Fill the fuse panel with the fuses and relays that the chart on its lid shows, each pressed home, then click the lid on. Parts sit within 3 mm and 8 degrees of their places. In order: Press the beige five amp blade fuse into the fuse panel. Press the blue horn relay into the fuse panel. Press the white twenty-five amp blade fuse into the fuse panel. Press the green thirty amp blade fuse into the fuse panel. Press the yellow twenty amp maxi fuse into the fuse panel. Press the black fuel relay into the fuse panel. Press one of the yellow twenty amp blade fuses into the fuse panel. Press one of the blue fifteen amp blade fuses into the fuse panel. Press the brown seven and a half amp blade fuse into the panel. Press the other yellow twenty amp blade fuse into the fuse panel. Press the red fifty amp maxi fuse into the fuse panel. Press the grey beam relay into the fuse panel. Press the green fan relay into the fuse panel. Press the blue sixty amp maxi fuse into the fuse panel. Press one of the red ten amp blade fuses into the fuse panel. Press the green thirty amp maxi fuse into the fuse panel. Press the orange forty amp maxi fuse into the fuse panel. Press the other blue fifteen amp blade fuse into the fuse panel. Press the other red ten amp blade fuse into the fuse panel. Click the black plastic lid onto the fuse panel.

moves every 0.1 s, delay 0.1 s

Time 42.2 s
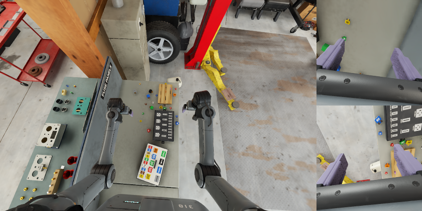C569 R555686313500600500400500507094e554647225 L437709315500600500400500507094e436648225

hold
B500502496
B501508487
B503515475
B505522462
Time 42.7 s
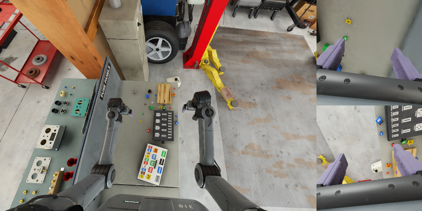C569 R555686313500600500400500507094e554647225 L437709315500600500400500507094e436648225

B506528451
B507534442
B508538435
B509540430
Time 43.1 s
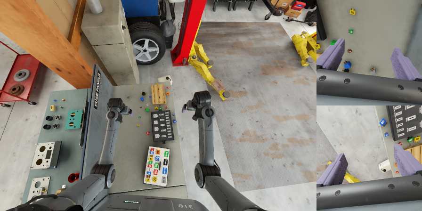C569 R555686313500600500400500507094e554647225 L437709315500600500400500507094e436648225

B510542428
B510542427
B510541428
B509539432
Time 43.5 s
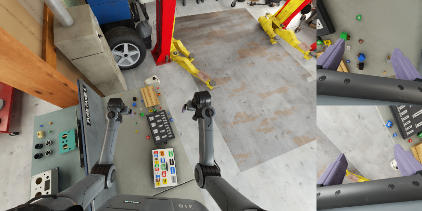C569 R555686313500600500400500507094e556647226 L437709315500600500400500507094e437648223

B508535439
B506530447
B505525456
B504519468
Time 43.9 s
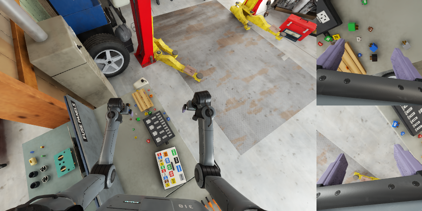C569 R555686313500600500400500507094e554647225 L437709315500600500400500507094e436648225

B502512480
hold
hold
hold
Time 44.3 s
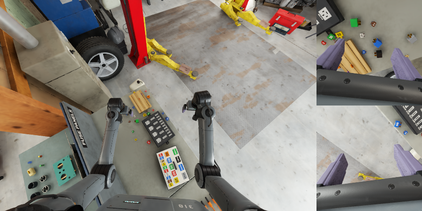C569 R555686313500600500400500507094e554647225 L437709315500600500400500507094e436648225

hold
hold
hold
R500498501501498497500 L498498503501504503500
R499497502503496493500 L496495507501510507500
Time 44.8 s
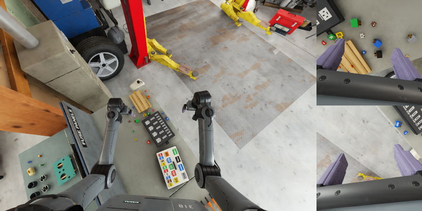C569 R555686313501600500400501506094e554647225 L437709315500600501400500508094e436648225

R497497500505491488500 L492493509501518514500
R495497498506487484500 L488493510501526521500
R492496497509483481500 L485491512501532526500
R491495499511480480500 L485488515502535528500
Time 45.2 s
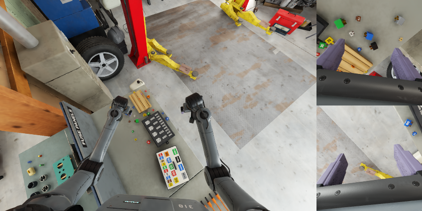C569 R553684313521597510403522491094e565647223 L433705320475597507412474539094e422646229

R490494498511479481500 L485488516502535527500
R489494497511479483500 L486488516501535526500
R488494496512478486500 L486488516501535524500
R488494496511478489500 L487490516500534521500
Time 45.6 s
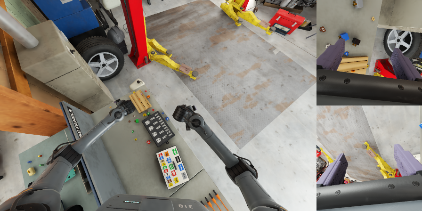C569 R548681312540582541423554466094e594636231 L426699328446576536469442576094e394630247

R488494494509479492500 L486492516499534518500
R488494493508479495500 L485493517497534515500
R487494492506480497500 L483494516494533511500
R488493492505480497500 L482495515492532507500
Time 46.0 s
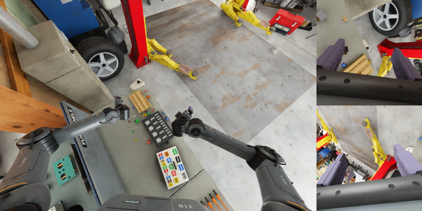C569 R544680308533572560440566454094e605625241 L420696335452566559519443580094e384615258

R488493492503480498500 L481494515490530503500
R490494492502481498500 L482492515489528500500
R490494492500481498500 L484491514488525497500
R492494493497480498500 L482489513487522495500
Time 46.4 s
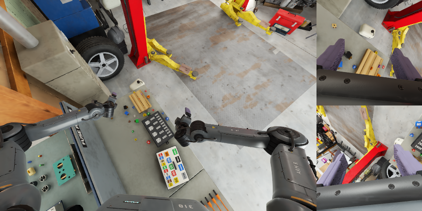C569 R539677304516568571459570442094e610605257 L412693342478573564556456570094e373598259

R494495493492479498500 L482486510486517493500
R496495492488479498500e506456513 L481485507484512492500
R495496491484479499500e509464504 L481484506483506492500
R493494491482480500500e511473498 L479482505482502493500
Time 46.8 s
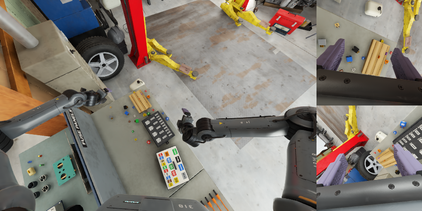C569 R536674301496577563482562423094e611584268 L403686346500587549568464564094e367588257

R494493489479482499500e504476501 L479480503481499494500
R496492488478486497500e496476509 L478479502481495495500
R498491489478490495500e486478514 L479477502482491497500
R500490489478494493500 L479477500482489500500
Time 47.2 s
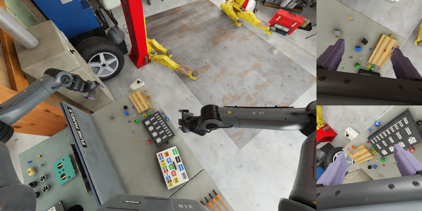C569 R535671295486595529506530405094e611570271 L392676347506598520561480577094e372581266

R501489490480498491500 L480477501485489502500
R501490491483501491500 L482480501488489503500
R500493493488502493500 L487486499491492503500
R500495496492501495500 L494491499495495503500e511491511
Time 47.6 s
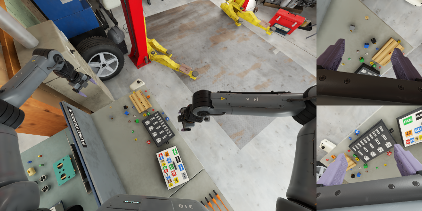C569 R535666291498600504509504400094e601564277 L384667348502600502548497588094e381577277

L497496499
hold
hold
hold
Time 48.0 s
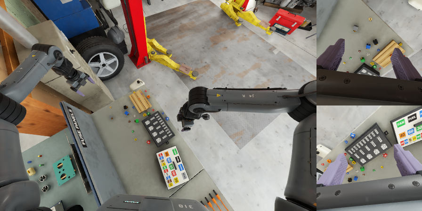C569 R535666291500600501509501400094e600564278 L384666347500600500547500588094e382575278

hold
R500502500 L500503500
R500506500e499505500 L500507500e501506501
R500511500e500510500 L500511500e501511501
R500515500e500514500 L500515499e500515501
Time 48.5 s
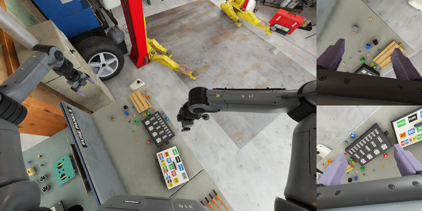C569 R535667291500600501509501400094e600565278 L384667348500600500547500588094e383577278

R500518500e500517501 L500518500e501517501
R500519499e500517501 L500518500e501516502
R500516499e500514500 L501515500e500514502
R500513500e500514500 L500513500e499514501
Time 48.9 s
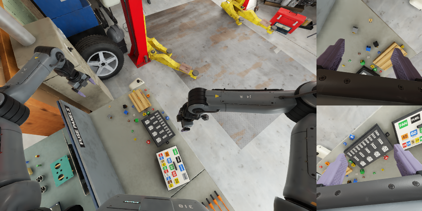C569 R535669291500600501509501400094e599565278 L384669347500600500547500588094e383577278

R500514500e500515500 L500514500e499516501
R500516500e500516500 L500516500e500516501
R500516500e500516500 L500516500e500516501
R500516500e500517501 L500516500e500516501
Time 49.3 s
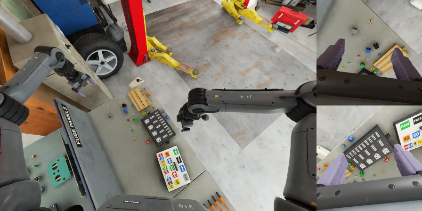C569 R535668291500600501509501400094e599565278 L384668347500600500547500588094e383577278

R500514500e500515500 L500515500e500515501
R500515500e500515500 L500515500e500515501
R500515500e500515501 L500515500e500515501
R500513500e500513500 L500513500e500513501
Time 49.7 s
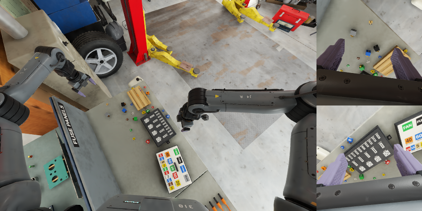C569 R535668291500600501509501400094e599565278 L384669348500600500547500588094e383577278

R500513500e500513501 L500512500e500513501
R500512500e500513501 L500512500e500513501
R500511500e500511500 L500512500e500512501
R500512500e500512500 L500513500e499513501
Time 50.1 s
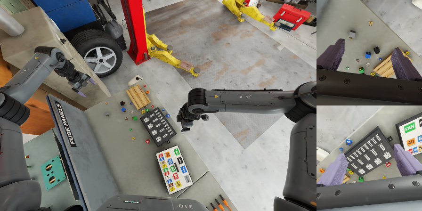C569 R535669291500600501509501400094e599566278 L384669347500600500547500588094e383578278

R500516500e500516500 L500515500e499516501
R500518500e500518500 L500517500e500518501
R500518500e500518500 L500518500e500518501
R500518500e500518500 L500518500e500518501
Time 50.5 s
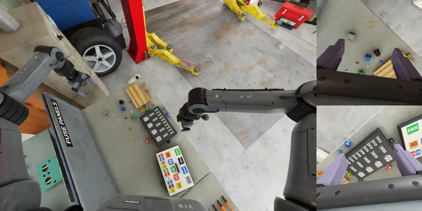C569 R535668291500600501509501400094e599565278 L384668348500600500547500588094e383577278

R500517500e500517500 L500516500e500517500
R500515500e500515500 L500515500e500515501
R500516500e500515500 L500516500e500515501
R500515500e500515500 L500516500e500515501
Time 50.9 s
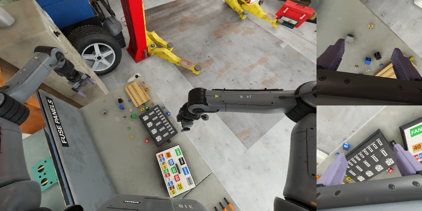C569 R535668291500600501509501400094e599566278 L384668348500600500547500588094e383578278

R500514500e500515500 L500514500e499515500
R500518500e501518500 L500517500e500518501
R500517500e500517500 L500517499e500517501
R500514500e500514501 L500514499e500514501
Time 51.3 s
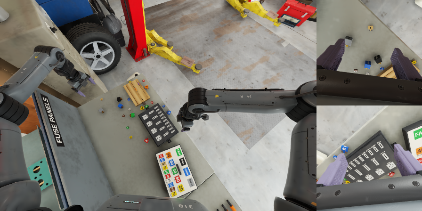C569 R535668291500600501509501400094e599565278 L384668348500600500547500588094e383577278

R500512500e500512500 L500512501e500512501
R500513500e500513501 L500513500e500514501
R500512500e500512500 L500512500e499514500
R500515500e500515500 L500516500e499516500
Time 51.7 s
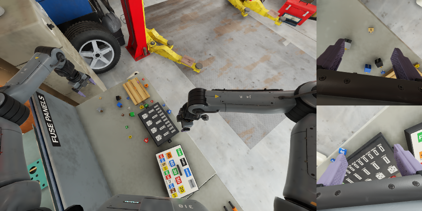C569 R535669291500600501509501400094e599565278 L384669348500600500547500588094e383577278

R500519500e500519500 L500519500e500519501
R501518499e501519500 L500517499e500517501
R500514500e500515500 L500514500e500514501
R500512500e500513500 L500513501e500513501
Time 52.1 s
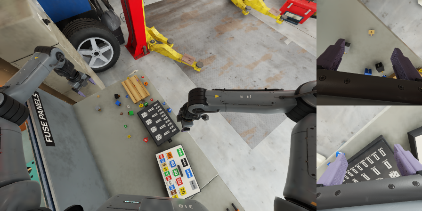C569 R535668291500600501509501400094e599565278 L384668347500600500547500588094e383577278

R500510500e501512500 L500510500e499513501
R500506500e500508500 L500506500e498508500
Le499504501
hold
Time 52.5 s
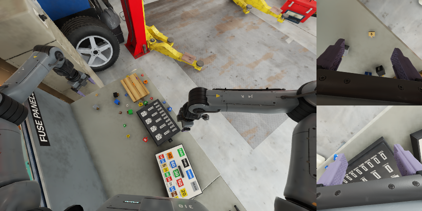C569 R535666290500600501509501400094e600563278 L384666348500600500547500588094e383576278

hold
hold
hold
L502508500500496500460
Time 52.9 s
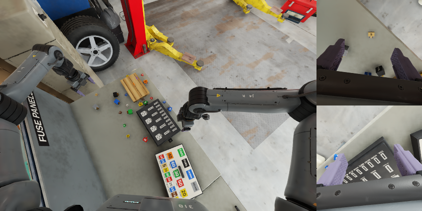C569 R535666291500600501509501400094e600563278 L384666348500600500547500588094e383576278

L505518500500493500460e505504504
L509530501500490500460
L510535502500488500500
L506529500500492500500
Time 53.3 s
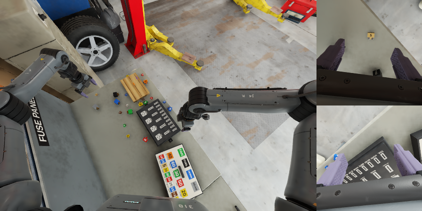C569 R535666291500600501509501400094e600563278 L386676348500600500535500594088e387581280

L502518500500496500460
L500508501500499500465
hold
hold
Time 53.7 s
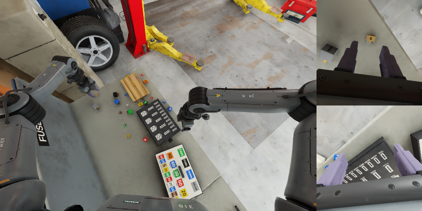C569 R535666291500600501509501400094e600563278 L388683348500600499530501595038e390584281

hold
L501506499
L502511499
L502515499
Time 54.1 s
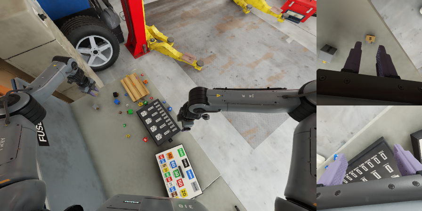C569 R535666291500600501509501400094e600564278 L388684348500600500530500595032e390584281

L501515500501500500500
L500512500
L500508500
hold
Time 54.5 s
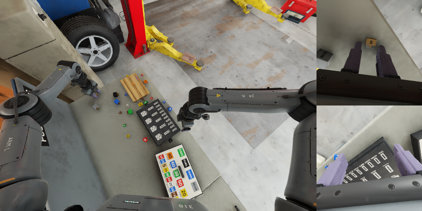C569 R535666291500600501509501400094e600564278 L388690348500600500530500595032e392588282

hold
hold
L499500500
L499500500500500500468
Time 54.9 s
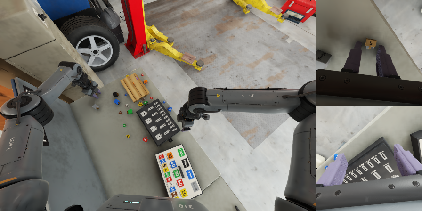C569 R535666291500600501509501400094e600564278 L388691348500600500530500595032e393588282

L500500500
hold
hold
hold
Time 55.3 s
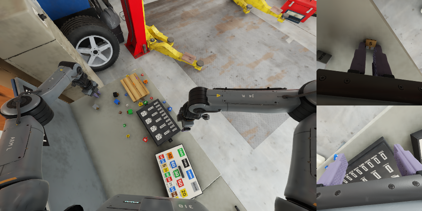C569 R535666291500600501509501400094e600564278 L388691348500600500530500595018e393588282

hold
L500499500
R496499502500498501500 L500494500
R490497504500494503500 L502488499500502500500
R482495507501488506500 L508482497500510498500
R476493510502484509460 L517479493500519495500
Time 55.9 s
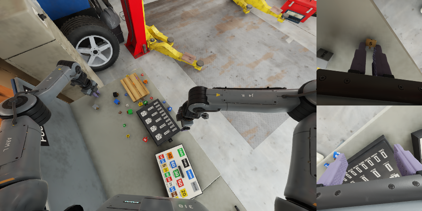C569 R533665291498600501513501401094e599563278 L389688347500600500531500595017e391587281

R473492510502483510460 L526482489501528492500
R472492510503482510460 L532486487502536490500
R472492511504481510500 L534488485503539489500
R472492511505482510500e498497502 L535488486505539488500
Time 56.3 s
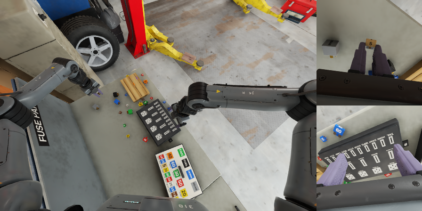C569 R522662296483599502538508408094e599564279 L399680343511599500567493574017e382581276

R472492511506482510460 L536488486507539488500
R472491512506482510460 L535488485508538489500
R472491511506483510461 L535488485510538489500e490492493
R472491511507483510500 L535488486512538488500
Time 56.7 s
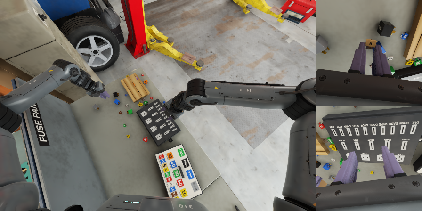C569 R509659301468595503560523423042e597564280 L415675336527596498594474522017e377579272

R472491511509483510500 L534488486513537488500
R472491511509484510500 L534488485515536488500
R472491511509484510500 L535487485517535488500
R472491511510484510500 L535487486518535488500
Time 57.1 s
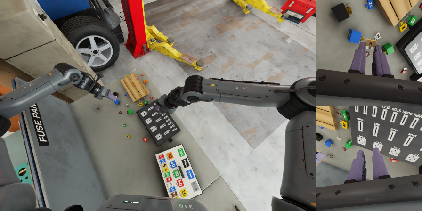C569 R496654306453588504573541445018e595565281 L430669330543590497583459461017e373576268

R473491511511485510500e492501504 L534487486519534488500
R473491511512485510500 L535487486521533488500
R473491511512485509500 L534487486523532488500
R473492510512487509500 L534487486523531488500
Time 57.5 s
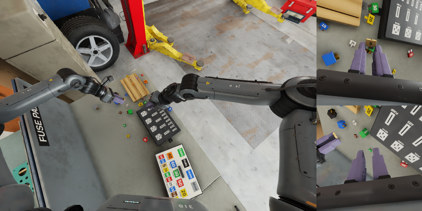C569 R482650312438578504575561476018e590567283 L448663322559580497536470412017e370576265

R476496508510490508500 L534488487521527489500
R481501506507493505500 L532490488519522491500
R487504503 L525494492513514494500
R493505501 L516497497506506497500e503497505
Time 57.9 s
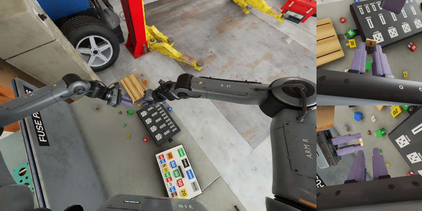C569 R473649315430571505571570494018e586570284 L461658317569572496499495400017e370576265

L508499499e502496504
R500500501 Le501500502
hold
hold
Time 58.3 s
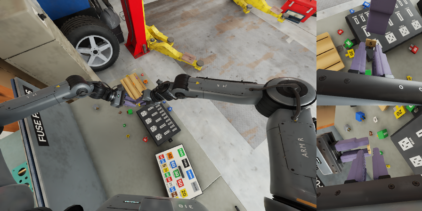C569 R471650316430571505571570494018e585571284 L465657316571571496494500400017e370575266

hold
hold
R497502500500499501500
R495505500500498501500
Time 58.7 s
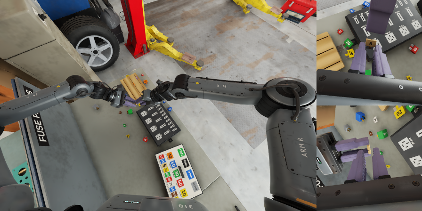C569 R471650316430571505571570495018e585571284 L465657316571571496494500400017e371575266

R493507500
R492507501
R494506500
R497504500500500500482
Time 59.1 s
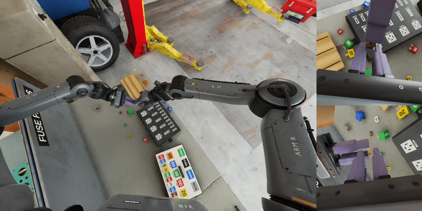C569 R468653316429571504570571496018e582573285 L465657316571571496494500400017e370575266

hold
hold
hold
hold
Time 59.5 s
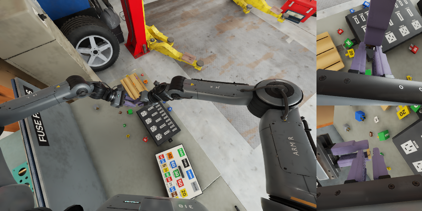C569 R468653316429571504570571496009e581574285 L465657316571571496494500400017e370575266

hold
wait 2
L500500500500500500512
hold
hold
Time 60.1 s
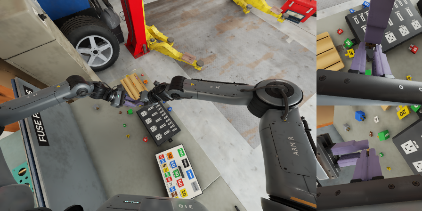C569 R468653316429571504570571496004e581574285 L465657316571571495494500400022e371575266

hold
R501500500500500499500 L499500500
R507501497498502497500 L494499501
R515503493495505494500 L488500502501501502500
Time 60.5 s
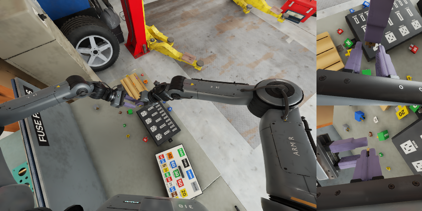C569 R469654315431572504572569494004e581573285 L464657316571571496494500400029e370575265

R530509487490512488500e510488498 L478505505503503507500
R544516480485519482500e510484498 L469512509506506514511
R552520475484523478500 L464520514508510521500
R555522474485526475500 L461526518509514527500
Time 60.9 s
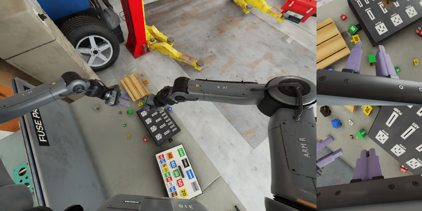C569 R484659308447585504580551467004e585569285 L454661319559581496487505401029e370573266

R556522474487528475500 L459528519509516530500
R555521473489528475500 L459527519507517530500
R550521475492526477500e491500503 L463527517505515528500
R542521479496523480500e487502504 L469525515504513523500
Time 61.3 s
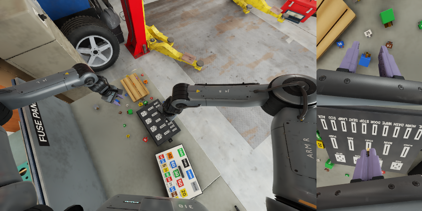C569 R510669295487599501566510426004e585567285 L434674328514599499458505409040e384569279

R528517487498515487500 L480519509502508515500
R512512493499507494500 L491512504501504507500
R504507497 L497507502500501503500
hold
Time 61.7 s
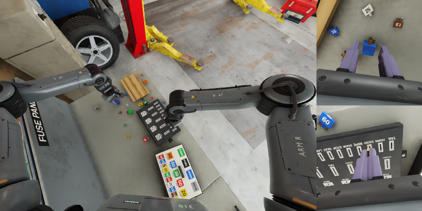C569 R518674291499600500555501417004e582568285 L429680331500600500450500413040e389570283

hold
hold
R499502500 L502503498500501500500
R498503499 L504507497
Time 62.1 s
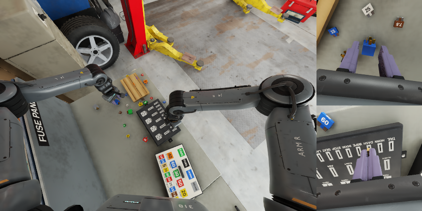C569 R518675292499600500555501417004e582569285 L429681331500600500450500413040e390570284

R499505498 L504511498500501500500
R500506499 L502514499
R500508500 L501513500
R500510500 L500511500
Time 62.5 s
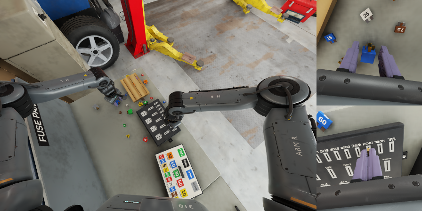C569 R518677291499600500555501417004e581570285 L430686330500600500449499414040e391573284

R499512500 L500507500
R500515500 L499505499
R500516499 L499503499
R500517499
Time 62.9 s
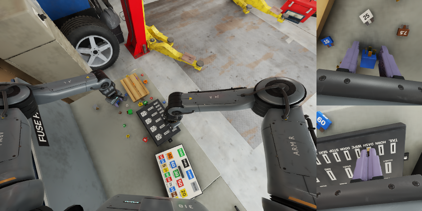C569 R517678291499600500555500417004e581572285 L430689330500600500449500414040e392575285

R500518499
R500516499500501500500
hold
hold
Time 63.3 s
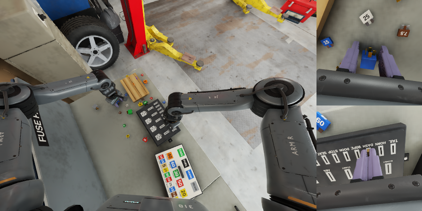C569 R517679291500600500555500416004e581572285 L430689330500600500449500414040e392575285

hold
hold
L498498499
hold
L498499499
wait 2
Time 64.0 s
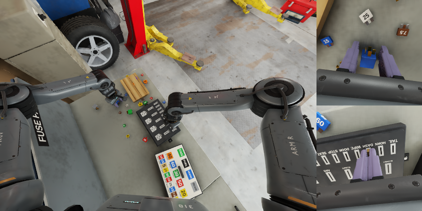C569 R517679291500600500555500416004e581572285 L430689330500600500449500414040e392575285

R499508500
R499502500501500500510 L499500499500500500460
R499501500
L499500500
hold
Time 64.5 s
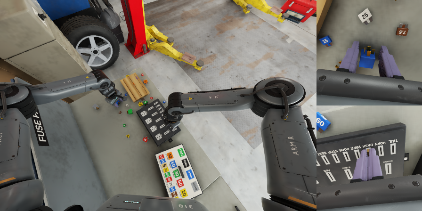C569 R518679291500600500555500416013e581572285 L430689330500600500449500414035e392574284

R500500500
hold
L501500500
R500497500 L501495500
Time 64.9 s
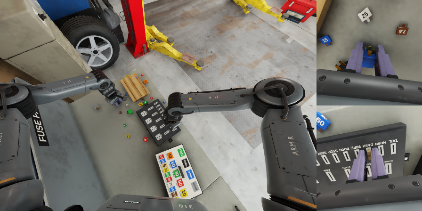C569 R517679291500600500555501416014e581572285 L430689330500600500449500414027e392575284

R500494500 L501488499500498499500
R499489500 L504480497499491498500
R498484500500499501526e503488500 L508475493497482496500
R494480500502497504500e506485499 L512476489495471494500
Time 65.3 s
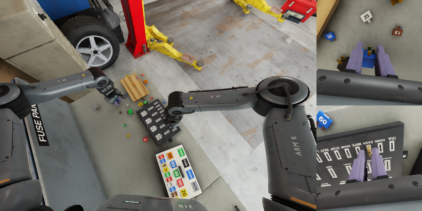C569 R517675291499600501555501417014e581570285 L431682329502600499458500409027e390572283

R489478499503496506500 L516479486494464493500
R486477498504494508500 L518480485492462494500
R484476499505493509500 L518480485490461494500
R483475500506493509500 L518480485489461494500e490499492
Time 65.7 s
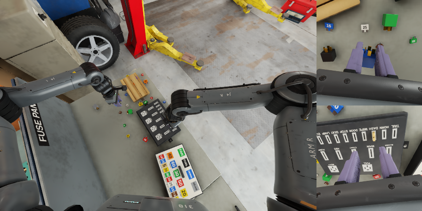C569 R511664291487599506562513422040e587563284 L439671322516598492519489402027e383571279

R482475500506493509500 L517480485488461495500
R482476499506493509500 L517480485487461496500
R482476499507493509500 L518480485485462497500
R483475499507493509500 L518480485484462497500
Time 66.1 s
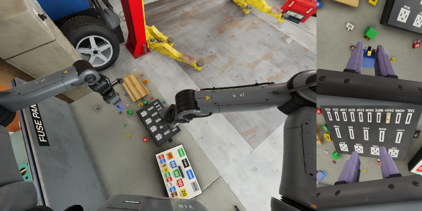C569 R503653290473595514567529432040e591560282 L447662315529595485568469434026e379572275

R483475500507493509500 L518479485483462497500
R483475499507493509500e509492495 L517479485481463498500
R482475498508493509500 L517479485480464499500e494499495
R483474499508494508500 L517479485479465500500
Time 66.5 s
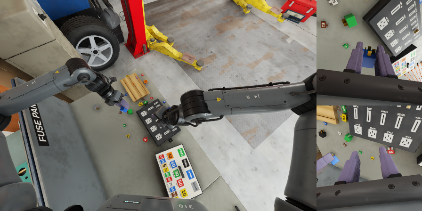C569 R496642290460589520568544442040e594557280 L454653309540589480589457484026e376573272

R483474499508494508500 L517479485478466500500
R483475499508494508500 L517480485477466500500
R483475499509494508500 L518479486475467501500
R483475500509494508500 L517478486474468502500
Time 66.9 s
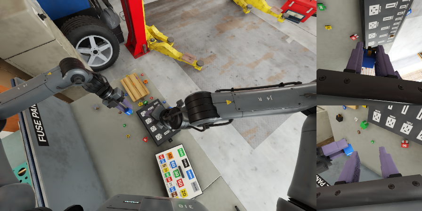C569 R488629290446579528567561457040e598555279 L462642301553581473579466552026e373574269

R484477500508495507500 L517479486474469502500
R485485500506497506500 L518481485476473502500
R487495502504498504500e495502503 L519484486479478502500
R491501503 L516490489486486501500
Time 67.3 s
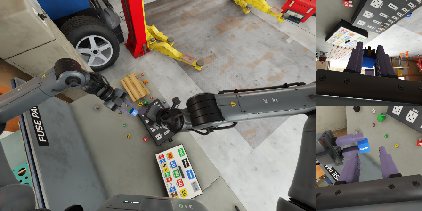C569 R481622290438571532563570467040e597555279 L470634295562572469550494586026e371576267

R495504502 L512495493493494500500
R498503501500500500500 L506499496
hold
R500500500
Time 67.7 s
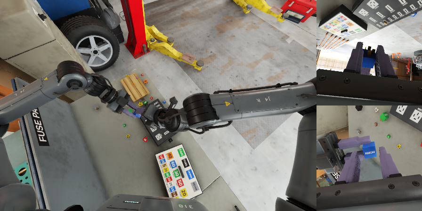C569 R480624291437571532563570467040e596556280 L473633293563570468546500589027e372577267

hold
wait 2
L501501501
hold
L501501501
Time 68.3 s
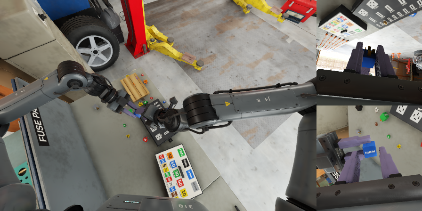C569 R480624291437571532563570467040e596556280 L474633293563570468546500589027e372577267

hold
L500500500
hold
R499502500501500500500
R498504501
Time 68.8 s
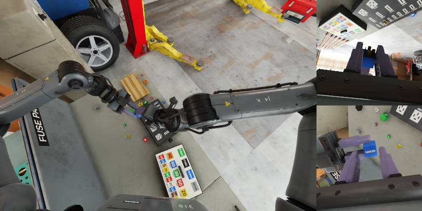C569 R480624291437571532563571468040e596557280 L474633293563570468546500589027e372578267

R496506502501500501500
R494507502501500501500
R493508502501500500500
R493508504
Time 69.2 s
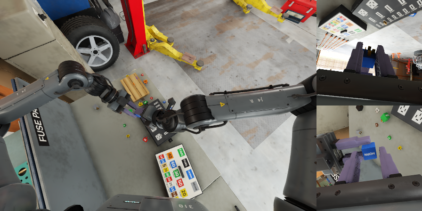C569 R477627291437570533563571469040e594560281 L474633293563570468546500589027e372578267

R495506504
R497504501
R498502500500500500460
hold
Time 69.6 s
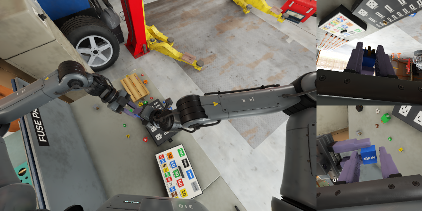C569 R476629292437570534563571469040e592561282 L474633293563570468546500589027e372578267

R500500501
hold
hold
hold
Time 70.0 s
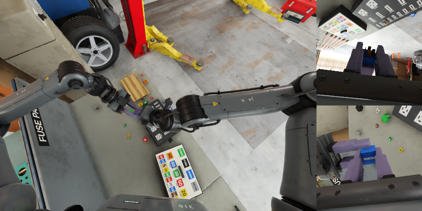C569 R475629293437570534563571469027e592561282 L474633293563570468546500589027e372578267

L500500500500500500512
hold
hold
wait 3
R501501499500499499500 L497499501
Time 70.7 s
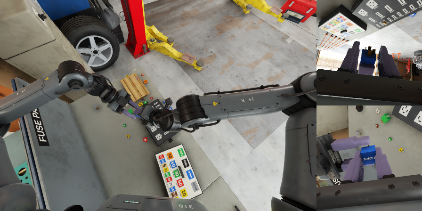C569 R476629293437570534563571469027e592561282 L474633293563570468546500589039e372578267

R503503499501497496500 L491498504
R504511500503493490500 L483500510500499502500
R505523502504487483500 L474505516499497506500
R505531503504481478500e469484509 L470518522499493512493
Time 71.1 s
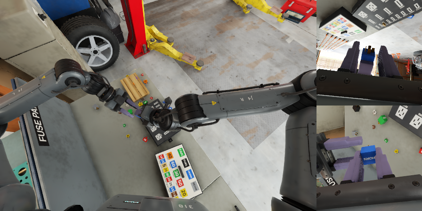C569 R477633292442576531573565477027e587558284 L468633296562572468544501590039e371576266

R506535503504478475500 L469535528499487521500e508495509
R507536504503477475500 L470547530500482527500e514492517
R507536504501475476500 L471551532502480529500e519496520
R507536503498474477500 L470553532504479529500e521498520
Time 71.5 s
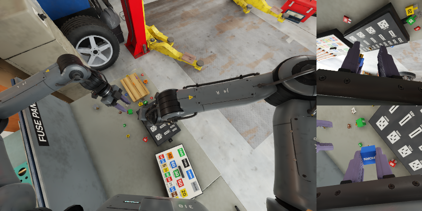C569 R479646294462590520592538504027e574554287 L456646307545586477526512596032e374574271

R507535503497474479500 L469554532506477528500e523501520
R506534503496475481500 L472551530508478525500e525510519
R505532502495478483500 L478548525508482520500e524514516
R504527501496484488500 L486539516506488513500
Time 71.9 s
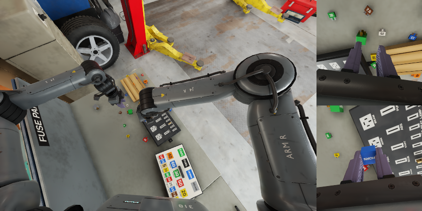C569 R482663295489599506591508541027e553555288 L443670321511599494489508599032e385576279

R502519501498491494500 L493525507503494506500
R501510501499497498500 L498514502
L500505501501500501500
hold
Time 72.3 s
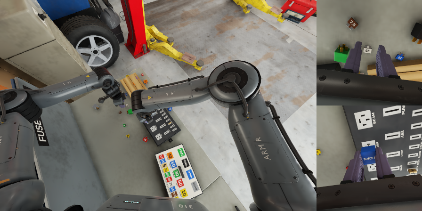C569 R483671296500600500584500555027e543558287 L439682326500600499477501597032e390580282

R500500500
hold
R500501500 L502503500500499500500
R500502500502500501500 L504508499500498499500
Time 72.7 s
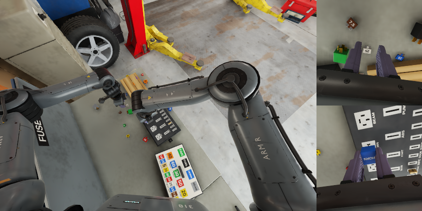C569 R483671296500600500584500555027e543558287 L440682326499600500477500597032e390580282

R500503499502500502500 L505513499500497499500
R500505499 L503517500
R501506500501500500500 L501515500
R500507500 L500510500
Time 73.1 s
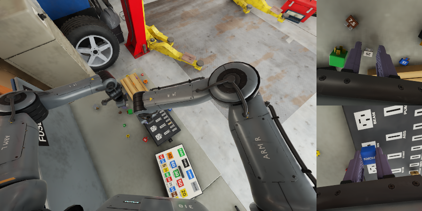C569 R483673296498600502584500555027e544560288 L441689325500600500474500597032e393584283

R499508500 L499506500
R500509500
R500513500500500501500
R500517500
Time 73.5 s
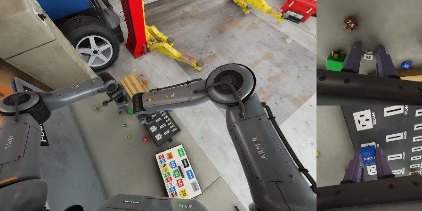C569 R483675296499600502584500555027e543561287 L441691325500600500474500597032e393585283

R500521500
R500524500
R500525500
R500524499
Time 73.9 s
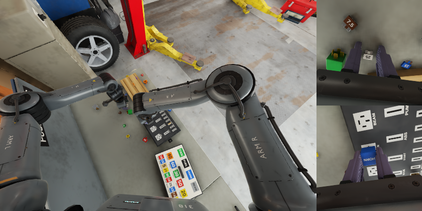C569 R483675296498600502584500555028e543561287 L441691325500600500474500597032e393585283

R499500499500500500500
hold
L499500499
hold
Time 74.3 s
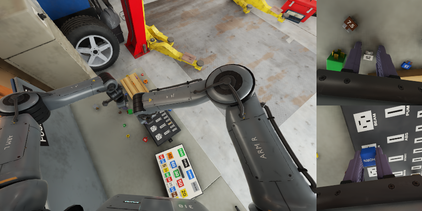C569 R483675296499600503584500555027e543561287 L441690325500600500474500597032e393585283

hold
hold
R500500499500500500510
hold
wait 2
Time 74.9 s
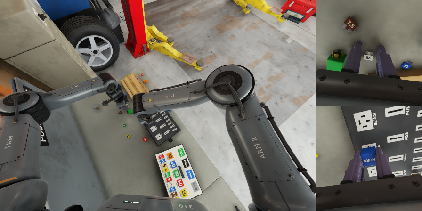C569 R483675296499600503584500555027e543561287 L441690325500600500474500597032e393585283

hold
hold
hold
R500495500
R500490500
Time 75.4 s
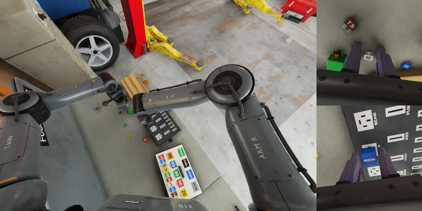C569 R483675295499600503584500555037e544561287 L441690325500600500474500597032e393585283

R501489500498500499500
R502492500497500499500
R501496500498500499500
R501499500
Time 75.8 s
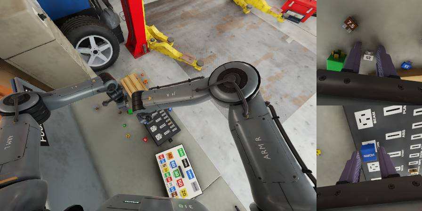C569 R483671295499600500584500555037e544559287 L441690325500600500474500597032e393585283

hold
R500500500500500500463
hold
hold
hold
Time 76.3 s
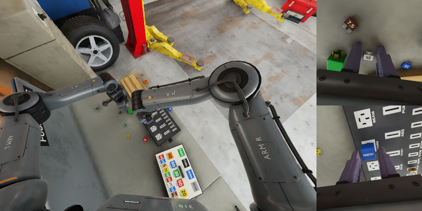C569 R484671296500600500584500555037e544559287 L441690325500600500474500597032e393585283

hold
hold
hold
hold
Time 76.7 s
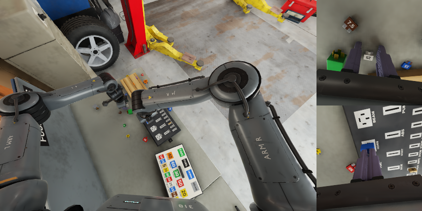C569 R484671295500600500584500555000e544559287 L441691325500600500474500597032e393585283

R500501500
R500504500
R500507500
R500509500
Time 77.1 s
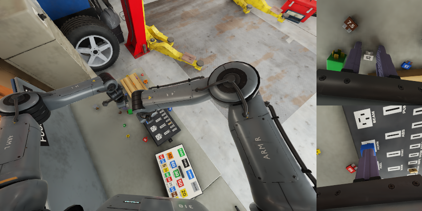C569 R483671295500600500584500555000e544559287 L441691325500600500474500597032e393585283

R500513500
R500517500
R500521499
R500524499
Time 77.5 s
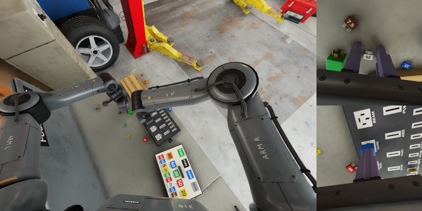C569 R483672295500600499584500555000e543560287 L441691325500600500474500597032e393585283

R500527499
R499500498500500500510
R499500498500500500505
hold
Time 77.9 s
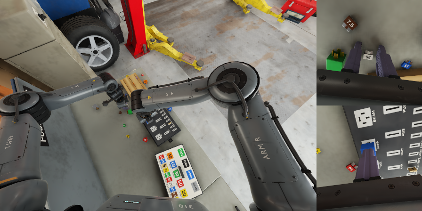C569 R483670295501600498584500555000e544559287 L441690325500600500474500597031e393585283

hold
hold
hold
hold
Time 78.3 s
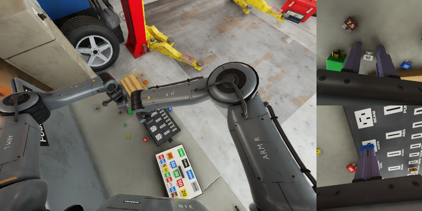C569 R483671295500600499584500555000e543559287 L441690325500600500474500597032e393585283

hold
R500498500
R500496500500500500540
R500497500500500500540
R500499500500500500540
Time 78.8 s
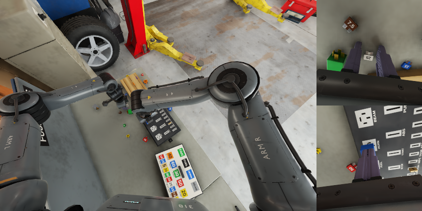C569 R483670295500600499584500555000e544559287 L441690325500600500474500597032e393585283

R500500500500500500538
hold
hold
hold
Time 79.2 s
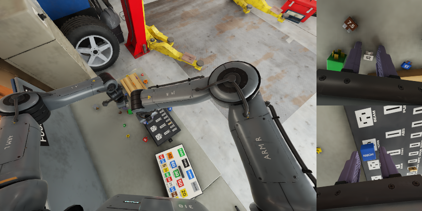C569 R483670295500600499584500555040e544559287 L441690325500600500474500597032e393585283

R500502499
R499504497501500501500
R499506497
R500508499
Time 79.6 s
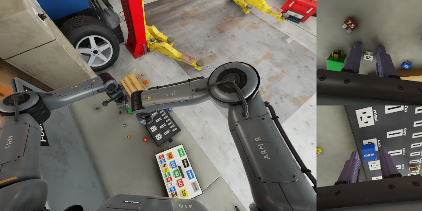C569 R483671294500600500584501555042e544559287 L441690325500600500474500597032e393585283

R500508500
R500506500
R500503500
hold
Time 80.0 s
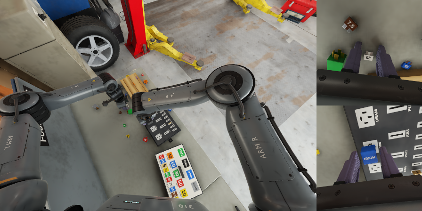C569 R483674294500600500584501555042e543561287 L441690325500600500474500597032e393585283

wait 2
R500501500500500500460 L500500500500500500468
R500501501500500500460
R500500500500500500460
R500500500500500500462
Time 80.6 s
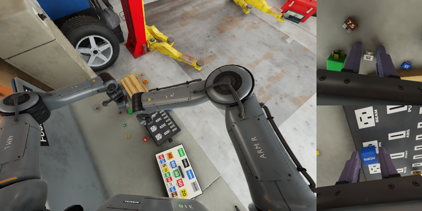C569 R483674294500600500584501555031e543562287 L441690325500600500474500597024e393585283

hold
hold
R500499500
R500496500500503500500 L500498500
R500493500500507500500 L500495500
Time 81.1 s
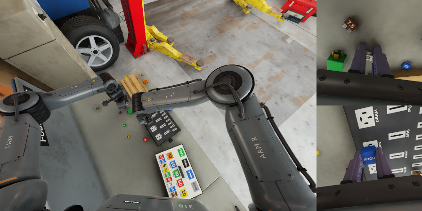C569 R483674294499600500585501553027e544561288 L441690325500600500474500597017e393585283

R501493501500516500500 L500491500
R500494501500526500500 L500488500
R500497500500533500500 L500486500
R500499501500537500500e505509501 L500484500
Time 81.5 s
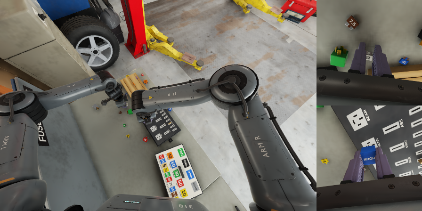C569 R483671295499600500597501526027e546562288 L441686325500600500474500597017e392584283

R501500501499538500500 L500482500
R501500501499539500500 L500480500
R500500501500539500500 L500479500
R500500501500538500500 L500479500
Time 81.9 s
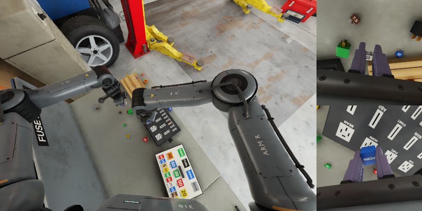C569 R483671295499600500592501460027e549569288 L441676325500600500474500597017e389579282

R500500501500537500500 L500479500e497486500
R501501501500535499500 L500480500e498483501
R500500500500527500500 L500485501e500485502
R500500500500517500500 L500491500e500490501
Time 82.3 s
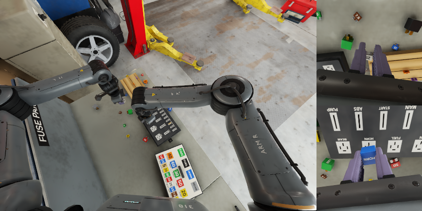C569 R483672295500600500564500423027e550573288 L441669325500600500474500597017e388574282

R500500500500508500500 Le500495501
L500499500
hold
hold
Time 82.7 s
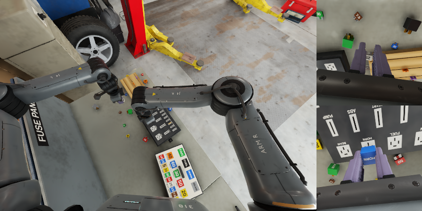C569 R483671295499600500555500416027e551574288 L441666325500600500474500597017e388571283

R501502501
R501505501
R500507501
R500508500
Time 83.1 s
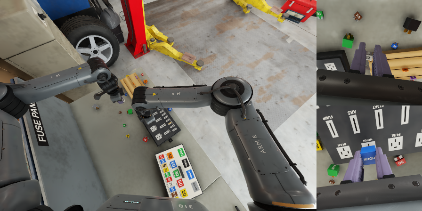C569 R484673296499600500555500416027e551575288 L441666325500600500474500597017e388571282

R500509500
R500509500
R500510500
R501513500
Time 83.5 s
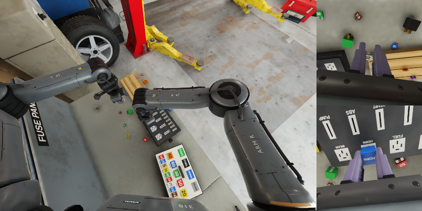C569 R483676296500600500555500416027e550577287 L441667325500600500474500597017e388571282

R501516500
R501518500
R501516500 L500500499
R501515500
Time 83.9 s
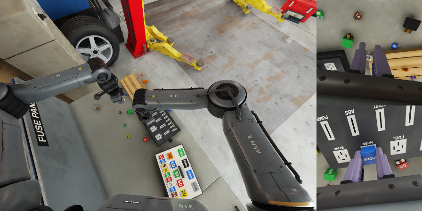C569 R483677296500600500555500417027e550578287 L441667325500600500474500597017e388571282

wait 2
R501508500
R501502500500501500510e500497500
R501501501
hold
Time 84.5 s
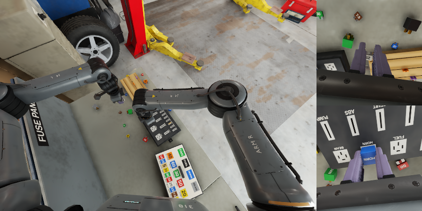C569 R484677296500600500555500416027e549577287 L441667325500600500474500597017e388571283

hold
R499498500 L501500500500501499500
R499493500500500501500 L504498497498504496500
R499488500501499502500 L508497493496507493500
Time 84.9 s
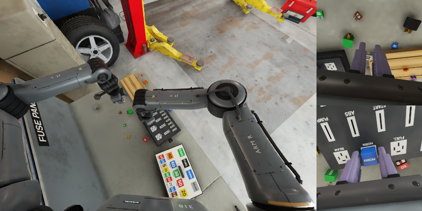C569 R484677296500600500554500416037e549577287 L441667325501600500475500597017e388571282

R498480502503495506500 L515494489495513486500
R495472504507491511481 L521492485494519479500
R491468507512486518500 L523490482494522476500
R488468509516482523500 L524489481495522474500
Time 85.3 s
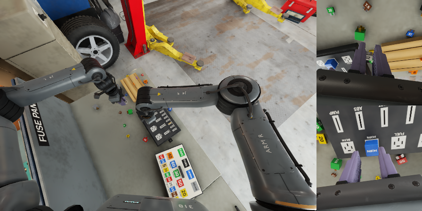C569 R482667297486599507562514423037e563571288 L449664319524596488500512599017e382572278

R488467509519481524500 L525488482498521473500
R487468509521482523500 L524488482499519473500
R486473509520485520500e542505489 L523489483500516476500
R488480508517488516500 L522491485501513480500
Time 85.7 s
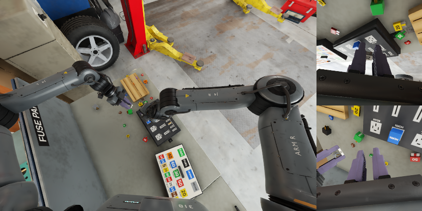C569 R476652301449582526567556452018e584571284 L459658311554580473535508593017e378576274

R490490507511493510500 L517494489501508487500
R493500505505497505500 L511498493
R495503503502499502500 L505500496500500499500
L502500499
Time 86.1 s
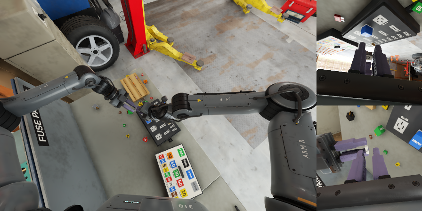C569 R472649304437571531563570467018e588574283 L466656307563571468545500589017e378578273

hold
hold
R497502500500500499500
R494504501
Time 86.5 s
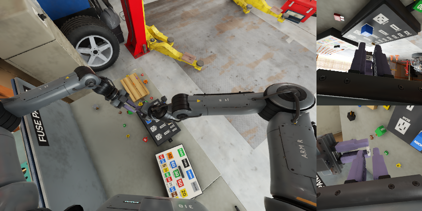C569 R472649304437571532563571468018e588575283 L466656306563571468545500589017e378578273

R492506502500500499500
R492507503
R494506502
R497504502501500500482
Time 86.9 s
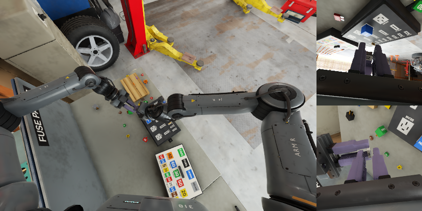C569 R468652305438572532564570468018e584576284 L466656306563571468545500589017e378578273

hold
hold
hold
hold
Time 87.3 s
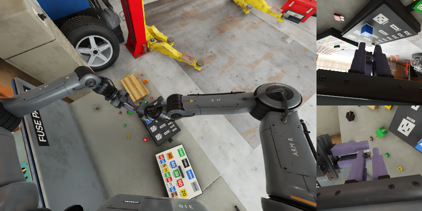C569 R468652305438571532564570468005e583577284 L466656306563571468545500589017e378578273

hold
L500500500500500500512
hold
hold
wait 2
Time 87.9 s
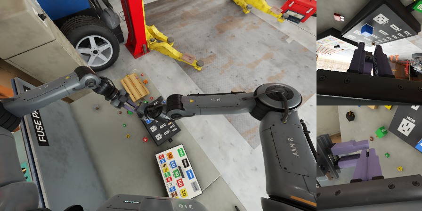C569 R468653305438571532564570468004e583577284 L466656306563571468545500589027e378578273

hold
L499500501
R502500500499500499500 L495499502501501500500
R505500500498501498500 L490499504502502500500
R511502501495503496500 L485502503508508500500
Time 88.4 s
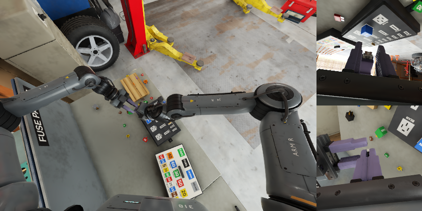C569 R469653305439572532565569468004e584576284 L465656307563571468546499589029e377577273

R517506502492505494500 L484507500515515500503e496489497
R520510503490506492500 L487511495521522501500
R521512504489507491500 L489513492525528502500
R521513505489508490500 L490514490526531502500
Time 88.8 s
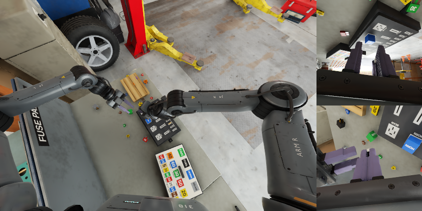C569 R475655306447580527567560456004e584574284 L459658307556578471563482575031e376574272

R521513504490508489500e489492504 L491515490525532502500
R522512504490508489500e488490504 L491515489523534504500
R523512505490509489500 L491514490521535505500
R523512504491509489500 L491514490519535505500
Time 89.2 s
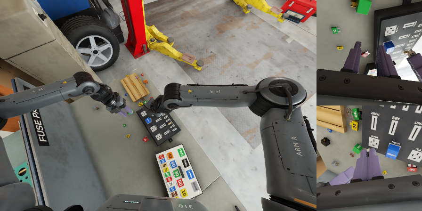C569 R485661308463591519569540440004e580571286 L455665302541589479590465525032e375571272

R522511504491509489500 L490514489518536506500
R521511504492509489500 L491514489516537507500e506494506
R522511504492509488500 L491513491514537508500e509494509
R522511504493509488500 L491513491513538508500e511497510
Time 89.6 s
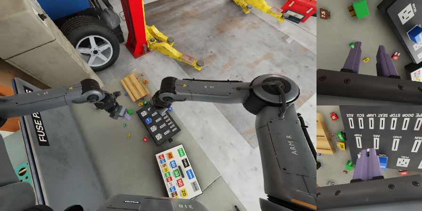C569 R495666310481598510564520426004e575570287 L450672297523596488589474464032e377569274

R521511504494508489500 L490514490511537509500e511497510
R516512502495506491500 L492514491509534509500
R510512501497504494500 L493515493506529508500
R505510501 L495514494503519506500
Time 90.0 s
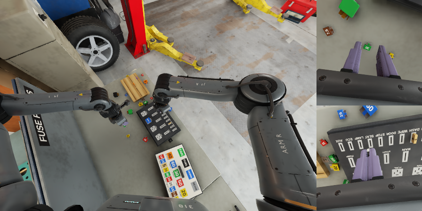C569 R504672311498600501556502417004e568571288 L446678294506600497557494418032e382569278

R500507500 L498511497502509503500
R499503500500500500500 L499506499501503501500
L499502500
hold
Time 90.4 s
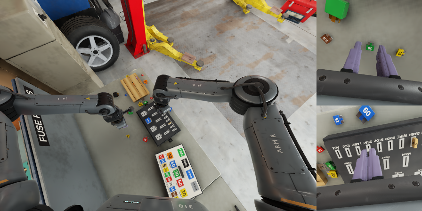C569 R505675311500600500555500416004e566573288 L445683292500600500541500409032e385571281

hold
R500502500 L504504499
R500505500 L506509498499499500500
R501506500 L505514498
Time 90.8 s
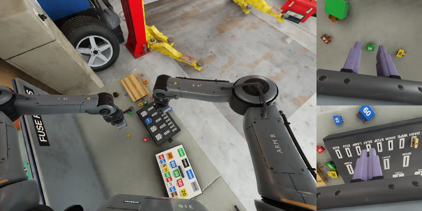C569 R505675311500600500555500416004e566573288 L445684292500600500541500409032e386571281

R500506500 L502517499
R500508500 L499513500
R500510500 L499508501
R500511500
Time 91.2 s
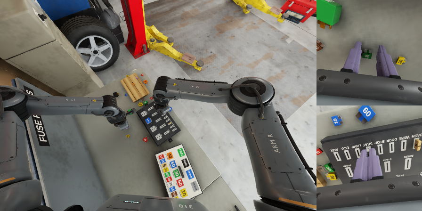C569 R505678311500600500555500416004e566575288 L447690291500600499542499409032e388575282

R500515500
R500517499
R500518499
R500517499
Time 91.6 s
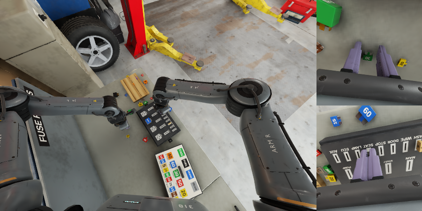C569 R504679311500600499555499416004e565576288 L447691292500600500542500409032e389576282

hold
hold
hold
hold
L498499498
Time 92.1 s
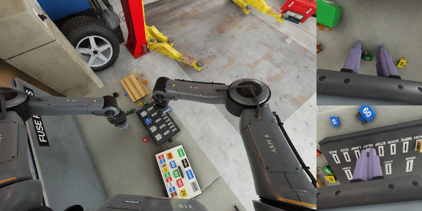C569 R504680311500600499555499417004e564577288 L447691292500600500542500409032e389576282

hold
L498499498
hold
hold
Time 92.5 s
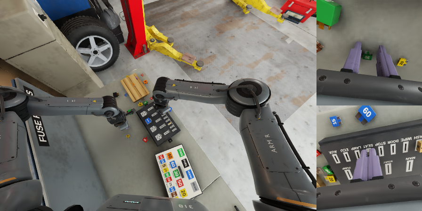C569 R504680311500600499555499417004e564577288 L446691291500600500542500409032e388576282

R500508499
R500502499501500501510 L499500499500500500467
R500501500
hold
hold
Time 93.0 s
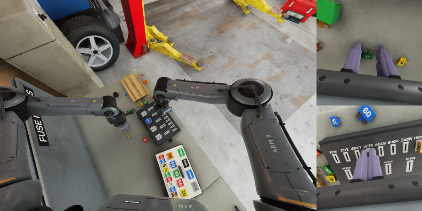C569 R505679311500600500555500416008e566576288 L446691291500600500542500409032e388576282

hold
R500500500
R500499500 L500500500
R500497500 L500495500
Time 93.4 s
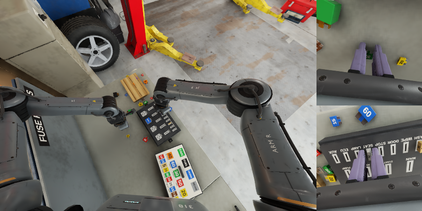C569 R505679311500600500555500417014e566576288 L446691291500600500542500409017e388576282

R500494500 L501488501500498499500
R499488500 L505481503498490497500
R498484499501499501503 L509478506496482495500
R496483499503496505500 L514480509494472493500e493493496
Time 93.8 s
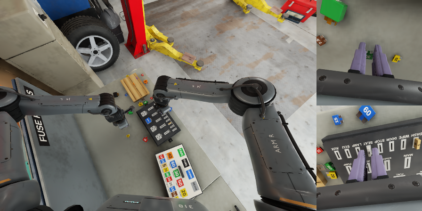C569 R504675311499600500555501417014e566575288 L448684292503600498551496414017e386573281

R494482498505493509500e524489498 L517484511491465491500e493497495
R491482496507491512500 L519485511489462490500
R489482496508490514500 L519484512487462491500
R488482495509490514500 L519485511485462492500
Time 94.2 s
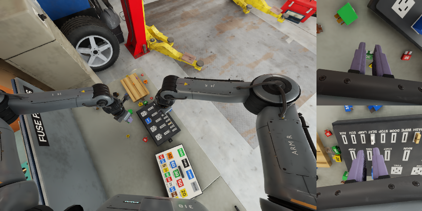C569 R500666310481598510564520426017e580570286 L456675297522597488589475461017e382572278

R489482495510490513500 L519485512484462493500
R489482496511490513500 L518484512482464495500
R488481496511490513500 L518484512480464495500
R489481496512490513500 L519484512478465496500e504505503
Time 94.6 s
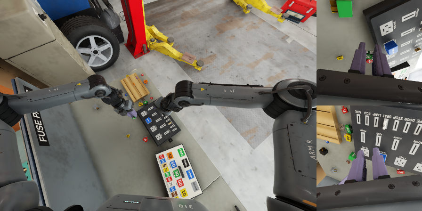C569 R496659308463591520568541439017e589570283 L464669302538591480592465515017e382574277

R489481495512490512500 L518484512476466496500e505505504
R489481495512491512500 L519483512475467497500
R489483496512492511500 L518483512474469498500
R490490498510494508500 L519485509476473499500
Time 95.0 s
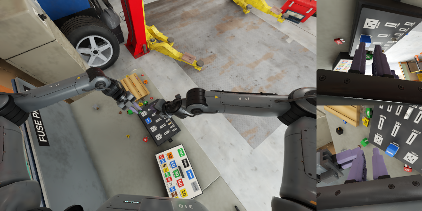C569 R490649306442576530565565462017e602573276 L473660308556578471564482574017e384578279

R490497501507497506500 L519488506479478500500
R492502502e498506500 L516493502486486500500
R495504502e496500503 L512496499493494500500
R497503501 L506499499498498500500
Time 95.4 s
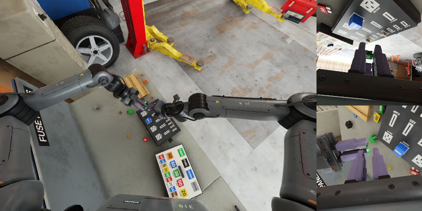C569 R487649307437571533563571468017e603575275 L480656309563571468546500589017e386581280

R499501500500499500500 L502500499
R500500500
hold
hold
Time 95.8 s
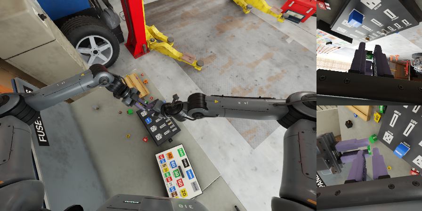C569 R487649307437571532563571468017e602575276 L481656309563571468545501589017e387582280

hold
L500501501
hold
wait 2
R498503501500500501500
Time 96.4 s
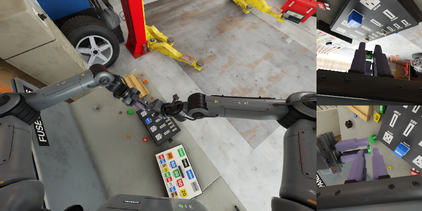C569 R487649307437571532563571468017e602575276 L481656309563571468545501589017e387582280

R496506503500500502500
R493508504500500502500
R493508504
R494505503
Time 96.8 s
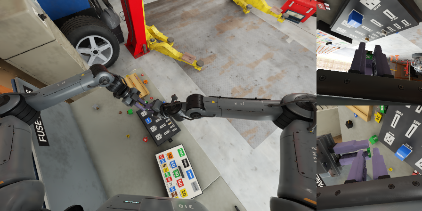C569 R484652308435569532561572468017e600578276 L481656309563571468545501589017e387582280

R497504502501500500483
hold
hold
hold
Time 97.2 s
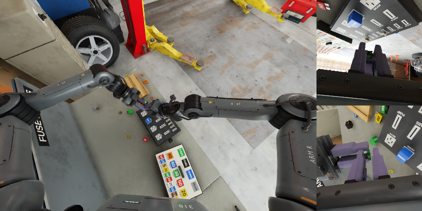C569 R483653309435569533561573469017e599579277 L481656309563571468545501589017e387582280

hold
R500500500
L500500501500500500512
hold
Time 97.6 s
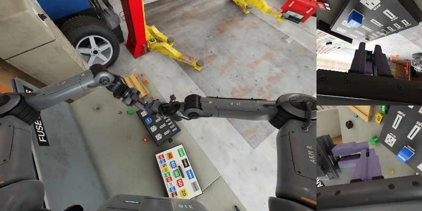C569 R483653309435569533561573469004e599579277 L481656309563571468545501589017e387582280

hold
L500500500
hold
hold
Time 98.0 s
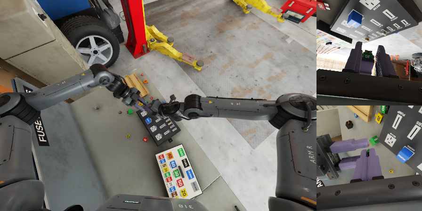C569 R483653309435569533561573469004e599579277 L481656309563571468545501589029e387582280

R500500500499500500500 L499500500
R504501499497501499500 L495500503
R509503497495502496500 L490500507500498502500
R517509495489506490500 L485506512498492510500
R524516494483510485500 L483513517497486519510
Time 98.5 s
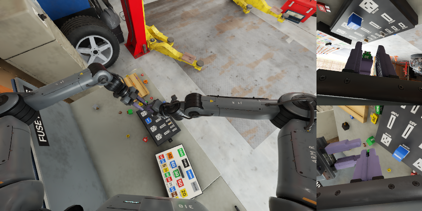C569 R486655308439574530564567462004e600578277 L478657312561573469542503591029e387581280

R529520494481513482500 L486520520497480526500
R532521493481515479500e473486514 L489525521497474530500
R533521492482517478500e466486515 L490527521500470531500
R531520492484517477500e465492513 L490527521503470530500e534499518
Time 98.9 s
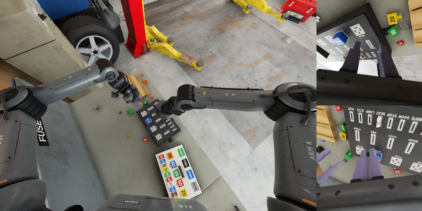C569 R499663304468593515567534434004e592572282 L472666321536592482505517598039e393580284

R528520492487515479500e468499510 L490526520505472527500
R523520494490513483500 L492524518507475522500
R515517496493508489500 L495521510506483514500
R506512497497503495500 L497514504503492507500
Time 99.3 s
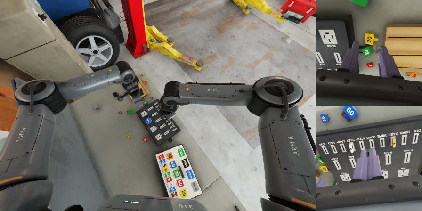C569 R510672302497600501556503417004e578572286 L468678329504600498462503592039e408581291

R501506499 L499507502
R500501501500500499500
R500500501 L500501500501500500500
hold
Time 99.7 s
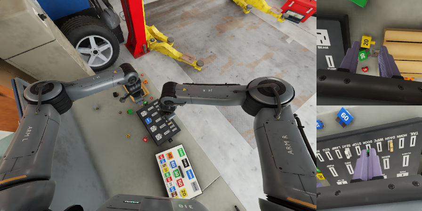C569 R511674301500600500555500416004e576573287 L468680329500600500458500591039e412583292

hold
hold
hold
R500502501 L502504499499500500500
R500504501 L503509498
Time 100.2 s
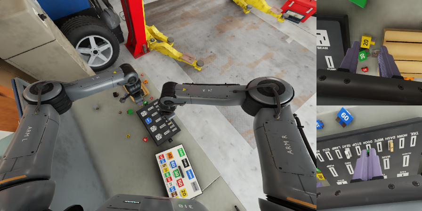C569 R511674301500600500555500416004e575573287 L468680329500600500457500591039e411583292

R501505500 L502513498
R500506500 L500516499
R500508500 L500516500
R500509500 L500513500
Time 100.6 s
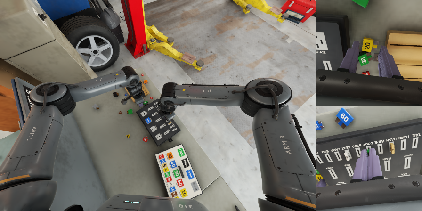C569 R511677302500600500555500416004e575575287 L468687329500600499457501590039e414587291

R500512500 L500508500
R500515499 L499506499
R500518498
R500518498 L499501499500500501460
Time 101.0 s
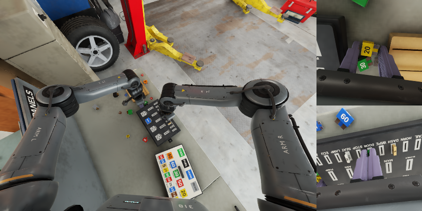C569 R511679302500600499555499416005e574576286 L468691329500600499457501590039e414589291

hold
R499515499
hold
hold
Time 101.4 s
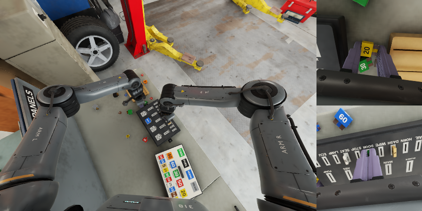C569 R511679302500600499555499416004e574576286 L469691329500600500457500590032e415589291

hold
L499498499
L499492499500501500500
L498487499500504500500
L497490499499514500500
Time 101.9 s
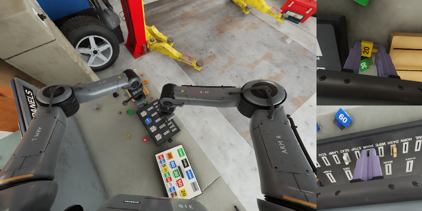C569 R511679302500600499555499416004e574576286 L469688329500600500459500591031e414587291

L496496498499524500500
L496498498500529500500e498490502
L496499497500530500500e500490503
L496500498500530500500e499489502
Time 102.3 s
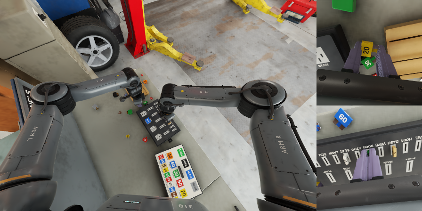C569 R511679302500600499555499416004e574576286 L468687328500600500489500599031e413584292

L496500498500531500500e498491501
L496499498499531500500e499492501
L495500498499530500500e501493502
L496500498500530500500e501492502
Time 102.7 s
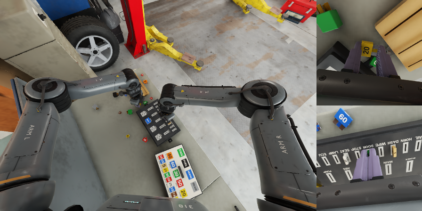C569 R511679302500600499555499416004e574576286 L467686328500600499536501593031e413580293

L496500497500531500500
L496500498500531500500
L495500498500529500500
L496504498500524500500
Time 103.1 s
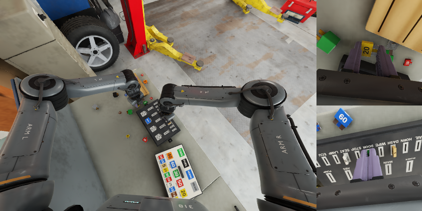C569 R511679302500600499555499416004e574576286 L465687327500600500578500562031e413576293

L497508499500518500500
L498509499500510500500
L498508499500503501510
L498504499500500500509
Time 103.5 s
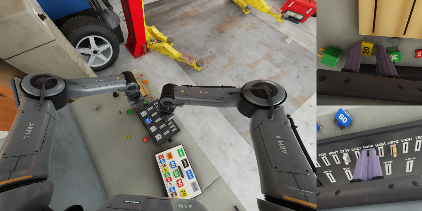C569 R511679302500600499555499416004e574576286 L465689327500600499590500543031e414577294

L498501499500500500500
hold
hold
hold
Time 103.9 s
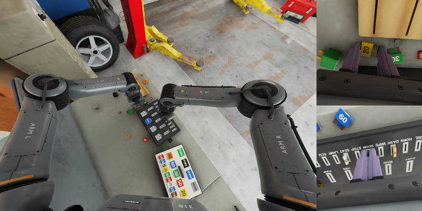C569 R511679302500600499555499416004e574576286 L465691327500600500590500543040e415577294

L499498500
L499490499
L499482499500501500500
L498480500500508500497
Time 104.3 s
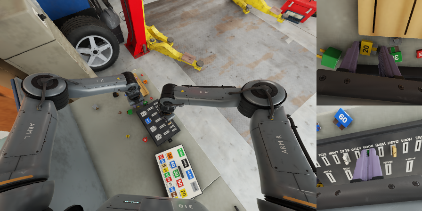C569 R511679302500600499555499416004e574576286 L465687327500600500590500543040e413575294

L499483500499516500500
L500490500499527500500e505485503
L501497500500536500500e508485503
L501500500500540500500
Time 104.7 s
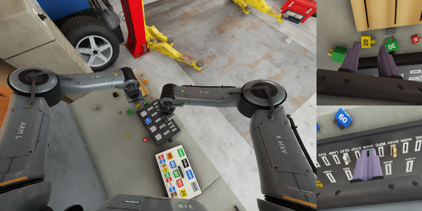C569 R511679302500600499555499416004e574576286 L465681327500600499598500519037e414570294

L500500500500540500500
L501500500500540500500e505496502
L501500500500540500500
L501501500499541500500e503502501
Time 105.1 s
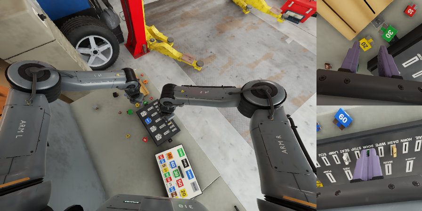C569 R511679302500600499555499416004e574577286 L466682327500600500587500451037e417565295

L500501500499539501500
L500506499500533500500e502504500
L500510500500525500500e501511500
L498517499500513500500e502515500
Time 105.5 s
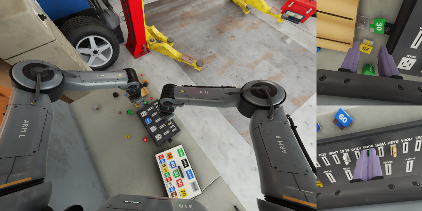C569 R511680301500600499555499416004e574577286 L467683328500600500553500415037e418566295

L499519499e503515500
L498515499
L498509499
hold
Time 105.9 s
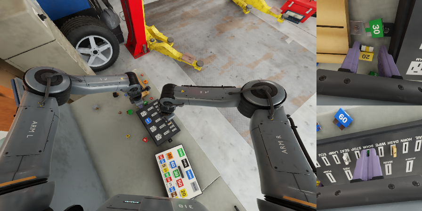C569 R511679302500600499555499416004e574576286 L467690327500600499543499410037e419572295

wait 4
L498500499
hold
hold
R499507499 L498500499
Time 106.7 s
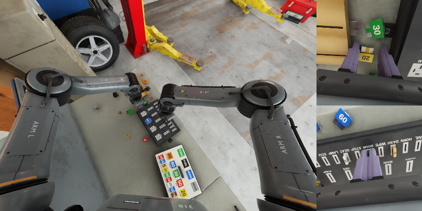C569 R511679302500600499555499416004e574576286 L467690327500600500543500410037e419573295

R499501499501501501510
R499500500
hold
hold
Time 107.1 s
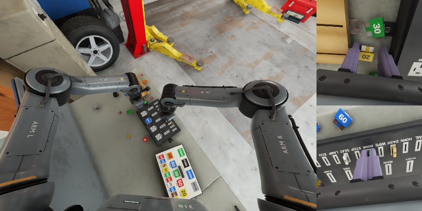C569 R512679302500600500554500416004e575576286 L467690327500600500543500410037e419572295

hold
hold
R501500499
R501497500 L500501500
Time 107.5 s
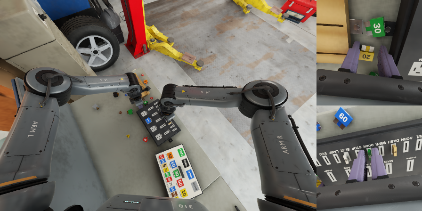C569 R511679301500600500554500416014e575576286 L467690327500600500543500410037e419572295

R500494500
R500493500
R500493500
hold
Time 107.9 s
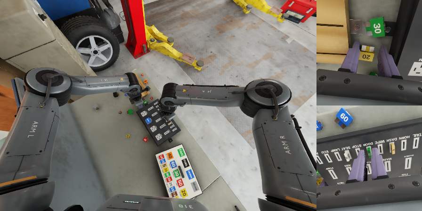C569 R511676301500600500554500416014e576575286 L467690327500600500543500410037e419573295

hold
R500500500500500500486
R500500500
hold
hold
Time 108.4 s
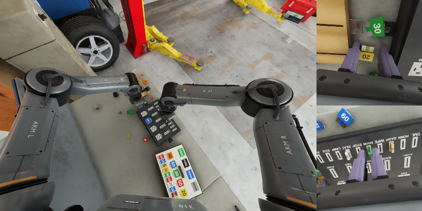C569 R511675301500600500554500416014e576574286 L467690327500600500543500410037e419573295

hold
hold
R500501500
R500503500
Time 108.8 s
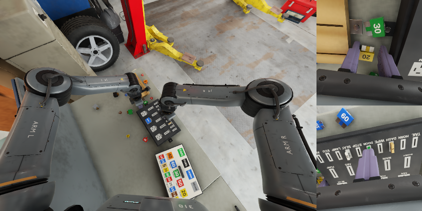C569 R511676302500600500554500416000e576574286 L467690327500600500543500410037e419573295

R500506500
R499507499
R500508499
R500508500
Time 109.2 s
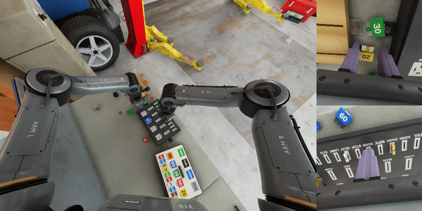C569 R511678301499600500554500416000e575576286 L467690327500600500543500410037e419573295

R501510501
R501513500
R501515500
R501516500
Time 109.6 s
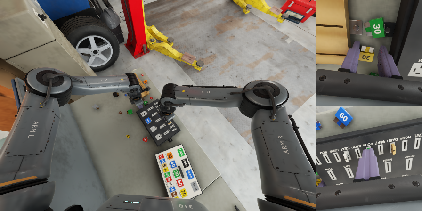C569 R511678301499600500554500416000e575576286 L467691327500600500543500410037e419573295

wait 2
R501508500 L500500500
R501501500e502497500 L501500500500500500462
R501500500
hold
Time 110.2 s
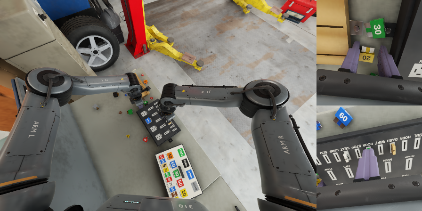C569 R511678301500600500554500416000e575575286 L467691327500600500543500410037e420573295

hold
hold
hold
R500500500 L500499500
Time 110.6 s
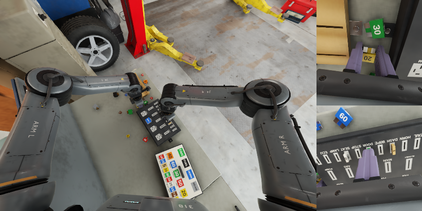C569 R511678301500600500554500416000e575575286 L467690327500600500543500410028e420573295

R500497500 L500494500
R500493501 L500487500500499500500
R498488502500499501500 L500479500499494499500
R495485502501497503521 L500474500497487496500
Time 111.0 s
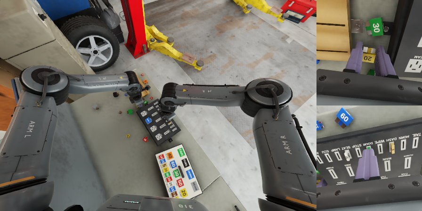C569 R511675302499600500554500416000e576574286 L467686327500600500545499411027e419571295

R489482506504495507500 L500477499494476493500
R483482510506493510500 L499482498492466491500
R480482511508491512500 L500485498490462491500
R477482512509490513500 L500486498487462491500
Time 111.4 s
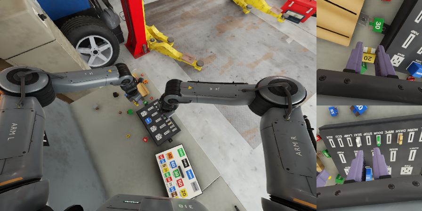C569 R504667305485599508562516423021e582571285 L467675327515598491580483443027e407569292

R477482512509489513500 L501486498485461491500
R477481513510490513500 L499486498484461493500
R478481512511490513500e515498495 L499485498482462494500e484507493
R478482512511490513500e513498496 L500485498480463494500e486507493
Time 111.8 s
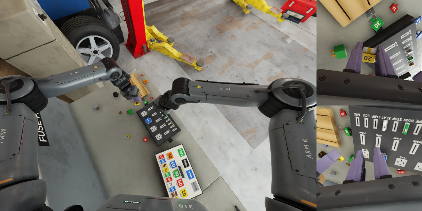C569 R495659310466593517568537436021e587570284 L467670326532593483594467496027e399573289

R478481513511491512500e513503495 L500485499478464495500
R478480512512491512500e510506495 L500485498476465496500
R478481512513492512500e508505496 L500485498474466497500
R479484511512493511500e506506497 L500485498473469498500
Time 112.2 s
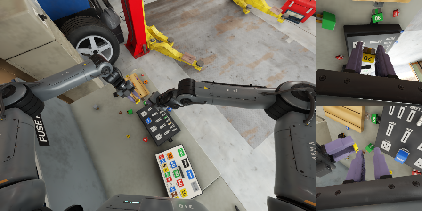C569 R484649316445579528566562457021e592571282 L467661325552581473573474563027e393577285

R482489510509494508500e502509498 L503485498475472499500
R485497508506496505500e498509500 L506488496478477500500
R489502504 L508493495486486500500
R495504502501500501500 L508497496494494499500
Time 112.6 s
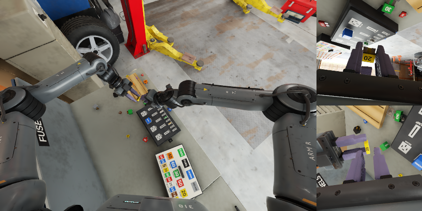C569 R477647320437571532563571468021e591574282 L469656324562572468547499588027e392581283

R498502502 L505499498498498499500
L502500499
hold
hold
hold
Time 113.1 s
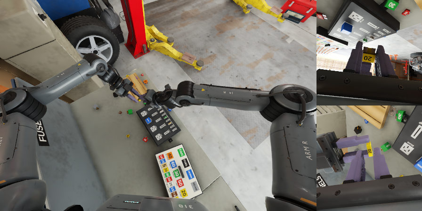C569 R477648320437570532563571468021e591575282 L471656323563570468545500589027e391582283

hold
hold
L501500501
hold
L501500500
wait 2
R498504501500500499500
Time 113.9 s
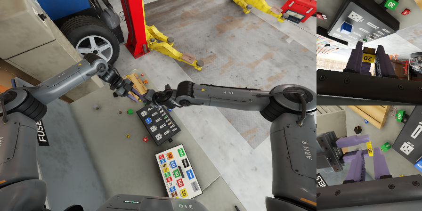C569 R477648320437570532563571468021e591575282 L471656323563571468545500589027e392582283

R496507503
R493509504
R492509504
R494507503
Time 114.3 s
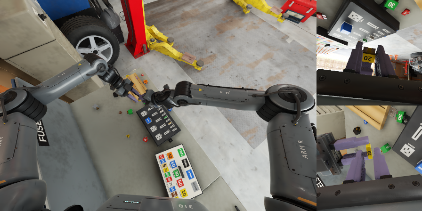C569 R475651322437571532563570468021e587577283 L471656323563571468545500589027e392582283

R496505502501500500479
hold
hold
hold
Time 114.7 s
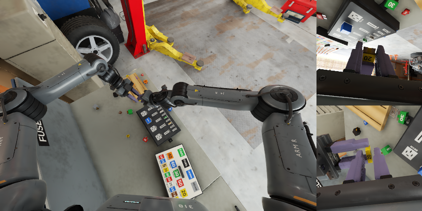C569 R473652322437571533563571469021e586578283 L471656323563571468545500589027e392582283

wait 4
L500500500500500500512
hold
hold
hold
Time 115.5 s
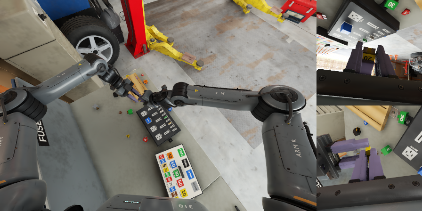C569 R473652322437571533563571469008e586578283 L471656323563571468545500589027e392582283

hold
hold
R500500500499500499500 L499500501
R502501499498501498500 L494499503500500501500
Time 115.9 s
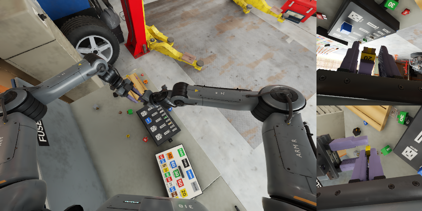C569 R473653322437571533563570468008e586577283 L471656323563570468545500589039e392582283

R505502498495503496500 L488499506499499502500
R508508496489507491500 L475505513499495508500
R511514496484510486500 L463512519500491516500
R512518495482513483500 L453520524500486524500
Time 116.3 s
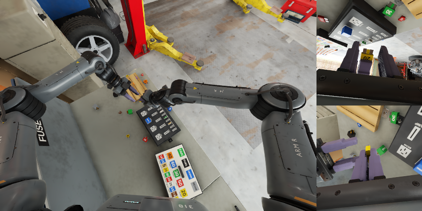C569 R475654321445578529566562459008e583576284 L465657327560574469542503591039e392580284

R514520495481515480500 L449526527501481529500
R515520494482517479500e452493507 L448529527503478531500
R514519494484517479500e449495504 L447529527505476531500
R513520495487515481500 L452528525507478528500
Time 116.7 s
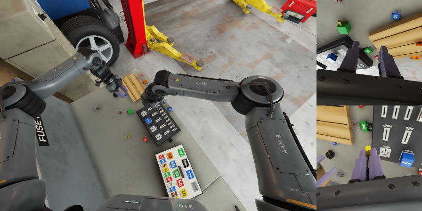C569 R482664319478597511565523428008e561573288 L440669340527595486507513599039e395578286

R511519495490512483500 L459526521508481523500
R506515497494507489500 L474521513506488514500
R502511498497503496500 L488515507504494507500
R502506499499501499500 L496508503
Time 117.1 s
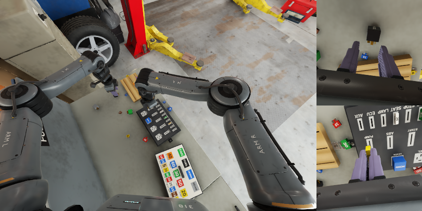C569 R486671317499600500556501417008e548575288 L426679347502600498482503598039e398580287

hold
R499500501
hold
hold
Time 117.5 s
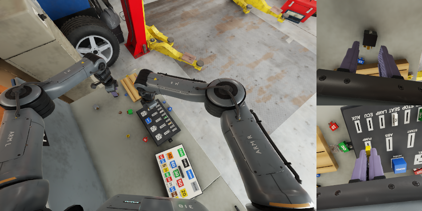C569 R486672317500600499555500416008e547576287 L425681348500600500480500598039e399581287

R500502500 L502505499500499500500
R499504501 L503511499500497500500
R499507500 L503516499
R499508500 L501517500
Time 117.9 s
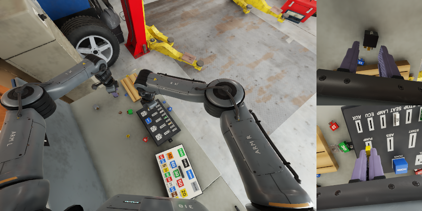C569 R486673317500600499555500416008e546577287 L426684348500600500478500597039e400584287

R500509500 L500513500
R499510501 L500508500
R499512500 L500503501
R499513500
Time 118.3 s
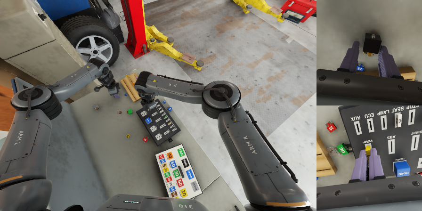C569 R486677317500600499555499416008e545579287 L426689348500600500478500597039e402586287

R499514500
R499517500
hold
R499518500
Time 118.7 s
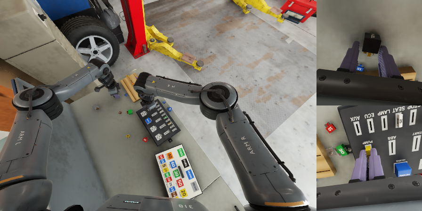C569 R486678317501600499555498416008e544579286 L426689348500600500478500597039e402586287

L499500499
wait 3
L498499499
L497498498
hold
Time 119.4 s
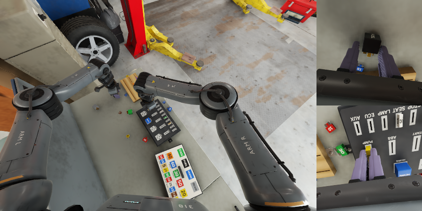C569 R486678317501600499555498417008e544579286 L426689348500600500478500597039e402586287

hold
hold
R499509500
R499502500501500501510 L499501499500500500460
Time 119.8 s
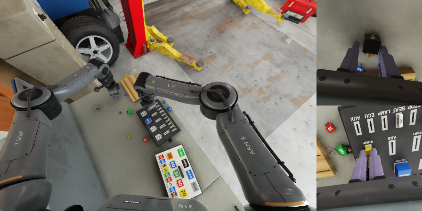C569 R486677317501600499555498417008e544579286 L426689348500600500478500597039e401586287

R499500500
L500500500
hold
hold
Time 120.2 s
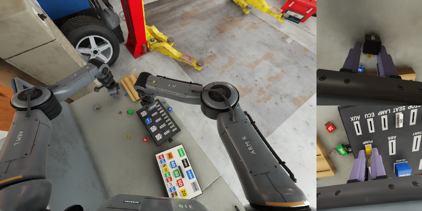C569 R486677317501600499555499417018e545579287 L426689348500600500478500597028e401586287

hold
L500499500
R500497501 L500494500
R500492500 L502488499500503500500
R500485500 L507482495501511498500e486486496
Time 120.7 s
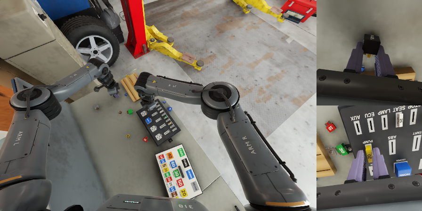C569 R486677317500600500555500417018e545578287 L426688347500600500478500597026e401585287

R501481500500499501522 L513480491502520495500e479483492
R501481499499494504500 L519483486504530493500e477486491
R502483498498489506500 L524488482506537492500
R504486496498484509500 L527489480508540492500
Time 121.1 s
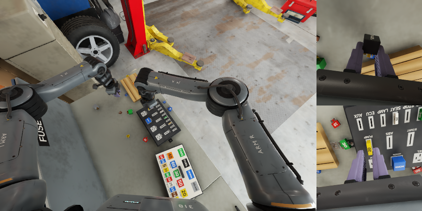C569 R486668317496600499560501420018e552573288 L432679342508600504515495599026e390578283

R504488496498481512500 L527489480509541492500
R504488496499480513500e532491501 L527489481510541493500
R504488496500480513500e531492499 L527489481512540493500
R504488496500480513500e530497497 L527489481514539493500
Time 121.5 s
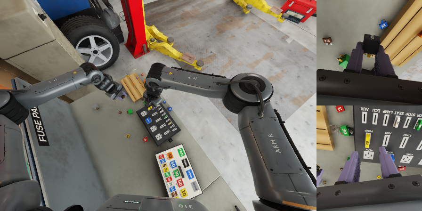C569 R488662315480598494580513441040e566570288 L444674334524597508569477569026e382575277

R504488496501480514500 L526489480516539494500
R505488496503480514500 L526489480518539495500
R505487496504481514500 L527488481519538496500e490495491
R504487496504481514500 L527488481520537496500e492496492
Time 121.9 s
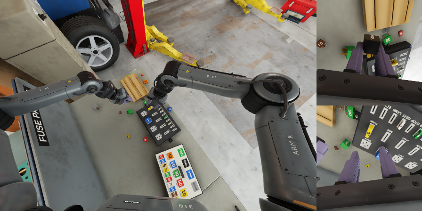C569 R490657313462592488589532468040e579569286 L456669324539591514591460510026e376573272

R504487496505482515500 L526488481521537497500e491498491
R504488496506482515500 L526489480523536497500e492498492
R505488496506483515500 L526489480524535497500
R504486497507483516500 L526487481526534498500
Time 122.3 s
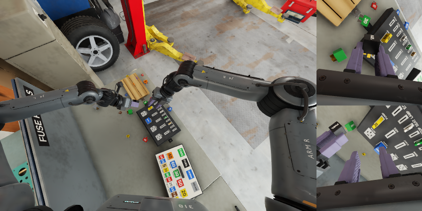C569 R492651311447583482584554497040e589569283 L468663315553583518577463448026e372572269

R504488496508484516500 L526488481527532499500
R501493495507488513500 L526490483525528499500
R497498496505492509500 L526491487522524499500
R495502498502495505500 L520494494514515500500
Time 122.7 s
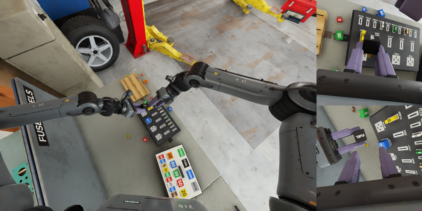C569 R493646310435573479571568519040e595570280 L478658308563575522546487412026e371573267

R495504498 L514497499507507500500
R497503499 L507499501
hold
hold
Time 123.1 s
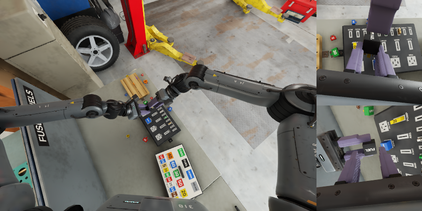C569 R491647309433571477567571523040e595572280 L485656307566571523533500405026e374574270

hold
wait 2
L501501501
hold
hold
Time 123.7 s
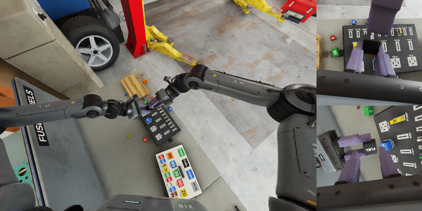C569 R491647309433571477567571523040e595572280 L485657307566571523533500406026e374574270

hold
R498503500500500501500
R497506501500499501500
R495508500499498501500
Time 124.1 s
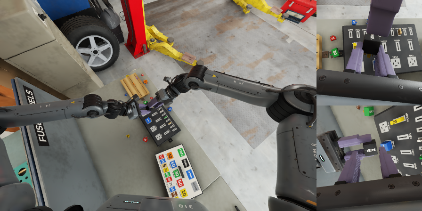C569 R491648309433570477566571523040e595573280 L485657307566571523533500406026e374574270

R494509499
R493509498500499501500
R493508497
R495506498
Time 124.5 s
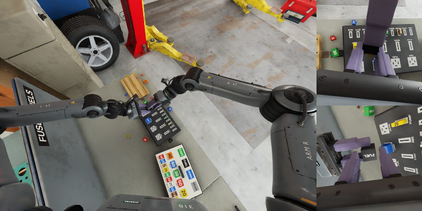C569 R487652308432569475565572524040e591576281 L485657307566571523533500406026e374574270

R497503499500501500460
R498501500
R499501500500500500500
hold
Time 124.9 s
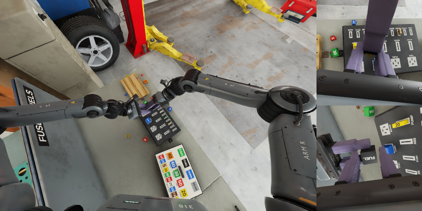C569 R486653308432569475565572524030e591576282 L485657307566571523533500406026e374574270

hold
R501500500
L500500500500500500512
hold
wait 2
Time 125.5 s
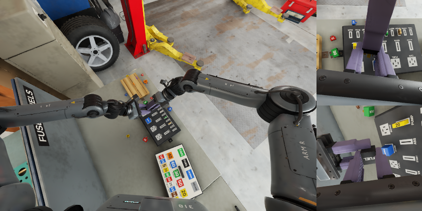C569 R486653308432569475565572524027e591576281 L485657307566571523533500406034e374574270

L499499500
R501500498498503497500 L495498498
R503501495496507492500 L489498496
R503505488492514485500 L478497493
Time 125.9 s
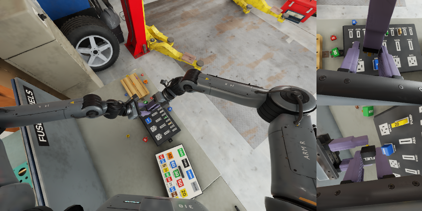C569 R487654308434571476568570520027e591576282 L484656306567571523533500406038e372574268

R504509481489522478500 L469495491e478492473
R505513475488526474500e486491506 L459495492e475490466
R503511477490530474500 L457495493e475490462
R503512477492532474500 L465497496
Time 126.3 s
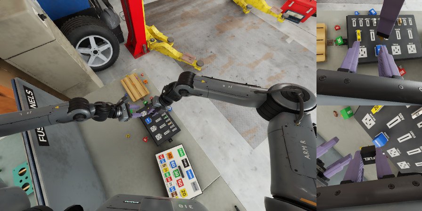C569 R488657300450585482587549488027e588574283 L471655303566571523533500406038e364571258

R504512476494534475500 L477498498
R505512476498535476500 L489500499
R504512477500535477500e456498508
R503514480502530481500e456493506
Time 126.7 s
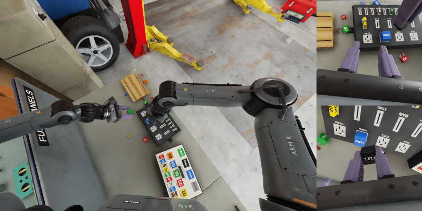C569 R490663289483598495576510436027e570573288 L460653302567571523533500406038e358569248

R502517486503523486500e459489504
R502517492502514492500e472491502
R501514496e488499500
R500507499500501500500e496499500 L501498501
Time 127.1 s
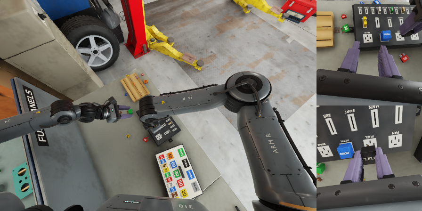C569 R491669283500600500555500417027e557569289 L460653302566571523533500406038e358569248

Re498499500
R500500500
hold
hold
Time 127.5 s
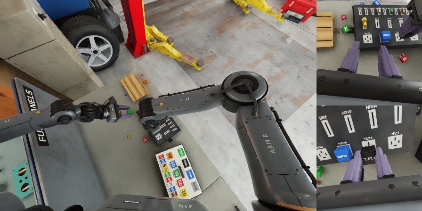C569 R491671283500600501555501416027e557570289 L460653302566571523533500406038e358569248

R501502500
R501504500
R501506500
R500507501
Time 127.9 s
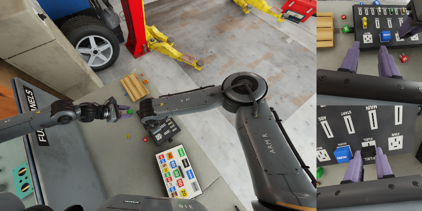C569 R492672283500600500555500416027e557570289 L460653302566571523533500406038e358569248

R500509500
R500510500
R500511500
R500513500
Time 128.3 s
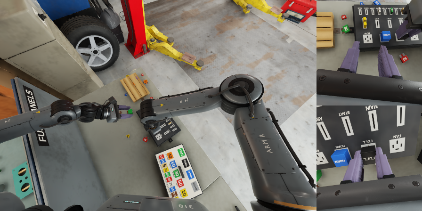C569 R492675283500600500555500416027e557573288 L460653302566571523533500406038e358569248

R500516500
R501518500
R501516500
hold
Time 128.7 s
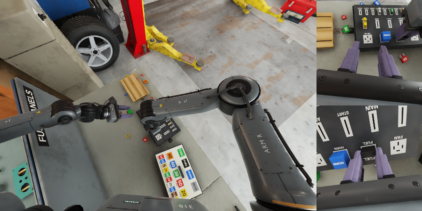C569 R492677283500600500555500416027e556574288 L460653302567571523533500406038e358569248

hold
R500508500
R500502501500501500510
R500501501
hold
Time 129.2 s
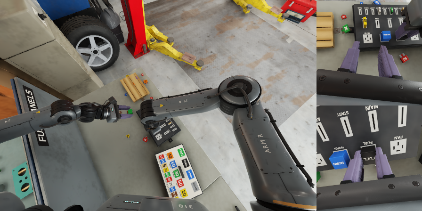C569 R492677283500600500555500416027e557574288 L460653302566571523533500406038e358569248

hold
hold
R500500500500500500500
R500498499
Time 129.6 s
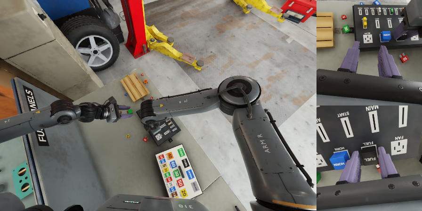C569 R492677283500600500554500416037e557574288 L460653302566571523533500406038e358569248

R500490500
R500482500
R501477500
R500477500
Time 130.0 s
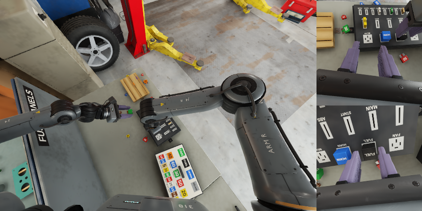C569 R492672283500600500554500416037e557572288 L460653302566571523533500406038e358569248

R500486501
R500496500
hold
hold
B500500499
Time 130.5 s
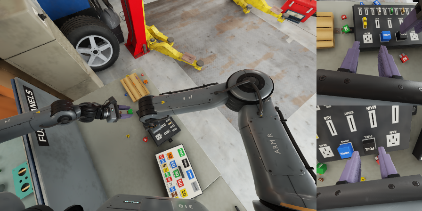C569 R492667283500600500554500416037e559568289 L460653302566571523533500406038e358569248

B502498491
B507494477
L502500501 B512489461
B516485448
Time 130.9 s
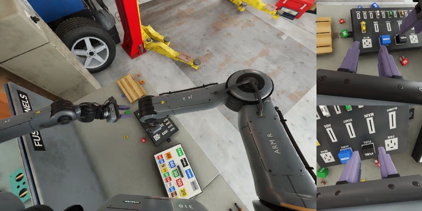C569 R492667283500600500554500416037e559568289 L460653302566571523533500406038e359569248

B518483439
B519482434
B519482434
B517483438
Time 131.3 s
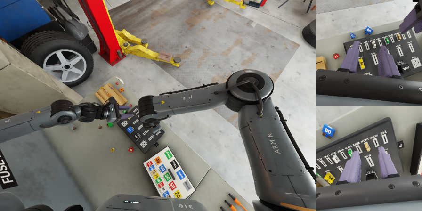C569 R492667283500600500554500416037e555568289 L460653302566571523533500406038e356569243

B515485447
B512489459
B508493474
B503498490
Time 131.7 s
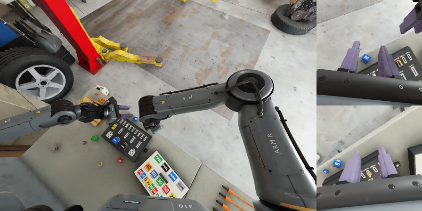C569 R492667284500600500554500416037e558568289 L461653302567571523533500406038e358569248

hold
hold
hold
hold
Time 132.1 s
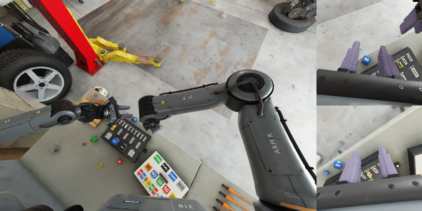C569 R492667283500600500554500416037e559568289 L460653302566571523533500406038e359569248

hold
hold
L491502503496496500493
L480505506490491501500
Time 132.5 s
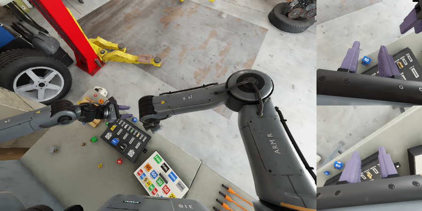C569 R492667283500600500554500416037e558568289 L459654303566572523535498406038e358569247

L464508510484483502500
L451511515478476503500
L444514516476473504500
L442514517476471504500
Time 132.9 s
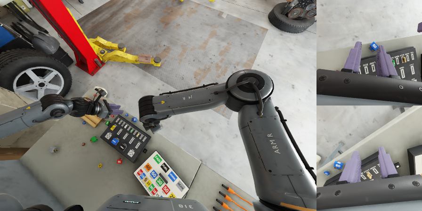C569 R492667283500600500554500416037e559568289 L442658308557580520559477423031e357568244

L442514516477469505500
L442513516479468506500e502494506
L442513517481468506500
L441513518482467507500
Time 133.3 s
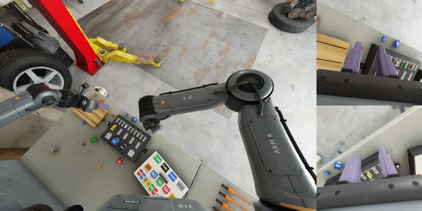C569 R492667283500600500554500416037e558568289 L416664315542590515588464470031e357567245

L442514516483466508500
L442513517485466508500
L442513517486465508500
L442513517488464509500
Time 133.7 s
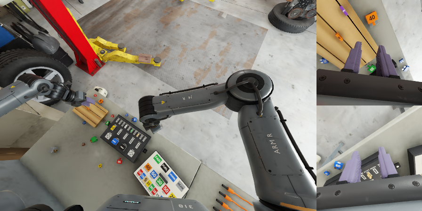C569 R492667283500600500554500416037e558568289 L387671324523597508590475535031e361568253

L442512517490464510500
L443513516491465511500e520507530
L448514515493468510500e524508530
L456514514496473509500e524515528
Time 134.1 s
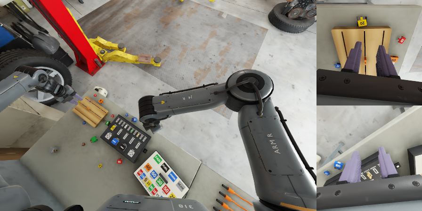C569 R492667283500600500554500416037e558568289 L364675331508600502565493575031e367570262

L471514508498483507500
L487512504499492504500
L496507502
hold
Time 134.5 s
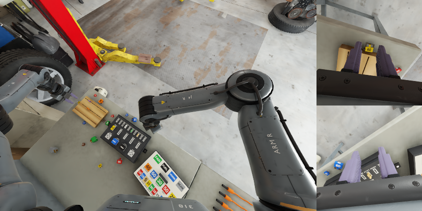C569 R492667283500600500554500416037e558568289 L354681334500600500546500589031e375576271

hold
hold
L501506500500500500500
L502512501500499500500
L502516500
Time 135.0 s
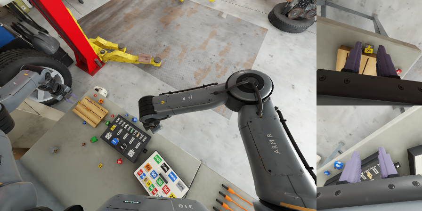C569 R492667283500600500554500416037e558568289 L354682334500600500547500588031e376577272

L502517500
L500513500
L500508501
hold
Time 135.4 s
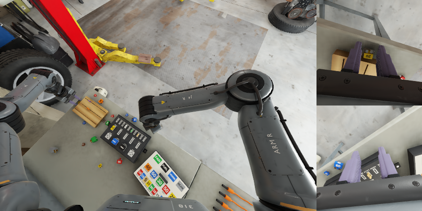C569 R492667283500600500554500416037e558568289 L354689334500600500546500589031e380583274

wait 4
L500500500500500500468
hold
hold
hold
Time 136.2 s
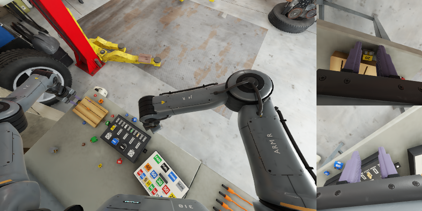C569 R492667283500600500554500416037e558568289 L354689334500600500546500589031e380583274

hold
hold
R500499500 L500499499
R498497500501499502500 L500494499
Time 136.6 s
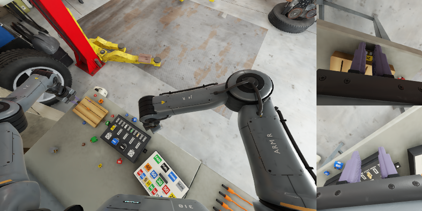C569 R492667283500600500554500416037e558568289 L354689334500600500546500589018e380583274

R496494501502497504500 L503488499
R494490502504495506500 L514481496499500497500
R492486503505493509500 L528476491497500494500
R491484502506492510500 L544477485496500491500
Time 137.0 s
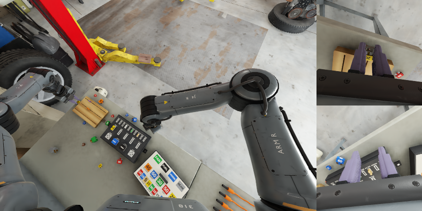C569 R490664284494600504558506419037e561567289 L357684333501600499546500589018e376578271

R491484503506492510481 L554480481495499490500
R490484503507492510500 L557481478494499489500
R490483503507492510500 L559481479494500488500e491491490
R490482503507492510500 L559481479494500488500e493492494
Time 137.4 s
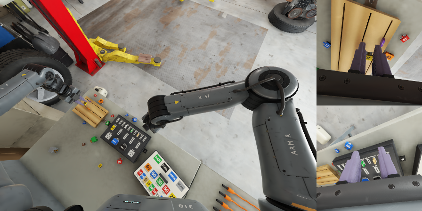C569 R486657285478597512565523428033e569564288 L378674325515599493545500589017e369572264

R491483503508493510500 L559480479494500488500
R491483503508493510500 L559480479494500488500
R490483503508493509500 L560480479494500489500
R490482503509493509500 L559480480494500489500
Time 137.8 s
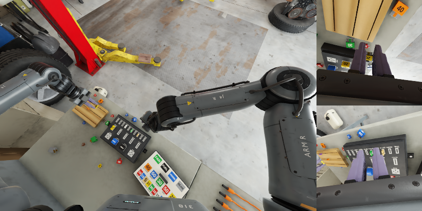C569 R481648287460589520568544441018e579563286 L408664315533593483545500589017e366570261

R490482503509493509500e515497496 L558480480494500488500
R491483503509493509500 L559480479494500488500
R491483503510494509500 L560480479494500488500
R491484502510494508500 L559480479494500488500
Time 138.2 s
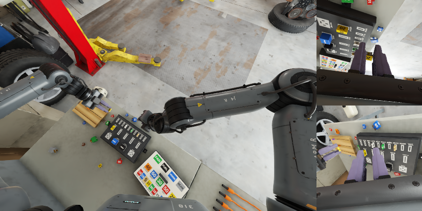C569 R477641288448581527567558454018e584563285 L430656306546586477545500589017e366571261

R491487503508495507500 L558480480494500489500e505503505
R491494504505497505500 L555482481495500490500e506503508
R492501504503498503500 L549484482496500491500
R493504503 L534490487497499494500
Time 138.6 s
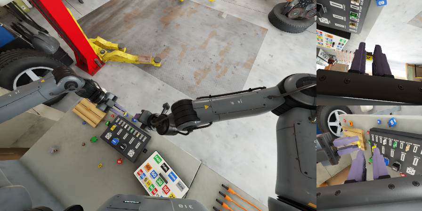C569 R473636289438572532564570467018e588566283 L455648297559575470546500589017e368572263

R495504501 L520496492
L509499497
L503500499500500499500
hold
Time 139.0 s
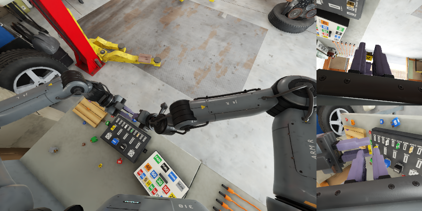C569 R471638290437571532563571468018e587568284 L466645293563571468545500589017e369575265

hold
hold
B500499505
B501498515
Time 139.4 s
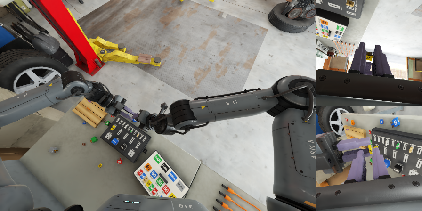C569 R471638290437571532563571468018e587568284 L466645293563571468545500589017e369575264

B503497525
B504495535
B505493543
B505492551
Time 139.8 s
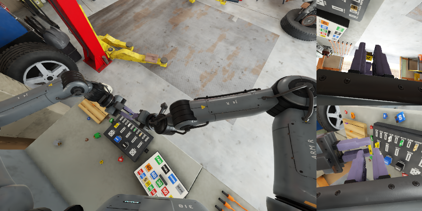C569 R471638290437571532563571468018e589568282 L466645293563571468545500589017e370575266

B506492559
B507491565
B508490570
B508489574
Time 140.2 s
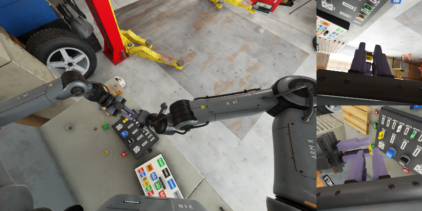C569 R471638290437571532563571468018e587568284 L466645293563571468545500589017e369575264

L500500500 B508489576
B508489577
B508489577
B508490575
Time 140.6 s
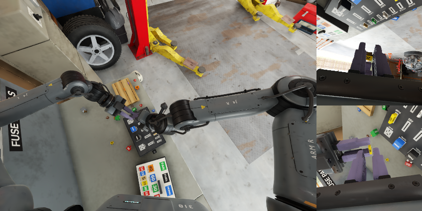C569 R471638290437571532563571468018e589568280 L466645293563571468545500589017e370575268

B508490572
B508490568
B507491563
B506492556
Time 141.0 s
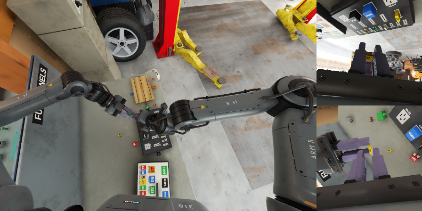C569 R471638290437571532563571468018e587568284 L466645293563571468545500589017e369575264

B505493548
B504494540
B503496531
B502497521
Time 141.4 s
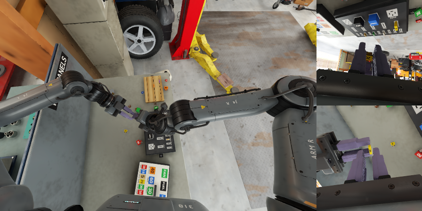C569 R471638290437571532563571468018e588568282 L466645293563571468545500589017e370575266

B501498511
hold
hold
hold
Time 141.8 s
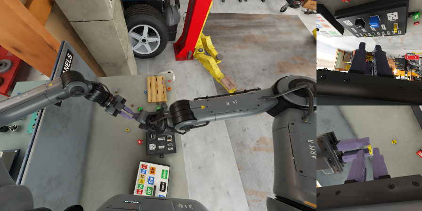C569 R471638290437571532563571468018e587568284 L466645293563571468545500589017e369575264

hold
R498503501
R497507502
R495509503
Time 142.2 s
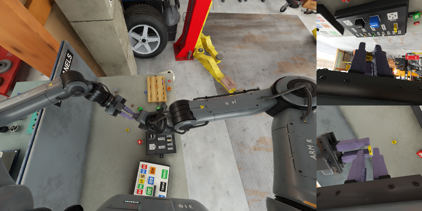C569 R471639291437571532563571468018e587568284 L466645293563571468545500589017e369575264

R493509503
R494506503
R497504502501500500482
R499502501
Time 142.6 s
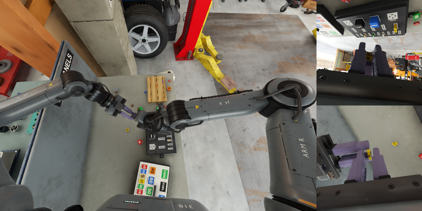C569 R468642292437570532563571468018e585571284 L466645293563571468545500589017e369575264

hold
hold
hold
hold
L500500500500500500512
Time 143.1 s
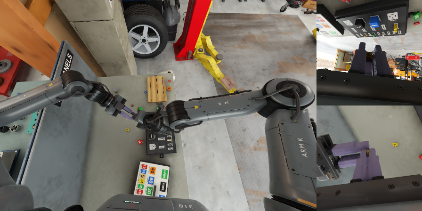C569 R468642292437570533563571469004e584571284 L466645293563571468545500589017e369575264

hold
hold
hold
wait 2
R501500499499501500500 L499500501
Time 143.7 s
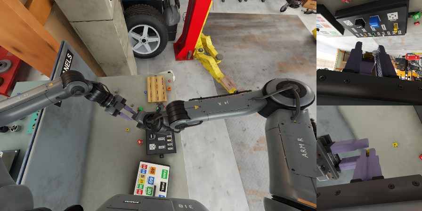C569 R468642292437570533563571468004e585571284 L466645293563571468545500589029e369575264

R505502497497502499500 L495500504
R512504495494505497500 L491501509501500501500
R523512490488510495500 L492508522503500506500
R533520486481516492500e503496500 L496517537506500511500
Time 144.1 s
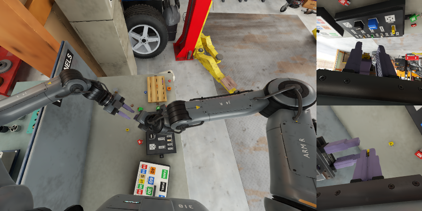C569 R474645289443576530562564455004e586571284 L463647298560574469545500589029e371574267

R540525484479520489500e499494502 L504525548508501515500
R542527483479522488500e497496501 L509532554509501519500
R542528482479524487500 L512534557510500520500
R543528481481525486500 L512534558511500520500
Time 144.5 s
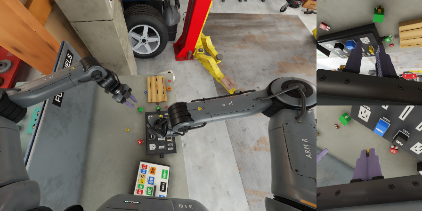C569 R492656282465592518549534420004e586570284 L466660321539590480546500589029e390574284

R543527481483526485500 L511534558511501521500
R542527482485526484500 L511534557511500521500
R538526484488524485500e490507502 L511533553510500519500
R530525486491520487500 L509531544508501516500e580510509
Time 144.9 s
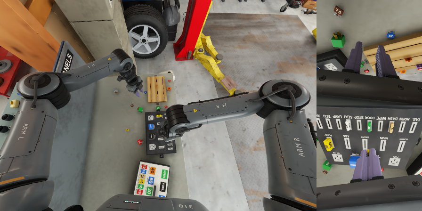C569 R510668274492600505518506402004e583574285 L471675346510599494547501588029e424577295

R519519491495512492500 L506523529506500511500e558509501
R508513496498505497500 L503514515504500506500
L500508506
hold
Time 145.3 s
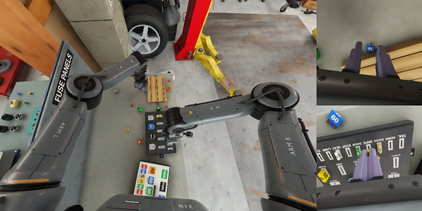C569 R515674271500600500506500400004e582576285 L473682354500600499547501588029e441580296

R500500501500500500500 L500501501501500500500
R500500500
hold
hold
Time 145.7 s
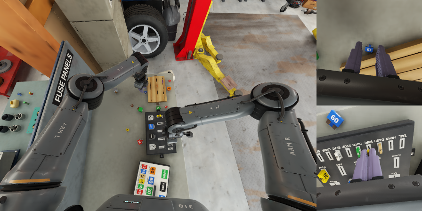C569 R515674271500600500506500400004e582577285 L473683354500600500547500588029e441581296

R500502500 L500505500
R500505500 L500511501500501500500
R500506499 L501516500
R500506499 L501516500
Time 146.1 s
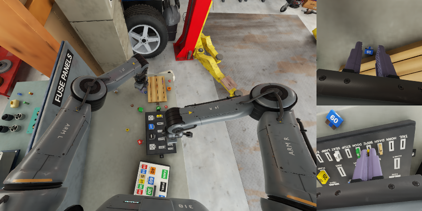C569 R515676271500600500506500400004e582578284 L473687354500600500548500588029e444584295

R500508500 L500512500
R500509500 L500507500
R500511500
R500515499
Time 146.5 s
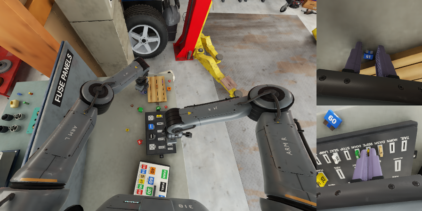C569 R515678271499600500507500400004e581579284 L473691354500600500548500588029e447587293

R500518499 L499500500
R500519499
R500517499
hold
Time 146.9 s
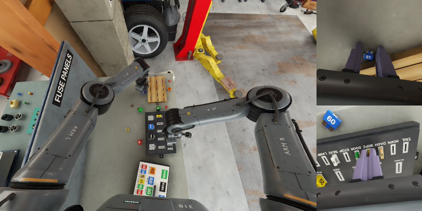C569 R515680271499600500507500400004e581580284 L473691354500600500548500588029e447587293

hold
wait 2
L498499499
L497499499
hold
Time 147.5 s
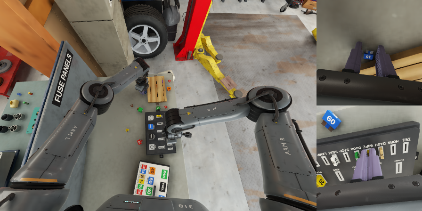C569 R515679271499600500507500400004e581580284 L473691354500600500548500588029e447587293

hold
hold
R500508499
R500502499500500500510 L499500499500500500470
R500501499
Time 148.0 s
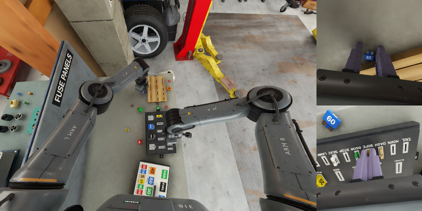C569 R516679271499600500507500400004e582580284 L473690354500600500548500588029e446586294

hold
hold
R500500500
hold
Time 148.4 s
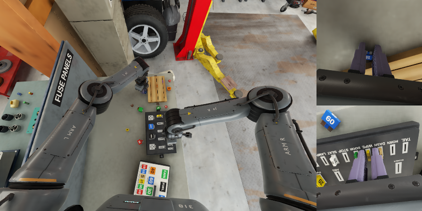C569 R515680271499600500507500400014e582581284 L473690354500600500548500588018e446586294

R500499501 L500500500
R500494500 L500495500
R499487502501499501500 L500488499500500499500
R494478510503493505500 L501478495499500497500
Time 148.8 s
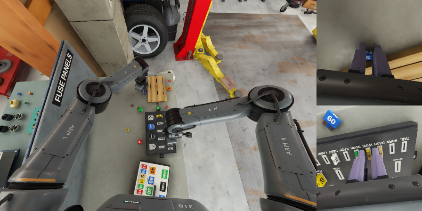C569 R515677271499600500507500400014e582580284 L473689354500600500548500588017e445586294

R489469519506486509503e517476498 L503469488497500494500
R485464528510478513500 L507464475493499487500
R481463534514472516500 L511462463490499482500
R479463536517471517500 L512460457489499478500
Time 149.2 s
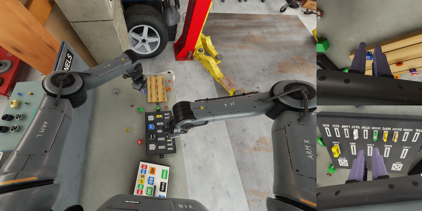C569 R509662283478597511537519409017e594569281 L476672344518598492547499588017e422575295

R479461538520471516500 L513460455488499477500
R479461538522472514500 L513460454487500477500
R480462537524474513500e525495484 L514460454487500477500e455502481
R480467534523478512500 L515463458488499479500e462507479
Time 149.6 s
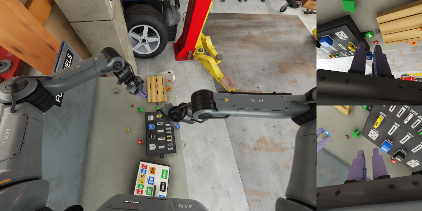C569 R501646298453585524559551438017e604567275 L481656326545586478546499589017e403575290

R481476529520482509500 L515469464490500482500e472510482
R486488520513489506500 L513482475494500489500
R491499510506495503500 L511492487497500495500
R496502504 L507498494
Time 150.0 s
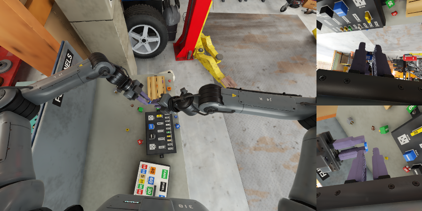C569 R493637309437571532563570468017e608568272 L487644313563571469545500589017e390578283

L502500499499500499500
hold
hold
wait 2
L501501500
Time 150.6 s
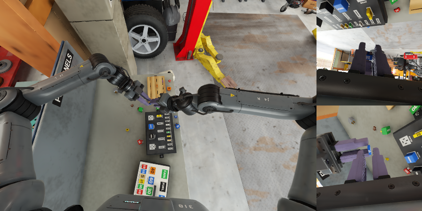C569 R493638310437571532563571468017e608568273 L487644312563571468545500589017e390578283

L502502500
hold
hold
hold
R499504501
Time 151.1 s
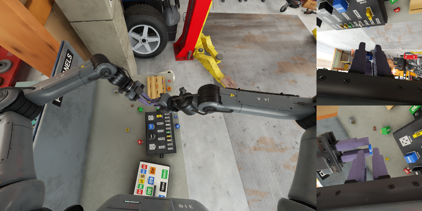C569 R493638310437571532563571468017e608568273 L488645312563571468545500589017e390579283

R497507502
R495508503
R494508504501500500500
R495506503
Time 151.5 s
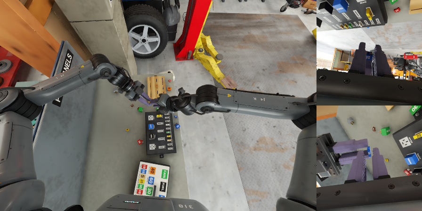C569 R492640310437571531563570468017e607569273 L488645312563571468545500589017e390579283

R497504502500500500483
hold
hold
hold
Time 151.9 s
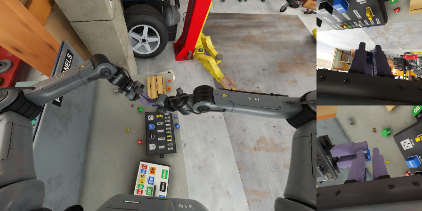C569 R490642311437571532563571468017e605571274 L488645312563571468545500589017e390579283

hold
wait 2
R500500500
L500500501500500500512
hold
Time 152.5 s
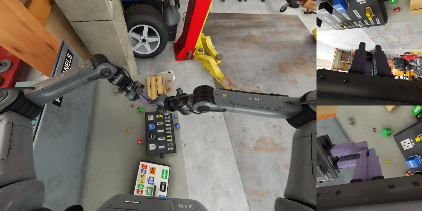C569 R490642311437571532563571468004e605571274 L488645312563571468545500589017e391579283

hold
hold
hold
hold
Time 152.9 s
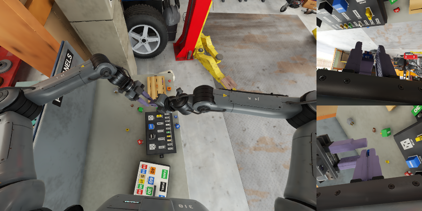C569 R490642311437571532563571468004e605571274 L488645313563571468545500589029e391579283

R500501500500501500500 L499500500
R504503498497503499500 L495499502
R508506494492506497500 L489500504501501501500
R514515490484513493500 L480509508506503505500
R520526486477521490500 L472520511511506510503
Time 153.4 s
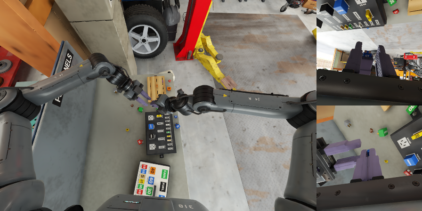C569 R492643310440574531563567461004e605570275 L485645313563571468545500589029e390578283

R524531485475526487500e478495513 L467532511515509517500
R525533484476528484500 L465542511519512522500
R526533483478530483500 L464545511520515524500
R525533483480532482500 L463545511518516525500
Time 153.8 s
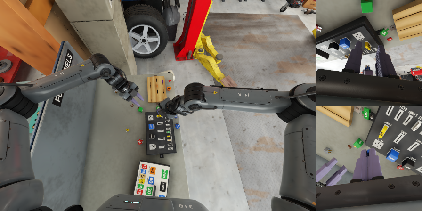C569 R502656303465592518550535421004e596569280 L471659318540589480558492581032e391574284

R523532484484530482500 L467543510515514523500e518500510
R520530487488525484500 L473538509512512520500e520502510
R513523491493517489500 L483527505507507513500
R506515496497508494500 L493516502503503506500
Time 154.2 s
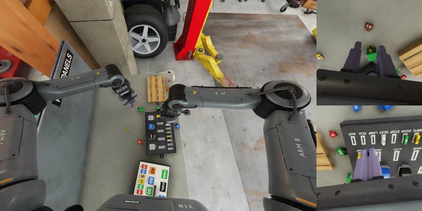C569 R513672296497600502511502401004e581576285 L456679323503600498577499564032e400575289

R502508499 L497508501
hold
L501501499501500500500
hold
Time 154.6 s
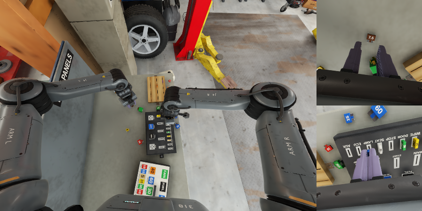C569 R514675295500600500507500400004e580577285 L455682324500600500578500563032e401576289

hold
R500502500 L500505500499503500500
R500504499 L501512500499505500500
R500506499 L501517500500504500500
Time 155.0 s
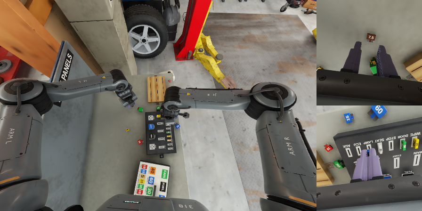C569 R514675295500600500507500400004e580577285 L455683323500600500579500561032e401577289

R500507500 L500517500
R500508500 L500513500500500500500
R500509500 L500508500
R500511500
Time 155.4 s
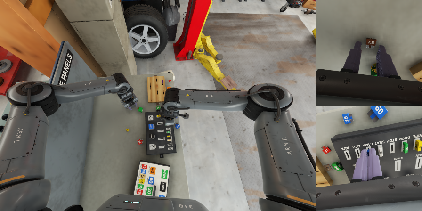C569 R514678295500600500507500400004e580579285 L455690323500600500581500559032e404581289

R499514499500501500500e497505500
R499516499 L499500500
R499516499
R500516499
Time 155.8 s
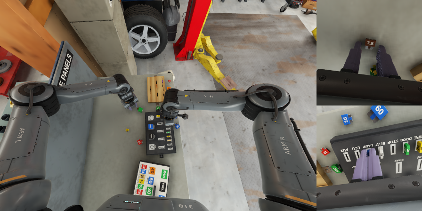C569 R514679295501600500506500400004e579579285 L456691324500600500581500559032e404581289

R500516499
hold
hold
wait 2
L497499499
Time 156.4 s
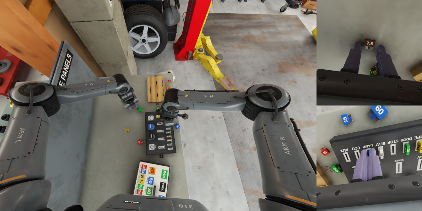C569 R514679295500600500506500400004e579579285 L456691324500600500581500559032e404581289

L497498498
hold
hold
R500508499
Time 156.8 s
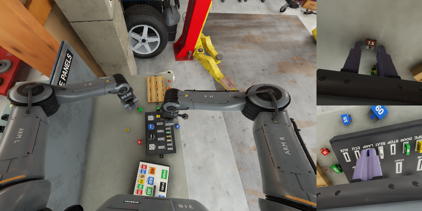C569 R514679295500600500506500400004e579579285 L455690323500600500581500559032e403581289

R500502499500500500510
R500501499
hold
hold
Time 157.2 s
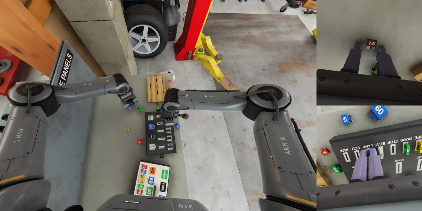C569 R514679295500600500506500400014e579579285 L455690323500600500581500559032e403581289

R500499501 L499500500
R500495501 L500495500
R500489500 L500488500
R500482500 L500480501
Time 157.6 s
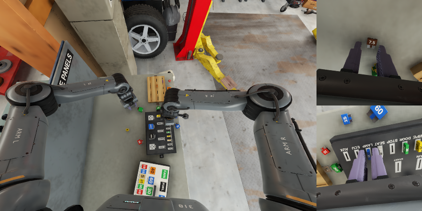C569 R514678295500600500506500400014e579579285 L455688323500600500581500559032e403580289

R500476501 L500478501
R500478500e502479502 L500487500
R500483500e497477503
R500491500500500500500e497484502
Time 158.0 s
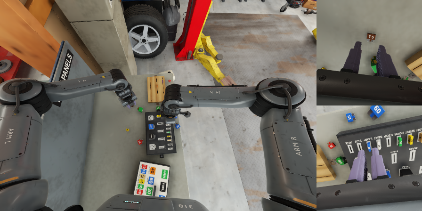C569 R514668295500600500506500400014e581572285 L455681323500600500581500559032e401576289

hold
hold
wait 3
L501501500
L501502501
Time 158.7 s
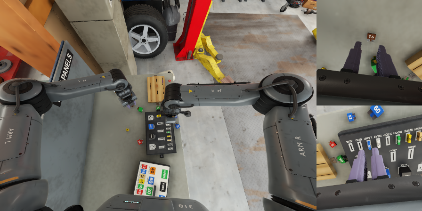C569 R514667295500600500506500400014e580568286 L455681323500600500581500559032e401576289

L501501501
hold
hold
hold
L500506500
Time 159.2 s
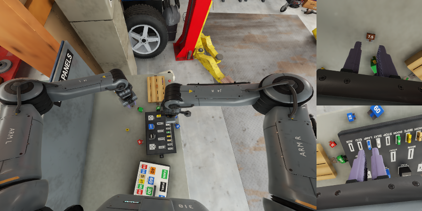C569 R514667295500600500506500400014e580568286 L455682323500600500581500559032e401576289

L501513499500499500500
L501517499
L500518500
L499514500
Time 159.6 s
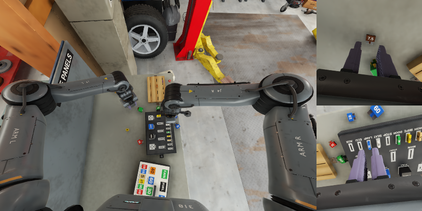C569 R514667295500600500506500400014e580568286 L456686323500600500580500559032e403579289

L500508501
L500504500
hold
hold
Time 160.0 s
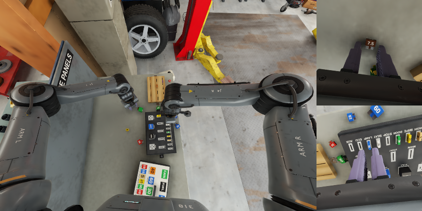C569 R514667295500600500506500400014e580568286 L456691323500600500580500559033e404582289

hold
hold
L500500500500500500467
Le501496501
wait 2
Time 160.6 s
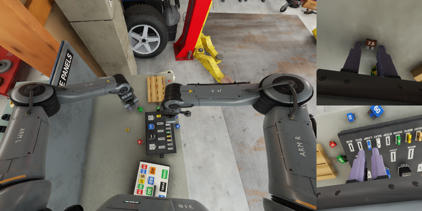C569 R514667295500600500506500400014e580568286 L455691323500600500580500559032e404581289

L500500500
hold
L500499500
R498498500500497502500 L500494500
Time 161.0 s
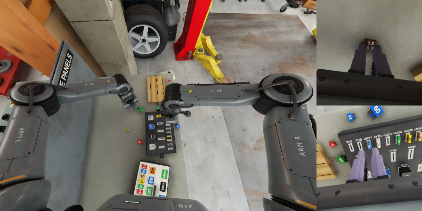C569 R514667295500600500506500400014e580568286 L455691323500600500580500559017e404581289

R495496501501493504500 L500487500
R492494502502487507500 L501476500500501499500
R490492502502482509500 L501468499500504499500
R489491502503480510500 L504470496500512496500
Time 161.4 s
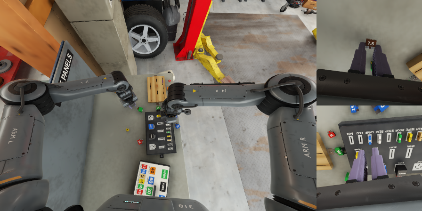C569 R511665296492600501521503402014e583568285 L456683323501600500581499558017e402578289

R488491502504480511503 L508477493500522492500
R487490502504480512500 L511484489501530489500
R487490502505480511500 L512488487503536488500
R488490502507480511500 L513489487506538487500e480493489
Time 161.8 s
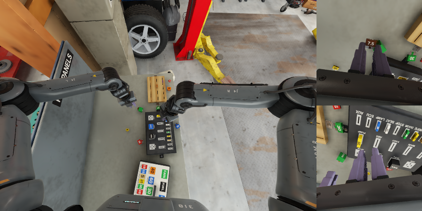C569 R506661297474597502549515414017e590567283 L459673319513599499596487524017e395572286

R488490502508480511500e514498494 L513490487507538486500e480492487
R488490502508480511500 L513490487509537486500e481495487
R488490503509481511500 L513489487511537486500e483496488
R488490502510481511500 L513489486513536486500
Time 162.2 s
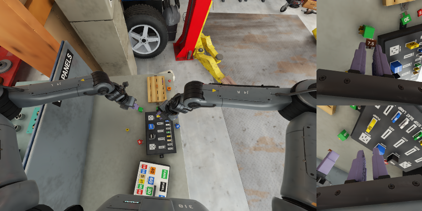C569 R500656298456590504570537439017e598567279 L466668313536593498585467458017e384568280

R488489501511481511500 L513488487515535486500
R488489502512482511500 L512489487517535486500
R488489503512483511500 L513488487518534485500
R489489502513484511500 L513488487520532485500
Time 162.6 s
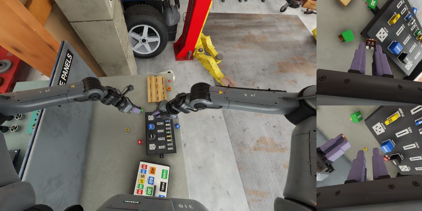C569 R495651299442582504575555464017e602568277 L471663307552585497548468419017e379568275

R489490502513485510500 L512488487522531486500
R488495502511488508500 L514489488521527487500e493499493
R487500502509491506500 L516491490518522489500e498500498
R490503501505495503500 L514494494512514493500
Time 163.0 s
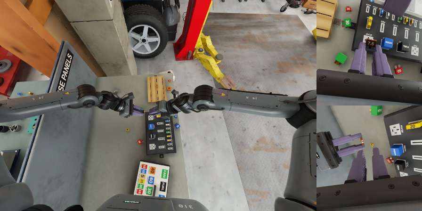C569 R490649300431572505572569491017e605571275 L477658302567574496503492400017e374569270

R494505500 L511498497505506497500
R497503500 L506500499501502499500
L502500500
hold
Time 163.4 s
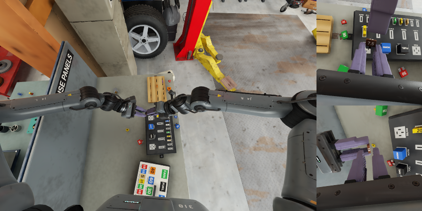C569 R487650300430571505571570495017e603573276 L481657300570571495493499400017e374570271

hold
R498502501499500501500
R495505501499501501500
R493507500
R493507500
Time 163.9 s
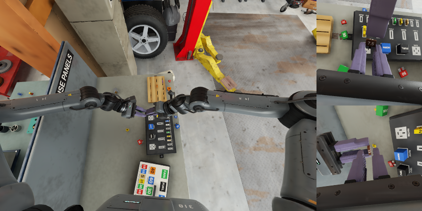C569 R485652300429570505570571494017e602574276 L481657301570571495493499400017e374570271

R495506501
R497504501500500500483
hold
hold
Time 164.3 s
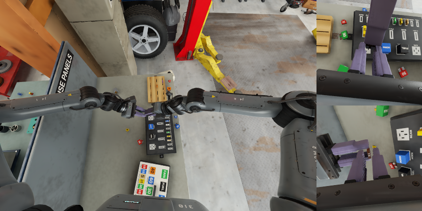C569 R484654300429570505570571494017e600576277 L481657301570571495493499400017e374570271

hold
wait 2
L500500500501500500512
hold
hold
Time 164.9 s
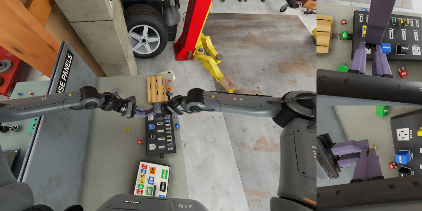C569 R484654300429570505570571494004e600576277 L481657301570571495493500400017e374570271

hold
L499500500
R503500500497502498500 L494500500499499500500
R508501500494506496500 L488500499498498501500
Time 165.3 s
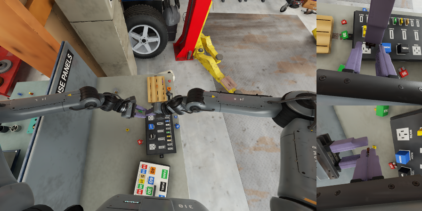C569 R484654300429570505570571494004e600576277 L481657301570571495493500400029e374570271

R514505500489513492500 L481503496494493505500
R519509501483519487500e494489505 L476508491489487510503
R521512501481523485500e488488508 L476514487485479515500
R522513501482526483500 L477518484482474518500
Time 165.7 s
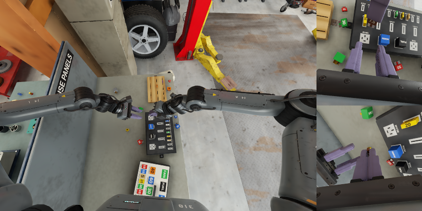C569 R490655300439579504574559469004e599573278 L473658299565576496505490401029e371568267

R523513501483528483500 L478520482482471519500e505498506
R523513502485530483500 L478520482484469519500e509498510
R523513501487531483500 L478519482487467519500
R522513500489531482500 L478519482489467519500
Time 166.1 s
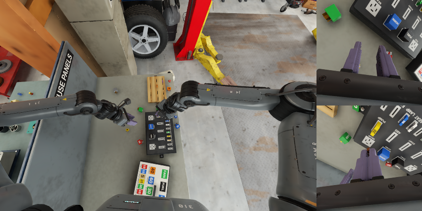C569 R501662301466594503559524422004e591570282 L462668290539592498557474422032e373568270

R522513501491531482500 L478519481491466519500
R522513502494531483500 L478518482494466519500
R519516501496526486500 L480518484497469517500e521507518
R513519500498519490500 L483519486499473514500e520509516
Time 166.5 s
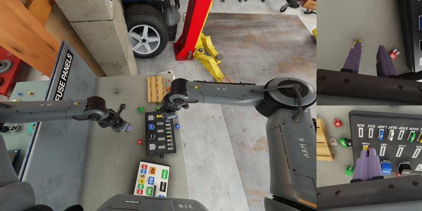C569 R511668301492600501520502402004e582572285 L452676282512599500593489464032e380571277

R507517499499510494500 L489516491500482509500e514508511
R502512499 L495512495500491504500
R500507501500501500500 L498506499
L500502500
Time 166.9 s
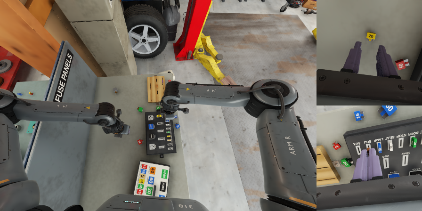C569 R513674301500600500507500400004e578575286 L448683279500600501599500486032e384574279

R500500500
hold
hold
hold
R499501500 L501505500499500501500
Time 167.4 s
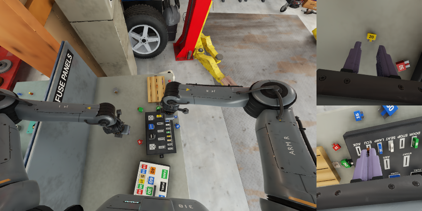C569 R513675301499600500506500400004e579575286 L448683279500600501599500487032e384574279

R498503500 L502511501
R499505500 L502515501
R499507499 L500515500
R499508499 L499512500
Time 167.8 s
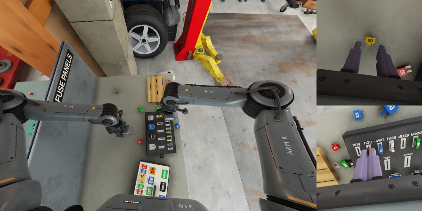C569 R513676301499600500506500400004e578576286 L448688279499600500599501487032e387577281

R500509500 L500507500
R500512500e498503500 L500503500
R500515499
R500518498
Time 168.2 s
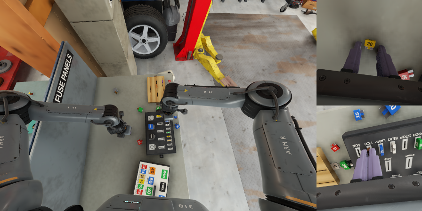C569 R513679301499600499506499400005e577577286 L448691279500600500599500487033e387579280

R500517498
R500516499 L499500499
hold
hold
R500508499
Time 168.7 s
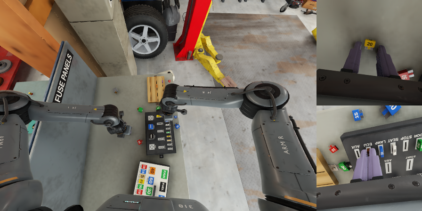C569 R513679301500600499506499400004e576577286 L448691279500600500599500487032e387579280

R500502499501500500510 L498500499500500500467
R500500499
hold
hold
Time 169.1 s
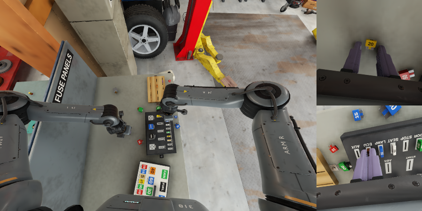C569 R513679301500600500506500400004e577577286 L448691279500600500599500487028e387579280

hold
hold
R500499500 L501499500
R500495500 L501494500
R499488500500498501500 L502488501500502499500
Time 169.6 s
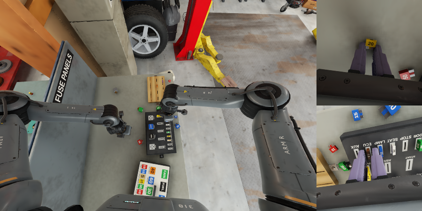C569 R513679301500600500506500400014e577577286 L448691279500600500599500487017e387579280

R496481498501491505500 L506480502500508496500
R492476495502484509503 L513475504500516491500
R488477491503475513500 L521476506501526486500
R485478489505469517500e532490490 L525478508503532483500
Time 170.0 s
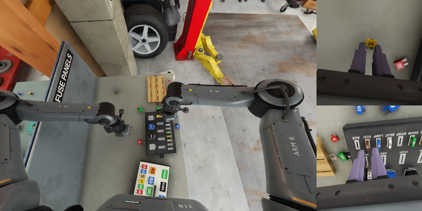C569 R511671300492600501519503402014e582573285 L451682280507600500596493474017e383574278

R484479488508467518500e533492488 L527478508506535481500e483490485
R484479489511467518500e531496487 L528478508509535480500e485492485
R484479489514468518500e530499485 L527478508511534481500
R484479488516468518500 L527478508513533480500
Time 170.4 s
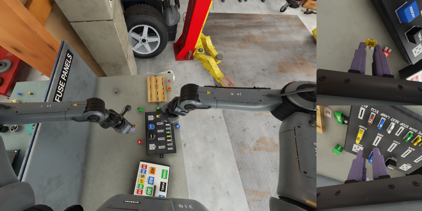C569 R504661295466594502560524424017e596569280 L463672283533594498566475429017e376570272

R485478488518470517500 L528477508516532480500
R484479489519472517500 L527477509518530480500
R484483490519475515500 L527480508518526482500
R484488492517480513500 L526483506516521485500
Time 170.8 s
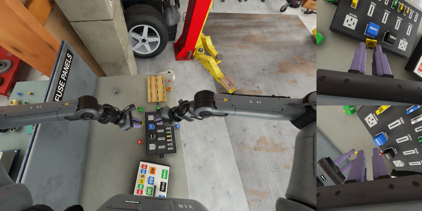C569 R496650289438578504575561474017e609571272 L477660287562579496511486402017e371570268

R487496495511488508500 L521489502511513491500
R491502498505495504500 L514495501505505496500e505499506
R495503500 L506499500501501498500
hold
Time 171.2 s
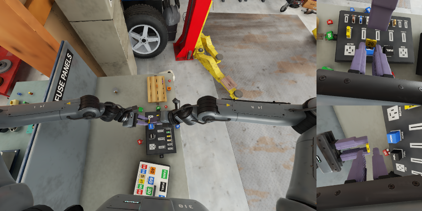C569 R491649288430571505571570495017e610574271 L484656288570571495494499400017e373570269

R500500500500500500500 L500501500500500500500
hold
R500501500
R498503502
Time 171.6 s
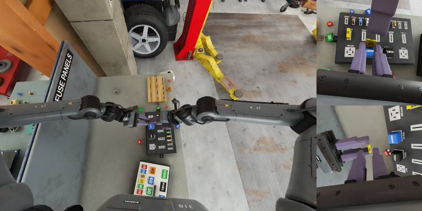C569 R491649288429571505571571495017e610574271 L485656288570571495493500400017e373570270

R496505503
R494507503499500500500
R493508501e491501506
R494507500e492501505
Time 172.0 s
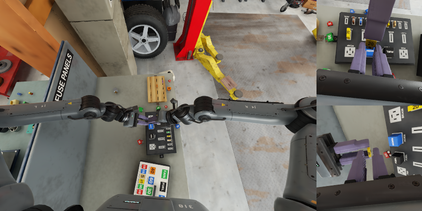C569 R488652289429571504571571495017e607576273 L485657288570571495493499400017e373570270

R496504501500500500483
hold
R500500500
hold
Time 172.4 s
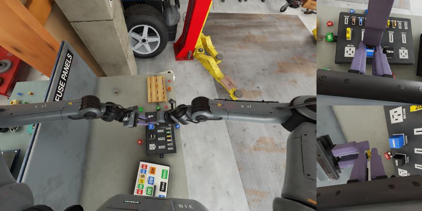C569 R487653289429571504571571495006e605576274 L485657288570571495493499400017e373570270

hold
hold
L500500500500500500512
hold
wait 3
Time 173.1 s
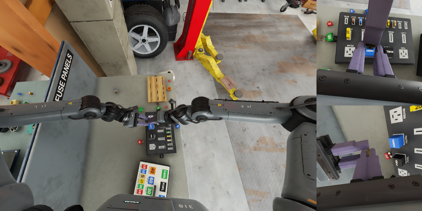C569 R487653289429571504571571495004e606576274 L485657288570571495493499400029e373570270

hold
L499499500
R503500502498502498500 L496499500
R507501504495506496500 L492499500
R512505508489513492500 L487501498499499503500
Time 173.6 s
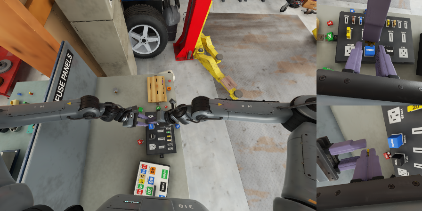C569 R488654289431572504572569491004e606576274 L484656288570571495493499400029e373570269

R516509511483520487500 L485503495497497507510
R518512514481524484500 L488509489495493512500
R519513515482526483500 L492514483494490517500
R520513514483528483500 L494517480494489520500
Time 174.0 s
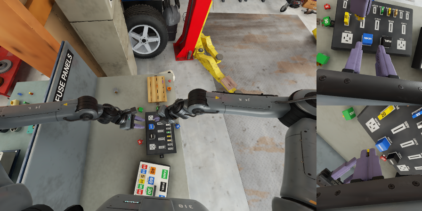C569 R495658294448585503574547453004e602573276 L478659285560580496502493400032e372569268

R520513515485530483500e475492513 L495517480494488521500
R520512515488531483500 L495517480495486521500
R520512515490531483500 L494517479496486521500e546495535
R520512514492532483500 L494517478497486521500e555499534
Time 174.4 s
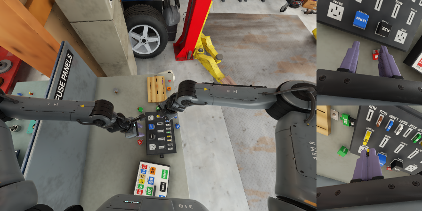C569 R506664302476597502546513412004e589570283 L475668274529596498527490404039e389567283

R519512514494531483500 L494516481499486521500e559503532
R515515512496526486500 L495516483500487518500
R511519508498519489500 L496516487500490513500
R506518503499510494500 L498513492500494508500
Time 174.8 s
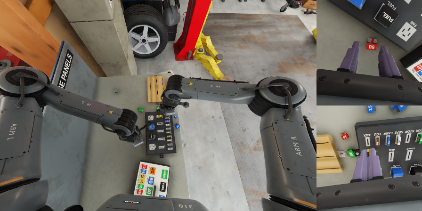C569 R512670307496600500512501401004e580571286 L473674267504600500544498410039e408569292

R502513501500504498500 L499509496
R501506501 L500505499
R499502500
hold
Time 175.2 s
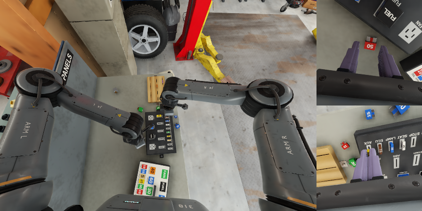C569 R513675307500600500506500400004e576575286 L472678266500600500547500412039e415572294

R500500500
hold
R500502500 L501505498500501500500
R500504500 L501510496500502500500
R500506499 L500516496
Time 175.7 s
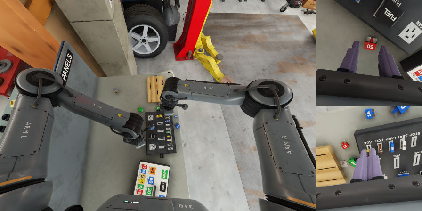C569 R513675307500600500506500400004e576575286 L473679266500600500547500412039e415573294

R500507500 L500521499
R500508500 L500521500
R500509500 L500517500
R500512500 L499512500
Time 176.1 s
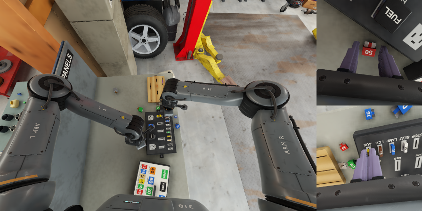C569 R513678307500600500506500400004e576577286 L473688265500600500546500411039e416580293

R500515500 L499507499
R500518499 L500504499
R500520498
hold
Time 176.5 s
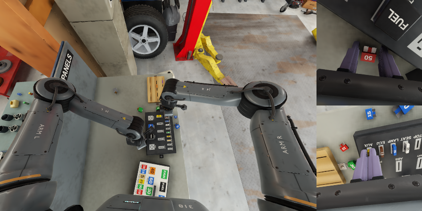C569 R513679308500600499506499400005e575578286 L473691265500600500546500411039e416582293

R500516499
hold
hold
R500508499
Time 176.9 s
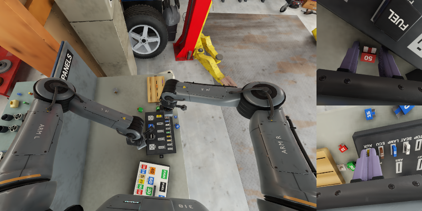C569 R513679307500600499506499400004e575578286 L473691265500600500546500411039e416582293

R500502499501500500510e501497500 L499499499500500500460
R500500499
L499500500
hold
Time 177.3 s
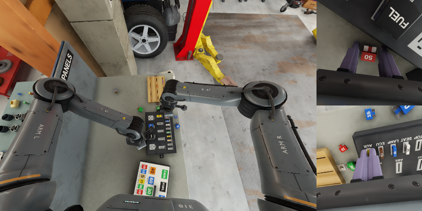C569 R513679307500600500506500400004e575577286 L473691265500600500546500411032e416582293

hold
hold
L500499500
R500497501 L500494500
R500492500 L501486500
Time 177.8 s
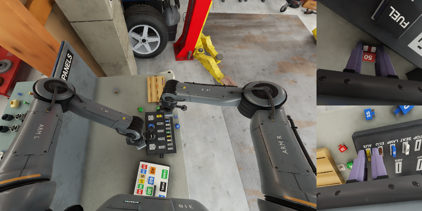C569 R513679307500600500506500400014e575577286 L472690265500600500546500411027e416581293

R499486500501498501500 L501475501
R497483500502496502507 L500467501500499500500e496475504
R492482499503492505500 L500468505498492498500e486476500
R487483497505487509500 L500473511496484495500e473480494
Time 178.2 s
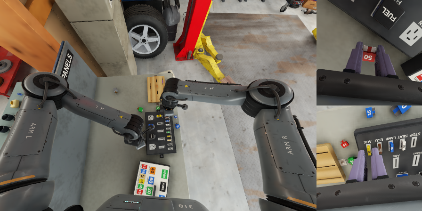C569 R512674307498600501509502400014e577574286 L473680265500600500546500411027e415574294

R484484497507484510500 L500481517494474492500e462488487
R483485496508483510500 L500488522492465491500e456495483
R483485496509483511500 L499490525489462491500
R483484496509483511500 L500490526487462491500
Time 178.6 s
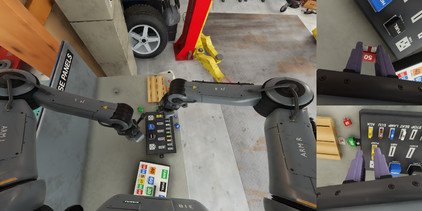C569 R505666305481598510534517407021e587570284 L473670274514599492580484442027e395568287

R483484496510483510500 L501491526486463491500
R483484496512483509500 L500490526484463492500
R483484496513484509500 L499490525482464494500
R484484496513484509500e514499493 L500490525481465495500
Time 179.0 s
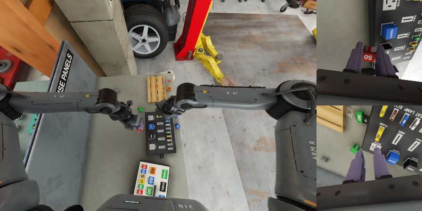C569 R498659304465592518550535421021e592570282 L473666284531594484594467493027e385570281

R484484496513484508500e513500494 L500490525479466495500
R484483497514485508500e512500494 L500489526477467496500
R483483496515486508500 L500489526475468497500
R484484496515487507500 L501489526475469498500
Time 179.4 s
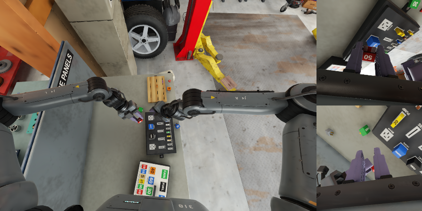C569 R491652302448582526561556445021e598570279 L473661295548584475580470552027e380573276

R485491498513490505500 L502490521476473499500e502506500
R486497500509493504500 L505491516479478499500e504505503
R490502501505496502500 L508495508487486499500
R494504502 L509498501494494500500
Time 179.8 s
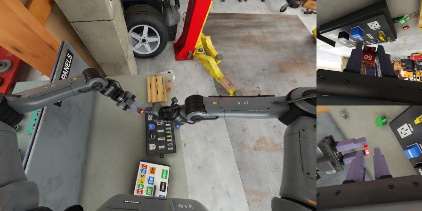C569 R483647302437571532563570468021e599573278 L474656305562572469548497588027e381576277

R497503501
L501500500499500500500
hold
hold
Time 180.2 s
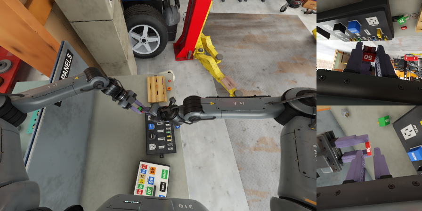C569 R482648302437571532563571469021e598573278 L476656305563571468545500589027e382577277

R498503502500500501500
R496505505500500502500
R493507505
R492508505
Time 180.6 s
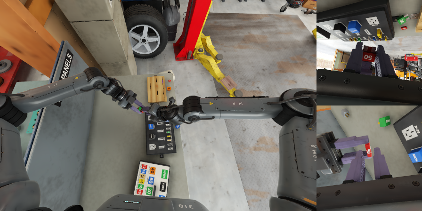C569 R481649303436570532562572469021e598575278 L476656305563571468545500589027e382577277

R493507504
R496505503500500500479
hold
hold
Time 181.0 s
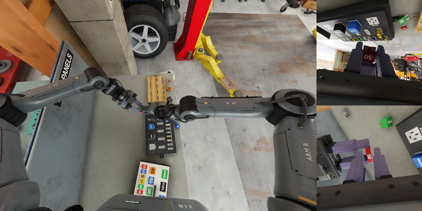C569 R478652305436570532562572469021e595577279 L476656305563571468545500589027e382577277

hold
hold
hold
L500501500500500500512
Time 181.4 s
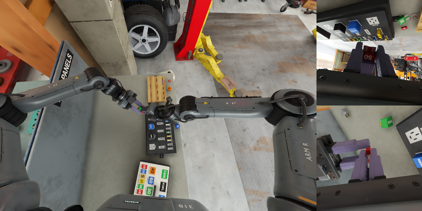C569 R478652305436570532562572469008e595577279 L476656305563571468545500589027e382577277

hold
L500500500
hold
hold
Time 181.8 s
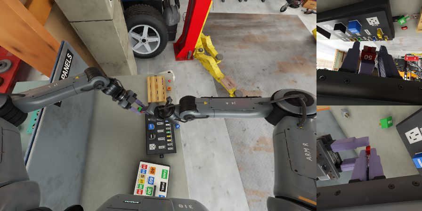C569 R478652305436570532562572469008e595577279 L476656305563571468545501589039e382577278

hold
L499500500
R503500498497502499500 L494499503501500500500
R507502496494505498500 L487499507502501501500
R512506493487511495500 L475503518505503504500
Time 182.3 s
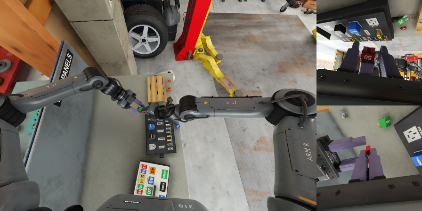C569 R480653304438572531562569463008e595577279 L473656307562572468546499589039e381576277

R516511490481516491500 L464509528510507507500
R518514490478520489500e481488510 L456515536515512511500
R520515489478522488500 L452520542518515514500
R521515489479524486500 L452522544519517516500
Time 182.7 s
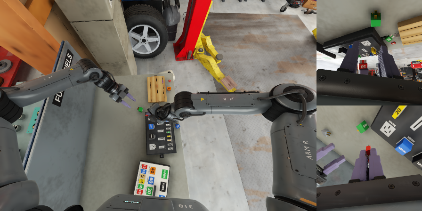C569 R487658300454586523556548432008e591574282 L458661320549583475558491581039e384572279

R521516488481525485500 L451523544518518517500e522487517
R520515488483526484500 L450522544517518518500e524488516
R520514489485526484500 L452521544515518519500
R518516490488524485500 L456522541513518518500
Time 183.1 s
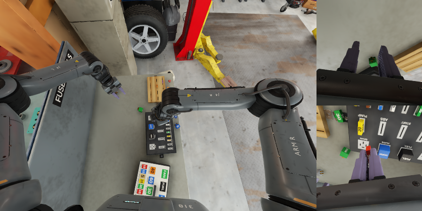C569 R497666294485599507526511404008e577574286 L434673342517598491582491556039e396567288

R515517490491520487500e475502505 L462522535510516516500e524513510
R509514493495512492500e480496504 L475518522506510511500e516515505
R504510498498505496500e489497502 L489514510503504505500
R502505500e494498501 L497507504502501502500
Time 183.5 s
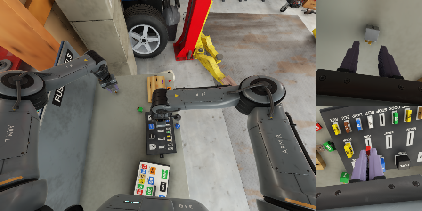C569 R501670291499600500507500400008e570573288 L422679352501600499591499542039e403570291

Re499500500
R500500500500500500500
R500500500
L501502500
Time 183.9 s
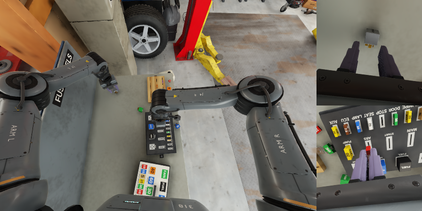C569 R502672291500600500506500400008e569573288 L422681353500600500591500541039e404571291

R500502500 L501506500500501500500
R500504501 L501512500
R500505501 L501516500500501500500
R501506501 L500518500
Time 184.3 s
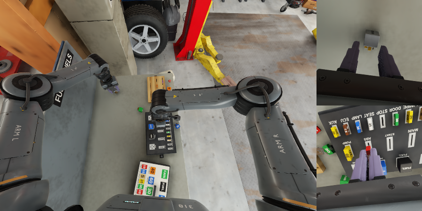C569 R502673292500600500507500400008e568574288 L422685353500600500592500540039e406575291

R501507500 L500514500e504515500
R500508500 L500509500e502512499
R499509500
R499511500
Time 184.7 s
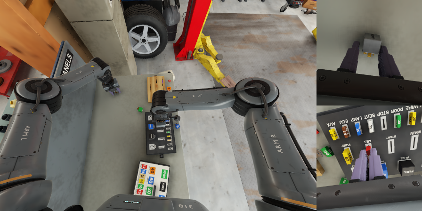C569 R502676292500600500507500400008e568575288 L422690352500600500592500540039e407579291

R499512500
R499514500
R499515500
R499518500
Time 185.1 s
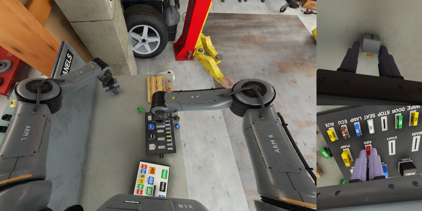C569 R502677292500600499507499400008e567576287 L422690353500600500592500540039e407579291

hold
R499518500
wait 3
L498499499
L497498499
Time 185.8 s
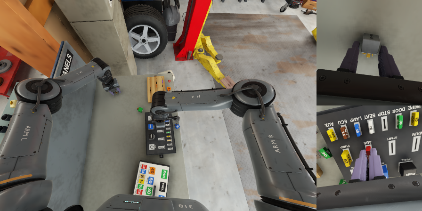C569 R502677292500600499507499400008e567577287 L422690353500600500592500540039e407579291

L497498499
hold
hold
R499509500
R499502500500501501510 L498499499500500500460
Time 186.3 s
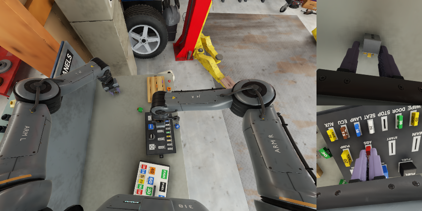C569 R502677292500600499507499400008e568577287 L422690353500600500592500540039e407579291

R499501500
R499501500501500500500
hold
hold
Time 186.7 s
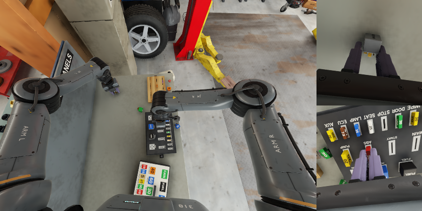C569 R502677292500600500506500400009e568577287 L422689352500600500592500540027e407579291

hold
R500499500 L500500500
R500495500 L500495500
R500490501 L501488500500502500500
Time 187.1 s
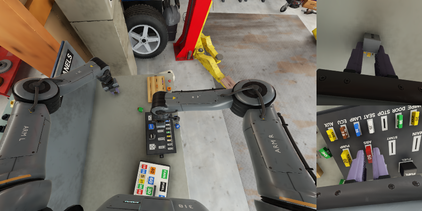C569 R502677292500600500506500400018e568577287 L422689352500600500592500540026e407579291

R499482502500498501500 L507482497500508497500
R498477504500494503522 L515479492499516494500
R496479509501487507500e516485499 L523481487500525490500
R493482514502480511500e520485498 L530485483502532487500
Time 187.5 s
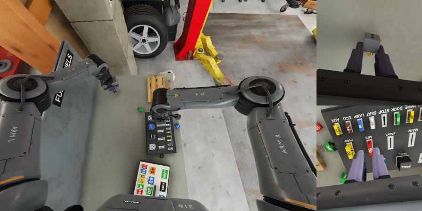C569 R501670293497600500511500401018e571572288 L425682351504600500596496528026e402573290

R492485517504476513500 L532487481504535486500
R491485518505474514500 L533486481506535486500
R491485520507474515500 L533485482508535485500
R491486520509474515500 L533485482510535485500e485490492
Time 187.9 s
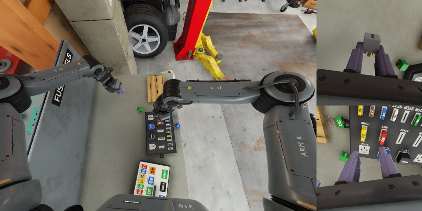C569 R498661300478598501543511411040e580566286 L439674343524597498594476476026e393566286

R491486520511474514500 L533486481512534485500e487490492
R491485520512475514500 L532486482514533485500e487493492
R491485519513475514500 L532486481515532485500e487498492
R492484519515476514500 L532485481516531486500
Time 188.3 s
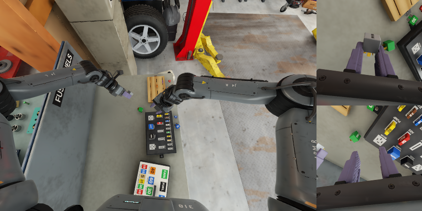C569 R494656309457590503569536437040e590566283 L453668334545589497561467428026e387563282

R492484520516477514500 L533485482518530485500e489506492
R492486519517478514500 L532485482520529485500e489509490
R490490516516482512500 L530486483519525487500
R489495513513486509500 L530488487516520489500
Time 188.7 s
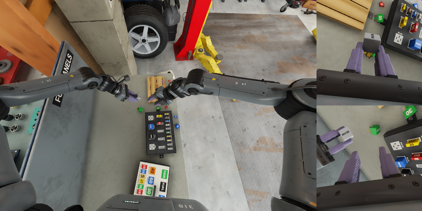C569 R490648318435576505574564480040e596567280 L469660325564577496509487401026e382565278

R490500508508492506500 L523493492511512492500
R492503503 L515497496505505496500
R496503500 L507499498
R499501501500500500500
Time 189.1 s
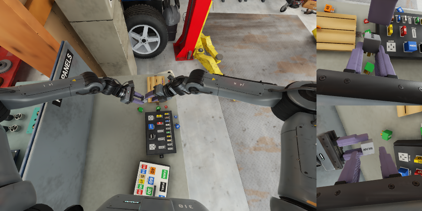C569 R486648321430571505571571495040e595569281 L478657321571571495493500400026e382566279

hold
hold
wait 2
L501501500
L501502501
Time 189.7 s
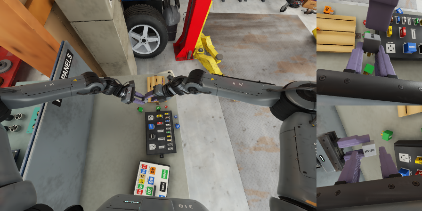C569 R486648321430571505571571495040e594569281 L478657321571571495493500400026e382566279

L501501501
hold
hold
hold
B499498504
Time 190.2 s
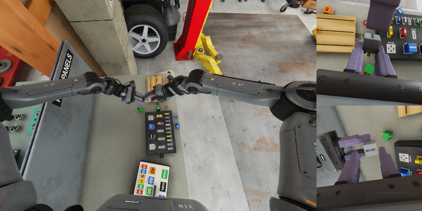C569 R486648321430571505571571495040e594569281 L479658321571571495493500400026e383566279

B498493513
B496488524
B495483534
B494479542
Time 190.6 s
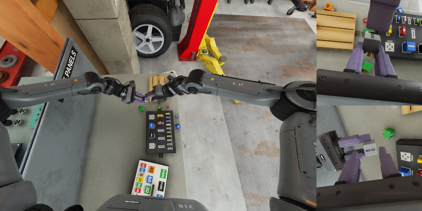C569 R486648321430571505571571495040e594569281 L479658322571571495493500400026e383566279

B493474550
B492470558
B491467565
B490465569
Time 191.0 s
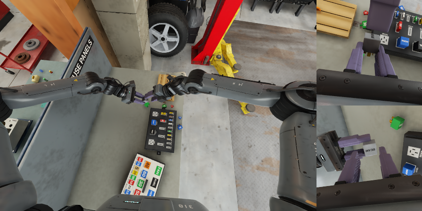C569 R486648321430571505571571495040e595569279 L479658322571571495493500400026e383566283

B490463573
B490461576
B490461577
B490461577
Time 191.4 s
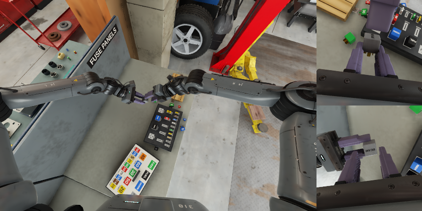C569 R486648321430571505571571495040e595569279 L479658321571571495493500400026e383566283

B491461576
B491463574
B491465569
B491467564
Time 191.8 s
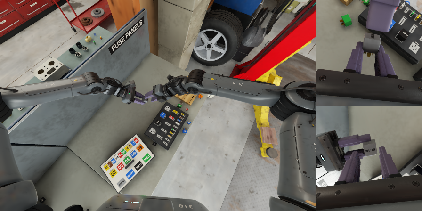C569 R486648321430571505571571495040e594569281 L479658321571571495493500400026e383566279

B492471558
B493475550
B494479542
B495483534
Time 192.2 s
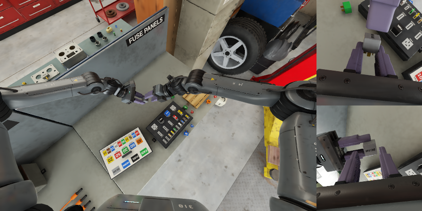C569 R486648321430571505571571495040e594569281 L479658321571571495493500400026e383566279

B496488524
B498493513
hold
hold
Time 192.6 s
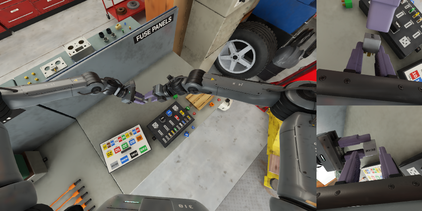C569 R486648321430571505571571495040e594569281 L479658321571571495493500400026e383566279

hold
hold
hold
hold
R498503501500500501500
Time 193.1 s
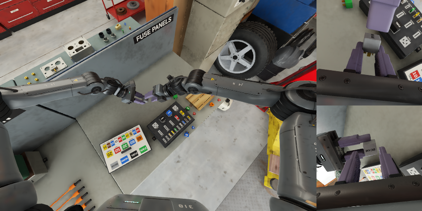C569 R486648321430571505571571495040e594569281 L479658321571571495493500400026e383566279

R497506501
R495507500501500501500
R494508501501500501500
R493508501500500501500
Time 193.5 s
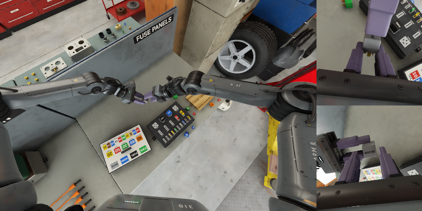C569 R484650322429570505570572495040e593571281 L479658321571571495493500400026e383566279

R492507501
R494505501
R497503500500500500460
R499502500
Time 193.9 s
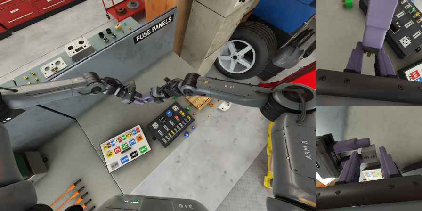C569 R481653322428569505569572495040e591574282 L479658321571571495493500400026e383566279

hold
hold
hold
hold
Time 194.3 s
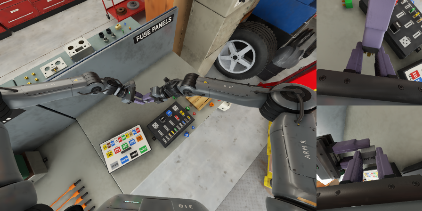C569 R481654322428569505569572495027e590574282 L479658321571571495493500400026e383566279

L500500500500500500512
hold
hold
hold
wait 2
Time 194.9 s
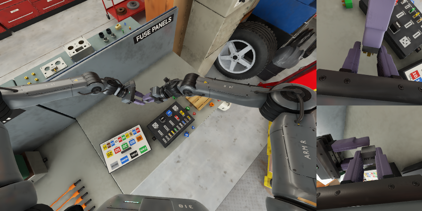C569 R481654322428569505569572495027e590574282 L479658321571571495493500400038e383566279

R500499500500501500500
R504499499497503499500 L499500500
R509500499493507497500 L498499500
R516502499486515494500 L496499500
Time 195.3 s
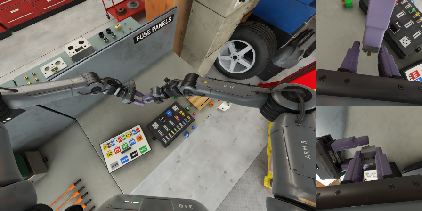C569 R482654322429570505569572492027e591574282 L479658321571571495493500400038e383566279

R522504499479522491500 L495499500
R525506499476528490500 L495499500
R526508498476531489500e500495501 L495499501
R527509497477532488500 L495499501
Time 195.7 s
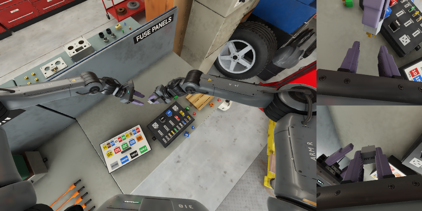C569 R492656321441581505565551444027e593572281 L477657322571571495493500400038e381566278

R527508498479533488500 L494499501
R526508498481534488500 L494500500
R526507498482535488500 L495499500
R526507498484536488500 L495498500
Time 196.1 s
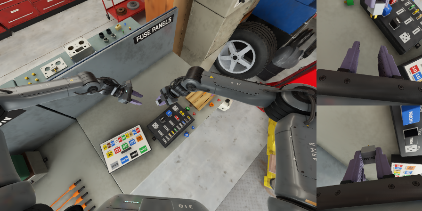C569 R503660320457590504538522410027e593573281 L474657322571571495493500400038e381566277

R527508498486537488500e496499502 L495498501
R527508498488538487500 L495499501
R527507499490538487500 L495499500
R526506499492538488500 L495499500
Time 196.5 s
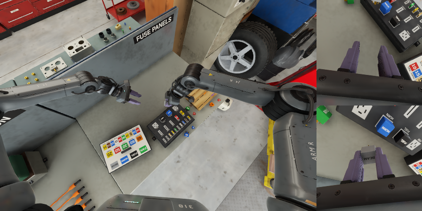C569 R515662319477597502483498401027e591572282 L472656322571571495493500400038e379565276

R526508498494538488500e494501502 L495499500
R522512497496532489500e489495505 L495499501
R516515499498524491500e491497503 L495499501
R509515500499514495500e493505502 L496499500
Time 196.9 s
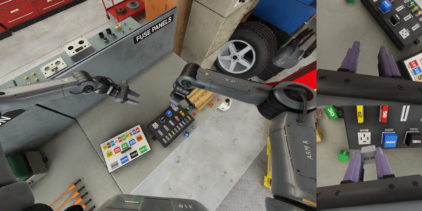C569 R527668318497600500430498428027e587573283 L470656322571571495493500400038e378565275

R504513499e496507501 L497500499
R501507499500501500500e499504500
hold
hold
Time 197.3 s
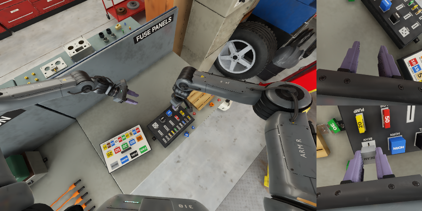C569 R528672318500600500424500435027e586575283 L468656322571571495493500400038e377564274

hold
R500502501 L500500500
R501505501
R500507500
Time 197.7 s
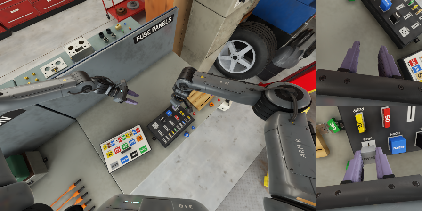C569 R529673318500600500424500434027e586575283 L468656322571571495493500400038e378564274

R500507500
R500509500
R500511500
R500515500
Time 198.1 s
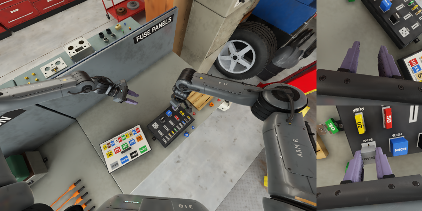C569 R528675318499600500425499434027e586577283 L469656322571571495493500400038e377565274

R500520500
R500524500
R498500499500500500500
R498500499
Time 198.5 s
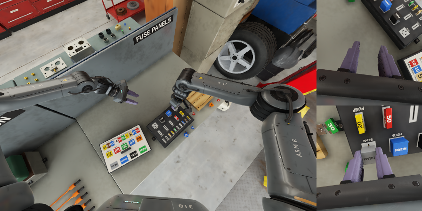C569 R528674318499600499425499434027e586577283 L469656322571571495493500400038e378565274

hold
hold
hold
R502494499501500500500
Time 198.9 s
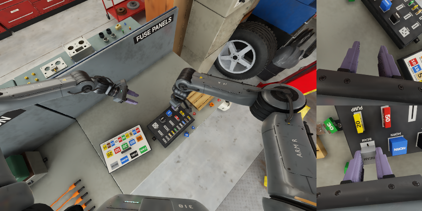C569 R528675318499600499425499434027e586577283 L468656322571571495493500400038e377564274

R503490499502500500500
R502492500
hold
hold
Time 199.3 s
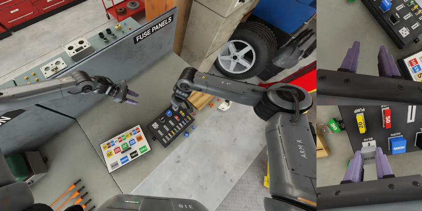C569 R529672318499600501425500434027e588576283 L469656322571571495493500400038e377564274

hold
R500502500
R500505500
R500506500
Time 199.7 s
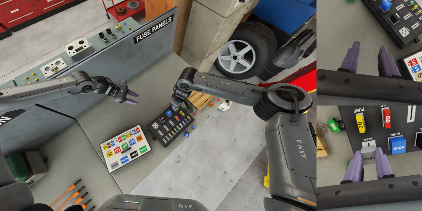C569 R529673318499600501425500434027e587576283 L468656322571571495493500400038e378564274

R500506500
R500507500
R500508500
R500508501
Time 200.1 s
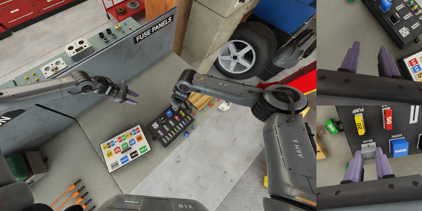C569 R529675318499600501425500434027e587577283 L469656322571571495493500400038e378564274

R500509501
R500512501
R500515501
R500516501
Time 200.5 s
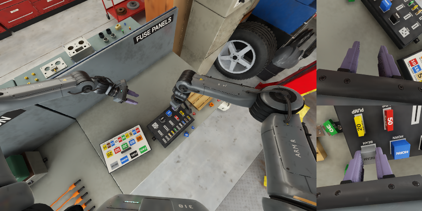C569 R529678318499600500425499434027e586579283 L469656322571571495493500400038e377565274

R500517501
R500517500502501501500
hold
hold
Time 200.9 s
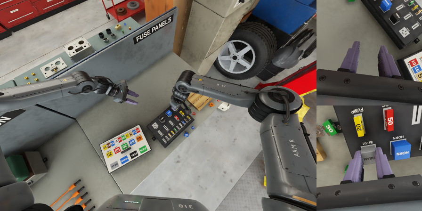C569 R528678318500600500425500434027e586579283 L469656322571571495493500400038e377565274

R500509501e503501498
R500503501502500501510
R500501501
hold
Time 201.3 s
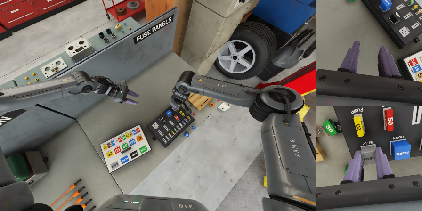C569 R529678318499600500425500434028e586578283 L469656322571571495493500400038e378565275

hold
R500499500
R501494500
R501488500
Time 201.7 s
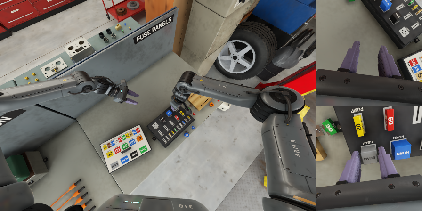C569 R529677318499600502425500434037e587578283 L468656322571571495493500400038e378565274

R500479501500501500500
R499473503500502500504
R500481514499505500500
R500495526499510500500
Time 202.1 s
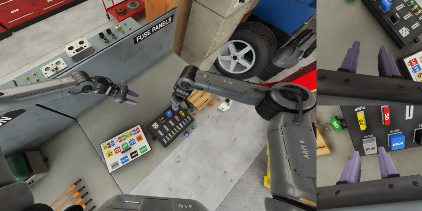C569 R529668321499600501422500437037e587574283 L469656322571571495493500400038e378565275

R500509538499515500500
R500520545499519500500
R500525544500518499500
R501525538501515499500
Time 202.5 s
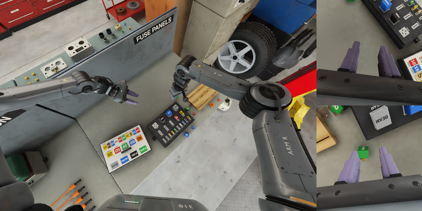C569 R529675339499600500409499459041e572579286 L469656322571571495493500400038e378565274

R500520524501510500500
R500514511
R501508504500501500500
hold
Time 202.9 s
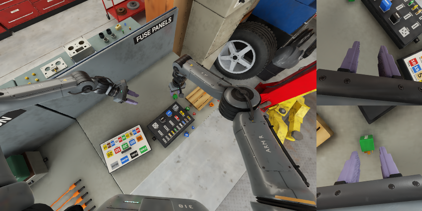C569 R529681346499600500405499468041e563583287 L468656322571571495493500400038e378565275

hold
hold
R500506501501501499500
R500512502
R500516501
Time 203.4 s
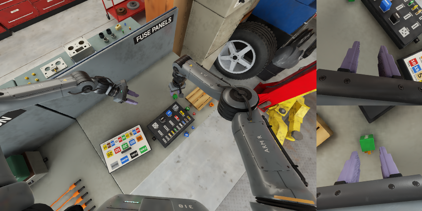C569 R529682346500600501405500469041e562584286 L469656322571571495493500400038e378565274

R500517500
R500514500
R500509500
hold
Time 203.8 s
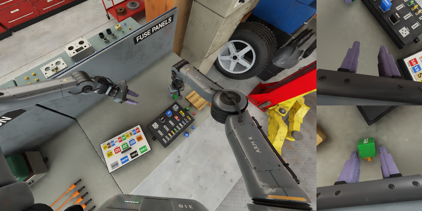C569 R529689346500600501405500469041e557588285 L468656322571571495493500400038e378565275

hold
hold
hold
R500500500500501500460
hold
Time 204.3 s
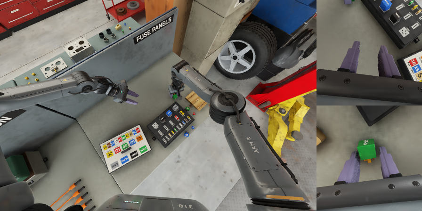C569 R529690346500600501405500469041e556589285 L468656322571571495493500400038e378565275

hold
hold
hold
hold
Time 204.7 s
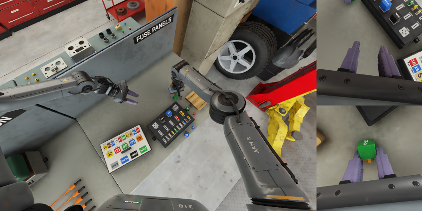C569 R529690346500600501405500470027e556589285 L468656322571571495493500400038e378565275

R500499500
R500494500 L502500499498499500500
R500486500500499500500 L504499497496497500500
R500478498500493501500e520481505 L507498494493495501500
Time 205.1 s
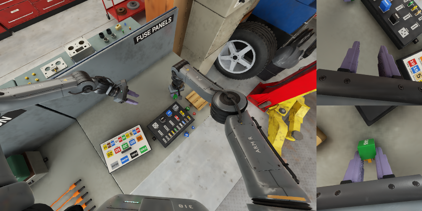C569 R529687346500600501405500469027e559587286 L469656322571571494495497400038e378565275

R498473493501486502500 L509497492490494502500
R497475486503475504500 L512496491489493502500
R495479482504465505500 L512496490489492502500
R493482479506461505500 L512496489489492501500
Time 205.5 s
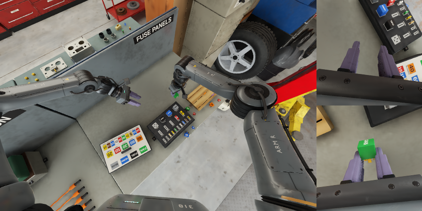C569 R528677342495600504418498442027e571579287 L473654318569572491505483402038e379565275

R492483479507459505500 L510496490489493502500
R492484478508459505500e531483493 L511496491489493502500
R493485479509459504500e527481492 L512496490489492502500
R493487479511459503500e524483492 L511497489488492502500
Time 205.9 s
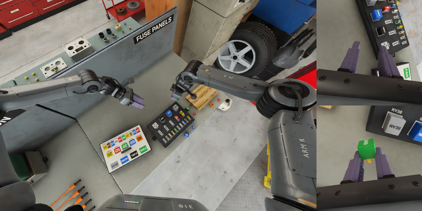C569 R524668332483598510476506403027e589569283 L479653313568572486519465408038e380565277

R492488479512460503500e523487491 L511497490488493502500
R493488478513460502500e522487491 L511497490489493503500
R493488479514460502500e521488490 L511496490489492503500
R493489479516461501500e518489490 L511496490489492503500
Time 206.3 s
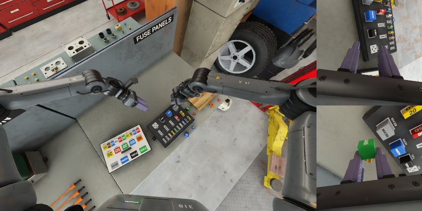C569 R521664323473595515529523407027e597565280 L483651309567572482529452417038e382566278

R493490479517461500500e515489491 L511496490489493503500
R493492479518462500500e516491490 L511496491489493503500
R493494480519462500500e515493490 L511496491489492503500
R493496479520463499500 L511497490489492504500
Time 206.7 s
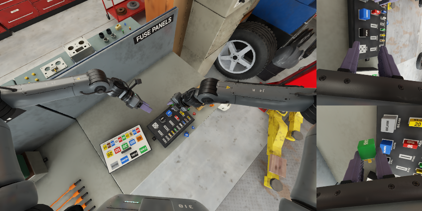C569 R518660314462590521574543448027e604560275 L488649305566572477541440431038e384566280

R493496478521463498500 L511496490489493504500
R494496479522464497500 L511496490489493504500
R494497480523465497500e516511489 L511496490489492504500
R493499479525465497500e519518486 L511496490490492504500
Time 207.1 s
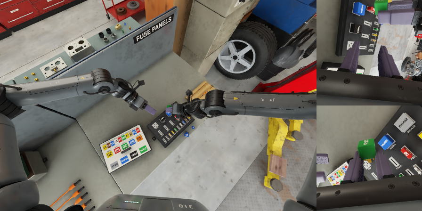C569 R515657304452584525588547511027e610558271 L493647300564571473552433448038e387567282

R493500478526466497500 L511497490490493504500
R494501478526467496500 L510498491490494503500
R493500480527468495500e518524483 L510498493492494503500
R491501483525472495500 L509503494495496502500
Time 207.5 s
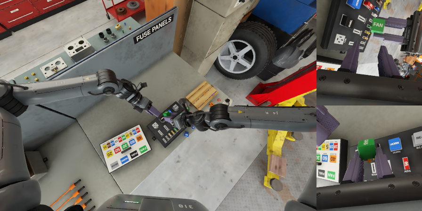C569 R511658294442575530565521573027e619568264 L498646296563571469562429466038e390569284

R490501487522477496500 L508505494
R489500494515485497500 L505505497
R490500500507493499500 L503503499500500500500
R494500501 L502502500
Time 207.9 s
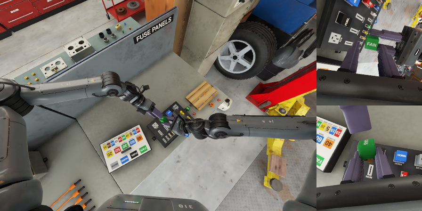C569 R507658290438571533547500588027e619572263 L500648294563571468563429468038e392571285

hold
R500500500
hold
L500500500
L502502498501500500500
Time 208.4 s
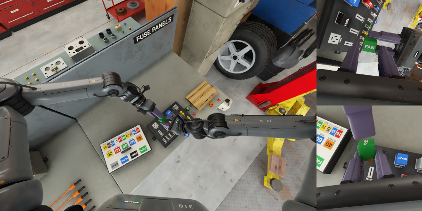C569 R506658291437571533546500589027e618573264 L501649294563571468563429468038e392571285

L504504496502500501500
L505505495
L506506496501500500500
L506507497
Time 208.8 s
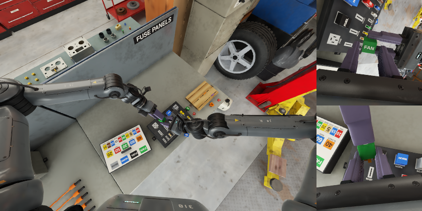C569 R506658291437571533546500589027e618573264 L502650292563572469564430467038e393572286

L506508497
L505506497
L503503498500500500461
L501501500
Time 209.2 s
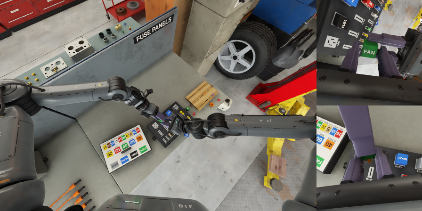C569 R506658291437571533546500589027e618573264 L505653291563572470563430466038e395574287

hold
L500500500
hold
hold
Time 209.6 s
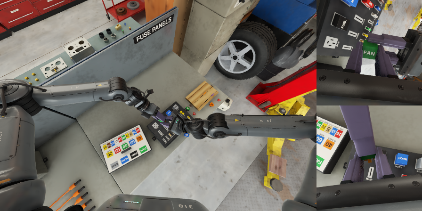C569 R506658291437571533546500589027e618573264 L505653291563572470563430466027e396574287

R500500500500500500512
hold
hold
hold
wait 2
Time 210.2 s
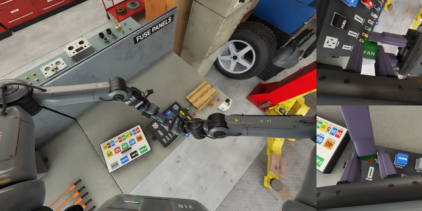C569 R506658291437571533546500589039e618573264 L505653291563572470563430466027e396574287

R501499500
R506499498e507503492 L498500500499498502500
R512498494e513506484 L496500501498496506500
R521499489497502499500e519501479 L495504500496490511500e506491504
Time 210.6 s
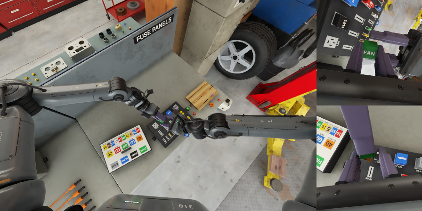C569 R507658290437571533546500589039e620573262 L505654291562572470565431468027e396574287

R528501486492506498500 L494508499495484517500
R529506487484514496500 L493511498494481520500
R527512487478522494500 L493512498495479521500
R525515489475527492500 L492513498496477521500
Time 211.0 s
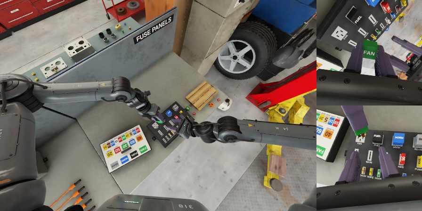C569 R520659284445579529559512579039e626571255 L502657290547585477586450493027e402570290

R526517488475530491500 L492513498497476520500
R526517489477532489500e483491522 L492512498499476519500
R526517488478533488500e479490525 L492511498500475519500
R526516489481534487500 L492511499501474518500
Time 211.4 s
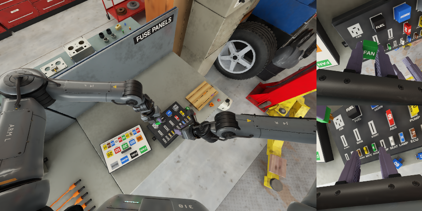C569 R531667279468593517590524536039e620567263 L498663289525596488594479528027e413570294

R526516489484534485500 L492512498503474517500
R523516489487531486500 L493513498504478514500e532500506
R520517491490527487500 L494514498504482511500e527502504
R513515494494518491500 L497511499503488507500e518505502
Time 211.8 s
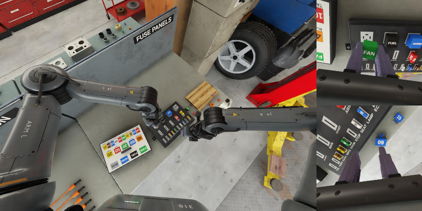C569 R541673274491599505599510490039e613568269 L495668289506600497582496557027e423570296

R506511497497508496500 L498509500501495503500e509507500
R502506498499503498500 L500505500500499501500
R500502500 L500502500
hold
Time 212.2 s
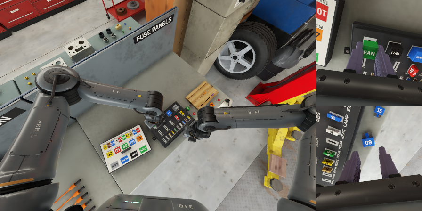C569 R545678272500600500596500472039e608570272 L494672289500600500576500565027e428573297

R500500500
hold
hold
L501499500
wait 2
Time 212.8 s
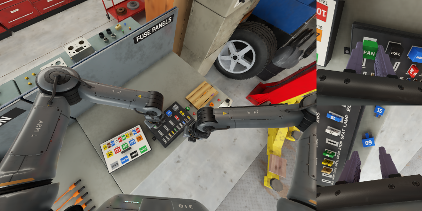C569 R545678272500600500596500472039e608570272 L494672289500600500576500565027e428573297

hold
R499504496 L501501499
R499509493 L502503498
R499515495500499501500 L501505498
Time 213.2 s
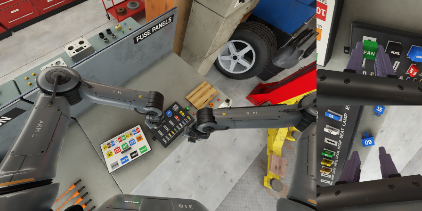C569 R545679271500600500596500472039e608571272 L495672288500600500576500565027e429573297

R499520498 L501506499
R500521499500500500500 L501507499
R500519500 L500508499
R500514500 L500508500
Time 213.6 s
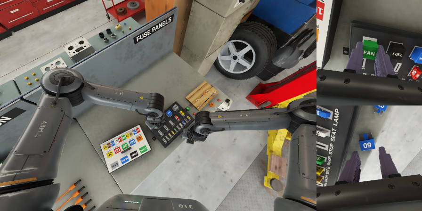C569 R545688270500600500596500473039e607577272 L495675288500600500576500565027e430575296

R500508500 L500509500
R501503501 L500511500
R501501500 L500513500
L500516500
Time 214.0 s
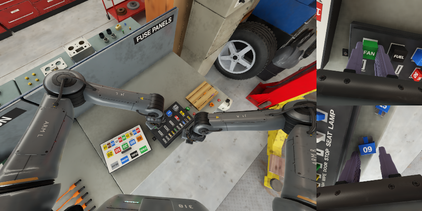C569 R545691270500600500596500473039e607580272 L495677288499600500576501565027e430576296

L500518500
R501499499500500500461 L500517500
hold
hold
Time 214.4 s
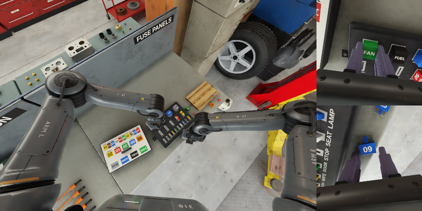C569 R545691270500600500596500473039e607580272 L495678288499600500576501565027e430577296

hold
hold
hold
hold
R502493500e499492502
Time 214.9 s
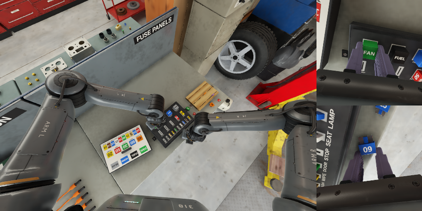C569 R545691270500600500596500473028e607580272 L495678288499600500576501565027e431577296

R504487502
R512489510
R520495516
R524498519
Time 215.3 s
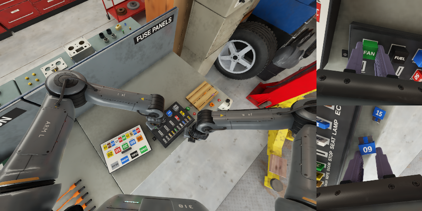C569 R549687275500600500596501472028e611575270 L495678288499600500576501565027e431577296

R525500520
R524500521e516501486
R525500521e515502486
R525500520e512498489
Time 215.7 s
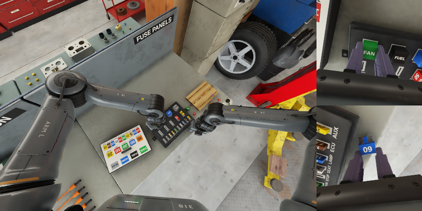C569 R558687283499600500596501472028e616574266 L495678288499600500576501565027e431577296

R524500520
R519504516
R515508512
R508509506
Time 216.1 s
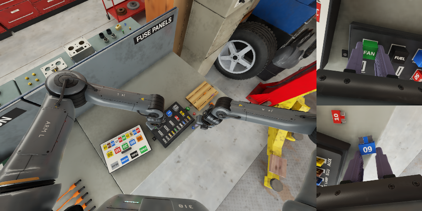C569 R568689291499600500596501472028e620574262 L495678288499600500576501565027e431577296

R503507501500500500512
R501504499
hold
hold
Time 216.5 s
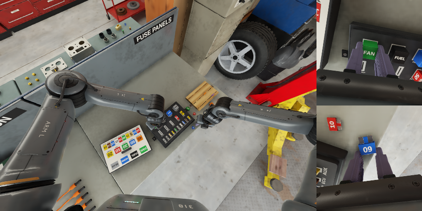C569 R569691292499600500596501473028e619575262 L495678288499600500576501565027e431577296

hold
hold
R501500501
R502500504
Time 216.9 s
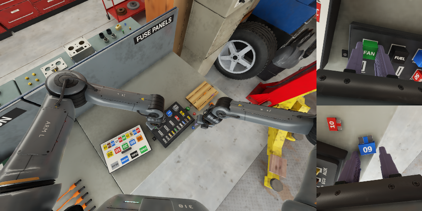C569 R569691292499600500596501473040e619575262 L495678288499600500576501565027e431577296

R504499509
R505499512
R505500513
R505500512
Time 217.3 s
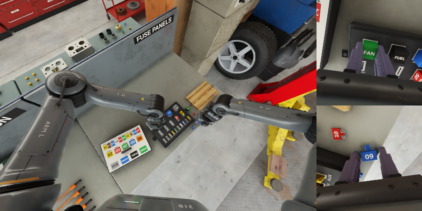C569 R570691296499600500596501472040e619575263 L495678288499600500576501565027e431577296

R504500510
R503500506
hold
hold
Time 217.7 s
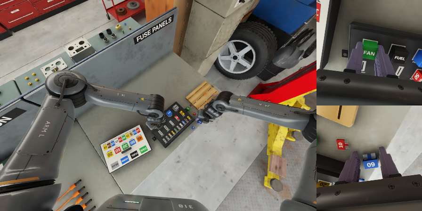C569 R571691300499600500596501473040e617575264 L495678288499600500576501565027e430577296

hold
hold
R502500499
R503500498
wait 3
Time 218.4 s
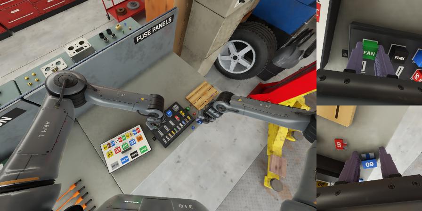C569 R572691299499600500596501472040e618575264 L495678288499600500576501565027e430577296

L500508500
R501500500500500500460 L500502500500499500510
L500500500
hold
hold
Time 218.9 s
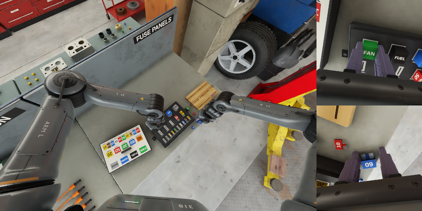C569 R572691300499600500596501473031e618575264 L495678288499600500576501565026e430577296

hold
hold
R500500500 L500500500
R500494500 L500495500
R500486500 L501489500501500499500
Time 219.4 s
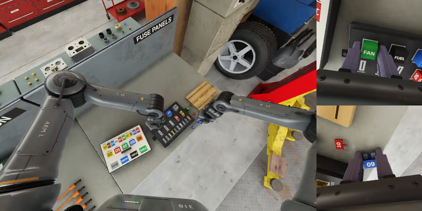C569 R572691300499600500596501473028e618574264 L495678288499600500575501566037e430576296

R499475500499501501500 L506481502501502497500
R497467500498504503500 L513474504502503494484
R492467502495512508500e510485491 L527472508505506487500e491484500
R486471503492521515500e511491488 L540474511508510481500e489491499
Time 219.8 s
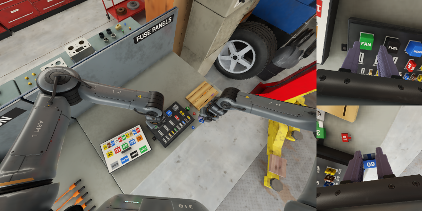C569 R571680300497600499595503470028e621570261 L498670289504600502577495564037e428573297

R480474504488527520500 L548475512511512479500e488499499
R478476503483531522500 L551475513512512477500e487503498
R477477504479531522500 L551473514513512477500e488509497
R477477505477529521500 L549474514514511478500e491513497
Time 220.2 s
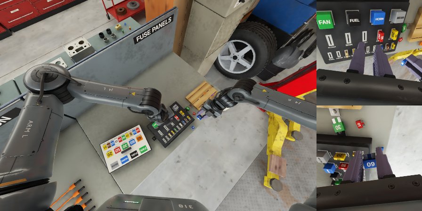C569 R563668301467594488573517433028e625568256 L518658294536592513580462547021e423570296

R477478503477525518500 L546480513514509480500e496513498
R477481501479520515500 L540486512512507484500e501516498
R480488499486512509500 L527495508507504490500e503514499
R486495498493505504500 L515502504503501495500
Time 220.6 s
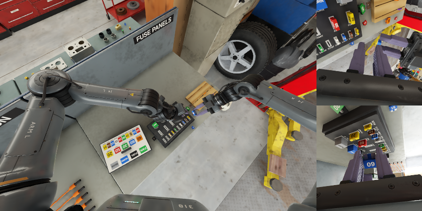C569 R552658303435573478535503406028e626573255 L540648300565573523569432525021e422577295

R493499498497502502500
L501502500
R500500500
hold
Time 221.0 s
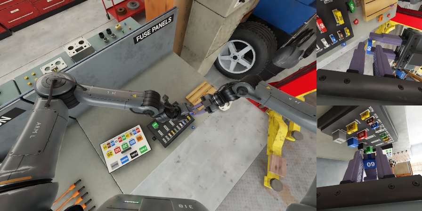C569 R549657302433570477532500405028e626574255 L542648300567571524567429523021e423578295

L500500500
hold
hold
R499500501
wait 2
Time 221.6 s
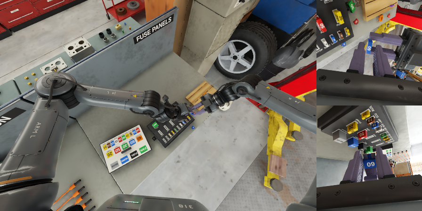C569 R549656302433570477533500405028e625574255 L542648300567571524567429524021e423578295

hold
L504502499499501500500
L507505499
L509508500499500500500
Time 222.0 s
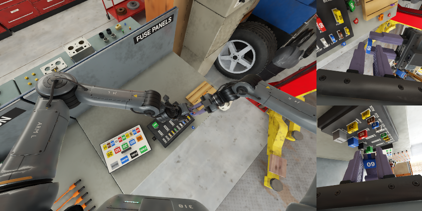C569 R549656302433570477533500405028e625574255 L543649300567571522567430524021e424578295

L509509501
L507507502
L504505501500500500479
hold
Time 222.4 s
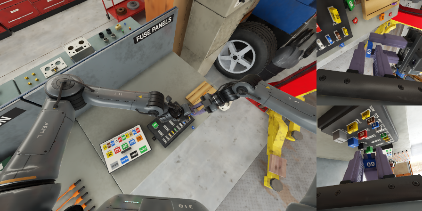C569 R549656302433570477533500405028e625574255 L547653301567571522567430524021e428581295

hold
hold
L500500501
hold
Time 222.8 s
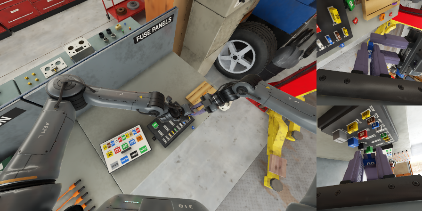C569 R549657302433570477533500405028e625574255 L547653300567571522567430524008e428581295

R500500500500500500512
hold
hold
hold
L500500500
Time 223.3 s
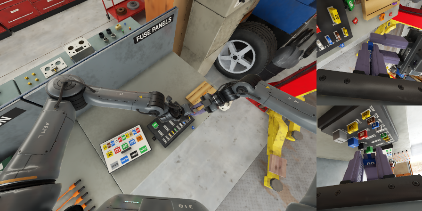C569 R549657302433570477533500405035e625574255 L547653301567571522567430524008e428581295

hold
R501500500 L500500499
R506500502501500500500 L497500498499500501500
R514500506502498499500 L493500497498499503500
R526502513508493497500 L487504494495497507500
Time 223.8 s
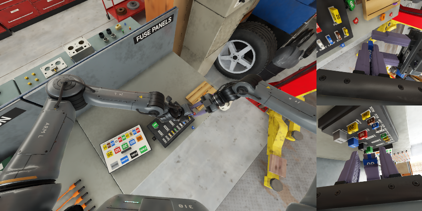C569 R550657303433570477533500405040e626574255 L546653300566572522567430525007e428581295

R536507520515487495487 L480509491492495511500
R544513524521479492500 L475512488490494514500e508488503
R547517527524472490500 L473514487490493516500
R548519529524469488500 L472515487491492516500
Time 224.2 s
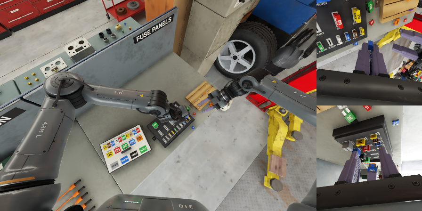C569 R565660310443580480551516416040e624569258 L538656296553583517575444536007e429577296

R548520530523468487500 L473515486491492516500
R549519530521466486500 L472514486491492517500
R549518530519465485500 L472513487491491517500
R549517531517464484500e485506514 L473513487492491517500
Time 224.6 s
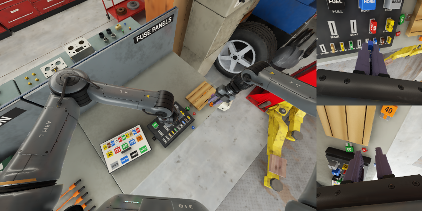C569 R590669325471595489591524466027e615564267 L524663290526596509580473553007e437575297

R548519529514464483500e485515512 L474514486493492517500e523492500
R540522524509469485500e483520512 L479514489495493514500e521488499
R530523519506477488500e484521510 L485513493496495510500e515495499
R517520511504487493500e490517505 L491511496
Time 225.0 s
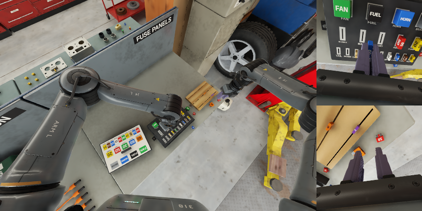C569 R607676336494600498599507513027e609570272 L514669285505600502577495563007e444572296

R506515503502495497500e496513502 L498508498
R501509500 L500505500500500500500
hold
R500500501500500500500
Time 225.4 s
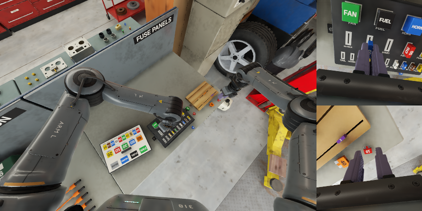C569 R612683338500600500597500525027e606576273 L512673284500600500576500565007e446574296

hold
hold
R500500499500493500505
R501498497500485500500
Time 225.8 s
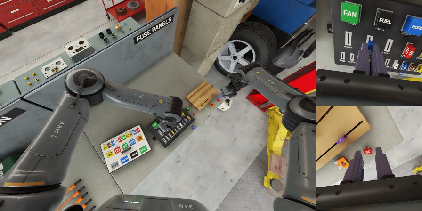C569 R612683338500600500597500526027e606576273 L512673284500600500576500565007e446574296

R503496495500473500500
R505496493500464500500e509493495
R504497494500462500500e509500494 L500499499
R503501494500466500500e507502496
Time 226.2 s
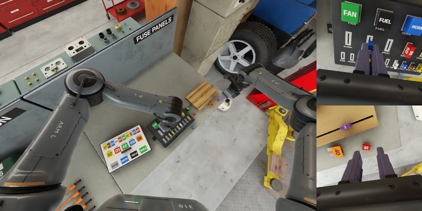C569 R613682337500600501580500560032e609573272 L512673284500600500576500565007e446574296

R502505496499477500500e501505498
R501506499500489500500
R500504500500496500500
hold
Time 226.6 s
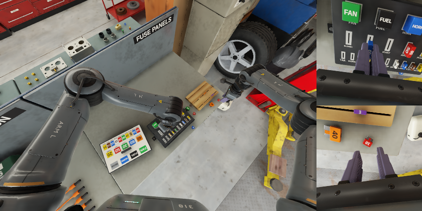C569 R614683335500600500553500585032e610574270 L512672284500600500576500565007e446573296

hold
R500506500500496500500 L500502500
R500512501500493500500 L500504500
R500515501500495500500 L500506500
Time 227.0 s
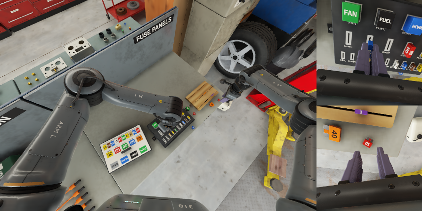C569 R614685335500600500548500588032e608576271 L512673284500600500576500565007e446574296

R500515500 L500506500
R500512500 L500507500
R500508500 L500508500
L500509500
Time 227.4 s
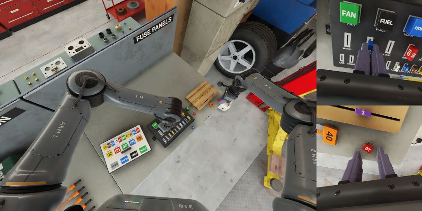C569 R614691335500600500546500589032e606580272 L512676284500600500576500565007e447576296

L500509500
L500511500
L500513500
L500514500
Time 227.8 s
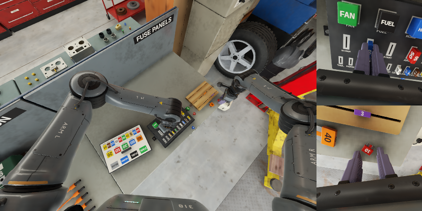C569 R614691335500600500546500589032e606580272 L512678284500600500576500565008e447578295

L500515500
L499515500500500500500
hold
hold
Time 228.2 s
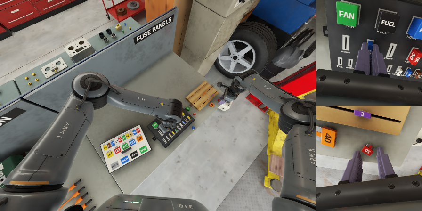C569 R614691335500600500546500589032e606580272 L512679284499600500576501565007e448578295

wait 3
R501499499
hold
R501499499
hold
hold
R501500499500494500500 L499508500
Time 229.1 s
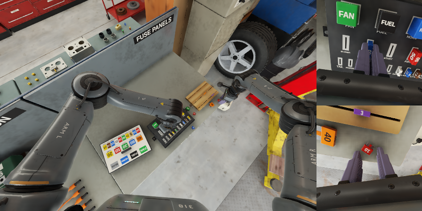C569 R614691335500600500546500589032e606580272 L512678284499600500576500565007e448578295

R501500499500490500468 L499502500500499499510
R501499499500493500500 L500501501
R500499500
hold
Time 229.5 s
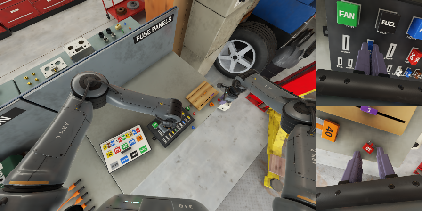C569 R615691335500600500537500593025e607579272 L512678284499600501576500565007e448577295

hold
L499500500
R500500500 L499499499
R500495500 L500495500
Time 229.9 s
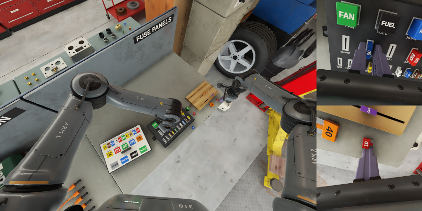C569 R615690335500600500537500593000e607579272 L512678284500600500576500566017e447578295

R499487500500500501500 L501490501
R493478498500499503500 L503483502500502498500
R483473494500498506500 L505477505500504496500
R467474488501496511500 L510476513500509491500e484484503
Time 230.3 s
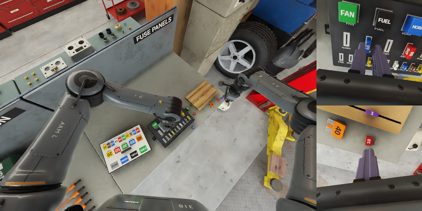C569 R612683334497600500536501593000e610575271 L513672285502600501577498564017e446575296

R453477483502493516500 L516478519500515485500e473486503
R445479480502492519500 L520479524502519481500
R442479479503493520500 L522479526503521479500
R441478479504493521500 L523478528505521478500
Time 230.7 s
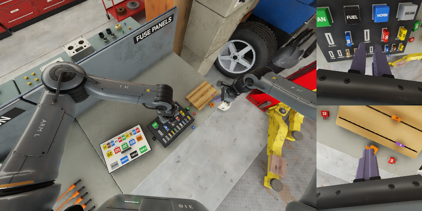C569 R588671326469595503524505597000e623568259 L522661295529596498588474540017e432569297

R442478479504493521500 L524479529507520478500
R441478479504493521500 L523479528509519478500
R442478479505493520500 L522479527510517478500
R445481481505494518500 L521484523510514481500
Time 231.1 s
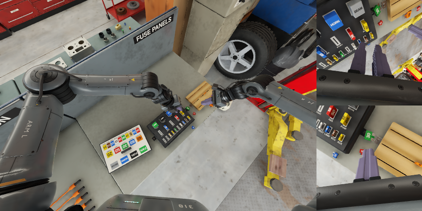C569 R562661316442581505512503599000e629570250 L532651308559581497581442509017e421571296

R451484485504495516500 L520491518508511485500
R466489491503497510500 L515498511505507491500
R480495496501499505500e499502501 L509503504
R490499499e498499503 L505503500500500499500e504500500
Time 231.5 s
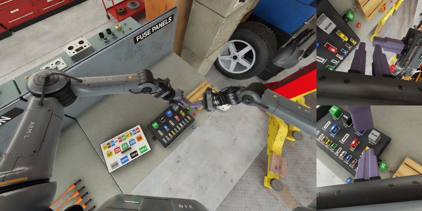C569 R546656312430571505507500600000e630572249 L539649313570572495571430495017e422575296

hold
hold
hold
hold
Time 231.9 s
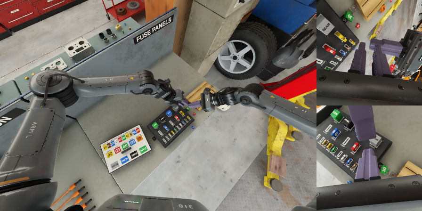C569 R545657312429570505507500600000e630573249 L539650313570571495571430496017e422575296

hold
hold
R500501501
hold
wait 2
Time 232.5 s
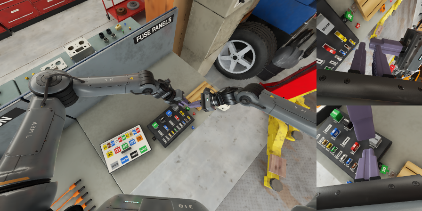C569 R545657312429570505507500600000e630573249 L539650313570571496571430496017e422575296

R508503503498503497532
R519507507495506493500
R534511514491510489500
R547515520487515485500
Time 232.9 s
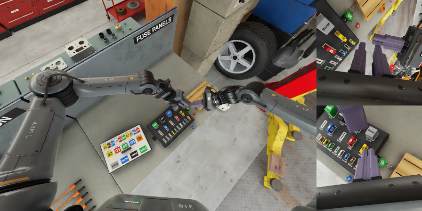C569 R554660316437577505517507598015e629572251 L539650313570571495571430496017e422575296

R554516522487518482500
R556517522488519481500
R556517522489520481500
R557517522490521480500
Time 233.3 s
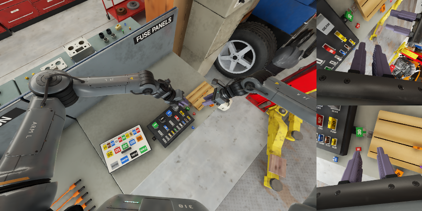C569 R575666324458591504543516589032e626570256 L539650313570571496571430496017e422575296

R557516523492522480500
R556516522494522480500
R551517520496520482500
R543517517497517485500
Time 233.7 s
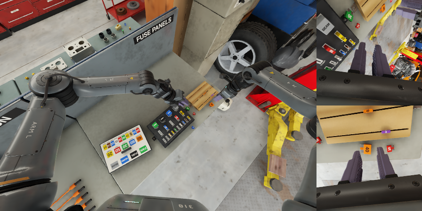C569 R603674334490599501576507565032e615572267 L539650313570571496571430496017e422575296

R528515511499511490500
R513512505500505494500
R505507501
hold
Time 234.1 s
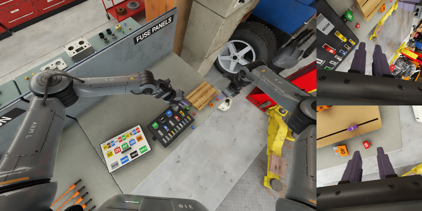C569 R611679337500600500583500556032e609575271 L539650313570571495571430496017e422575296

hold
R498502501500494500500
R496505501500488500500
R496508500500486500500
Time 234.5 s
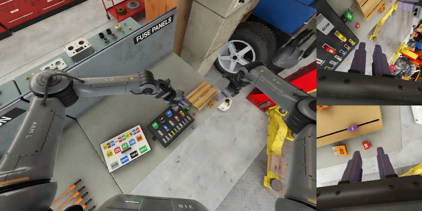C569 R610681338500600500577500563032e608575272 L539650313570571495571430496017e422575296

R497510500500488500500
R498514500500493500500
R499518501
R500517500
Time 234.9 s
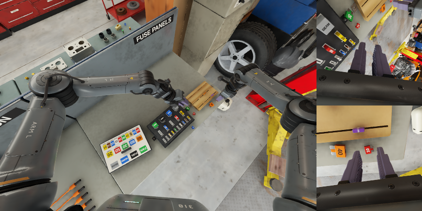C569 R609686338500600500569500572032e606577273 L539650313570571496571430496017e422575296

R500514500
R500510500
R500506500500500500468
hold
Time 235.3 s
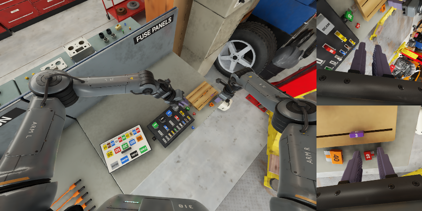C569 R609691338500600500569500572032e603582274 L539650313570571495571430496017e422575296

hold
hold
hold
hold
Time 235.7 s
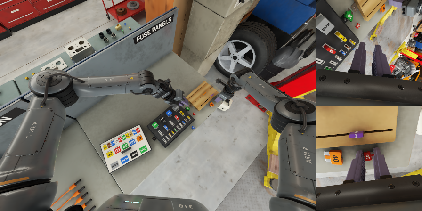C569 R609691338500600500569500572019e603582274 L539650313570571495571430496017e422575296

R500500499
R501499495
R503497492
R503499493
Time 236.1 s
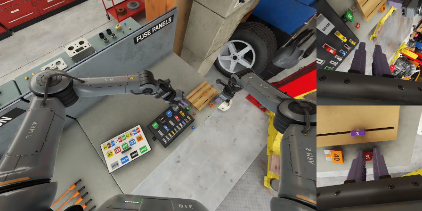C569 R609691336500600500569500572019e604582273 L539650313570571495571430496017e422575296

R501502497500500500510
R499502499500500500509
R499501500
hold
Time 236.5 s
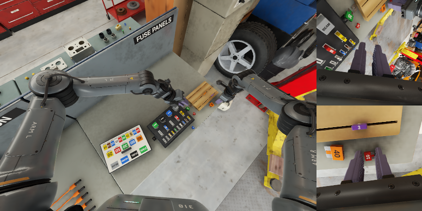C569 R610691335500600500569500572029e607581272 L539650313570571495571430496017e422575296

R500499500
R500490500
R501482500500503500500
R502483501500515500500
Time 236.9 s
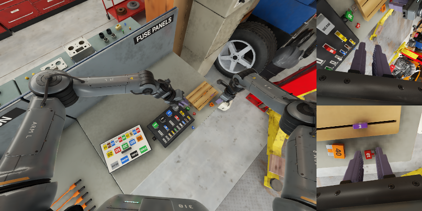C569 R610689335500600500570500572028e607580272 L539650313570571495571430496017e422575296

R501491501500527500500e503496499
R501496501500536500500
R502499502500540500503
R503500502500542500500
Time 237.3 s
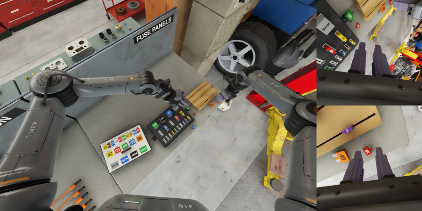C569 R611684336500600501596500527028e609579270 L539650313570571495571430496017e422575296

R502500502500542501500
R502500502500542501500
R502501501499542500500
R501501502500541500500
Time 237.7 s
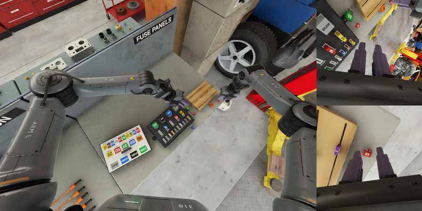C569 R612685336500600500593500462031e608583270 L539650313570571495571430496017e422575296

R502503502500537500500
R503511501500524500500
R500517500500510500500
R499515500
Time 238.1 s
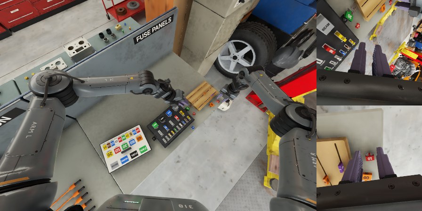C569 R612688337500600500572500431031e606586271 L539650313570571496571430496017e422575296

R500509500
hold
hold
hold
hold
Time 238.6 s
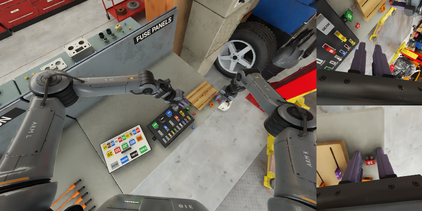C569 R612691337500600500572500431031e604589271 L539650313570571495571430496017e422575296

hold
R500500500500500500469
hold
hold
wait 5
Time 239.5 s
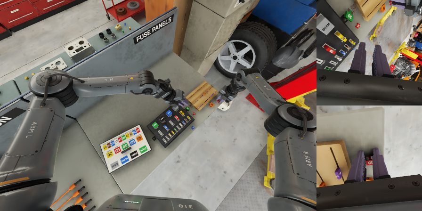C569 R612691337500600500572500431018e604589271 L539650313570571495571430496017e422575296

R500499500
R500494500 L500500502
R500487500 L501498504
R499476500 L502497505
R496468499500502502500 L503496506
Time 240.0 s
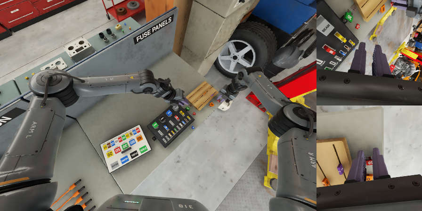C569 R612687337500600500572500431018e606587271 L540650314570571495571430496017e422575296

R484469494500507507500 L503496507
R469473489499513512500 L502497507501501499500
R455478484498519518500 L502498505
R445481481497523522500 L502498505500500500500
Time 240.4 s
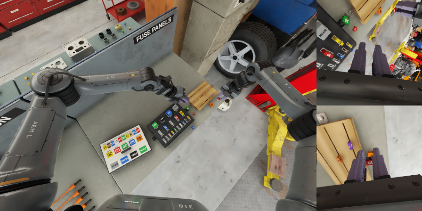C569 R602674334487599501560509421018e615581265 L541648317571571495570429494017e424574296

R442481479494524523500e520507476 L503500503
R441480479492524524500e517508477 L503502500
R440480479490523525500 L503503499
R441480479489521525500 L503504500
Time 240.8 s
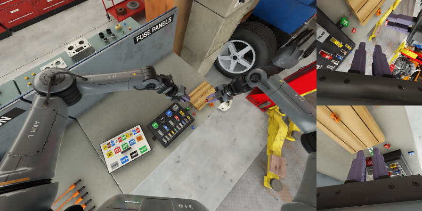C569 R577665325455589504523515404018e624584254 L542648318571571495571429495017e425574296

R444482482488518522500 L503504500
R450484486489515519500 L503503500
R464490492493509512500 L503502500
R479496496497504506500 L502502500
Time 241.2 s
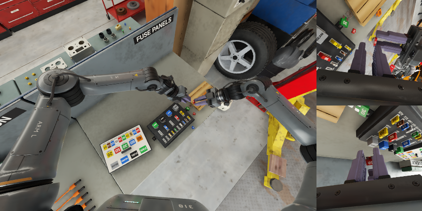C569 R552657317431572505494501400018e627591246 L544650318570571495571429495017e427575296

R490499499
hold
hold
hold
B497497502
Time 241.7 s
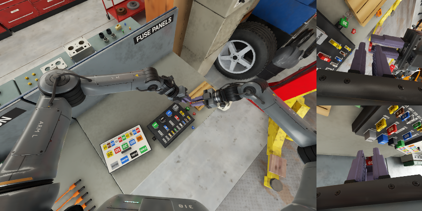C569 R550657317429571505493501400018e627592246 L544650318571571495571429495017e427575296

B488490508
B476479517
R502501497 B467470524
B462466527
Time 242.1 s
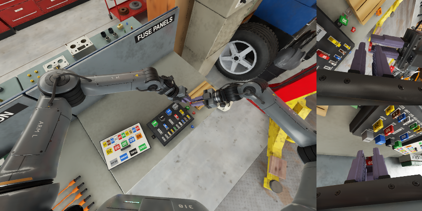C569 R550657317429571505493501400018e628593245 L544650318570571495571429495017e428576293

B462465528
L500500500 B466469525
B473476519
B485487511
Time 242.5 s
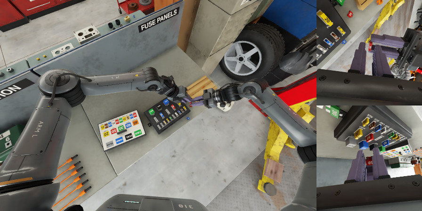C569 R550657317430571505493500400018e627592245 L544650317571571495570429495017e428575295

hold
L498499504
hold
hold
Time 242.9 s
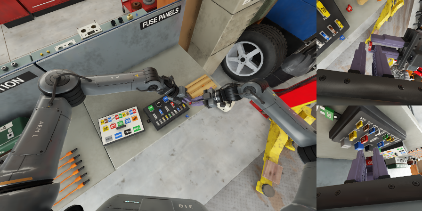C569 R550657317429571506493501400018e627593245 L544650318570571496571429495017e428576296

hold
hold
hold
hold
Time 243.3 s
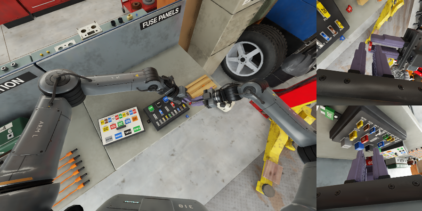C569 R550657317429571505493501400018e627592246 L544650318571571495571429495017e428576296

L503501499
L506503498499500501500
L508505498
L507507499500499500500
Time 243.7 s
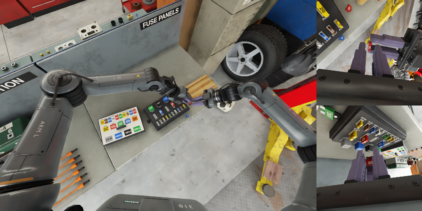C569 R550657317429571505493501400018e627592246 L545651317570571495571430495017e429576296

L505506499
L503503500500500500482
hold
hold
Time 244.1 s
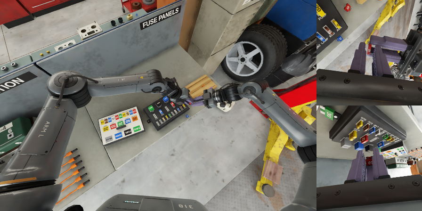C569 R550657317429571505493501400018e627592246 L548653317570571495571430496017e432578296

hold
L500500500
hold
R500500500500500500512 L500500500
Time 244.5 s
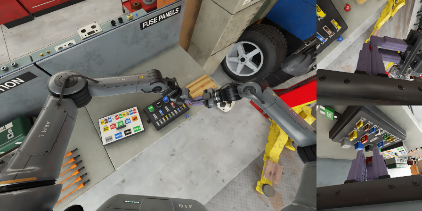C569 R550657317429571505493500400018e627592246 L548653317570571495571430495004e432578296

hold
hold
hold
hold
hold
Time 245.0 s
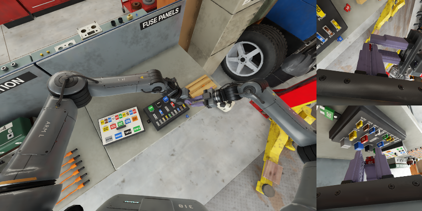C569 R550657317429571505493500400030e627592246 L548653317570571495571430495004e432578296

R501500500 L499500500
R506499501501500499500 L493501497499498503500
R510500502502498498500 L485504493497496507500
R510505507506493492500 L471510485494492513500
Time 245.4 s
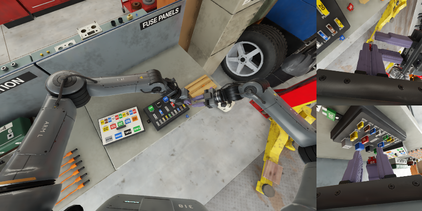C569 R552657318430571506494501400030e627592246 L546654316568573496573432498004e431577296

R507512514510486484512 L457516477492487520500
R500518522513479477500 L449519474491484524500e495486501
R494522527514474473500 L447521472492482525500e500488501
R492523529513471471500 L446522471493481526500e505493501
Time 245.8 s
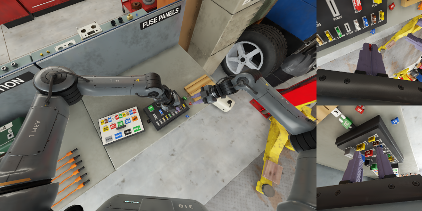C569 R554663325450587503521516404030e621590255 L526661306543590498588458522004e427573296

R492524528510469471500 L447522470495480526500e510496501
R493524525506471473500 L452521473498481523500e513500501
R494522523503474477500 L459521478499484520500e514503501
R497518515501483485500 L473518485499490513500
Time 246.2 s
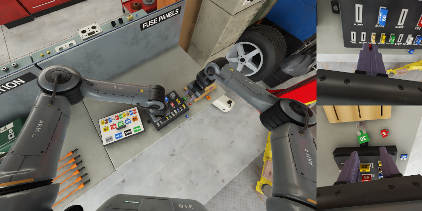C569 R550674336488599501566508426042e599585275 L504671294509600500587492549004e430572297

R499512507501492492500 L488512492500496507500
R501507502 L497507497
R500503500500499499500
hold
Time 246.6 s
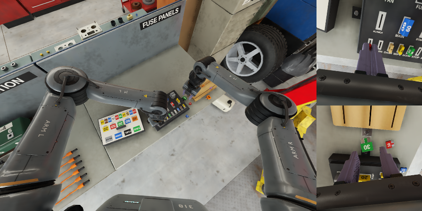C569 R550678340499600501575501434042e587585281 L499675291500600500584500555004e433573297

L500500500500499500500
L500500500
hold
hold
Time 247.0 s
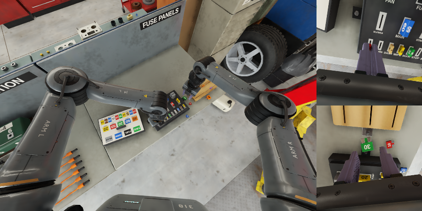C569 R550678340499600501576501434042e587585281 L499675291500600500583500555004e433573297

hold
hold
R499500500 L500500501
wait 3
R500504503500499499500 L501502500
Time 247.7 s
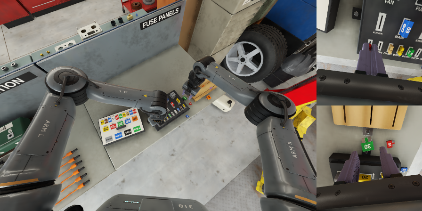C569 R549678340499600501575501434042e587585281 L499675291500600500583500555004e433573297

R500509506499498498500 L501504500
R499514505499498498500 L500506499
R499517502 L500507499
R500518500 L501508499
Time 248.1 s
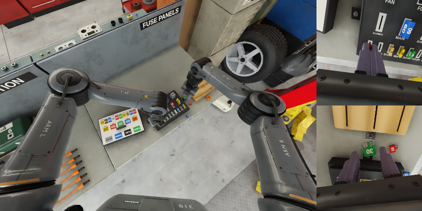C569 R549683341501600499577499436042e582586282 L499677291500600500583500555004e434574297

R501515500 L500509500
R500511500 L500511500
R500507500 L500515500
R501503499 L499518499
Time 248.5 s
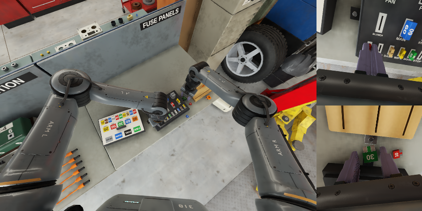C569 R549689342501600500577499436042e578590282 L499679291500600500583500555004e435576296

R501501499 L499519499
L499516499
hold
R501499499500500500460
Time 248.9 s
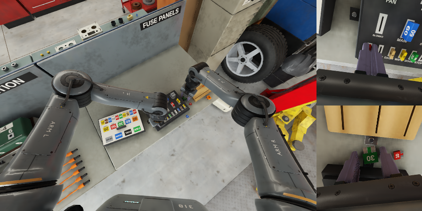C569 R549690342501600500577499436042e578590282 L499680291500600500583500555004e435577296

R501499499500500500460
R501499499500500500460
hold
hold
R501500499499500500467
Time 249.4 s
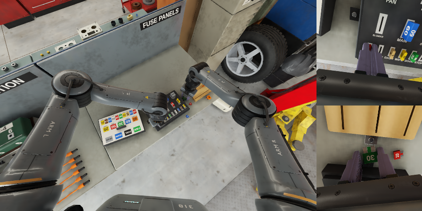C569 R549689341501600500577499436028e579590282 L499680291500600500584500555004e435577296

hold
hold
R502499499
R502493499
R503488497501500499500
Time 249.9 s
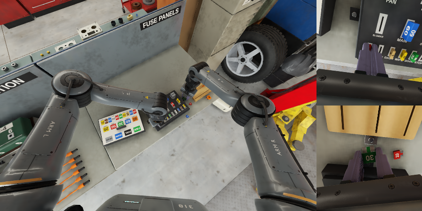C569 R549689341501600499577498436028e579589282 L499680291500600500584500555004e435577296

R509491491504500497500
R515496483507500495500
R518499478508500494500
R518500478508500494500
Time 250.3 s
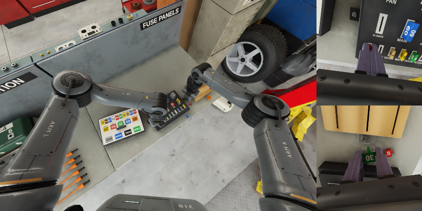C569 R554686336507600507577499436028e593588278 L499680291500600500584500555004e435577296

R519501478509500494500
R520501478509500493500
R520501478508500493500
R518502479508500494500
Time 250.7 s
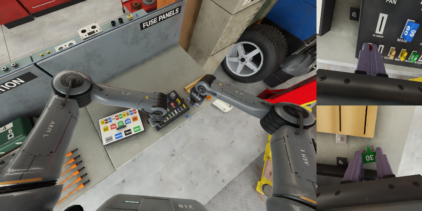C569 R561686328516597519577500436028e602588273 L499680291500600500583500555004e435577296

R514506483506500495500
R510510488504500496500
R506509494
R503507498501500499513
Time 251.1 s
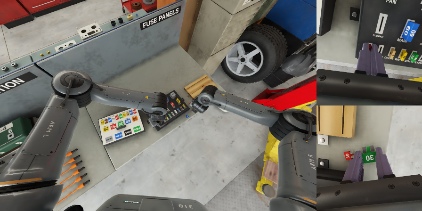C569 R567688321523593528577500436028e608590268 L499680291500600500583500555004e435577296

hold
R500502499
hold
hold
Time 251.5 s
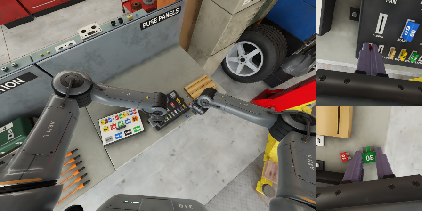C569 R567690321524593529577500436030e608591268 L499680291500600500584500555004e435577296

hold
R501500500499500501500
R502500501496500503500
R503501502493500506500e502494501
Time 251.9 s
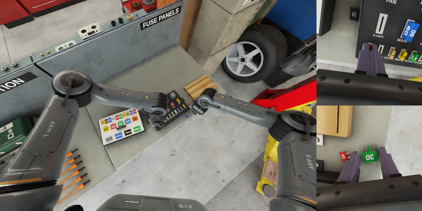C569 R567690321523593528577500436041e608590267 L499680291500600500584500555004e435577296

R503501502491500508500
R503502501490500508500
R503502502490500508500
R503502502489500509500
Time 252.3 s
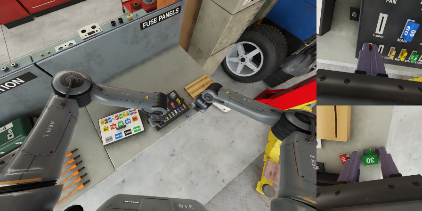C569 R568691322513598516577500436041e609589268 L499680291500600500584500555004e435577296

R503501501490500508500
R503501501492500506500
R502501500496500504500
hold
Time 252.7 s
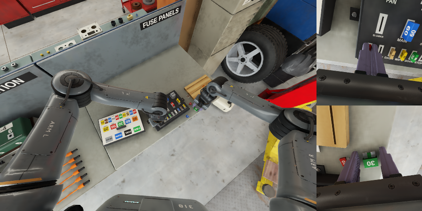C569 R569691323501600502577500436041e607589269 L499680291500600500584500555004e435577296

hold
hold
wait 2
R502500499
R503500499
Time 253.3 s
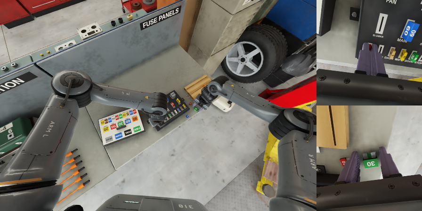C569 R569691323500600501577501436041e608589269 L499680291500600500584500555004e435577296

hold
R502500499499500500500
hold
L500515499
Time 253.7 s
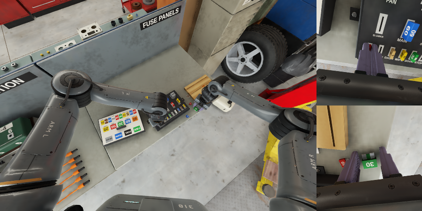C569 R570691323500600500577500436041e608589269 L499680291500600500584500555004e435577296

L500512499
R501500500 L500505499
R501500500500500500460 L500501499500500500510
R501500500
hold
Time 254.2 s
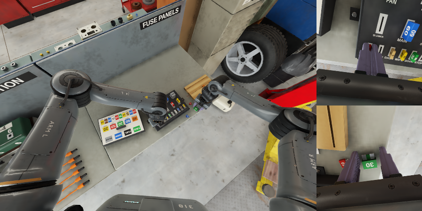C569 R570691323500600500577500436041e607589269 L499679291500600500583500555004e434577296

hold
hold
hold
R500498500 L500497500
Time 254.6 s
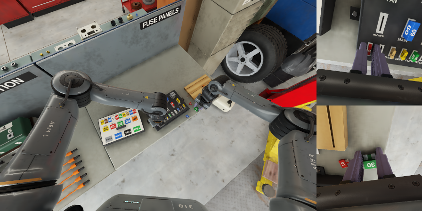C569 R570691323500600500577500436028e607589269 L499680291500600500583500555014e434577296

R500491500 L500492500
R495481500499502502500 L502484504501501496500
R486472500498505506500 L506475512503503491500
R469467499494510514500 L510469520506506484507e465483498
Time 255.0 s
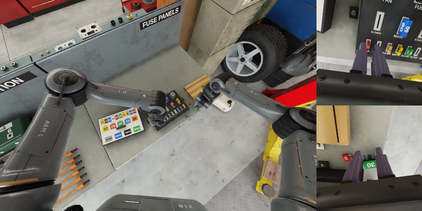C569 R567683323495600499574503433028e609586268 L500673293506600502584494553014e429573297

R453466498489516522500e499491504 L515466528510508477500e450486492
R442467497485519526500e495495506 L517464534512509473500e442495486
R437466497482520528500e492505504 L518462536514510471500e443503482
R439467496481519526500 L518465533514509473500e454507482
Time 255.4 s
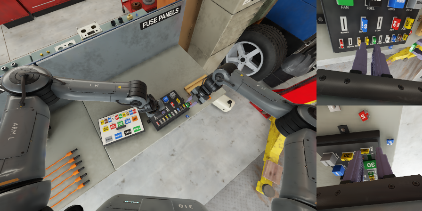C569 R547669322463592488554510417028e609583270 L507658305540591513582458540014e412569294

R443470496481516523500 L518473530513507477500
R455478496485511517500 L516484522510504483500
R471488496491506509500 L511496512505502491500
R485496497496502504500 L506502505
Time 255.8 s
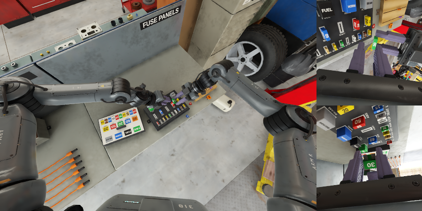C569 R524657320434572478533500406028e603590271 L514648317566571523567430523021e398574288

R495499499 L503502502
hold
hold
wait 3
R499500501
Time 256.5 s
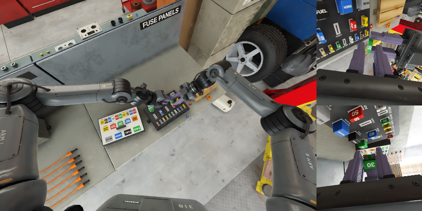C569 R522657320433571477533500405028e603590272 L515649317567571523567430523021e398575288

hold
hold
hold
L503502500
L507505500500499499500
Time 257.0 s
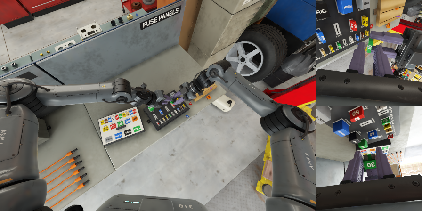C569 R522657320433571477533500405028e602590272 L515649317567571523567430523021e399575288

L510507501
L510508502
L507507503
L504505502500500500479
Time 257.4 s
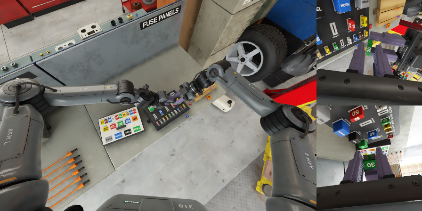C569 R522657320433571477533500405028e602590272 L519651318567570523566429524021e402577289

hold
hold
hold
L500500500
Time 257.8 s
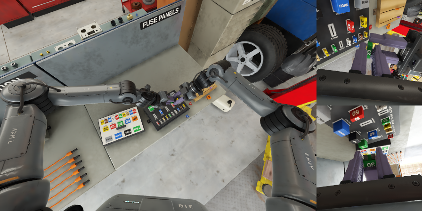C569 R522657320433571477533500405028e602590272 L520653318567570523566429524009e403578290

hold
R500501500501501500512 L500500500500500500500
hold
hold
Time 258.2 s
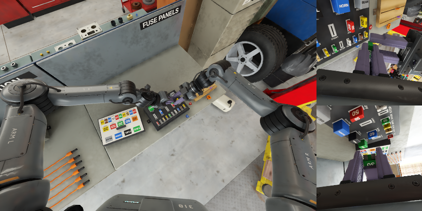C569 R522657320433571477532500405028e603590272 L520653318567570523567429523008e403578290

hold
R501500501500500500500
R506499502 L499501499499500501500
R513499504499501499500 L497503499498499503500
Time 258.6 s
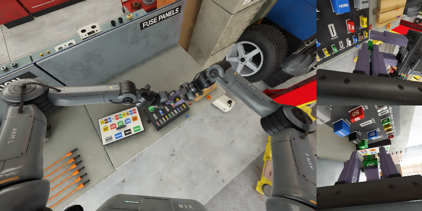C569 R522657320433571477532500405040e603590272 L520653318567570523566429524007e403578290

R527502508496507494500e507488500 L497507499496498507500
R539507512492513488504e507483501 L498511498494497510500
R548513515489520482500e505484502 L499513499493497512500
R551518515487526478500e503486502 L497515499493496514500
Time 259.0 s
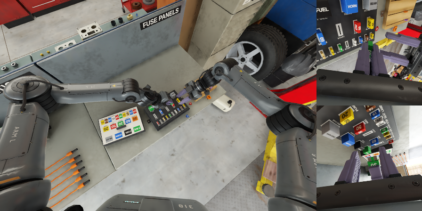C569 R533659323438575479522491403040e605586272 L519656318559578521572437530007e407576292

R553520515488530477500e503488503 L496515499492495515500
R554521515490531477500e502489501 L497514499492496515500
R554520516492532478500e500493501 L498513500493496515500
R553519516494534478500 L497513499493495515500
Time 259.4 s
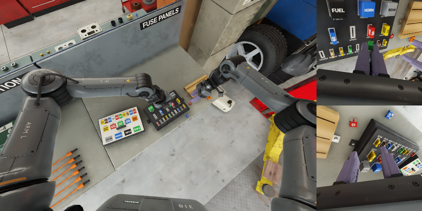C569 R557667330459590487473474407044e606580272 L517663317540591514581458540007e421573296

R553519515496535479500 L497513499494495515500
R553519515499534480500 L497513499494495515500
R549520513501531482500 L497513499494495514500
R541520511502527486500 L497511499495496513500
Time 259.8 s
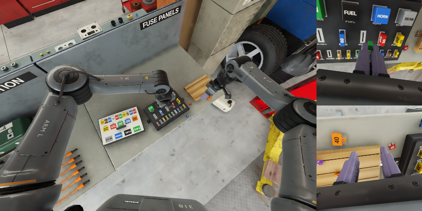C569 R581676337485599496423486437044e605581273 L516669317517598506585482550007e437572297

R525517507502518491500 L497508499496497511500
R511512504501508495500 L499505499498498507500
R503507502501502498500 L499503500499499503500
hold
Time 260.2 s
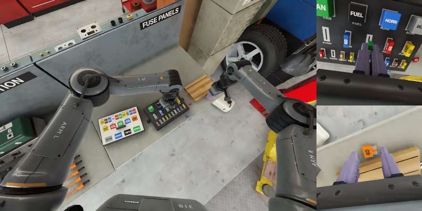C569 R594683340500600500407500462044e602585274 L515673316501600501584499555007e451573295

R499500500500500500500
hold
hold
hold
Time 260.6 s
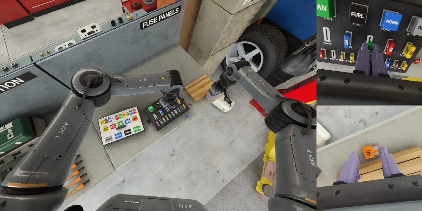C569 R594683340500600500407500462044e602585274 L515673317500600500584500555007e451573295

R500500500
R500503500 L500501500
R499508501500498500500 L500503500
R498513501 L500505500
R498516500500499500500 L499506500
R500514499 L500506500
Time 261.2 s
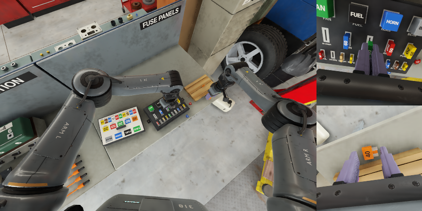C569 R593687341500600500408500461044e600587274 L515674317500600500584500555007e451574295

R500509500 L500507500
R501505500 L500508501
L500509500
L500511500
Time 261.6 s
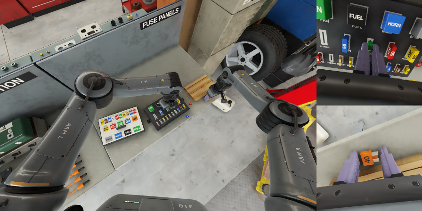C569 R593691341500600500408500460044e598589275 L515677317500600500584500555007e452576295

L500512500
L500514499
L500515499
R500500500500500500460 L500516499
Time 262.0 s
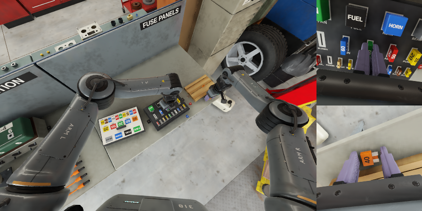C569 R593691340500600500408500460044e598589275 L515679317500600500584500555008e453577295

R500500499500500500460
R501500499500500500460
hold
R501499499500500500466
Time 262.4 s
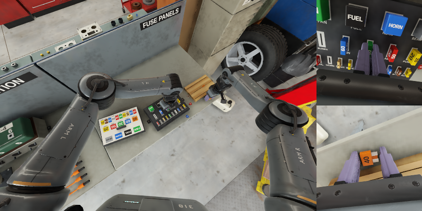C569 R593692341500600500408500460034e598589275 L515679317500600500584500555007e453577294

hold
R501498497500497500500
R501497495500491500500
R502497492500483500500
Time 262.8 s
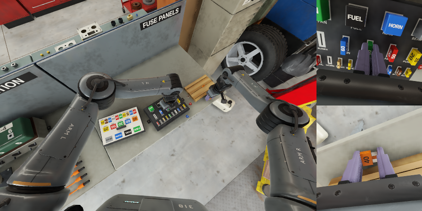C569 R593691340500600501410500457032e600589274 L515679317500600500584500555007e453577294

R502499489500477500500
R502501490500480500500
R501502494500488500500
R501502498500495500510
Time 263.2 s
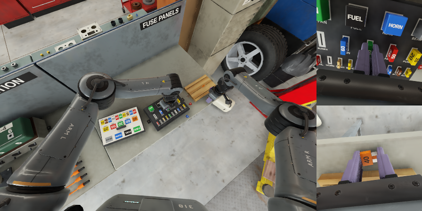C569 R594691337500600501425500434032e604587272 L515679317499600500584500555007e453577294

R501501499500499500509
hold
hold
hold
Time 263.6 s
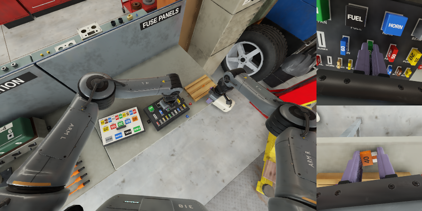C569 R594691336499600501428500431033e604587271 L515679317499600500584500555007e453577294

hold
R500495499e501493502
R500485499e506487500
R501482499500492500500e508488498
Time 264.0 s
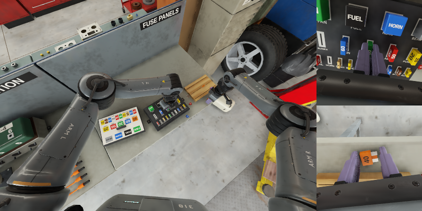C569 R593691336500600501428500431041e605586272 L515679317500600501584500555007e453577294

R501487498500478500500
R499494498499468499500
R498498499500462499500
R497500498500459500500
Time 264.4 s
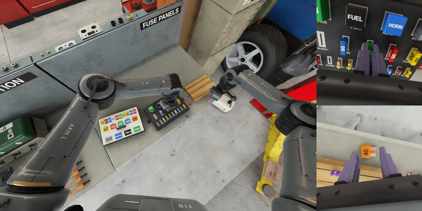C569 R593685336500600500451500413041e607581272 L515679317499600501584500555007e453577294

R498500498500458500500
R498500498500457500500
R498500498500458500500e498488503
R499500498500459499500
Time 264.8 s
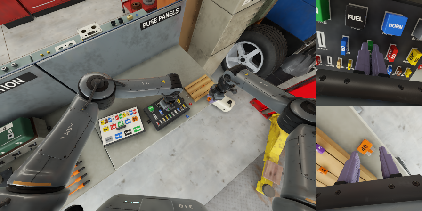C569 R592685336499600501513501401041e606578273 L515679317499600501584500555007e453577294

R498501498500460499500
R499507498500469500500
R499515499500484500500
R500517499500494500500
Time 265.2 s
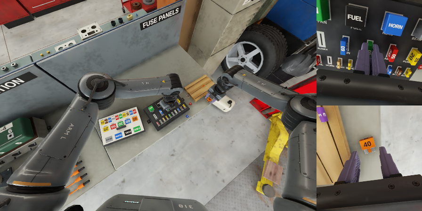C569 R591687335500600500567500426041e604576275 L515679317499600501584500555007e453577294

R501512499
R502506499
hold
hold
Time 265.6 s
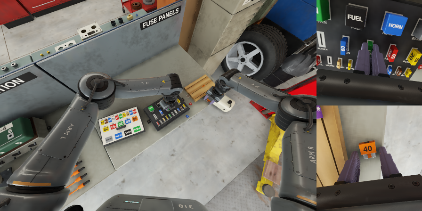C569 R591691335500600500569501428041e603578275 L515679317499600501584500555007e453577294

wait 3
R501500498
hold
R501500499
hold
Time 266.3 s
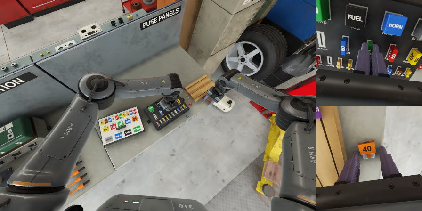C569 R591691335500600501569501428041e603578275 L515679317499600501584500555007e453577294

hold
L500508499
R501501500500500500460 L500502499500499499510
L500501499
hold
R500500499
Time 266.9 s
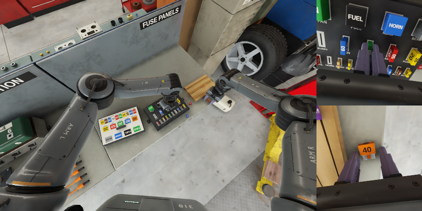C569 R591691335500600501569501428040e603578275 L515678317500600501583500555007e452577295

L500500500
hold
R500500501
R500495500 L500498500e503495501
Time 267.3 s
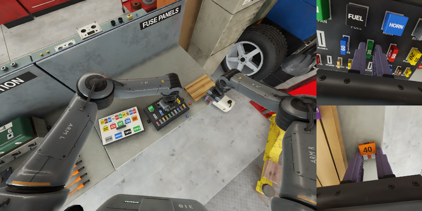C569 R591691335500600501569501428028e603578275 L515679317500600501583499555017e452577295

R498488498500498501500 L501494499
R492481494500490503500 L501488499500501499500
R484478489501481506500 L501483498500503498503
R475480484503471510500 L502482495500506494500
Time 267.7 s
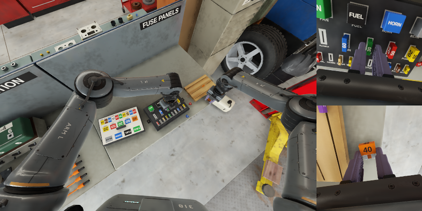C569 R589686334498600501574502432028e606574274 L515676316501600501584499555017e451575295

R469483479504463512500 L504483491500509489500
R466485477507461513500e520485485 L504483489500511486500
R465485477509461513500e520491484 L504483488501512485500
R466484477511461513500e520498481 L506483487502513484500
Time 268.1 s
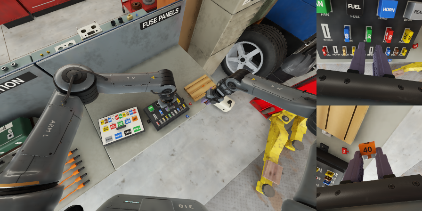C569 R577678326480598502596520479028e615567267 L516668313516599500589486544020e439571297

R467484477513462513500e519497483 L506482487502513484500
R467484477515463513500 L505482487503513484500
R466484477517463513500 L505482487504512484500
R466484477519464512500 L505482487505512484500
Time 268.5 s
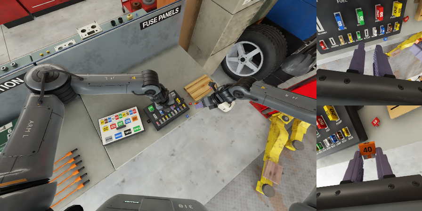C569 R560669314457590504580536547028e624564257 L519658307542591498589460522020e418571295

R467484477521465512500 L505482487505512484500
R467483478522466512500e512507485 L505482487506511484500
R467483478523468512500e510507486 L505484488506510484500e472507489
R467485479523472511500 L506490490505508487500
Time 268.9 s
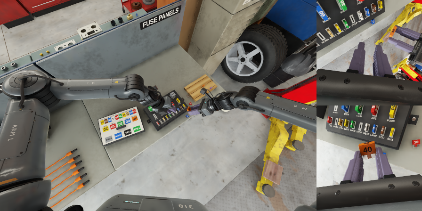C569 R546661305442581505543526587028e628564252 L521649302560580497580440505020e408572292

R469487484521478509500 L508496495504505492500
R477493490513486506500 L507503497502502496500
R485496496506493503500 L506504498
R492499499 L503503500
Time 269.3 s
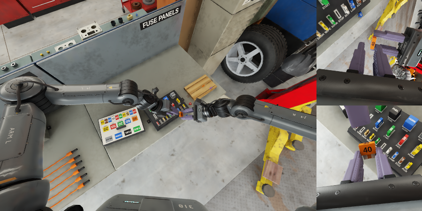C569 R533657298430571505509501600028e630567250 L524648298570571496571430495020e403576290

hold
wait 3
R500500501
hold
R500500501
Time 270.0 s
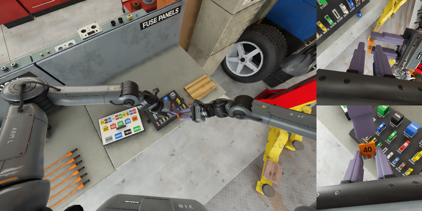C569 R531657298429571505507500600028e629567251 L524649298570571496571430495020e404577290

hold
hold
L504502499499501500500
L507504498
L509507498
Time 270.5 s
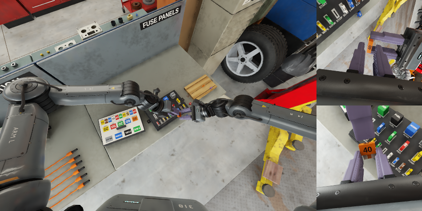C569 R531657298429571505507500600028e629567251 L526650298570571495571430495020e406578291

L509509499
L507507499
L504504500500500500479
hold
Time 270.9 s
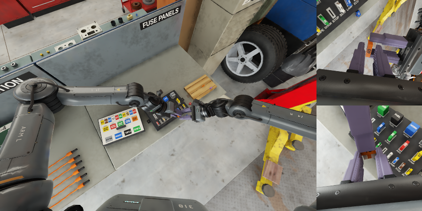C569 R531657298429571505507500600028e629567251 L529653298570571495571429495020e409580291

hold
hold
hold
hold
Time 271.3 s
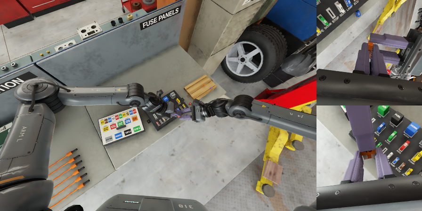C569 R531657298429570504507500600028e629567251 L529653298570571495571429495008e409580292

R500500500501500500512
hold
hold
hold
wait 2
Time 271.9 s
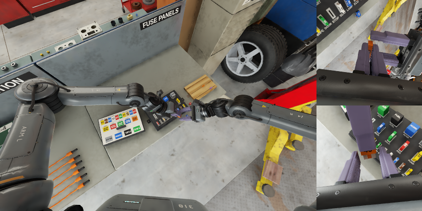C569 R531657298429570505507500600040e629567251 L529653298570571495571429495008e409580292

R501500500
R505500500 L496501501499498503500
R511500500500500499500 L489503502497496507500
R518504501503496493500 L479508503494492513500
R520510502506491486489 L469514505492487520500
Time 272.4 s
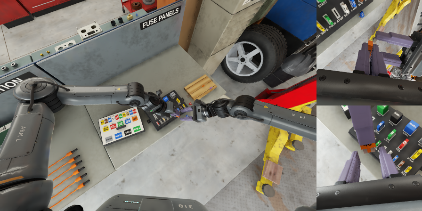C569 R535657298431572505506499600040e630566250 L525654298565576495576435501008e409577292

R518518505509486478500 L464518506491483524500
R515523507510482472500e474490533 L462520507492481526500e522484508
R513525507509479470500 L461520507494480527500e529484509
R512525507506478469500 L461519507495480527500
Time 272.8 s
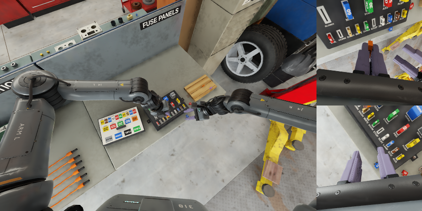C569 R542664300454589503484489598029e624562258 L512661300539592497589463525007e415573294

R513524507504479472500e452495541 L465519505497481524500
R510523506502482477500e457506532 L471518505500484520500
R506520503500488485500e469509521 L483516502500491512500
R502514501500494492500e483508511 L493512500500496505500
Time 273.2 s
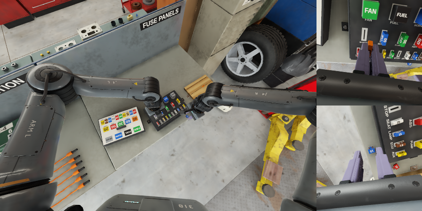C569 R547675303493600501451496587029e605562275 L497670303505600500586496552007e427570297

R501506500e493504504 L498506500
hold
L500500500500500500500
L500500500
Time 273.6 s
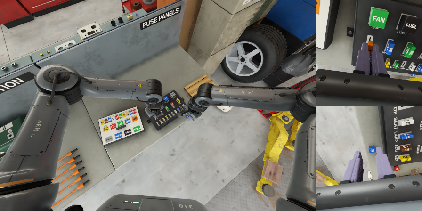C569 R548678303500600501446499584029e601563278 L495673303500600500584500555007e429571297

R500500500
hold
R500503501500499500500 L500501500
R498508503500498500500 L500503500
R498513503499498500500 L501505499
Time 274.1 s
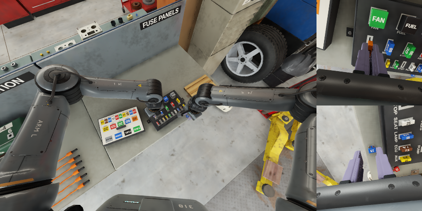C569 R548679303500600501445499584029e601563278 L495673304500600500584500555007e429572297

R499519501 L500506499
R500521500 L500506500
R500520499 L500507500
R500515500 L500508500
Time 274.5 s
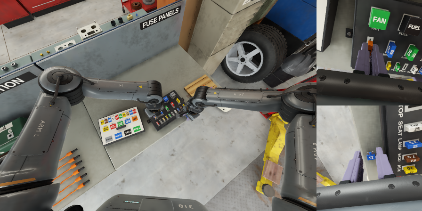C569 R547688304500600499444500583029e598569279 L495676303500600500584500555007e429573297

R500509500 L501509500
R500505500 L500511500
L500512500
L500514500
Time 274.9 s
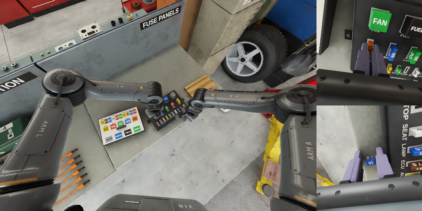C569 R547692304500600500444500583029e597572279 L495679303500600499584500554008e430575296

R501500499 L501515499
L501517499
hold
hold
L500509499
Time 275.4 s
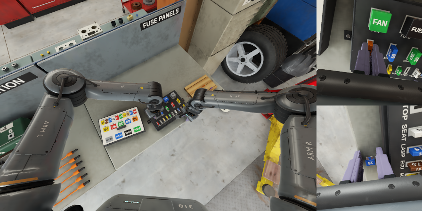C569 R547692304500600500444500583029e597572279 L495679303500600499584501554007e430576296

R501500499500500500471 L501502499501499500510
R501500499 L501501499
hold
hold
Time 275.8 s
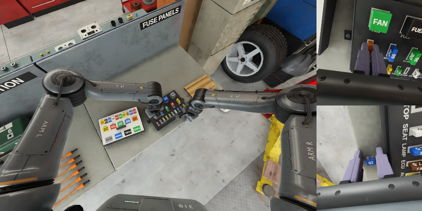C569 R547691304500600500444500583025e597572279 L495678303500600500583500555012e430575296

L500500500
hold
R500499500 L500499500
R500494500 L500498500
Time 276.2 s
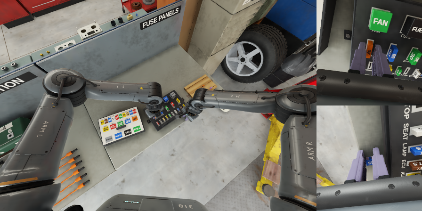C569 R547691304500600500444500583018e597572279 L495679303500600500583500555017e430576296

R500486500 L500496500
R500476500500501500500 L500492500
R499468501500504501500 L500490500
R496471501498514503500 L501489501500501499500
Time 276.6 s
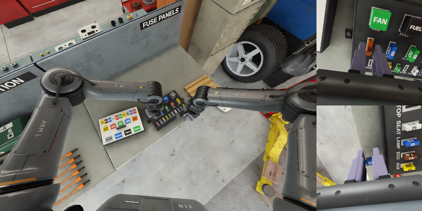C569 R547683304499600500446499584018e599568279 L495676303500600500584500555017e430574297

R493480502496525505500 L501488501500501498500
R489487502495533506500 L502488501502501496500
R488491502494538507500 L504489501503502493500
R487493502492540507500 L505489501503503491500
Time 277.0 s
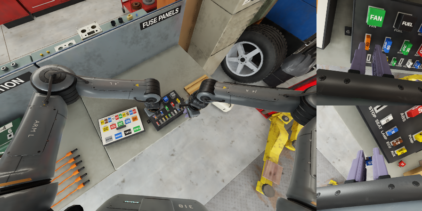C569 R543674305491600496484502599018e603565276 L496671304505600502584495553017e426572296

R487493503491541507500e509508493 L506488501504504490500
R487492503489541506500e506508496 L506488502505504489500
R488492503488540506500e506510496 L506488502505504489500
R488493503487539506500e507511494 L505488501504504489500
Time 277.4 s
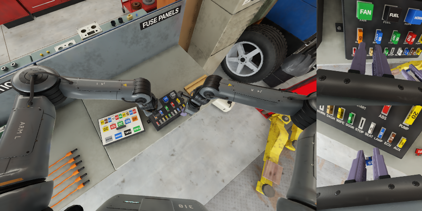C569 R538670306477597491544518588018e607569273 L498665304521597508585478548017e416570295

R488492503485539505500 L506487502505503489500
R488492502483539504500 L506489502505503490500
R487492502483538504500 L505488501505504490500
R488492503481537503500 L505488501505504489500
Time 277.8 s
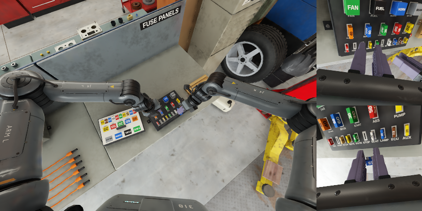C569 R532667307463592487583539541018e609574271 L501660305537592513583461541017e406571292

R488492503479537503500 L505488502506503489500
R487492503478537502500 L506487502506503490500
R488492503477536502500 L506487501505503490500
R488491503476534502500 L505487502506503489500e481502489
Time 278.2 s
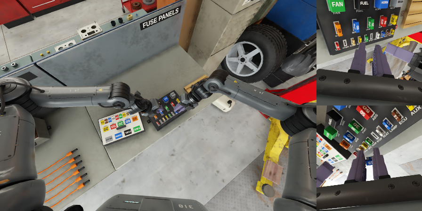C569 R527664309451585483586545477018e610580270 L503654306552583518577445533017e397573287

R488491503475534501500 L505487502506503490500e483502490
R488491502474533500500 L506489502505502491500
R488492502473532500500e497509500 L507494501504502493500
R486492501474528500500 L507500502503501496500
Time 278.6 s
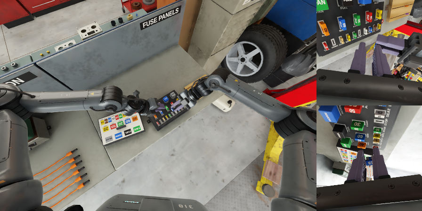C569 R522659310440577479559525423018e609586268 L506649307564573523569432525017e390574283

R485493501478522500500 L506504502501500498500
R486496499486514500500 L505504502
R489499497494507500500 L503504501
R494499498
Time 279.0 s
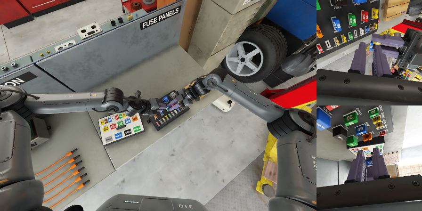C569 R515657310433571477534501406018e607589269 L508650307566571523567430523017e390577283

hold
R500500500500500500500
hold
L501500500
L503501500
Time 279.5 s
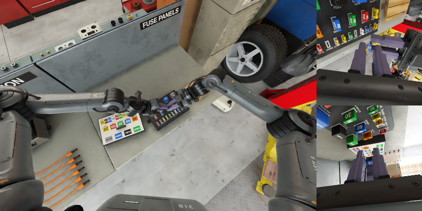C569 R514657309433571477532500405018e607590269 L509650307566571523567430524017e390577283

L506503500
L507505501
L508506502
L506505502
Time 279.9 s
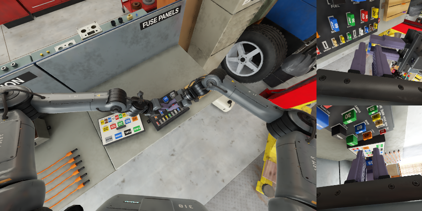C569 R514657309433571477533500405018e607590269 L512652308566571523567430524017e393579285

L503504501501500500482
hold
hold
hold
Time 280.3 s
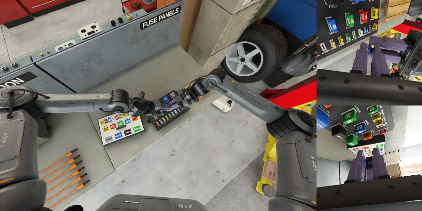C569 R514657309433571477533500405018e607590269 L512653308566571524567430523005e394580285

hold
hold
R500500500500500500512
hold
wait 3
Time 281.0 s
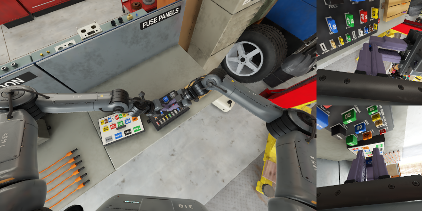C569 R514657309433571477533500406018e607590269 L512653308566571524567430523004e394580285

hold
R501500501
R506500502500501500500 L499500499499500501500
R513500505499502498500 L497502497497499504500
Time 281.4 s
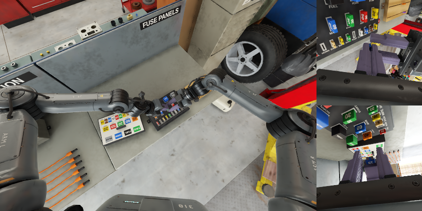C569 R515657310433571477533500406030e607590269 L512653308566571524567430523004e394580285

R525504509497506491500 L496507493494498509500
R536509514495512484497 L494512490492496513500
R542516517493519477500 L494516489490495517500
R544521518493524472500 L493519488489494519500
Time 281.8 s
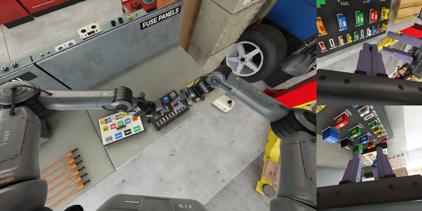C569 R525659313441578480522492403030e609587268 L510656305556580520574441531004e399577288

R546522519495527471500e495483509 L493519488490494520500e545488517
R546522518497529472500e494479510 L493518488491494521500
R546521518500530473500e492484509 L493518488491493521500
R543521517503528475500e490495508 L493518487491493520500
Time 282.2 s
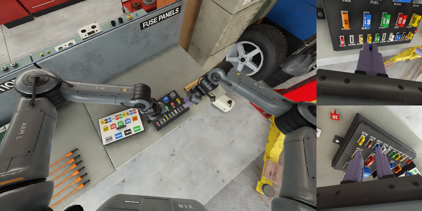C569 R545669321472595490476483404027e607581272 L507665300528596510584471545004e418573295

R532524513503521481500e489504506 L493517489493495516500
R520527508503514488500 L495516492495496512500
R509523503502507494500 L497513495498498507500
R502516500 L499509498499499503500
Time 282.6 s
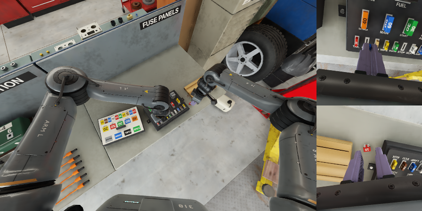C569 R561680327499600499442499418027e602582275 L504673295501600500584499554004e437575297

R500508500 L500505500
hold
hold
R500500500 L500500500
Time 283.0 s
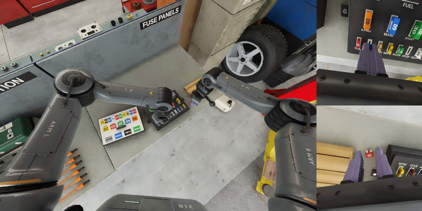C569 R561683327500600500442500419027e601583275 L504675295500600500584500555004e438575297

hold
hold
R499500500
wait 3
R500505500500501500500 L500502500
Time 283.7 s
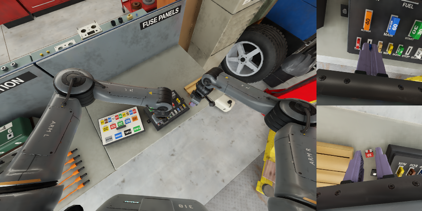C569 R560683327500600500442500419027e601584275 L504675295500600500584500555004e437575297

R500511500500502500500 L500505500
R500515500 L500506499
R500516500 L500506499
R500512500 L500508500
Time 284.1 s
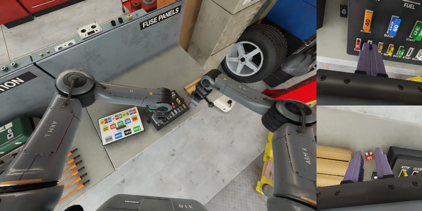C569 R561688327500600500441500420027e599587275 L504677295500600500584500555004e438577296

R500507500 L500509500
R501504500 L500511500
L500515500
L500518499
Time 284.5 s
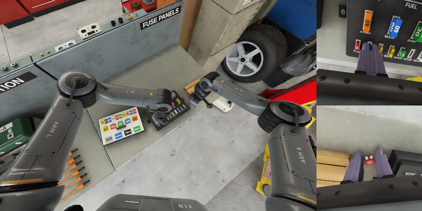C569 R561691327500600500441500420027e599588275 L504678295500600500584500555004e438578296

R500499499 L499520499
hold
hold
hold
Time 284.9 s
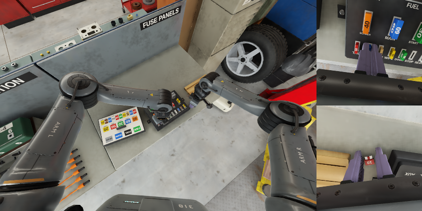C569 R560691327500600500441500420027e599588275 L504680295500600500584500555004e439579296

hold
hold
R502499498
R503499498
hold
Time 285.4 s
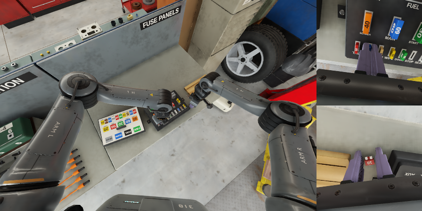C569 R561691327500600500441500420027e599588275 L504680295500600500584500555004e439579296

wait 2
L500508499
R501500499500500500473 L500502499501500499510
R500500499 L500501499
L500500500500500500500
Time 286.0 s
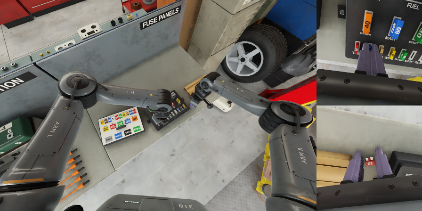C569 R561691327500600500441500420027e599588274 L504679295500600500584500555004e438578296

hold
hold
hold
R500500500 L500500500
R500495500 L501495500
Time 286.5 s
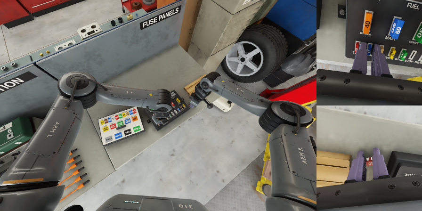C569 R561691327500600500441500420018e599588275 L504679295500600500584500555014e438578296

R500487499500500501500 L503487501500501498500
R498476496501497505500 L511478505500506493500
R495468492501493510500 L520471509500512486503
R491466484503486519500e539485475 L532468513502518478500e472488500
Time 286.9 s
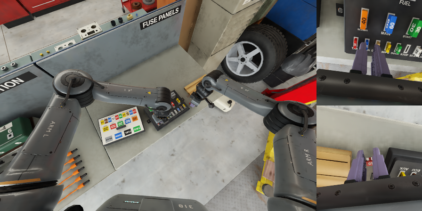C569 R560685326497600501442499418018e603585273 L506674296505600500586496551014e435576297

R486466477505481527500 L540467517504522473500
R486465472509479531500 L544466518506523470500
R485465471511478532500 L543467518508522470500
R482467475512481529500 L540472516510519473500
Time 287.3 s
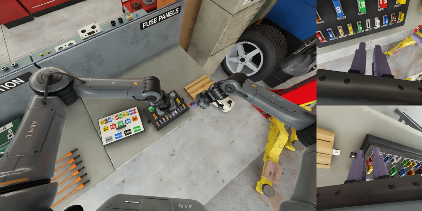C569 R555669317461592504468490406018e622581257 L523659302542591498589459522017e423573296

R482472480512485524500 L535479515510515477500
R484483487508491516500 L525490509506509485500
R488493494504496508500 L515499503503504493500
R492497499 L507502501
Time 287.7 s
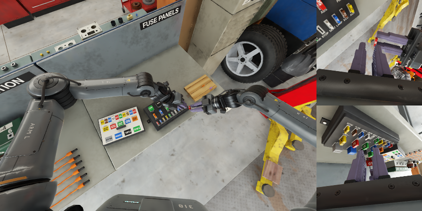C569 R547657308430572505493499400018e632581243 L538650308569572495572430495017e420579295

L502502500500500499500
L500501500
hold
hold
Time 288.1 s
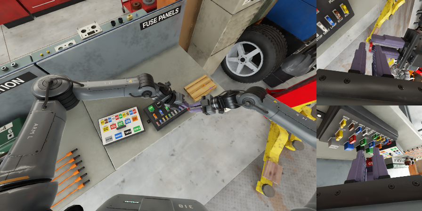C569 R546657308429571505493500400018e632581243 L539650308571571495571429495017e420579295

hold
R500501501
R499502501
hold
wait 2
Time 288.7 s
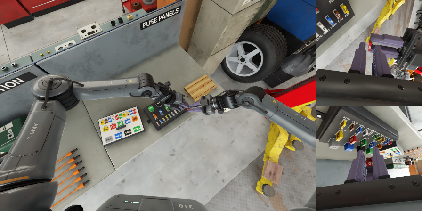C569 R546657308430571505493500400018e632582243 L539650308570571495571429495017e420579294

L503502499
L506504498
L507506498499499501500
L507507499
L506506499500500500500
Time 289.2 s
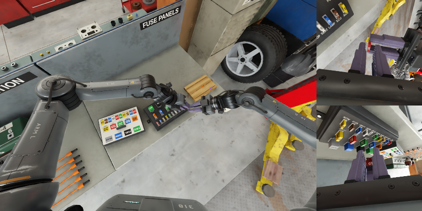C569 R546657308430571505493500400018e632582243 L541652308570571495571430496017e422580295

L504504499500500500483
L501502500500500500500
hold
hold
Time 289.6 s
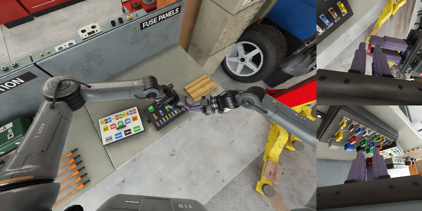C569 R546657308430571505493500400018e632582243 L543654307570571495571430496017e424582295

hold
hold
R500500500500500500512
hold
hold
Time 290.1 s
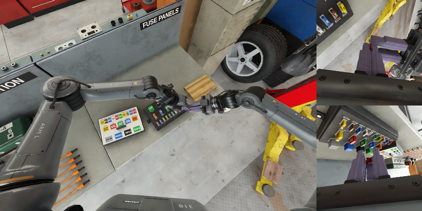C569 R546657308429571505493500400018e632582244 L543654307570571495571430495004e424582295

hold
hold
hold
hold
R502500500 L496502500498498504500e503493502
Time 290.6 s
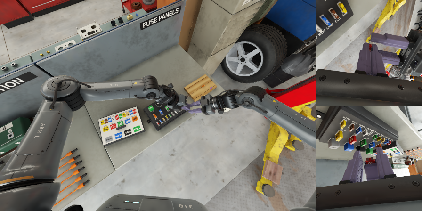C569 R546657308429571505493500400030e632582243 L543654308570571495571430496004e424582295

R504499500 L491505500496495509500
R505499500 L485513500493489517500
R506499500 L478522500490482526500
R507499500 L475526500490477531500
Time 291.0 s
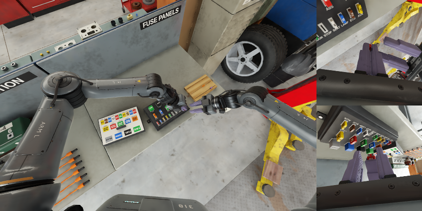C569 R547657308429571505493500400030e632581243 L538658308555583497583445511004e428578296

R507499500 L474527501492475533500
R507499499 L476527500495476531500
R506499499e502495497 L479525499498479526500
R505499500 L486520499500486517500
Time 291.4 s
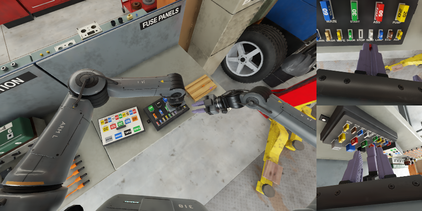C569 R550656308429571505493500400030e633581241 L527670308513599499588489547004e448575296

R504499500 L493514500500493509500
L497507500500498504500
L499502499
hold
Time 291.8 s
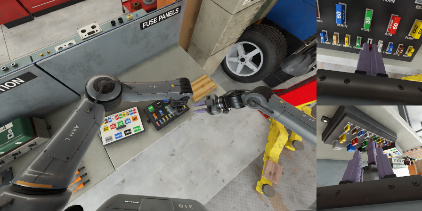C569 R552656308429571505493500400030e633580241 L524675308500600500584500555004e458578293

hold
L500503501
L500505501
L500506501
L500507501
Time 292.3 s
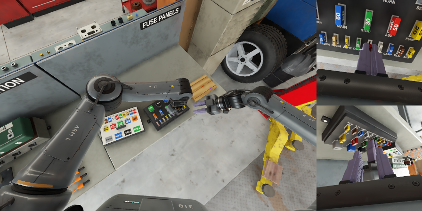C569 R552656308429571505493500400030e633580241 L524677308500600500584500555004e459579293

L500508500
L500509500
L501510500
L501514500
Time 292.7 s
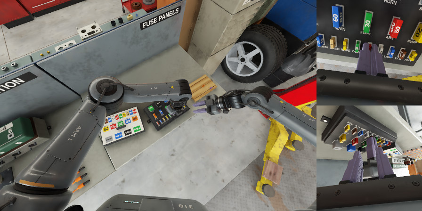C569 R552656308429571505493500400030e633580241 L524679308500600500584500555004e459580292

L500517500
L500519500
L500518500
hold
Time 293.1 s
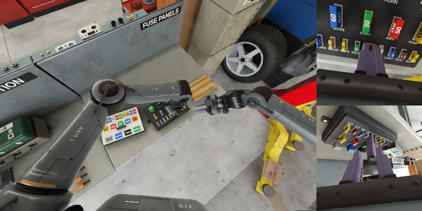C569 R552657308429571505493500400030e633580241 L524680308499600500584501555004e460581292

hold
L500509500
L500503500501500499510
L500501500
hold
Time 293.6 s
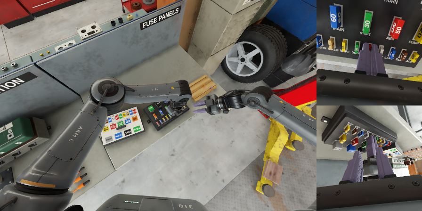C569 R552656308429571505493500400030e633580241 L524680308500600500584500555004e460581292

hold
hold
hold
L500499500
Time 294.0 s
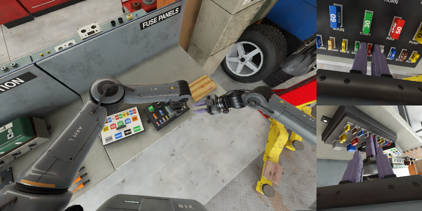C569 R552656308429571505493500400030e633579241 L524680308500600500584500555014e459581292

R503500499 L500494500e501493502
R506500498 L499487500500499500500
R511499496 L491481497500495500500
R514499494 L479479494500490500514
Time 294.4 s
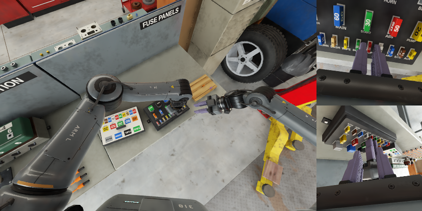C569 R554656307429571505493500400030e634579240 L524676308500600500583500556014e459578293

R515499493 L463486490500483500500e461487509
R516499493 L449494486500477500500e447490507
R517499493 L442498483499474500500e440499503
R517500493 L441500483499473500500e441496499
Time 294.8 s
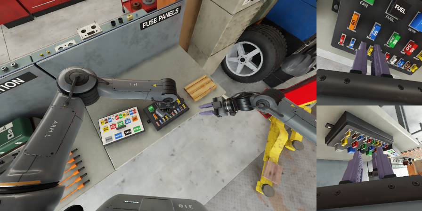C569 R562655304429571505493500400030e637577234 L502671302500600501559500581024e434574297

R517499492 L441500483500473500500e443490495
R518499493 L440499483500472500500e442492490
R517499494 L440500482499472500500e442497485
R516499493 L441500482499472500500
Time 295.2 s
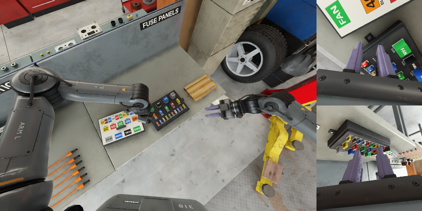C569 R570654300429571505493500400030e639575229 L475670294500600500520500598028e408570293

R517498493 L441499483500473500500
R517498493 L442500484500473500500
R517499493 L446503484499475500500
R516499494 L454505486499479500500e461499468
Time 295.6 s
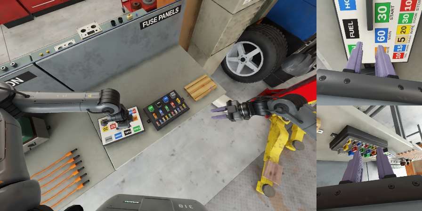C569 R576653298429571505493500400030e640574225 L452669288500600500483500599028e388570283

R512499496 L471507492500487500500
R508500498 L487508497500494500500
L496506499
R501500499
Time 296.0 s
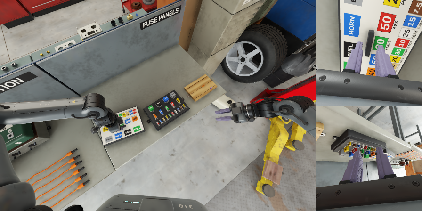C569 R581654296429571505493500400030e641573223 L441673285501600500466500594028e376571272

L499500500500500501500
hold
hold
L502505501
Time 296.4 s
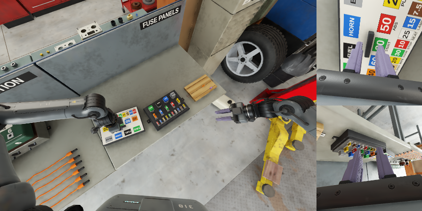C569 R581654296429571505493500400030e641573223 L441673285500600500466500594028e376572273

L503511501
L502515500
L500515500
L500511500
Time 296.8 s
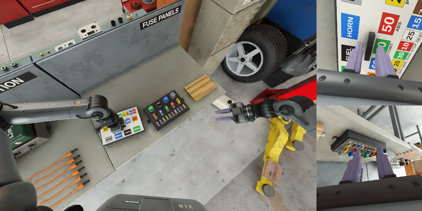C569 R581654296429571505493500400030e641573223 L442678285500600500466500594028e377574274

L500507500
hold
L500501500
hold
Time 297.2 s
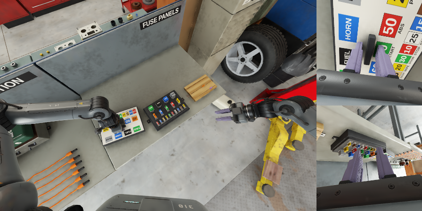C569 R581654296429571505493500400030e641573223 L442681285500600500466500594028e378576274

hold
hold
L500500500500500500472
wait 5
L500499500
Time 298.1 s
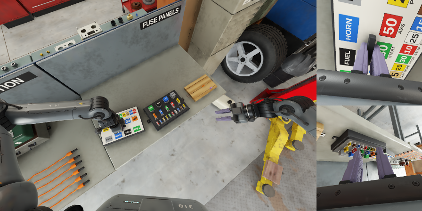C569 R581654296429571505493500400030e641573223 L442681285500600500466500594011e378576274

L500495500
L500488500
L500478501
L500470501
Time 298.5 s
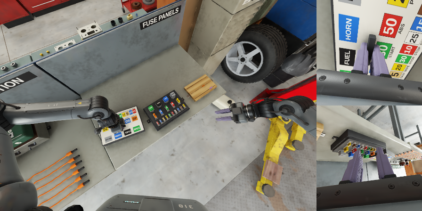C569 R581654296429571505493500400030e641573223 L442678285500600500466500594011e378575274

L501467501501501500500e495481498
L503468502500504500500e500481501
L511473506500514500500e509485508
Re500500500 L521480511500525500500e519482518
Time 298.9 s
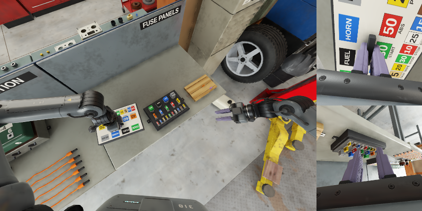C569 R581654296429571505493500400030e641573223 L443663286500600500471500596011e377566274

L529485515500533500500e528478524
L533488518500539500500e534483525
L535490519500541500500e535488523
L536491519501541500500e537489521
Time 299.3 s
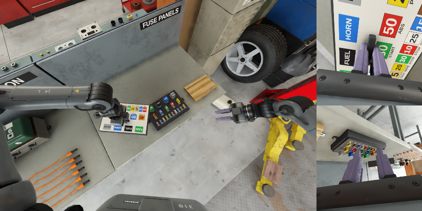C569 R581654296429571505493500400030e641573223 L454658291500600500517500598011e387560282

L535492519501541500500
L535494520501541500500
L535495519500542500500
L535496519500542500500
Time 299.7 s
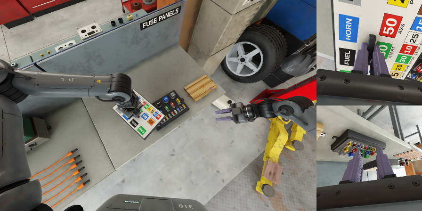C569 R581654296429571505493500400030e641573223 L472655301500600500579500561011e408556292

L535498519501542500500e539492510
L535500519501542500500e539491508
L535501518501542500500e540494506
L535501518500541500500e538498504
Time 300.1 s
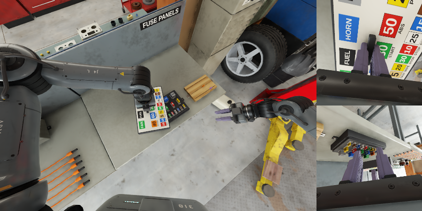C569 R581654296429571505493500400030e641573223 L486655308500600500600500508011e421553295

L535503519500541500500e537502503
L534505519501542500500e539501501
L533506518501540500500e540497498
L530509516500535500500
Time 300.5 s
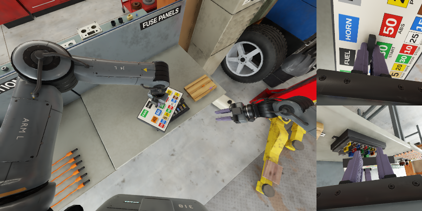C569 R581654296429571505493500400030e641573223 L502657316500600500584500446011e439553296

L521515511500525500500
L512520507500514499500
L504518503500506499500
L500512501
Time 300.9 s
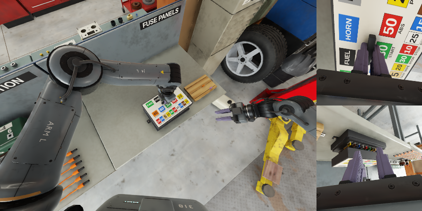C569 R581654296429571505493500400030e641573223 L512663321500600500556500417011e452555295

L500505500501500500500
hold
hold
L499499500499500500500
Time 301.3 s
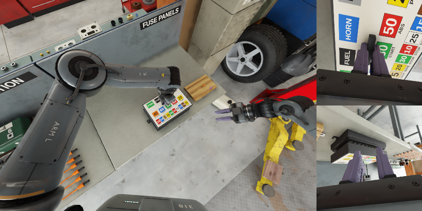C569 R581654296429571505493500400030e641573223 L512666321500600501555501416011e453558295

hold
hold
L500502500
L500505500
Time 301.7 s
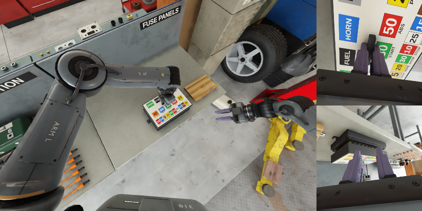C569 R581654296429571505493500400030e641573223 L512666321500600500555500416011e453558295

L500506500
L500505500
L500506501
L500507501
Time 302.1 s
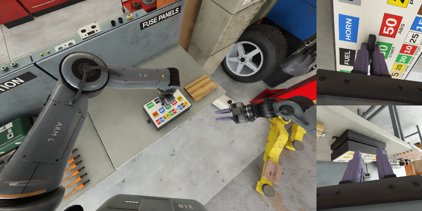C569 R581654296429571505493500400030e641573223 L511669321500600500555500416011e454559295

L500508500
L500509500
L500510501
L501509501
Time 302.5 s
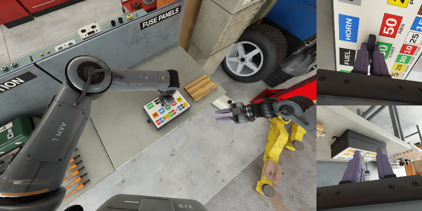C569 R581654295429571505493500400030e641573223 L511673321500600500555500416011e454562295

L501512501
L501515501
L500515501501500500500
L501515501
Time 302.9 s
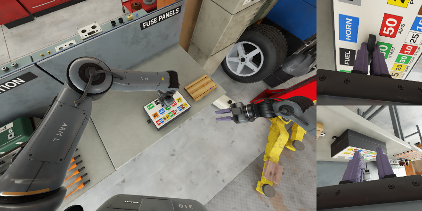C569 R581654296429571505493500400030e641573223 L511674321500600499555499416011e455563295

hold
hold
L501512502
L501510502
L501506502
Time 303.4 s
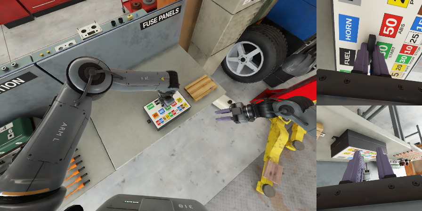C569 R581654296429571505493500400030e641573223 L511674321500600499555499416011e454563295

L501503502
L501501502
L501498502
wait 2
L501499502
L501501502501500500519
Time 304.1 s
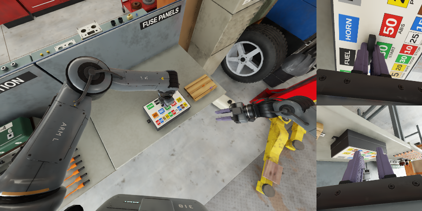C569 R581654295429571505493500400030e641573223 L511674321500600499555499416011e454563295

hold
hold
hold
hold
L501501499
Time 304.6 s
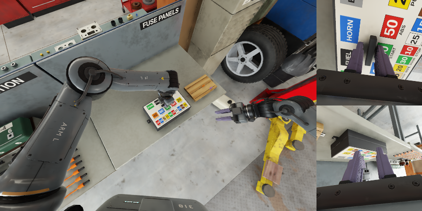C569 R581654296429571505493500400030e641573223 L511674322500600500555500416030e454563295

R500500500 L500500499
L500495499
L500488499
L500474500
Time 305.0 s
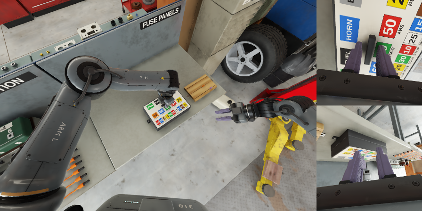C569 R581654296429571505493500400030e641573223 L512671321500600500555500416030e454561295

L500461500
L500454500
L500453500
L500463500
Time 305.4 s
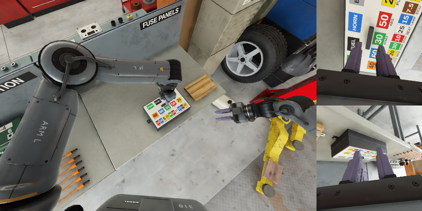C569 R581654296429571505493500400030e641573223 L511652321501600501555500416030e450549295

L500477500
L500489499e500491498
L500497500e502496499
Le502498499
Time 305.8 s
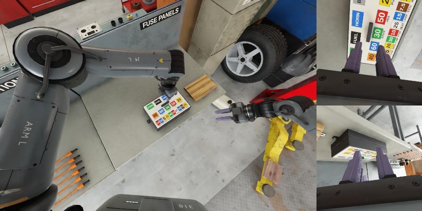C569 R581654296429571505493500400030e641573223 L511645321500600500555500416030e449544294

hold
hold
hold
hold
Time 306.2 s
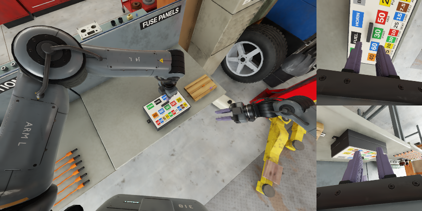C569 R581653296429571505493500400030e641573223 L511645321500600500555500416030e449544294

hold
hold
hold
hold
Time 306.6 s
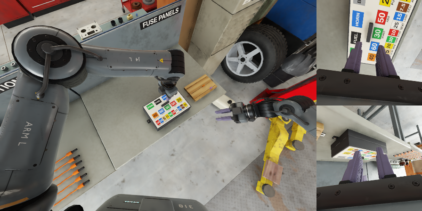C569 R581654296429571505493500400030e641573223 L511645321500600500555500416030e449544294

hold
hold
hold
hold
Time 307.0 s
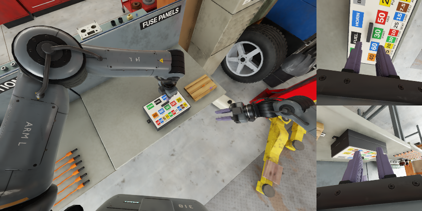C569 R581654296429571505493500400030e641573223 L511645321500600500555500416030e449544294

done
